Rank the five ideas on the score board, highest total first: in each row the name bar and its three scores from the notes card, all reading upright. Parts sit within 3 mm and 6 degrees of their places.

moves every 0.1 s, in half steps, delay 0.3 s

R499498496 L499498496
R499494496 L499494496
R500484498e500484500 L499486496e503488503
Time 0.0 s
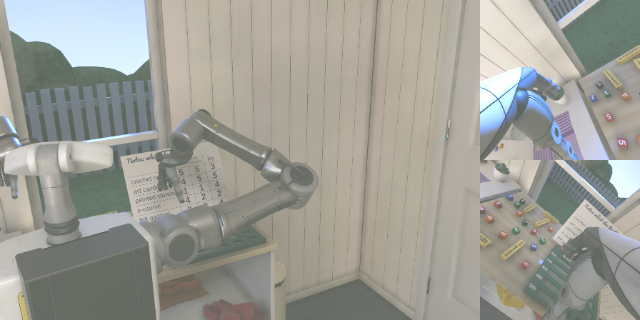C520 R442647586500600500446500584104t509490633i525612635m507613635r489613631e535628550 L321640588500600500554500416104t509510633i525388635m507387635r489387631e282613497

R500470498e500470500 L500472498e501474504
R499458496e500458500 L499458496e501462504
R501450496e500450500 L501450496e503456503
R501442496e498444500 L499442496e505450503
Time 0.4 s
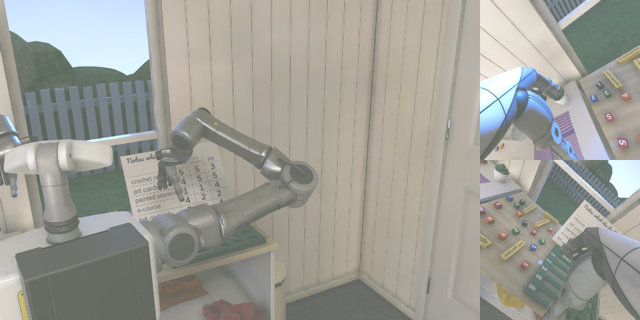C520 R442645587500600500446500584104t509490633i525612635m507613635r489613631e535627550 L321638588500600500554500416104t509510633i525388635m507387635r489387631e282612497

R499446496e498448500 L500446498e503452503
R499450496e498452502 L499450496e502456502
R500458498e500456500 L499458496e500460502
R499456496e500454500 L499456496e500458502
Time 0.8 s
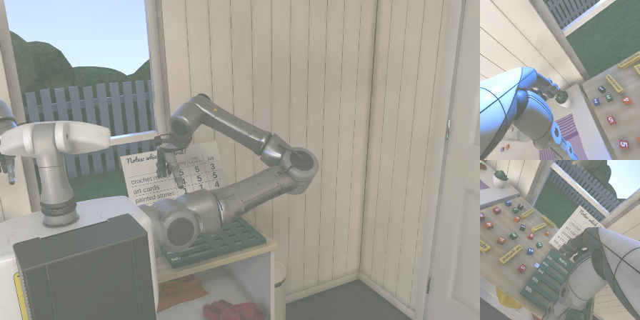C520 R443634586500600500446500584104t509490633i525612635m507613635r489613631e535617550 L321627588500600500554500416104t509510633i525388635m507387635r489387631e282602497

R499452496e500452500 L499452496e503456503
R499454496e498454500 L499454496e503458503
R499460496e500458500 L499460496e503462503
R499460496e500458500 L500460498e503464503
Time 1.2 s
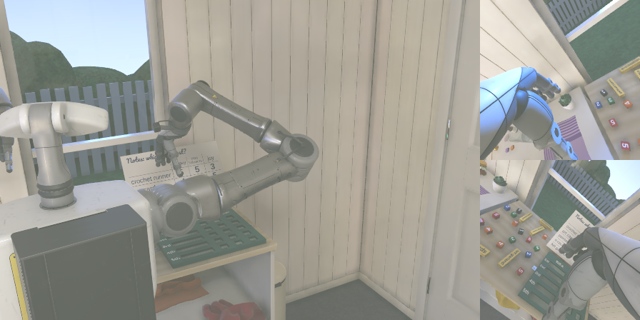C520 R442625586500600500446500584104t509490633i525612635m507613635r489613631e535608550 L321618588500600500554500416104t509510633i525388635m507387635r489387631e282593497

R500460498e500460500 L500460498e501464504
R500460498e500458500 L499460496e500462502
R499464496e500460500 L499464496e500464502
R501474494e502470500 L499474496e500474502
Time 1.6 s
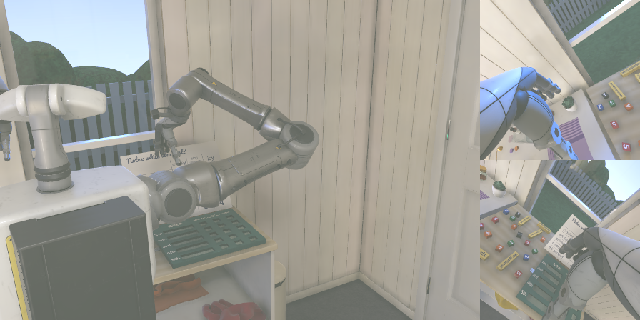C520 R442616586500600500446500584104t509490633i525612635m507613635r489613631e535599550 L321609588500600500554500416104t509510633i525388635m507387635r489387631e282584497

Le501488504
R500496498
hold
hold
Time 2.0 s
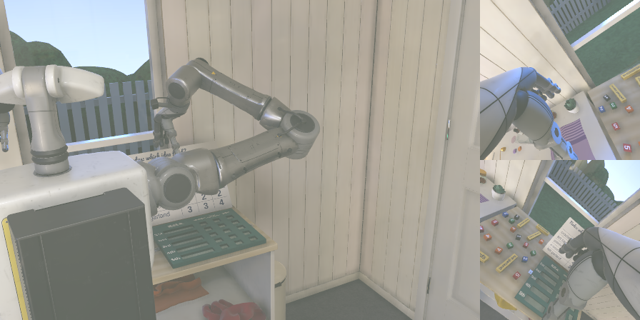C520 R442610586500600500446500584104t509490633i525612635m507613635r489613631e535592550 L321603588500600500554500416104t509510633i525388635m507387635r489387631e282577497

hold
hold
B502496497
B506489492
B510480486
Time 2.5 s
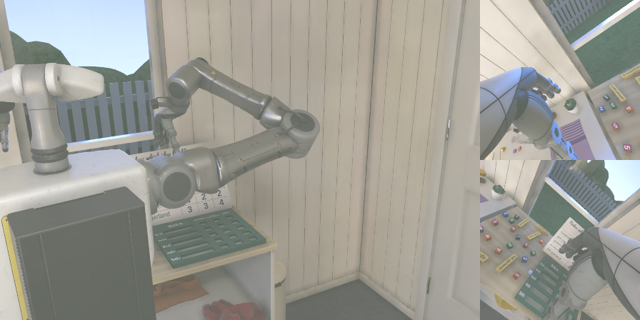C520 R442610587500600500446500584104t509490633i525612635m507613635r489613631e535591550 L321603589500600500554500416104t509510633i525388635m507387635r489387631e282576497

B513472480
B517464475
B520457470
B523451466
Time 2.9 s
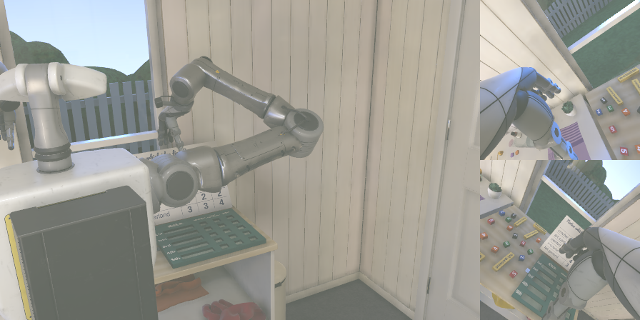C520 R447610589500600500448500585104t509490633i525612635m507613635r489613631e540591551 L326603594500600500552500414104t509510633i525388635m507387635r489387631e286576505

B525446462
B527442459
B528438457
B529436455
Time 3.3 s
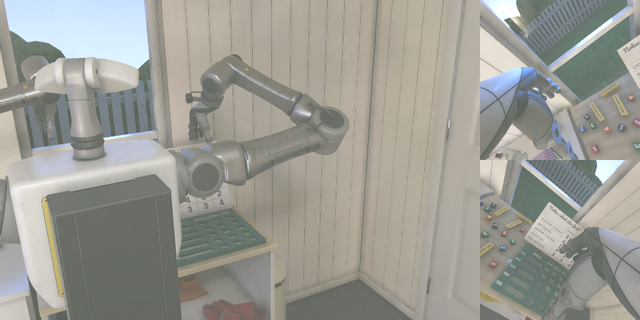C520 R470610603500600500456500590104t509490633i525612635m507613635r489613631e559591556 L350603618500600500544500410104t509510633i525388635m507387635r489387631e302576532

B529435455
B529435455
B529436456
B528439457
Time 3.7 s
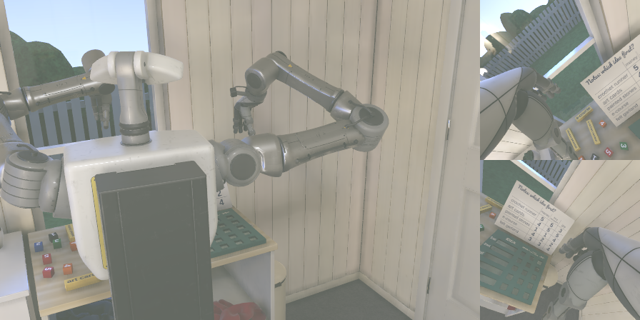C520 R506610618500600500467500594104t509490633i525612635m507613635r489613631e587592561 L388603648500600500533500405104t509510633i525388635m507387635r489387631e329576569

B526443460
B524448463
B521454467
B518460472
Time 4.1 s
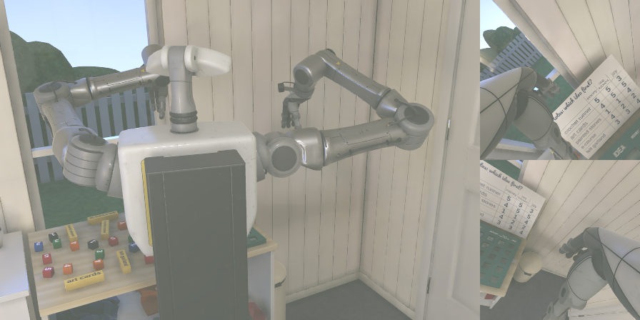C520 R544610630500600500480500598104t509490633i525612635m507613635r489613631e618591562 L432603675500600500520500402104t509510633i525388635m507387635r489387631e362576603

B515467477
B512475482
B508484488
B504492495
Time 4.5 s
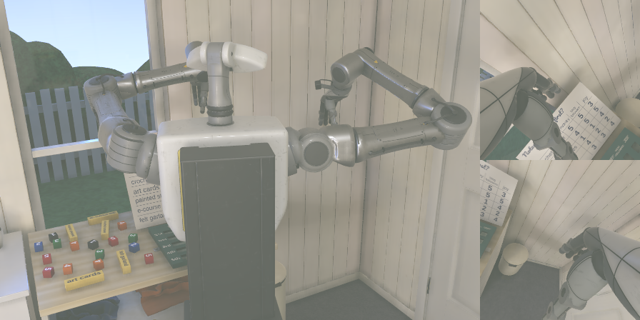C520 R574610634500600500490500599104t509490633i525612635m507613635r489613631e640591560 L466603690500600500510500401104t509510633i525388635m507387635r489387631e390576626

hold
hold
hold
hold
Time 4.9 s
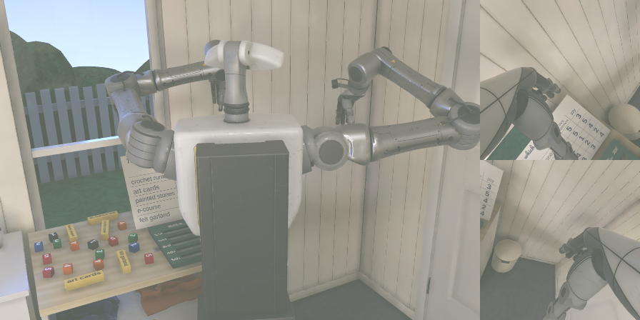C520 R586610635500600500493500600104t509490633i525612635m507613635r489613631e649591558 L480603696499600500507500400104t509510633i525388635m507387635r489387631e401576634

hold
hold
hold
hold
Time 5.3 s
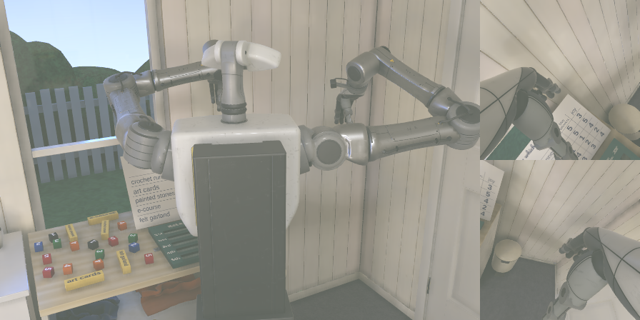C520 R585610635500600500493500600104t509490633i525612635m507613635r489613631e649591558 L479603695500600500507500400104t509510633i525388635m507387635r489387631e401576634

hold
hold
hold
Lr500504501
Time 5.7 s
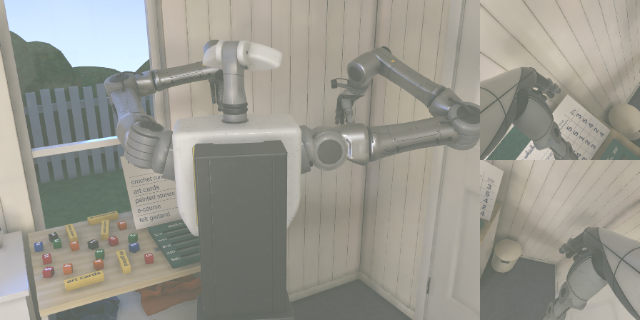C520 R585610635500600500493500600104t509490633i525612635m507613635r489613631e649591558 L479603695500600500507500400104t509510633i525388635m507387635r489387631e401576634

Lr499525499
Li501500500r499561478
Lr500563450
Lr502539444
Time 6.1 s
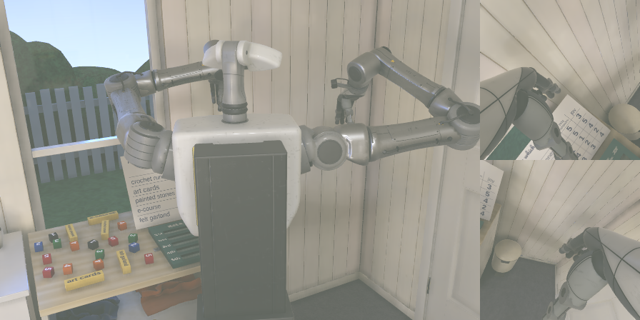C520 R585610635500600500493500600104t509490633i525612635m507613635r489613631e649591558 L480603695500600500507500400104t509510633i525388635m507387635r489387631e401576634

Lr502510462
Lr501500486
Lr500500496
L495500495500498500500t501496501i500503501m500502500
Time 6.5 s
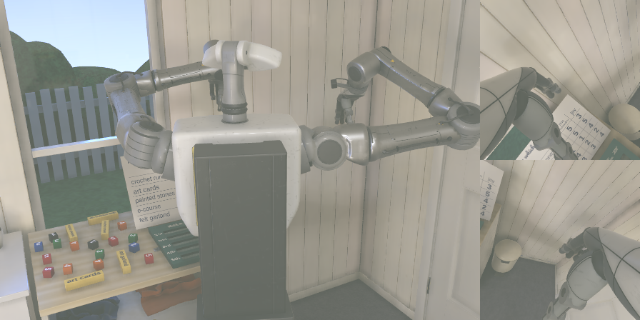C520 R585610635500600500493500600104t509490633i525612635m507613635r489613631e649591558 L479603695500600500507500400104t509510633i526388635m507387635r488456586e401576634

L483508487500494500500t501492501i500507501m500506500
L469520478500488500500t502490500i500510500m500509500
L450536466500482500500t502490500i500510500m500511500
L434548457500474500500t502490500i500509499m500511500
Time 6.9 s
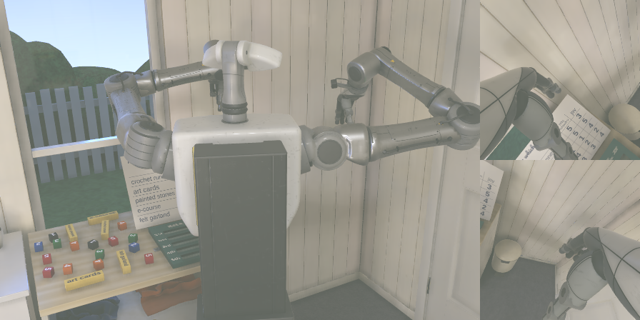C520 R585610635500600500493500600104t509490633i525612635m507613635r489613631e649591558 L479603695500600500507500400104t509509633i526388635m507388635r489457572e401576634

L417560448500466500500t502490500i500509500m500511500e441524474
L408568442500462500500t502489500i500510500m500511500e430506462
L404572441498460500500t501491500i500510500m500511500e432500457
L402574443498460500500t500494500i500504500m500503500r500500499e437492454
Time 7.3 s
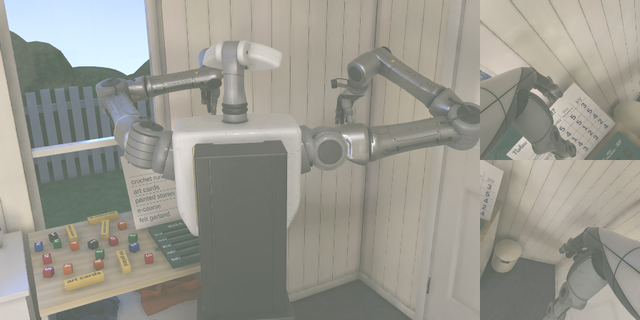C520 R585610635500600500493500600104t509490633i525612635m507613635r489613631e649591558 L470611689500600500520500402080t511496634i526401636m506400635r489457571e393580631

L399574446498460500500t500502500m501500500r501500500e439506454
L397574448498460500500t500501500i500502500m500502500r501500500e443520455
L397576450498460500500t500492499i500505499m500505499r500500499
L396576455498458500500t500501500i500501500m500501500r499500500
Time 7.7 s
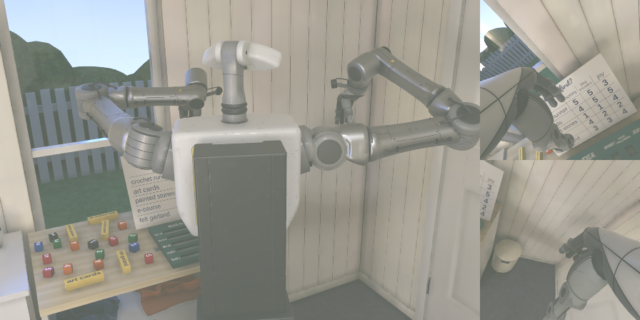C520 R585610635500600500493500600104t509490633i525612635m507613635r489613631e649591558 L450626677501600501547500412056t513485634i526412635m506412635r489457571e378581622

L395576457498458500500t500499500i500499500m500500501
L393574459498458502500i500499500m500500501r500500501
L393574459498460502500m500501500e458526448
L394576463498460502500i500501500e458520448
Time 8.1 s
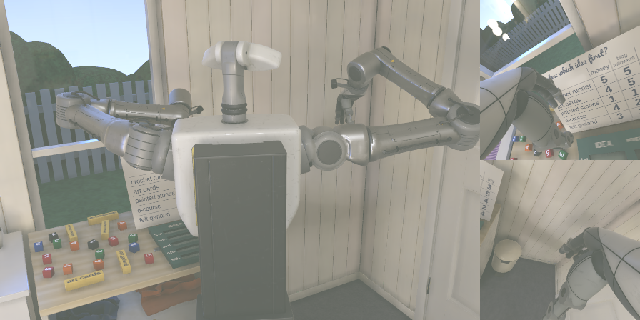C520 R585610635500600500493500600104t509490633i525612635m507613635r489613631e649592558 L429642667501600501571500429051t513482634i526415635m507415635r489457571e365587611

L394576465500460500500
L393574470500460500500
L392576472500460502500
L390574474500458502500
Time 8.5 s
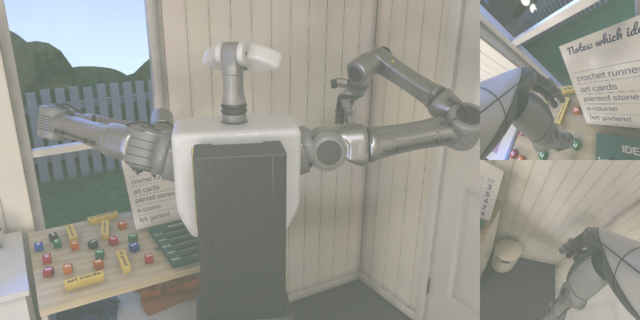C520 R585610635500600500493500600104t509490633i525612635m507613635r489613631e649592558 L407658660500600500588500453054t513484634i526414635m507415635r489457571e355593600

L393574476500460500500
L391572480500460500500
L392572482500460502500
L390572484500460502500
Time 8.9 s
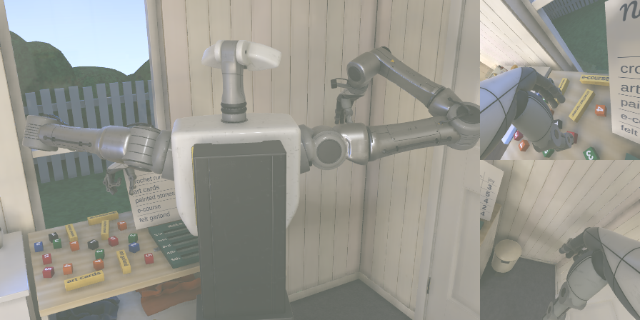C520 R585610635500600500493500600104t509490633i525612635m507613635r489613631e649591558 L384675654500600500598499482053t513484634i526415635m507415635r489457571e349598589

L391574486502460502500
L390566491502460502500
L390542495500460502500
L393520496500462502500e504510509
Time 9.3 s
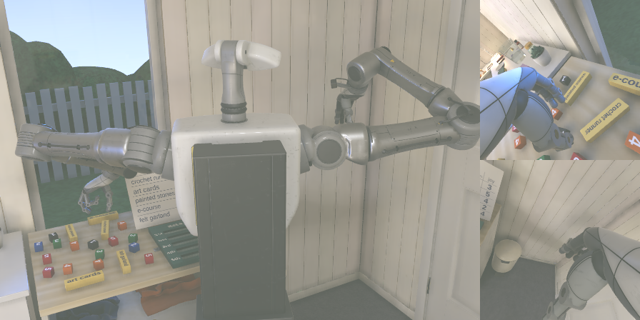C520 R585610635500600500493500600104t509490633i525612635m507613635r489613631e649591558 L360691650501600499599499511053t513484634i526415635m507415635r489457571e346604583

L400506499502464502500e505506515
L408500501502468502500
L423502502500474500500
L441512502500480500500
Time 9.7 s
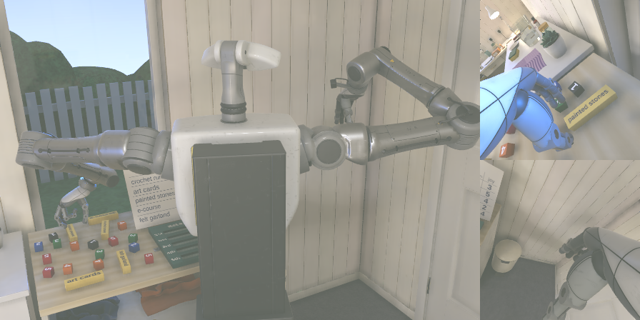C520 R585610635500600500493500600104t509490633i525612635m507613635r489613631e649591558 L337702649501600499592500540053t513484634i526415635m507415635r489457571e346608583

L462526502500486502500
L478532501500492502500
L492520502500496502500
hold
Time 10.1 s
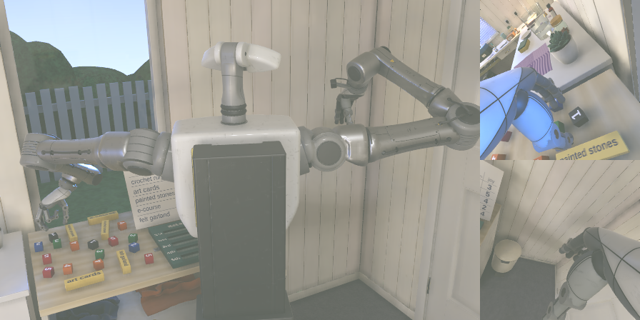C520 R585610635500600500493500600104t509490633i525612635m507613635r489613631e648592558 L320703650501600500582499558053t513484634i526415635m507414635r489457571e348611585

hold
hold
hold
hold
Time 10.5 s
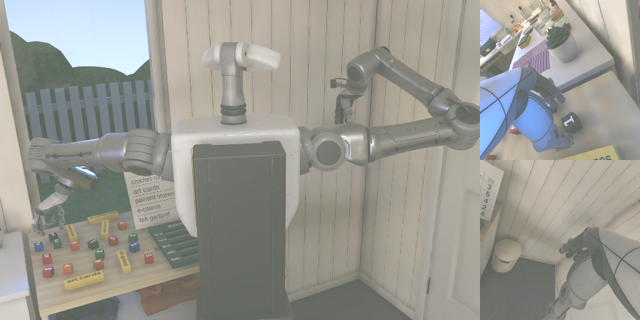C520 R584610635500600500493500600104t509490633i525612635m507613635r489613631e648592558 L316708650500600500579500561053t513484634i526415635m507414635r489457571e350615588

hold
L502496498
hold
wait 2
L504516499t500498500i500502500m500503500
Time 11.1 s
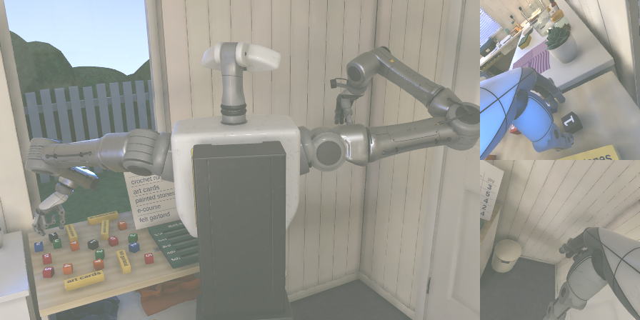C520 R585610635500600500493500600104t509490633i525612635m507613635r489613631e648592558 L317708650500600500579500561053t513484634i526415635m507414635r489457571e350615588

L504534501t501494500i500506500m500506500
L504532499t501491500i500509500m500509500
L502520500t502489500i500511500m500510500
L500508498t502490500i500511500m500511500
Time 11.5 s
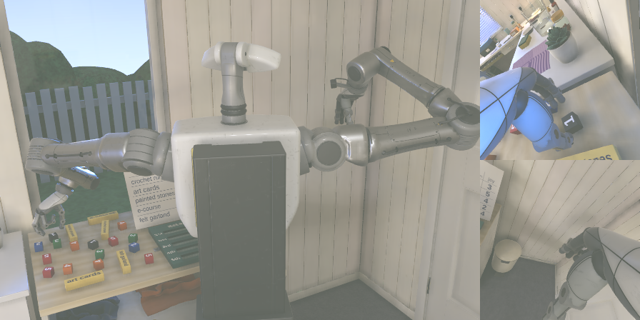C520 R585610635500600500493500600104t509490633i525612635m507613635r489613631e648592558 L317709650500600500579500561053t513484634i526415635m507415635r489457571e350616588

L502502498t502491500i500511500m500511500
Lt501491500i500505500m500505500
L502496498t500496499m500503499
L500488498t501483495i498507497m500508496r500500497
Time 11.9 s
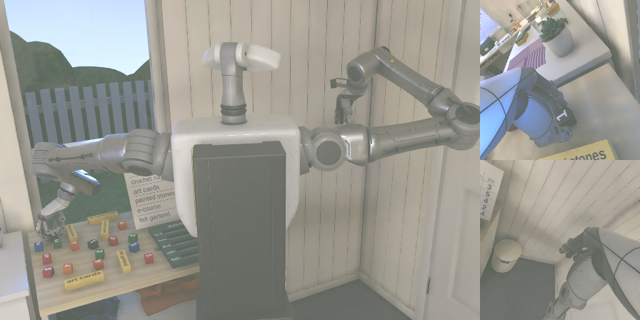C520 R585610635500600500493500600104t509490633i525612635m507613635r489613631e648592558 L317714650500600500579500561029t515473634i526427635m507427635r489457571e352620589

L500478498t503471489i497515495m499515493
L500462498t504467486i497516494m499516492r500500497e495470495
L503450497502502500500t504466486i498518494m499518492r500500497
L516448501502508502500t503467487i498519494r500500497
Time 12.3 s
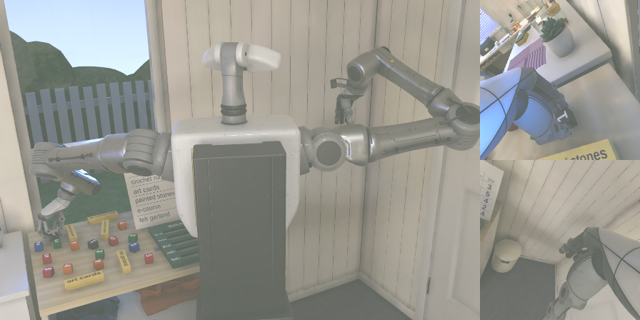C520 R585610635500600500493500600104t509490633i525612635m507613635r489613631e648592558 L317713650500600500579500561024t515470634i526430636m507430636r489457571e351619589

L534454505500518502500t503467487r500500497
L557466508498532502500t503467487r500499497
L580478512500544502500t503466486r500499497
L603486513501556504500t503466486r500499497
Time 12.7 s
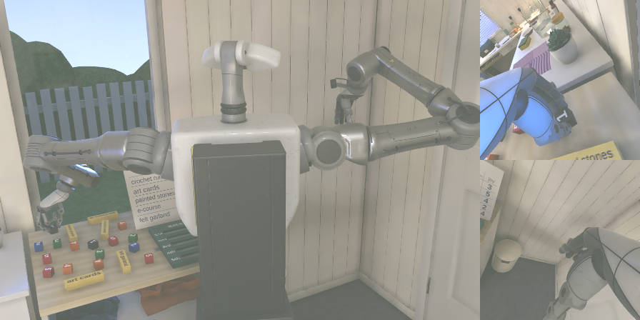C520 R585610635500600500493500600104t509490633i525612635m507613635r489613631e649591558 L318704650499600501581500559022t515469634i526431635m507431635r489456567e349612586

L619492512499566504500t503466487i498517494r500499497
L626496508498570502500t503466487e500496500
L628498506498572502500t503466487r500499498e500496502
L628498504498572502500t503466486r500499499e504506507
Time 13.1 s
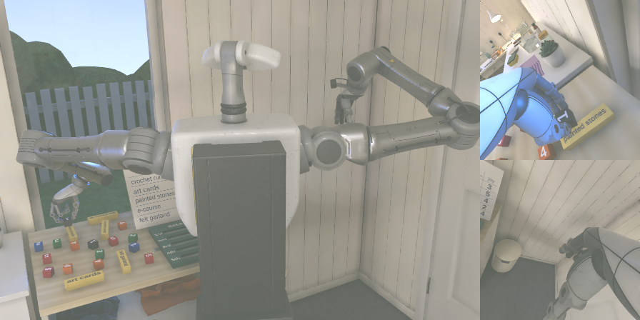C520 R585610635500600500493500600104t509490633i525612635m507613635r489613631e649591558 L334699653497600501595503532022t515469634i525432636m508431635r489455563e346608583

L629498501497572503500t503466486e504508509
L628496497497572503500t503466486
L627498493497574503500t504466486
L627500489497574503500t504466487
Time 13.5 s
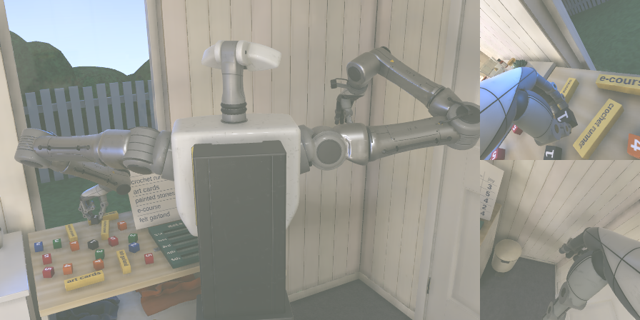C520 R585610635500600500493500600104t509490633i525612635m507613635r489613631e649591558 L361698655494600502598506480022t515469634i526432635m508431635r489454560e346607582

L628500487497574503500t504466487e513514524
L627500481495574503500t504466487
L626500477493574504500t504466486
L624502476493574504500t504466486e519516531
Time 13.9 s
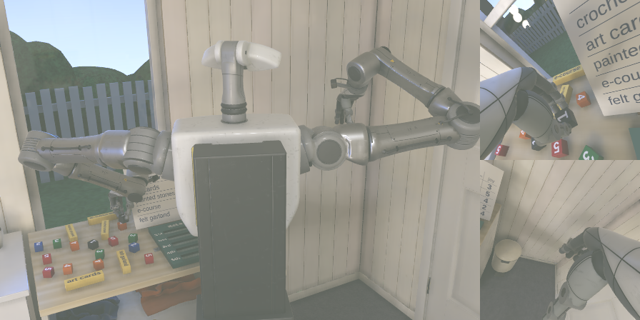C520 R585610635500600500493500600104t509490633i525612635m507613635r489613631e649591558 L388697654492600503574508433022t515469634i526432635m508431635r489454560e348611585

L623502472495574503500t504466486e524512538
L624502468495572503500t504466486e528512543
L623502464493572504500t504466486e533510548
L622504460491574504500t504466486e537510551
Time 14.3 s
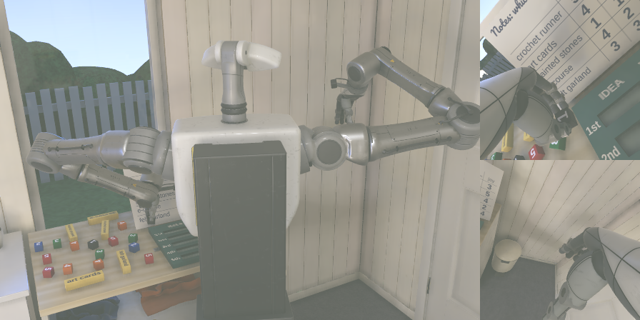C520 R585610635500600500493500600104t509490633i525612635m507613635r489613631e649591558 L415697649490599503528506404022t515469634i526432635m508431635r489454560e352614591

L620504458491574506500t504466486e545508558
L620504456491572506500t504466486e553506564
L617504453491570504500t504466486e562498569
L610504450490566502500t504466486e566492568
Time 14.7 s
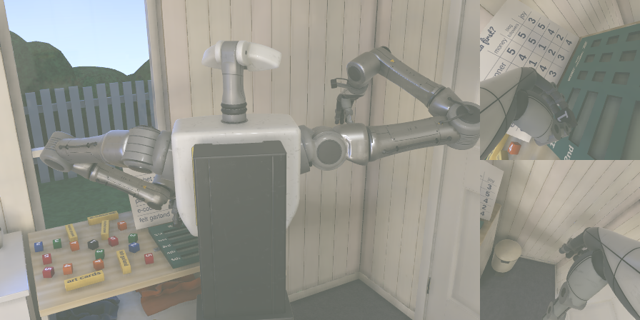C520 R585610635500600500493500600104t509490633i525612635m507613635r489613631e649591558 L441698642488599504476501403022t515469634i526432635m508431635r489454560e359616601

L598504453490562502500t504466486e567488564
L583512458492552502500t504466486e563496554
L564524466494542501500t504466486
L546534474494530499500t504466486
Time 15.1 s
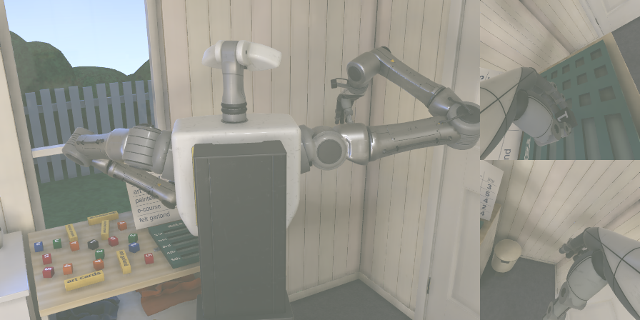C520 R585610635500600500493500600104t509490633i525612635m507613635r489613631e649591558 L465699632486599505432494427022t515469634i526432635m508431635r489454560e371617615

L527538484496518499500t504466486m498517493
L512528491498508498500t504466486
L503514497t504466486
L500506498t504466486
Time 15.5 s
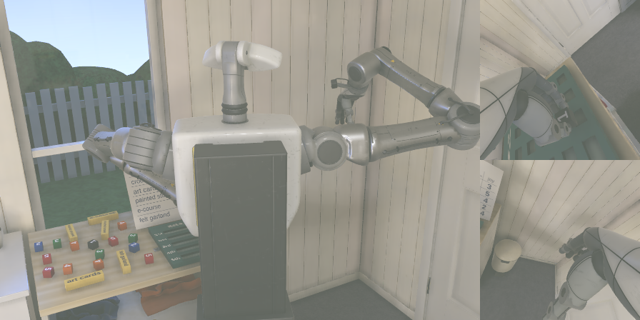C520 R585610635500600500493500600104t509490633i525612635m507613635r489613631e648591558 L480703625486599505413490452022t515469634i526432635m508431635r489454560e383618624

Lt504466486
Lt504466486
Lt504466486
Lt504466486
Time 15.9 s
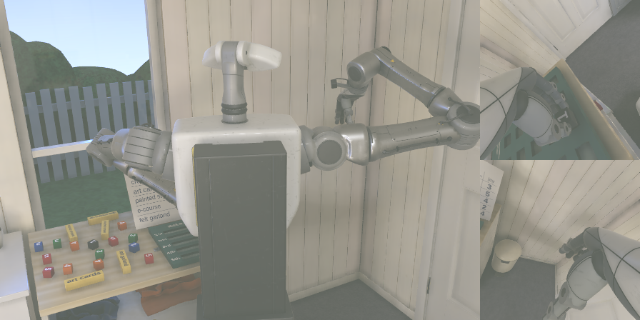C520 R585610635500600500493500600104t509490633i525612635m507613635r489613631e649591558 L482708624486599505411490456022t515469634i526432636m507431635r489454560e385621625

Lt504466486
L497498497t504466486
L495498497t504466486
Lt504466486
Lt504466486
Lt504466486
Lt504466486
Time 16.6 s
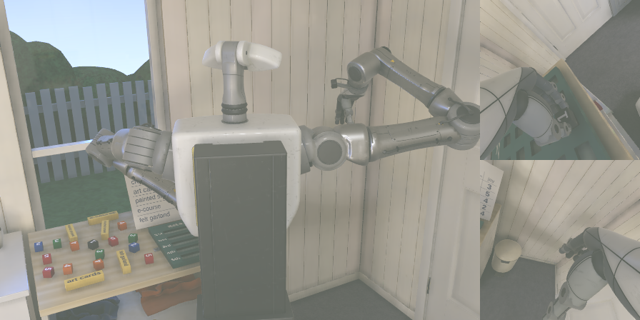C520 R585610635500600500493500600104t509490633i525612635m507613635r489613631e649591558 L481708624486599505411490456022t515469634i526432636m507431635r489454560e385621624

L498500500t504466486
L499504504500496498500t504466486
L499506504498496498500t504466486
L498506500t504466486i497518493
L500506498t504466486
L503504497t504466486
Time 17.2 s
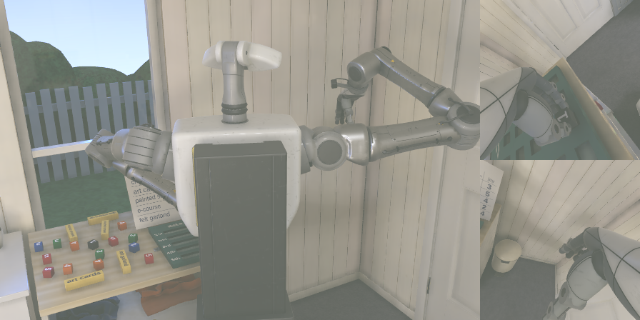C520 R585610635500600500493500600104t509490633i525612635m507613635r489613631e649591558 L481709625487599504412490454022t515469634i526432636m507431635r489454560e384622624

L503502497499498494500t504466486
L498506498497498486500t504466486i497517494
L492510502494500481500t504466486
L490510502494500481500t504465486
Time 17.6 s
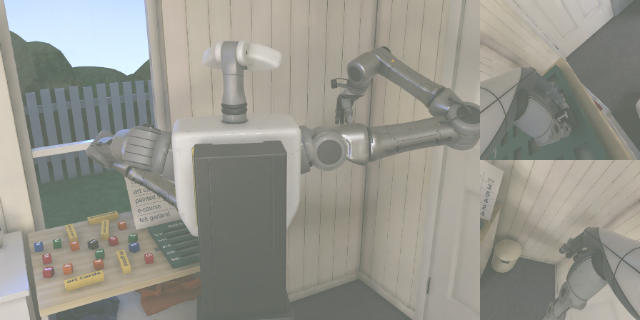C520 R585610635500600500493500600104t509490633i525612635m507613635r489613631e649591558 L482709625487599503412490454022t515470634i526432635m507431635r489454560e385623624

L492508502497500484500t504465486
L494504499498500492500t504465486
Lt504465486
L498502500t504465486
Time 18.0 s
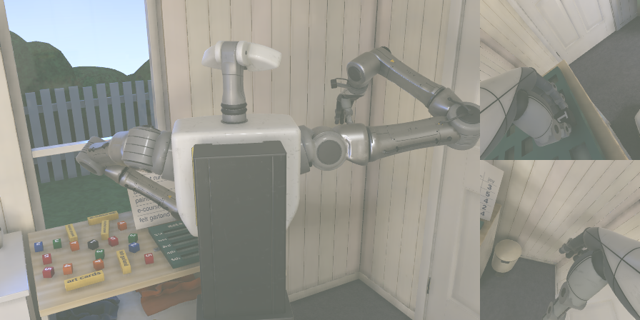C520 R585610635500600500493500600104t509490633i525612635m507613635r489613631e649591558 L481711625499600499411499454022t515470634i525432635m507432635r489454560e378626618

Lt504465486
Lt501482495i499508497m500508497
L498504498t500499500i500500501m500501500
Lt500501500i500499500m500499500
L498502498
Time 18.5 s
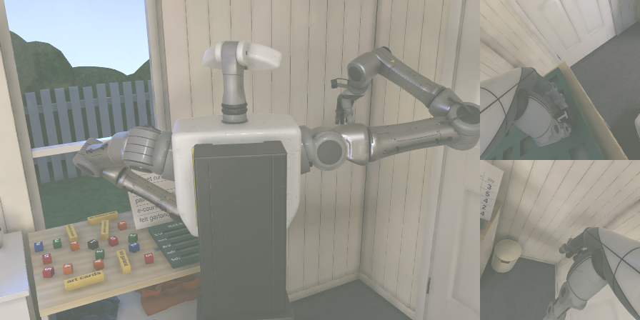C520 R585610635500600500493500600104t509490633i525612635m507613635r489613631e649591558 L481712625501600498411500454022t515470634i525432635m506432635r489454560e376627616

L498498498t500500499i500499500m500499500e503492505
L498492498i500499500m500499500
L498482498t499504500i500495500m500495500
L498466498t499507500i500492499m500491499r500502505
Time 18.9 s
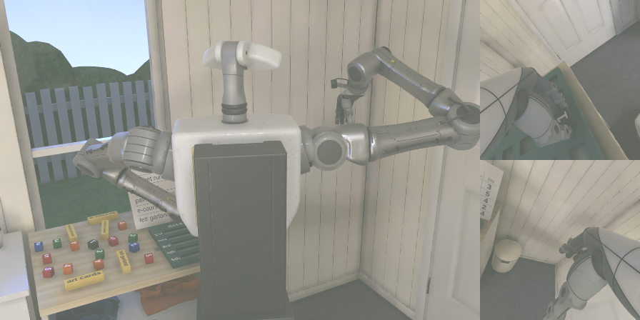C520 R585610635500600500493500600104t509490633i525612635m507613635r489613631e649591558 L481712625501600499411500454026t515473634i525431636m507430635r489454560e376627616

L490458500t499509500i500489500m500489500
L477462505500498500500t499509500i500489500m500489500r500501506
L453470512500494500500i500492500r500501506
L428478519500492500500r500501506
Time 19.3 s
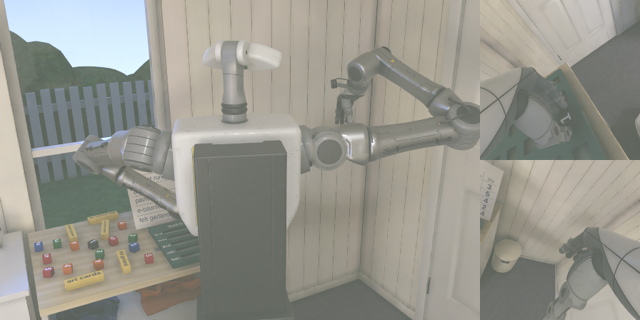C520 R585610635500600500493500600104t509490633i525612635m507613635r489613631e649591558 L481708625501600499411500454034t514476634i525426635m507425635r489454561e376624617

L403486525500490502500t500501500e438448450
L383490527500486502500e431442435
L371492527500484500500e430444421
L367494526500484500500
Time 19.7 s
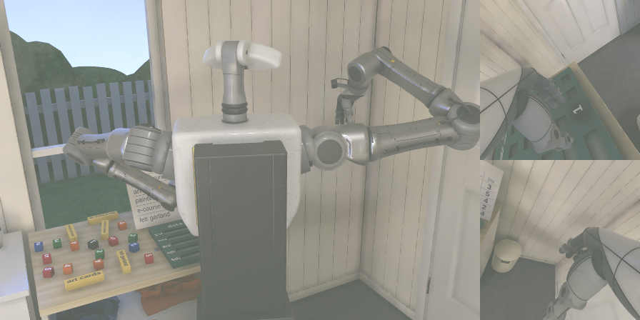C520 R585610635500600500493500600104t509490633i525612635m507613635r489613631e649591558 L472702628501600499413500451053t513484634i525415635m507415635r489457569e368616613

L366496522500486500500
L366496516500486500500
L366498512500484502500
L365498510500484502500
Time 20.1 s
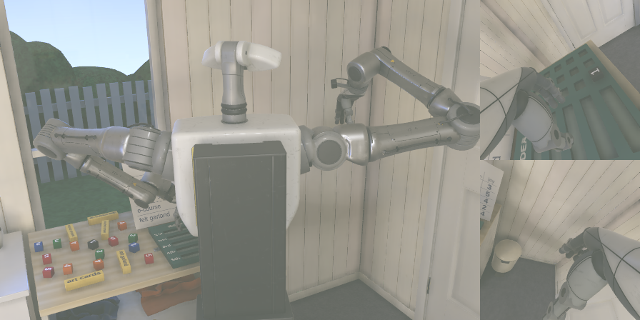C520 R585610635500600500493500600104t509490633i525612635m507613635r489613631e649591558 L445700634501600499419500442054t513485634i525414635m507414635r489457571e353604596

L366500506500484502500
L368502504500484502500
L365504500500484502500
L366504494500484500500
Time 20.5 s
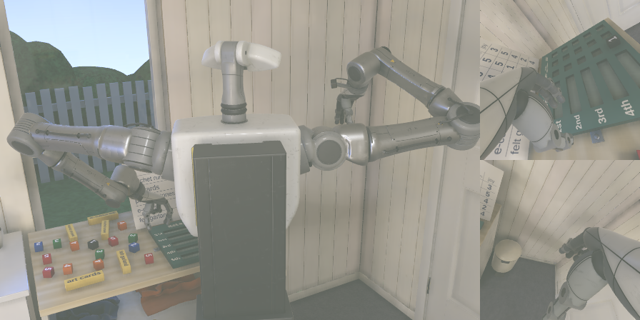C520 R585610635500600500493500600104t509490633i525612635m507613635r489613631e649591558 L417699638501600500426500433054t513485634i525414635m507414635r489457571e344595578

L371504491500486500500
L379504489500486502500
L393506488500488502500
L411510486500490502500
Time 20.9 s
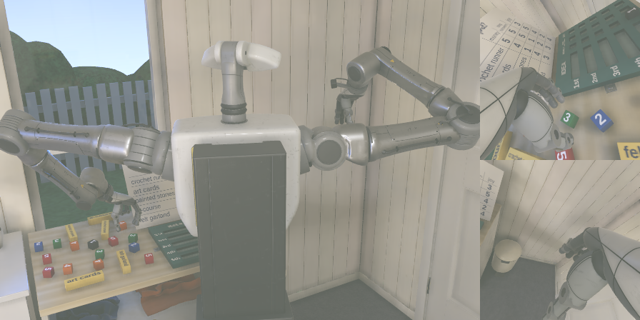C520 R585610635500600500493500600104t509490633i525612635m507613635r489613631e649591558 L388700638501600500434500425054t513485634i525414635m507414635r489457571e341589565

L436520489500492502500
L460532492500494502500
L476530495
L491516496
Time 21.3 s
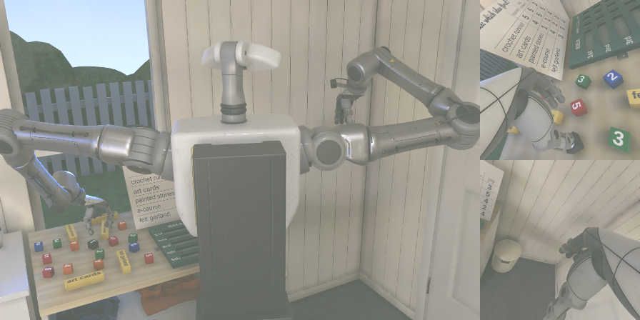C520 R585610635500600500493500600104t509490633i525612635m507613635r489613631e649591558 L365702636500600500440500420054t513485634i525414635m507414635r489457571e340588559

hold
hold
hold
L500498498
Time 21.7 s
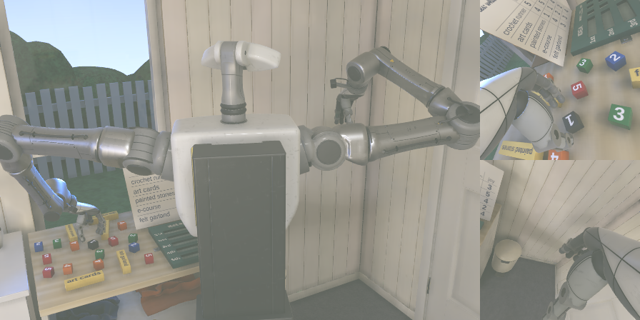C520 R584610635500600500493500600104t509490633i525612635m507613635r489613631e649591558 L359707635500600500443500418054t513485634i525414635m507414635r489457571e340592558

L500502498t500498500i500501500m500502500
L500518498t501494500i500505500m500505500
L502534498t501491500i500508500m500509500
L502532500t502489500i500511500m500510500
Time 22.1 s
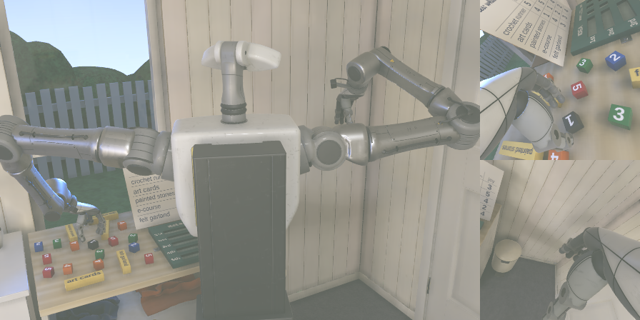C520 R585610635500600500493500600104t509490633i525612635m507613635r489613631e648591558 L359707635500600500443500418054t513485634i525414635m507414635r489457571e340592558

L500520498500500500500t502490500i500511500m500511500
L500508498t501491500i500511500m500511500
L502502498t501491500i500507500m500505500
Lt500502500i500499500m500501500
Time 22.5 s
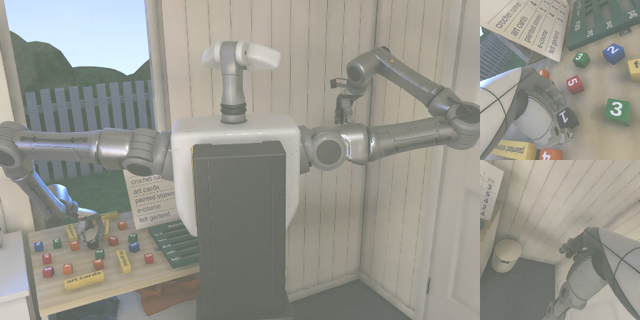C520 R584610635500600500493500600104t509490633i525612635m507613635r489613631e649591558 L359713635500600500443500418034t514475634i526424635m507424635r489457571e339597559

L502496498t501489496i499505498m500506497r500500499
L500490498t502476491i498511496m499512494r500500497
L500478498t504466487i498516495m499516493
L502462498t503468488i498516495m499516493r500500497
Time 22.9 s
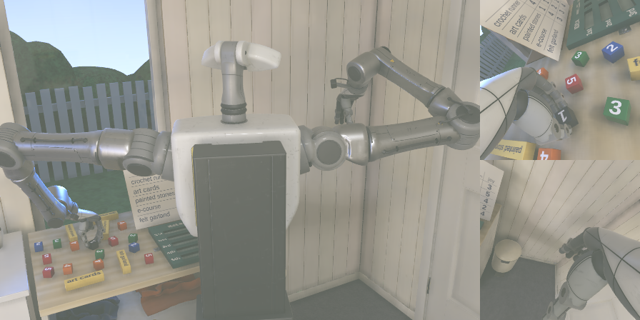C520 R585610635500600500493500600104t509490633i525612635m507613635r489613631e649591558 L359714635500600500443500418026t515472634i526429636m507429636r489457571e339598560

L504450499t503468488i498517494m499517493r500500497
L518448498502508498500t503468488r500500497
L536454496503516497500t503468487r500500497
L560466495504526499500t503468487m500516493r500499497
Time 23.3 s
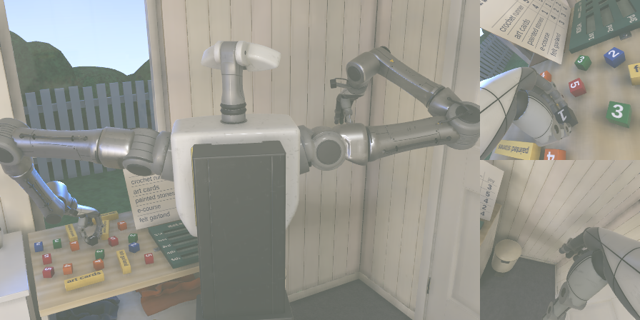C520 R584610635500600500493500600104t509490633i525612635m507613635r489613631e649591558 L359708635500600500443500418022t515469633i526430635m506431635r489457568e339594559

L583476495504536499500t503468487r500499497
L607484496504548499500t503468487r500499497
L626492496504556499500t503468488r500499498
L632494496504558499500t503468488
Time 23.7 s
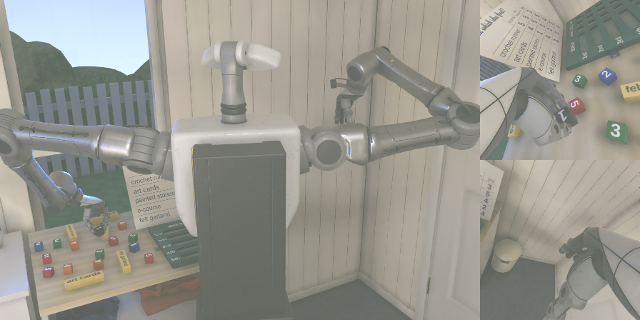C520 R585610635500600500493500600104t509490633i525612635m507613635r489613631e649591558 L368700634500600503432502427022t515469633i526431635m506431635r489456564e340587558

L634494494504560501500t503468488r500498499
L634496494504560501500t503468487
L634496494502560502500t503468487
L634496494502558502500t503468487
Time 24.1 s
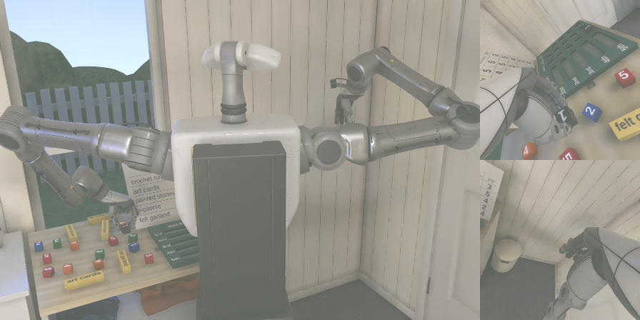C520 R585610635500600500493500600104t509490633i525612635m507613635r489613631e648591558 L394698634501600506409504460022t515469634i526431635m506431635r489455561e342587568

L634496494505558503500t503468487
L632498494505558503500t502468487
L632498494505560503500t502468487
L632500494505558503500t502468487
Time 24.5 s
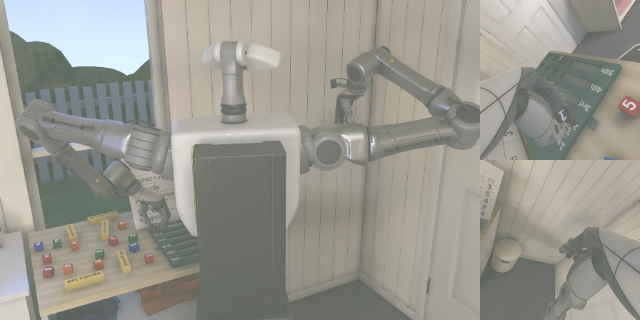C520 R585610635500600500493500600104t509490633i525612635m507613635r489613631e648591558 L422698633502600508400502502022t515469634i526431635m506431635r489453560e349588588

L632502494505558503500t502468487
L632502494505558505500t502468487
L629502493505556505500t502468487
L623502492505554505500t502468487
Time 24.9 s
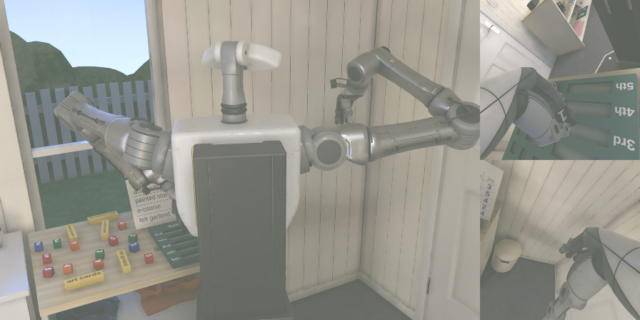C520 R585610635500600500493500600104t509490633i525612635m507613635r489613631e649591558 L451698632503599511410498543022t515469634i526431635m506431635r489453560e368588614

L611504493505550505500t502468487
L593510495505542505500t502468487
L575520496503532503500t502468487
L553532497500522502500t502468487
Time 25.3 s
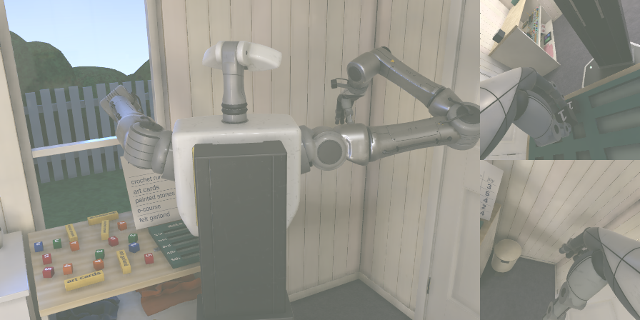C520 R585610635500600500493500600104t509490633i525612635m507613635r489613631e649591558 L478699631504599513436493576022t515469634i526431635m506431635r489453560e398587634

L532538497500514500500t502468487
L514528497502508500500t502468487
L502512500t502468487
L498504498t502468487
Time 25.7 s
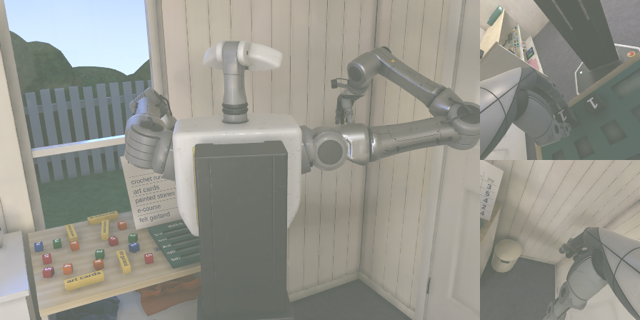C520 R585610635500600500493500600104t509490633i525612635m507613635r489613631e648591558 L492705631504599513454490588022t515469634i526431635m506431635r489453560e420591641

Lt502468487
Lt502468487
Lt502468487
Lt502468487
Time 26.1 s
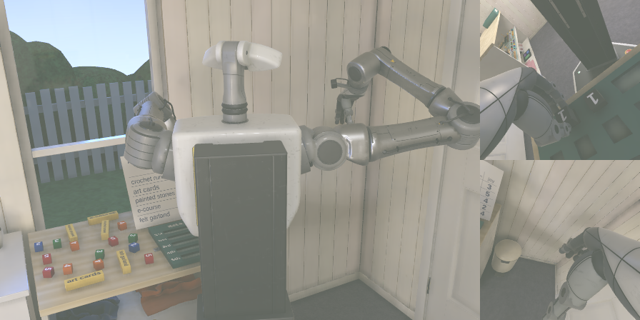C520 R585610635500600500493500600104t509490633i525612635m507613635r489613631e648591558 L494708631505599514456490589022t515469634i526431635m506431635r489453560e423595642

L500500498t502468487
L500502498500502500500t502468487
L500504498t502468487
L500506498t502468487
L497504495t501468487
L496502491498500500500t501468487
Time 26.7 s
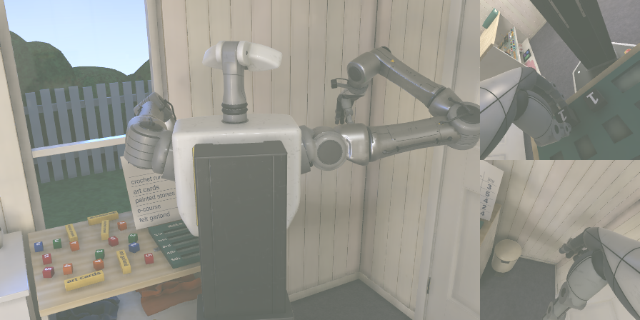C520 R585610635500600500493500600104t509490633i525612635m507613635r489613631e649591558 L494709631505599514456490589022t515469634i526431635m506431635r489453560e423595642

L497502495490500502500t501468487
L500506502483500506500t501468487
L501510506481500506500t501468487
L501510506485500505500t501468487
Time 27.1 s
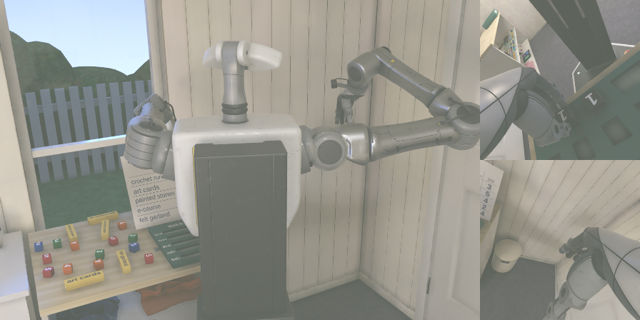C520 R585610635500600500493500600104t509490633i525612635m507613635r489613631e648591558 L493710630504599512457491590022t515469634i526431635m506431635r489453560e424596642

L501506504491500504500t501468487
Lt501468487
Lt501468487
Lt501468487
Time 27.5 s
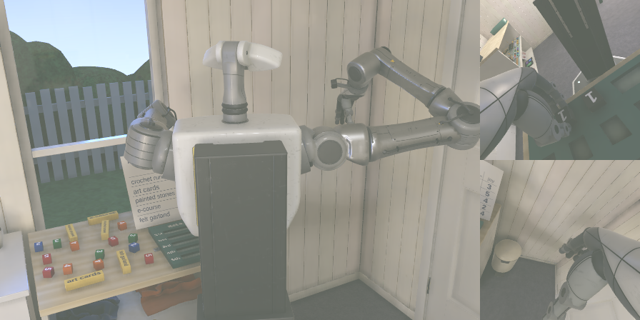C520 R585610635500600500493500600104t509490633i525612635m507613635r489613631e648591558 L494712631500600500457500590022t515469634i526431635m506431635r489453560e426602642

Lt500475491i498512496m500512495
Lt500491498i499504499m500504499
L498500498t500501500i500499500m499500500
Lm499499500
L498496498i500499500
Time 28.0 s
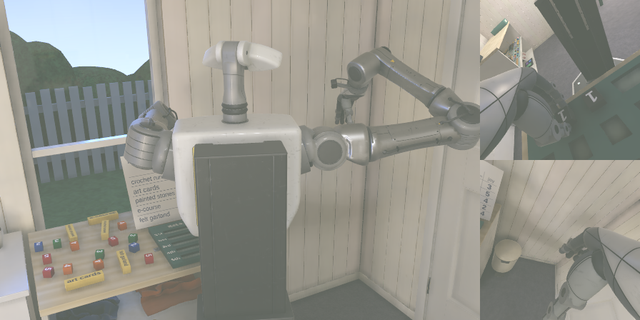C520 R585610635500600500493500600104t509490633i525612635m507613635r489613631e648591558 L494712631500600499457501590022t515469634i525431635m507431635r489453560e427603642

L498494498t500500499i500499500m500499500
L498488498t500502500i500497500m500497500
L500474498t499506500i500493500m501493500r500501503
L495460497t498509500i500490500m501490499r500501506
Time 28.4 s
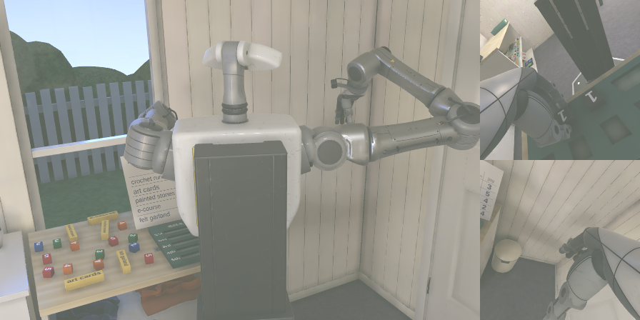C520 R585610635500600500493500600104t509490633i525612635m507613635r489613631e648591558 L494712631500600499457500590026t515471634i526429635m506429636r489453560e427603642

L482458500500496500500t498510500i500489500m501489499r500501506
Re500498500 L464464504502490500500t499508500i500492500m500492500r500501506e464464495
L438474507500482500500r500502505
L414484510500476500500
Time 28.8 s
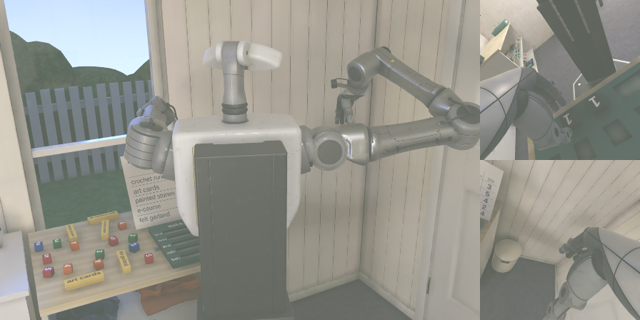C520 R585610635500600500493500600104t509490633i525612635m507613635r489613631e648591558 L493706631500600500457500590041t514478634i526420635m507421635r489455565e425599642

L390490513500470500500r500501502
L375494516500466500500
L367494518498464500500
L367494518500462500500
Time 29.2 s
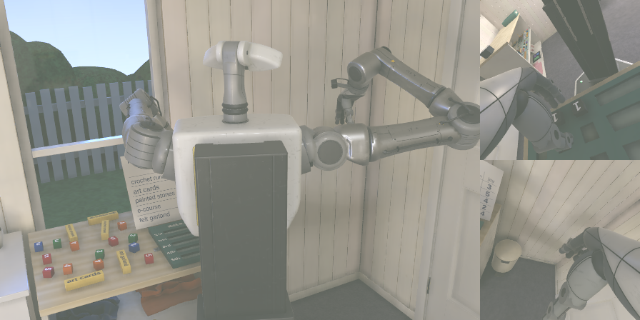C520 R585610635500600500493500600104t509490633i525612635m507613635r489613631e648591558 L479701633500600500444500583053t513484634i526414635m507415635r489456570e412592639

L369496518500462500500e382502427
L369498518500462500500e394508422
L367498520500464500500
L367498520500464500500
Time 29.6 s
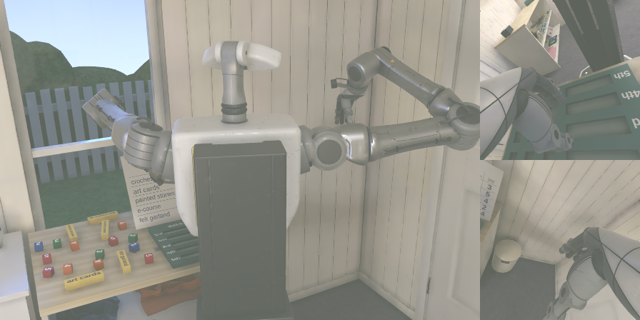C520 R585610635500600500493500600104t509490633i525612635m507613635r489613631e649591558 L451700638500600500424500564054t513484634i526414635m507415635r489457571e386589628

L369498518500464500500e428508421
L369498518500462502500e436512422
L367500518500462502500e451510433
L367500518500464502500
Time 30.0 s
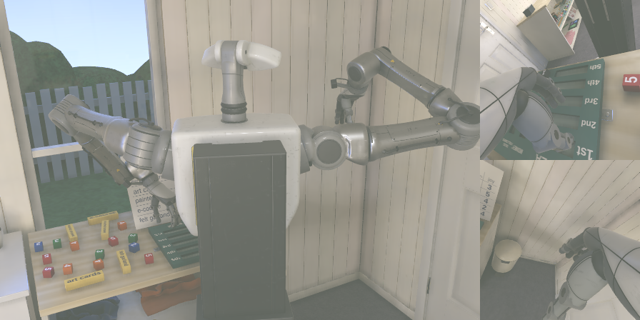C520 R585610635500600500493500600104t509490633i525612635m507613635r489613631e649591558 L423699642501600500409501541054t513484634i526414635m507415635r489457571e365589611

L369500520500464502500
L369502520500462500500
L371502517500462500500
L371502517500464502500
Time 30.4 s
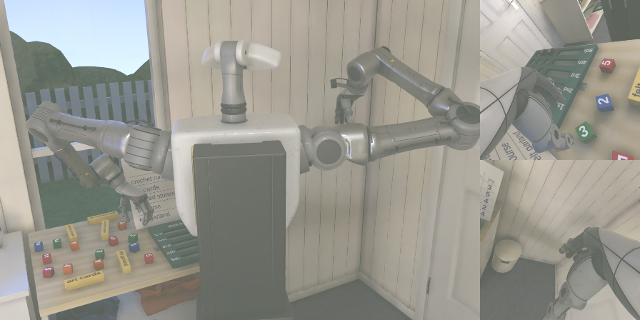C520 R585610635500600500493500600104t509490633i525612635m507613635r489613631e649591558 L395699647500600500401500515054t513484634i526414635m507415635r489457571e353591596

L369504520500464502500
L371504519502462502500
L379504518502464502500e500530498
L389504515501468504500e504534507
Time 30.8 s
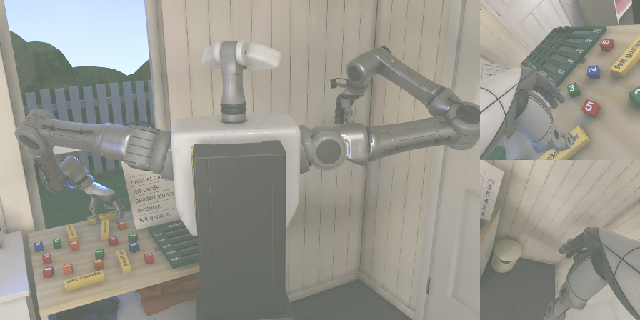C520 R585610635500600500493500600104t509490633i525612635m507613635r489613631e649591558 L367700651501600499401501488054t513484634i526414635m507415635r489457571e348595587

L407506516501474504500e509538512
L427514513500478502500
L449526509500484502500
L470536504500490502500
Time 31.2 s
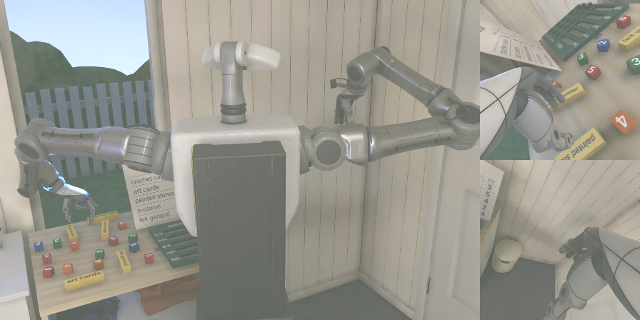C520 R584610635500600500493500600104t509490633i525612635m507613635r489613631e649591558 L341701655501600500407501463054t513484634i526414635m507415635r489457571e348601586

L488526502
hold
hold
hold
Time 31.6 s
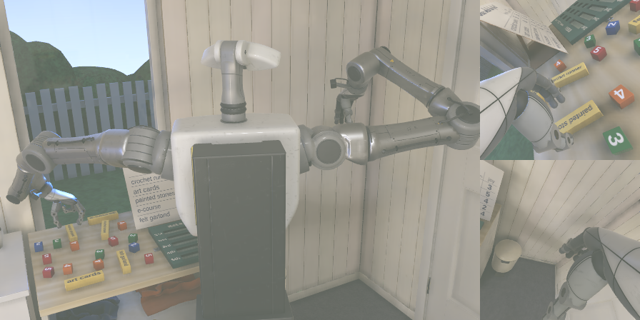C520 R584610635500600500493500600104t509490633i525612635m507613635r489613631e649591558 L331707656501600500411501454054t513484634i526414635m507415635r489457571e350612589

hold
hold
L502498500
L504498499
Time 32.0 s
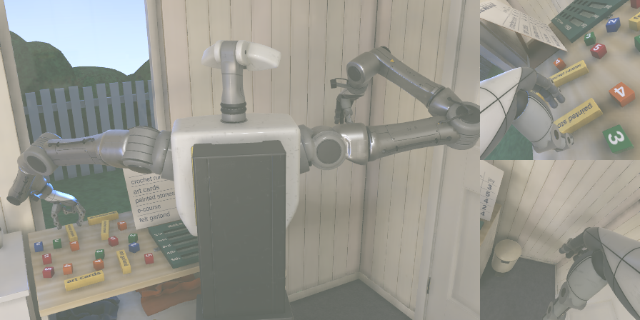C520 R585610635500600500493500600104t509490633i525612635m507613635r489613631e649591558 L331707657500600500411500454054t513484634i526414635m507415635r489457571e350614589

hold
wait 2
L502518500t501496500i500503500m500503500
L502534500500500502500t501493500i500507500m500507500
L504534499t502490500i500510500m500510500
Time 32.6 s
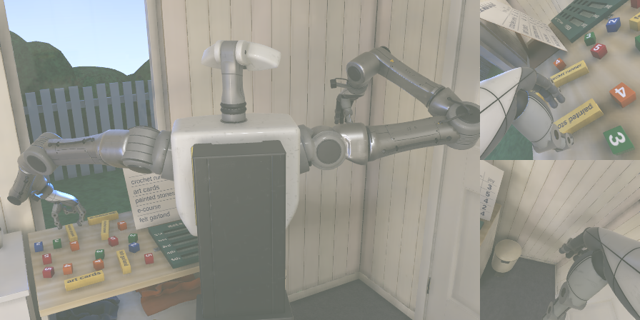C520 R585610635500600500493500600104t509490633i525612635m507613635r489613631e649591558 L332707657500600500411500454054t513484634i526414635m507415635r489457571e350613589

L502520500t502490501i500511500m500511500
L502508498t501491501i500511500m500511500
L501502496t501491500i500511500m500511500
Lt501491500i500504500m500505500
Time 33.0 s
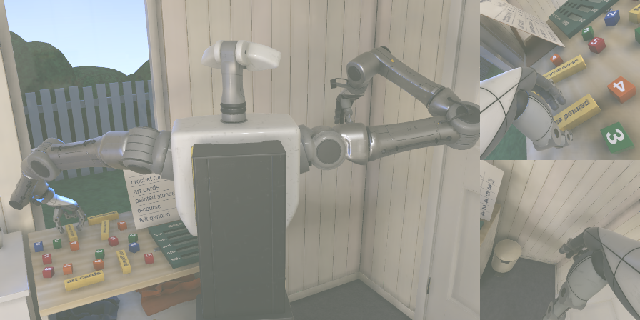C520 R584610635500600500493500600104t509490633i525612635m507613635r489613631e649591558 L332713657500600500411500454041t514478634i526421635m507421635r489457571e352619590

L502496498t500494498m500503498
L500488498t502480494i498507497m499508496r500500498
L502478498t503469488i498515495m499515493r500500497
L502460498t504466486i497517494m499517492r500500497
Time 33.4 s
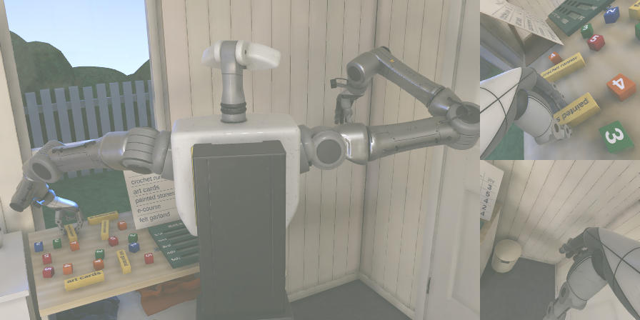C520 R585610635500600500493500600104t509490633i525612635m507613635r489613631e649591558 L332714657500600500411500454024t515472635i526431636m507431636r489457571e353620591

L503446497t504466486i498518494m499518492r500500497
L517446492502506500500t503467487r500500497
L536454486504512499500t503467487i498519494r500500497
L559464479504520499500t503467486m500518492r500500497
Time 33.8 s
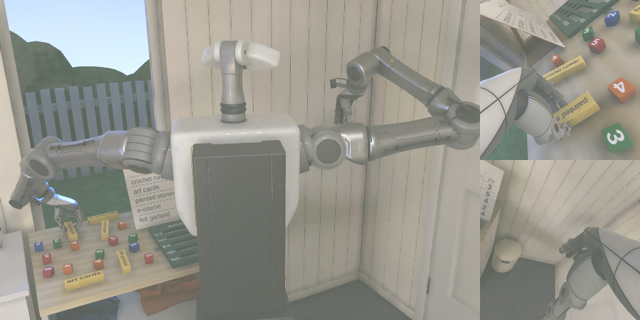C520 R584610635500600500493500600104t509490633i525612635m507613635r489613631e649591558 L332710657499600500411499454022t515469634i526430635m507430635r489457568e351615590

L580474471502528500500t503466486r500499497
L602484462502538500500t503466486r500499497e495448485
L618490457502542500500t503466486e499452494
L625492455502544500500t503466486r500499498e499466496
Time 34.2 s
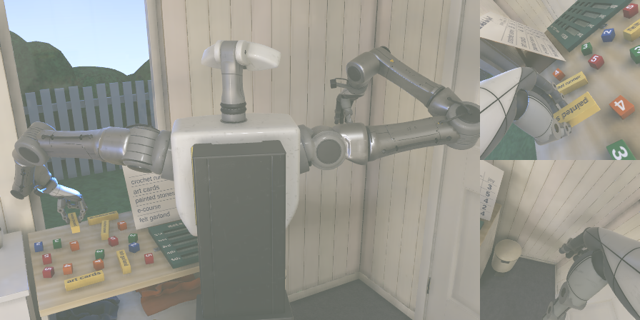C520 R584610635500600500493500600104t509490633i525612635m507613635r489613631e649591558 L338701655499600502408500461022t515469634i526431636m506431635r489457565e347603585

L625492455502546500500t503466486e503476503
L625494455502546502500t503466486r500498499
L625498455500546502500t503466486
L626496457500546500500t503466486
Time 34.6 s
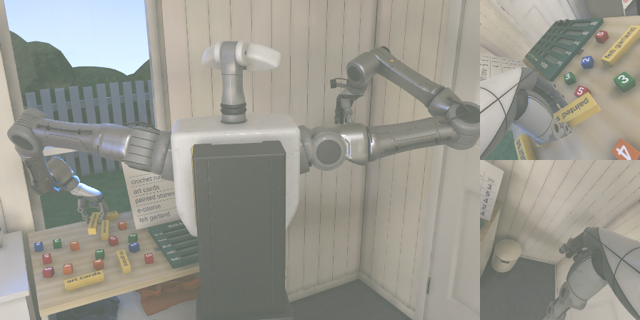C520 R585610635500600500493500600104t509490633i525612635m507613635r489613631e649591558 L362699647499600505401499489022t515469634i526431636m507431635r489455562e346592581

L626498457500546500500t503466486
L627500455500546502500t503466486
L627500455502546502500t503466486e535492566
L625502455502544502500t503466486i497518493
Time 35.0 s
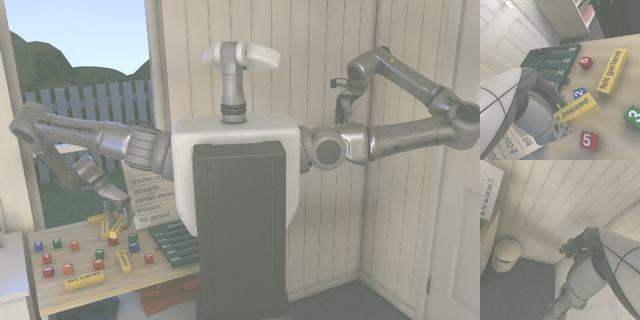C520 R585610635500600500493500600104t509490633i525612635m507613635r489613631e649591558 L388698638498600507403497522022t515469634i526431636m507431635r489453560e347588584

L625502455501544504500t503466486
L623502453501546504500t503466486e561518585
L621502456501544504500t503466486
L616504457501542504500t503466486
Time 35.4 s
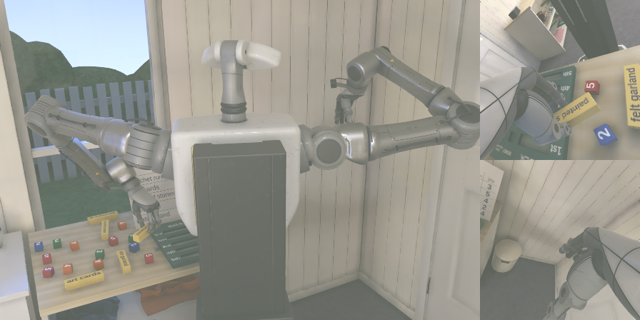C520 R585610635500600500493500600104t509490633i525612635m507613635r489613631e649591558 L415698628499600510415494553022t515469634i526431636m507431635r489453560e354586597

L606504461501538504500t503466486
L589512467498532502500t503466486
L572522472498526502500t503466486
L549532479500518500500t503466486
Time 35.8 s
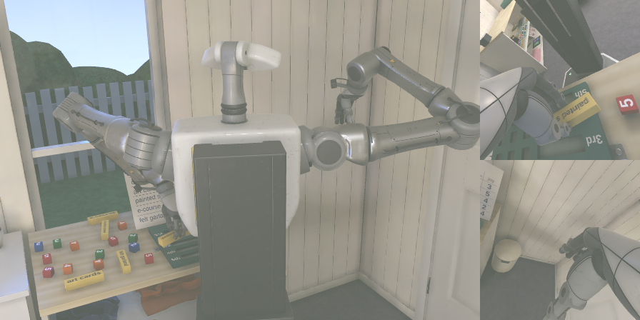C520 R585610635500600500493500600104t509490633i525612635m507613635r489613631e649591558 L440699619498599512437490577022t515469634i526431635m507431635r489453560e370588616

L530536487500512500500t503466486
L511526494t503466486
L501512496t503466486
Lt503466486
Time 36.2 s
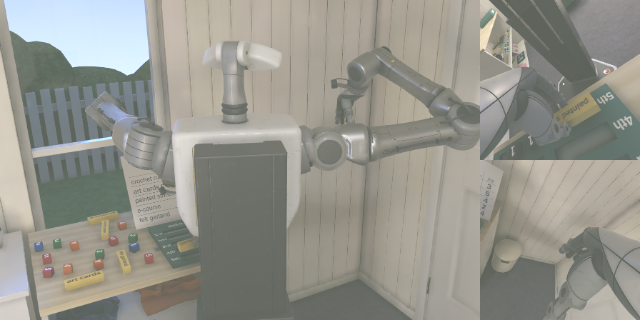C520 R585610635500600500493500600104t509490633i525612635m507613635r489613631e649591558 L457704614498599512454489588022t515469634i526431635m507431635r489453560e388593630

Lt503466486
Lt503466486
Lt503466486
Lt503466486
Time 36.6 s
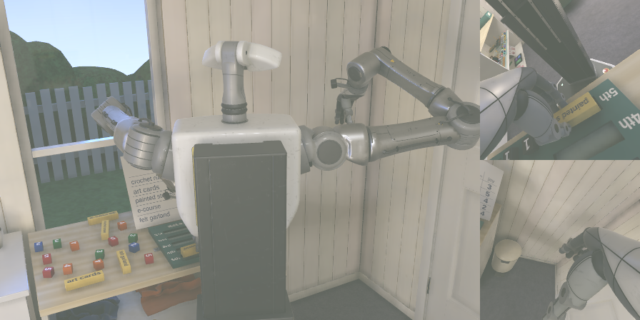C520 R585610635500600500493500600104t509490633i525612635m507613635r489613631e649591558 L458708613498599511456489589022t515469634i526431635m507431635r489453560e391596631

Lt503466486
Lt503466486
L495500497t503466486
Lt503466486
Lt503466486
Lt503466486
Lt503466486
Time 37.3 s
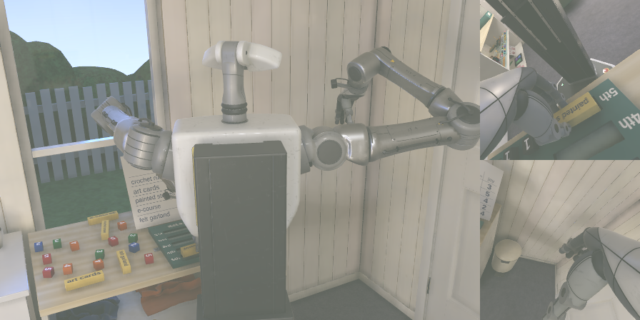C520 R585610635500600500493500600104t509490633i525612635m507613635r489613631e649591558 L458708613498599511456489589022t515469634i526431635m507431635r489453560e390596631

L500498498t503466486
L502498498t503466486
L502502498498498500500t503466486
L500506498t503466486
L499506496t503466486
L496502493t503466486
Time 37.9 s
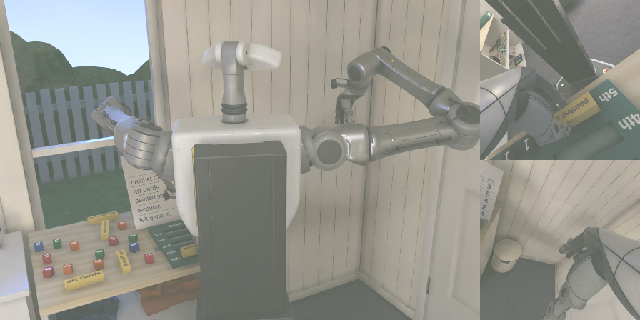C520 R585610635500600500493500600104t509490633i525612635m507613635r489613631e649591558 L458708613498599511456489589022t515469634i526431635m507431635r489453560e391596631

L496502493498500498500t503466486
L498506498489500498500t503466486
L498510502485500499500t503466486
L499512504485500499500t503466486m499517493
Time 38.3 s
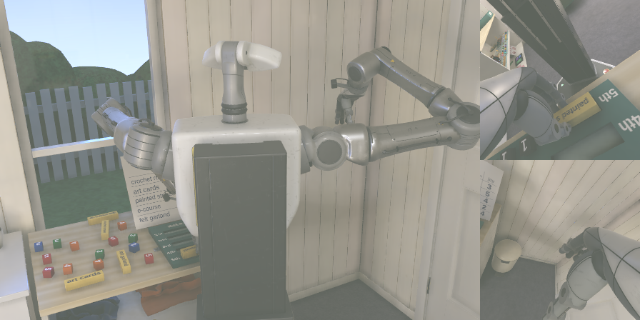C520 R585610635500600500493500600104t509490633i525612635m507613635r489613631e649591558 L458709612498599510455490589022t515469634i526431635m507431635r489453560e391597631

L499508504489500498500t503466486
Lt503466486
Lt503466486
Lt503466486
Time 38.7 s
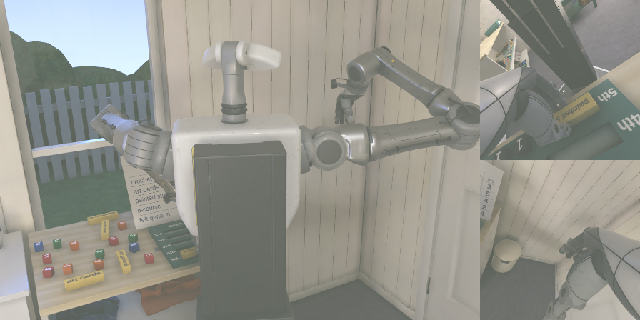C520 R585610635500600500493500600104t509490633i525612635m507613635r489613631e649591558 L458712613499600500455499589022t515469634i526432635m507431635r489453560e389602630

Lt503466486
L500500498t501482495i498509498m499509497
Lt500501500i500501500m500501500
L500500498i500499500m500499500
hold
L500496500t500499500i500499500m500499500
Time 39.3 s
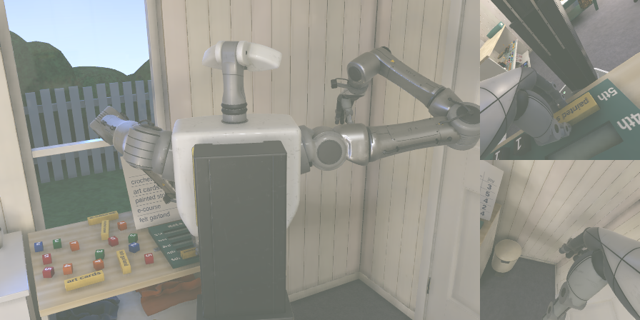C520 R585610635500600500493500600104t509490633i525612635m507613635r489613631e649591558 L458712613499600499455500589022t515469634i526431635m507431636r489453560e389604630

L498492498t500500499i500499500m500499500
L498482498t499504500i500495500m500495500
L498466498t499507499i500491499m500491499r500502505
L489458496500498500500t498509500i499489500m500490500r500503507
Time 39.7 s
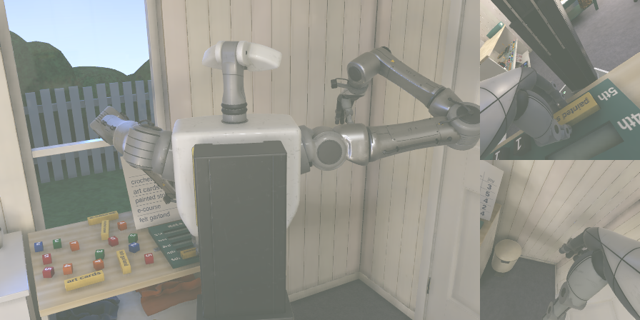C520 R585610635500600500493500600104t509490633i525612635m507613635r489613631e649591558 L458712613499600499455500589026t515472634i526429636m507429636r489453560e389604630

L474462493500492500500t499509500i499489500m500490500r500503507
L450472488500482500500r500501506
L423480486500474500500i500497500
L398486481500466500500
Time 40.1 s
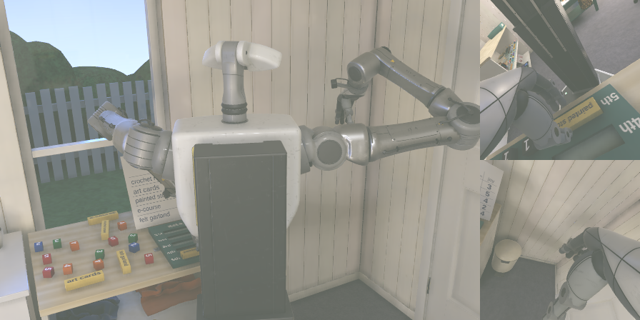C520 R585610635500600500493500600104t509490633i525612635m507613635r489613631e649591558 L457706613499600500455500589041t514478634i526421635m507421635r489455565e387599629

L379490477500458500500r500500501
L370494475500454498500
L367496473500454498500
L366498473500454500500
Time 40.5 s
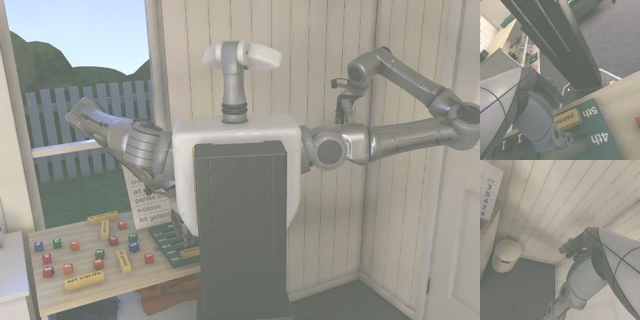C520 R585610635500600500493500600104t509490633i525612635m507613635r489613631e649591558 L443701611499600500439500579053t513484634i526415635m507415636r489457570e370593617

L366498475500452502500
L366500475500452502500
L366502475500454500500
L366502475500454500500
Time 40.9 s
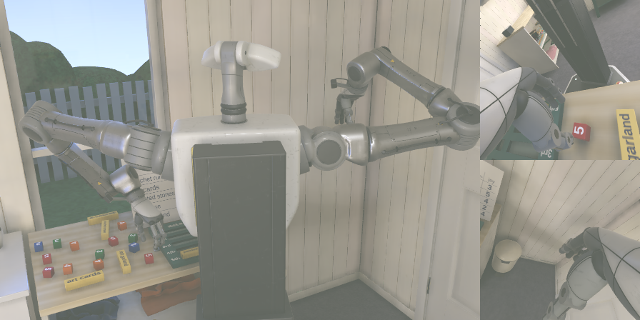C520 R585610635500600500493500600104t509490633i525612635m507613635r489613631e649592558 L414700606501600500416501554053t513484634i526415635m507415636r489457571e348589587

L366504475500452502500
L372506476500454502500
L380506476500458502500
L395508479500464502500
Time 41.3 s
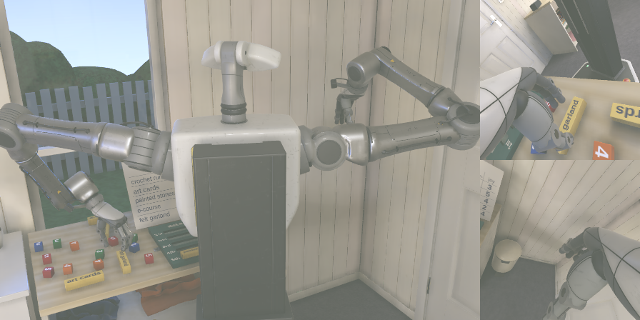C520 R585610635500600500493500600104t509490633i525612635m507613635r489613631e649591558 L386700601501600500402501522053t513484634i526415635m507415636r489457571e341584561

L413512484500470502500
L434522489500476502500
L460534492500484502500
L480532494500492502500
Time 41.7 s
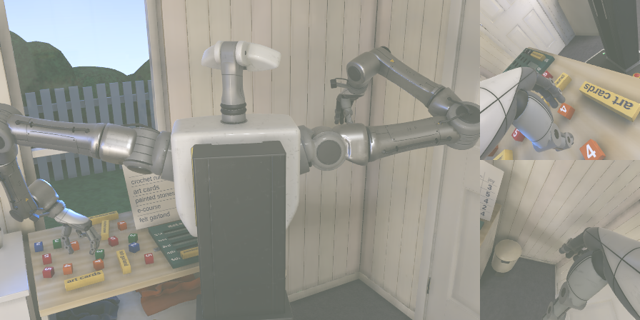C520 R585610635500600500493500600104t509490633i525612635m507613635r489613631e649591558 L360701596501600500400501491053t513484634i526415635m507415636r489457571e340582549

L493516497
hold
hold
hold
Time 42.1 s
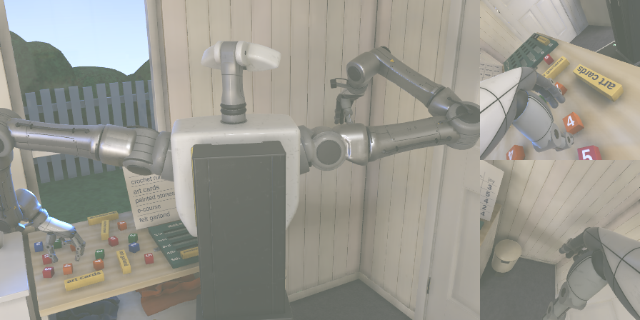C520 R584610635500600500493500600104t509490633i525612635m507613635r489613631e649591558 L349707594501600500403501478053t513484634i526415635m507415636r489457571e340585550

L502500500
L502502500t500498500i500502500m499503500
L504516499t501495500i500505500m499506500
L506530499500498502500t501491500i500508500m500509500
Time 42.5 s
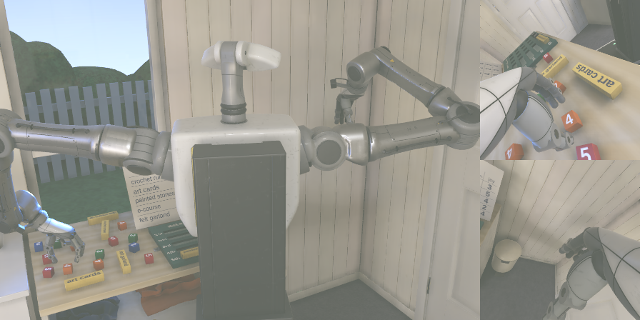C520 R585610635500600500493500600104t509490633i525612635m507613635r489613631e648591558 L349708594500600500403500478053t513484634i526415635m507415636r489457571e339585550

L503530497t502489500i500510500m500510500
L502520498t502490500i500511500m500511499e500512518
L500510498502500500500t502490500i500511500m500511499e500506510
Lt501491500i500505500m500505500e499506506
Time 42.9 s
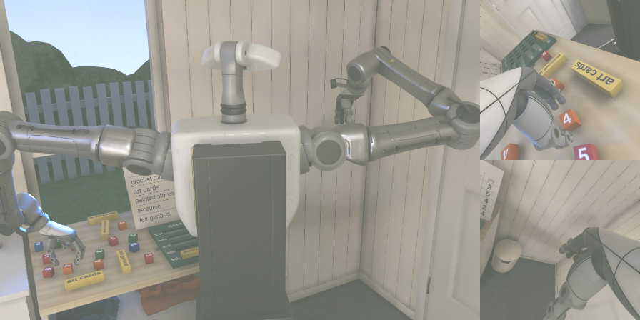C520 R585610635500600500493500600104t509490633i525612635m507613635r489613631e649591558 L350711595500600500403500477044t514480634i526419635m507420636r489457571e339588552

Lt500501500i500501500m500501500
L502496500t501488496i499506498m500505497r500500499
L502488500t502475491i498513496m499512494r500500497
L502478498t504465486i497517494m499516492
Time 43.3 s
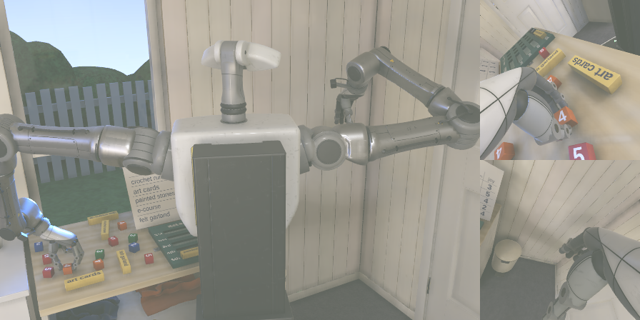C520 R585610635500600500493500600104t509490633i525612635m507613635r489613631e649591558 L350714595500600500403500477025t515471635i526430636m507430636r489457571e339589554

L502462498t503467487m499516493r500500497
L502450500t503467487i498518494m499517493r500500497
L510448510498496500500t503467487r500500497
L523456524496490501500t503467487r500500497
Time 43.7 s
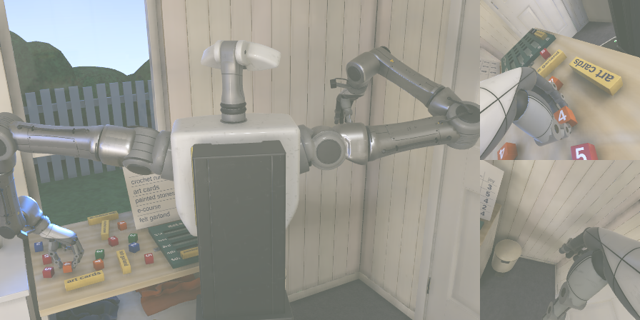C520 R584610635500600500493500600104t509490633i525612635m507613635r489613631e649591558 L350712595500600501403500477022t515469634i526430635m507431635r489457569e339588552

L542468542496484501500t503467487r500499497
L559478557498478500500t503467487r500499497
L579484571498470500500t503467487r500499497
L592490579498466500500t503467487r500499498
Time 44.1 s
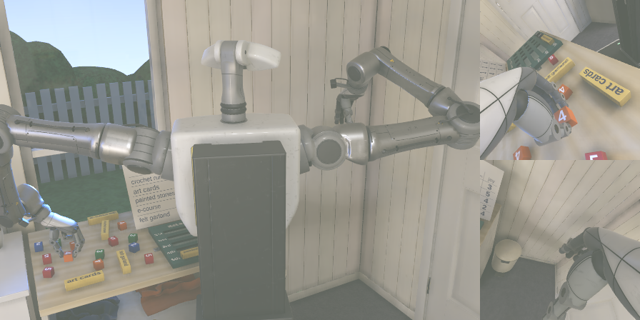C520 R585610635500600500493500600104t509490633i525612635m507613635r489613631e649591558 L352702597499600499404499474022t515469634i526431635m506431635r489457565e340581548

L601494579498464500500t503467487
L604492576498462502500t503467487r499498499
L608492573498460502500t503467487
L611494568500460502500t503466487
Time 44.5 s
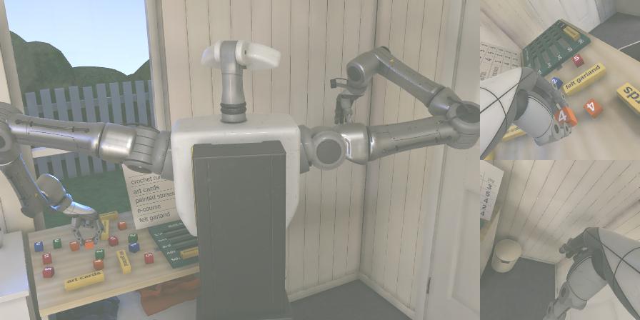C520 R585610635500600500493500600104t509490633i525612635m507613635r489613631e649591558 L367699612499600496411497455022t515469634i526431635m506431635r489455561e340582552

L614494564500462502500t503466487
L616494557501460504500t503466487e525508599
L619496550499460504500t503466487e532520604
L619498542499460504500t503466487e542528610
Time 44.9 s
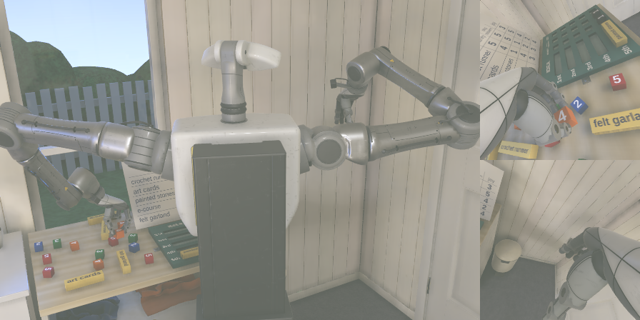C520 R585610635500600500493500600104t509490633i525612635m507613635r489613631e649591558 L390699627498600494428494431022t515469634i526431635m506431635r489453560e341584564

L622498537499460506500t503466487e552532618
L626498533499460506500t503466487e565542621
L628500524499460506500t503466487e580546624
L628502518499460506500t503466487e601544628
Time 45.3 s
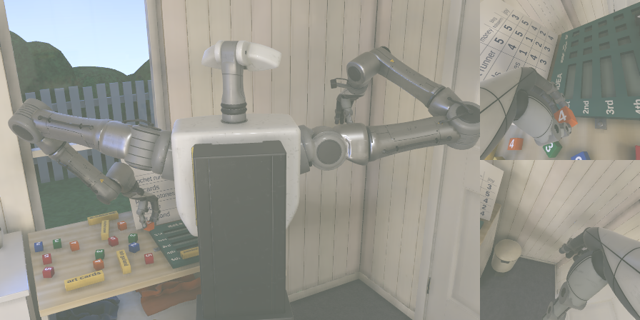C520 R585610635500600500493500600104t509490633i525612635m507613635r489613631e649591558 L415698639498600492451492413022t515469634i526431635m506431635r488453560e348587586

L629502511499460506500t503466487e618546624
L630502507499460506500t503466487e632548613
L630504497499462506500t503466487e642550599
L629502493500462508500t503466487e649546585
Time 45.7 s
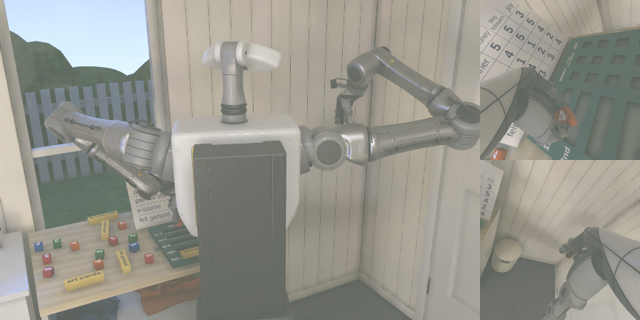C520 R585610635500600500493500600104t509490633i525612635m507613635r489613631e648591558 L441698645497599489479489403022t515469634i526431635m506431635r488453560e365595612

L628504487500462508500t503466487e656546569
L627504483499464506500t503466486e660544552
L620504479499466506500t503466486e648544534
L609504475501470506500t503467486e635544518
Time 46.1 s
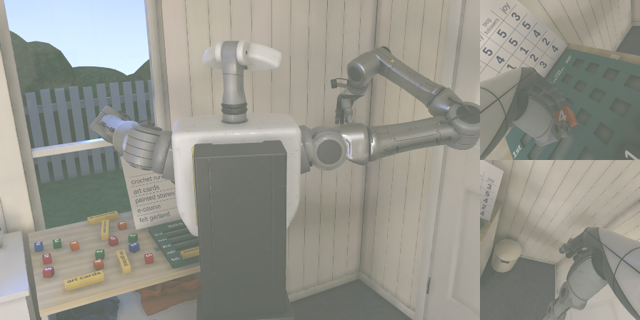C520 R585610635500600500493500600104t509490633i525612635m507613635r489613631e649591558 L469698646496599487508488401022t515469634i526431635m506431635r488453560e393605632

L591512477501476504500t503467487e616540506
L572522481503480503500t503467487
L550532483502486502500t503467487
L530538487500492500500t503467487
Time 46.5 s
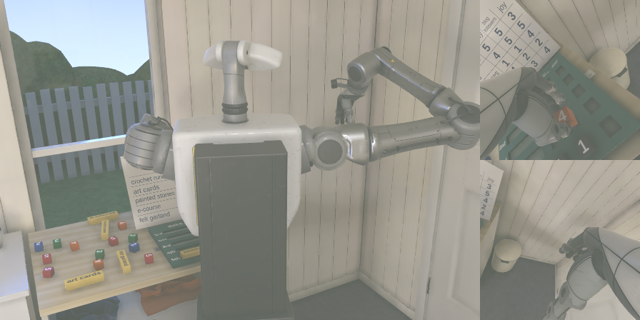C520 R585610635500600500493500600104t509490633i525612635m507613635r489613631e648591558 L494700642495599486534488407022t515469634i526431635m506431635r488453560e424614640

L513528495500496500500t503467487
L502514498t503467487
Lt503467487
Lt503467486
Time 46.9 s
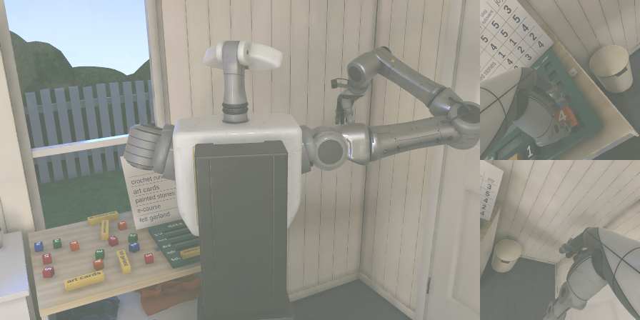C520 R585610635500600500493500600104t509490633i525612635m507613635r489613631e648591558 L506706639495599486544490411022t515469634i526431635m506431635r488453560e438622639

Lt503467486
Lt502467486i496518493
Lt502467487
L497502495502502498500t502467487
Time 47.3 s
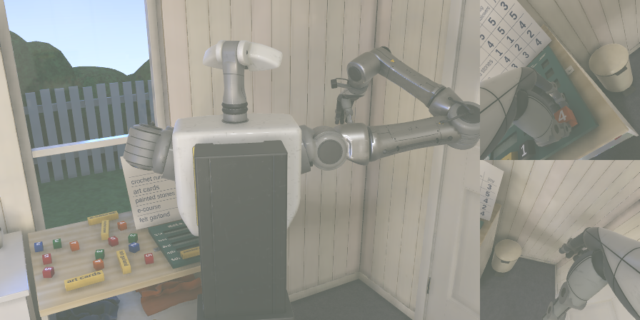C520 R585610635500600500493500600104t509490633i525612635m507613635r489613631e648591558 L507708638495599486545490411022t515469634i526431635m506431635r488453560e439624638

L494506491502504498500t502467487m500516493
L494506493t502467487
L498506498t502467487
L500504502t502467487
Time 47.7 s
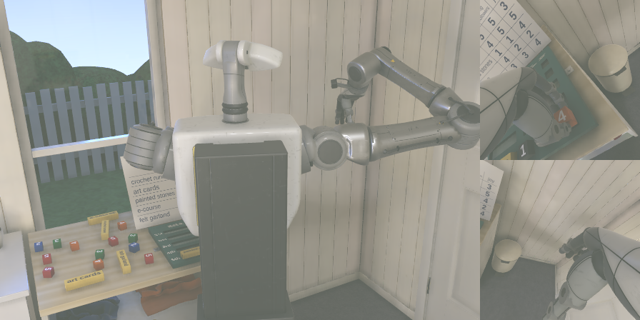C520 R585610635500600500493500600104t509490633i525612635m507613635r489613631e648591558 L506709638496599487544490411022t515469634i524431635m506432635r488453560e439624638

L501502504502500500500t502467487
L498502498509500496500t502467487
L496506493517500494500t502467487e503508497
L496510491519500494500t502467487i499518494e505512497
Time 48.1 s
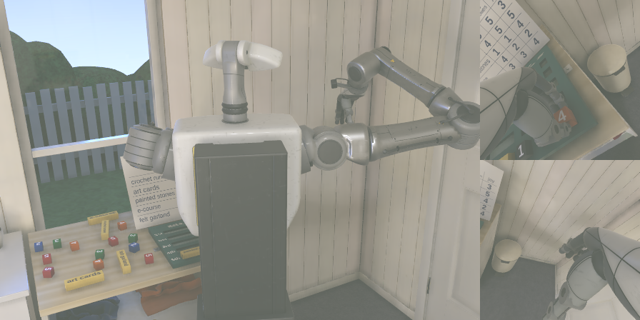C520 R585610635500600500493500600104t509490633i525612635m507613635r489613631e648591558 L506710638496599487543490410022t515469634i524431635m507432635r488453560e439625638

L496510491517500494500t502467487e505516495
L496506493511500496500t501467487e503510497
Lt501467487
Lt501467487
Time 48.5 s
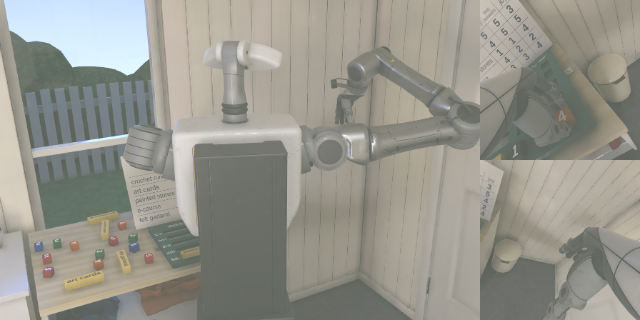C520 R585610635500600500493500600104t509490633i525612635m507613635r489613631e648591558 L506712638499600498542498409022t515469634i526431635m507431635r488453560e439626637

Lt501467487
Lt501474491i497513495m499512495
L498500498t500491498i499505499m500504499
Lt500501500i501500500m500499500
Li501499500
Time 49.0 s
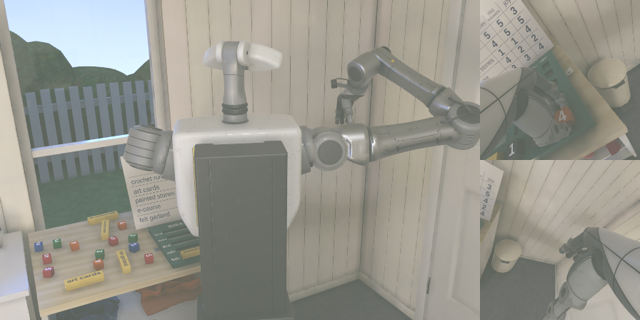C520 R585610635500600500493500600104t509490633i525612635m507613635r489613631e648591558 L506712637501600501542501409022t515469634i526431635m507431635r488453560e439628637

L500498498i500499500m500499500
L500494498t500500499i500499500m500499500
L498488498t500502500i500497500m500497500
L498474498t499506500i499493500m500493500r500501503
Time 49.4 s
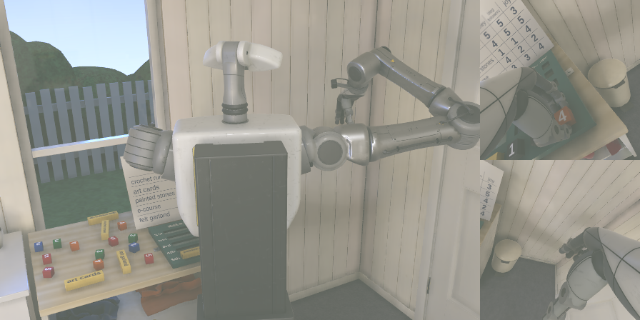C520 R585610635500600500493500600104t509490633i525612635m507613635r489613631e648591558 L506712637501600501542501409026t515472634i527430636m507430635r488453560e439628637

L495460497t499508501i499490500m500491500r500501506
L483458496t498509500i499490500m500490500
L464464495t499508500i500492500m500491500r501501506
L436474495498498500500t499505500r501501505e444472506
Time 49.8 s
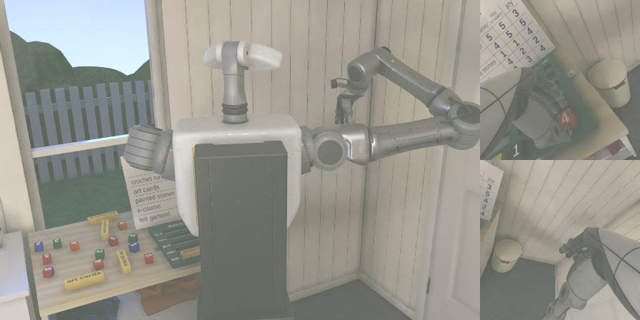C520 R585610635500600500493500600104t509490633i525612635m507613635r489613631e648591558 L506709637501600501542501409034t514475634i526425636m507425635r489454562e439626638

L411484494r500502504e423472502
L388490493e401474495
L370496493r500501501e383470486
L362496495e374466476
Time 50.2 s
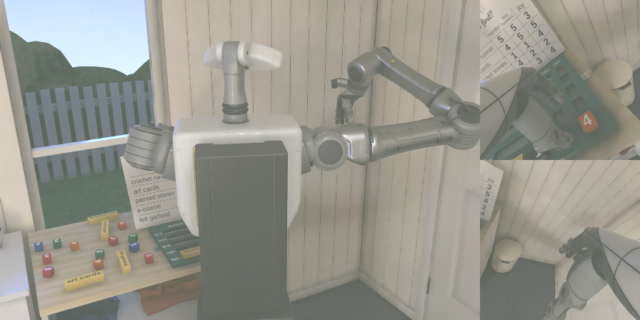C520 R585610635500600500493500600104t509490633i525612635m507613635r489613631e648591558 L496702637501600501543500410053t513484634i526415636m507414635r489455569e431621639

L363496499500498500500e370464464
L364496502e361482442
L364496506e355488423
L363498511500498502500e358488408
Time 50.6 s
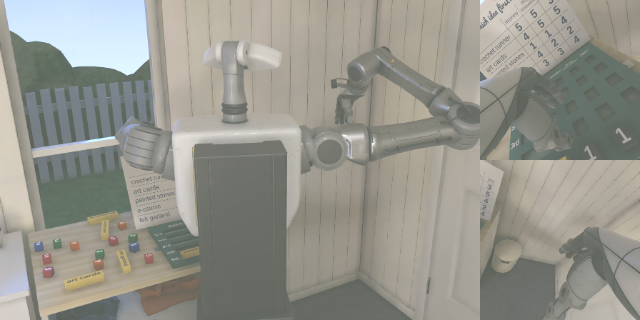C520 R585610635500600500493500600104t509490633i525612635m507613635r489613631e649591558 L469701636501600501543500410054t513485634i526415636m507414635r489457571e407615636

L364498515
L365496520500498500500
L367496526e413440410
L368498534500498500500e432442418
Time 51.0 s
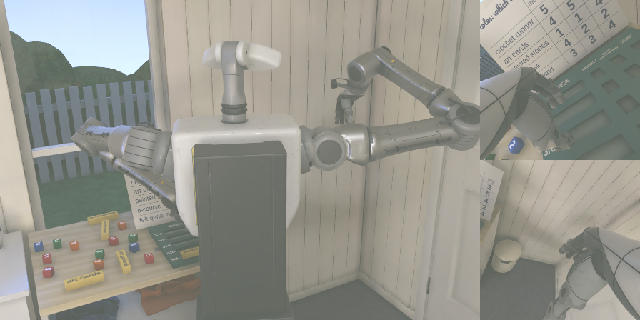C520 R585610635500600500493500600104t509490633i525612635m507613635r489613631e649591558 L440700638501600500544500410054t513485634i526415636m507414635r489457571e376611621

L369498540e447446423
L374498549502498500500e457454433
L377498557
L384498568500498500500
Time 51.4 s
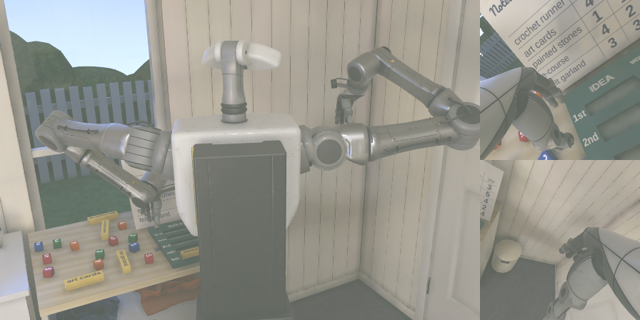C520 R585610635500600500493500600104t509490633i525612635m507613635r489613631e649591558 L412700645501600500545499411054t513485634i526415636m507414635r489457571e357600601

L389500575500496502500
L398500587e506494511
L408502595e517498531
L423502600502498500500e524506544
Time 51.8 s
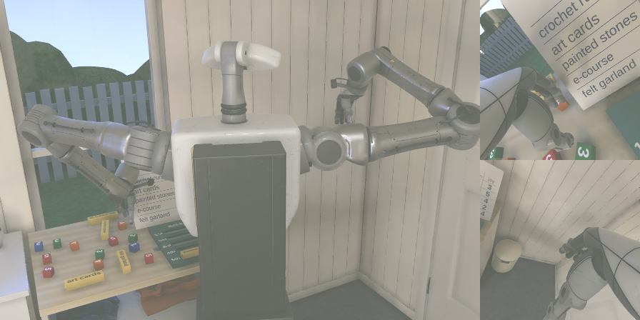C520 R585610635500600500493500600104t509490633i525612635m507613635r489613631e649591558 L387700658501600499546499411054t513485634i526415636m507414635r489457571e350592590

L439502597e529512551
L455506587502498502500
L470512572
L482524551
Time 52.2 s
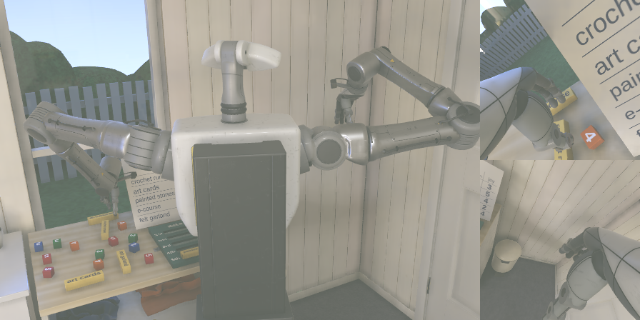C520 R585610635500600500493500600104t509490633i525612635m507613635r489613631e649591558 L368701679501600499547499412054t513485634i526415636m507414635r489457571e352591594

L492534530
L499526515
hold
hold
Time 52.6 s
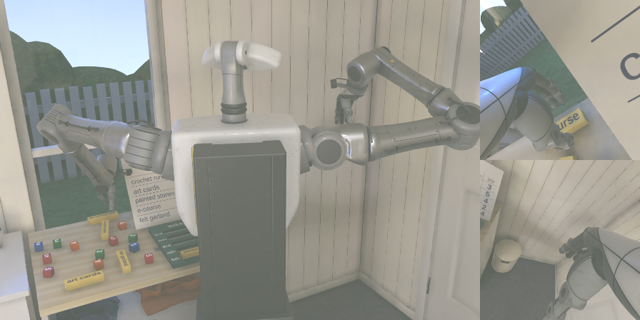C520 R585610635500600500493500600104t509490633i525612635m507613635r489613631e649591558 L361705692501600499548499412054t513485634i526415636m507414635r489457571e358595603

hold
L502500498
hold
hold
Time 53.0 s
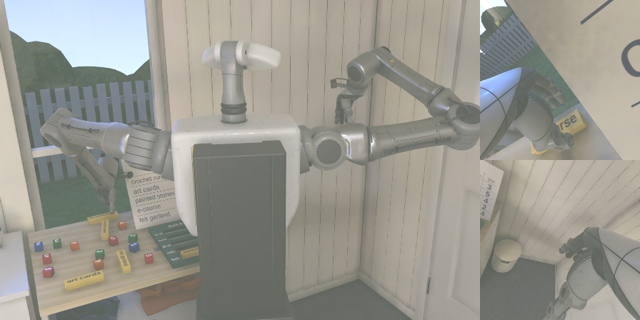C520 R585610635500600500493500600104t509490633i525612635m507613635r489613631e649591558 L361707694500600500548500412054t513485634i526415636m507414635r489457571e359599605

L502498500
hold
L502498498
hold
hold
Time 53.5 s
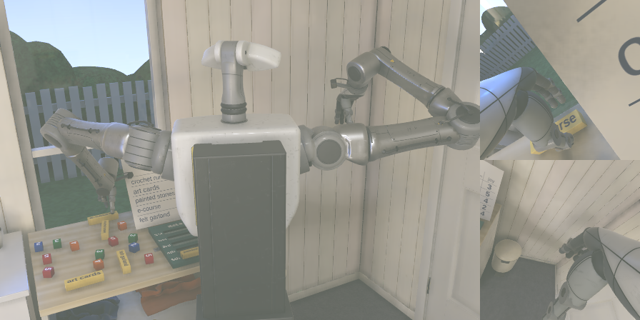C520 R585610635500600500493500600104t509490633i525612635m507613635r489613631e649591558 L362708694500600500548500412054t513485634i526415636m507414635r489457571e359599605

L499516496t501496500i500504500m500504500
L499534494500498500500t501493500i500508500m500507500
L499532494t502490500i500511500m500510500
L499520496t502489500i500511500m500511500
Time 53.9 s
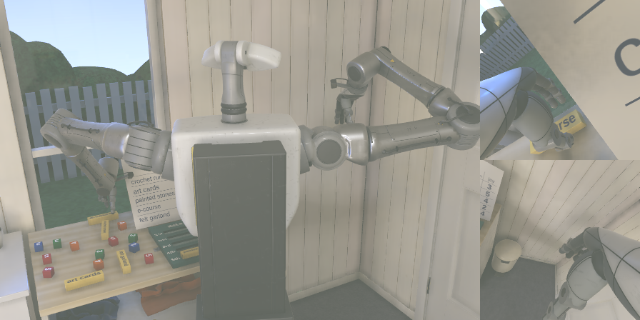C520 R585610635500600500493500600104t509490633i525612635m507613635r489613631e649591558 L362708694500600500548500412054t513484634i526415636m507414635r489457571e359599605

L500510498t502490500i499511500m500511500
Lt502490500i499506500m500511500
Lt501492500i500504500m500505500
L500494498t500494498i500505498m499503498
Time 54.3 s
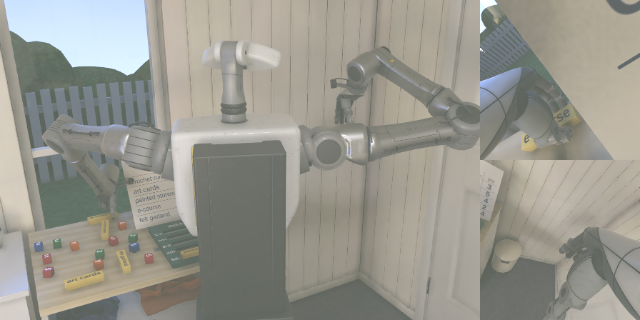C520 R585610635500600500493500600104t509490633i525612635m507613635r489613631e649591558 L361714693500600500549500413030t515473634i526427636m507426635r489457571e360604605

L500488498t502481493i498512496m499509495r500499498e506486509
L500478498t503469488i497517494m499515493r500500497e503478505
L502462498t504466486i497518494m499515493r500500497
L501448496t504466486i497519493m499516493r500500497
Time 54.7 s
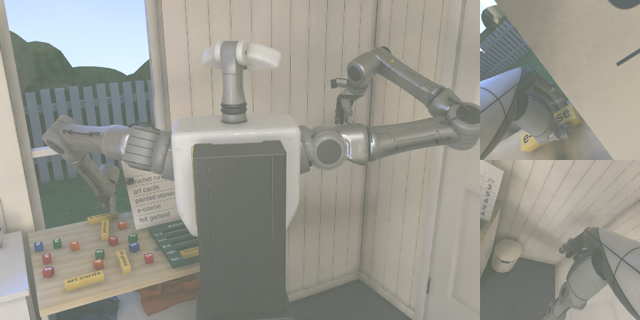C520 R585610635500600500493500600104t509490633i525612635m507613635r489613631e649591558 L361714693500600500549500413024t515471635i526431636m507430636r489457571e360605605

L505446485498500500500t503466486r500500497
L509456467496500501500t503467487r500500497
L519466445496502501500t503467487i498520493r500499497
L529476426496502499500t503467487r500499497
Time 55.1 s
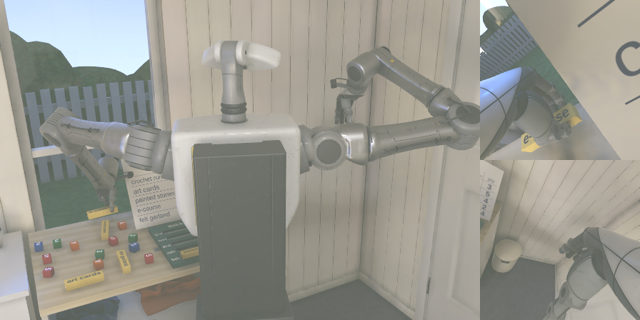C520 R585610635500600500493500600104t509490633i525612635m507613635r489613631e649591558 L362705693500600500549500413022t515469634i525431636m507431635r489456567e359598605

L544484407t503467486r500499497e477474460
L555492394496500499500t503466486r500499497
L565494394496502499500t503466487
L572496397494502499500t503467487r500499499
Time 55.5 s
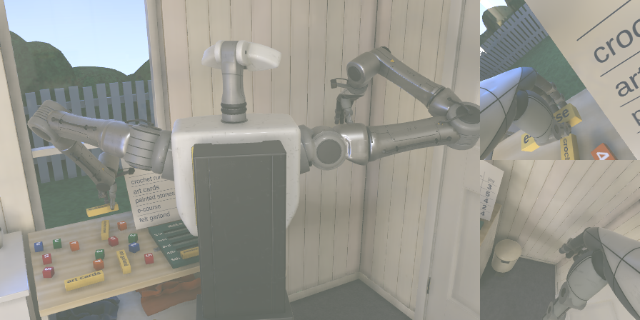C520 R585610635500600500493500600104t509490633i525612635m507613635r489613631e649591558 L367699680500600498548498412022t515469634i526431636m507431635r489455563e354591597

L582498403t503466486r500499499
L589500409496502499500t503466486i497519493
L595500418494502499500t503466486
L603500427t503466486
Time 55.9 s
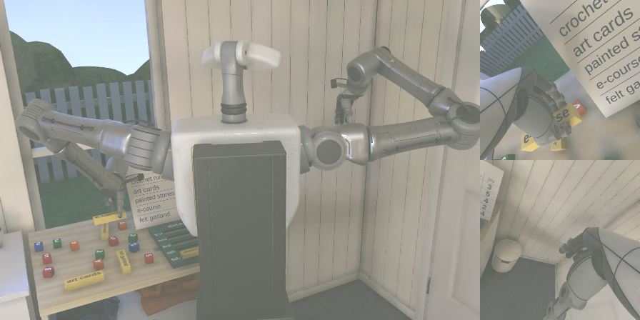C520 R585610635500600500493500600104t509490633i525612635m507613635r489613631e649591558 L381698658500600496547497412022t515469634i526432636m507431635r489454561e349588588

L609502434496502499500t503466486
L613504443495502497500t503466486
L617504453494502499500t503466486e547550578
L620504460494502499500t502466486e565548593
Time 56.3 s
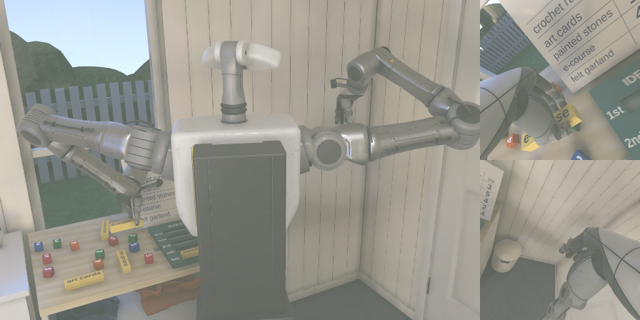C520 R585610635500600500493500600104t509490633i525612635m507613635r489613631e649591558 L401698642500600494547495412022t515469634i526431635m507431635r489454560e349592589

L622504468t502466486e578552596
L622504476496502499500t502466486e591556593
L617504483t502466486e596552586
L608504489t502466486e600546575
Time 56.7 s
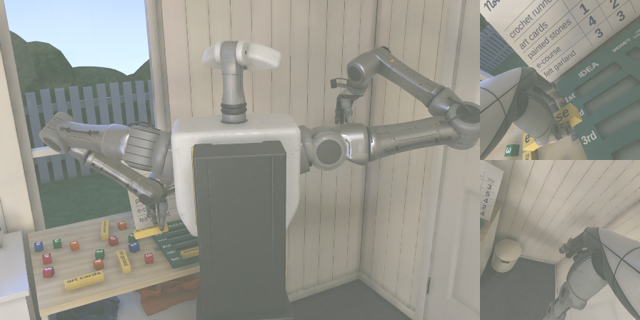C520 R585610635500600500493500600104t509490633i525612635m507613635r489613631e648591558 L426698632501600491545492411022t515469634i526432635m507431635r489454560e358602604

L591512493t502466486e588542557
L573522495t502466486e574540540
L549534498t502466486
L530538498t502466486
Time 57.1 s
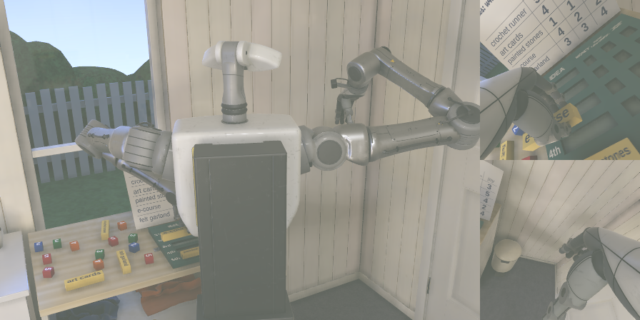C520 R585610635500600500493500600104t509490633i525612635m507613635r489613631e648591558 L450700629501599489545490411022t515469634i526432635m507431635r489454560e378613622

L514530497t502466486
L504514499t502466486
L498504498t502466486
Lt502466486
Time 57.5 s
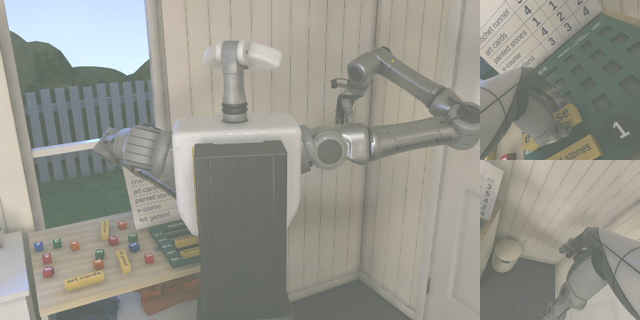C520 R585610635500600500493500600104t509490633i525612635m507613635r489613631e649591558 L460707629500599489545490411022t515469634i526432635m507431635r489454560e390622627

Lt502466486
Lt502466486
Lt502466486
Lt502466486
L498498498t502466486
L496496499t502466486
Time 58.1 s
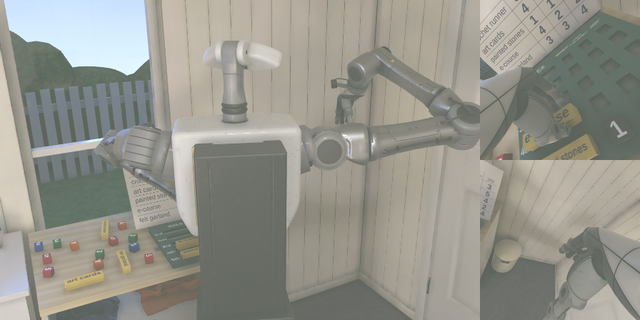C520 R585610635500600500493500600104t509490633i525612635m507613635r489613631e649591558 L460708629501599489545490411022t515469634i526432635m507431635r489454560e391623627

Lt502466486
Lt502466486
Lt502466486
Lt502466486
L499500496500502500500t502466486
L498504492500506500500t502466486
L498506492t501466486
L499506496t501466486
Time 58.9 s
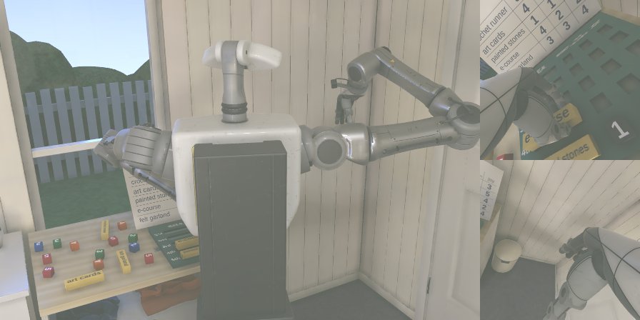C520 R585610635500600500493500600104t509490633i525612635m507613635r489613631e649591558 L460708629501599489545490411022t515469634i526432635m507431635r489454560e390623627

L500506500t501466486
L501502504t501466486
L500502502504502501500t501466486
L500504498512502499500t501466486
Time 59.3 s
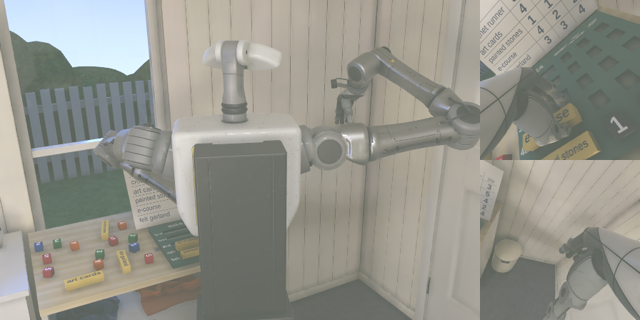C520 R585610635500600500493500600104t509490633i525612635m507613635r489613631e649591558 L460709628500599489542490410022t515469634i526432635m507431635r489454560e390624627

L501508494516500501500t501466486e513520501
L500512492515500501500t501466486
L500512492510500500500t501467486
Lt501467487
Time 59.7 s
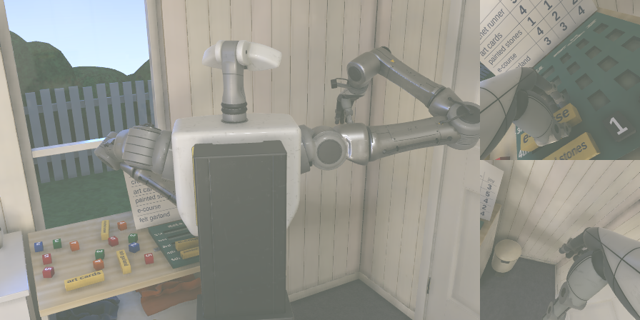C520 R585610635500600500493500600104t509490633i525612635m507613635r489613631e649591558 L460710629500600493542493409022t515469634i526432635m507431635r489454560e391626627

L499512496502500500500t504467487m499517493
Lt504467487
Lt504467487
L499506496t504467487
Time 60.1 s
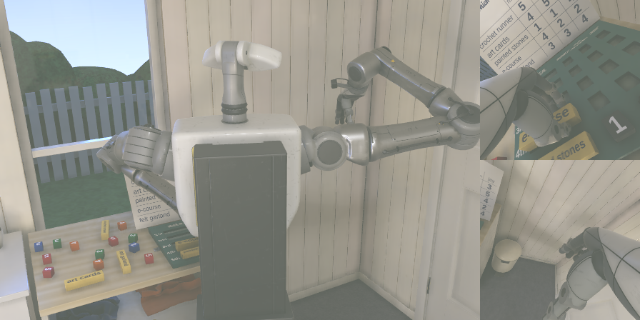C520 R585610635500600500493500600104t509490633i525612635m507613635r489613631e648591558 L460710629500600500542501409021t515469633i526431635m507431635r489454560e393628627

L499496496t504467487
L498490498494498499500t504467487
L497486505481494498500t504466487m500516493
L497486507479494498500t504466487
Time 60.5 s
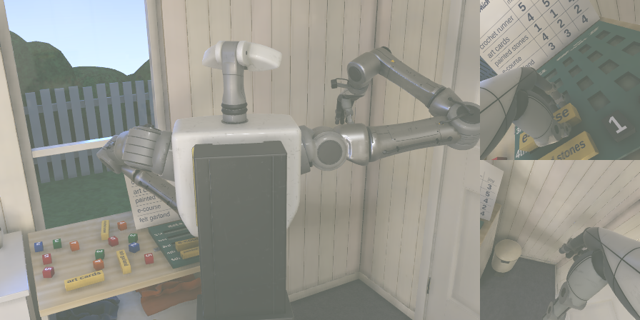C520 R585610635500600500493500600104t509490633i525612635m507613635r489613631e648591558 L460710628500600501542501409022t515469633i526432636m506431635r489454560e393628627

L497490503487498499500t504466487
Lt504466487e499484504
Lt504466487
L500498498t504466487
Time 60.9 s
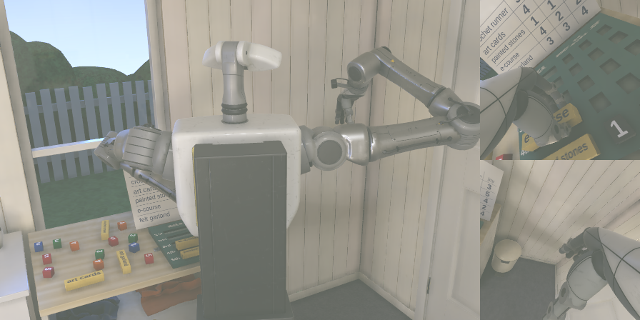C520 R585610635500600500493500600104t509490633i525612635m507613635r489613631e649591558 L460708629501599490545490411022t515469634i526432635m507431635r489454560e391624627

Lt504466487
Lt504466487
L499502496503498503500t504466487
L497508495504496507500t504466487
L497510495504494507500t504466486
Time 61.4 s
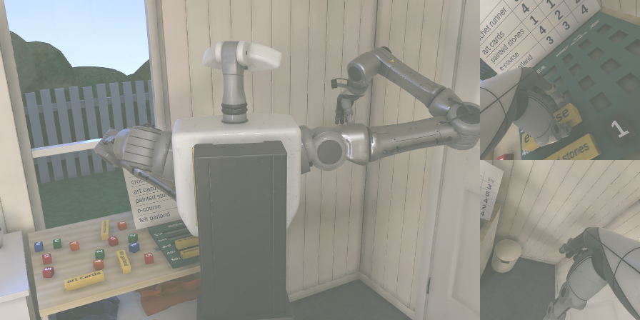C520 R585610635500600500493500600104t509490633i525612635m507613635r489613631e649591558 L460708629501599489544489411022t515469634i526432635m507431635r489454560e390623627

L497508497t504466486
L500506500t504466487m499517493
L501504504t504466487
L500502502504500501500t504466486
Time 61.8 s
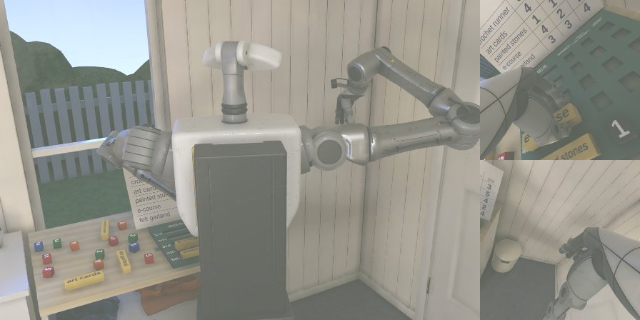C520 R585610635500600500493500600104t509490633i525612635m507613635r489613631e649591558 L459709629497600491547493412022t515469634i526432635m507431635r489454560e393625628

L500504498511500502500t504466486
L499508494516500501500t504466486
L498510492516500501500t504466486
L498508492511500502500t504466486
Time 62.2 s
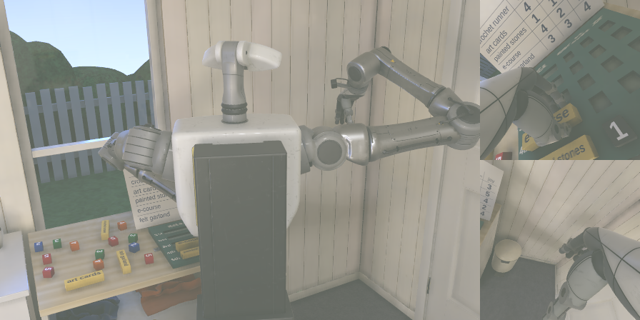C520 R585610635500600500493500600104t509490633i525612635m507613635r489613631e649591558 L460711629497600492547494412022t515470634i526432635m507431635r489454560e394626628

L499504496504500501500t504465486i497518494
L500500498502500500500t504466486
Lt504466486
Lt504466486
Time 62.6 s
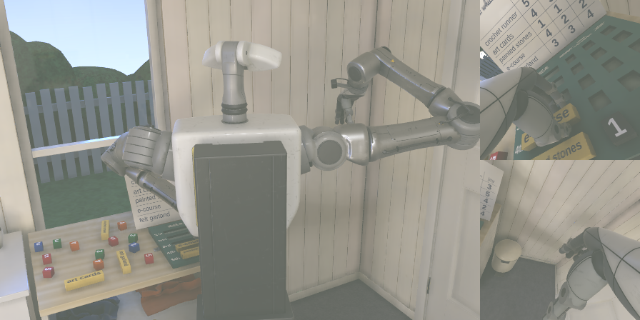C520 R585610635500600500493500600104t509490633i525612635m507613635r489613631e648591558 L460712629496600502547504412022t515470634i526432635m507431635r489454560e396631627

L498502498t502482495i498509497m500509497
Lt500500501i499500500m500501500
Lt500501500i500499500m500499500
hold
L497500497t500500499i500499500m500499500
L497496497t500501500i500499500m500499500
L500484498t499504500i500495500m500495500r500500501e499486506
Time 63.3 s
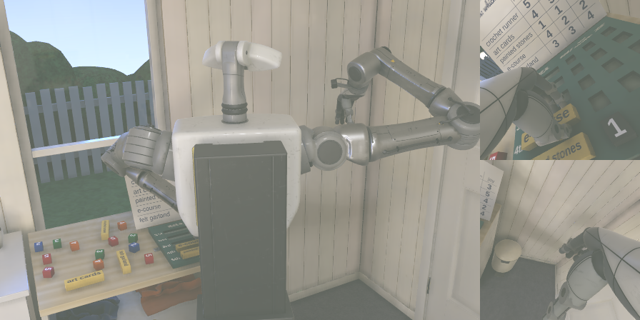C520 R585610635500600500493500600104t509490633i525612635m507613635r489613631e649591558 L460712629496600502547504412025t515471634i526430636m507430636r489454560e396631627

L500466498t499507500i500492499m500491499r500502505e500478508
L490456500498498498500t499509500i500490500m500490500r500503507e484468503
L474456503493494497500t498509500i499489500m500490500r500503507e464460495
L451464510495486495500r500501506e446456485
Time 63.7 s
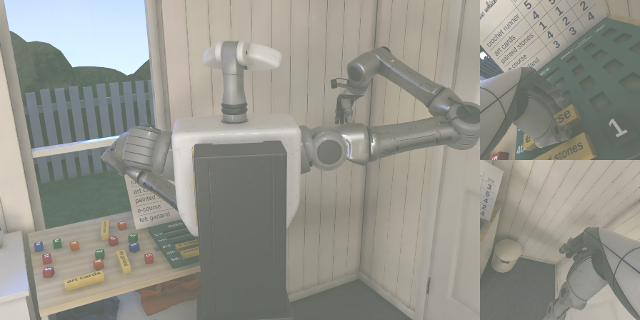C520 R585610635500600500493500600104t509490633i525612635m507613635r489613631e649591558 L460710629496600503547504412031t515474634i526427636m507426636r489454561e396630627

L425478514497480497500r500500504e431460472
L401488517500474498500e419460458
L381490519500468500500r500500501e411454445
L369492518500464500500r500500501e410454433
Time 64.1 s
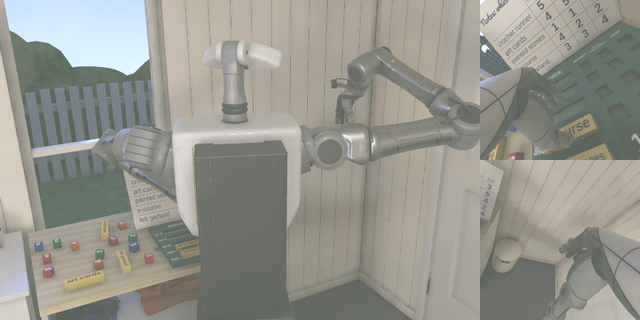C520 R585610635500600500493500600104t509490633i525612635m507613635r489613631e649591558 L453702630498600499553500415052t513484634i525415636m507415635r489457569e389623626

L366494516500464500500e413454427
L366496514500464500500e423454424
L366496512502462502500e433456426
L365496510502462502500e444458428
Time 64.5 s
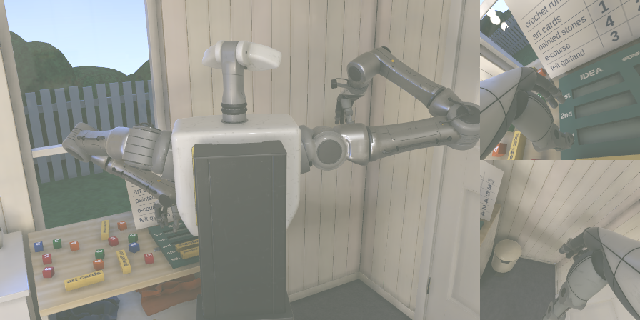C520 R585610635500600500493500600104t509490633i525612635m507613635r489613631e649591558 L428700634499600498572499430053t513484634i525415636m507415635r489457571e370613615

L364496506500464502500e453456432
L366496504500464500500e460458435
L365498502502462500500e469464439
L367498500502462502500e472468445
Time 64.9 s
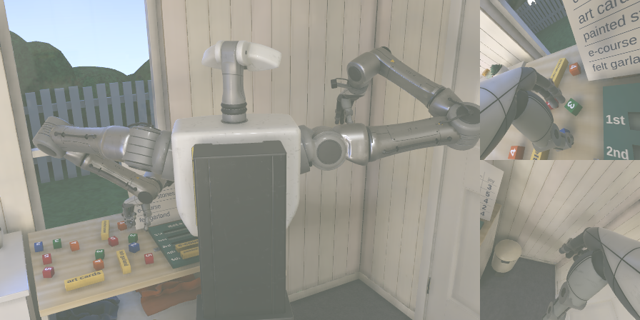C520 R585610635500600500493500600104t509490633i525612635m507613635r489613631e649591558 L399700638500600499588500453053t513484634i525415636m507415635r489457571e355604599

L367498498500464502500e479478451
L366500494500464502500e483480457
L367500491502464502500e489480468
L367502489502464502500
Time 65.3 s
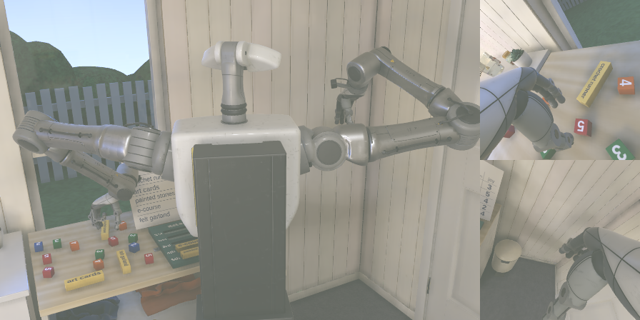C520 R585610635500600500493500600104t509490633i525612635m507613635r489613631e649591558 L370700638500600499598499478053t513484634i525415636m507415635r489457571e347595585

L368502487500464502500
L372500484500464502500
L382502484500466502500
L397504485500472502500e501506506
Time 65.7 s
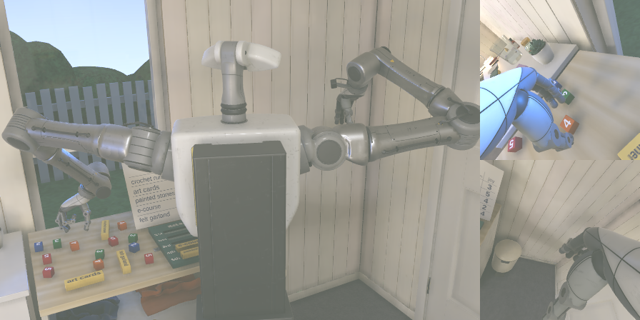C520 R585610635500600500493500600104t509490633i525612635m507613635r489613631e649591558 L342701637501600500600499505053t513484634i525415636m507415635r489457571e344591577

L413508486500476502500
L436516489502482502500
L459532490500488502500
L478530494
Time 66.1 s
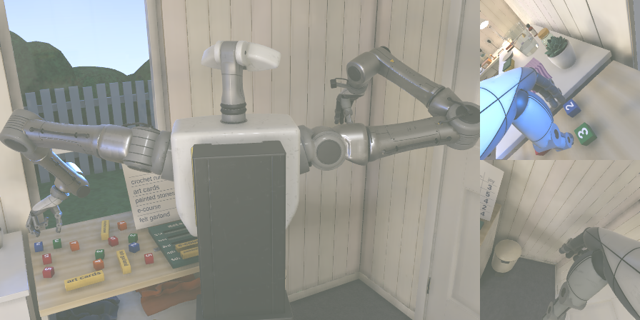C520 R584610635500600500493500600104t509490633i525612635m507613635r489613631e649591558 L317702634501600500596499528053t513484634i525415636m507415635r489457571e343591574

L493516497500498502500
hold
L502496498
hold
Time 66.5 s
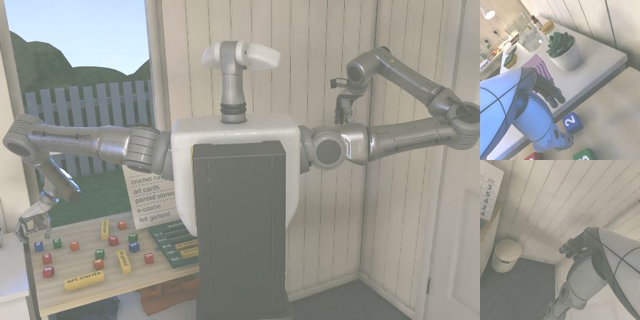C520 R584610635500600500493500600104t509490633i525612635m507613635r489613631e649591558 L309707633501600500593499536053t513484634i525415636m507415635r489457571e344596577

hold
hold
L504498499
hold
hold
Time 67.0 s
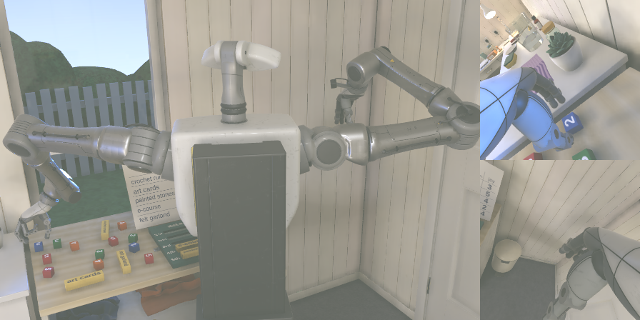C520 R585610635500600500493500600104t509490633i525612635m507613635r489613631e649591558 L309707633500600500593500536053t513484634i525415636m507415635r489457571e344596577

hold
L502518500t501496500i500504500m500504500
L502536500t501493500i500507500m500507500
L502534500t502490500i500510500m500510500
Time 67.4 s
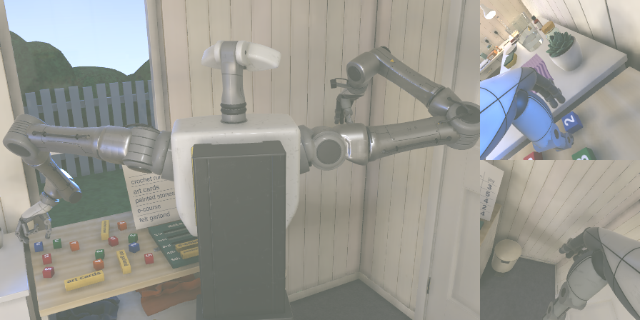C520 R585610635500600500493500600104t509490633i525612635m507613635r489613631e649591558 L310707633500600500593500536053t513484634i525415636m507415635r489457571e344596577

L502520500t502489500i500511500m500511500
L500508498t502490500i500511500m500511500
Lt502491501i500507500m500511500
L502498498500502500500t501495501i500507500m500505500
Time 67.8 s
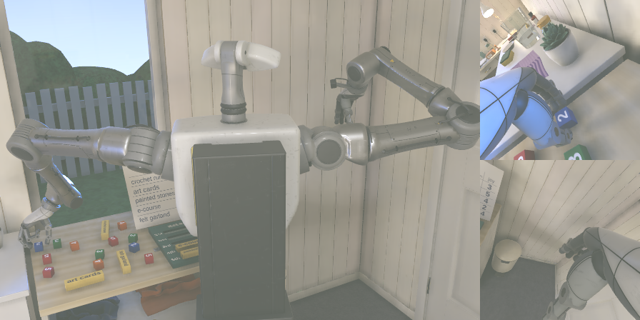C520 R584610635500600500493500600104t509490633i525612635m507613635r489613631e649591558 L310713633500600500593500536037t514476634i525423636m507423635r489457571e345600579

L502496498t500494498i500505498m500503498
L502488498t502480493i499510496m499508495r500500497
L500478498t503468487i498515494m499514493
L500460498t504467487r500500497
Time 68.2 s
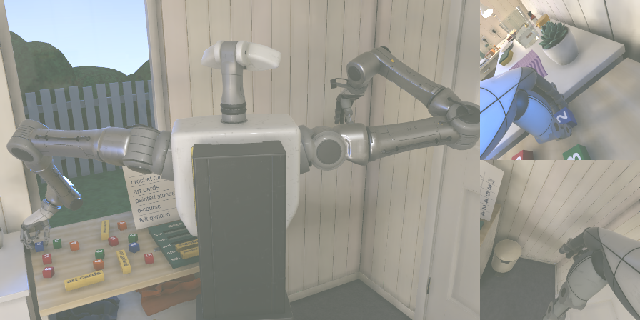C520 R585610635500600500493500600104t509490633i525612635m507613635r489613631e649591558 L310714633500600500594500535024t515472636i526431637m507431637r489457571e345601579

L504448499t503467487i497517494m499515493r500500497e498464492
L517448503500506502500t503468487r500500497e498464490
L534456507500516502500t503468487r500500497
L560468514500528502500t503468487r500499497
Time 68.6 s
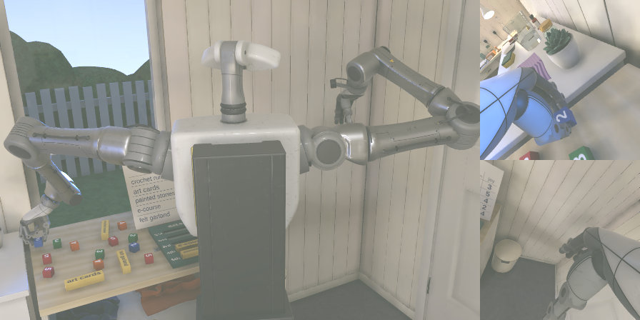C520 R584610635500600500493500600104t509490633i525612635m507613635r489613631e649591558 L310708633500600500594500535022t515469634i526431635m507431635r489457568e344598577

L583478517500538502500t503468487r500499497
L607486520498548502500t503468487r500499497
L623492523498556502500t503468487r500499497
L634496525500560502500t503468487e502502512
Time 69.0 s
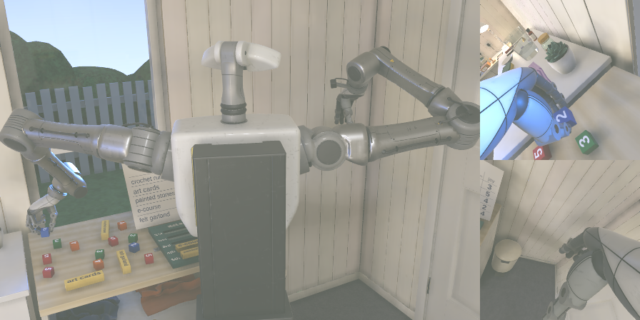C520 R585610635500600500493500600104t509490633i525612635m507613635r489613631e649591558 L319700635498600501598502521022t515469634i526431635m507431635r489456564e343591574

L634498525500562502500t503468487r500499499e507506523
L634498523498562502500t503468487r500498499
L635498518498560502500t503468487
L635498518498560502500t503468487e512518538
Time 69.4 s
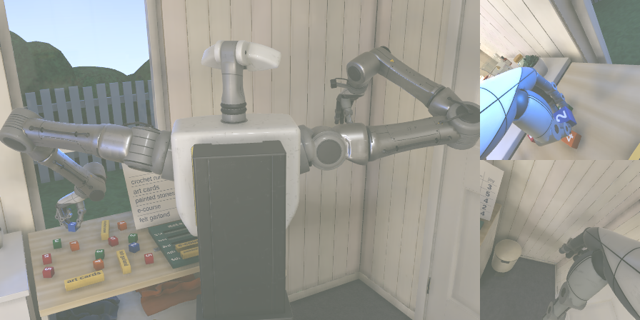C520 R585610635500600500493500600104t509490633i525612635m507613635r489613631e649591558 L345698640496600501598504480022t515469634i526431635m507431635r489455561e343590574

L634500516497562503500t503468487
L634500514497562503500t503468487
L634500514497562503500t503468487e521524553
L634500513497562503500t503468487e529520559
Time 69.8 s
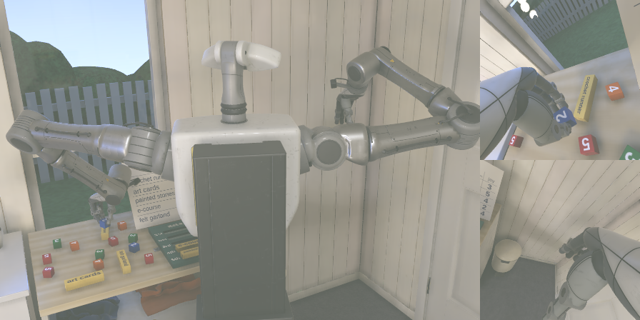C520 R585610635500600500493500600104t509490633i525612635m507613635r489613631e649591558 L373698645493600502580507440022t515469634i526431635m507431635r489453560e345594580

L635500510497562503500t503468487e534520562
L635500508496560501500t503468487e538518563
L635500508494560501500t503468487e548518570
L634500506495562503500t503468487e554514572
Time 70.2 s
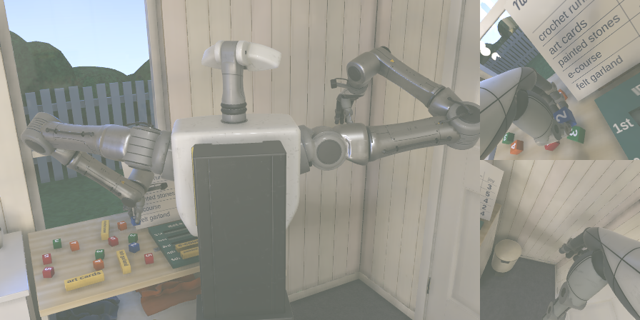C520 R585610635500600500493500600104t509490633i525612635m507613635r489613631e649591558 L401698648491600503545507411022t515469634i526431635m507431635r489453560e350598591

L636502504495562503500t503468487e561514573
L634502504495562503500t503468487e569510573
L633502502493560504500t503468487e575502574
L635500500493560504500t503468487e579496571
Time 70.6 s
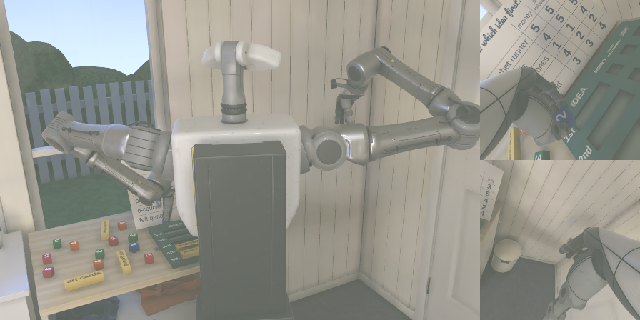C520 R585610635500600500493500600104t509490633i525612635m507613635r489613631e649591558 L430698650489599504502504400022t515469634i526431635m507431635r489453560e360602606

L635502498495562503500t503468487e591492571
L635502498495562503500t503468487e598488567
L632502496493560504500t502468487e603482562
L625502494492556502500t502468487e603478554
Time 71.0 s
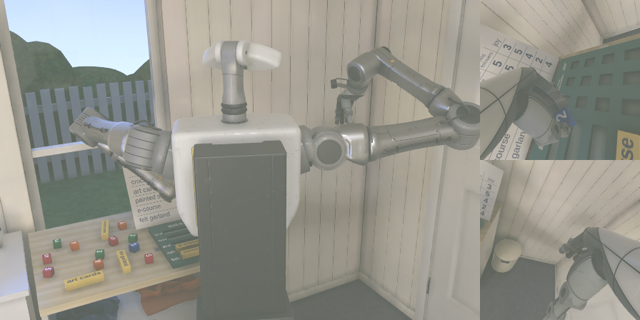C520 R585610635500600500493500600104t509490633i525612635m507613635r489613631e649591558 L458698650487599504459498409022t515469634i526431635m507431635r489453560e375603621

L615502492492552500500t502468487
L597510494492544500500t502468487
L579520496494536499500t502468487
L554532495498524498500t502468487
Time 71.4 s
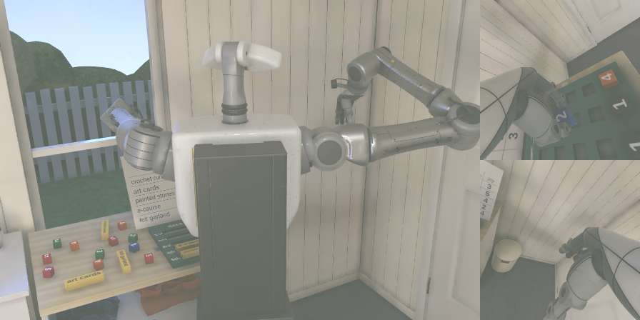C520 R585610635500600500493500600104t509490633i525612635m507613635r489613631e648591558 L486699649485599505425492434022t515469634i526431635m507431635r489453560e397599634

L534538495498516498500t502468487
L514528497t502468487
L504514499t502468487
Lt502468487
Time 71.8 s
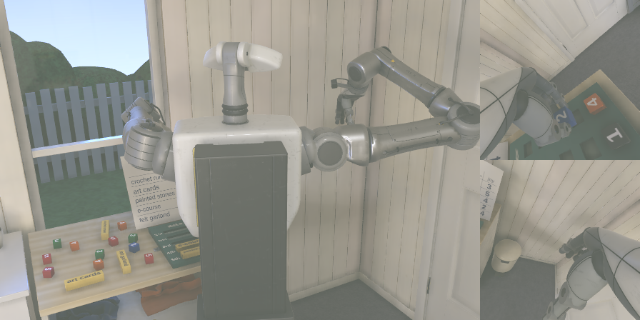C520 R585610635500600500493500600104t509490633i525612635m507613635r489613631e648591558 L501705648486599505412489454022t515469634i526431635m507431635r489453560e413599640

Lt502468487
Lt502468487
L498498498t502468487
Lt502468487
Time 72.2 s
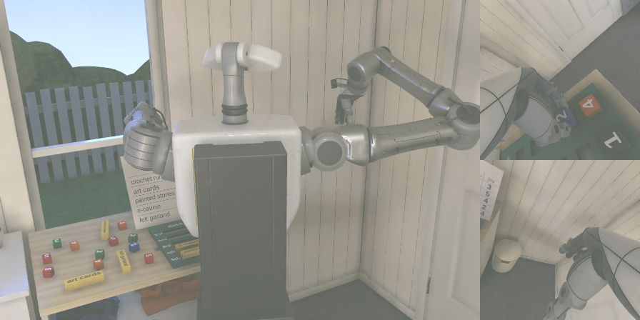C520 R585610635500600500493500600104t509490633i525612635m507613635r489613631e648591558 L502708648486599504411489456022t515469634i526431635m507431635r489453560e415603640

Lt502468487
L496498499t502468487
L495498497t502468487
Lt502468487
Lt502468487
Lt502468487
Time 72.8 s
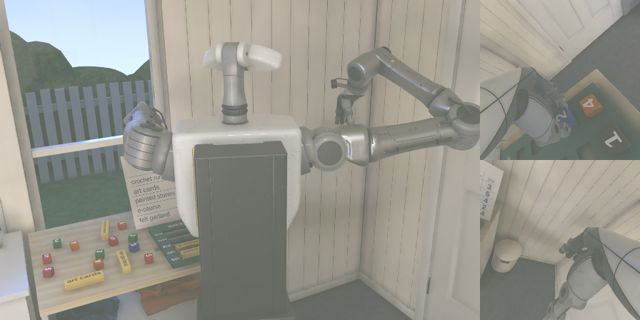C520 R585610635500600500493500600104t509490633i525612635m507613635r489613631e648591558 L502708649486599504411489456022t515469634i526431635m507431635r489453560e414603640

Lt502468487
L498500498t502468487m500515494
L498504498t502468487
L498508498500500498500t502468487e502506500
L498508498t502468487
L500506498t502468487
L503502495t502468487
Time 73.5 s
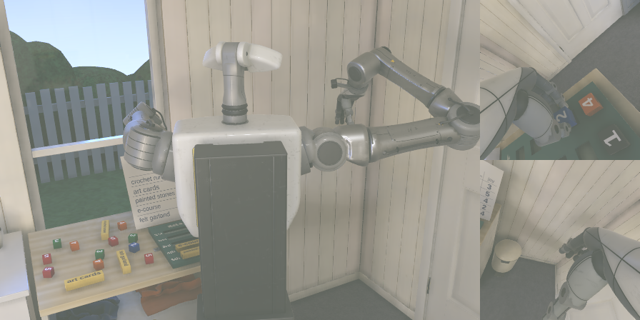C520 R585610635500600500493500600104t509490633i525612635m507613635r489613631e648591558 L501708648486599504411489456022t515469634i526431635m508431635r489453560e414603640

L503500497499500494500t502468487
L498504498497500486500t502468487
L492508500494500481500t502468487
L490512500494500481500t502467487m498514494
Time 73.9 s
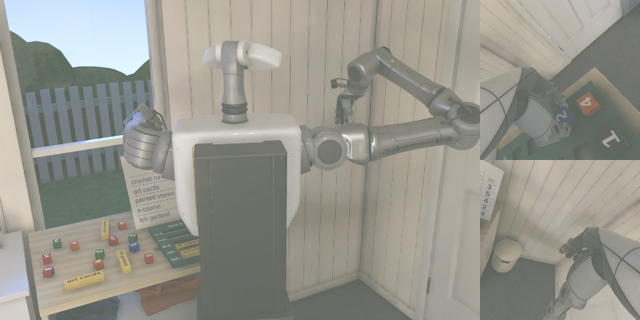C520 R585610635500600500493500600104t509490633i525612635m507613635r489613631e649591558 L502710648487599504411490456022t515469634i526431635m508431635r489453560e415605640

L490510500495500487500t502467487
L494504499498500492500t502467487
Lt502468487
Lt502468487
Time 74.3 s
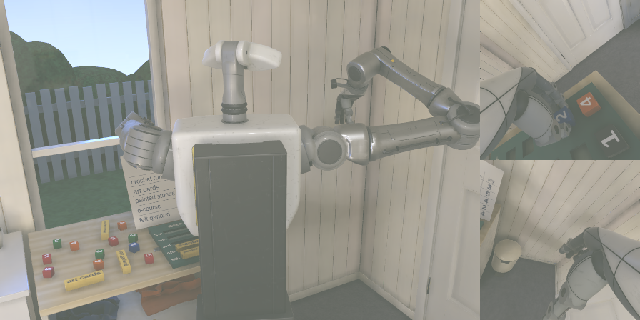C520 R585610635500600500493500600104t509490633i525612635m507613635r489613631e648591558 L501711648498600500410498456022t515469634i526432635m508431635r489453560e406612636

Lt502467487
Lt501483495i499509497m500508497
Lt500501500i500501500m500501500
Li500499500m500499500
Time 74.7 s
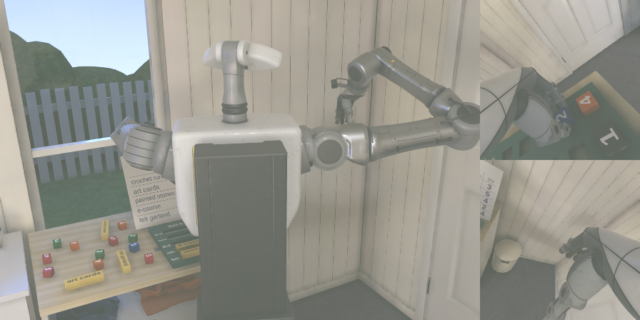C520 R585610635500600500493500600104t509490633i525612635m507613635r489613631e649591558 L501712648501600500410501456022t515469634i526432635m507431635r489453560e403615635

hold
L498496498t500499500i500499500m500499500
L498492498t500500499i500499500m500499500
L498482498t499504500i500495500m500495500r500500501
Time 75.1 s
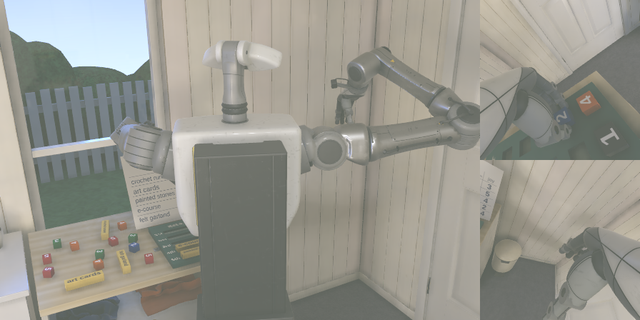C520 R585610635500600500493500600104t509490633i525612635m507613635r489613631e649591558 L501712649501600500410501456026t515472634i526430636m507430635r489453560e403615635

L500466498t499508500i499490500m500491500r500502505
L491458498500496500500t498510501i500489500m500489500
L475458499500492502500t498509500i500490500m500490500r500501506
L454468497498486502500r500501506e467468491
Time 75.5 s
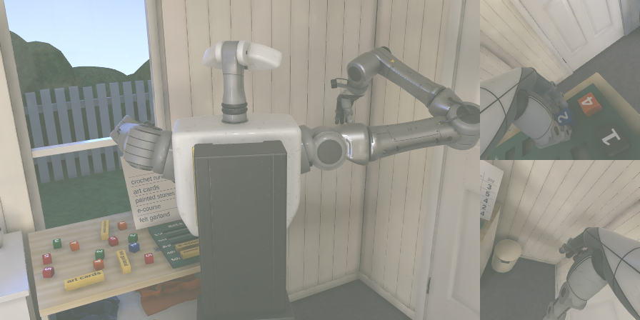C520 R585610635500600500493500600104t509490633i525612635m507613635r489613631e649591558 L501710649501600500410501456031t515474634i526427636m507427635r489453561e403613635

L430478498498476500500r500501505e444482477
L407486497500468500500r500502504e420496462
L388492493500462500500r500501502e407508446
L379494489500456500500e400506435
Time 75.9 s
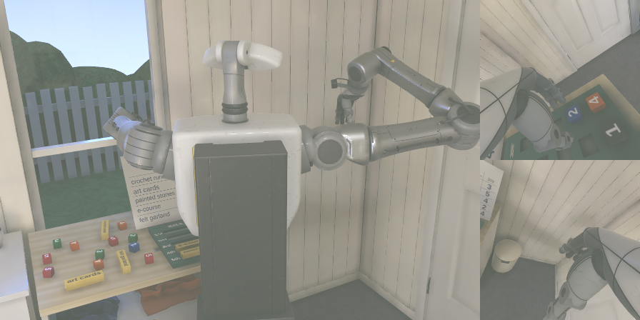C520 R585610635500600500493500600104t509490633i525612635m507613635r489613631e649591558 L494702649500600499414500449052t513484634i526415636m507415636r489455568e398606634

L374494486500454500500e403504427
L375496480500454502500e410502423
L376498475500454502500e417500419
L377498471500454502500e425498416
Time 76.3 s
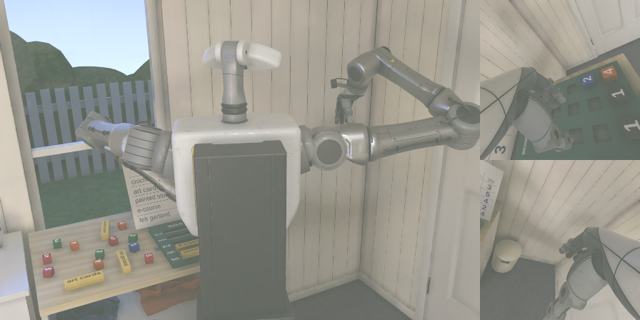C520 R585610635500600500493500600104t509490633i525612635m507613635r489613631e649591558 L471700648501600500433500426053t513484634i526415636m507415636r489457571e379606623

L378500465500454502500e430494413
L381500458500454500500e438492409
L382502456500454500500e444488408
L383502451500452502500e453484412
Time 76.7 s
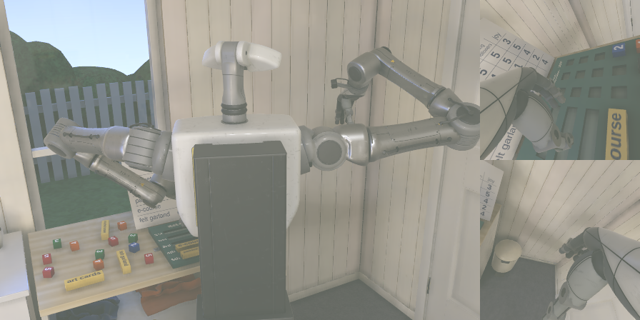C520 R585610635500600500493500600104t509490633i525612635m507613635r489613631e649592558 L445699643501600500462501408053t513484634i526415636m507415636r489457571e360607606

L386502446498452502500e459480413
L389502442498454502500e465476413
L393504437500454502500e472474418
Re500498502 L396504432500454502500e479470421
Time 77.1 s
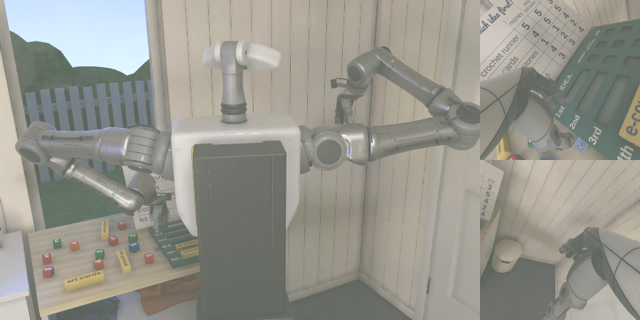C520 R585610635500600500493500600104t509490633i525612635m507613635r489613631e649591558 L420700633501600501495501400053t513484634i526415636m507415636r489457571e347604586

L399504427500454500500e484468424
L403504427498456500500
L411506427498460500500
L425506434500466502500
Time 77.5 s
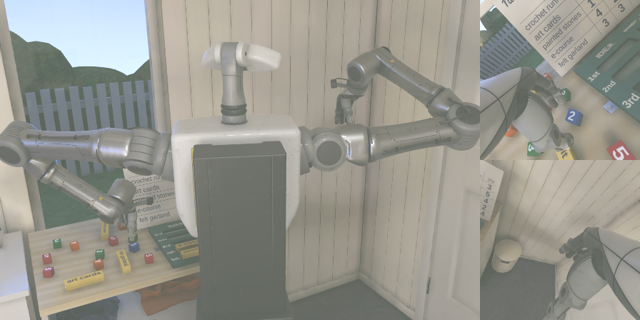C520 R585610635500600500493500600104t509490633i525612635m507613635r489613631e648592558 L397700620500600501529501404053t513484634i526415636m507415636r489457571e341598567

L439510443500472502500
L454520459498478500500
L469532472498486500500
L484530483500492500500
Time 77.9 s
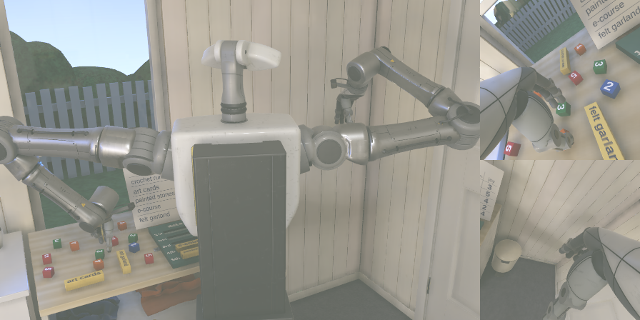C520 R585610635500600500493500600104t509490633i525612635m507613635r489613631e649591558 L379701606500600501554501416053t513484634i526415636m507415636r489457571e339591553

L494516491
hold
L500498498
hold
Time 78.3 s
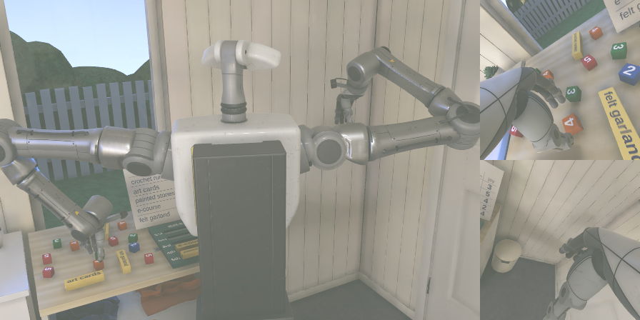C520 R585610635500600500493500600104t509490633i525612635m507613635r489613631e649591558 L373707601501600501562500422053t513484634i526415636m507415636r489457571e339592550

hold
hold
L502500500
hold
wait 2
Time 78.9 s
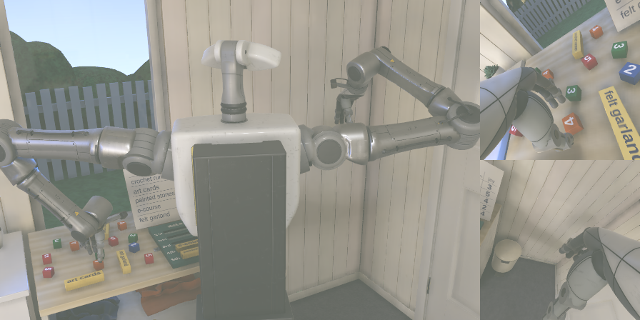C520 R585610635500600500493500600104t509490633i525612635m507613635r489613631e649591558 L373707601500600501562500422053t513484634i526415636m507415636r489457571e339592551

L501518496498500502500t501496500i500504500m500504500
L501534494t501493501i500507500m500507500
L501532496t502490501i500510500m500510500e500526518
L500520498t502489500i500511500m500511500e501516514
L502510500t502489500i500511500m500511500e500508510
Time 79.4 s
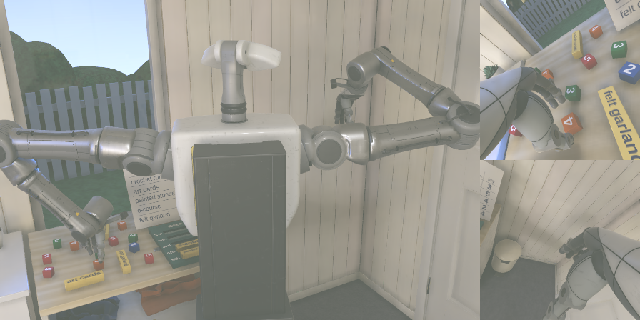C520 R585610635500600500493500600104t509490633i525612635m507613635r489613631e649591558 L374709600500600500562500422052t513484634i526416636m507415636r489457571e339594552

Lt502489500i500506500m500506500
Lt500498500i500506500
L500496498t501489497i499507498m499507497r500500499
L500488498t502476491i498513495m499513494r500500497
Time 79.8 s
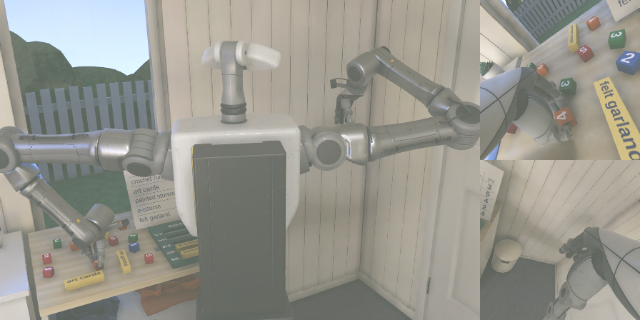C520 R585610635500600500493500600104t509490633i525612635m507613635r489613631e649591559 L374714600499600500562500422027t515471634i526429636m507428636r489457571e339598554

L500478498t504465485i497517493m499517492
L500462498t504466486r500500497
L502450500500502500500t504465486i497518494m499517493r500500497
L510450510500506502500t504466486r500500497
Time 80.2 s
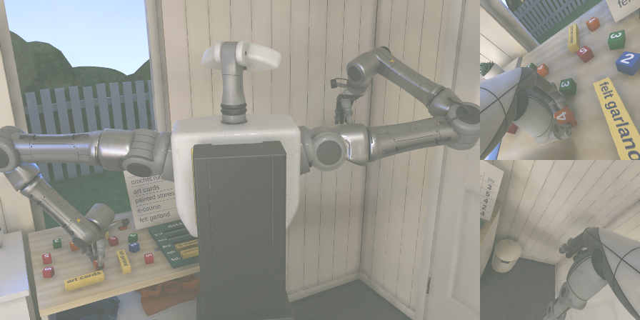C520 R585610635500600500493500600104t509490633i525612635m507613635r489613631e648591559 L374713600499600500562500422023t515470634i526431636m507431635r489457570e339597554

L523458524500514502500t504466486r500500497
L541468540501524504500t504466486m498518492r500499497
L556476553501534504500t504466486r500499497
L575484566501544504500t503466486r500499497e503522553
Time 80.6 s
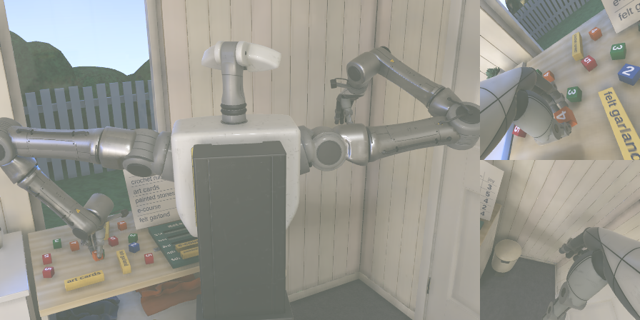C520 R585610635500600500493500600104t509490633i525612635m507613635r489613631e648591559 L374704601499600500561501421022t515469634i526431635m507431635r489457566e339591550

L587490573501550504500t503466486e506528568
L597494573499554504500t503466486i497519493r500499498e510532578
L602496568499556504500t503466486e515534579
L607496559499558504500t503466486r500498499e522532585
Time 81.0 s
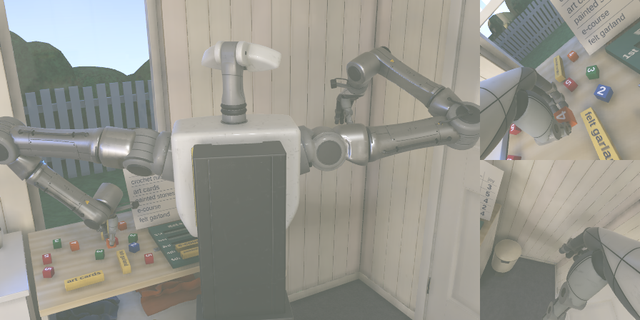C520 R585610635500600500493500600104t509490633i525612635m507613635r489613631e648591559 L386699612496600501540502408022t515469634i526431636m506431635r489455562e339592556

L611496552499558504500t503466486e530524592
L616496545497558505500t503466486
L617498539497558505500t503466486
L619500530497558505500t503466486e552512599
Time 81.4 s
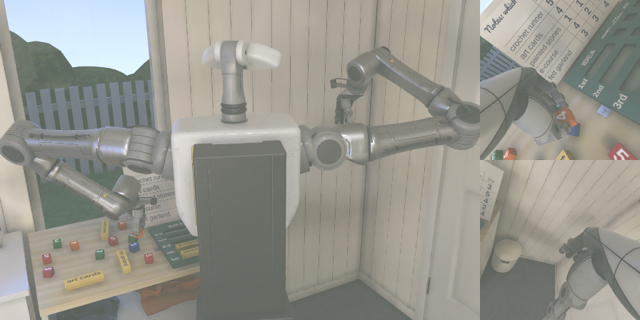C520 R585610635500600500493500600104t509490633i525612635m507613635r489613631e649591558 L407698627492600502500502400022t515469634i526431635m506431635r489454560e343599574

L621502521497558505500t503466486e561504604
L622502515495556505500t503466486e573502605
L622502507493556506500t503466486e583494603
L616502500495552503500t502466486e587490594
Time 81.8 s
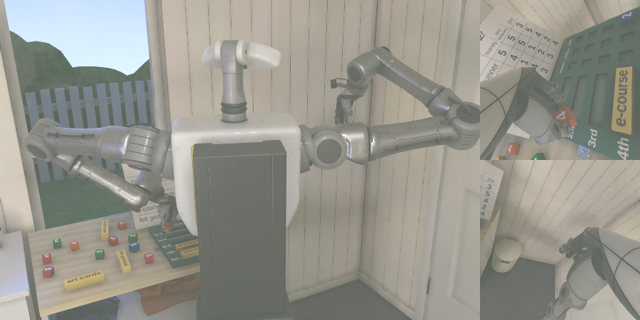C520 R585610635500600500493500600104t509490633i525612635m507613635r489613631e649591558 L432698636489599503458498409022t515469634i526431635m506431635r489453560e352603595

L605504494495546503500t502466486
L588512490495538503500t502466486
L569522489496530501500t502466486
L547534492498520498500t502466486
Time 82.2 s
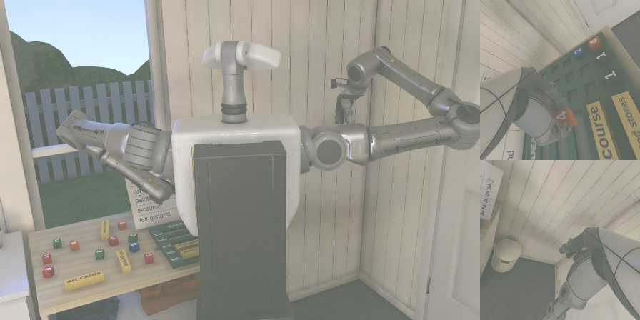C520 R585610635500600500493500600104t509490633i525612635m507613635r489613631e649591558 L458699638486599504426492434022t515469634i526431635m506431635r489453560e370603616

L527538494498514498500t502466486
L511528496t502466486
L502512498t502466486e509508504
L500502498t502466486
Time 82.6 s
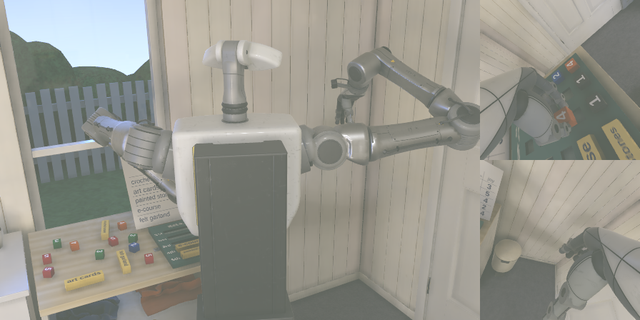C520 R585610635500600500493500600104t509490633i525612635m507613635r489613631e649591558 L474704636485599505413489453022t515469634i526431635m506431635r489453560e384605627

Lt502466486
Lt501466486
Lt501466486
Lt501466486
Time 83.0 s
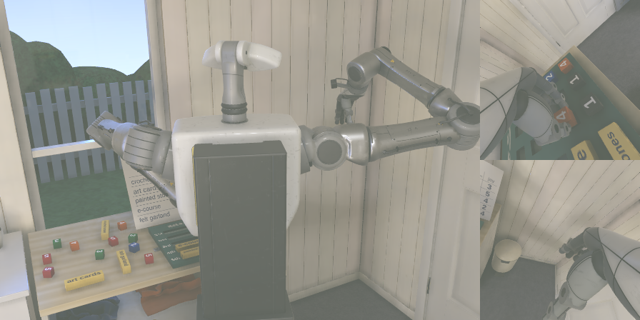C520 R585610635500600500493500600104t509490633i525612635m507613635r489613631e649592558 L476708636485599504411489456022t515469634i526431635m506431635r489453560e386608628

Lt501466486
L497500497t501466486
L495500495502502498500t501466486
L495502495501502496500t501466486
L497506497t501466486
L500506498t501466486m500517493
L503504497t501466486
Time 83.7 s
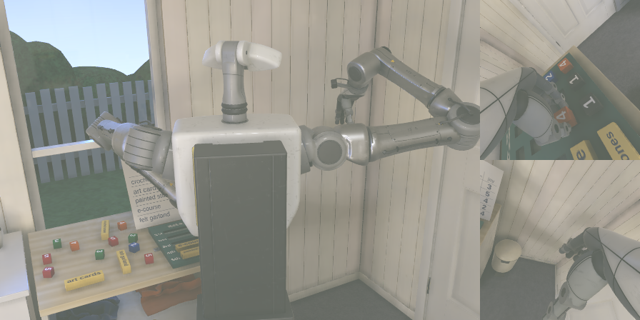C520 R585610635500600500493500600104t509490633i525612635m507613635r489613631e649591558 L475709636486599505411489456022t515469634i526431635m506431635r489453560e385608628

L503502497499500496500t501466486
L498506498497500486500t500466486
L492508500494500481500t500466486
L490510500494500481500t501466486m499516493
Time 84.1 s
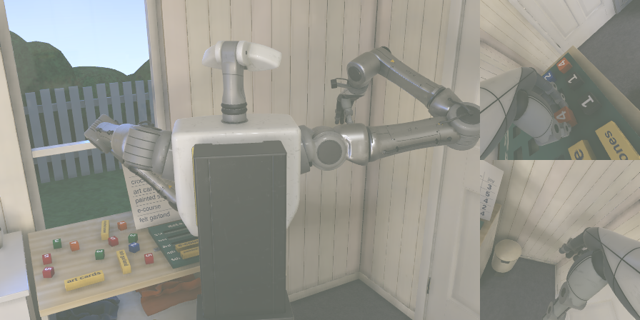C520 R585610635500600500493500600104t509490633i525612635m507613635r489613631e649592558 L476710636487599505411491456022t515469634i526431635m507431635r489453560e385610627

L492508500495500487500t501465486
L494504499498500492500t500465486
Lt500466486
Lt500466486
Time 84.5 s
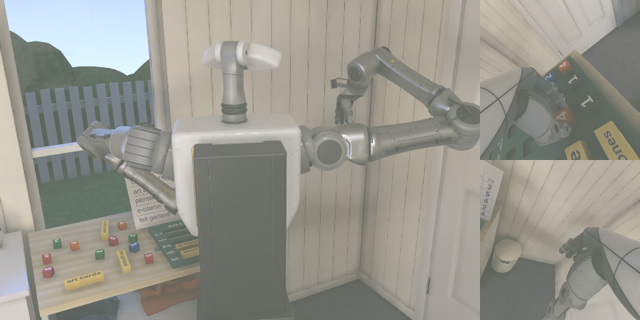C520 R585610635500600500493500600104t509490633i525612635m507613635r489613631e649592558 L475711636498600501410499456022t515469634i526432635m507431635r489453560e378615622

Lt500466486
Lt500466486
Lt500474491i497514496m499513495
Lt500491498i499505499m500504499
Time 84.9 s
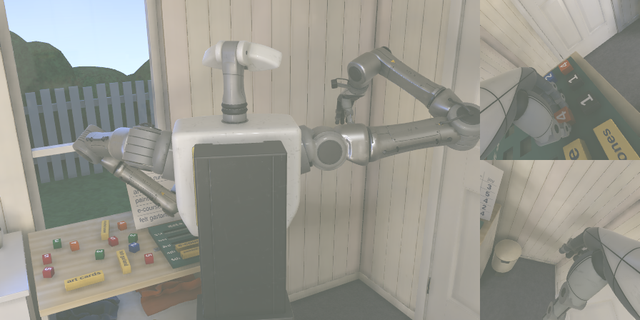C520 R585610635500600500493500600104t509490633i525612635m507613635r489613631e649592558 L475712636501600500410501456022t515469634i526432635m507431635r489453560e376617620

Lt500501500i501500500m500499500
Li501500500
L498498498t500501500i500500499
L500494498i499499500m500500499
L500488498t500502500i499497500m500498500
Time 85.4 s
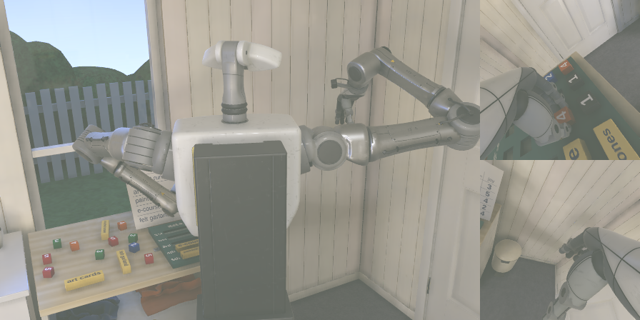C520 R585610635500600500493500600104t509490633i525612635m507613635r489613631e649591558 L475712636501600500410501456024t515470634i526430636m507430636r489453560e376617619

L500474498t499505500i500493500m500493500r500501503
L495462497t499509500i500491500m500490500r500503506
L483458496500498502500t499509500i500490500m500489500r500503507
L466464493498494502500t499508500i500491500m500491500r500502507
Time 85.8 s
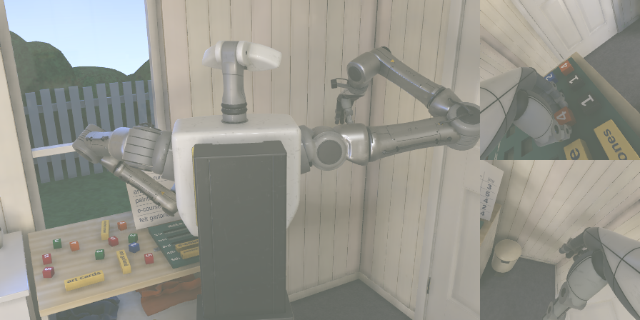C520 R585610635500600500493500600104t509490633i525612635m507613635r489613631e649591558 L475711636501600500410501456027t515472634i526428636m507429635r489453560e376616620

L439472492498488500500e458462468
L416480489500482500500r500500503
L393486486500478500500r500500502
L378492483500476500500
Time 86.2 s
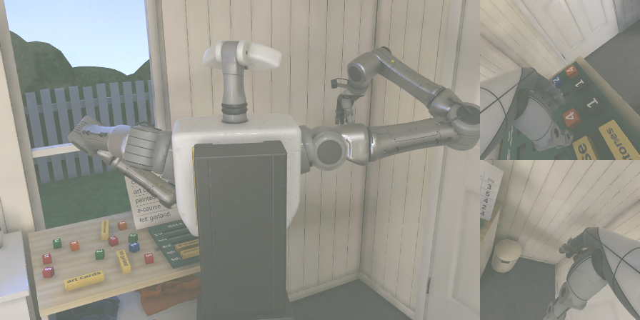C520 R585610635500600500493500600104t509490633i525612635m507613635r489613631e649592558 L471703635500600500411500454049t513482634i526417636m507416636r489457568e373608618

L372494484500474500500
L372498484500474500500
L372502484498474500500e447470395
L372504484498474500500e458468400
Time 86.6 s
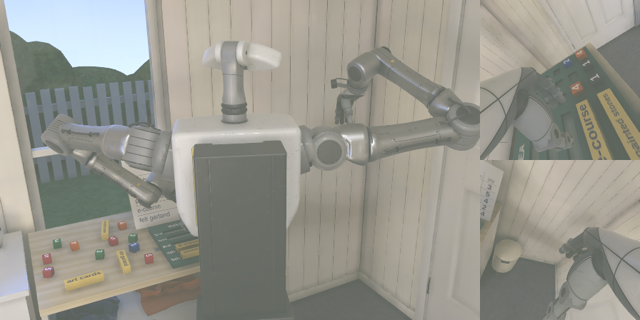C520 R585610635500600500493500600104t509490633i525612635m507613635r489613631e649592558 L450700633501600500419501441054t513484634i526414636m507414636r489457571e357603601

L378506485500476502500
L388508485500478502500
L405512487500480500500
L424516490500484500500
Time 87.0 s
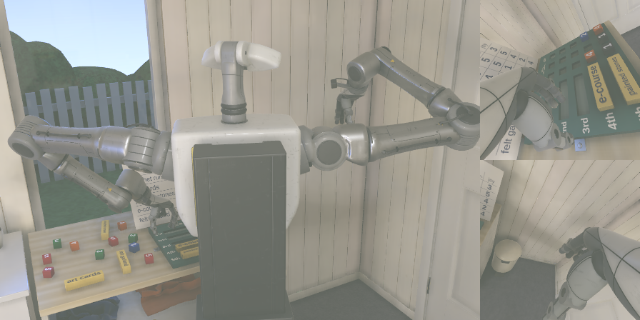C520 R585610635500600500493500600104t509490633i525612635m507613635r489613631e649592558 L423700630501600500432500427054t513484634i526414636m507414636r489457571e344597578

L447528493500488500500
L466536495
L485526497
L495508497500498502500
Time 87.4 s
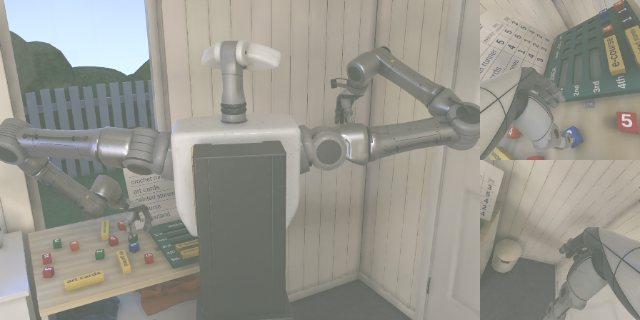C520 R585610635500600500493500600104t509490633i525612635m507613635r489613631e649591558 L403703628501600500443500418054t513484634i526414636m507414636r489457571e340595562

hold
hold
hold
hold
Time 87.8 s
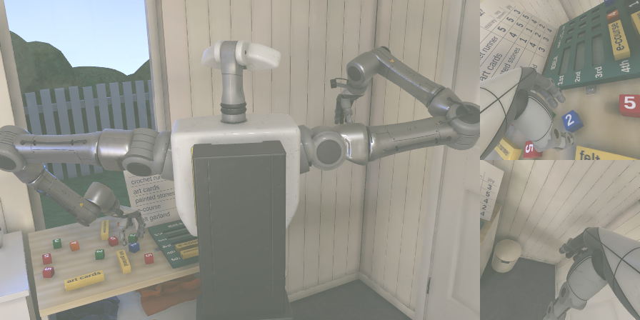C520 R584610635500600500493500600104t509490633i525612635m507613635r489613631e649591558 L398708627500600500446500416054t513484634i526414636m507414636r489457571e339599560

L502516500t501496500i500504500m500504500
L504532501t501493500i500507500m500508500
L502532502t502490500i500510500m500510500
L500520500t502489500i500511500m500511500
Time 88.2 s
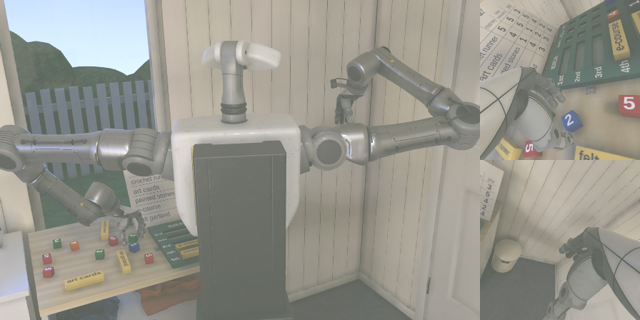C520 R585610635500600500493500600104t509490633i525612635m507613635r489613631e649591558 L398708627500600500446500416054t513484634i526414636m507414636r489457571e339599560

L502510498t502489500i500511500m500511500
L499504496502500500500t502490500i500507500
L500498498t501497500i499507500m500506500
L500496498t500494498i499505498m499504498
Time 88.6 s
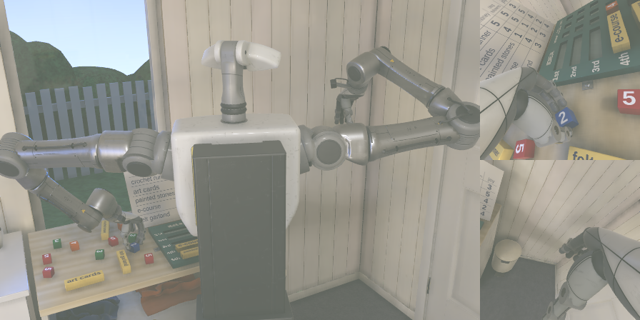C520 R585610635500600500493500600104t509490633i525612635m507613635r489613631e649591558 L399714628500600500446500416031t515473634i526426636m507426636r489457571e340605561

L500488498t502481493i498511496m499510495r500500497
L500478498t504467487i498515494m499514492
L500462498t504465486i498516495m499515493r500500497
L504450499t504465486i497517494m499516493r500500497
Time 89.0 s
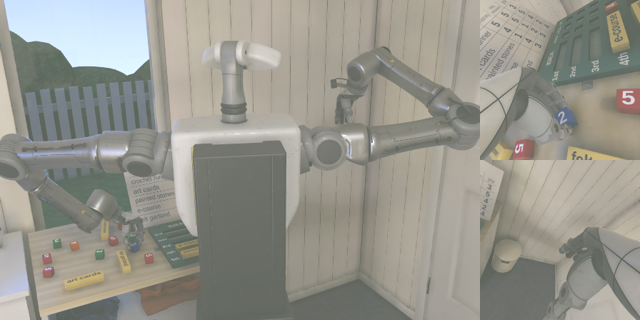C520 R585610635500600500493500600104t509490633i525612635m507613635r489613631e649591558 L399714628500600500446500416024t515471635i526431636m507431636r489457571e340606560

L512450508498496500500t504466486r500500497
L525456521496492501500t503466487i497518494r500500497e509458541
L540466536494486501500t503466487r500499497
L559474549495478503500t503466487r500499497
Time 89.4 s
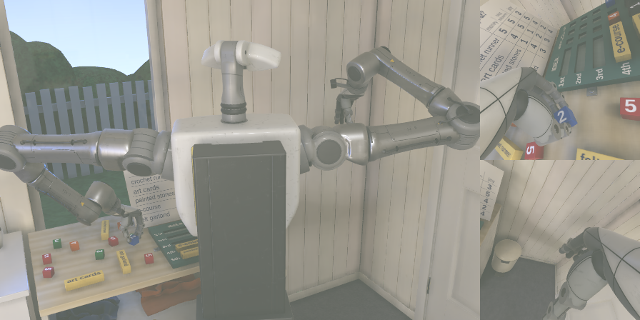C520 R585610635500600500493500600104t509490633i525612635m507613635r489613631e649591558 L399705628500600501446500416022t515469634i526431635m506431635r489457567e339599559

L581484554495472503500t503466486r500499497
L596488557497466503500t503466486
L606492555497464505500t503466486r500499498e553542624
L611494550497462505500t503466487
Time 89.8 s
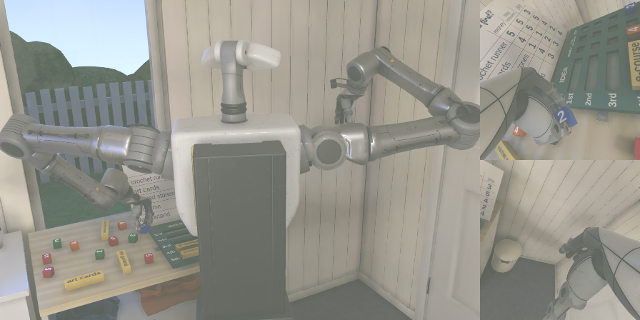C520 R585610635500600500493500600104t509490633i525612635m507613635r489613631e649591558 L409699636499600496458497409022t515469634i526431636m506431635r489456563e342594571

L617494539497462505500t503466486r500499499
L620496528497462505500t503466486r500499499e596552623
L622498517497462507500t502466486e611554619
L622500507497460507500t502466486e623556609
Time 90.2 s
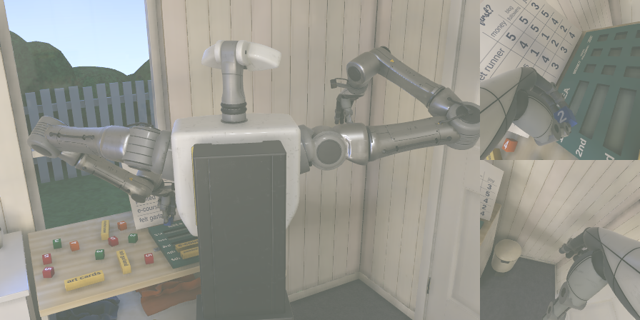C520 R585610635500600500493500600104t509490633i525612635m507613635r489613631e649591558 L431698648498600493483493402022t515469634i526431636m506431635r489455561e352602595

L622500497497462507500t502466486e631554595
L622502486499462506500t502467486e636552582
L614504478499466506500t502467486e634552563
L603506474497470505500t502467486e626550545
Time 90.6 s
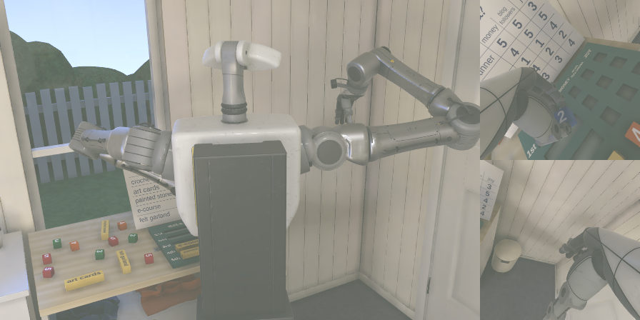C520 R585610635500600500493500600104t509490633i525612635m507613635r489613631e649591558 L456698651497599489512489401022t515469634i526431636m506431635r489454560e374613618

L586514472499474504500t502467487e606548529
L568524473501480504500t502467487e589548514
L545534480500486502500t502467487e562542503
L528538486500492500500t502467486
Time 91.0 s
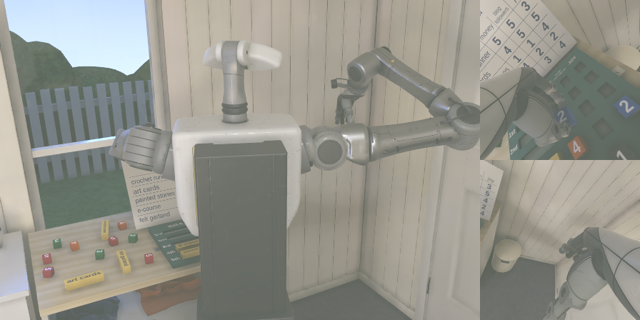C520 R585610635500600500493500600104t509490633i525612635m507613635r489613631e649591558 L479699647496599486535489407022t515469634i526431636m506431635r489454560e401623632

L512528491t501467486
L503512497t501467486
L500504498t501467486
Lt501467487
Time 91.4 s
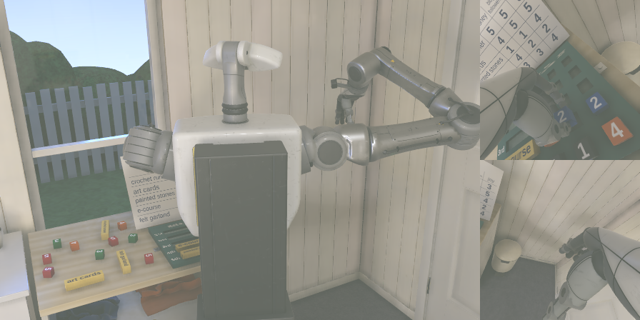C520 R585610635500600500493500600104t509490633i525612635m507613635r489613631e648591559 L488707643495599486544489411022t515469634i526431636m506431635r489454560e415632633

Lt501467487
L498498498t501467487
Lt501467487
Lt501467487
Lt501467487
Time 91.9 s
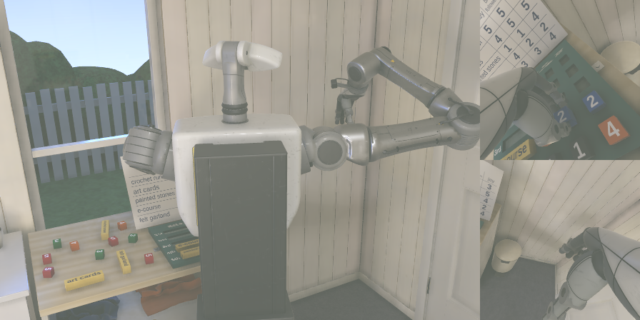C520 R585610635500600500493500600104t509490633i525612635m507613635r489613631e648591558 L488708643495599486544489411022t515469634i526431636m506431635r489454560e416634633

L497498497t501467487
Lt500467487
Lt500467487
Lt500467487
Lt500467487
L498500498t500467487
L497504497502500500500t500467487
L497508497t500467487
L497508497t500467487
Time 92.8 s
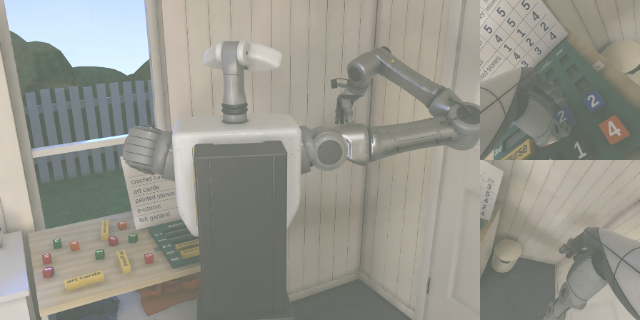C520 R585610635500600500493500600104t509490633i525612635m507613635r489613631e649591559 L488708643495599486544489411022t515469634i526431636m506431635r489454560e415634633

L498506500t500467487
L501502504t500467487
L500502502505500497500t499467487
L497504497513500495500t499467487
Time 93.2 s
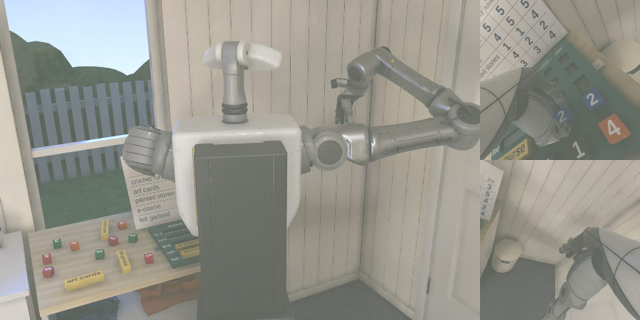C520 R585610635500600500493500600104t509490633i525612635m507613635r489613631e648591559 L488710642495599487544490411022t515469634i526431636m506431635r489454560e415635632

L494508491519500494500t499467487
L494510491519500494500t499467487
L496508493515500495500t499467487
Lt499467487e502502500
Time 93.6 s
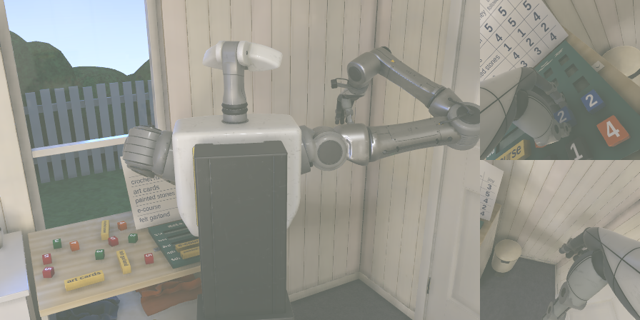C520 R585610635500600500493500600104t509490633i525612635m507613635r489613631e648591559 L488710643498600493543494410022t515469634i526431636m506431635r489454560e415636632

Lt499467487
Lt499467487m500516494
Lt499467487
L497500497t499483495i499509497m500508497
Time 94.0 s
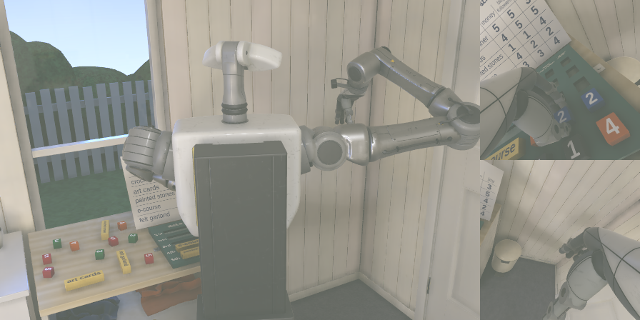C520 R585610635500600500493500600104t509490633i525612635m507613635r489613631e648591559 L488712642501600501543501410022t515469634i526431636m506431635r489454560e414639630

Lt500501500i499500500m499500500
Li500499500
Lm499499500
L500496498t500499500i500499500
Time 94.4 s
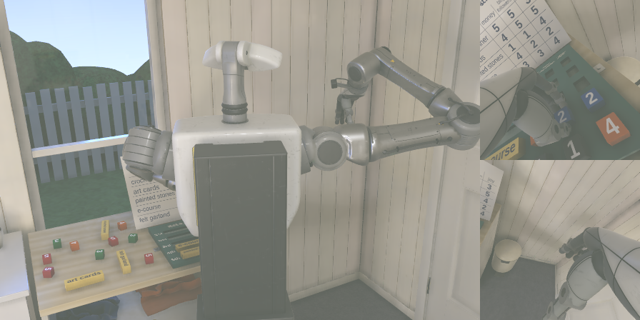C520 R585610635500600500493500600104t509490633i525612635m507613635r489613631e649591559 L487712642501600501543501410023t515470634i526431636m507431636r489454560e414638630

L500492498t500500499i500499500m500499499
L498480498t499504500i500495500m500495499r500500501
L498466498t499507500i500492500m500491499r500502505
L490458502500502500500t498510500i500490500m500489500r500501506
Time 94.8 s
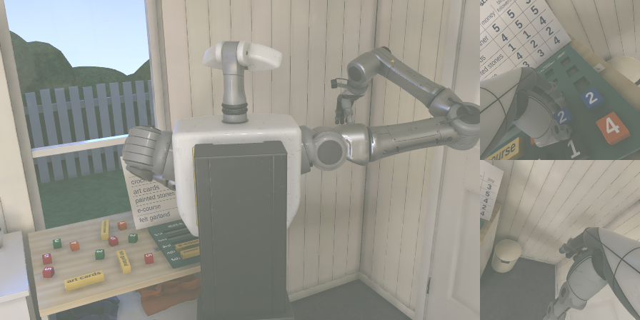C520 R585610635500600500493500600104t509490633i525612635m507613635r489613631e649591559 L488712642501600501543501410027t515472634i526429636m506429636r489454560e414638630

L477460507500508500500t498510500i500490499m501489500r500501506e473462508
L456468513500516500500t499506500m501494500r500501506e447452503
L433478520498524500500i500496500r500501505e421446492
L409486523498532500500e391436478
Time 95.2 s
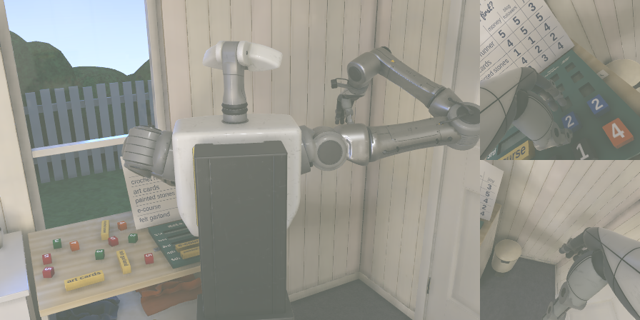C520 R585610635500600500493500600104t509490633i525612635m507613635r489613631e648591559 L486705643501600501542501409044t514480634i526420636m506419635r489455565e413636631

L389490526500540500500e368426458
L377492518500546498500e360420438
L373494509500550498500e360422417
L372494496500554500500e369424401
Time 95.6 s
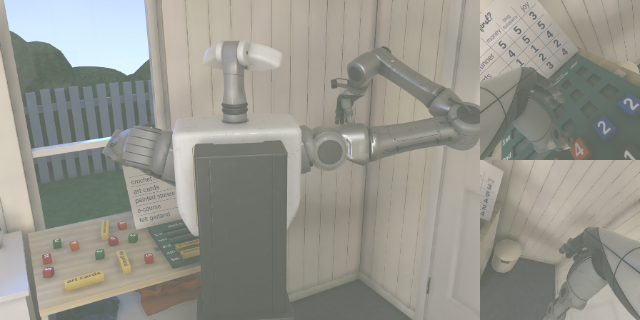C520 R585610635500600500493500600104t509490633i525612635m507613635r489613631e649591559 L471701647500600500523500403053t513484634i526414636m507415635r489456571e396624630

L372496484500556500500e377428385
L375498469500556498500e394432377
L378500454500556498500e414442375
L385500441500558500500
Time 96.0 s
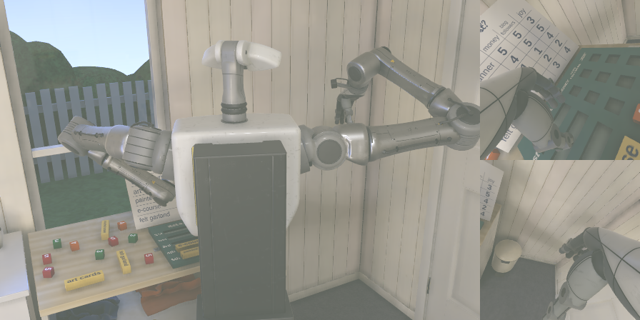C520 R585610635500600500493500600104t509490633i525612635m507613635r489613631e649592558 L445700649500600500486500401053t513484634i526414636m507415635r489456571e368608614

L392502427498558500500
L402506414498554498500
L412506404498552498500
L423508400498548500500
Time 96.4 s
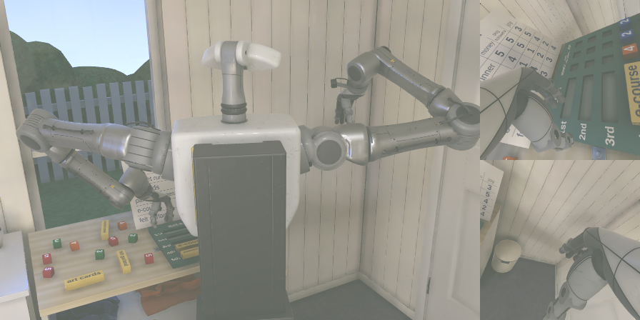C520 R585610635500600500493500600104t509490633i525612635m507613635r489613631e649592558 L420700639499600501446501416053t513484634i526414636m507415635r489456571e349595588

L434508402498544500500
L446510411498538498500
L459512423498530498500
L471522441498520500500
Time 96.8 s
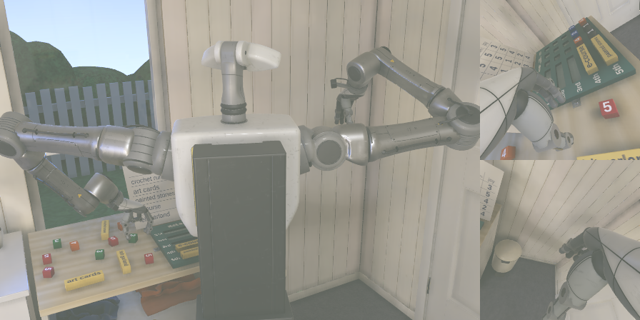C520 R585610635500600500493500600104t509490633i525612635m507613635r489613631e649592558 L403701620499600501420500441053t513484634i526414636m507415635r489456571e340591563

L481534461498514500500
L491532477
L496518489
L499504496500500500500
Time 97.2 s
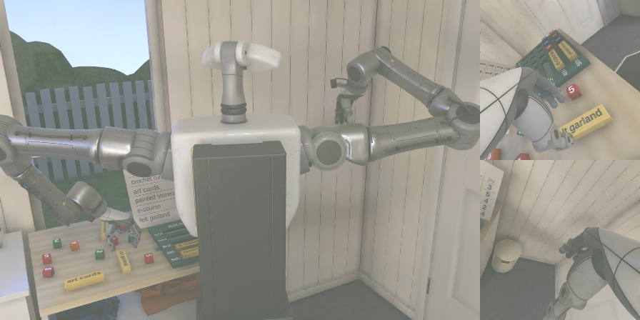C520 R585610635500600500493500600104t509490633i525612635m507613635r489613631e648591558 L395704605500600501409500458053t513484634i526414636m507415635r489456571e339590550

hold
hold
L502516500500502500500t501496500i500504500m500503500
L502532500t501492501i500507500m500506501
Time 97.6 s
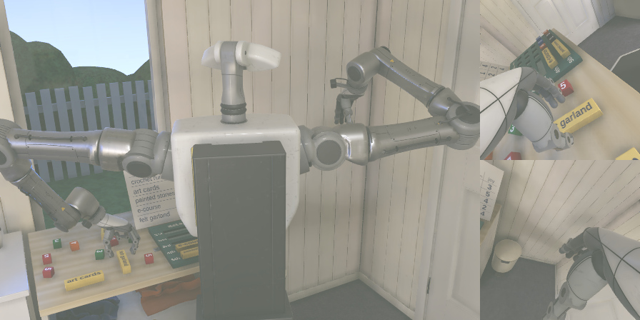C520 R585610635500600500493500600104t509490633i525612635m507613635r489613631e649591559 L394708604500600500408500460053t513484634i526414636m507415635r489456571e339592550

L500530500t502489501i500510500m500509501
L500520498t502489500i500511500m500511500
L500510498500500502500t502489500i500511500m500511500
Lt502490500i500508500m500511500
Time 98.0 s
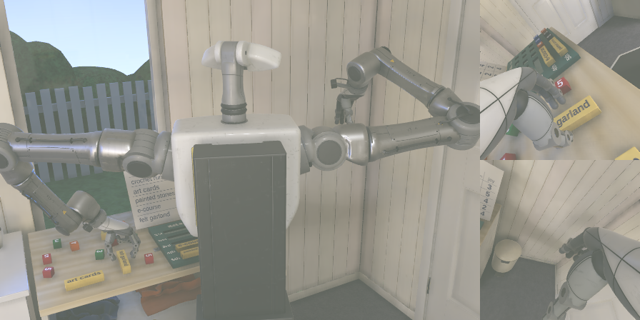C520 R585610635500600500493500600104t509490633i525612635m507613635r489613631e649591558 L395712604500600500408500461044t514479634i526419636m507419635r489456571e339596551

Lt500499500i500503500m500506500
L500496498t501489496i499507498m499505497r500500499
L500490498t503475491i498512496m499510494r500500497
L502478498t504464485i497516494m499514492
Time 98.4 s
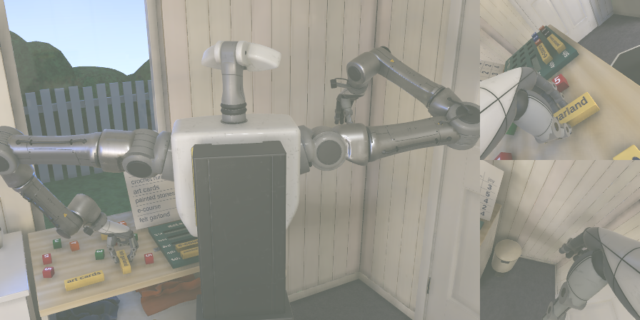C520 R585610635500600500493500600104t509490633i525612635m507613635r489613631e649591558 L394714604500600500408500461024t515470635i526429636m507430637r489456571e339598552

L502462498t504466486i497517494m499515493r500500497
L500450502500498500500t504465486i498519494m499517493r500500497
L505448515498492498500t504466486i498519493r500500497
L509456533496482499500t503466486r500500497
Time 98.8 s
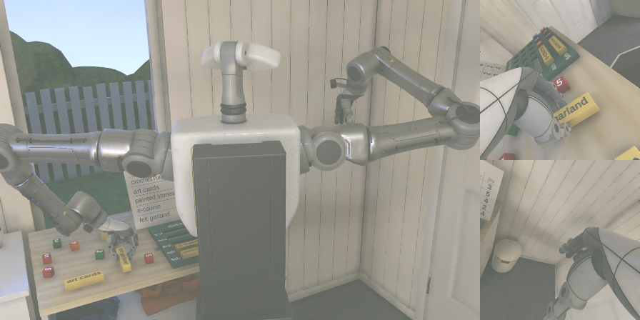C520 R584610635500600500493500600104t509490633i525612635m507613635r489613631e649591558 L395711604500600500408500461022t515468634i525430636m507430635r489456568e339596551

L518466557496464499500t504466486r500499497
L528474574496452501500t503466486r500499497
L536482572496448501500t503465486r500499497
L543488567498448500500t503465486m499516493r500499498
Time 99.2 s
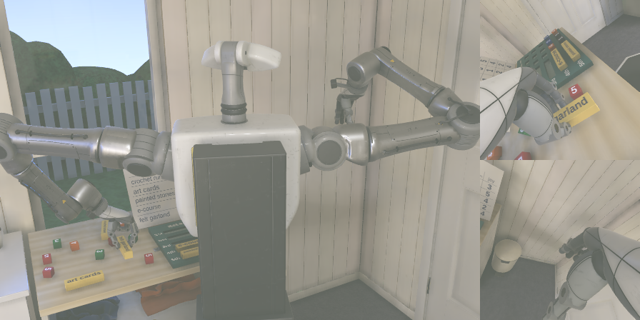C520 R585610635500600500493500600104t509490633i525612635m507613635r489613631e649591558 L396701609500600498412499452022t515469634i526431635m507430635r489456564e339589551

L546490562498448502500t503465486
L556492564497440503500t503465486r500499499e527500599
L572496560495428505500t503465486e529530600
L585504545493422508500t503465486
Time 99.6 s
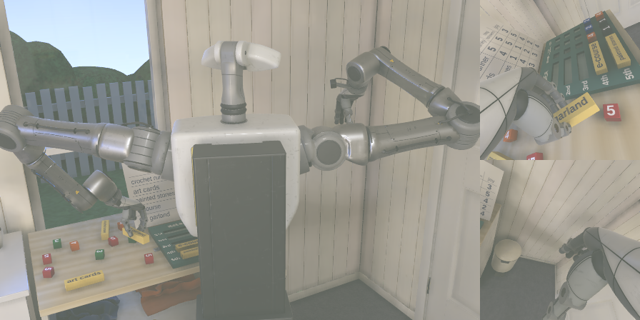C520 R585610635500600500493500600104t509490633i525612635m507613635r489613631e648591559 L404698624501600495437497423022t515469634i526431635m506431635r489454561e341586564

L595504531496422509500t503465486
L602506517496426509500t503465486e581566640
L603508505496432509500t503465486e599572638
L593516495498442509500t503465486e603570619
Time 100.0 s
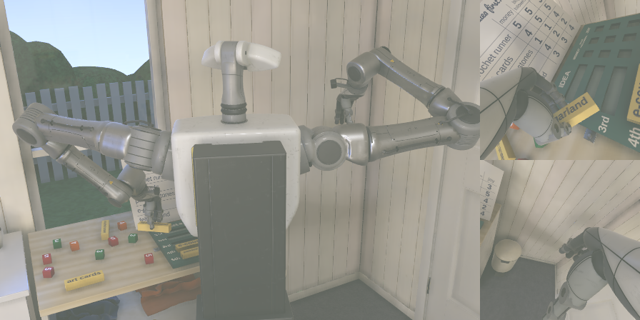C520 R585610635500600500493500600104t509490633i525612635m507613635r489613631e649591558 L420698636502600491484492402022t515469634i526431635m506431635r489454560e348590586

L579526487497454507500t503465486e599572591
L558534486499468504500t503465486e576566559
L538540488499480504500t503465486e557558537
L518530490498490502500t503465486
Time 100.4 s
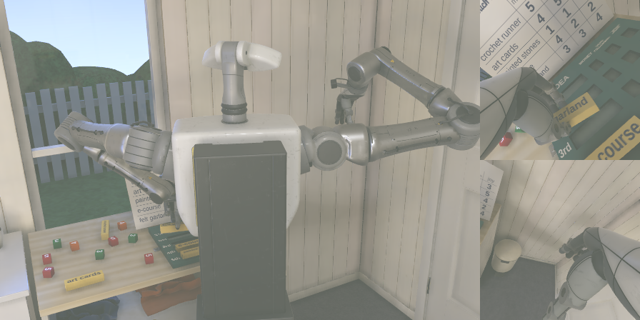C520 R585610636500600500493500600104t509490633i525612635m507613635r489613631e648591559 L439700638501599490531490406022t515469634i526431635m506431635r489454560e366604613

L505516495t502465486
Lt502465486
Lt502465486
Lt502465486
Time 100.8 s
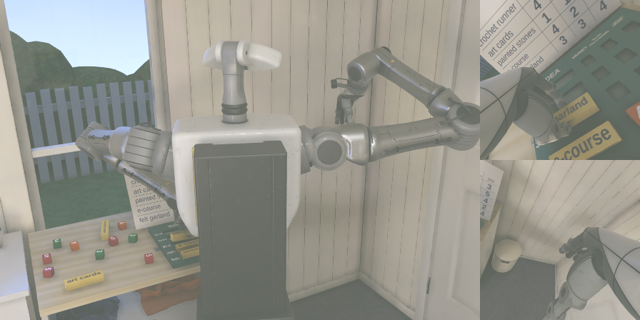C520 R585610635500600500493500600104t509490633i525612635m507613635r489613631e649591558 L446707636500599489544490411022t515469634i526431635m506431635r489454560e378615621

Lt502465486
Lt502465485
L497502497503500495500t502466485
L495504497505500493500t502466486
L495506497t502466486
L496506499502500498500t502466486m500516493
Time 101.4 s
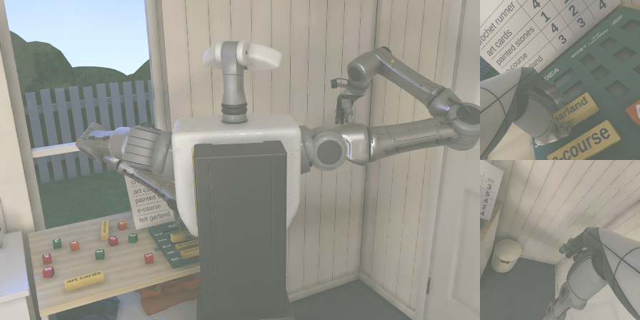C520 R585610635500600500493500600104t509490633i525612635m507613635r489613631e649592558 L446708636500599489544490411022t515469634i526431635m506431635r489454560e378615621

L500506502t502466486
L501502504t502466486
L500504500506500501500t502466486
L499508496515500501500t502466486i497518494
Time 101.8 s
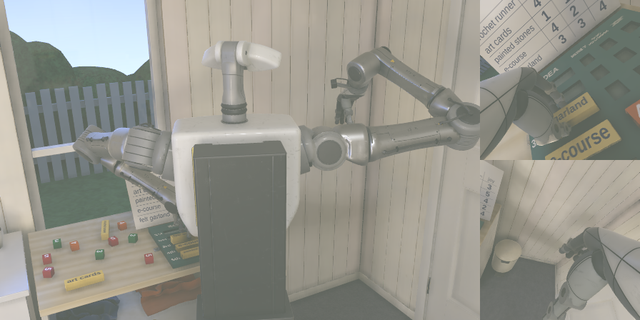C520 R585610635500600500493500600104t509490633i525612635m507613635r489613631e649592558 L446709636504599491543490410022t515469634i526431635m507431635r489454560e376617620

L498512492516500501500t502466486
L500510492515500501500t501466486
L499506494t501466486e506512501
Lt501466486e502500502
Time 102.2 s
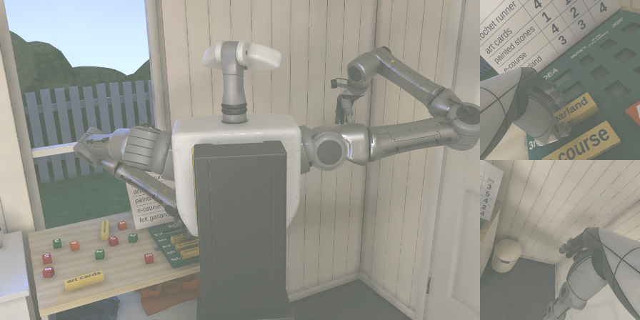C520 R585610635500600500493500600104t509490633i525612635m507613635r489613631e649592558 L446710636503600495543494410022t515469634i526431635m507431635r489454560e377620619

Lt501466486
Lt501466486
Lt501472490i498515495m499513495
L500500498t500489497i499506498m500505498
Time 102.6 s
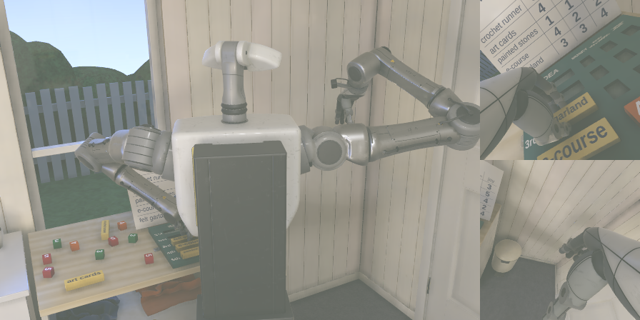C520 R585610635500600500493500600104t509490633i525612635m507613635r489613631e649591558 L446712636503600502543500410022t515469634i525430636m507431635r489454560e378623619

L500502498t500501500i500499500m500499500
L500500498
L498498498i500499500
L498496498t500500499i500499500m500499500
L497490497t500502500i500498500m500498500
L499474496t499506500i500494500m500494500r500501503
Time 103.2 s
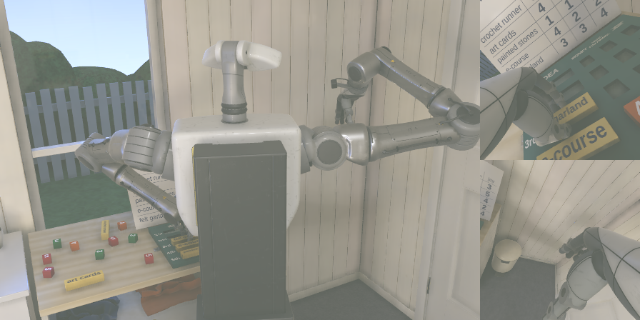C520 R585610635500600500493500600104t509490633i525612635m507613635r489613631e649591558 L446712636503600502543500410026t515471634i525429636m507429635r489454560e378623619

L498460498t499509500i500492500m500491500r500501506e495474503
L484460499500496500500t498510500i500490500m500489500r500501506e485466499
L465466499500488500500t499508500i500491500m499491500r500501506e473468487
L440474498500478500500r500501505e457470472
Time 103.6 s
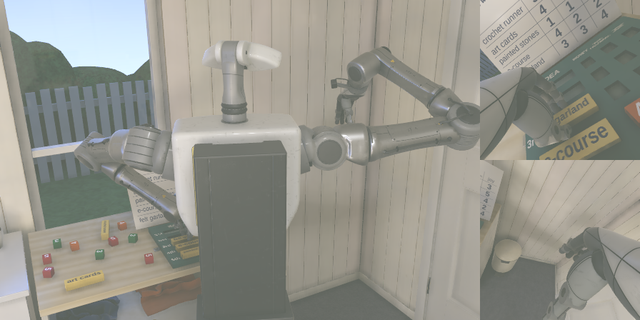C520 R585610635500600500493500600104t509490633i525612635m507613635r489613631e649591558 L446709636503600502543500410030t515473634i525426636m507426635r489454561e377622619

L416482499500470500500r500501504e449468460
L393488498500464500500e440462447
L375492498498458500500e435460434
L367494500498454502500e436458430
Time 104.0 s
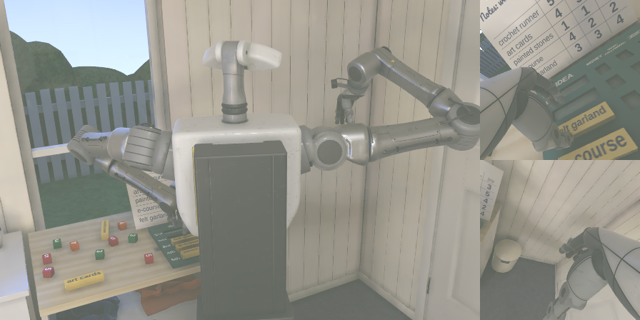C520 R585610635500600500493500600104t509490633i525612635m507613635r489613631e649591558 L440702636503600502551500414052t513483634i525415636m507415635r489456569e371615616

L365496500500452502500e447460432
L369496499500452502500e453460434
L367496500498452502500e463462440
L367496500498454502500e468464444
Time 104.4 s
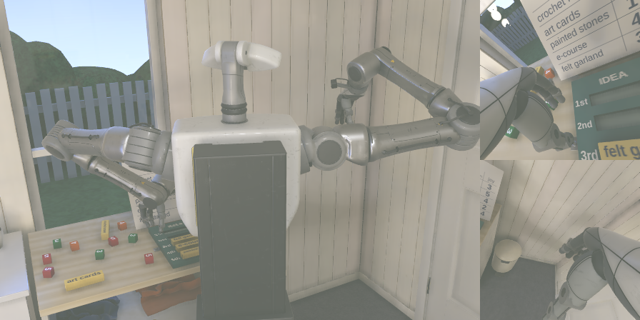C520 R585610635500600500493500600104t509490633i525612635m507613635r489613631e649592558 L414701636502600502574499433054t513484634i525414636m507414635r489456571e358607602

L367498502500454500500e475464448
L367500500500452500500e483474457
L367500500498452502500e487480466
L369500499498454502500e490484473
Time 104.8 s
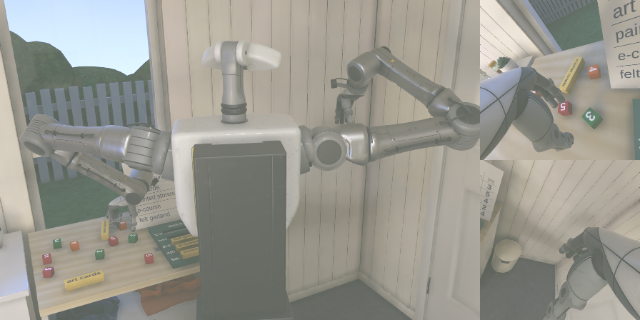C520 R585610635500600500493500600104t509490633i525612635m507613635r489613631e649591558 L386700637501600501593499462054t513484634i525414636m507414635r489456571e349598588

L371502501498454502500e495490485
L375504500500456502500e499496494
L384504500500460502500e500498500
L402506498498466500500
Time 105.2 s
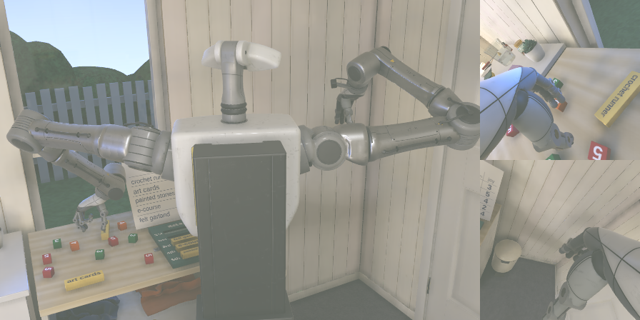C520 R585610635500600500493500600104t509490633i525612635m507613635r489613631e649591558 L358701637501600501600499496054t513484634i525414636m507414635r489456571e345593580

L422510498498472500500
L447524499500480502500
L467534501500488502500
L484526499500494502500
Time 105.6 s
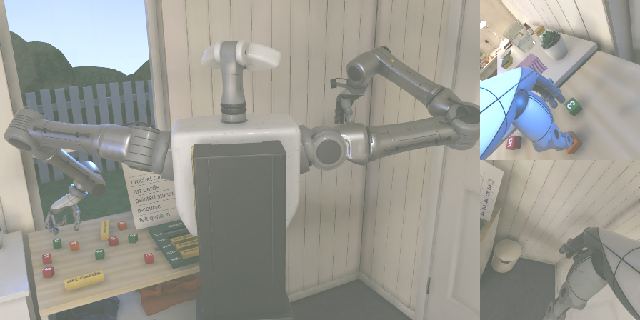C520 R585610635500600500493500600104t509490633i525612635m507613635r489613631e649591558 L333702637501600500596499526054t513484634i525414636m507414635r489456571e345592578

L496508499500498502500
L500498498
hold
hold
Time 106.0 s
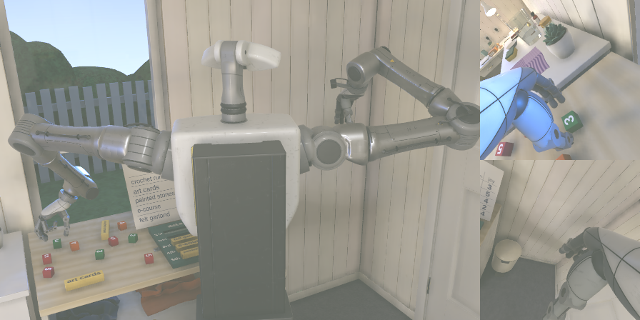C520 R584610635500600500493500600104t509490633i525612635m507613635r489613631e649592558 L325708638501600500593499537054t513484634i525414636m507414635r489456571e345597581

hold
L502500498
L504500499
hold
hold
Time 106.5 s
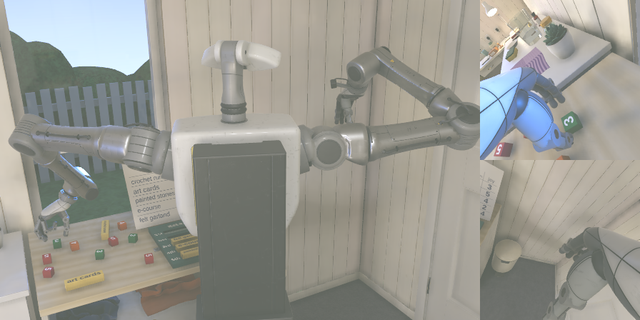C520 R585610635500600500493500600104t509490633i525612635m507613635r489613631e649591558 L325708638500600500593499537054t513484634i525414636m507414635r489456571e345597581

hold
L500514498t501496500i500503500m500503500
L500528500t501493500i500507500m500507500
L502528500498500502500t502490500i500510500m500510500
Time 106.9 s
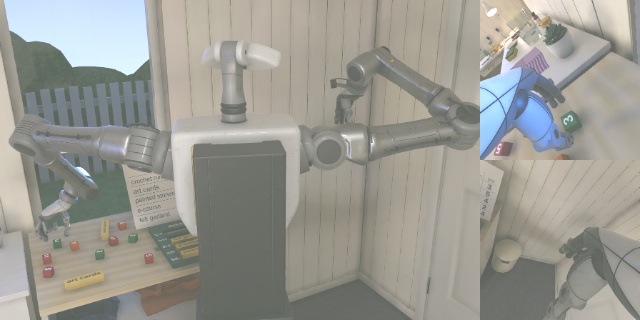C520 R585610635500600500493500600104t509490633i525612635m507613635r489613631e649591558 L325708638500600500593499537054t513484634i525414636m507414635r489456571e346597581

L500516498t502489500i500511500m500511500
L500508498500500500500t502490501i500511500m500511500
Lt501491501i500508500m500511500
Lt501495500i500507500m500505500
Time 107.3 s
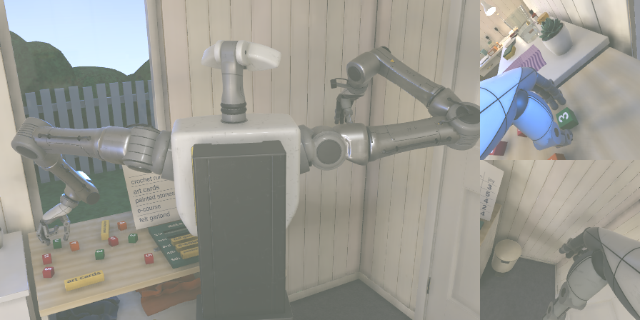C520 R585610635500600500493500600104t509490633i525612635m507613635r489613631e649591558 L325713638500600500593500537041t514478634i525421636m506420635r489456571e346600583

L502496498t500493497i500504498m500503498
L502490498t502479492i499510496m500508495r500500498
L500478498t504468487i498515494m499514493r500500497
L500462498t504466486i497516494m499515493r500500497e496472493
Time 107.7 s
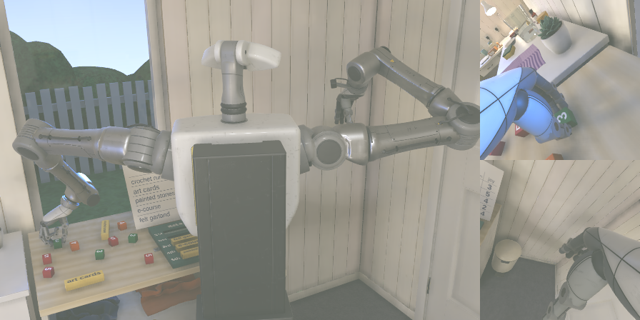C520 R585610635500600500493500600104t509490633i525612635m507613635r489613631e649591558 L325714638500600500593500537025t515471636i526430636m507430637r489456571e347601584

L504448499500502500500t504466486i497518494m499516493r500500497
L516448501500510502500t504467487r500500497
L535456501501520504500t503467487r500500497
L560468502501536504500t503467487r500499497
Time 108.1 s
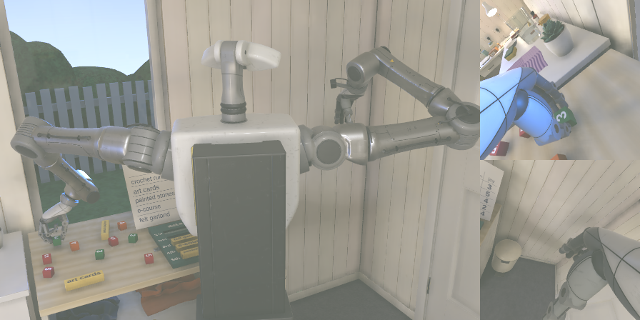C520 R584610635500600500493500600104t509490633i525612635m507613635r489613631e649591558 L325710638500600500593500537022t515468634i526430635m506430635r489456568e346598582

L582476503500550502500t503467487r500499497
L606486506498564502500t503467487r500499497e499492494
L622492507499572504500t503467487r500499497e500498502
L630496507499576504500t503467487e501510506
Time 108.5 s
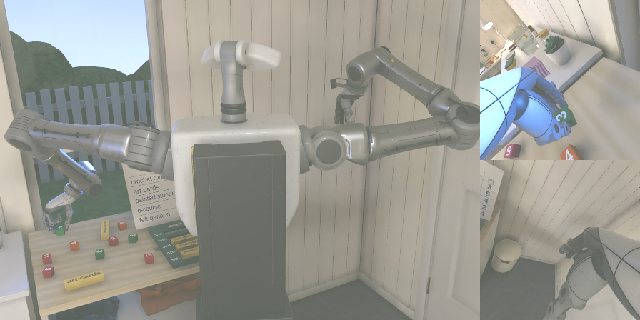C520 R585610635500600500493500600104t509490633i525612635m507613635r489613631e649591558 L332700638497600500597502522022t515468634i526430635m506430635r489456564e344592578

L632498505498578502500t503467487r500499499e502514508
L630498505497580503500t503467487e506514517
L630498505497580503500t503467487e509514525
L632500507497580503500t503467487e513518532
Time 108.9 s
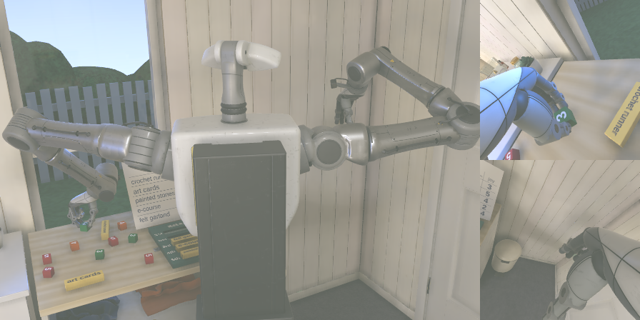C520 R585610635500600500493500600104t509490633i525612635m507613635r489613631e649591558 L356698640494600501596506473022t515468634i526430635m506430635r489454561e344592577

L632500507495578503500t503467487
L630500507495578503500t503467487
L630502507495580503500t503467486e522514546
L632502507495580503500t503467486e530508557
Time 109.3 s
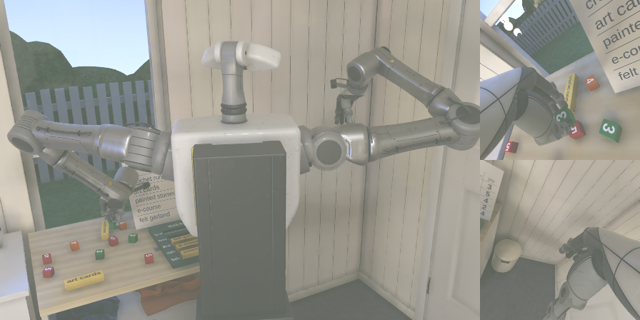C520 R585610635500600500493500600104t509490633i525612635m507613635r489613631e649591558 L383698641492600502565507424022t515468634i526430635m506430635r489454561e346595582

L632502507493578504500t503467487e536506564
L630502507491578504500t503467487e544500570
L630502507491580504500t503467487e551496575
L630502505493580504500t503467486e560490581
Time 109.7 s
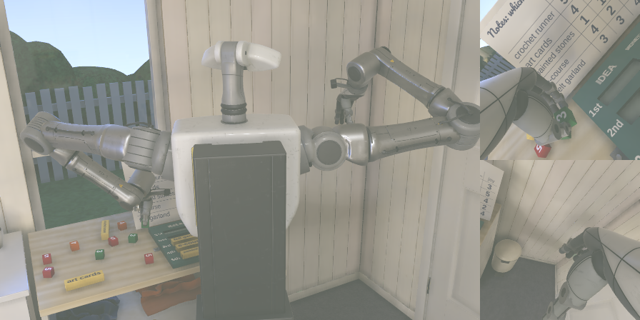C520 R585610635500600500493500600104t509490633i525612635m507613635r489613631e649591558 L411698643489599503513505401022t516468634i526430635m506430635r489454561e351598593

L630504505493578504500t503467486e573486585
Re500498500 L622504507491574504500t503467487e583478585
L612504507491568504500t503467487e588474577
L595512504492558502500t503467487
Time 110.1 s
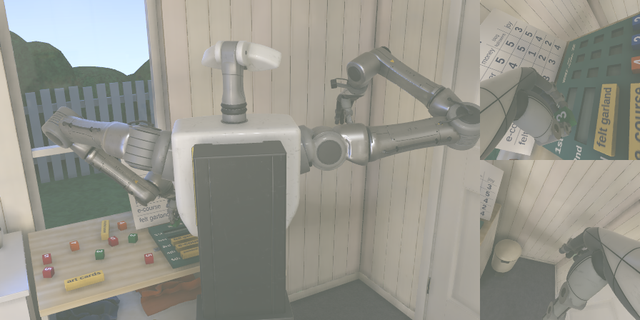C520 R585610635500600500493500600104t509490633i525612635m507613635r489613631e649591558 L438698645487599504457498410022t515468634i526430635m506430635r489454561e362597608

L576522502492546500500t503467486
L551532501494532499500t503467486
L533538501498520498500t503467486
L514528499500510500500t503467487
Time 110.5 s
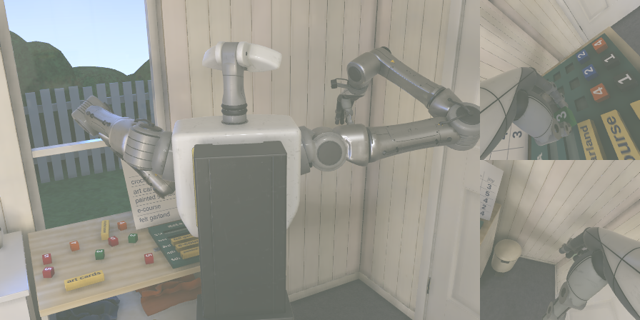C520 R585610635500600500493500600104t509490633i525612635m507613635r489613631e648592559 L462700646485599505420491441022t516468634i526430635m506430635r489454561e380593625

L503514497500504500500t503467487
Lt503467487
Lt502467486
Lt502467486
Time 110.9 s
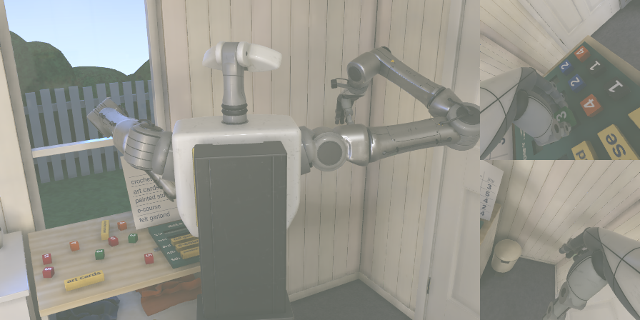C520 R585610635500600500493500600104t509490633i525612635m507613635r489613631e648592559 L470707647485599505411489455022t516468634i526430635m506430635r489454561e388597630

L498500498t502467486
Lt502467486
L496502499499500496500t502467486
L494504499t502467487
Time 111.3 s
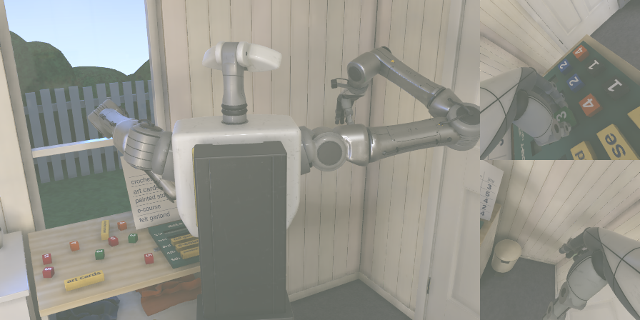C520 R585610635500600500493500600104t509490633i525612635m507613635r489613631e649592558 L470708647486599505411489456022t516468634i526430635m506430635r489454561e388598630

L494506499497500497500t502467487
L498508498t502467486
L502506498t502467486
L505502497t502467486
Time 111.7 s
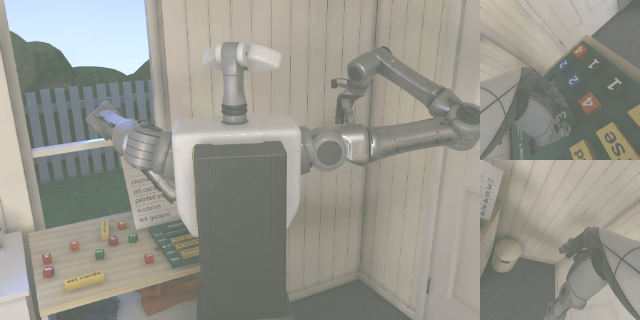C520 R585610635500600500493500600104t509490633i525612635m507613635r489613631e648592558 L470709647487599504411490456022t516468634i526430635m506430635r489454561e387599629

L502504498498500492500t502467487
L494508501496500482500t502467487
L490510502493500479500t502467487
L490510502494500483500t502467487
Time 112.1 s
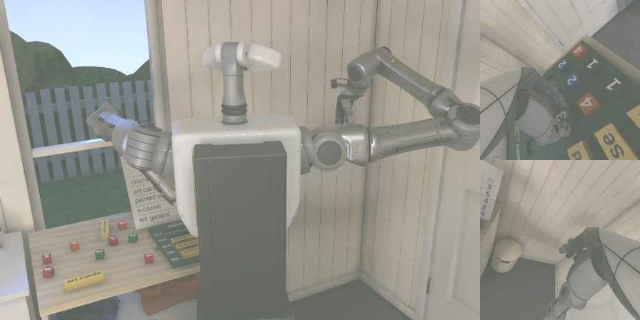C520 R585610635500600500493500600104t509490633i525612635m507613635r489613631e648592558 L470710647488599503411491456022t515469634i526431635m506431635r489454561e387601629

L494504499498500488500t502466487
L496500499t502466487
Lt502466487
Lt502466487m500515494
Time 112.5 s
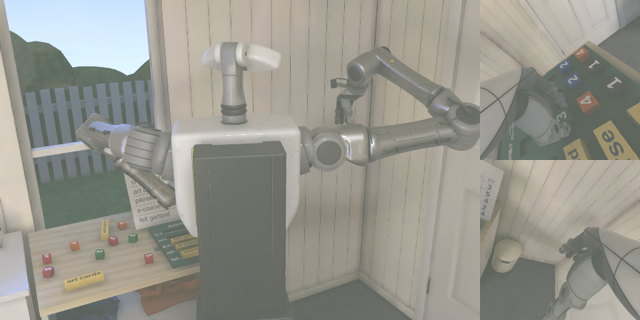C520 R585610635500600500493500600104t509490633i525612635m507613635r489613631e649592558 L469712647501600499410500456022t515469634i526431635m506431635r489454561e379608623

Lt501474491i498514496m500512496
L498502498t500491498i499505499m500504499
Lt500501500i500499500m499500500
Lm499500500
L498500498t500501500i500499500m500499500
L498496498
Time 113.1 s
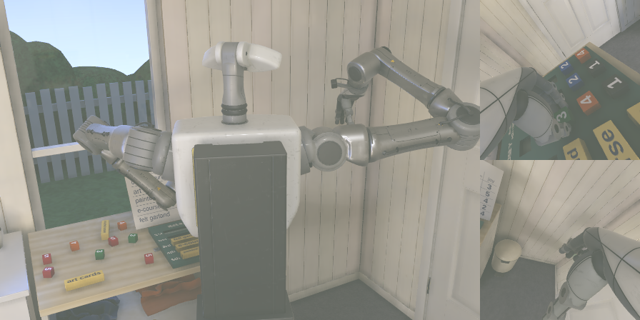C520 R585610635500600500493500600104t509490633i525612635m507613635r489613631e648592558 L469712647502600499410502456023t515470634i526430636m507430635r489454561e377609622

L500488498t500502499i500497499m500497499
L500474498t499506499i500493499m500493499r500501503
L497460497t498509500i500491500m500490500r500501506
L482458494500508502500t498510500i500490500m500489500r500501506
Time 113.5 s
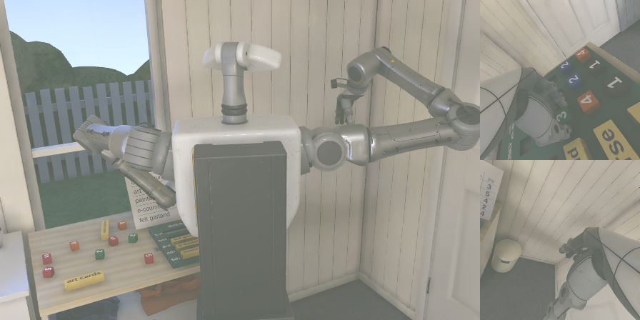C520 R585610635500600500493500600104t509490633i525612635m507613635r489613631e648592559 L469712647502600499410501456027t515472634i526428636m507428635r489454561e377609622

L465464487498518502500t499508500i500492500m500492500r500501506
L443472481498532502500i500495500m500496500r500501505
L421480474500544500500t500502500r500501504
L399488468500554500500
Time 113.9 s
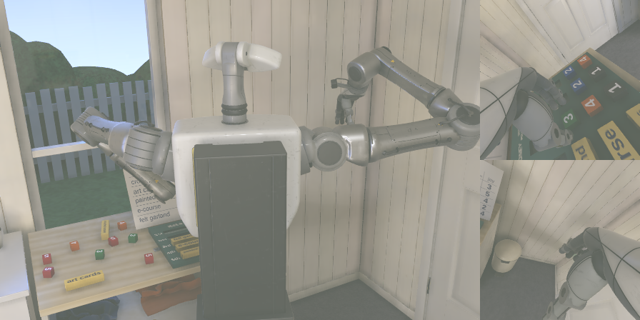C520 R585610635500600500493500600104t509490633i525612635m507613635r489613631e648592558 L467704646501600499408501460047t513481634i526418635m507417635r489455566e376602622

L382492464498562500500e471450469
L375494461498568500500e471464467
L375496459498570500500e468488464
L375500459498570502500e463508459
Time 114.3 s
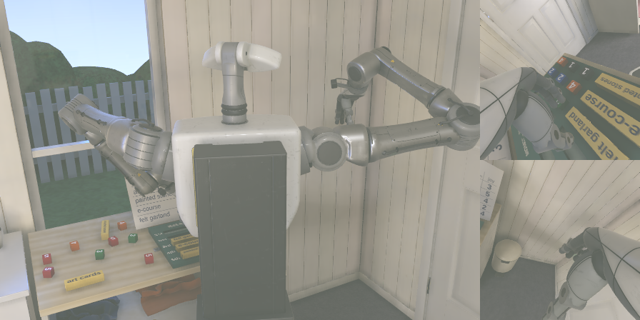C520 R585610635500600500493500600104t509490633i525612635m507613635r489613631e648592558 L450701641501600500400501492053t513484634i526415635m507415635r489456571e370590616

L373500460498568502500e459522453
L371502460497568503500e464528456
L371504460497568503500
L375504461498568502500e482508475
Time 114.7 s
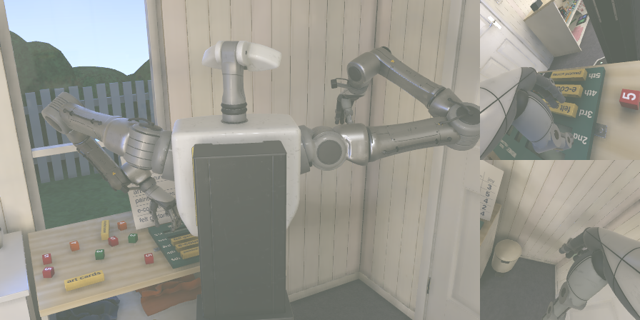C520 R585610635500600500493500600104t509490633i525612635m507613635r489613631e649592558 L424700633501600501409501542053t513484634i526415635m507415635r489456571e361587607

L377504461498568502500e485508479
L381506462499564504500e491502486
L392508466499560504500e496494493
L410510470499550504500
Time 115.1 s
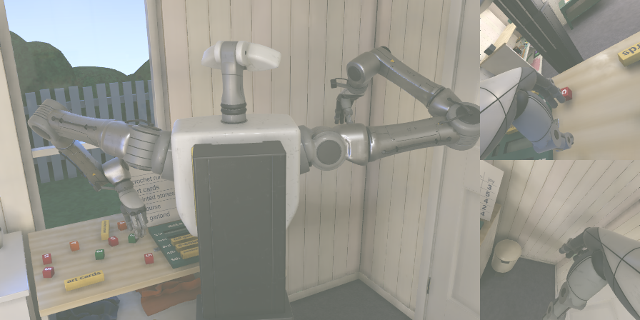C520 R585610635500600500493500600104t509490633i525612635m507613635r489613631e649592558 L397700625502600501440501580053t513484634i526415635m507415635r489456571e354590598

L428514477498542502500
L447526483498530502500
L466536487498518502500e498530500
L484526493e498526498
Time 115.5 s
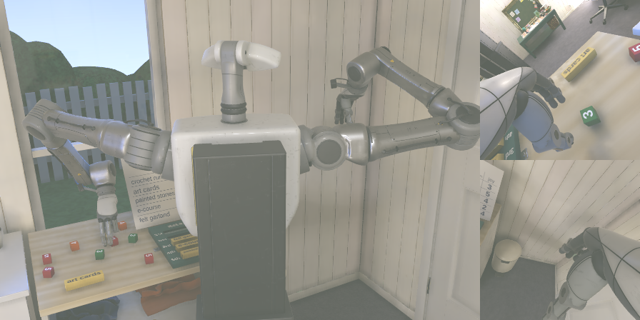C520 R585610635500600500493500600104t509490633i525612635m507613635r489613631e649592558 L376702619501600500476500597053t513484634i526415635m507415635r489456571e352589594

L493508497500504502500e500512502
L500498498
hold
L502502498t500498500i500502500m500501500
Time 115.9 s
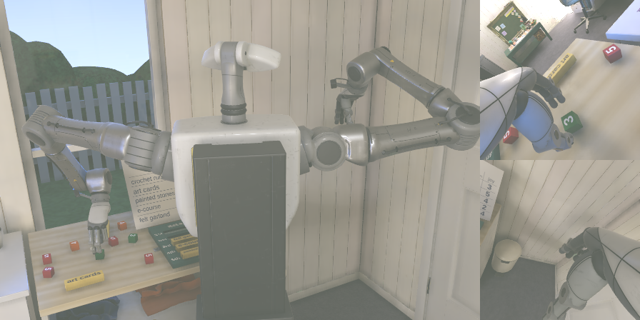C520 R585610635500600500493500600104t509490633i525612635m507613635r489613631e649592558 L370708617501600500487501599053t513484634i526415635m507415635r489456571e351593593

L502516500t501494500i500505500m500505500
L502530500500498502500t501491500i500508500m500508500
L502530498t502490500i500510500m500510500
L502520498t502490500i500511500m500511500
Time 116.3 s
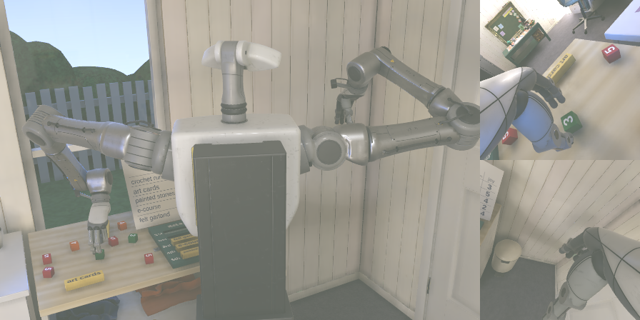C520 R585610635500600500493500600104t509490633i525612635m507613635r489613631e649592558 L370708617500600500488500599052t513483634i526415635m507415635r489456571e351593593

L500510498t501492500i500511500m500511500
Lt501492501i500505500m500510500
L500498498t499502500i500501500m500499500
L500496498t501488496i499505498m500504497r500500499
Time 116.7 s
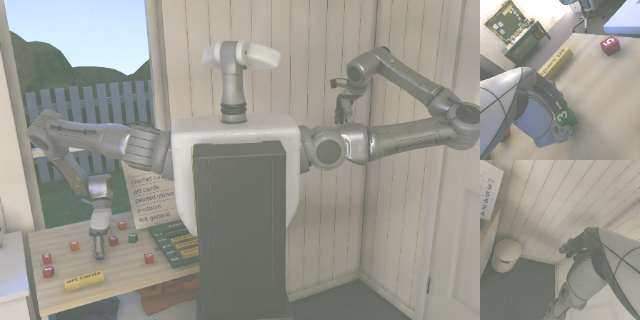C520 R585610635500600500493500600104t509490633i525612635m507613635r489613631e649591558 L371714617500600500487500599028t515472634i526428635m507427635r489456571e352597595

L500490498t502475491i498512496m499510495r500500497
L500478498t504467487i497516494m499515493
L502462498t503469488r500500497
L504450499t503468487i498518494m500516493r500500497
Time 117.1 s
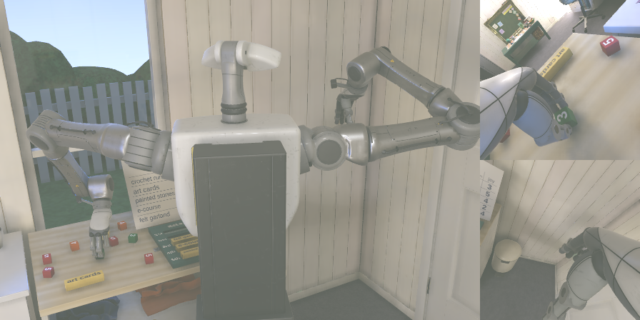C520 R585610635500600500493500600104t509490633i525612635m507613635r489613631e649592558 L370714617500600500487500599024t515470634i526430635m507430635r489456571e352598595

L515448505500494502500t503468488r500500497
L533456509500484502500t503468488r500500497
L557468517501472504500t503468487r500499497
L579476524503462503500t503468487r500499497
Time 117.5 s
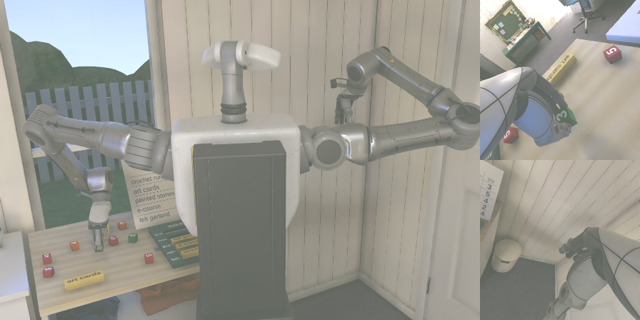C520 R585610635500600500493500600104t509490633i525612635m507613635r489613631e649591558 L371706617499600500487500599022t515469633i526431635m507430634r489456567e351593592

L601484532503452503500t503468487r500499497e516502529
L616490537502444502500t503468487e520508535
L623494539504440501500t503468487r500499498e519510533
L625496539506440501500t503468487e519510531
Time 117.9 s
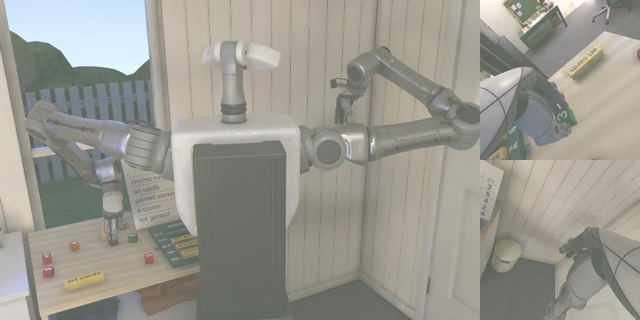C520 R585610635500600500493500600104t509490633i525612635m507613635r489613631e649591558 L384699621496600501465497593022t515469633i527431635m508431634r489455563e352590593

L625496539508440500500t503468487r499499499e521510532
L625496539508440500500t503468487e526506537
L624498537508440500500t503468487e531510540
L622500537508440500500t503468487m498516494e539504547
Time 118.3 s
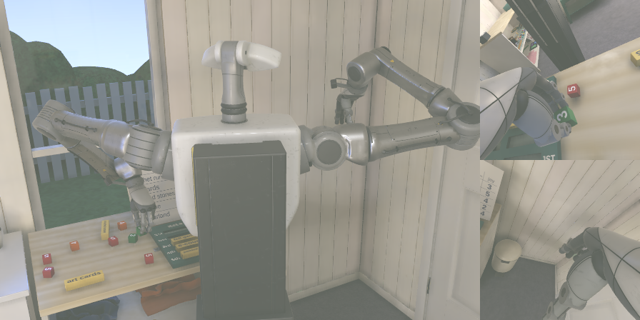C520 R585610635500600500493500600104t509490633i525612635m507613635r489613631e649592558 L410698630492600502429493570022t515469633i527431635m508430634r489454560e356591601

L625500539510440500500t503468487
L625500539510440500500t504468487
L624502537510440500500t504468487
L625502539512440499500t504468487
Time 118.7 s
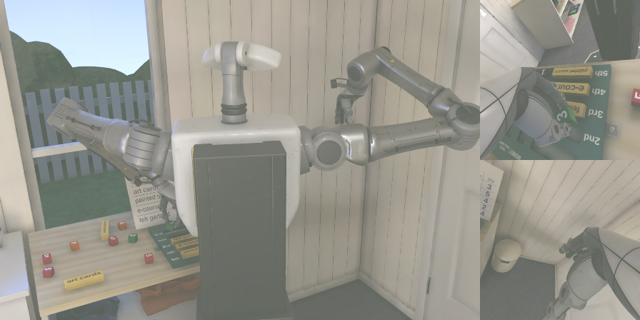C520 R585610635500600500493500600104t509490633i525612635m507613635r489613631e649592558 L436698638489599502406489533022t515469633i527431635m507430635r488454560e363592610

L620504536512444499500t504468487
L607504532510450500500t504468487
L588512528510456498500t504468487
L568522522510464498500t504468487
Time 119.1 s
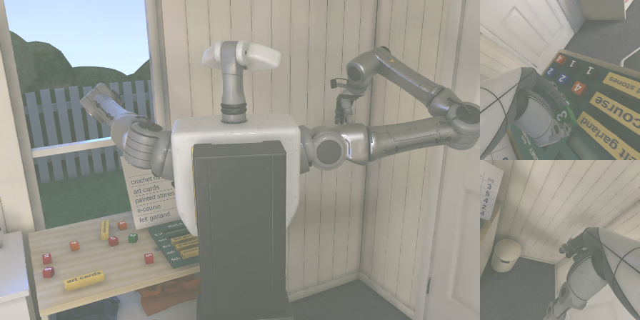C520 R585610635500600500493500600104t509490633i525612635m507613635r489613631e649591558 L463699647486599503402487489022t515469633i527431635m507431635r488454560e385584627

L546534515508476498500t503468487
L528540508506486499500t503468487
L513530505504492499500t503468487e518532508
L502516502t503468487e501522504
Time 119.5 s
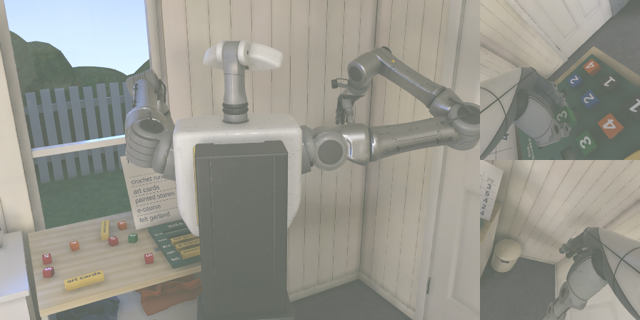C520 R585610635500600500493500600104t509490633i525612635m507613635r489613631e649591558 L480703652485599503409488460022t515469633i527431635m507431635r488454560e419575639

Lt503468487e494510501
Lt503468487
Lt503468487
Lt503468487
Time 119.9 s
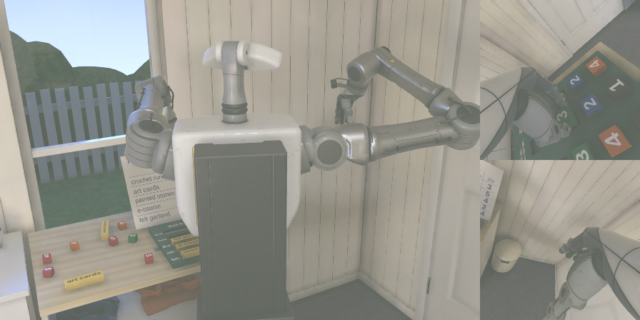C520 R585610635500600500493500600104t509490633i525612635m507613635r489613631e648591559 L483708654486599504411489455022t515469633i527431635m507431635r488454560e425580640

Lt503468487
Lt503468487
L497498497t503468487
L495498497t503468487
Lt503468487
Lt503468487
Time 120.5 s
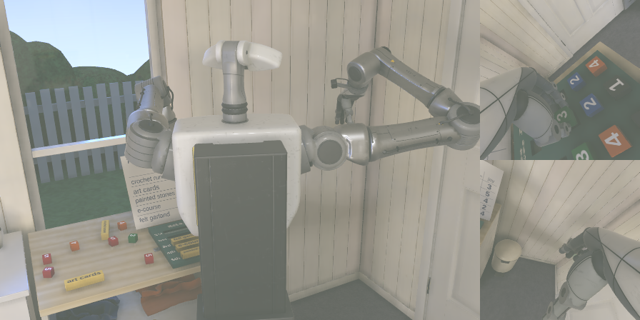C520 R585610635500600500493500600104t509490633i525612635m507613635r489613631e649591558 L483708654486599505411489455022t515469633i527431635m507431635r488454560e425580641

Lt503468487
Lt503468487
Lt503468487
L497502497500498498500t503468487
L495504497499498496500t503468487
L496506499t503468487
L500504498t503468487
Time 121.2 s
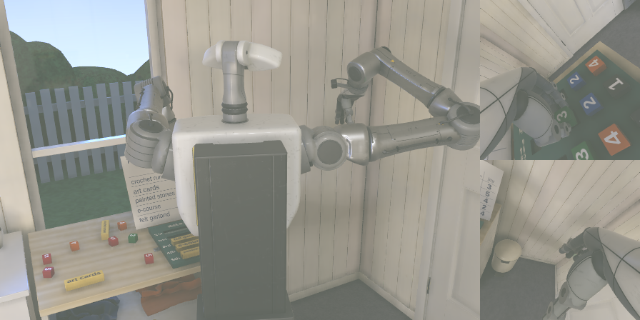C520 R585610635500600500493500600104t509490633i525612635m507613635r489613631e649591558 L483708654486599505411489455022t515469633i527431635m507431635r488454560e424580641

L505502497t503468487
L505502497499500496500t503468487
L498506498497500486500t503468487
L491508498494500481500t503467487
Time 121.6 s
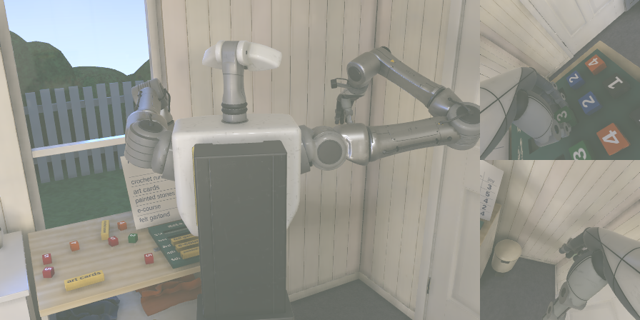C520 R585610635500600500493500600104t509490633i525612635m507613635r489613631e649591558 L483710653487599504412490454022t515469633i527431635m507431635r488454560e422582641

L490512500493500479500t503467487
L490508500495500485500t503467487
Lt503467487
Lt503467487
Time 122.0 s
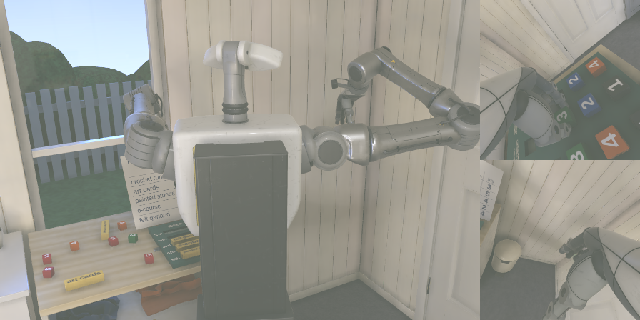C520 R585610635500600500493500600104t509490633i525612635m507613635r489613631e649591558 L483711653495600502411496454022t515470633i526432635m506432635r488454560e412589639

Lt503467487
Lt503467487
L498500498t501482495i498508498m500508497
L498502498t500501500i500501500m500501500
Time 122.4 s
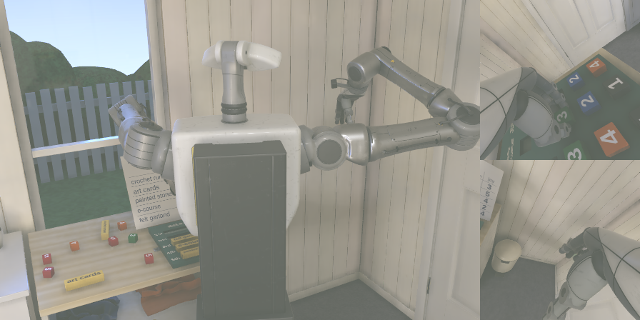C520 R585610635500600500493500600104t509490633i525612635m507613635r489613631e649592558 L482712654501600499411501454022t515470633i526432635m506431635r488454560e403596637

Li500499500m500499500
L498498498
L497496497t500500499i500499500m500499500
L498492498t500501500
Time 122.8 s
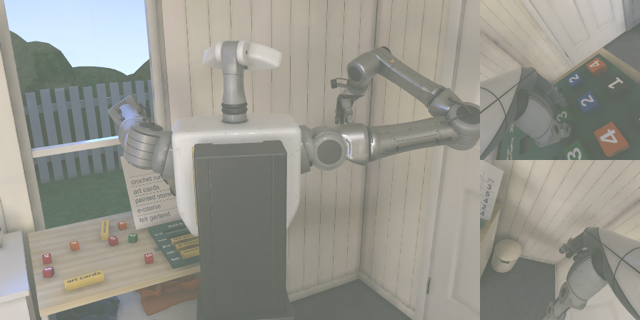C520 R585610635500600500493500600104t509490633i525612635m507613635r489613631e649591558 L482712654501600499411501454023t515470634i526431635m507431635r488454560e403597637

L498480498t499504500i500495500m500495500r500500501
L500464498t499508500i500490499m500491499r500502505
L491458498t498510501i499489500m500489500r501501506
L475460499t498509500i499489500m500490500r501501506
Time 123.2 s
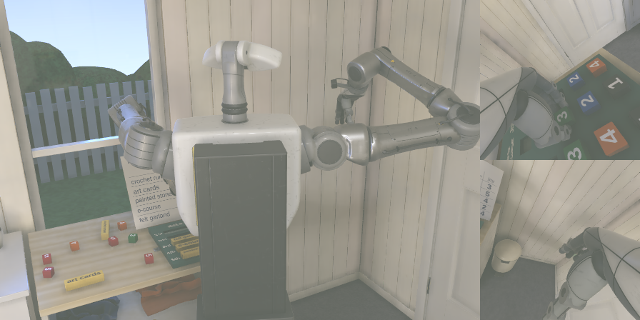C520 R585610635500600500493500600104t509490633i525612635m507613635r489613631e649591558 L482712654501600499411501454027t515472633i526429636m507429635r488454560e403596637

L451468500500502502500t499505500r500501506
L427476501500506502500r500501505
L404486502498506500500i500499500
L384492504500506498500
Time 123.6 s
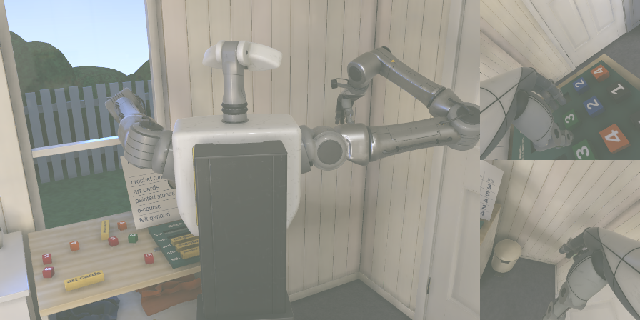C520 R585610635500600500493500600104t509490633i525612635m507613635r489613631e649591558 L480704654501600499411501454048t513482634i526418635m507418635r489455566e400589635

L372494503500508500500
L368494504500508500500e385548400
L368496506500508500500e401552398
Re498494502 L368498504500506500500e420544403
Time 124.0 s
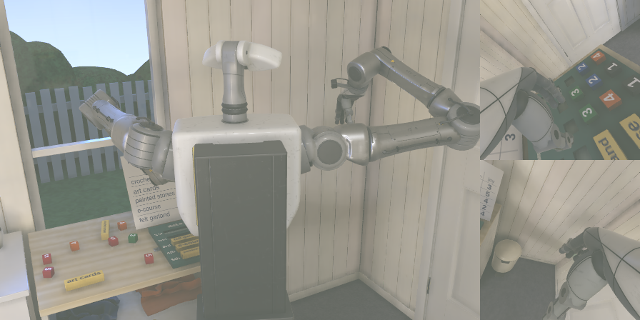C520 R585610635500600500493500600104t509490633i525612635m507613635r489613631e649592558 L461701655501600500409500458053t513484634i525414635m507415635r489456571e379591624

L368498504500506500500
L370500505500508500500
L371502507500508500500
L373502507500506500500
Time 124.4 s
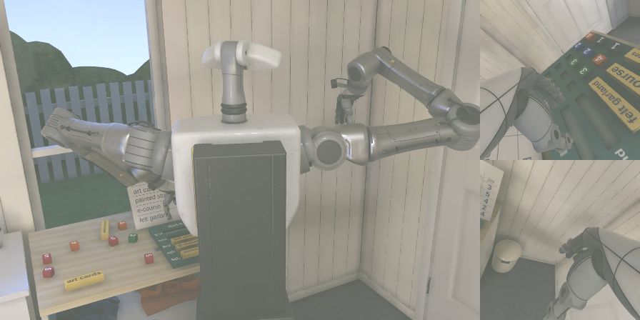C520 R585610635500600500493500600104t509490633i525612635m507613635r489613631e649592558 L433700656500600500407500464053t513484634i525414635m507415635r489456571e357599603

L372502505500506500500
L372504505500508502500
L376504504500508502500
L384504504500506502500
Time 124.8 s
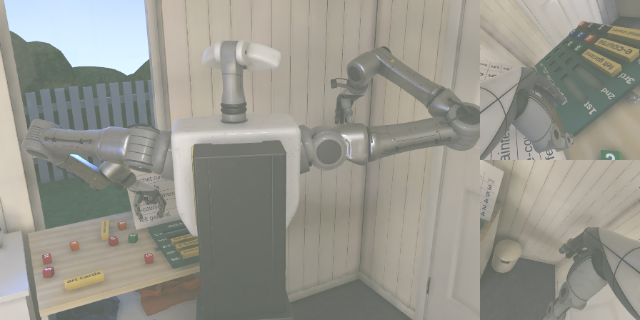C520 R585610635500600500493500600104t509490633i525612635m507613635r489613631e649592558 L406700657501600500405501469053t513484634i525414635m507415635r489456571e349603589

L396508504500504502500
L415512504498504502500
L439520503498504502500
L461532500
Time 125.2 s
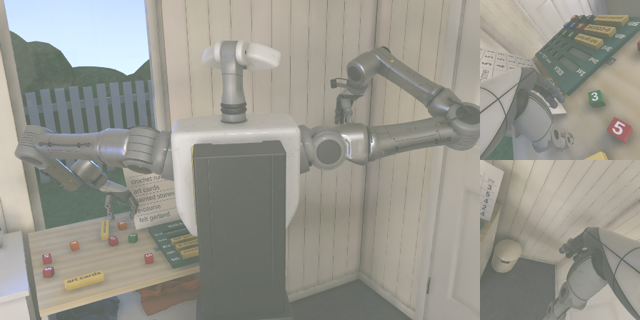C520 R585610635500600500493500600104t509490633i525612635m507613635r489613631e649592558 L379701659501600501403501474053t513484634i525414635m507415635r489456571e347606583

L480532500
L492516500500500502500
hold
hold
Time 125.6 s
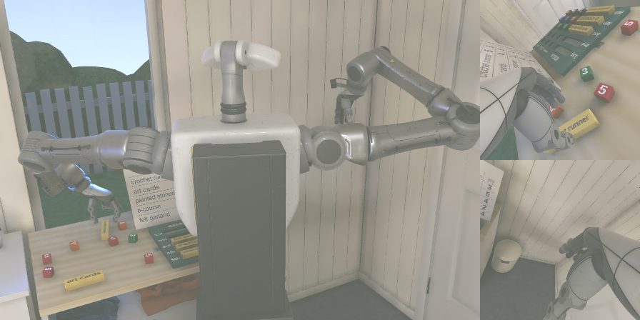C520 R585610635500600500493500600104t509490633i525612635m507613635r489613631e649592558 L365705659501600500403501477053t513484634i525414635m507415635r489456571e348611585

hold
hold
hold
L502498500
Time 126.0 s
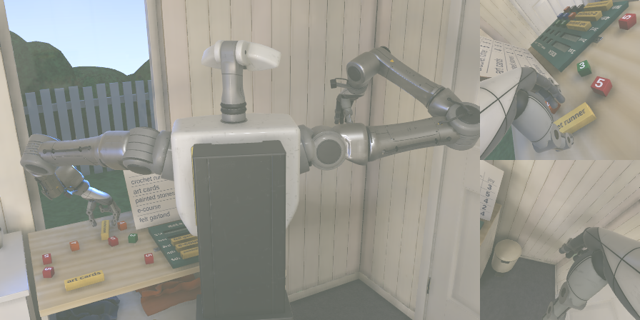C520 R585610635500600500493500600104t509490633i525612635m507613635r489613631e649592558 L364708659500600500403500477053t513484634i525414635m507415635r489456571e349613586

hold
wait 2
L501516496t501496500i500503500m500503500
L501532496t501493500i500507500m500507500
L501532496t502490500i500510500m500510500
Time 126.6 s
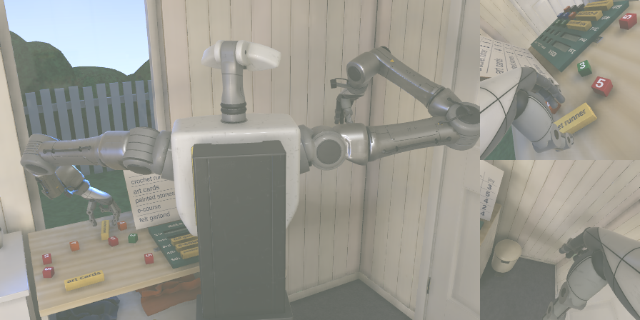C520 R585610635500600500493500600104t509490633i525612635m507613635r489613631e649592558 L364708660500600500403500477053t513484634i525414635m507415635r489456571e349613586

L502520498t502490501i500511500m500511500
Lt501491501i500511500m500511500
L502502498t501491500i500511500m500511500
Lt501496500i500505500m500505500
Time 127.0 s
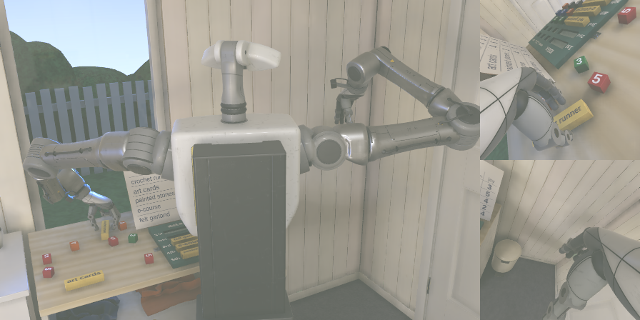C520 R585610635500600500493500600104t509490633i525612635m507613635r489613631e649592558 L364713659500600500403500477041t514478634i525421635m507421635r489456571e350617587

L500496498t501493498i500502499m500503498
L500488498t502479494i499508497m500508496r500500498
L500478498t504467488i498514495m499514493r500500497
L502460498t504465486i497517494m499517492r500500497
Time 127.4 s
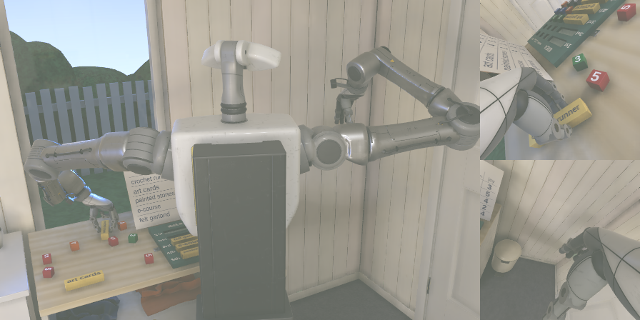C520 R585610635500600500493500600104t509490633i525612635m507613635r489613631e649592558 L364714659500600500403500477024t515472635i526431636m507431636r489456571e350617587

L503448497500498500500t504465486i497518494m499518492r500500497
L515446493500490498500t504466486r500500497
L529454484498480498500t504466486i498519493r500500497
L548464475496468499500t504466486r500499497
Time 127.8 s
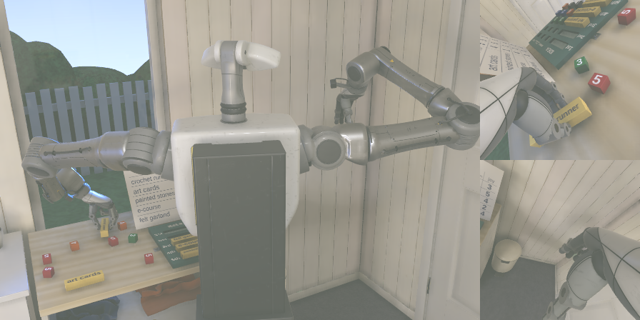C520 R584610635500600500493500600104t509490633i525612635m507613635r489613631e649592558 L364710659500600500403500477022t515469634i526431635m507431635r489456568e349614586

Re500496500 L569472469496454501500t504466486r500499497e481448459
L591482464496440501500t504466486i496518494r500499497e483444461
L603488464496434501500t504466486r500499497
L592492472498442500500t504466486m498518492
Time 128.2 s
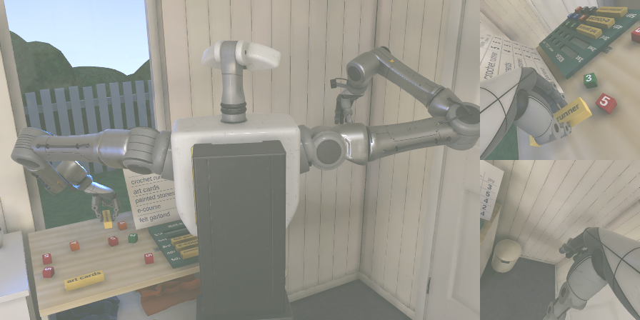C520 R585610635500600500493500600104t509490633i525612635m507613635r489613631e649592558 L370700656500600498407499463022t515469634i527431635m508431635r489456565e345605579

L574494482498454500500t504466486r500499498
L563496487498462500500t504466486
L563496489498464498500t504466486i498519493
L561494491500464498500t504466486
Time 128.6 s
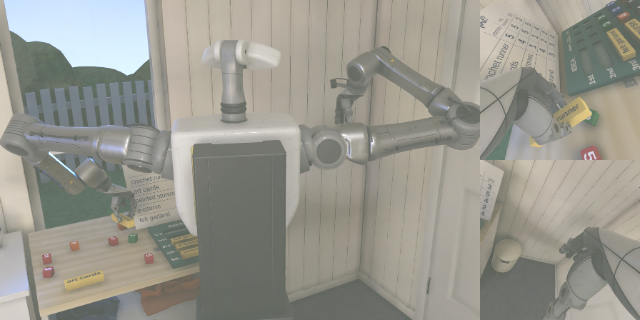C520 R585610635500600500493500600104t509490633i525612635m507613635r489613631e649591558 L389698650499600495432496427022t515469634i525431636m507431635r489454561e343593574

L558494492498464500500t504466486e547454576
L551498491497466505500t504466486e537480558
L553502489495462505500t504466486e537496558
L577502496497450505500t503466486e549514577
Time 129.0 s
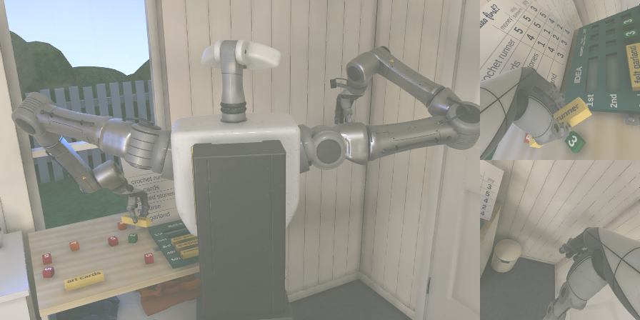C520 R585610635500600500493500600104t509490633i525612635m507613635r489613631e649591558 L402698647502600494454496411022t515469634i526431635m506431635r489454560e350580589

L602506501495436507500t503466486e564540597
L609508503494434509500t503466486e570566598
L605510502494438509500t503466486e572582589
L589516504497448507500t503466486e573584574
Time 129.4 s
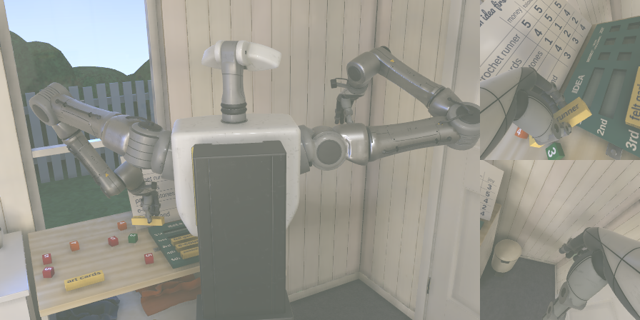C520 R585610635500600500493500600104t509490633i525612635m507613635r489613631e649591558 L416697647502600492484493402022t515469634i526431635m506431635r489454560e359578601

L573526505499458504500t503466486
L552536505498470502500t503466486
L534540505500480502500t503466486
L516530501t503466486
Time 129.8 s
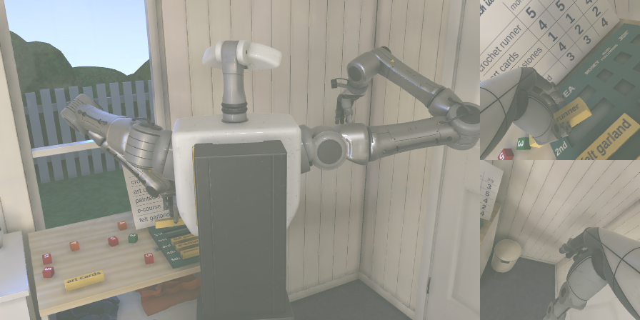C520 R585610636500600500493500600104t509490633i525612635m507613635r489613631e649591559 L436699648501599489529489405022t515469634i526431635m506431635r489454560e373593619

L506514499500498500500t503466486
L500504498t503466486
Lt503466486
Lt503466486
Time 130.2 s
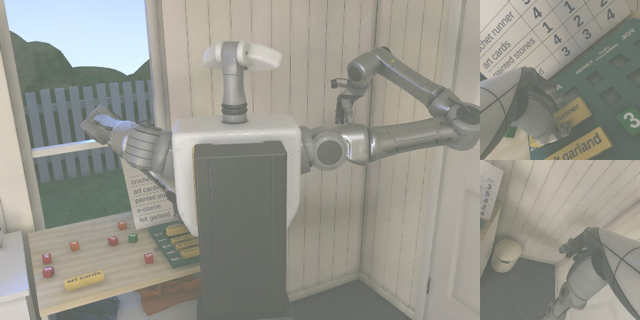C520 R585610635500600500493500600104t509490633i525612635m507613635r489613631e648592559 L445707649501599489544490411022t515469634i526431635m506431635r489454560e383603627

Lt503466486
L498498498t503466486
Lt503466486
Lt503466486
L495498497t503466486
Lt503466486
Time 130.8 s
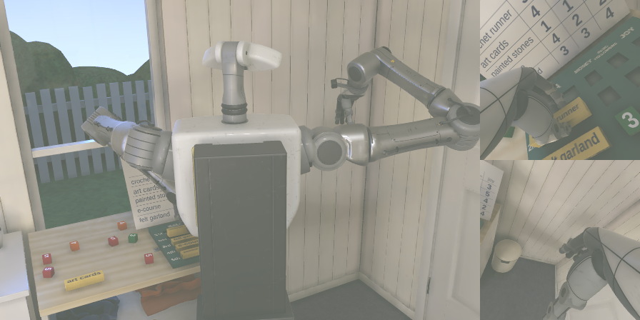C520 R585610635500600500493500600104t509490633i525612635m507613635r489613631e649592558 L445708649501599489544490411022t515469634i526431635m506431635r489454560e383603627

Lt503466486
Lt503466486
Lt503466486
L498500498t503466486
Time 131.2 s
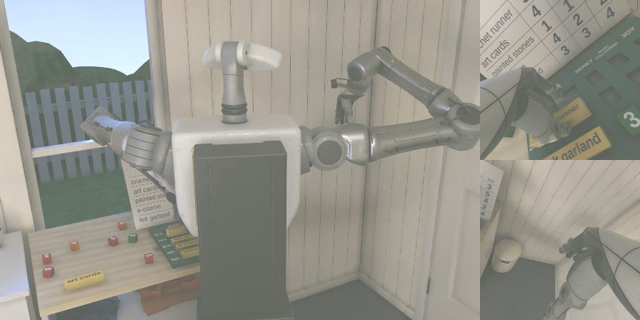C520 R585610635500600500493500600104t509490633i525612635m507613635r489613631e649592559 L444707649501599489544490411022t515469634i526431635m506431635r489454560e383603626

L498504498500502502500t503466486
L497508497t503466486
L499508496t503466486
L500506500t503466486
L501502504t503466486
L501504504504500501500t502466486
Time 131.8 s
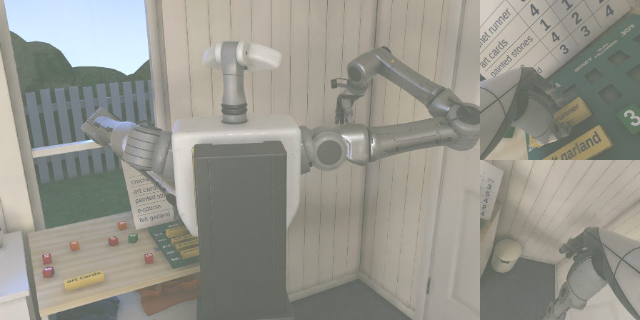C520 R585610635500600500493500600104t509490633i525612635m507613635r489613631e649592558 L444709649500599489543490410022t515469634i526431635m506431635r489454560e383604627

L500506498511500502500t502466486
L498508492515500501500t502466486e494536491
L498510490516500501500t503465486e489544486
L496508493513500501500t503465486e489534488
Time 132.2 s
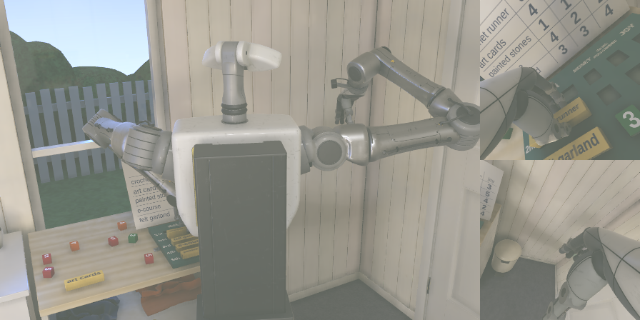C520 R585610635500600500493500600104t509490633i525612635m507613635r489613631e649592558 L444710650499600491543492410022t515469634i526431635m506431635r489454560e384606627

Lt502465486
L499500496502500500500t502465486
Lt502465486
L498500498t502465486
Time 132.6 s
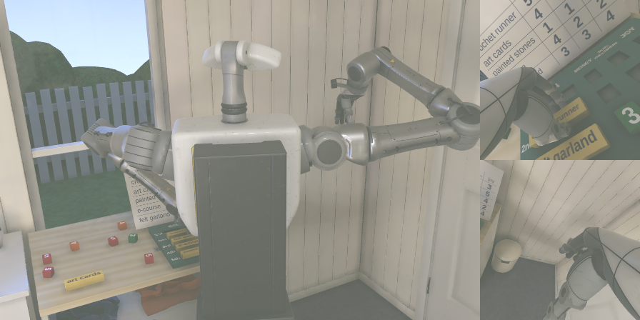C520 R585610635500600500493500600104t509490633i525612635m507613635r489613631e649591558 L444712649499600500543501410022t515469634i526431635m506431635r489454560e382613625

Lt501482495i499509498m500509497
L498500498t500500501i500501500m500501500
Lt500501500i500499500m500499500
hold
L500498498t500500499i500499499m500499499
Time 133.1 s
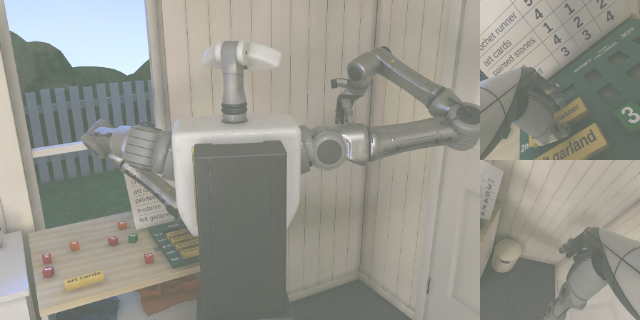C520 R585610635500600500493500600104t509490633i525612635m507613635r489613631e649592558 L444712649499600501543501410023t515470635i526431636m507431636r489454560e382614624

L500492498i500499500m500499500
L500482498t499504499i500495500m500495500r500500501
L498466498t499507499i500492500m500492500r500502505
L489458498t499509500i500490500m500490500r500501507
L476460501t499509500i500489500m500489500r500501507e475460489
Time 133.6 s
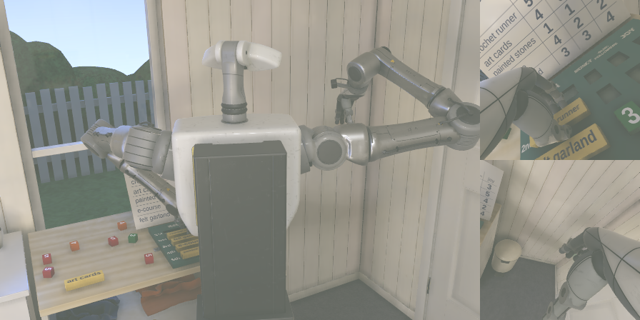C520 R585610635500600500493500600104t509490633i525612635m507613635r489613631e649592558 L444711649499600500543501410027t515472634i526429635m507429635r489454560e382613624

L451470502498498498500r500501506e464460477
L427478505r500501504e447460460
L405484504r500501503e433462443
L384488502500498500500e426456430
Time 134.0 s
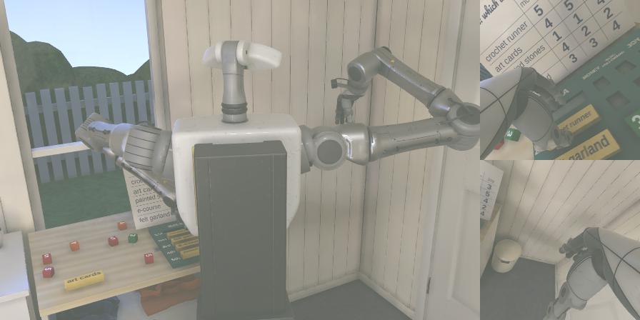C520 R585610635500600500493500600104t509490633i525612635m507613635r489613631e649592558 L441703649499600501543501410049t513482634i526417635m507417635r489455567e379608623

L372492496500496500500e418464413
L370494493500496500500e419480397
L369496489502496500500e429480395
L370496485502496500500e444474401
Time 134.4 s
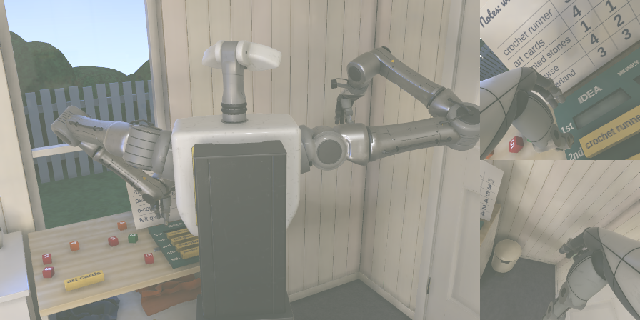C520 R585610635500600500493500600104t509490633i525612635m507613635r489613631e649592558 L420700650499600500545500411054t513484634i526414635m507414635r489457571e365599612

L371498478e456470407
L372500474500496500500e463468412
L373500470e472472418
L376502465502496500500
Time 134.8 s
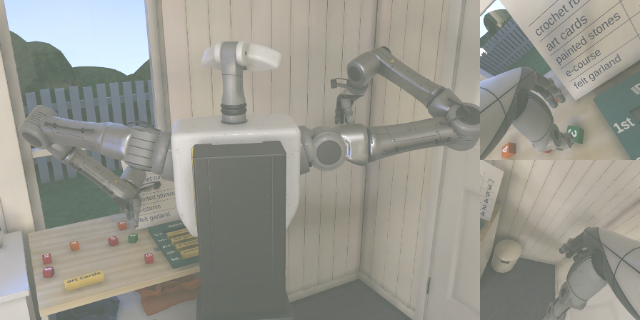C520 R585610635500600500493500600104t509490633i525612635m507613635r489613631e649592558 L392700648499600500547500412054t513484634i526414635m507414635r489457571e350593590

L381502462502496500500
L389502460500496500500
L404506463500496500500
L422510468
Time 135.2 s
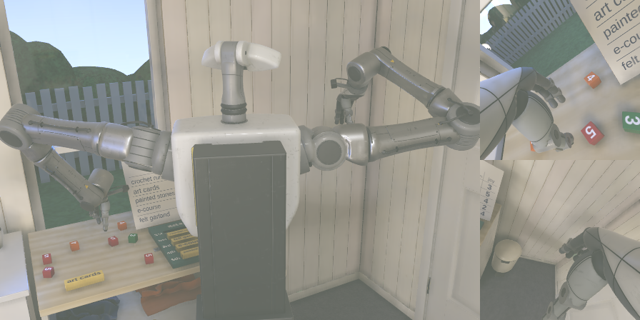C520 R585610635500600500493500600104t509490633i525612635m507613635r489613631e649592558 L366700642500600500549500413054t513484634i526414635m507414635r489457571e343587571

L441520474
L461532480e499512504
L479530488
L493514495
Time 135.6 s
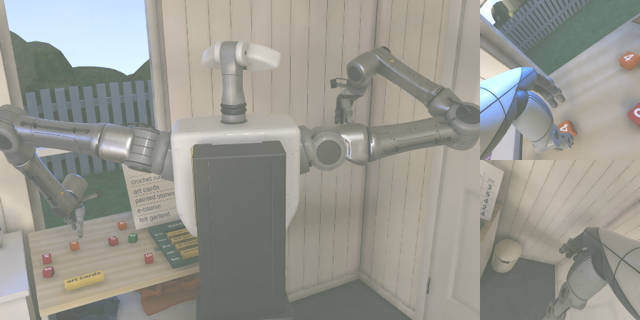C520 R585610635500600500493500600104t509490633i525612635m507613635r489613631e649592558 L346702635500600500551500414054t513484634i526414635m507414635r489457571e341585560

L499502496500498500500
hold
hold
L502518500t501496500i500504500m500504500
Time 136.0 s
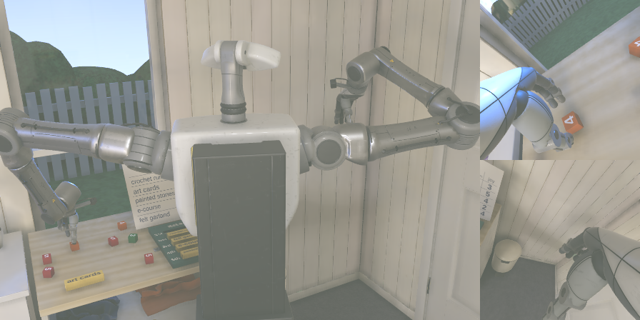C520 R584610635500600500493500600104t509490633i525612635m507613635r489613631e649591558 L342708633500600500551500414054t513484634i526414635m507414635r489457571e340587560

L502534502t501493500i500507500m500507500
L502532502t502490501i500510500m500510500
L502520500t502490501i500511500m500511500
L501510496t502490500i500511500m500511500
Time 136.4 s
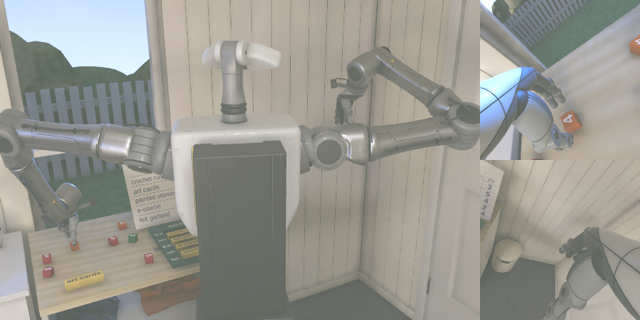C520 R585610635500600500493500600104t509490633i525612635m507613635r489613631e649591559 L342710633500600500552500414050t513483634i526416635m507416635r489457571e340588561

Lt502490500i500511500m500511500
Lt501496500i499505500m500505500
L500494500t500494498i499503499m500502498
L500488500t502479493i498508496m500508495r500500497
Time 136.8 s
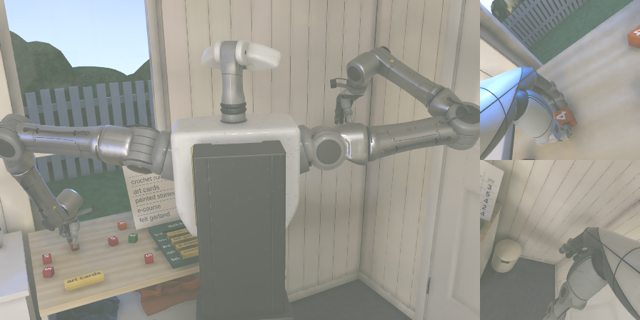C520 R584610635500600500493500600104t509490633i525612635m507613635r489613631e649591559 L342714633500600500552500414026t515471634i526429636m507429636r489457571e340592563

L502478500t504467487i498514494m499514493
L502462498t504466486i498516494m499516493r500500497
L503450497t504467486i497518494m499517493r500500497
L516448501502504502500t503467487r500500497
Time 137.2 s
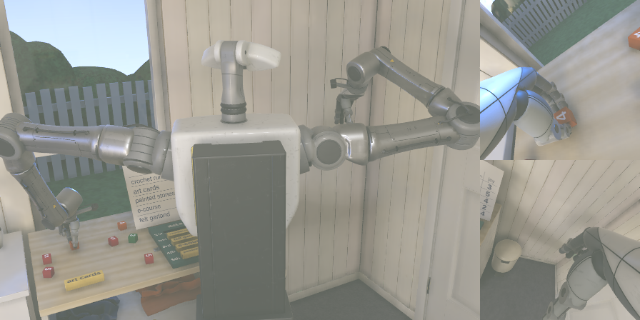C520 R584610635500600500493500600104t509490633i525612635m507613635r489613631e649591558 L342713633500600500552500414023t515470634i526431635m507430635r489457570e340591563

L533456503503510503500t503467487r500500497
L557468508501518504500t503468487r500499497
L579478514500526502500t503467487r500499497e503492514
L602486519501532504500t503467487r500499497e505500532
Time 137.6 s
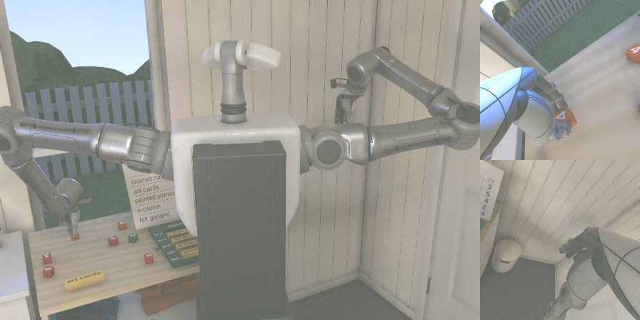C520 R585610635500600500493500600104t509490633i525612635m507613635r489613631e649591558 L345703633499600501550501413022t515469634i525430635m507431635r489457566e340586558

L619490522501536504500t503467487
L625494520499538504500t503467487r500499498
L625494520498538502500t503467487
L625496519498538502500t503467487r500498499
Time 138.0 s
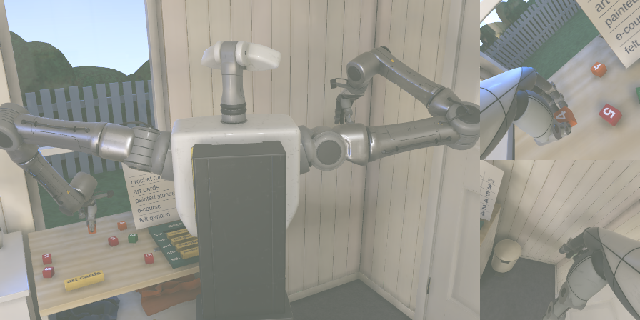C520 R585610635500600500493500600104t509490633i525612635m507613635r489613631e649591559 L363699637496600502532503405022t515469634i525431635m507431635r489455562e341584561

L625496520498538502500t503467487
L625496520498538502500t503467487
L623496521499538504500t502467487
L623498521499540504500t502467487e537520588
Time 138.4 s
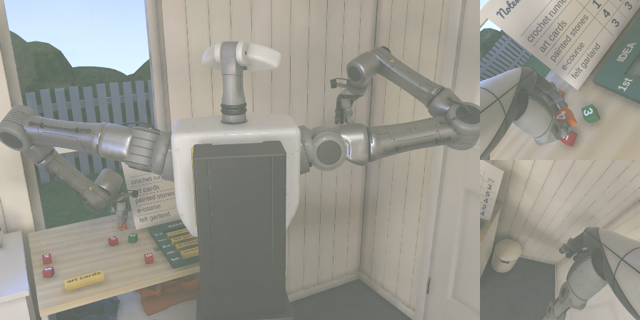C520 R585610635500600500493500600104t509490633i525612635m507613635r489613631e648591559 L390698641494600502504502400022t515469634i525431635m507431635r489454560e343588572

L625498520498540502500t502467487e547514594
L625498520498538502500t502467487e555512597
L625498520499538504500t502467487e566510598
L623500521497538505500t502467487e574506597
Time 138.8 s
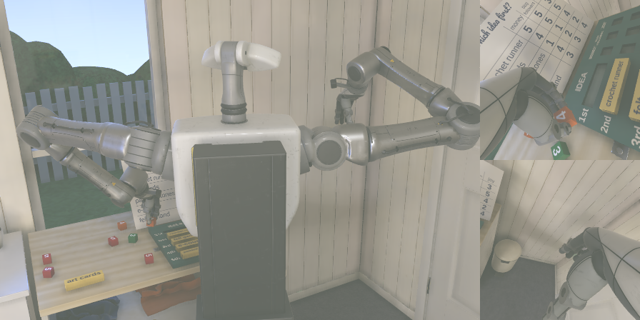C520 R585610635500600500493500600104t509490633i525612635m507613635r489613631e649591559 L416698646491600503475501403022t515469634i525431635m507431635r489453560e349593589

L623500519497538505500t502467487e581502593
L623500519497538503500t502467487e592496589
L623500519497538503500t502467487e599492583
L623500521497538505500t502467487e606490578
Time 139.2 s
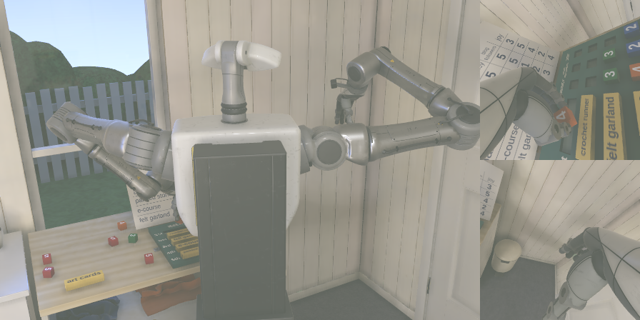C520 R585610635500600500493500600104t509490633i525612635m507613635r489613631e649591558 L442698651489599504449497414022t515469634i525431635m507431635r489453560e363595609

L623502521497538505500t502467487e613488570
L616500518497536503500t502467487e611484558
L603504515496532501500t502467487e599488544
L587508514498526498500t501467487i498517494e587496533
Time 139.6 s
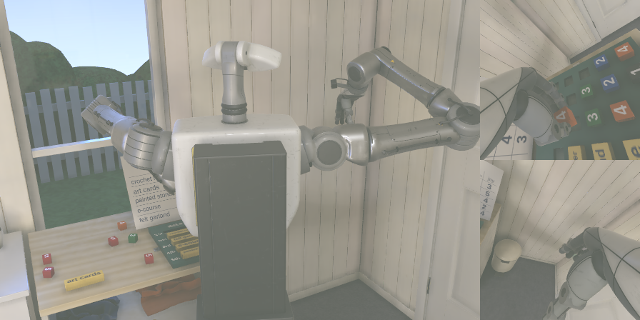C520 R585610635500600500493500600104t509490633i525612635m507613635r489613631e649592558 L469699656486599504427493432022t515469634i525431635m507431635r489453560e384594627

L570520512498522498500t501467487e571512524
L547530508500516498500t501467487e548526516
L529538504500510500500t501467487e535538511
L513528501t501467487e517532504
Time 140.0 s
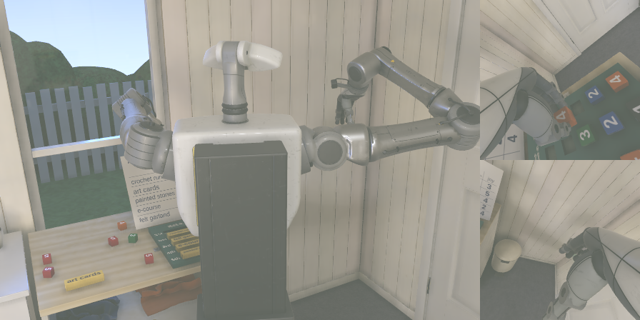C520 R585610635500600500493500600104t509490633i525612635m507613635r489613631e648591559 L490701659485599505414490450022t515469634i525431635m507431635r489453560e407591638

L502514498t501467487e504520501
L498500498t501467487
Lt501467487
Lt501467487
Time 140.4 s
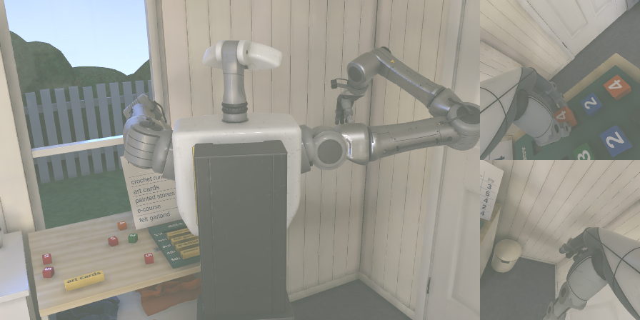C520 R585610635500600500493500600104t509490633i525612635m507613635r489613631e649591558 L496708660485599505411489456022t515469634i525431635m507431635r489453560e415596640

Lt501468487
L498500498500500498500t501468487
L495502495t501467487
L494506493497502497500t501467487
L495508495t501468487
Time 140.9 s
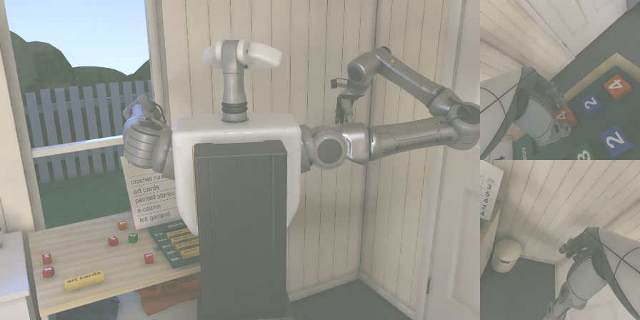C520 R585610635500600500493500600104t509490633i525612635m507613635r489613631e649591558 L496708660485599505411489455022t515469634i525431635m507431635r489453560e414597640

L498506498t500468487
L502502498t500468487
L505502497500500498500t500468487
L502504498498500490500t500468487
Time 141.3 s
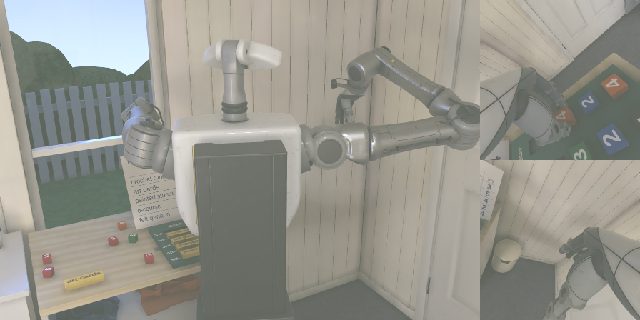C520 R585610635500600500493500600104t509490633i525612635m507613635r489613631e649591558 L496709660487599504411490456022t515469634i525431635m507431635r489453560e413599640

L494506499497500484500t500467487
L490510500494500481500t501466487i498515495
L490510500494500483500t500466487
L492506500498500488500t500466487i498516495
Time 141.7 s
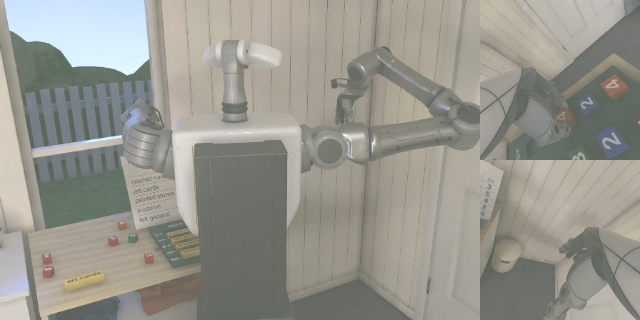C520 R585610635500600500493500600104t509490633i525612635m507613635r489613631e649591558 L496710659490599503410492456022t515470634i525432635m507432635r489453560e411602639

L496500499t500466487
Lt500467487
Lt500467487
Lt500474491i498512496m499512495
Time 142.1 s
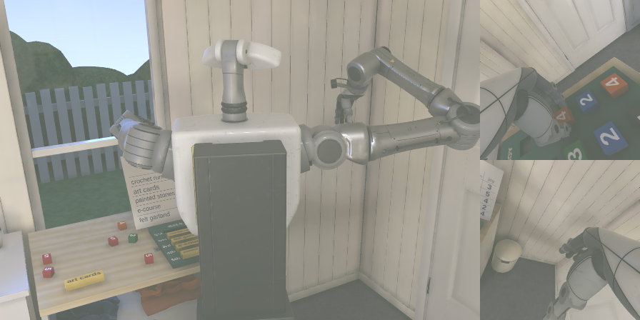C520 R585610635500600500493500600104t509490633i525612635m507613635r489613631e649591558 L495712660501600500410501457022t515469634i526431635m507431635r489453560e403610636

L498500498t500491498i499504499m500504499
Lt500501500i500499500m500499500
hold
Li500499500
L500494498t500501500m500499500
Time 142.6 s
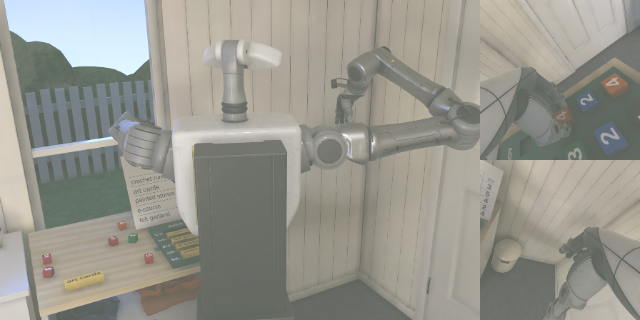C520 R585610635500600500493500600104t509490633i525612635m507613635r489613631e649591558 L495712660501600500410501457023t515470634i526431635m507431635r489453560e402610635

L500488498t500502500i500497500m500497500
L498474498t499506500i500494500m500493500r500501503
L495460495t499508500i500491500m500491500r500501506
L484458491498506500500t498509500i500490500m500490500r500501506
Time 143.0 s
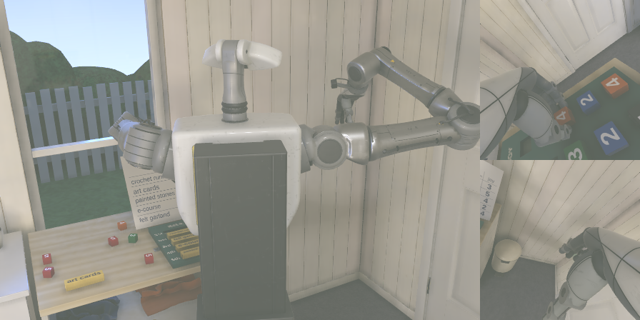C520 R585610635500600500493500600104t509490633i525612635m507613635r489613631e649591558 L495712660501600500410501457027t515472634i526429636m507429635r489453560e402610635

L468464484498512502500t499508500i500491500m500491500r500501506
L444474475500520500500t499505500m500495500r500502505
L421482466500526500500r500502504
L399490456500534500500
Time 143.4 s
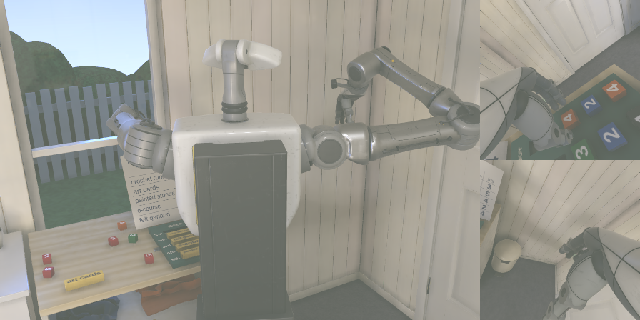C520 R585610635500600500493500600104t509490633i525612635m507613635r489613631e649591558 L493704659501600499409501459046t513481634i526418636m507418635r489454566e401603636

L385494449498542500500
L378496446498544500500
L380496446498544500500
L378498444498544500500
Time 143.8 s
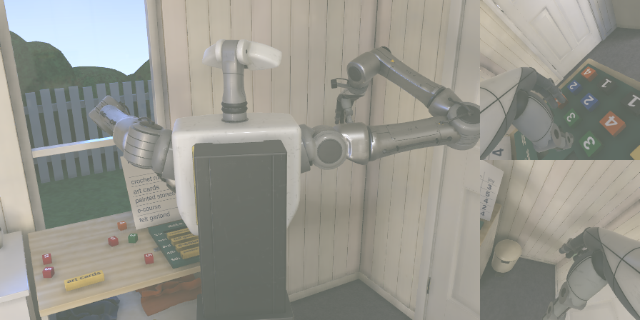C520 R585610635500600500493500600104t509490633i525612635m507613635r489613631e649591558 L476701651501600500402501479053t513484634i526415636m507415635r489457571e389595630

L378498444498544500500e454468459
L378498446498544502500e451482453
L378498446498544502500e448496448
L376500445497544503500e442510439
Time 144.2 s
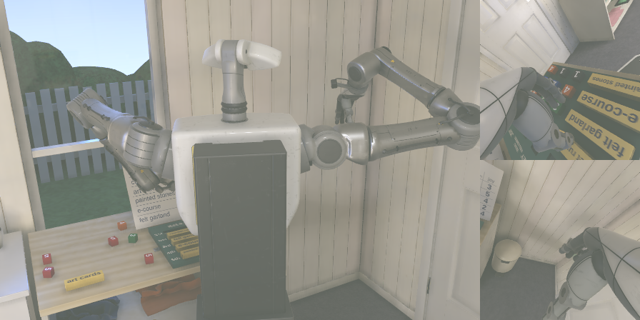C520 R585610635500600500493500600104t509490633i525612635m507613635r489613631e649592558 L450700640501600501401501511053t513484634i526414636m507415635r489457571e375587621

L376502445497544503500e438522429
L376502445497544503500e441526427
L376502445498544502500e450522429
L374502447498544502500e462512438
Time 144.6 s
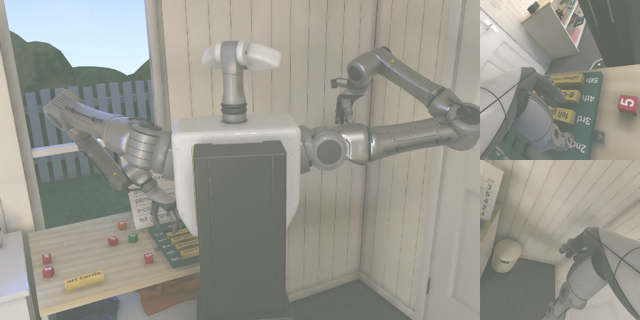C520 R585610635500600500493500600104t509490633i525612635m507613635r489613631e649592558 L425700629501600501409501542053t513484634i526414636m507415635r489457571e363585608

L376504447498544502500
L378502446497544503500e478500456
L378502446498544502500e481500457
L378504444498544502500
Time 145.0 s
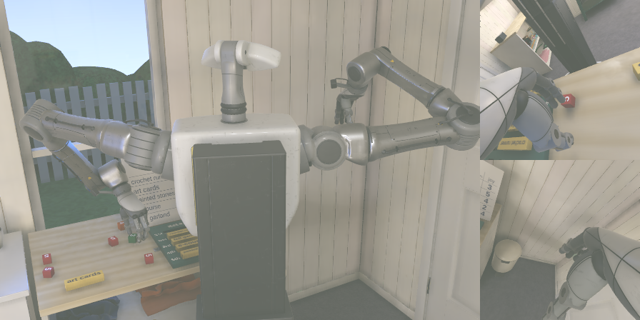C520 R585610635500600500493500600104t509490633i525612635m507613635r489613631e649592558 L399700618502600501427500569053t513484634i526414636m507415635r489457571e351589592

L378504444498544502500
L378504446498544502500
L380504446499544504500
L387504448499542504500
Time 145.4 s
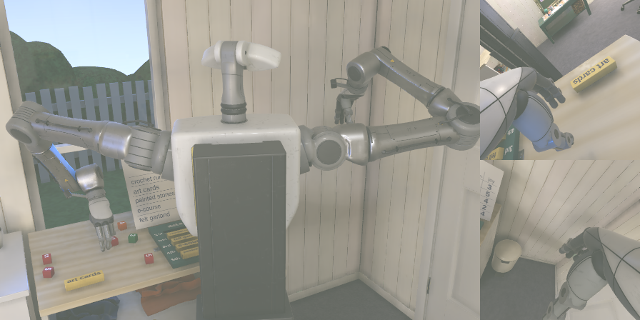C520 R585610635500600500493500600104t509490633i525612635m507613635r489613631e649592558 L374701607502600500453501588053t513484634i526414636m507415635r489457571e346587581

L396506453498538502500
L412508459498532502500
L427512466500526502500
L448524476500518502500
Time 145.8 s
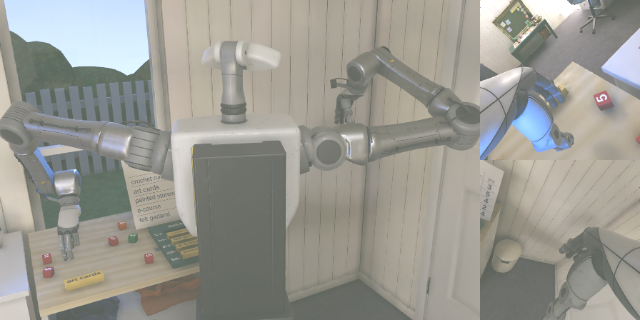C520 R585610635500600500493500600104t509490633i525612635m507613635r489613631e649592559 L349702596502600500482500598053t513484634i526414636m507415635r489457571e343586572

L468534484500512502500
L486526493
L495508497500502502500
hold
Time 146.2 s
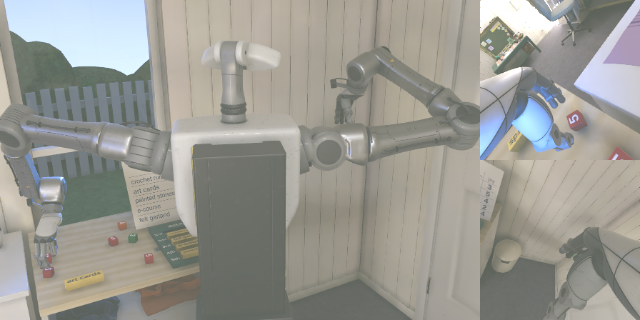C520 R585610635500600500493500600104t509490633i525612635m507613635r489613631e649591559 L336706590502600500498500600053t513484634i526414636m507415635r489457571e342586569

hold
hold
hold
L504498499
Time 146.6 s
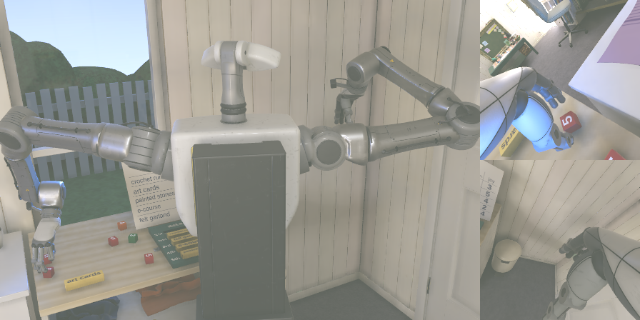C520 R584610635500600500493500600104t509490633i525612635m507613635r489613631e649591559 L334708590501600500500500600053t513484634i526414636m507415635r489457571e342588570

hold
hold
hold
L500514500500500502500t501496500i500504500m500504500
L500528500t501492500i500507500m500507500
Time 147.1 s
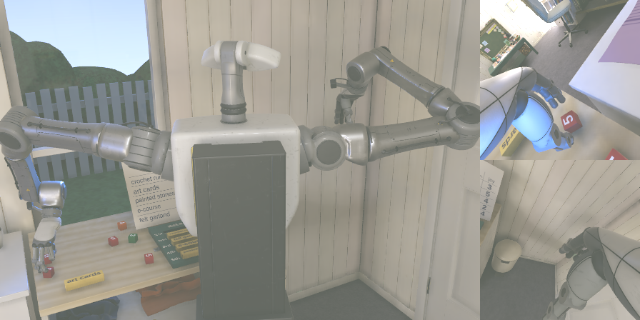C520 R584610635500600500493500600104t509490633i525612635m507613635r489613631e649591558 L335708590501600500500500600053t513484634i526414636m507415635r489457571e342588570

L502528498500500502500t502489500i500510500m500510500
L502518498t502489500i500511500m500511500
L502508498t502490500i500511500m500511500
L502502498t502491500i500506500
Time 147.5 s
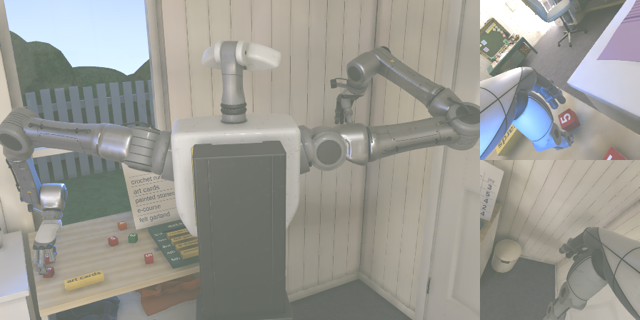C520 R585610635500600500493500600104t509490633i525612635m507613635r489613631e649591558 L335711590500600500500500600047t513481634i526418636m507418635r489457571e343590572

Lt501495501i500506500m500502500
L500496500t501489497i499507498m499506497r500500499
L500488500t502477491i498513495m499512494r500500497
L500478498t504466485i497517493m499517492
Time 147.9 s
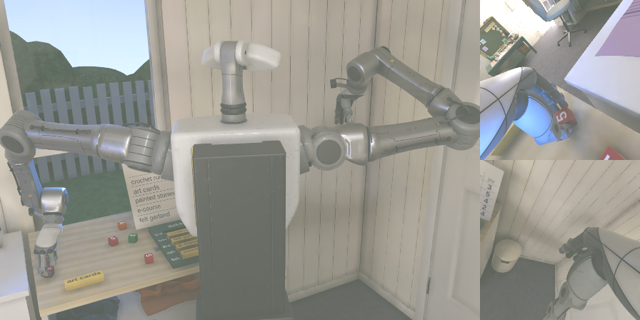C520 R585610635500600500493500600104t509490633i525612635m507613635r489613631e649592559 L335714590500600500500500600025t515471635i526429636m507430636r489457571e343592573

L502462498t504466486m499515493r500500497
L504450499t504466486i497518494m499517493r500500497
L515450505500494502500t503466486r500500497
L532458516501486504500t503466486r500500497
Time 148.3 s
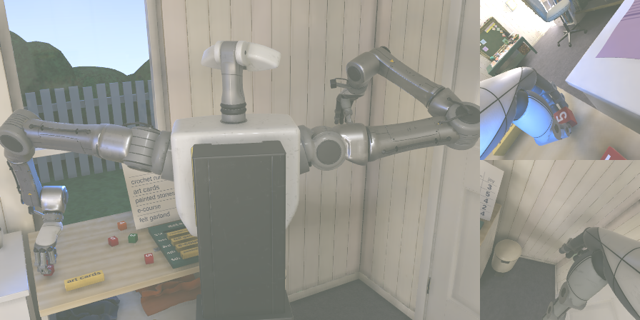C520 R584610635500600500493500600104t509490633i525612635m507613635r489613631e649591558 L335712590500600500500500600022t515469634i526431635m507431635r489457569e342591572

L553468528501476504500t503467487r500499497
L573478538500468502500t503467487r500499497
L594486549502458502500t503467487r500499497
L610492554502452502500t503466486r500499498
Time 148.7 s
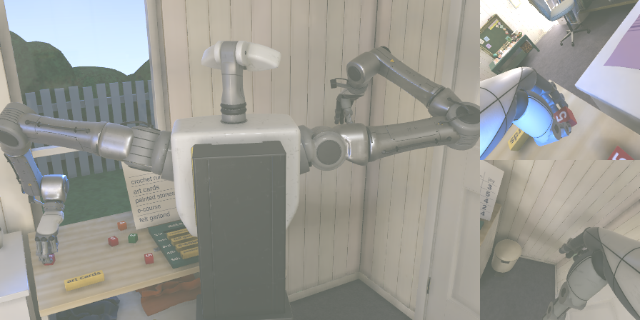C520 R585610635500600500493500600104t509490633i525612635m507613635r489613631e649591558 L338702592498600501495499600022t515469634i526431635m506431635r489457565e342585567

L614494557504448501500t503466486
L617496559504448501500t503466486r500498499e511512541
L617496559504448501500t503467486e513510544
L617496559506448501500t503467486e515510544
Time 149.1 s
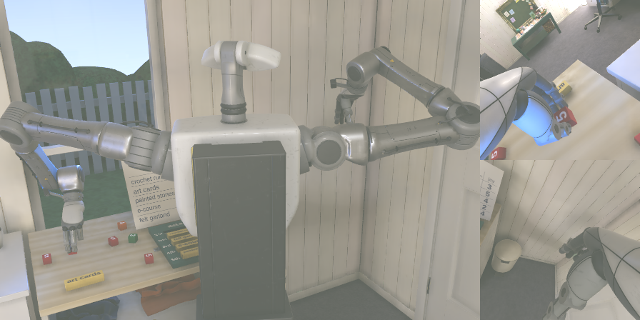C520 R585610635500600500493500600104t509490633i525612635m507613635r489613631e649591559 L357699602495600501467497594022t515469634i526431635m506431635r489455561e343586572

L615498559506448501500t503467486
L617498559506448501500t502467487
L617498559508448500500t502467487
L617500559510448500500t502467487
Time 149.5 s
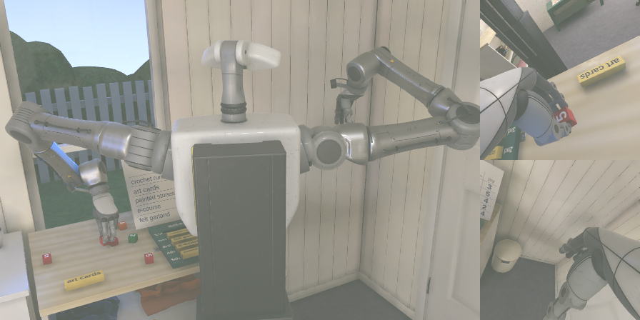C520 R585610635500600500493500600104t509490633i525612635m507613635r489613631e649591558 L381698615492600502434493575022t515469634i526431635m506431635r489453560e346588581

L617500559510448498500t502467486
L617500559510448498500t502467486e535508560
L615502559510448500500t502467486
L617502559510448500500t502467486
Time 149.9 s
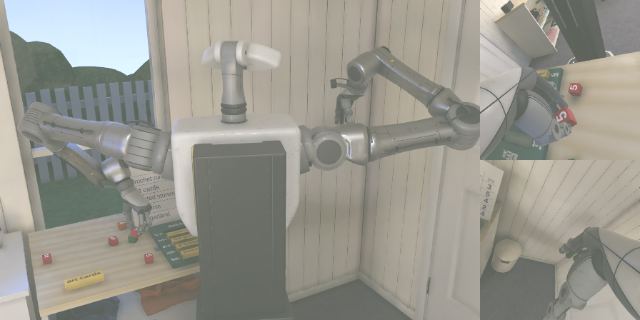C520 R585610635500600500493500600104t509490633i525612635m507613635r489613631e649591558 L406698627489599502411489545022t515469634i526431635m506431635r489453560e350591591

L617504559510448500500t502467486
L616504557510448500500t502467487
L610502554510452500500t502467487
L601504550510456498500t502467486
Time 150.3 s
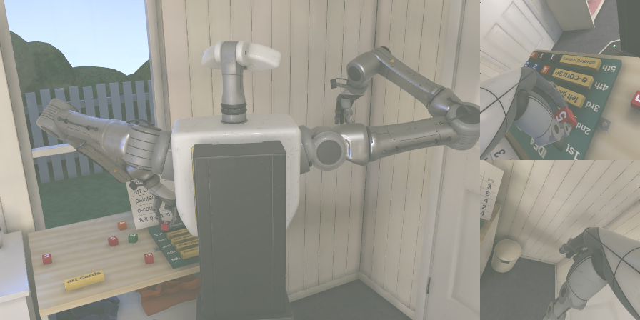C520 R585610635500600500493500600104t509490633i525612635m507613635r489613631e649591558 L430699640487599503401487508022t515469634i526431635m506431635r489453560e360590606

L583512544510462498500t501467486
L565522535508470498500t501467486
L544532523506480499500t501467486
L525538513506488499500t501467486
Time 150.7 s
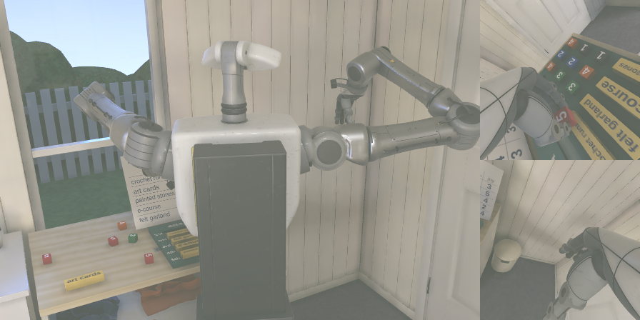C520 R585610635500600500493500600104t509490633i525612635m507613635r489613631e649591558 L453700652485599503405487473022t515469634i526431635m506431635r489453560e385581627

L511530506504494499500t501467486
L502516502t501467487
Lt501467487
Lt501467487
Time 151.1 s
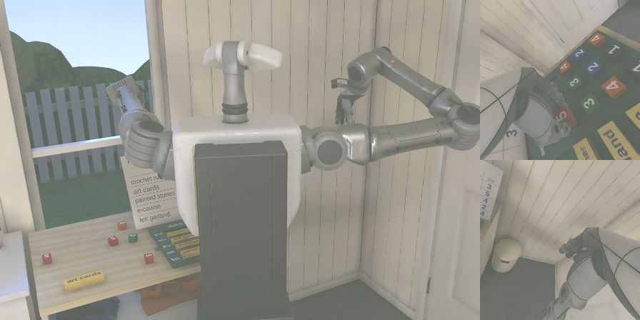C520 R585610635500600500493500600104t509490633i525612635m507613635r489613631e649591559 L464706658486599504411488457022t515469633i526431635m506431635r489453560e404580636

L500498498502500500500t501467487
Lt501467487
Lt501467487
Lt500467487
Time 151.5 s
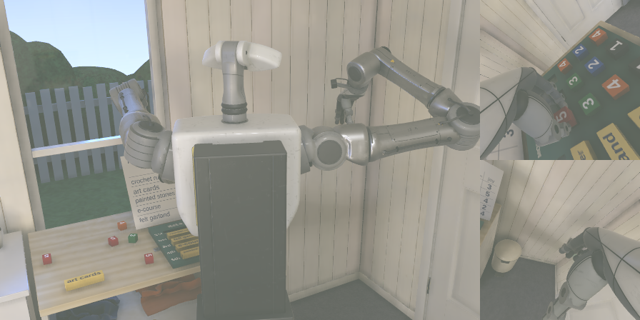C520 R585610635500600500493500600104t509490633i525612635m507613635r489613631e649592558 L465709658486599504411489456022t515469634i526431635m506431635r489453560e405582636

Lt500467487
L497500497t500467487
L495500497t500467487
Lt500467487
Lt500467487
Lt500467487
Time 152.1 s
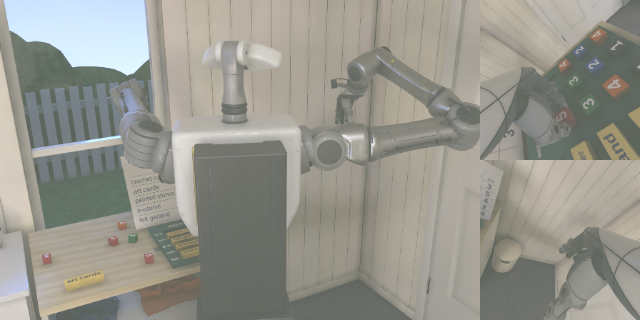C520 R585610635500600500493500600104t509490633i525612635m507613635r489613631e649592558 L465709658486599505411489456022t515469634i526431635m506431635r489453560e405582637

Lt500467487
Lt500467487
L498498498498502498500t500467487
L498500498497504497500t500467487
L498504498t499467487m500516494
L499506496t499467487
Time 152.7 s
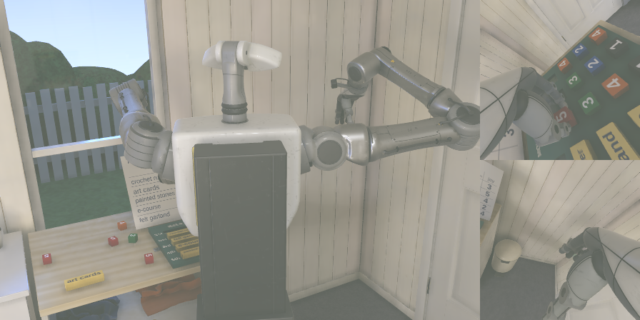C520 R585610635500600500493500600104t509490633i525612635m507613635r489613631e649592558 L464709658486599505411489456022t515469634i526431635m506431635r489453560e405582636

L505502497t499467486m500516493
L505502497499500494500t499467487
L500506498495500487500t499467487
L493510497494500481500t499466487m499515494
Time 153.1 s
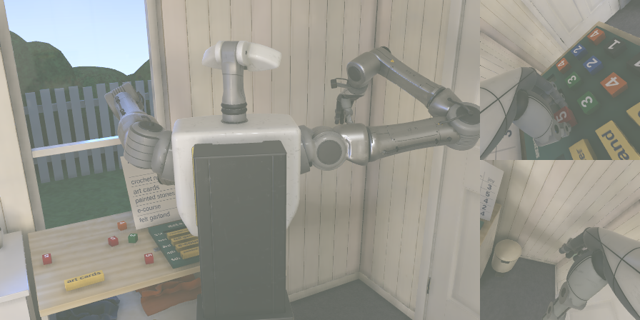C520 R585610635500600500493500600104t509490633i525612635m507613635r489613631e649592558 L464710658487599504410490458022t515469634i526431635m507431635r489453560e402585636

L491512498494500481500t499466486
L490508500497500484500t499465486
L493504497498500492500t499465486
Lt499466486
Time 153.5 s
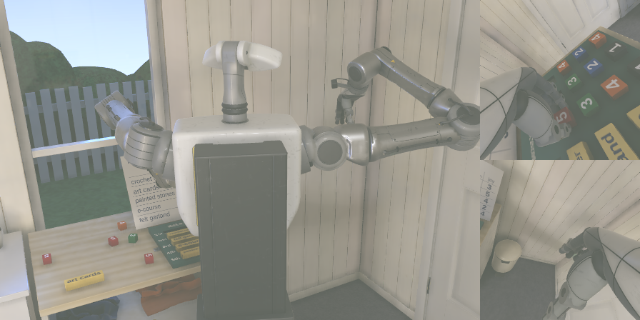C520 R585610635500600500493500600104t509490633i525612635m507613635r489613631e649592559 L465711658494600501409495458022t515470634i525432635m507432635r489453560e391594631

Lt499466487
Lt499466487
Lt499482495i499509497m499508497
L498500498t500500499i500501500m500501500
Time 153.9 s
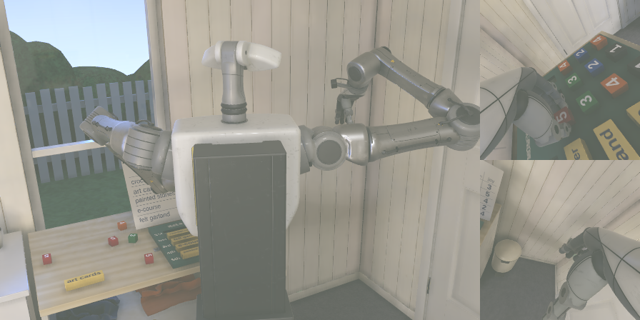C520 R585610635500600500493500600104t509490633i525612635m507613635r489613631e649592558 L464712658501600499409500458022t515470634i526432635m507432635r489453560e382603626

Lt500501500i500499500m500499500
hold
L497496497t500500501i500499500m500499500
L498492498t500501500
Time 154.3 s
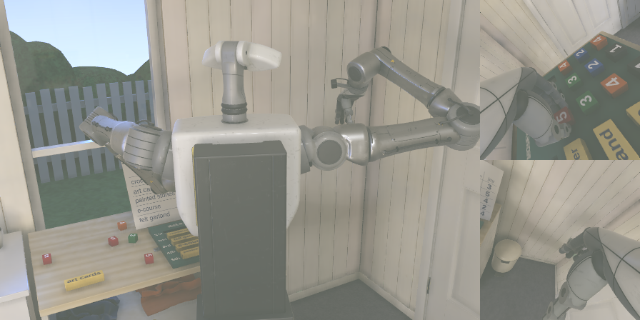C520 R585610635500600500493500600104t509490633i525612635m507613635r489613631e649592558 L464712658501600499409501458023t515471634i526431635m507431635r489453560e382603626

L500480498t499504500i500495500m500495500
L500466498t499507499i499491499m500491499r500502505
L491458496500504500500t499509500i500489500m500489500r500503507
L476458493500510502500t498509500i500489500m500489500r500503507
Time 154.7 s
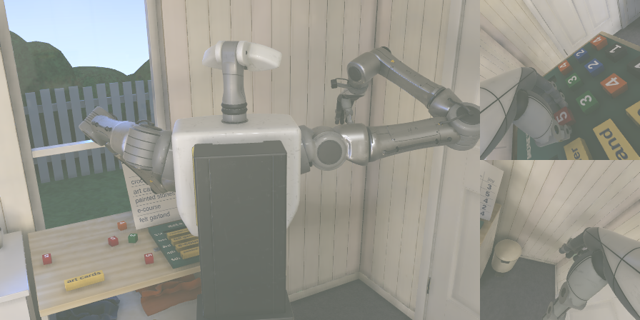C520 R585610635500600500493500600104t509490633i525612635m507613635r489613631e649592558 L464712658501600499409501458027t515473634i526429636m507429636r489453560e382603626

L455468489498518502500t499506500r500501506
L431476484498528500500r500500504
L405484477500538500500i500499500
L386490473500546500500
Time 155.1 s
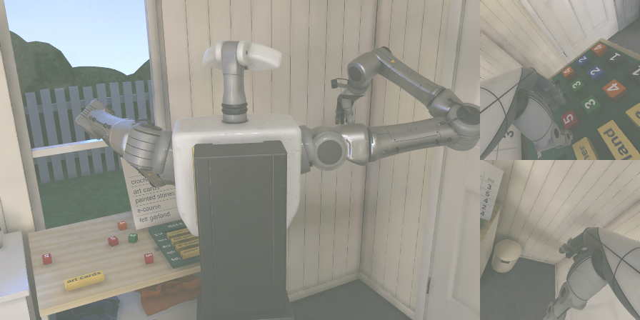C520 R585610635500600500493500600104t509490633i525612635m507613635r489613631e649592558 L462704658500600499408500461047t513481634i526418636m507418636r489456567e379597624

L375494471500550498500r500500501
L373496472500552498500
L373498472498554500500
L376500473498554502500
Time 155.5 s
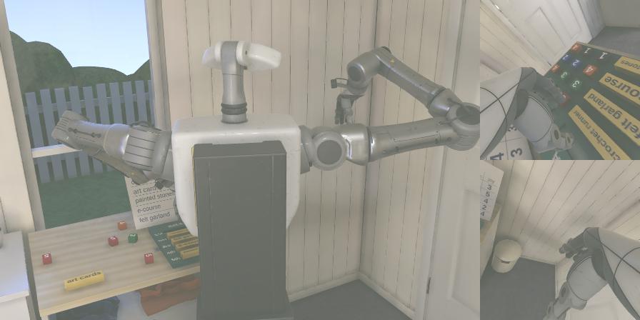C520 R585610635500600500493500600104t509490633i525612635m507613635r489613631e649592558 L444700654499600500401499486054t513484634i526414635m507414636r489456571e363603609

L376502473498552500500
L373504472498552500500
L377506471498552502500
L384506474498548502500
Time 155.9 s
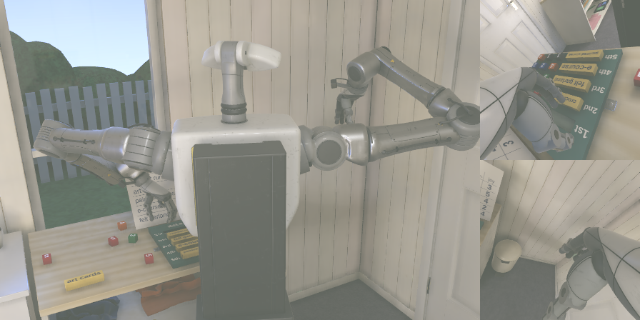C520 R585610635500600500493500600104t509490633i525612635m507613635r489613631e649592558 L417700648500600500403500525054t513485634i526414635m507414636r489456571e354605597

L399508477498542502500
L416512481498536502500
L437522485498528502500
L459534488498518502500
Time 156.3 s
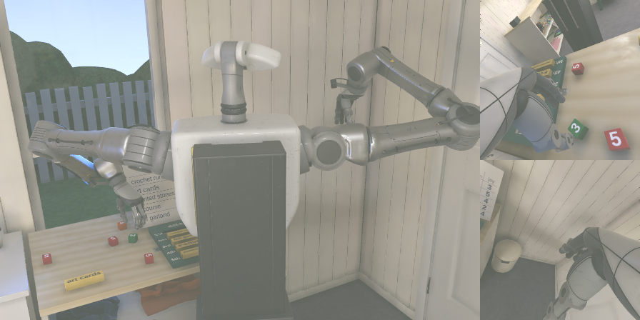C520 R585610635500600500493500600104t509490633i525612635m507613635r489613631e649592558 L391700643501600500419500558054t513485634i526414635m507414636r489456571e352605593

L476532493500510502500
hold
L497504497
hold
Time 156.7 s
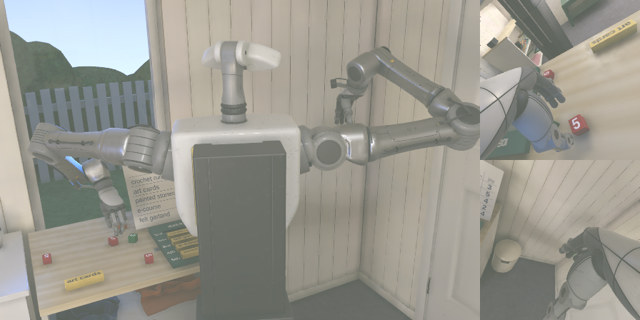C520 R585610635500600500493500600104t509490633i525612635m507613635r489613631e649592558 L378705640501600500432501573054t513485634i526414635m507414636r489456571e352607594

hold
hold
hold
L502498500
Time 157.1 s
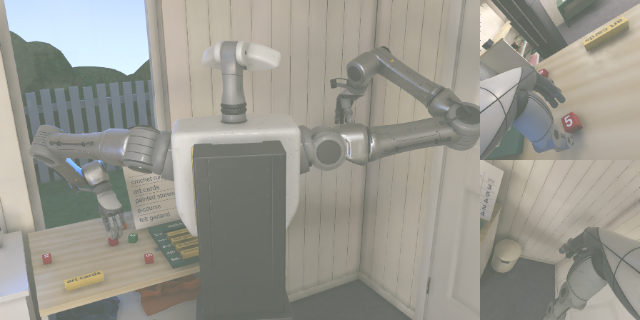C520 R585610635500600500493500600104t509490633i525612635m507613635r489613631e649592558 L376707639500600500434500575054t513485634i526414635m507414636r489456571e352608594

hold
L502498500
hold
hold
hold
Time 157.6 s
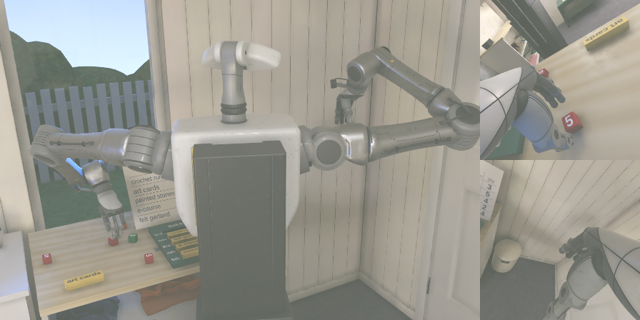C520 R585610635500600500493500600104t509490633i525612635m507613635r489613631e649592558 L376707640500600500434500575054t513485634i526414635m507414636r489456571e352608594

Le507484515
Le511472522
Le514468528
Le516468529
Le519466531
Le518470529
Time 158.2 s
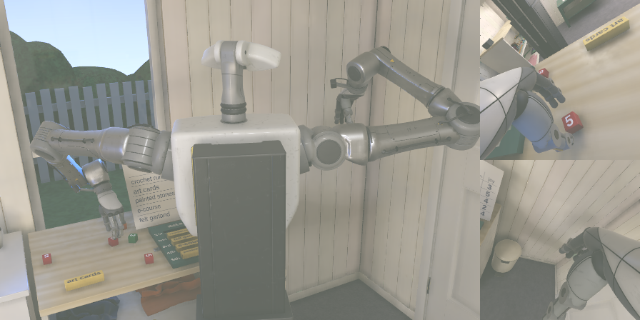C520 R585610635500600500493500600104t509490633i525612635m507613635r489613631e649592558 L376707640500600500434500575054t513485634i526414635m507414636r489456571e353605596

L500500498t500499501i500502500m500502500e518476527
L500514498t501495501i500505500m500505500e512504518
L498532498t501492500i500508500m500509500e506534509
L498534498t502490500i500510500m500510500e503540503
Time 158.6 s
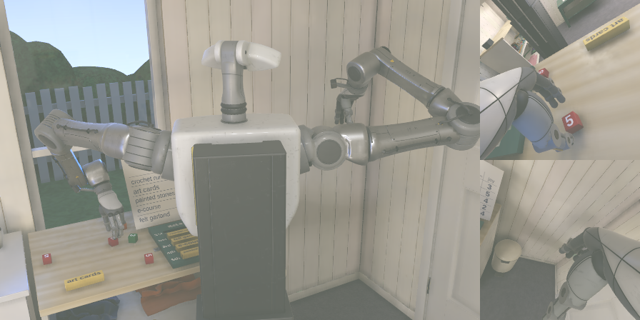C520 R585610635500600500493500600104t509490633i525612635m507613635r489613631e649592558 L377707640500600500433500575054t513485634i526414635m507414636r489456571e357598602

L500522498t502489500i500511500m500511500e502526502
L502510498t502490500i500511500m500511500e500518498
Lt502490500i500506500m500506500e496514493
Lt500501500i500501500m500501500
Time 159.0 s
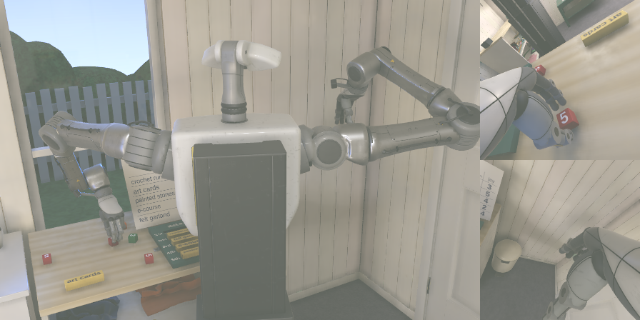C520 R585610635500600500493500600104t509490633i525612635m507613635r489613631e649592558 L376713640500600500433500575039t514477634i526422636m507423636r489456571e358601604

L500496498t501488496i499506498m499506497r500500499
L500490498t502475491i498513496m499512494r500500497
L500478498t504465486i497517494m499517492
L500462498t503467487i497517494r500500497
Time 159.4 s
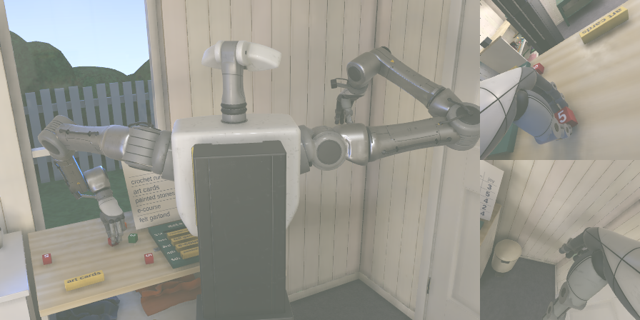C520 R585610635500600500493500600104t509490633i525612635m507613635r489613631e649592558 L376714640500600500434500575025t515471635i526429636m507430636r489456571e358604603

L502450500t504466487i497518494m499517493r500500497
L511450502498492500500t503467487r500500497
L521456504496482501500t503467487r500500497
L539466508496468501500t503466486r500499497
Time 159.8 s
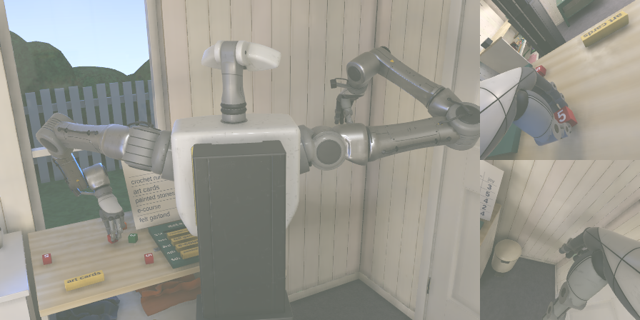C520 R585610635500600500493500600104t509490633i525612635m507613635r489613631e649592558 L376710640500600500434500575022t515469634i525430635m507431635r489456568e356601601

L554476513496456501500t503466486r500499497
L571484516497442503500t503466486r500499497
L582490519498432502500t503467486r500499497
L589494522498426502500t503467486e494488489
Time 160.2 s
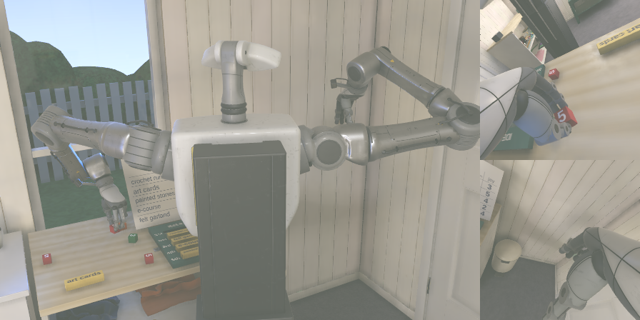C520 R585610635500600500493500600104t509490633i525612635m507613635r489613631e649592558 L381701641499600498424500565022t515469634i525431636m507431635r489456564e355595599

L590494522498426502500t503467486r500499499e496484493
L590494522501426504500t503467487r500499499
L590496520501426504500t503467487
L590494522501426504500t503467487
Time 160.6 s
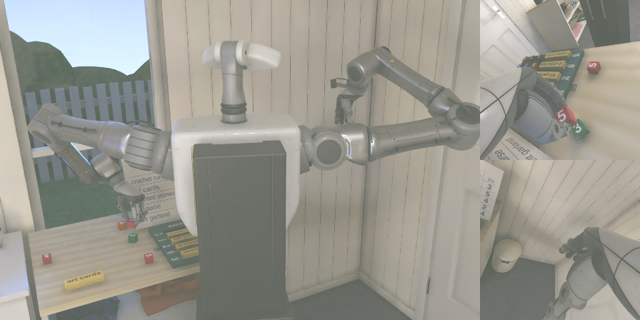C520 R585610635500600500493500600104t509490633i525612635m507613635r489613631e649592558 L397699645497600495403499524022t515469634i525431636m507431635r489455561e354593597

L590498520501426504500t503467486
L590498522501426506500t503467487
L592498521501426506500t502467487
L592498521501426506500t502467487e591456591
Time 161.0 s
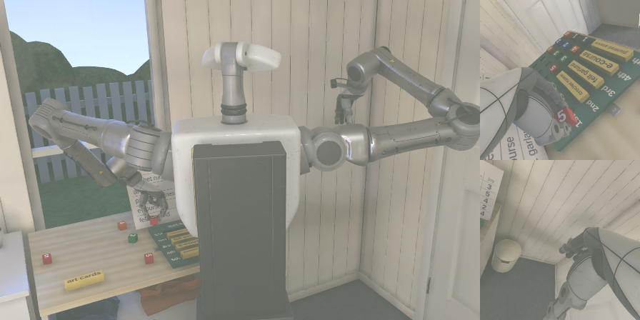C520 R585610635500600500493500600104t509490633i525612635m507613635r489613631e648592559 L416698650497600492405494471022t515469634i525431636m507431635r489454560e355589599

L590498522502426508500t502467487e592476585
L588500520501428512500t502467487e599496581
L586504519501428512500t502467487e604512576
L586504521501428512500t502467487e602534568
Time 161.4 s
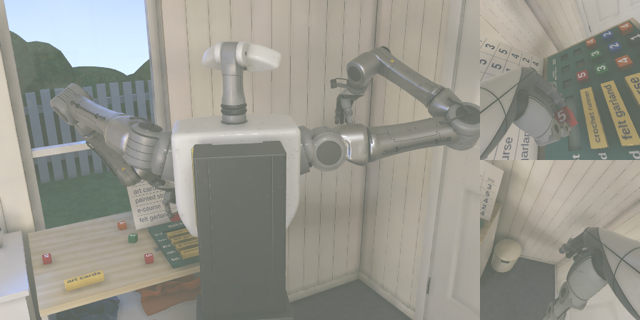C520 R585610635500600500493500600104t509490633i525612635m507613635r489613631e649591558 L436698655498599489434491426022t515469634i525431636m507431635r489454560e370580614

L586504521501428514500t502467487e594552560
L583506517501432514500t502467487e606552555
L579506514502436512500t502467487e619540548
L568512510504446509500t502467487e612532537
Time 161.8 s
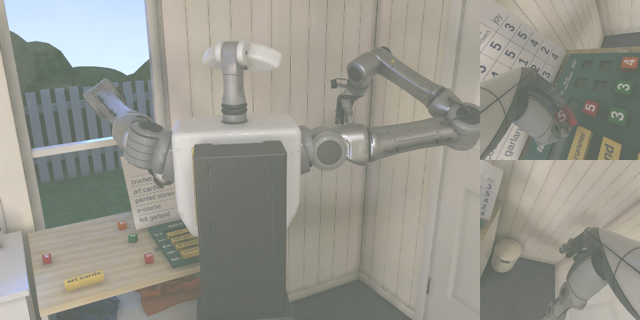C520 R585610635500600500493500600104t509490633i525612635m507613635r489613631e649592559 L455698660497599487482486403022t515469634i525431636m507431635r489454560e390582630

L555522509504456509500t502467487
L538532506504468507500t502467487
L523540503503480503500t502467487
L511530502t501467487
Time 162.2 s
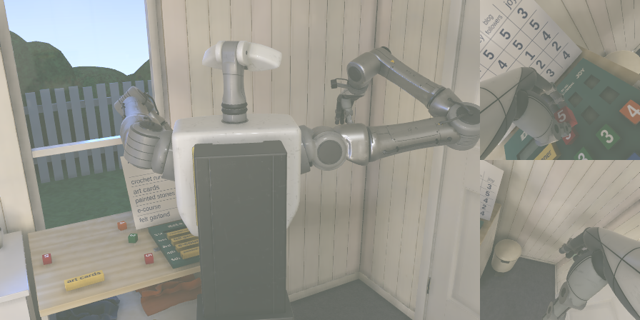C520 R585610635500600500493500600104t509490633i525612635m507613635r489613631e649591559 L471700664496599485528487405022t515469634i525431636m507431635r489454560e411590639

L502516500500498502500t501467487
Lt501467487
Lt501467487
Lt501467487
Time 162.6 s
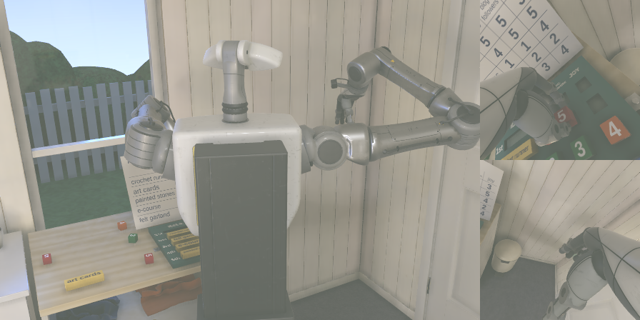C520 R585610635500600500493500600104t509490633i525612635m507613635r489613631e649591559 L477707665496599486544489411022t515469634i525431636m507431635r489454560e421598641

Lt501467487
Lt501467487
Lt501467487
L497498497t501467487
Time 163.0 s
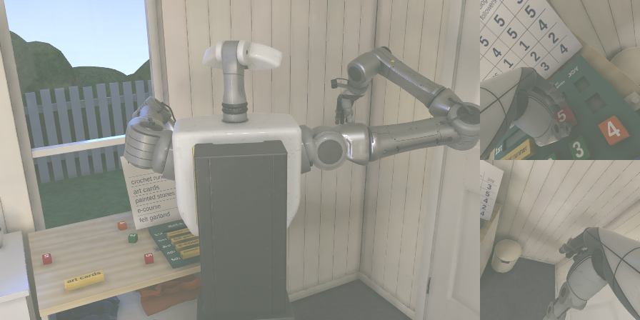C520 R585610635500600500493500600104t509490633i525612635m507613635r489613631e649591558 L477708665495599486544490411022t515469634i525431636m507431635r489454560e422599641

L495498497t501467487
Lt501467487
Lt501467487
Lt501467487
L500498498t501467487
L500500498502500498500t500467487
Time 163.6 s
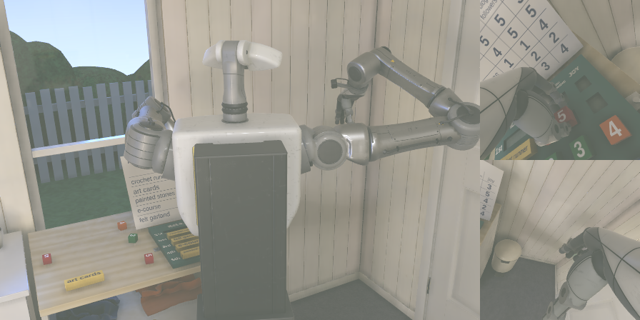C520 R585610635500600500493500600104t509490633i525612635m507613635r489613631e649591558 L477708665495599486544490411022t515469634i525431636m507431635r489454560e422599641

L499502496503502497500t500468487
L497506497503502497500t500468487
L497508497503502497500t500468487
L498506500t500468487
L501502504t500468487
L501502504504500499500t500468487
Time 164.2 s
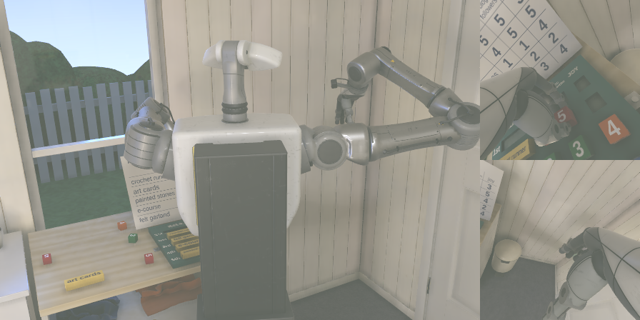C520 R585610635500600500493500600104t509490633i525612635m507613635r489613631e649591558 L477709665496599487543490410022t515469634i525431636m507431635r489454560e421600641

L499504496511500496500t500468487
L496508491517500494500t500467487e480534494
L496512489519500494500t500467487e474544491
L496510491515500495500t500467487e480540492
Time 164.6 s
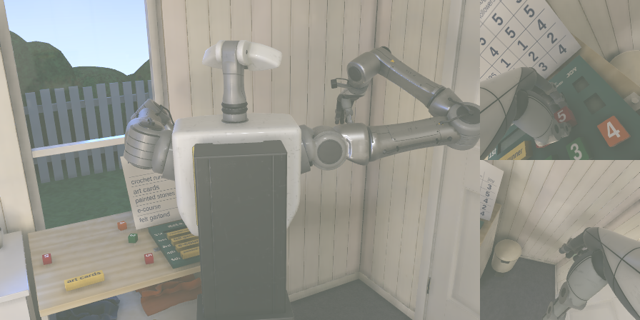C520 R585610635500600500493500600104t509490633i525612635m507613635r489613631e649591558 L477710666497599489543492410022t515469634i525431636m507431635r489454560e421601641

L497504495509500496500t500467487
Lt500467487
Lt500467487
Lt500467487
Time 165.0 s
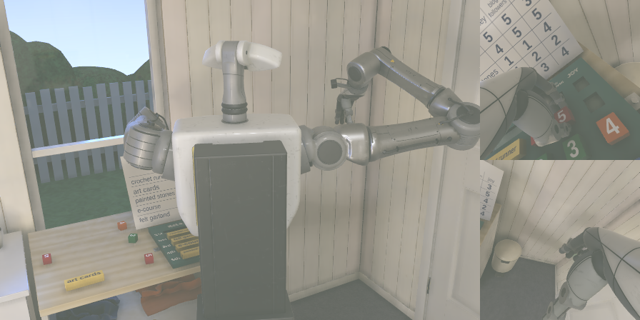C520 R585610635500600500493500600104t509490633i525612635m507613635r489613631e649591559 L477712665501600501542500409022t515469634i525431636m507431635r489454560e416608640

Lt499481494i499510497m499510496
L500500498t500498500i500501500m500501500e495512497
Lt500501500i500499500m500499500e489520494
Le489520494
L497498497t500500499i500499500m500499500
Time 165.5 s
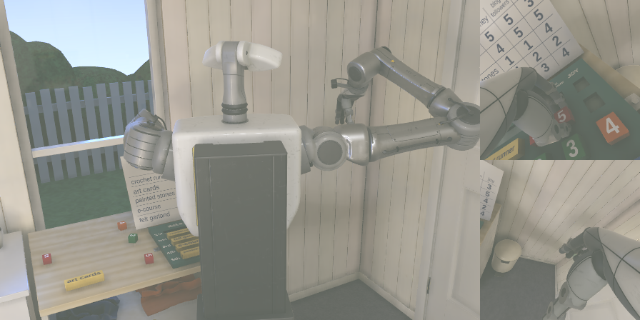C520 R585610635500600500493500600104t509490633i525612635m507613635r489613631e649591559 L477712665501600502543502409022t515469634i525431636m507431635r489454560e416609639

L498492498i500499500
L500482498500500500500t499504500i500496500m500496500
L500466498t499507500i500492499m500491499r500502505
L493458497500504500500t498509500i500490499m500489499
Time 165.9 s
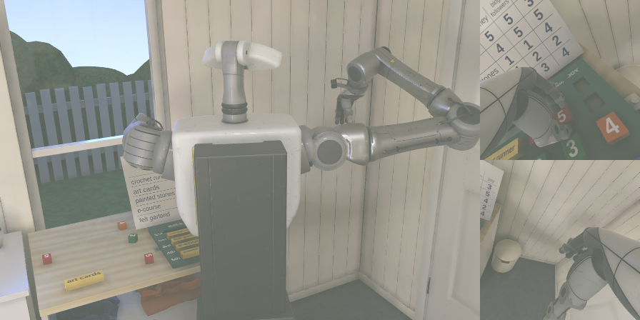C520 R585610635500600500493500600104t509490633i525612635m507613635r489613631e649591559 L477712664501600502543501410026t515472634i525429636m507429636r489454560e413612638

L480460494498512500500t498509500i500489500m500489500r500501507
L463468489498526498500r500501506
L442476486498540498500r500501506
L424484481498554500500e400458462
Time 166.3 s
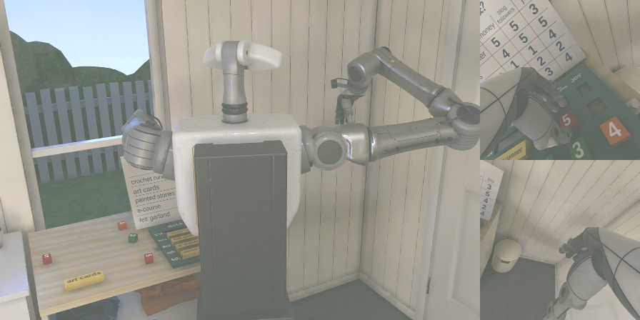C520 R585610635500600500493500600104t509490633i525612635m507613635r489613631e649591558 L476706665501600502542502409040t514478634i525422635m507421635r489455564e412608639

L407490477500566500500e382454443
L398494473500574500500e358474418
L396496471500578500500
L394496471500578498500
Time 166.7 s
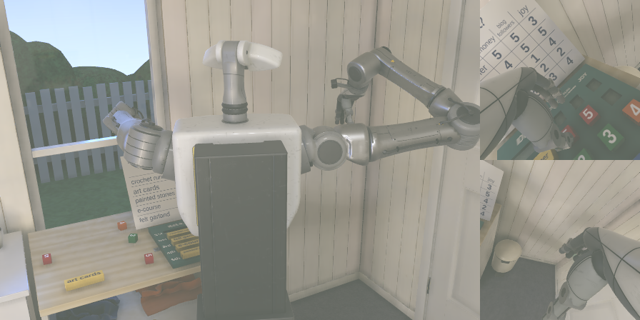C520 R585610635500600500493500600104t509490633i525612635m507613635r489613631e649591559 L466701662501600501515500401053t513484634i525414636m507415635r489457571e396600634

L394498473500578498500
L394500473500578498500
L394502471498578500500
L392504472498576500500
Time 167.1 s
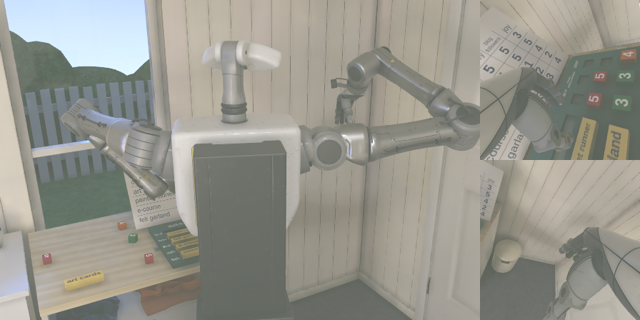C520 R585610635500600500493500600104t509490633i525612635m507613635r489613631e649592558 L445700657501600501461501408053t513484634i525414636m507415635r489457571e368594615

L392506472498576500500e457526431
L394506473498574500500e471530451
L400508474498570500500e487522476
L414508479498562498500
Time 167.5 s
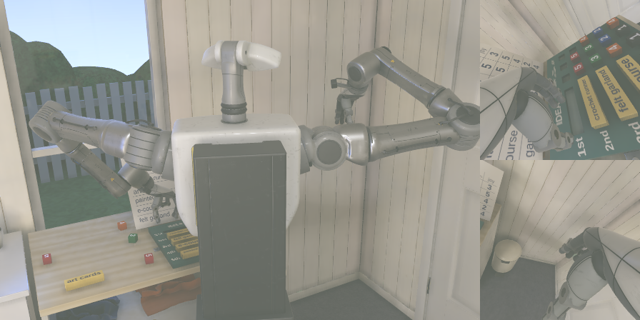C520 R585610635500600500493500600104t509490633i525612635m507613635r489613631e649592558 L423700652500600501417501444053t513484634i525414636m507415635r489457571e353592596

L429512482498552500500
L446520487498540500500
L463532489498528500500
L480532494498516500500
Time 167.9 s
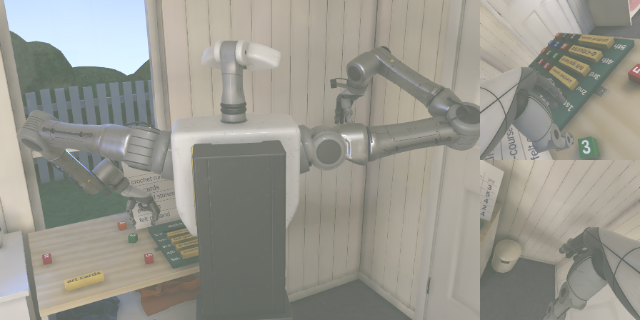C520 R585610635500600500493500600104t509490633i525612635m507613635r489613631e649592558 L402702647501600501400501491053t513484634i525414636m507415635r489457571e349596588

L493520495
L498504498500502502500
hold
hold
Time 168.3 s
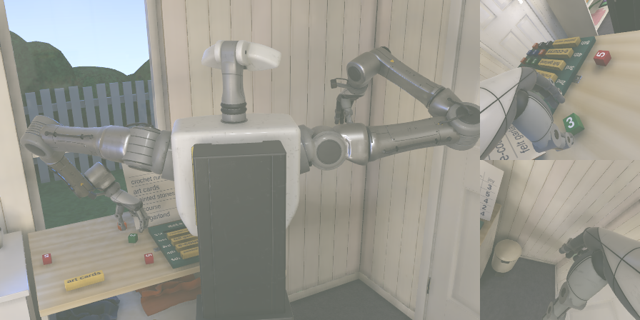C520 R585610635500600500493500600104t509490633i525612635m507613635r489613631e649592558 L394707645501600500401501513053t513484634i525414636m507415635r489457571e350601591

hold
hold
L502500500
hold
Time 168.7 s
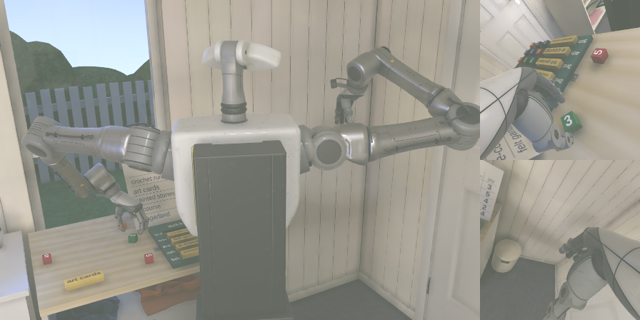C520 R585610635500600500493500600104t509490633i525612635m507613635r489613631e649592558 L394708645501600500401501514053t513484634i525414636m507415635r489457571e350601591

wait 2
L500514498t501496500i500503500m500503500
L500528498t501493500i500507500m500507500
L500528498t502490501i500510500m500510500
L500518498500500502500t502489501i500511500m500511500
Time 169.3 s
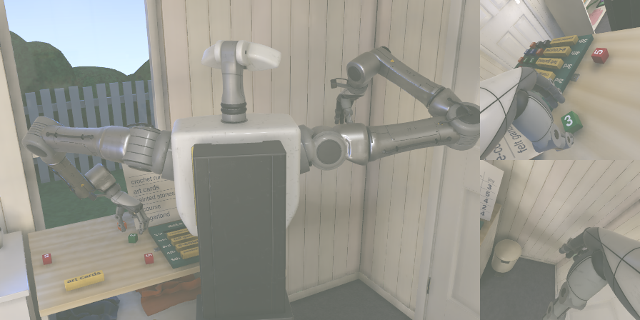C520 R585610635500600500493500600104t509490633i525612635m507613635r489613631e649592558 L394708645501600500401500514053t513484634i525414636m507415635r489457571e350601591

L500510498t502490500i500511500m500511500
Lt502490500i500511500m500511500
Lt500499500i500506500m500506500
L500496500t501493498i500503499m499502498
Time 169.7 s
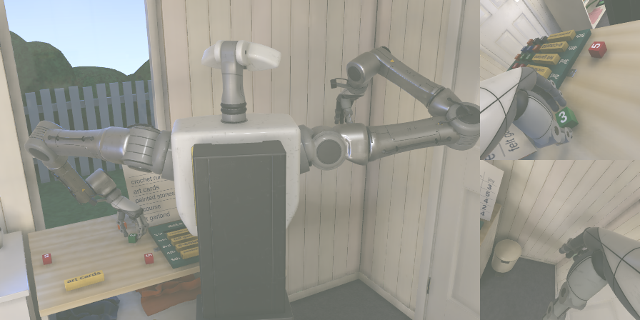C520 R585610635500600500493500600104t509490633i525612635m507613635r489613631e649592558 L394713645500600500401500514034t514474635i525424636m507424635r489457571e351605592

L500488500t502478492i499508496m499507495r500500497
L500478498t504465486i498513494m499513493
L500462498t504465486i497517494m499516493r500500497
L502450500500498500500t504467487i497518494m499517493r500500497
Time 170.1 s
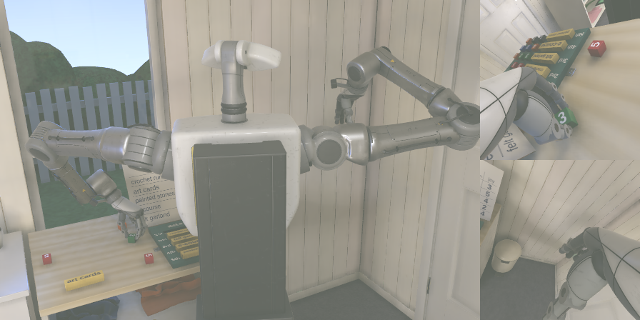C520 R585610635500600500493500600104t509490633i525612635m507613635r489613631e649592558 L394714645500600500401500514025t515472635i526431636m507431636r489457571e351605593

L515448503498490500500t503467487r500500497
L532454507496480501500t503467487r500500497
L554466515494464501500t503467486r500499497
L574476521494450501500t503467486r500499497
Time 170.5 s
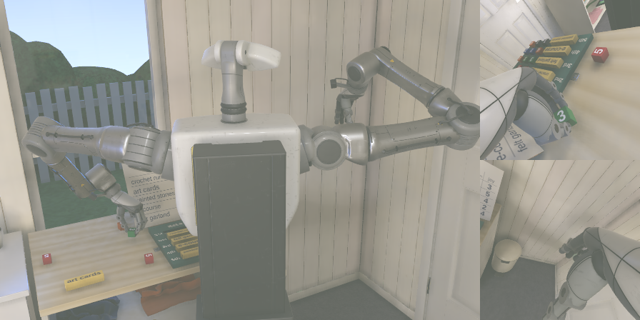C520 R585610635500600500493500600104t509490633i525612635m507613635r489613631e649592558 L394707645500600500401500514022t516468634i525430635m506430635r489457567e350600591

L598484526497438503500t503467486r500499497e516478527
L613488529499428504500t503467487e534468552
L621490531499424504500t503467487r500499498
L624492533499422504500t503467487
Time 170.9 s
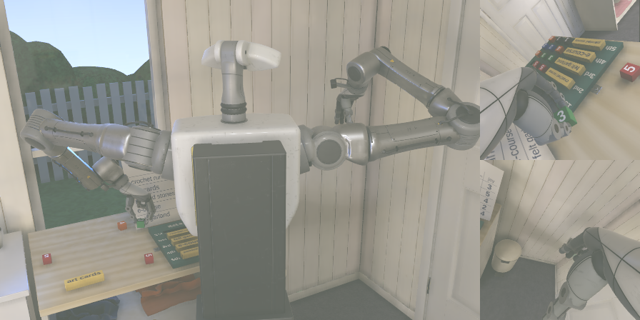C520 R585610635500600500493500600104t509490633i525612635m507613635r489613631e649591558 L405700648498600496401498489022t516468634i525430635m506430635r489456563e350595591

L624494533499422504500t503467487i498518494r500498499
L622494533499422506500t503467487e647438626
L618496534500424510500t503467487e648468608
L615502533501424512500t503467487e638502589
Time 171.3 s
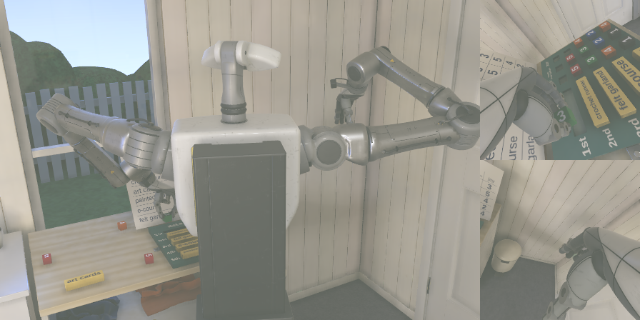C520 R585610635500600500493500600104t509490633i525612635m507613635r489613631e649591558 L429698655498600492421494439022t516468634i525430635m506430635r489455561e362585607

L614504529499422513500t503467487e622536572
L614506529499424513500t503467487e628548563
L610508526499428515500t503467487e647540555
L603508525501434514500t502467487e650530542
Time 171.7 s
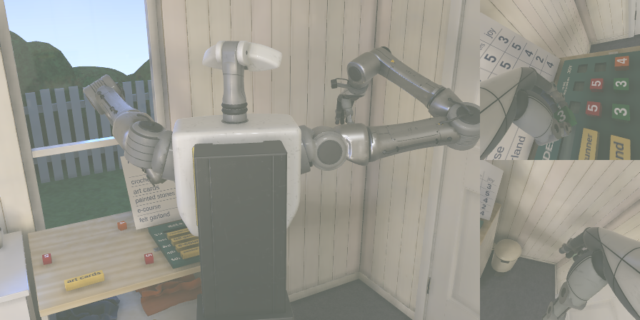C520 R585610635500600500493500600104t509490633i525612635m507613635r489613631e649591559 L455697663498599489466489406022t516468634i526430635m507430635r489453560e391578629

L590514520502444512500t502467487e633534527
L572524513502456508500t502467487e612540515
L549534508503468505500t502467487
L529538504503480503500t502467487
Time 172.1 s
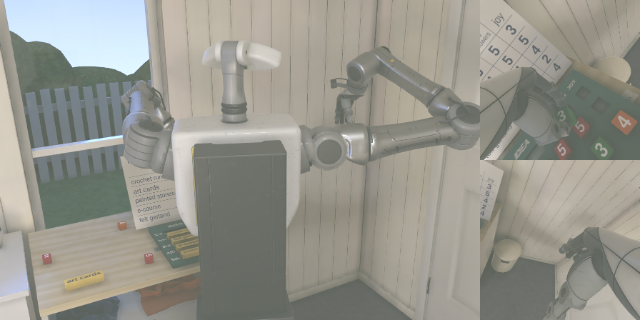C520 R585610635500600500493500600104t509490633i525612635m507613635r489613631e648591559 L478699669496599486519487403022t515468634i526430635m507430635r489453560e419585640

L515528501t502467487
L504514499t502467487
Lt502467487
Lt502467487
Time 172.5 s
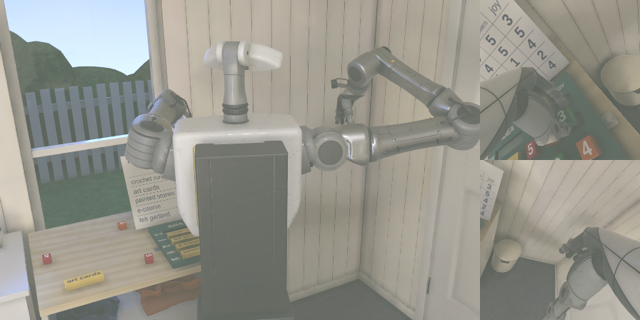C520 R585610635500600500493500600104t509490633i525612635m507613635r489613631e648591559 L489706672495599486544489411022t515468634i526430635m507430635r489453560e436594642

Lt502467487
Lt502467487
Lt502467487
Lt502467487
Lt502467487i497519494
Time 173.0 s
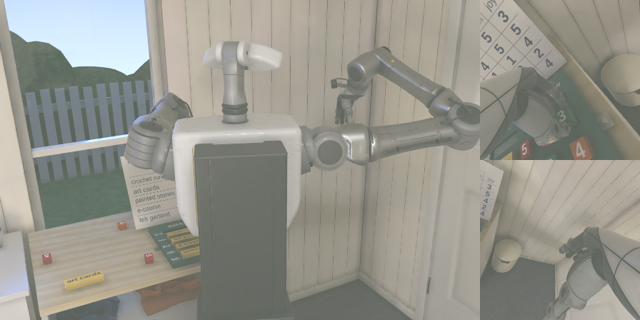C520 R585610635500600500493500600104t509490633i525612635m507613635r489613631e648591559 L490708672495599486544489411022t515468634i526430635m507430635r489453560e437596642

Lt502467487
Lt502467487
Lt502467487
Lt502467487
Lt502467487
L497500497t502467487
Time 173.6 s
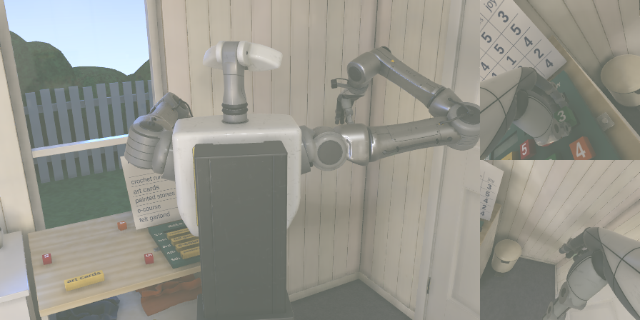C520 R585610635500600500493500600104t509490633i525612635m507613635r489613631e648591559 L490708672495599486544489411022t515468634i526430636m507430635r489453560e437596642

L497504495502500500500t502467487
L496506493504500499500t502467487
L497508495t502467487i497519493
L498506500t502467487
L501502504t502467487
L500502502505500497500t502467487
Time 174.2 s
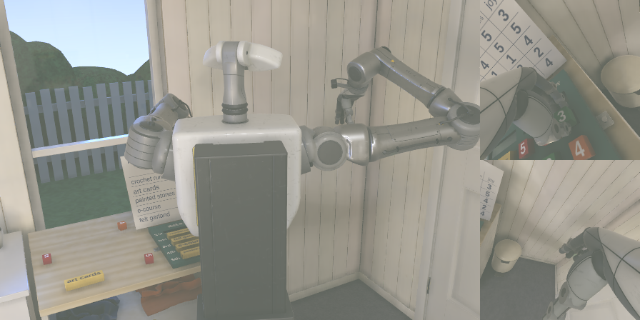C520 R585610635500600500493500600104t509490633i525612635m507613635r489613631e648591559 L490709671496599488544491411022t515468634i526430636m507430635r489453560e437597642

L497506497513500493500t502467487
L494508491517500494500t502467486i497518493e479532498
L494510489519500494500t502467486e475540497
L494508491515500495500t501467486e483532497
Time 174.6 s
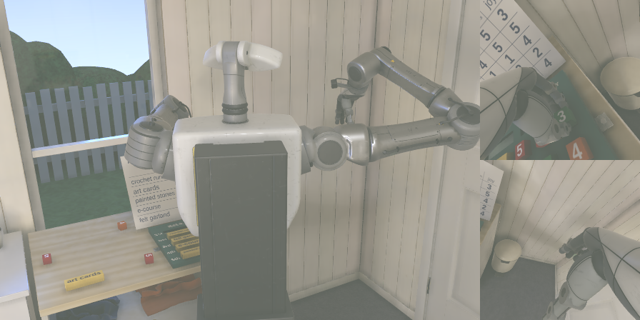C520 R585610635500600500493500600104t509490633i525612635m507613635r489613631e648591559 L490710672497599490544492411022t515469634i526431635m507431635r489453560e437598642

Lt501467486e491520498
Lt501467487
Lt501467487
Lt501467487
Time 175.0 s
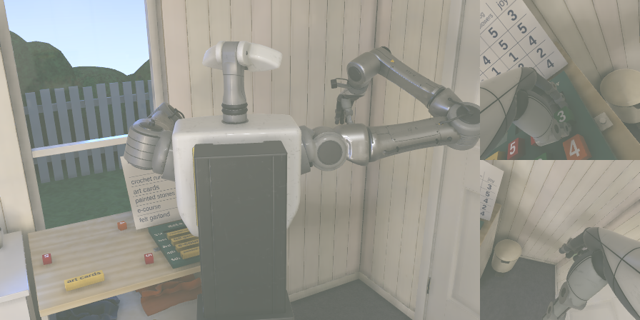C520 R585610635500600500493500600104t509490633i525612635m507613635r489613631e648591559 L489712671501600502544501410022t515469634i525431635m506431635r489453560e432604642

L498500498t500482495i499509497m500508497
Lt500500499i500501500m500501500e496512499
Lt500501500i500499500m500499500e491520498
Le491520498
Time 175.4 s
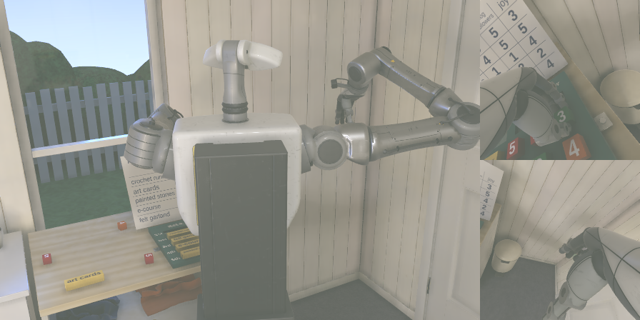C520 R585610635500600500493500600104t509490633i525612635m507613635r489613631e649591558 L489712671501600502544501410022t515469634i525431635m507431635r489453560e432605642

L499496496t500499500i500499500m500499500
L499492496t500500499i500499500m500499500
L498480498t499504500i500495500m500495500
L498464498t499508500i500491500m500491500r500502505
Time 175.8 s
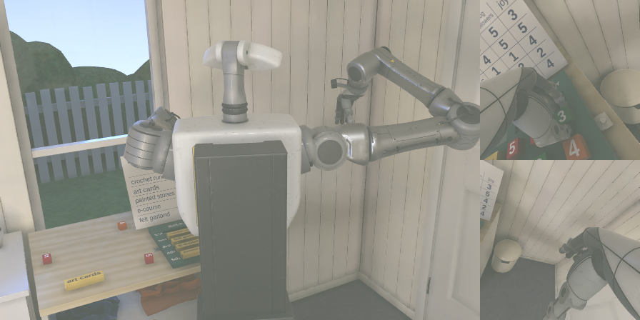C520 R585610635500600500493500600104t509490633i525612635m507613635r489613631e649591559 L489712671501600501544501410026t515471634i526429635m507429635r489453560e430608641

L489456498t498510501i500489500m500489500r500503507
L474460495t498510500i500490500m500490500r500503507
L452470494498498498500t499506500r500501506
L426480489
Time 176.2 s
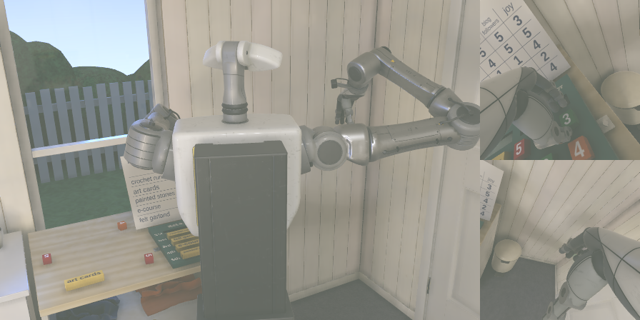C520 R585610635500600500493500600104t509490633i525612635m507613635r489613631e648591559 L489707671501600502544501410038t514476634i526422636m507422635r489455563e428605642

L403488484r500500503e415476483
L384492476e392496472
L373494470e379504460
L369496462e379502450
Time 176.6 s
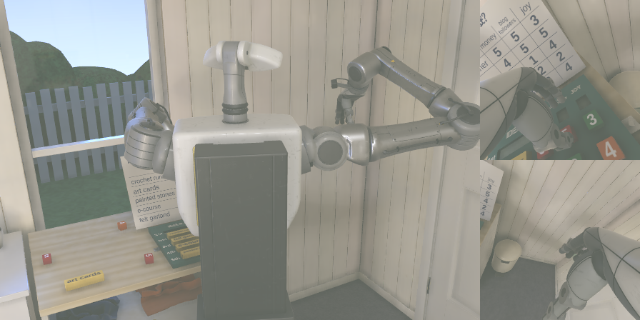C520 R585610635500600500493500600104t509490633i525612635m507613635r489613631e648591559 L477702669501600501544500410053t513484634i526414636m507414635r489456570e418600641

L374494457e374506435
L375498449498498502500e380512427
L378498444e386504416
L383496439e390504405
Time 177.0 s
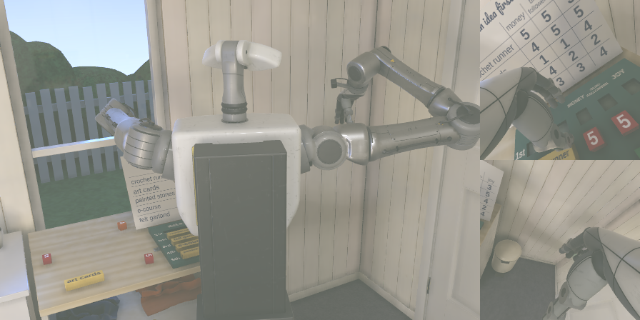C520 R585610635500600500493500600104t509490633i525612635m507613635r489613631e649591558 L451700663502600501544500410054t513484634i526414636m507414635r489457571e393598633

L385498430e401498400
L387502422500498500500e410490396
L395500418e416492385
L400504413e422496373
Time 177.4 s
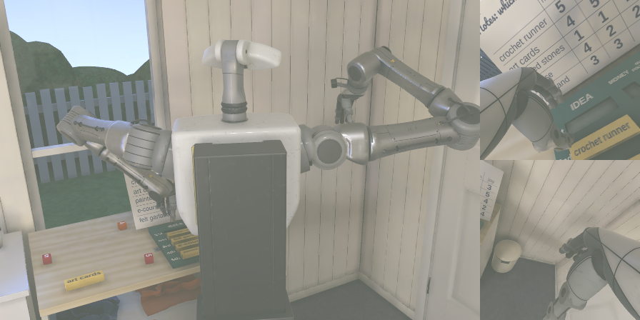C520 R585610635500600500493500600104t509490633i525612635m507613635r489613631e649591558 L426700651500600500545500411054t513484634i526414636m507414635r489457571e368599615

L404502406e437480374
L409502401e451476374
L417504397498498500500e458478368
L422502392e471468375
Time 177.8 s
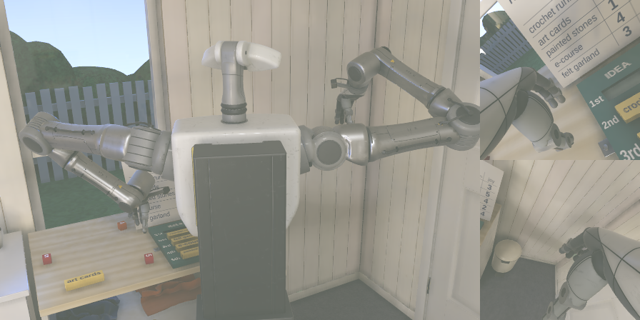C520 R585610635500600500493500600104t509490633i525612635m507613635r489613631e649592558 L403699634500600501546500411054t513484634i526414636m507414635r489457571e349598590

L427504387
L433504385500498500500
L441506386
L450504390
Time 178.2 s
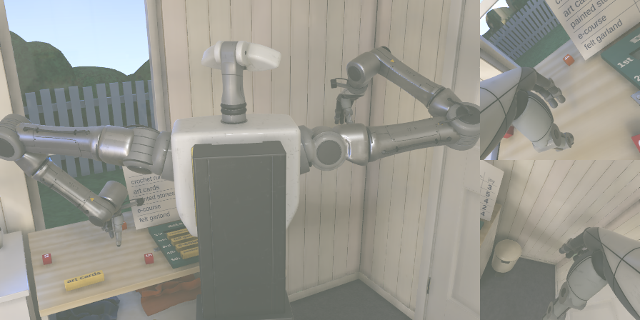C520 R585610635500600500493500600104t509490633i525612635m507613635r489613631e649592559 L386700612500600500546500411054t513484634i526414636m507414635r489457571e340592563

L459506402
L466510419
L475520438
L485532458
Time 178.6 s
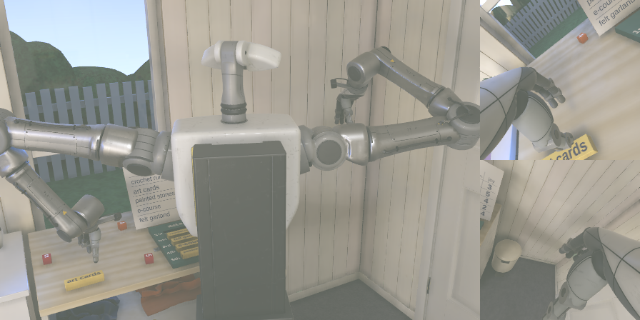C520 R585610635500600500493500600104t509490633i525612635m507613635r489613631e649591559 L374701588500600501547501412054t513484634i526414636m507414635r489457571e340582543

L493532475
Le498518500
hold
L502498498
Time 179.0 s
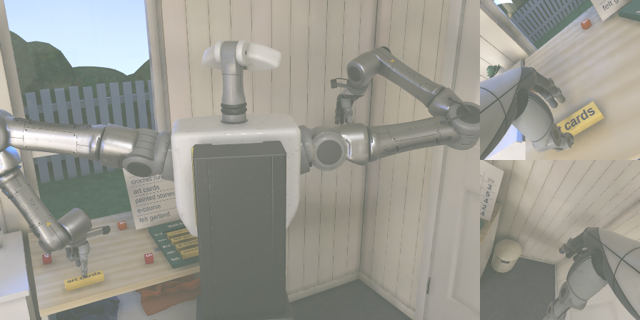C520 R585610635500600500493500600104t509490633i525612635m507613635r489613631e648591559 L369706577500600501547500412054t513484634i526414636m507414635r489457571e340581539

hold
L500508502t501496500i500504500m500504500
L501528504t501493500i500507500m500507500
L501534504t502490500i500510500m500510500
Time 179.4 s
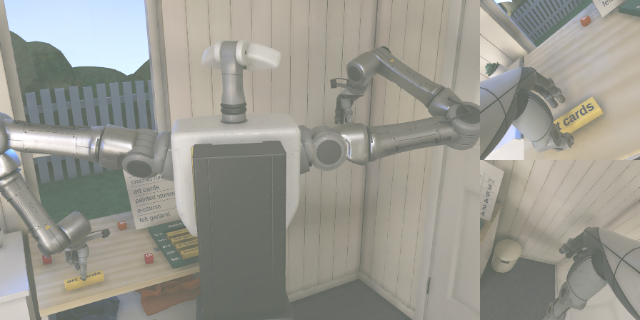C520 R585610635500600500493500600104t509490633i525612635m507613635r489613631e649591559 L369707576500600500547500412054t513484634i526414636m507414635r489457571e340583539

L500526502t502489500i500511500m500511500
L500514500t502490500i500511500m500511500
L500506498t501491500i500511500m500511500
Lt501492500i500506500m500505500
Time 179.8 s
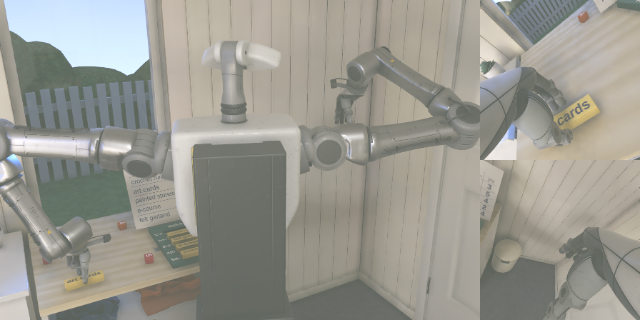C520 R585610635500600500493500600104t509490633i525612635m507613635r489613631e649591559 L369713577500600500547500412037t514476634i526423636m507423635r489457571e339588542

Lt500495498i499503498m500503498
L502494498t502481493i498509496m499508495r500500497
L502484498t503469488i497515494m499514493
L500470498t504467487i498516494m499515493r500500497
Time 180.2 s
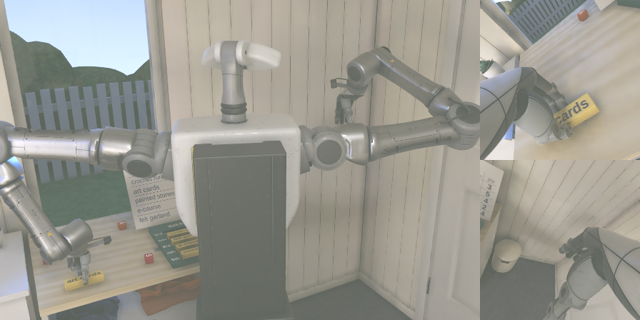C520 R585610635500600500493500600104t509490633i525612635m507613635r489613631e648591559 L369714577500600500547500412024t515471635i526431636m507430636r489457571e339590543

L500456498t503467487i498518494m500516493r500500497
L501448506t503467487r500500497
L504450520498500500500t503468487r500500497
L509460543t503467487r500499497
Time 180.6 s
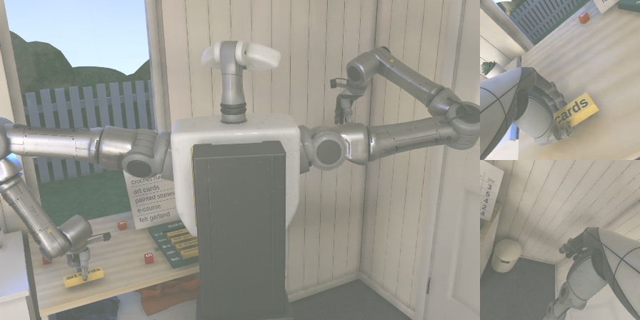C520 R584610635500600500493500600104t509490633i525612635m507613635r489613631e648591559 L369710577500600500547500412022t515469633i526431635m506431635r489457568e339587541

L514470567498502498500t503467487r500499497
L520480586496502499500t503467487r500499497
L529488600t503467487r500499497
L537492609498500500500t504467487
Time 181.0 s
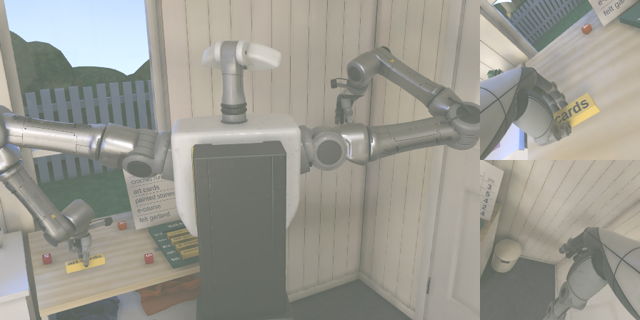C520 R585610635500600500493500600104t509490633i525612635m507613635r489613631e648591559 L370701584500600499547499412022t515469634i527431635m508431635r489456564e341578537

L546492611498500500500t504467487r500499499e494548577
L553494607498502500500t504467487r499498499e499546590
L561494604498502500500t504467487
L568496600t504467487
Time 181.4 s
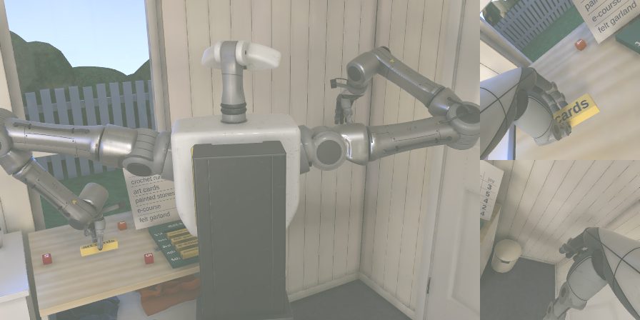C520 R585610635500600500493500600104t509490633i525612635m507613635r489613631e648591559 L377698605501600495546496412022t515469634i527431635m508431635r489455561e340583545

L573496595498500502500t504467487
L580498589496500501500t504467487
L585500584496502501500t504467487e541540616
L592500577t504467487e549532614
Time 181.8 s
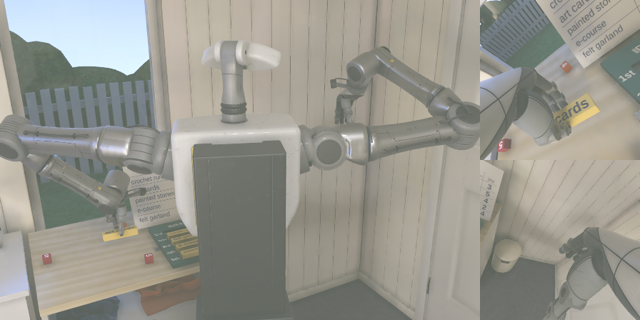C520 R585610635500600500493500600104t509490633i525612635m507613635r489613631e649591559 L390698627501600493546494411022t515469634i527431635m508431635r488453560e341593565

L597500571498502500500t504467487
L595502564t504467487
L593504554498500500500t504467487
L585508543t504467487e562524579
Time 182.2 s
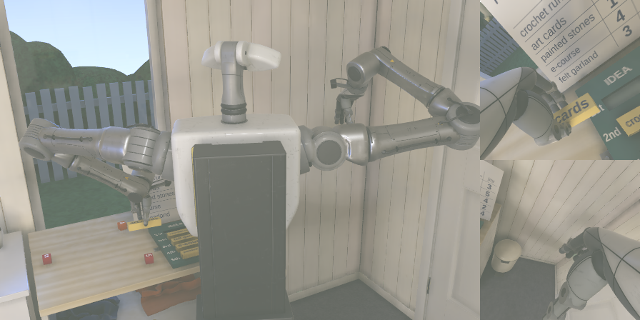C520 R585610635500600500493500600104t509490633i525612635m507613635r489613631e649591559 L409698645501600490545491411022t515469634i527431635m508431635r488453560e349602588

L570516532t504467487
L554526521t504467486
L535536513t504467486
L520532506t504467487
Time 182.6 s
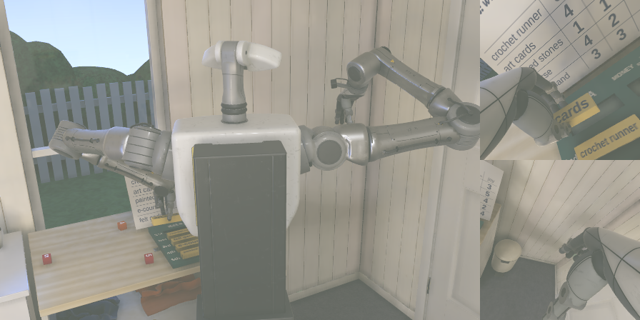C520 R585610635500600500493500600104t509490633i525612635m507613635r489613631e649592558 L428700656501599489545490411022t515469634i527431635m508431635r488453560e362609608

L506518501t504467487
L498506498t505467487
L497502497500502498500t505467487
Lt505467487
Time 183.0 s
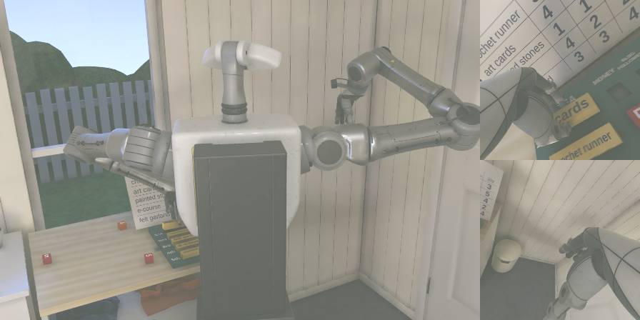C520 R585610635500600500493500600104t509490633i525612635m507613635r489613631e649592558 L435707659500599489545490411022t515469634i527431635m508431635r488453560e370616614

Lt505467487
Lt505467487
L500500498500498502500t505467487
L499502496500494502500t505467487
L497506497500494502500t505467487
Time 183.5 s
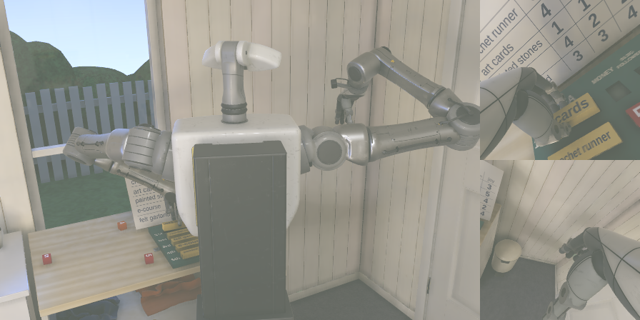C520 R585610635500600500493500600104t509490633i525612635m507613635r489613631e649592558 L435708659501599489544489411022t515469634i527431635m508431635r488453560e370616614

L497508497t505467487
L500506500t505467487
L501502504t505467487
L501502504504500499500t505467487
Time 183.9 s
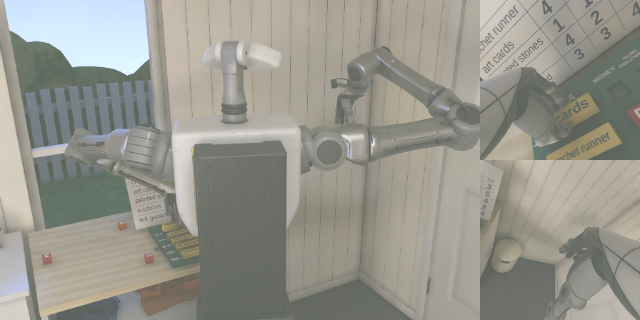C520 R585610635500600500493500600104t509490633i525612635m507613635r489613631e649592558 L435709659500599489547490412022t515469634i527431635m508431635r488453560e371617615

L500506498510500500500t505467487
L499508494515500501500t505467486e501516496
L498510492516498501500t505467486m498516493e501516496
L498510492513500501500t505467486e501516496
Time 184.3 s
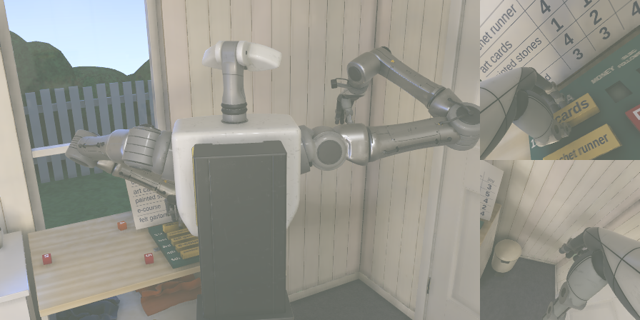C520 R585610635500600500493500600104t509490633i525612635m507613635r489613631e649592558 L435710659500600490547491412022t515469634i527432635m508431635r488453560e371619615

Lt506467486e502512498
Lt506467487
hold
hold
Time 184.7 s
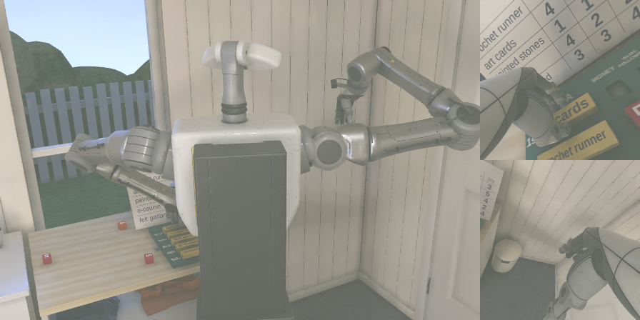C520 R585610635500600500493500600104t509490633i525612635m507613635r489613631e649592558 L435712658499600500547500412022t515469633i527431635m507431635r488453560e371622614

L498500498t503483495i498509498m499508497
Lt500500499i500501500m500501500
Lt500501500i500499500m500499500
L498498498
L500494498t500499500i500499500m500499500
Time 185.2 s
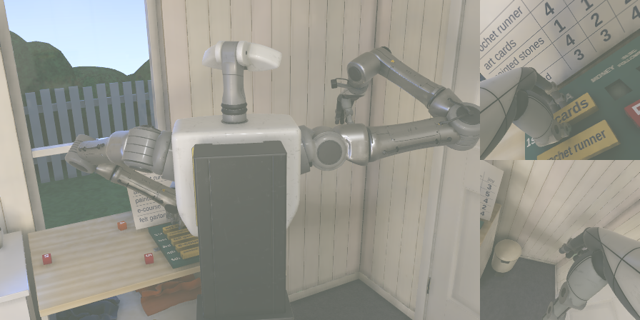C520 R585610635500600500493500600104t509490633i525612635m507613635r489613631e649592558 L435712658499600500547500412023t515470634i526431635m507430635r488453560e371623613

L500488498t500499500i500499500m500499500
L500474498t499503500i500495500m500495500
L495460497500498500500t499507500i500491500m500491500r500502505
L484458491500494500500t498510500i499489500m500489500r501503507
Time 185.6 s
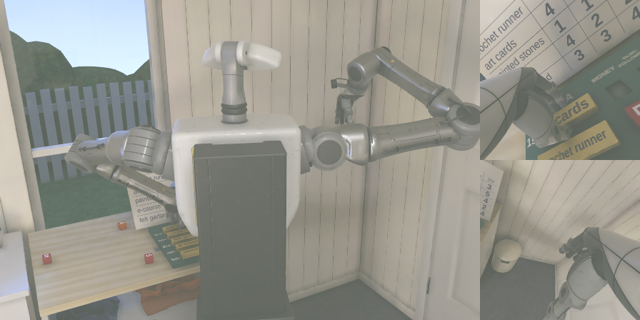C520 R585610635500600500493500600104t509490633i525612635m507613635r489613631e649592559 L435711658499600500547500412027t515472634i527429636m507429635r488453560e371622613

L468464484500488500500t498510500i499489500m500490500r500501507e479474486
L443474473500478500500r500501506e470478474
L423482465500470500500r500501505e457476460
L401490456500462500500t500501500i500499500e450480445
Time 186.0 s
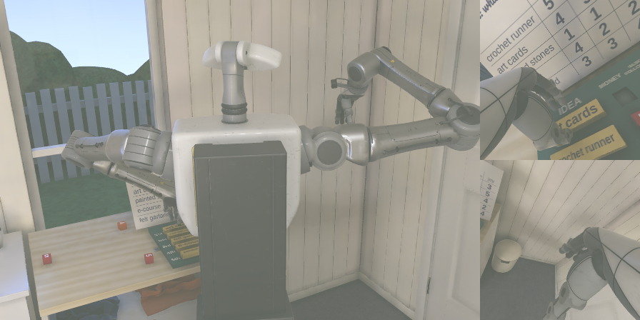C520 R585610635500600500493500600104t509490633i525612635m507613635r489613631e649592559 L433704657499600500550501413044t514480634i526419636m507419635r489455565e369619613

L385492449500456500500e445476434
L380494446500454500500e446472430
L380496446500454500500e452468430
L380498446498452500500
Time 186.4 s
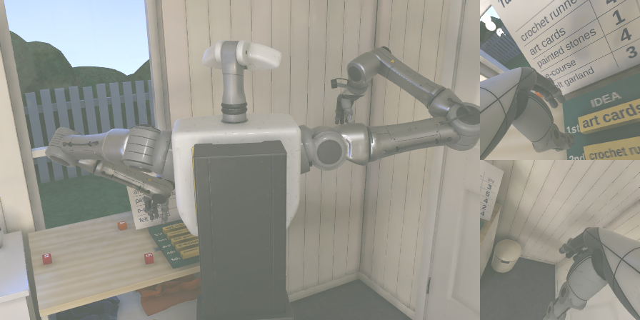C520 R585610635500600500493500600104t509490633i525612635m507613635r489613631e649592558 L416701650500600500569500428054t513484634i526414636m507414635r489456571e360614604

L380496446500452500500
L380498446500454502500
L380500446498454502500e475462438
L380500446498452500500e480456443
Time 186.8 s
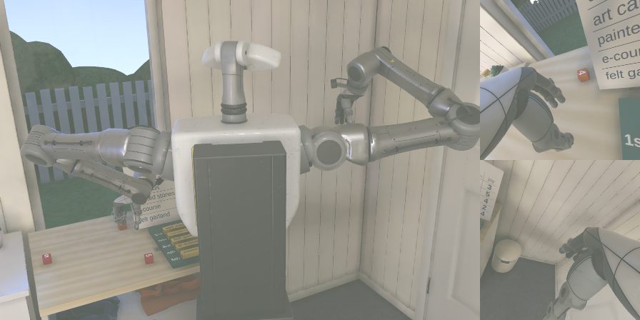C520 R585610635500600500493500600104t509490633i525612635m507613635r489613631e649592558 L390700639500600500589500455054t513484634i526414636m507414635r489456571e349607588

L380500446500452500500e484460444
L381502448500454502500e487468448
L382502447500456502500e490468453
L389504448500456500500
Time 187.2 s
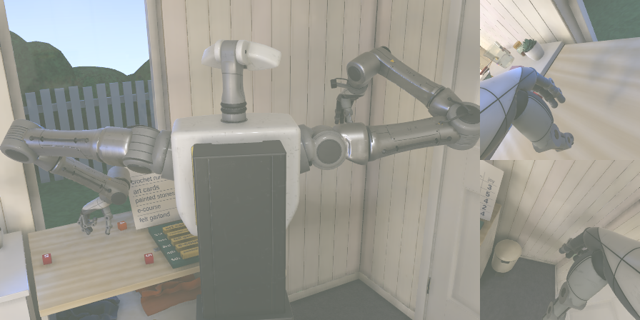C520 R585610635500600500493500600104t509490633i525612635m507613635r489613631e649591558 L365700628501600500599499489054t513484634i526414636m507414635r489456571e343599573

L398504452500460500500
L414506463500466502500
L430512468498472502500
L450524478498480502500
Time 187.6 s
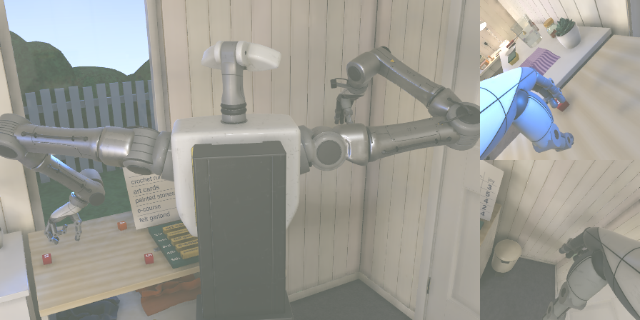C520 R585610635500600500493500600104t509490633i525612635m507613635r489613631e649592559 L340701617501600501598499522054t513484634i526414636m507414635r489456571e340592563

L470532486500488500500
L488524492
hold
L502498498500500502500
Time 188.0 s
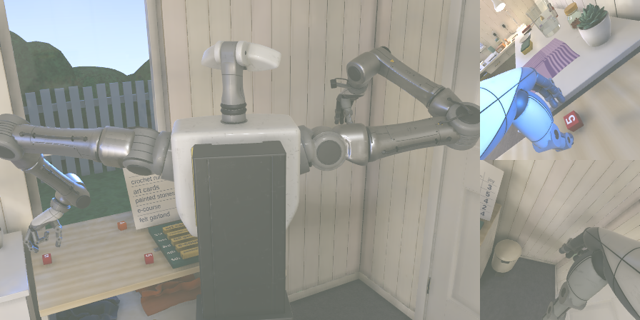C520 R585610635500600500493500600104t509490633i525612635m507613635r489613631e649592559 L327705611500600500592500539054t513484634i526414636m507414635r489456571e340591560

hold
L500502498t500498500i500502500m500502500
L500518498t501495500i500505500m500505500
L502532500t501491500i500509500m500508500
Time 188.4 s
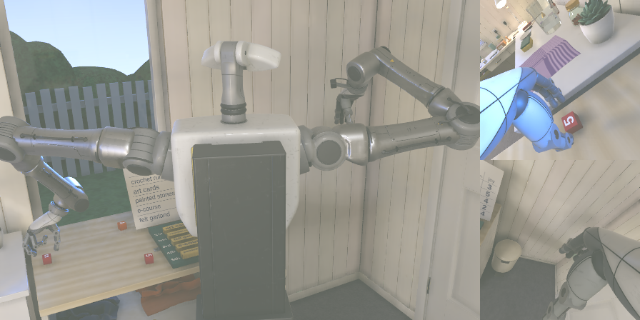C520 R585610635500600500493500600104t509490633i525612635m507613635r489613631e649591559 L326707611500600500592500540054t513484634i526414636m507414635r489456571e340593560

L502530500t502489500i500511500m500510500
L502518500500502502500t502490500i500511500m500511500
L500508498t501491501i500511500m500511500
L502502498500500500500t501491501i500506500m500505500
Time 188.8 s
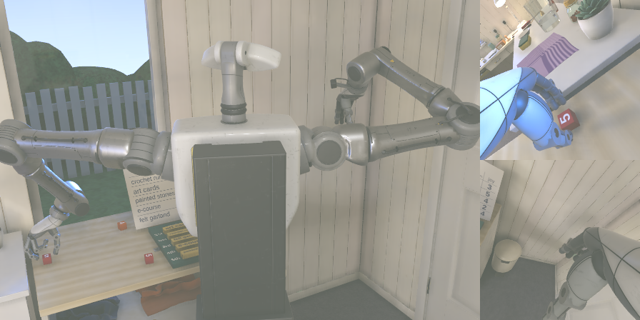C520 R585610635500600500493500600104t509490633i525612635m507613635r489613631e649592559 L326712611500600500592500540041t514478634i526421636m507421635r489456571e340596562

Lt500501500i500501500m500501500
L502498498t501488496i499506498m499506497r500500499
L500490498t502476490i498513495m499513494r500500497
L500478498t504466486i497517494m499516493
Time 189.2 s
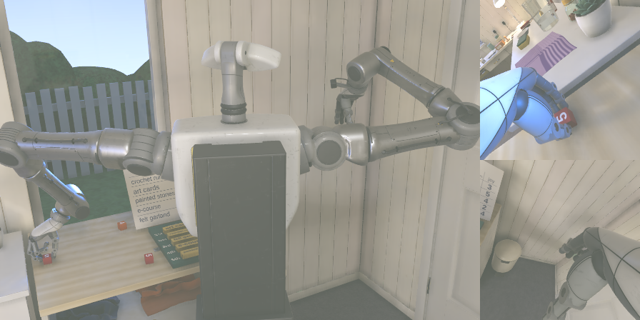C520 R585610635500600500493500600104t509490633i525612635m507613635r489613631e649592559 L326714611499600500592500540025t515471635i526430636m507429636r489456571e340598563

L502460498t503467487i497517494r500500497
L504448499500502500500t503467487i497518494m499517493r500500497
L516448507500508502500t503467487r500500497
L532456514500518502500t503467487r500500497
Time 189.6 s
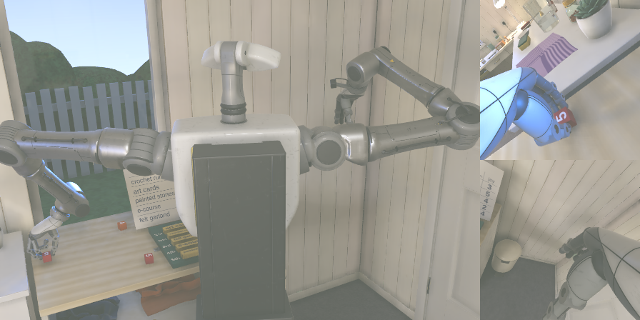C520 R584610635500600500493500600104t509490633i525612635m507613635r489613631e649591559 L326711611500600500592500540022t515469634i526431635m507431635r489456568e340596562

L554468523500530502500t503467487r500499497e503486505
L576478531499542504500t503467487r500499497
L599486542499554504500t503467486r500499497
L612494548498562502500t503467486
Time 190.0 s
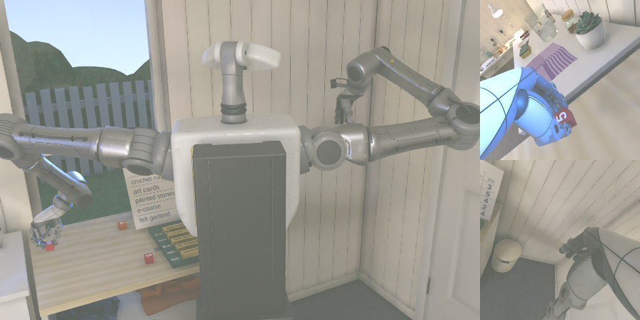C520 R585610635500600500493500600104t509490633i525612635m507613635r489613631e649591559 L330701613498600501595501531022t515469634i525431635m507431635r489456565e340591559

L619498550498566502500t503467486r500499498
L619498552498566502500t503467487
L621498552498566502500t503467487r500498499e511534551
L621498552498566502500t503467487e514536556
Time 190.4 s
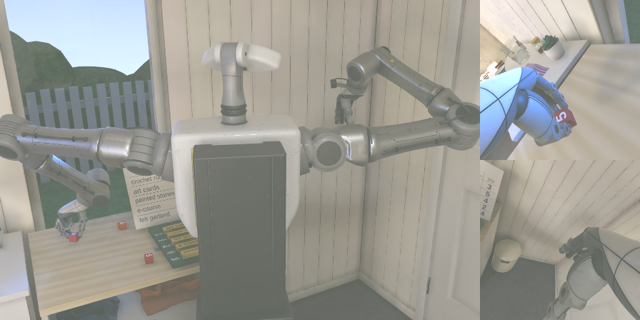C520 R585610635500600500493500600104t509490633i525612635m507613635r489613631e648592559 L351699623496600500599504491022t515469634i525431635m507431635r489455561e340592563

L621498552498568502500t503467487e518534557
L619500552498568502500t502467487e520534555
L619498552498566502500t502467487e525528562
L619500552497566503500t502467487e530528565
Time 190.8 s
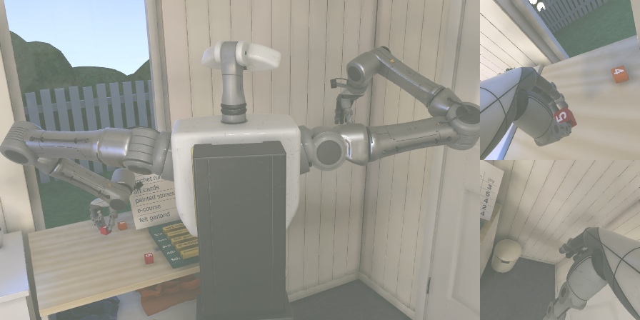C520 R585610635500600500493500600104t509490633i525612635m507613635r489613631e648591559 L377698634493600501584507445022t515469634i525431635m507431635r489453560e343600573

L619500552495568503500t502467487e535520568
L619502552495568503500t502467487e537516568
L619500552497566503500t502467487e542508571
L621500552497566503500t502467487e548506574
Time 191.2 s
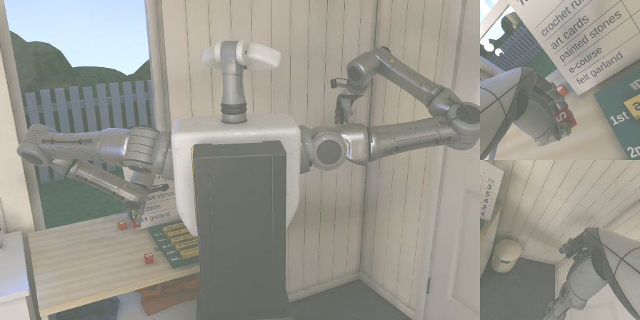C520 R585610635500600500493500600104t509490633i525612635m507613635r489613631e649591558 L402698645490600502548507412022t515469634i525431635m507431635r489453560e348606586

L621502552495568503500t502467487e555502574
L619502552493568504500t502467487e561496575
L619502552493566504500t502467487e567490576
L619502552493566504500t502467487e576480578
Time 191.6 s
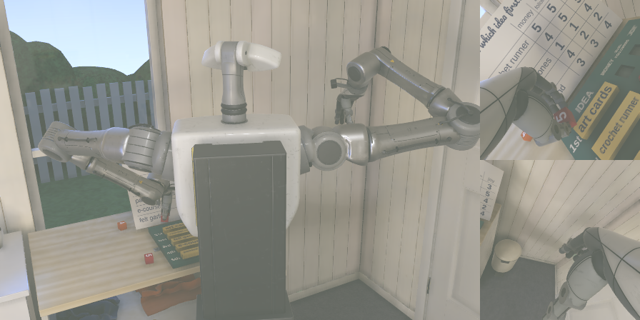C520 R585610635500600500493500600104t509490633i525612635m507613635r489613631e649592559 L427698656488599504501504400022t515469634i525431635m507431635r489453560e357608601

L619502552493566504500t502467487e586474578
L618502553493566504500t501467487e596466576
L613500550492562502500t501467487e603464570
L604502545492558500500t501467487e607462563
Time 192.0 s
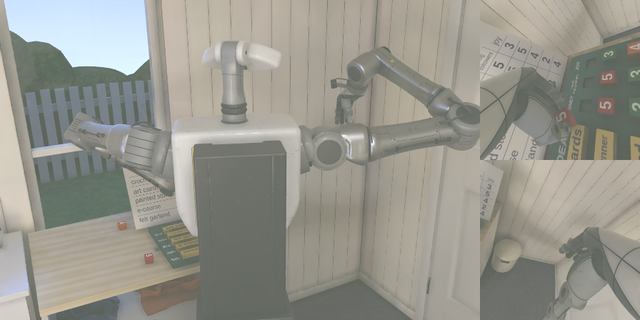C520 R585610635500600500493500600104t509490633i525612635m507613635r489613631e649592558 L453699668485599504454497411022t515469634i525431635m507431635r489453560e372606618

L586508539494548499500t501467487e601470552
L568520531496538499500t501467487e594482539
L547530521498526498500t501467487e576502529
L529536512498518498500t501467487e553520517
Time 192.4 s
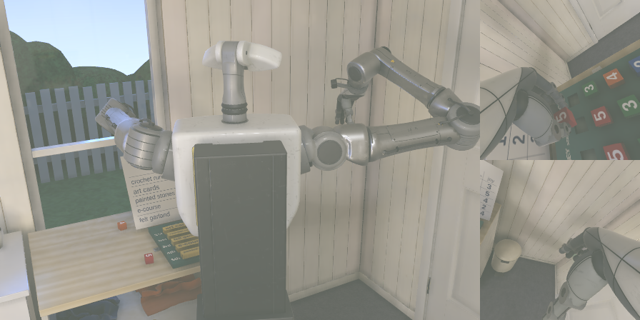C520 R585610635500600500493500600104t509490633i525612635m507613635r489613631e649592558 L476701678484599504421490440022t515469634i525431635m507431635r489453560e393598633

L513526505t501467487e528520508
L502514500t501467487
L498502498t501467487
Lt501467487
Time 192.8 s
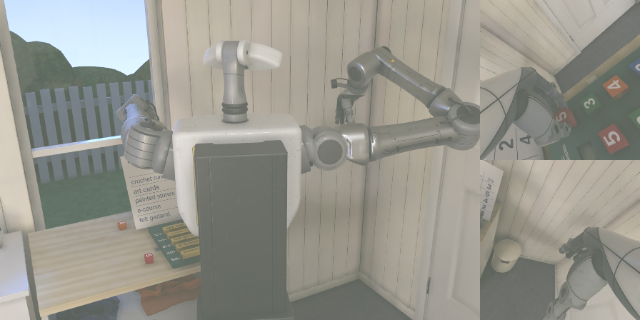C520 R585610635500600500493500600104t509490633i525612635m507613635r489613631e649591559 L485708682485599504411488456022t515469634i525431635m507431635r489453560e409596639

Lt501467487
Lt501467487
Lt500467487
L498498498500500498500t500467487
L498498498499500494500t500467487
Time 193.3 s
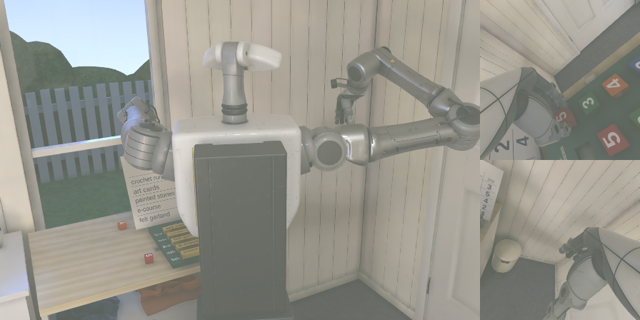C520 R585610635500600500493500600104t509490633i525612635m507613635r489613631e648592559 L485709682486599504411489456022t515469634i525431635m507431635r489453560e410598639

L498502498t500467487
L497506497t500467487
L503504495t500467487
L505502495500500498500t500467487
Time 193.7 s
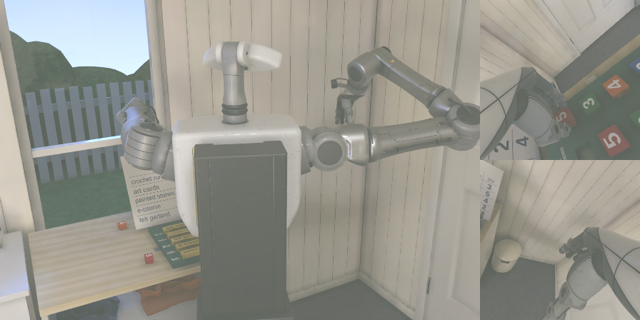C520 R585610635500600500493500600104t509490633i525612635m507613635r489613631e648592559 L485709682488599504411491455022t515469634i525431635m507431635r489453560e409599639

L500504498498500490500t500467487
L494506499496500482500t500467487
L490508500494500481500t500467487m500515494
L490510502494500483500t500467487
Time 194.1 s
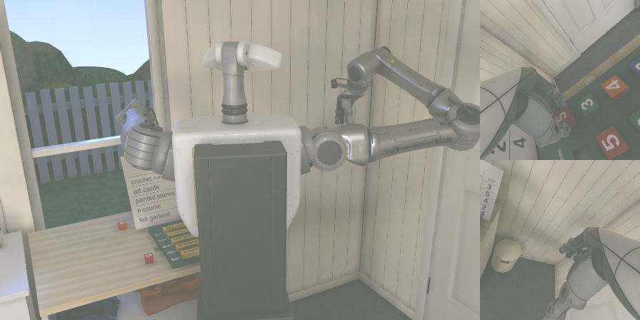C520 R585610635500600500493500600104t509490633i525612635m507613635r489613631e649592559 L486710682489599503411492456022t515469634i525432635m507431635r489453560e409601638

L494506501498500488500t500467487
Lt500467487
Lt500467487
Lt500467487
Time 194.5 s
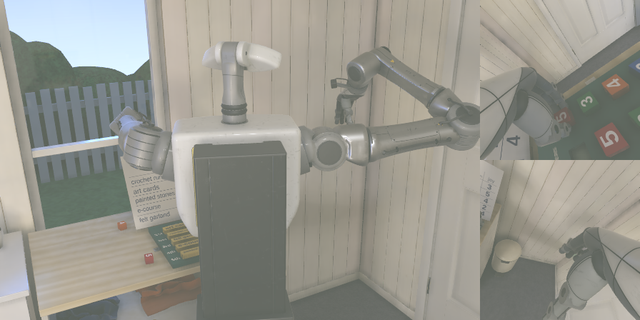C520 R585610635500600500493500600104t509490633i525612635m507613635r489613631e648592559 L485712682502600499410501456022t515469634i526432635m508431635r489453560e403606636

Lt499474491i498513495m499512495
Lt499491498i499505499m499504499
L500500498t500501500i500499500m500499500
hold
L498498498i500499500
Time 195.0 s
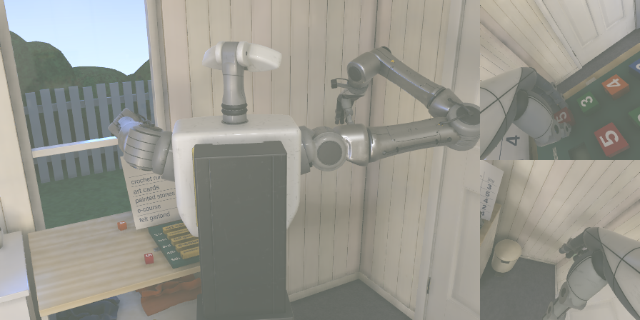C520 R585610635500600500493500600104t509490633i525612635m507613635r489613631e648592559 L485712682503600499410502456022t515470634i526432635m508431635r489453560e402607636

L498494498t500500499i500499500m500499500
L498488498t500502500i500497500m500497500
L497474497t499505500i500492500m500492500r500501503
L497460495t499508500i500490500m500491500r500503507
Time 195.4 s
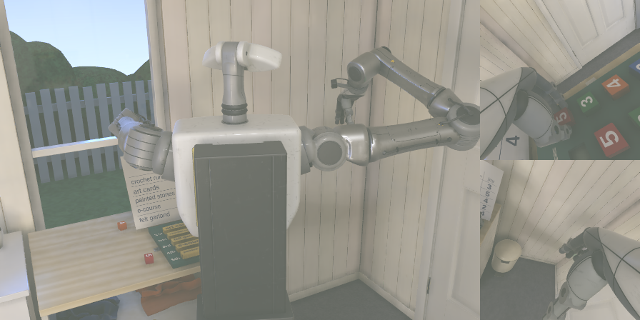C520 R585610635500600500493500600104t509490633i525612635m507613635r489613631e649592559 L485712682503600499410502456026t515472634i526430636m508430635r489453560e402607636

L485458489498504502500t498509500i500489500m499490500r500503507
L469464480499508504500t499508500i500492500m499492500r500502507
L445474471501510504500
L421484457500514502500r500500503
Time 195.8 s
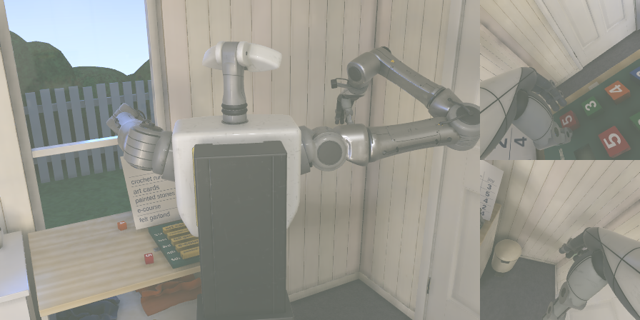C520 R585610635500600500493500600104t509490633i525612635m507613635r489613631e649592559 L484706682502600500410502456041t514478634i526421636m508421635r489455565e401603636

L399492446502520502500
L385494441502526502500r500500501
L376496438502528502500
L375494441502530500500
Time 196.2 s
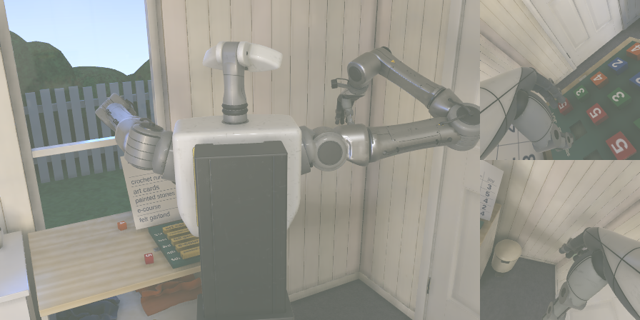C520 R585610635500600500493500600104t509490633i525612635m507613635r489613631e649592559 L471701675500600501407500464053t513484634i526415636m507415636r489456570e394594633

L373496443502530502500
L372496447502532502500
L371498450502536502500e456480458
L368496456502538502500e448496450
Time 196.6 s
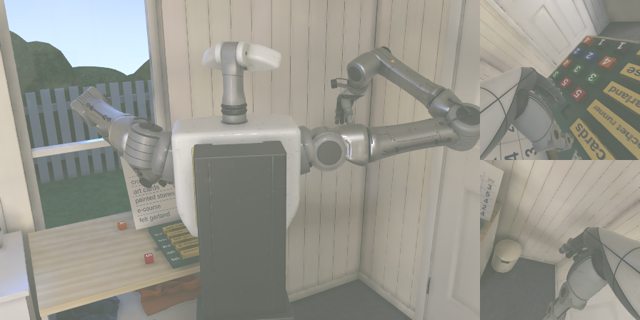C520 R585610635500600500493500600104t509490633i525612635m507613635r489613631e649592558 L445700663500600504401501484053t513485634i526415636m507415636r489456571e378586623

L363500464502542502500e446516446
L363502472504546499500e450532449
L361502489504552499500e461546459
L363504509506560499500e477560478
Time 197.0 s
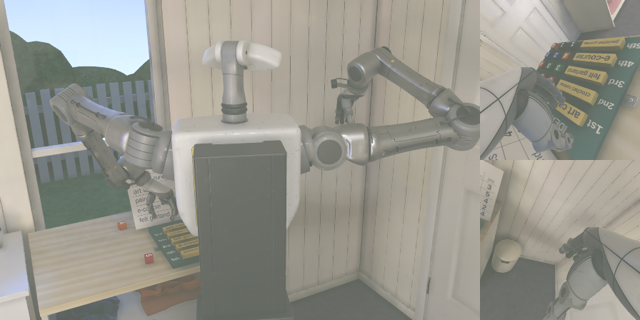C520 R585610635500600500493500600104t509490633i525612635m507613635r489613631e649592558 L419699654501600509401500510053t513485634i526415636m507415636r489456571e367581612

L377506536506564499500e500576508
L400510558506562499500e531584542
L433514567504552499500
L461516568504542499500
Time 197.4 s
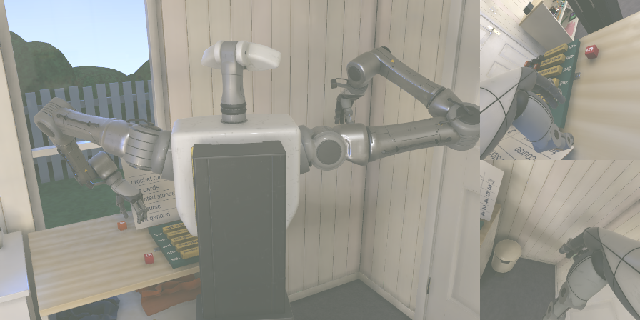C520 R585610635500600500493500600104t509490633i525612635m507613635r489613631e649592558 L390700654507599513413500549053t513485634i526415636m507415636r489456571e357590602

L482526551502530500500
L493536532502518502500
L497526517502508502500
hold
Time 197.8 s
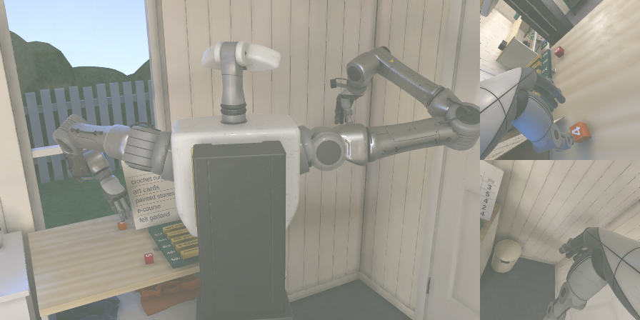C520 R585610636500600500493500600104t509490633i525612635m507613635r489613631e649592559 L377703668515598512435501576053t513485634i526415636m507415636r489456571e365606612

hold
hold
hold
hold
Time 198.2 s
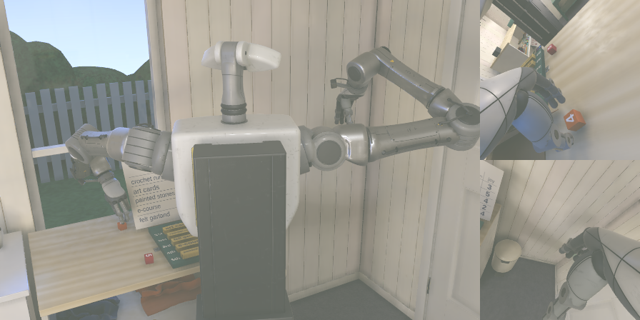C520 R585610635500600500493500600104t509490633i525612635m507613635r489613631e649592559 L377707671516598512439500579053t513485634i526415636m507415636r489456571e372615617

L502498498
L503498497
hold
hold
hold
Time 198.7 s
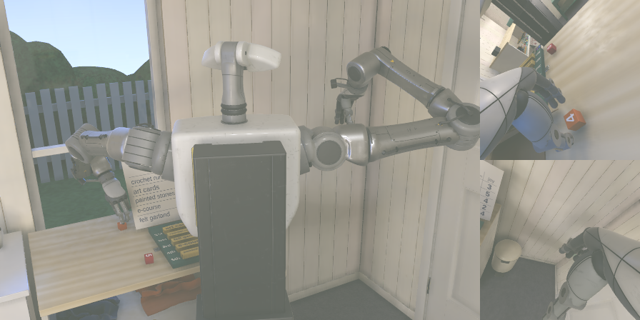C520 R585610635500600500493500600104t509490633i525612635m507613635r489613631e649592558 L377707671515598512439500579053t513485634i526415636m507415636r489456571e372615617

L499518496t501496501i500504500m500504500
L499534496500502500500t501493501i500507500m500507500
L499534496t502490500i500510500m500510500
L500520498t502489500i500511500m500511500
L502510498500500500500t502489500i500511500m500511500
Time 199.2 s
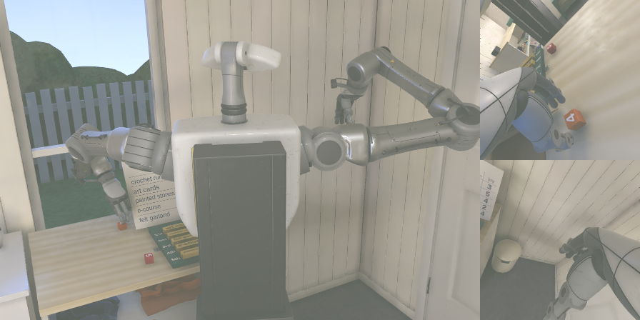C520 R585610635500600500493500600104t509490633i525612635m507613635r489613631e649592559 L377709671515598512439500579052t513484634i526416636m507415636r489456571e373616617

Lt502490500i500506500
Lt500499500i500506500m500506500
L499496496t501489496i499507497m500506497r500500499
L499488496t502475491i498513495m499512494r500500497
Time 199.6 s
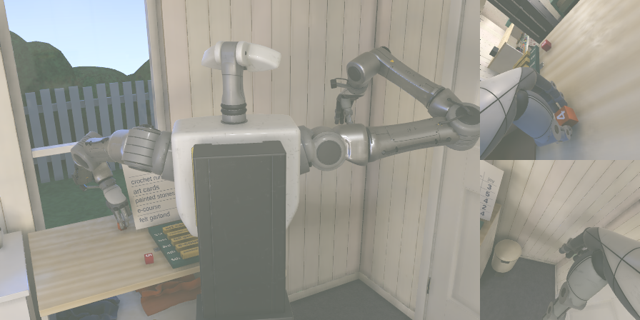C520 R585610635500600500493500600104t509490633i525612635m507613635r489613631e649592559 L377714671515598511440500580027t515471634i526428636m507428636r489456571e375622617

L500476498t504463485i497516494m499515492
L500460498t504465486r500500497
L501450494t504465486i498517494m499516493r500500497
L502448481500492502500t504466487i498518494r500500497
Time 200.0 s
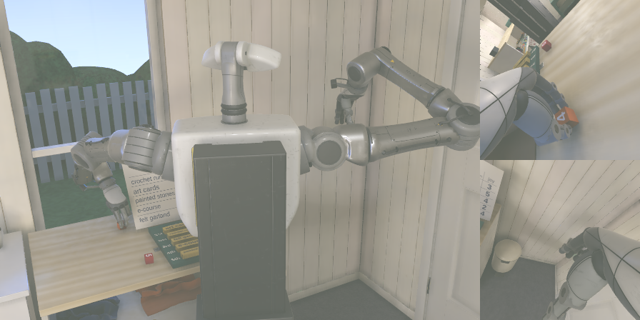C520 R585610635500600500493500600104t509490633i525612635m507613635r489613631e649592559 L377714671515598511440500580023t515471634i526432635m507431635r489456570e375621617

L507456466501484504500t503466487r500499497
L517464443503472503500t503466486r500499497e440424449
L531472426503460503500t503466486r500499497
L556480417502444502500t503466486r500499497
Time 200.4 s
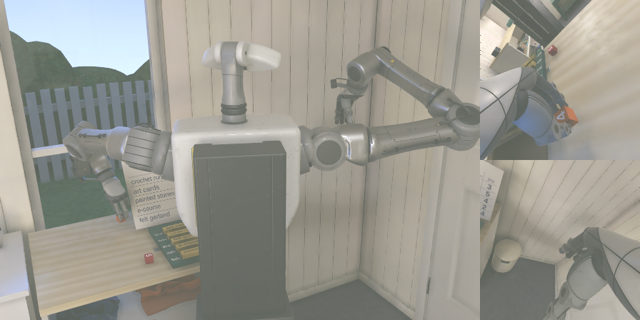C520 R585610635500600500493500600104t509490633i525612635m507613635r489613631e649592559 L377705670514598512438499579022t515469634i526431635m506431635r489456566e369610615

L579486420504434501500t503466486
L602490441506432501500t503466487r500499498
L618494469506434499500t503466487r500499499
L625498494506440499500t503466487
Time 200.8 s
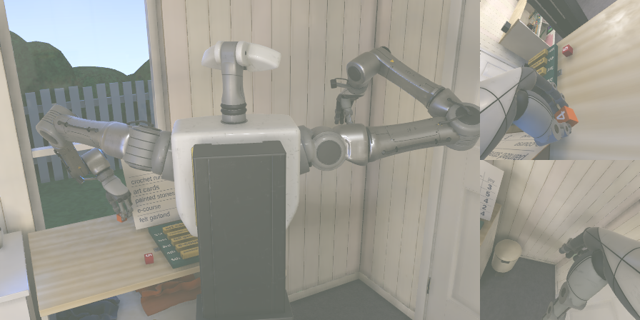C520 R585610635500600500493500600104t509490633i525612635m507613635r489613631e649592558 L384699656506598517419495558022t515469634i526431635m506431635r489455562e356594600

L625500512506448501500t503466486
L624502525506454501500t503466486
L621502531506456501500t503466486
L619502538506460501500t503466487
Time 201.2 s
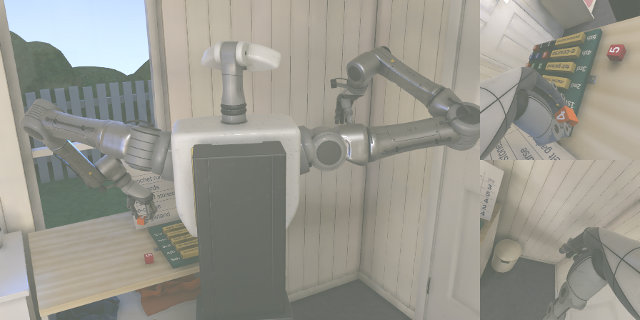C520 R585610635500600500493500600104t509490633i525612635m507613635r489613631e649592558 L407698649494598521401491514022t515469634i526431635m506431635r489454560e351588592

L617502543507464503500t503466487
L608504545507468503500t503466487
L597506545507472503500t503466486e599498579
L580512538507478503500t503466486
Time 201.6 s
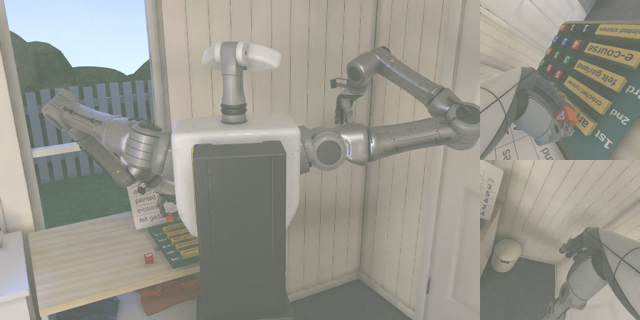C520 R585610635500600500493500600104t509490633i525612635m507613635r489613631e649592559 L432699656486597522402490481022t515469634i526431635m506431635r489454560e364584610

L564522531506484501500t503466486m500516493
L544534523504488499500t503466487
L528540515502492500500t503466487
L513530505t503466487
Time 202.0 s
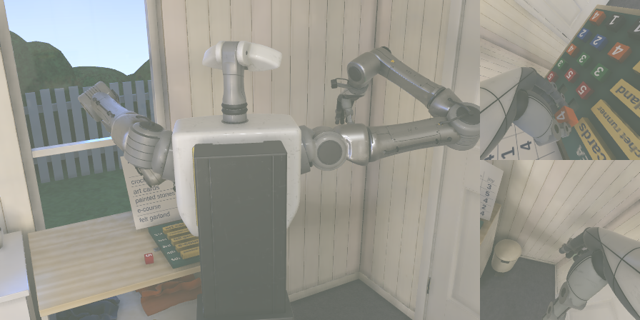C520 R585610635500600500493500600104t509490633i525612635m507613635r489613631e649592559 L452700665479595521408488461022t515469634i526431635m506431635r489454560e385583627

L502514502t503466487
Lt503466487
Lt503466486
L499498496502500500500t503466486
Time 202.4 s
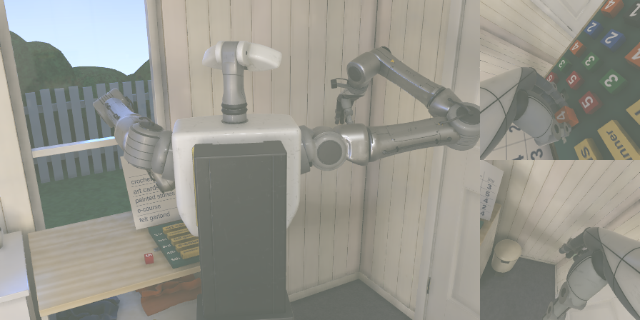C520 R585610635500600500493500600104t509490633i525612635m507613635r489613631e649592559 L459707669478595521411489456022t515469634i526431635m507431635r489454560e393590632

Lt503466486
Lt503466487
Lt503466487
Lt503466487
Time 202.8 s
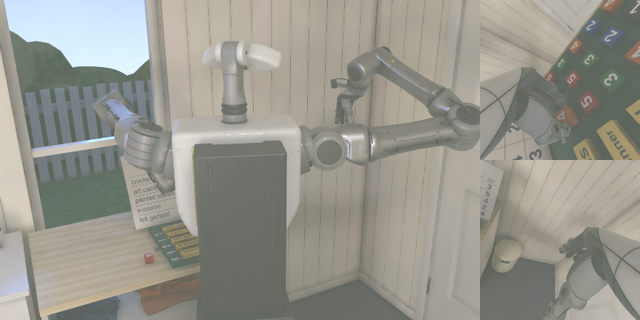C520 R585610635500600500493500600104t509490633i525612635m507613635r489613631e649592558 L459708669478595522411489456022t515469634i526431635m507431635r489454560e392591632

Lt503466487
L496500499t503466487
Lt503466486
L498498498t503466486
Lt503466486
Lt503466487
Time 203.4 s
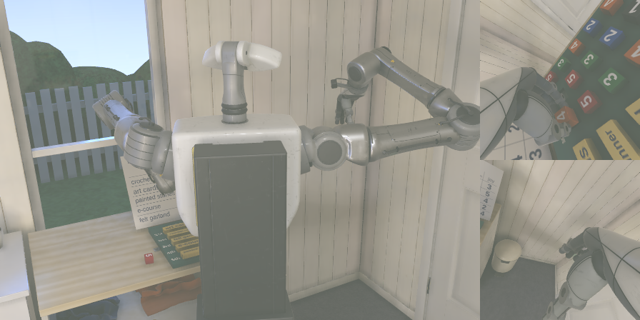C520 R585610635500600500493500600104t509490633i525612635m507613635r489613631e649592559 L459708669478595522411489456022t515469634i526431635m507431635r489454560e392591632

L498500498t503466487
L498502500502500498500t503466487
L498506500502498498500t503466486
L498506498t503466486
L501506496t503466487
L505502497t503466487
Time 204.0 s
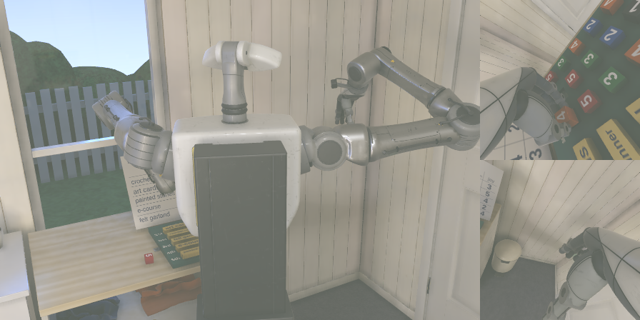C520 R585610635500600500493500600104t509490633i525612635m507613635r489613631e649592559 L459708669478595522411490456022t515469634i526431635m507431635r489454560e391592632

L503502497499500494500t503466487
L498504498495500487500t503466486
L494508499494500481500t503465486
L490510500494500481500t503465486
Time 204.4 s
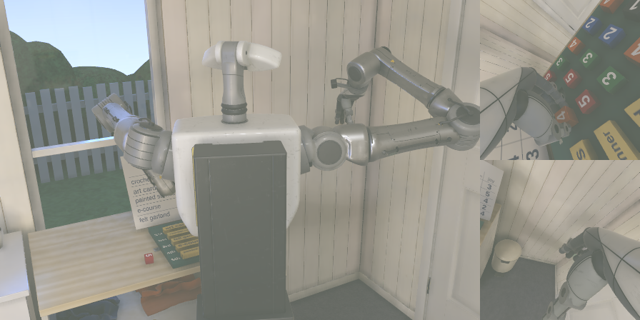C520 R585610635500600500493500600104t509490633i525612635m507613635r489613631e649592558 L459710669478595522411490455022t515469634i526431635m507431635r489454560e392593632

L492508500497502484500t503466486
L494504499t503466486
L498500498500500498500t503465486
Lt503466486
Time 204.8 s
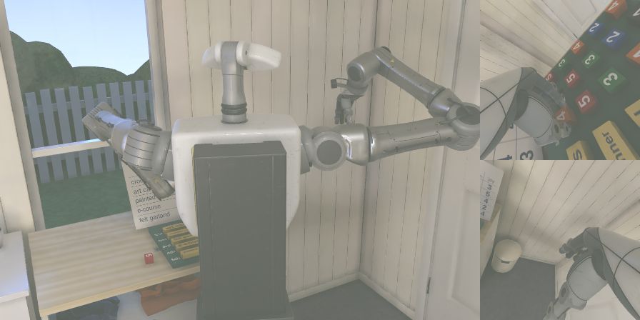C520 R585610635500600500493500600104t509490633i525612635m507613635r489613631e649592558 L459711669489598518411498455022t515470634i526432635m507431635r489454560e383601627

Lt503466486
Lt501482495i498509497m499508497
L498500498t500499500i500501500m500501500
Lt500501500i500499500m500499500
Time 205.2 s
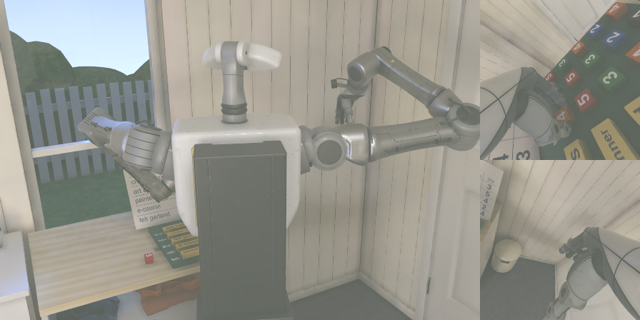C520 R585610635500600500493500600104t509490633i525612635m507613635r489613631e649592558 L459712669492598518411501455022t515470634i526432635m507431635r489454560e380604625

hold
L498496498t500500499i500499500m500499500
L498492498i500498500m500499500
L498482498t499503500i500494500m500495500
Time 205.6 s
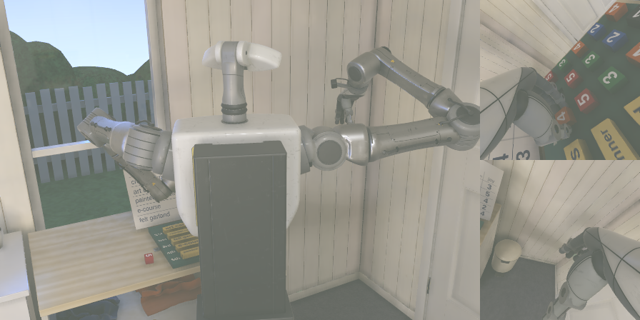C520 R585610635500600500493500600104t509490633i525612635m507613635r489613631e649592558 L459712669492598518411501455025t515472634i526431636m507430636r489454560e380604625

L500466498t499507500i500491500m500492500r500502505
L494458491t499509500i500490500m500490500r500501506
L485460479498500500500t498509500i500490500m500489500r500501506
L473468461496502499500r500501506
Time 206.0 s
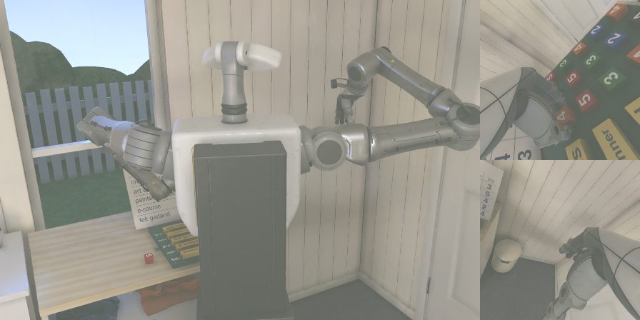C520 R585610635500600500493500600104t509490633i525612635m507613635r489613631e649592558 L458710669492598518411501455028t515473634i526428636m507428636r489454560e380602625

L459476443493504497500
L445484424493506497500r500501503e445478452
L433488406491506498500r500500502
L427492397491506496500r500500501
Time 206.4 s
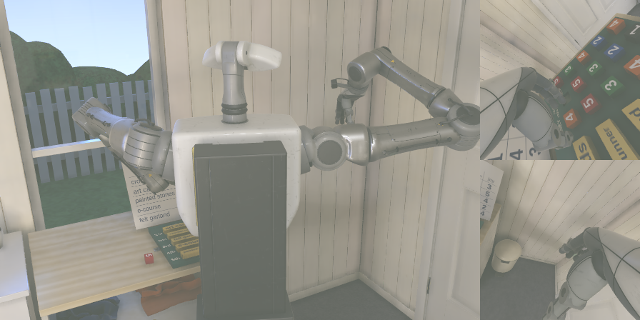C520 R585610635500600500493500600104t509490633i525612635m507613635r489613631e649592559 L456702665492598517410500456051t513483634i526416636m507415636r489456568e377594622

L427496395491506496500
L425500395491506496500
L427504397489506496500
L429506398489506496500
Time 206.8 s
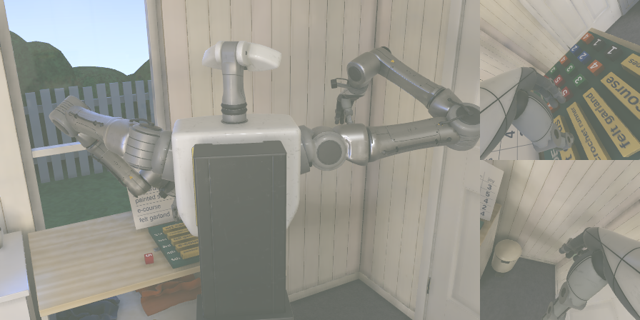C520 R585610635500600500493500600104t509490633i525612635m507613635r489613631e649592559 L443700647495599512409500459053t513484634i526415636m507414636r489456571e362591609

L433506406489506496500
L439510417491506498500
L450514429493504497500
L462524447494502499500
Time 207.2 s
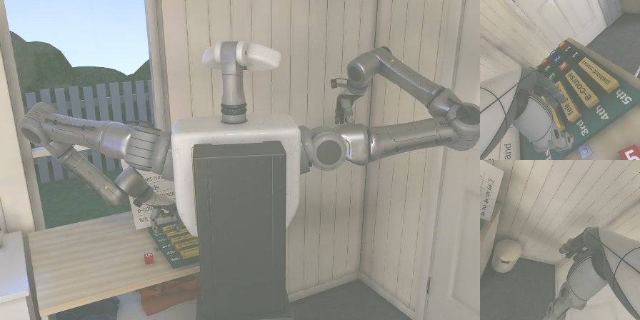C520 R585610635500600500493500600104t509490633i525612635m507613635r489613631e649592558 L428700625498600506407501463053t513484634i526415636m507414636r489456571e348591587

L474536465496502499500
L488532480
L494516489498500500500
hold
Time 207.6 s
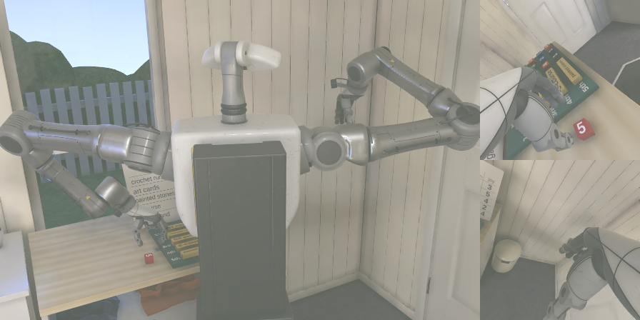C520 R585610635500600500493500600104t509490633i525612635m507613635r489613631e649592559 L417703610500600501406501466053t513484634i526415636m507414636r489456571e342592570

hold
L502500498
L502510498t501496500i499504500m499504500
L502528500500502500500t501493500i499507500m499507500
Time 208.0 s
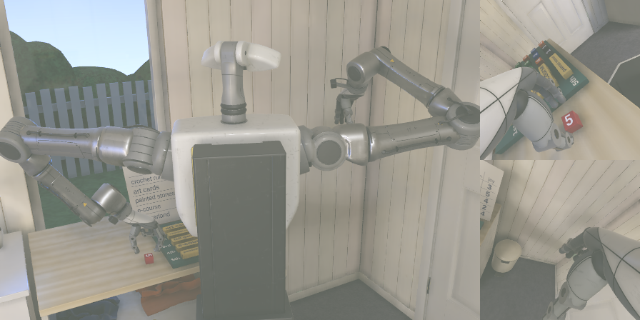C520 R585610635500600500493500600104t509490633i525612635m507613635r489613631e649591559 L415707608500600500406500466053t513484634i526415636m507414636r489456571e341595568

L502534500t502490500i500510500m500510500
L500526498t502489500i500511500m500511500
L502514498t502490500i500511500m500511500
L500506498t502491501i500506500m500511500
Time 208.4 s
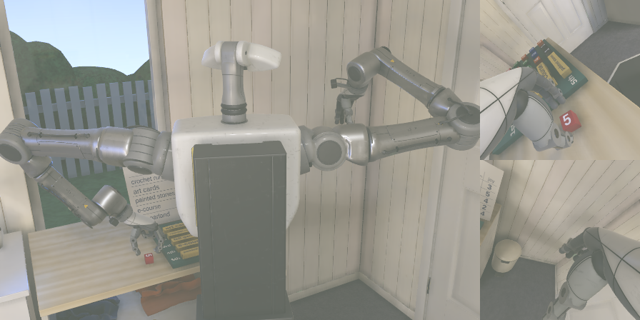C520 R585610635500600500493500600104t509490633i525612635m507613635r489613631e649592559 L416710608500600500406500467047t513481634i525418636m507418636r489456571e341598569

Lt501495501i500506500m500506500
L500498498t500494498i499504499m500503498
L500492498t502480493i498510497m499508495r500500497
L500484498t503468487i498515494m499514493
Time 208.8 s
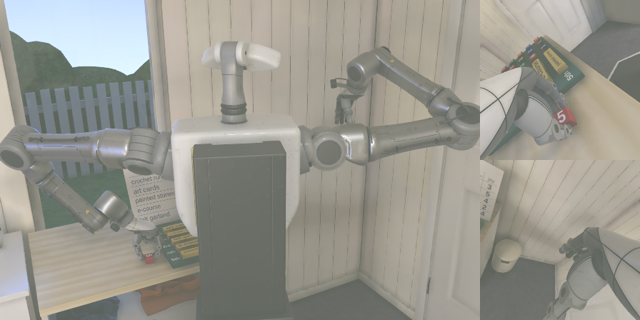C520 R585610635500600500493500600104t509490633i525612635m507613635r489613631e649592559 L416714608500600500405500467025t515471635i526430636m507430636r489456571e342602570

L500470498t503467487i498516494m499515493r500500497
L500456498t503468487i498517494r500500497
L504450507500496500500t503468487r500500497
L508452521496488501500t503468487r500500497
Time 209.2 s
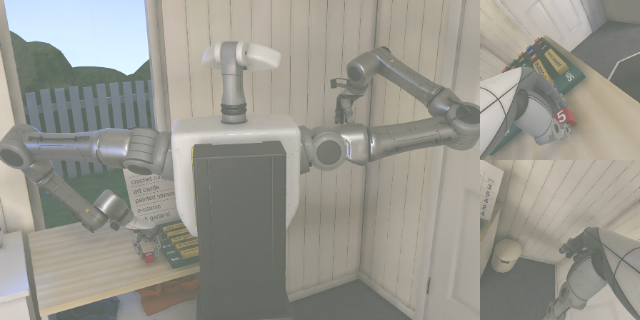C520 R585610635500600500493500600104t509490633i525612635m507613635r489613631e649592559 L416713608500600500406500467022t515470634i525431636m506431635r489456569e342600569

L517462543494476501500t503468487r500499497
L528470566495462503500t503468487r500499497
L541478585495450505500t503468487r500499497
L552484601497440505500t503468487r500499497e548488608
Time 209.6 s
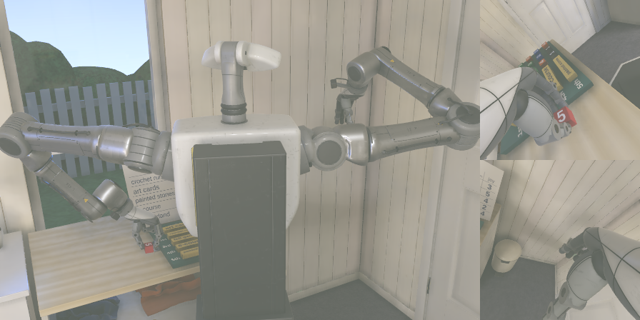C520 R585610635500600500493500600104t509490633i525612635m507613635r489613631e649591559 L416703610500600499407500464022t515469634i526431636m506431635r489456565e342591570

L564490607497434505500t503468487e552510608
L570494608497430507500t503468487r500499499e557528604
L575498601498428509500t503468487r500499499
L580498597500430510500t503468487
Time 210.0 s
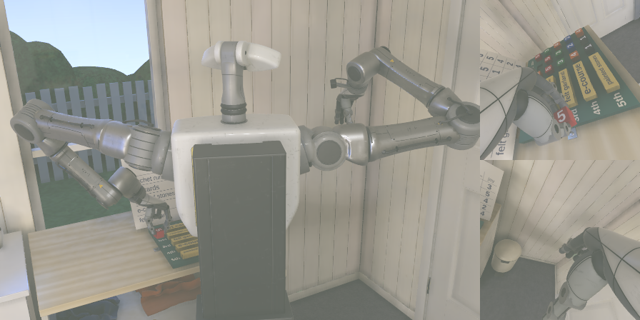C520 R585610635500600500493500600104t509490633i525612635m507613635r489613631e648591559 L424698627499600494425495434022t515469634i526431636m506431635r489455562e349587588

L585498594500430510500t503468487e614522621
L591500591500430510500t503468487e629520616
L594502584501432512500t503468487e641520605
L592504575501436512500t503468487e643524588
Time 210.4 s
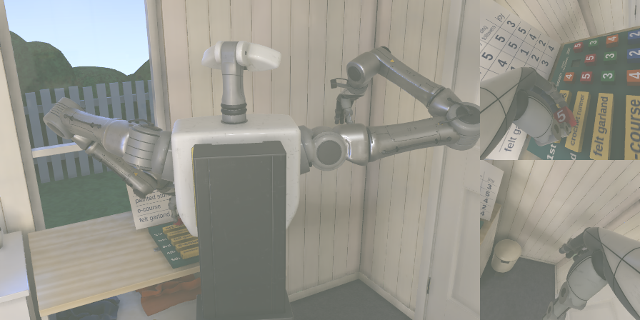C520 R585610635500600500493500600104t509490633i525612635m507613635r489613631e648592559 L440698649498599490468490406022t515469634i526431636m506431635r489454560e364592611

L582510560500446510500t503468487e628528563
L571518546502456508500t503468487e612536546
L554530532503466505500t502468487e590540530
L537538521503476503500t502468487
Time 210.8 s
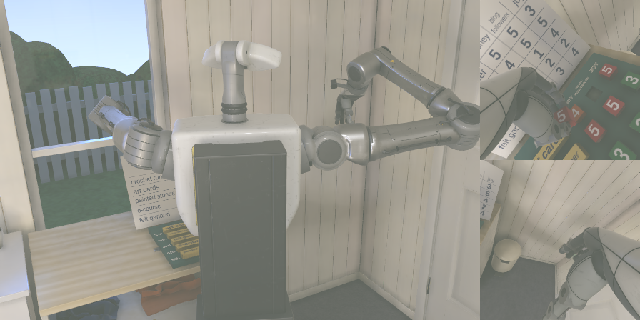C520 R585610635500600500493500600104t509490633i525612635m507613635r489613631e649592558 L459699668496599486517487402022t515469634i526431636m506431635r489454560e392595632

L521534510502488502500t502468487
L509522502t502468487
L500508500t502468487
Lt502468487i497518493
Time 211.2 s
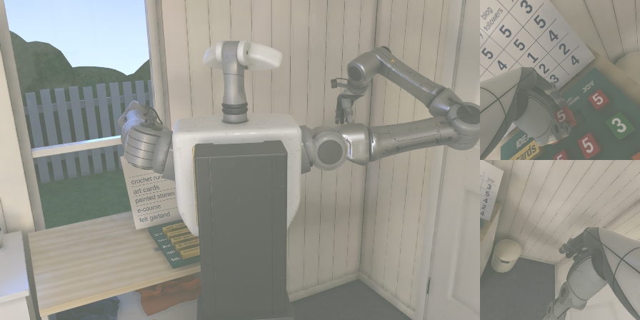C520 R585610635500600500493500600104t509490633i525612635m507613635r489613631e649591559 L471705676495599485542489410022t515469634i526431636m506431635r489454560e411603639

Lt502468487
Lt502468487
Lt502468487
L499500496t502468487
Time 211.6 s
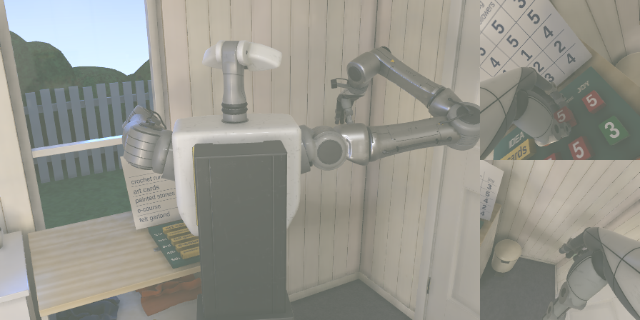C520 R585610635500600500493500600104t509490633i525612635m507613635r489613631e649591558 L472708676495599486544490411022t515469634i526431636m506431635r489454560e413606639

L497504495503500497500t502468487
L495506495t502468487i498517494
L495508497502500498500t502468487
L498506500t502468487
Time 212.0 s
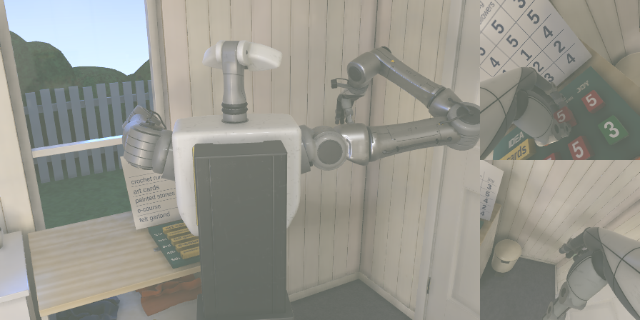C520 R585610635500600500493500600104t509490633i525612635m507613635r489613631e649591558 L472708676496599487544490411022t515469634i525431635m506431635r489454560e413606639

L501502504t502468487
L500500502505500497500t502468487
L497504497513500495500t502468487
L496508493519500494500t502468487m500514494
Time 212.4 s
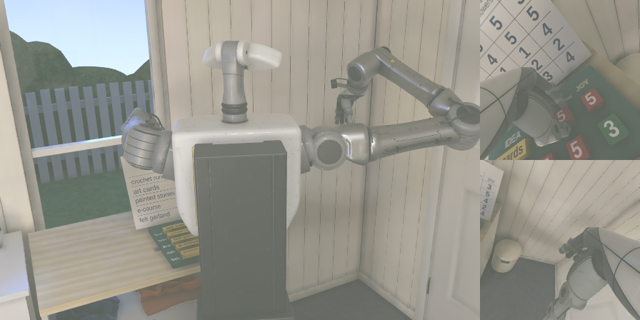C520 R585610635500600500493500600104t509490633i525612635m507613635r489613631e649591559 L471710676497599488543490410022t515469634i526431635m506431635r489454560e412608639

L496510489519500494500t502468487e491524494
L496508491515500495500t501468487e493516495
Lt501468487
Lt501468487
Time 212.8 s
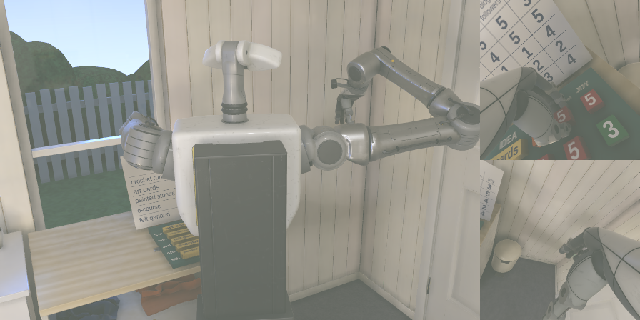C520 R585610635500600500493500600104t509490633i525612635m507613635r489613631e649591559 L471711676500600497543497410022t515469634i526431635m507431635r489454560e410610638

Lt501468487
Lt501468487
Lt500483495i499509497m500508497
L500500498t500501500i500501500m500501500
Li500499500m500499500
hold
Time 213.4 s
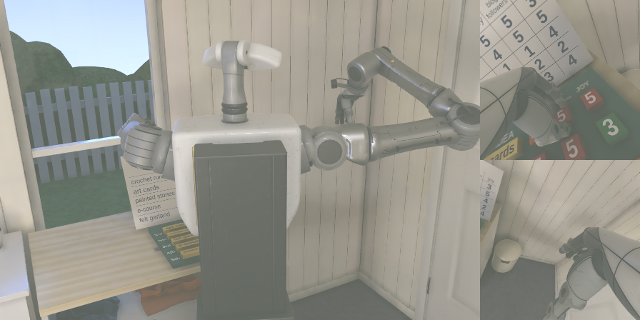C520 R585610635500600500493500600104t509490633i525612635m507613635r489613631e649592558 L471712676502600502543501410022t515469634i526431635m507431635r489454560e409612637

L499496496t500500499i500499500m500499500
L500492498i500499500
L498480498t499504500i500495500m500496500r500500501
L498464498t499508500i499491499m500491499r500502505
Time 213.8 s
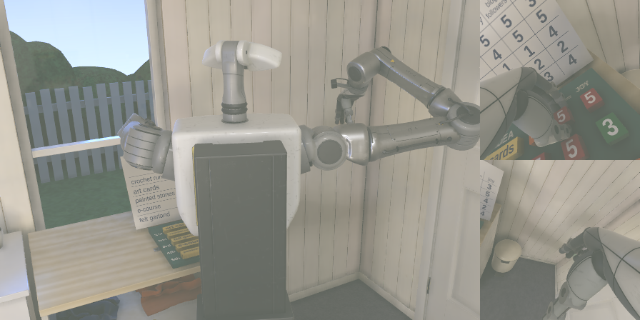C520 R585610635500600500493500600104t509490633i525612635m507613635r489613631e649591558 L471712676502600502543501410026t515471634i526429636m507429635r489454560e409612637

L503454495t498510501i499490500m500489500r500503507
L516450490498500500500t498510500i500490500m500489500r500503507e508464507
L532448485t498510500i500490500m500490500r500501506e525464511
L550446477t498510500i500489500m499489500r500500504e537470512
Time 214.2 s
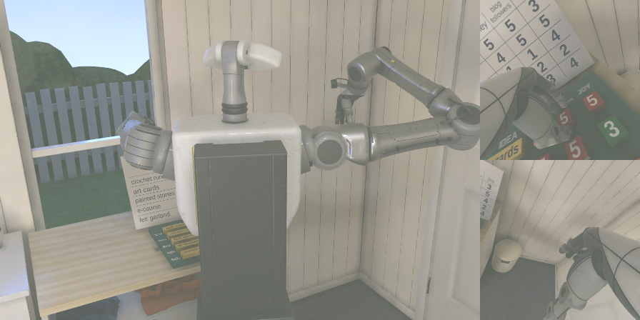C520 R585610635500600500493500600104t509490633i525612635m507613635r489613631e649591558 L471708676502600502543501410034t514475633i526424635m507425635r489454561e408610637

L567444469t499508500e554474515
L582440462498500502500r500500501e569470516
L587436459m500499500r500500501e575472515
Re498498502 L584430462e574466511
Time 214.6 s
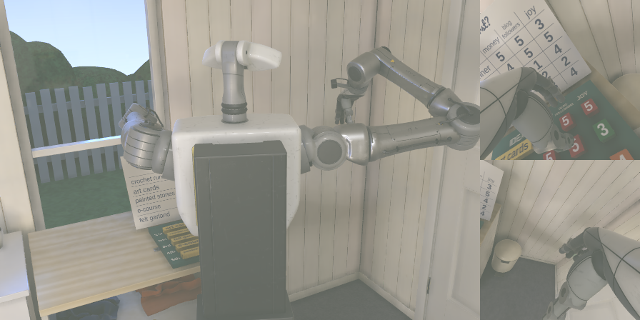C520 R585610635500600500493500600104t509490633i525612635m507613635r489613631e649591558 L478698673502600501543500410060t512487634i525411635m507411635r489457570e411603639

L575440466498500502500e567468508
L562452473e560478504
L544472478e544490503
L528486486e531496500
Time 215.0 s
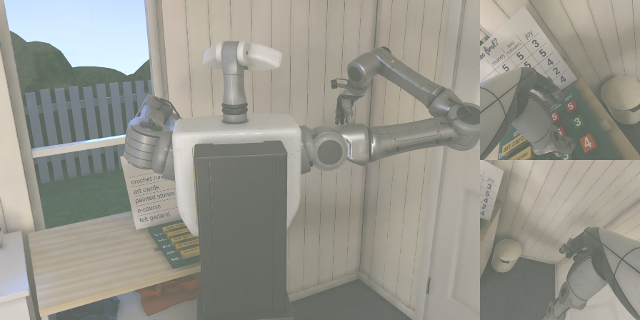C520 R585610635500600500493500600104t509490633i525612635m507613635r489613631e649592559 L496685665501600501543500410069t512492634i525407636m507407635r489457571e426596642

L514496491
L505500493
hold
hold
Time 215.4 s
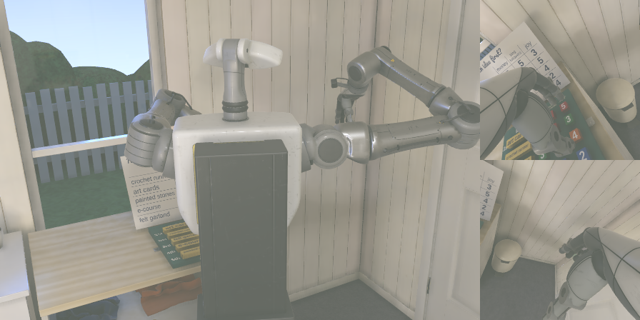C520 R585610635500600500493500600104t509490633i525612635m507613635r489613631e649591559 L506678661500600501544500410069t512492634i525407636m507407635r489457571e436592642

hold
hold
hold
hold
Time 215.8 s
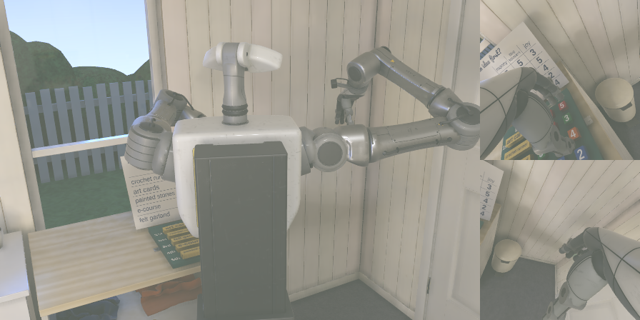C520 R585610635500600500493500600104t509490633i525612635m507613635r489613631e648592559 L507678660500600500544500410069t512492634i525407636m507407635r489457571e436593642

hold
hold
hold
hold
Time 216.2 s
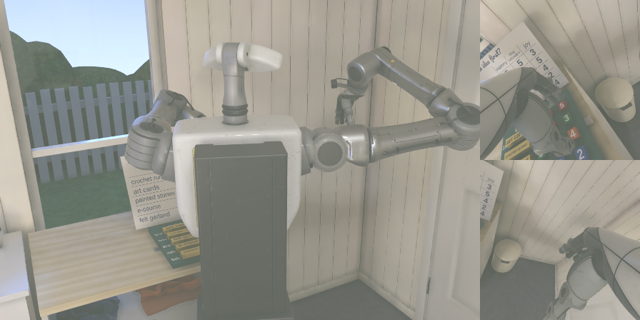C520 R585610635500600500493500600104t509490633i525612635m507613635r489613631e648592559 L507678660500600500544500410069t512492634i525407636m507407635r489457571e436593642

hold
hold
hold
hold
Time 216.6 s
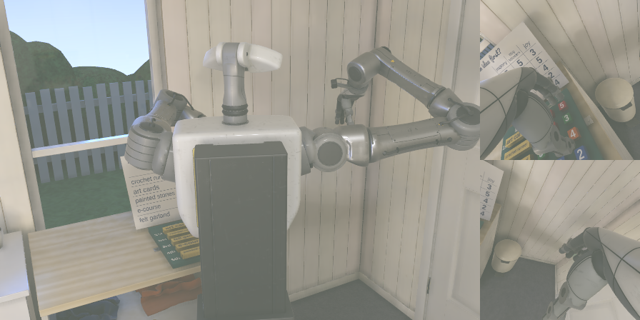C520 R585610635500600500493500600104t509490633i525612635m507613635r489613631e648592559 L507678660500600500544500410069t512492634i525407636m507407635r489457571e436593642

done
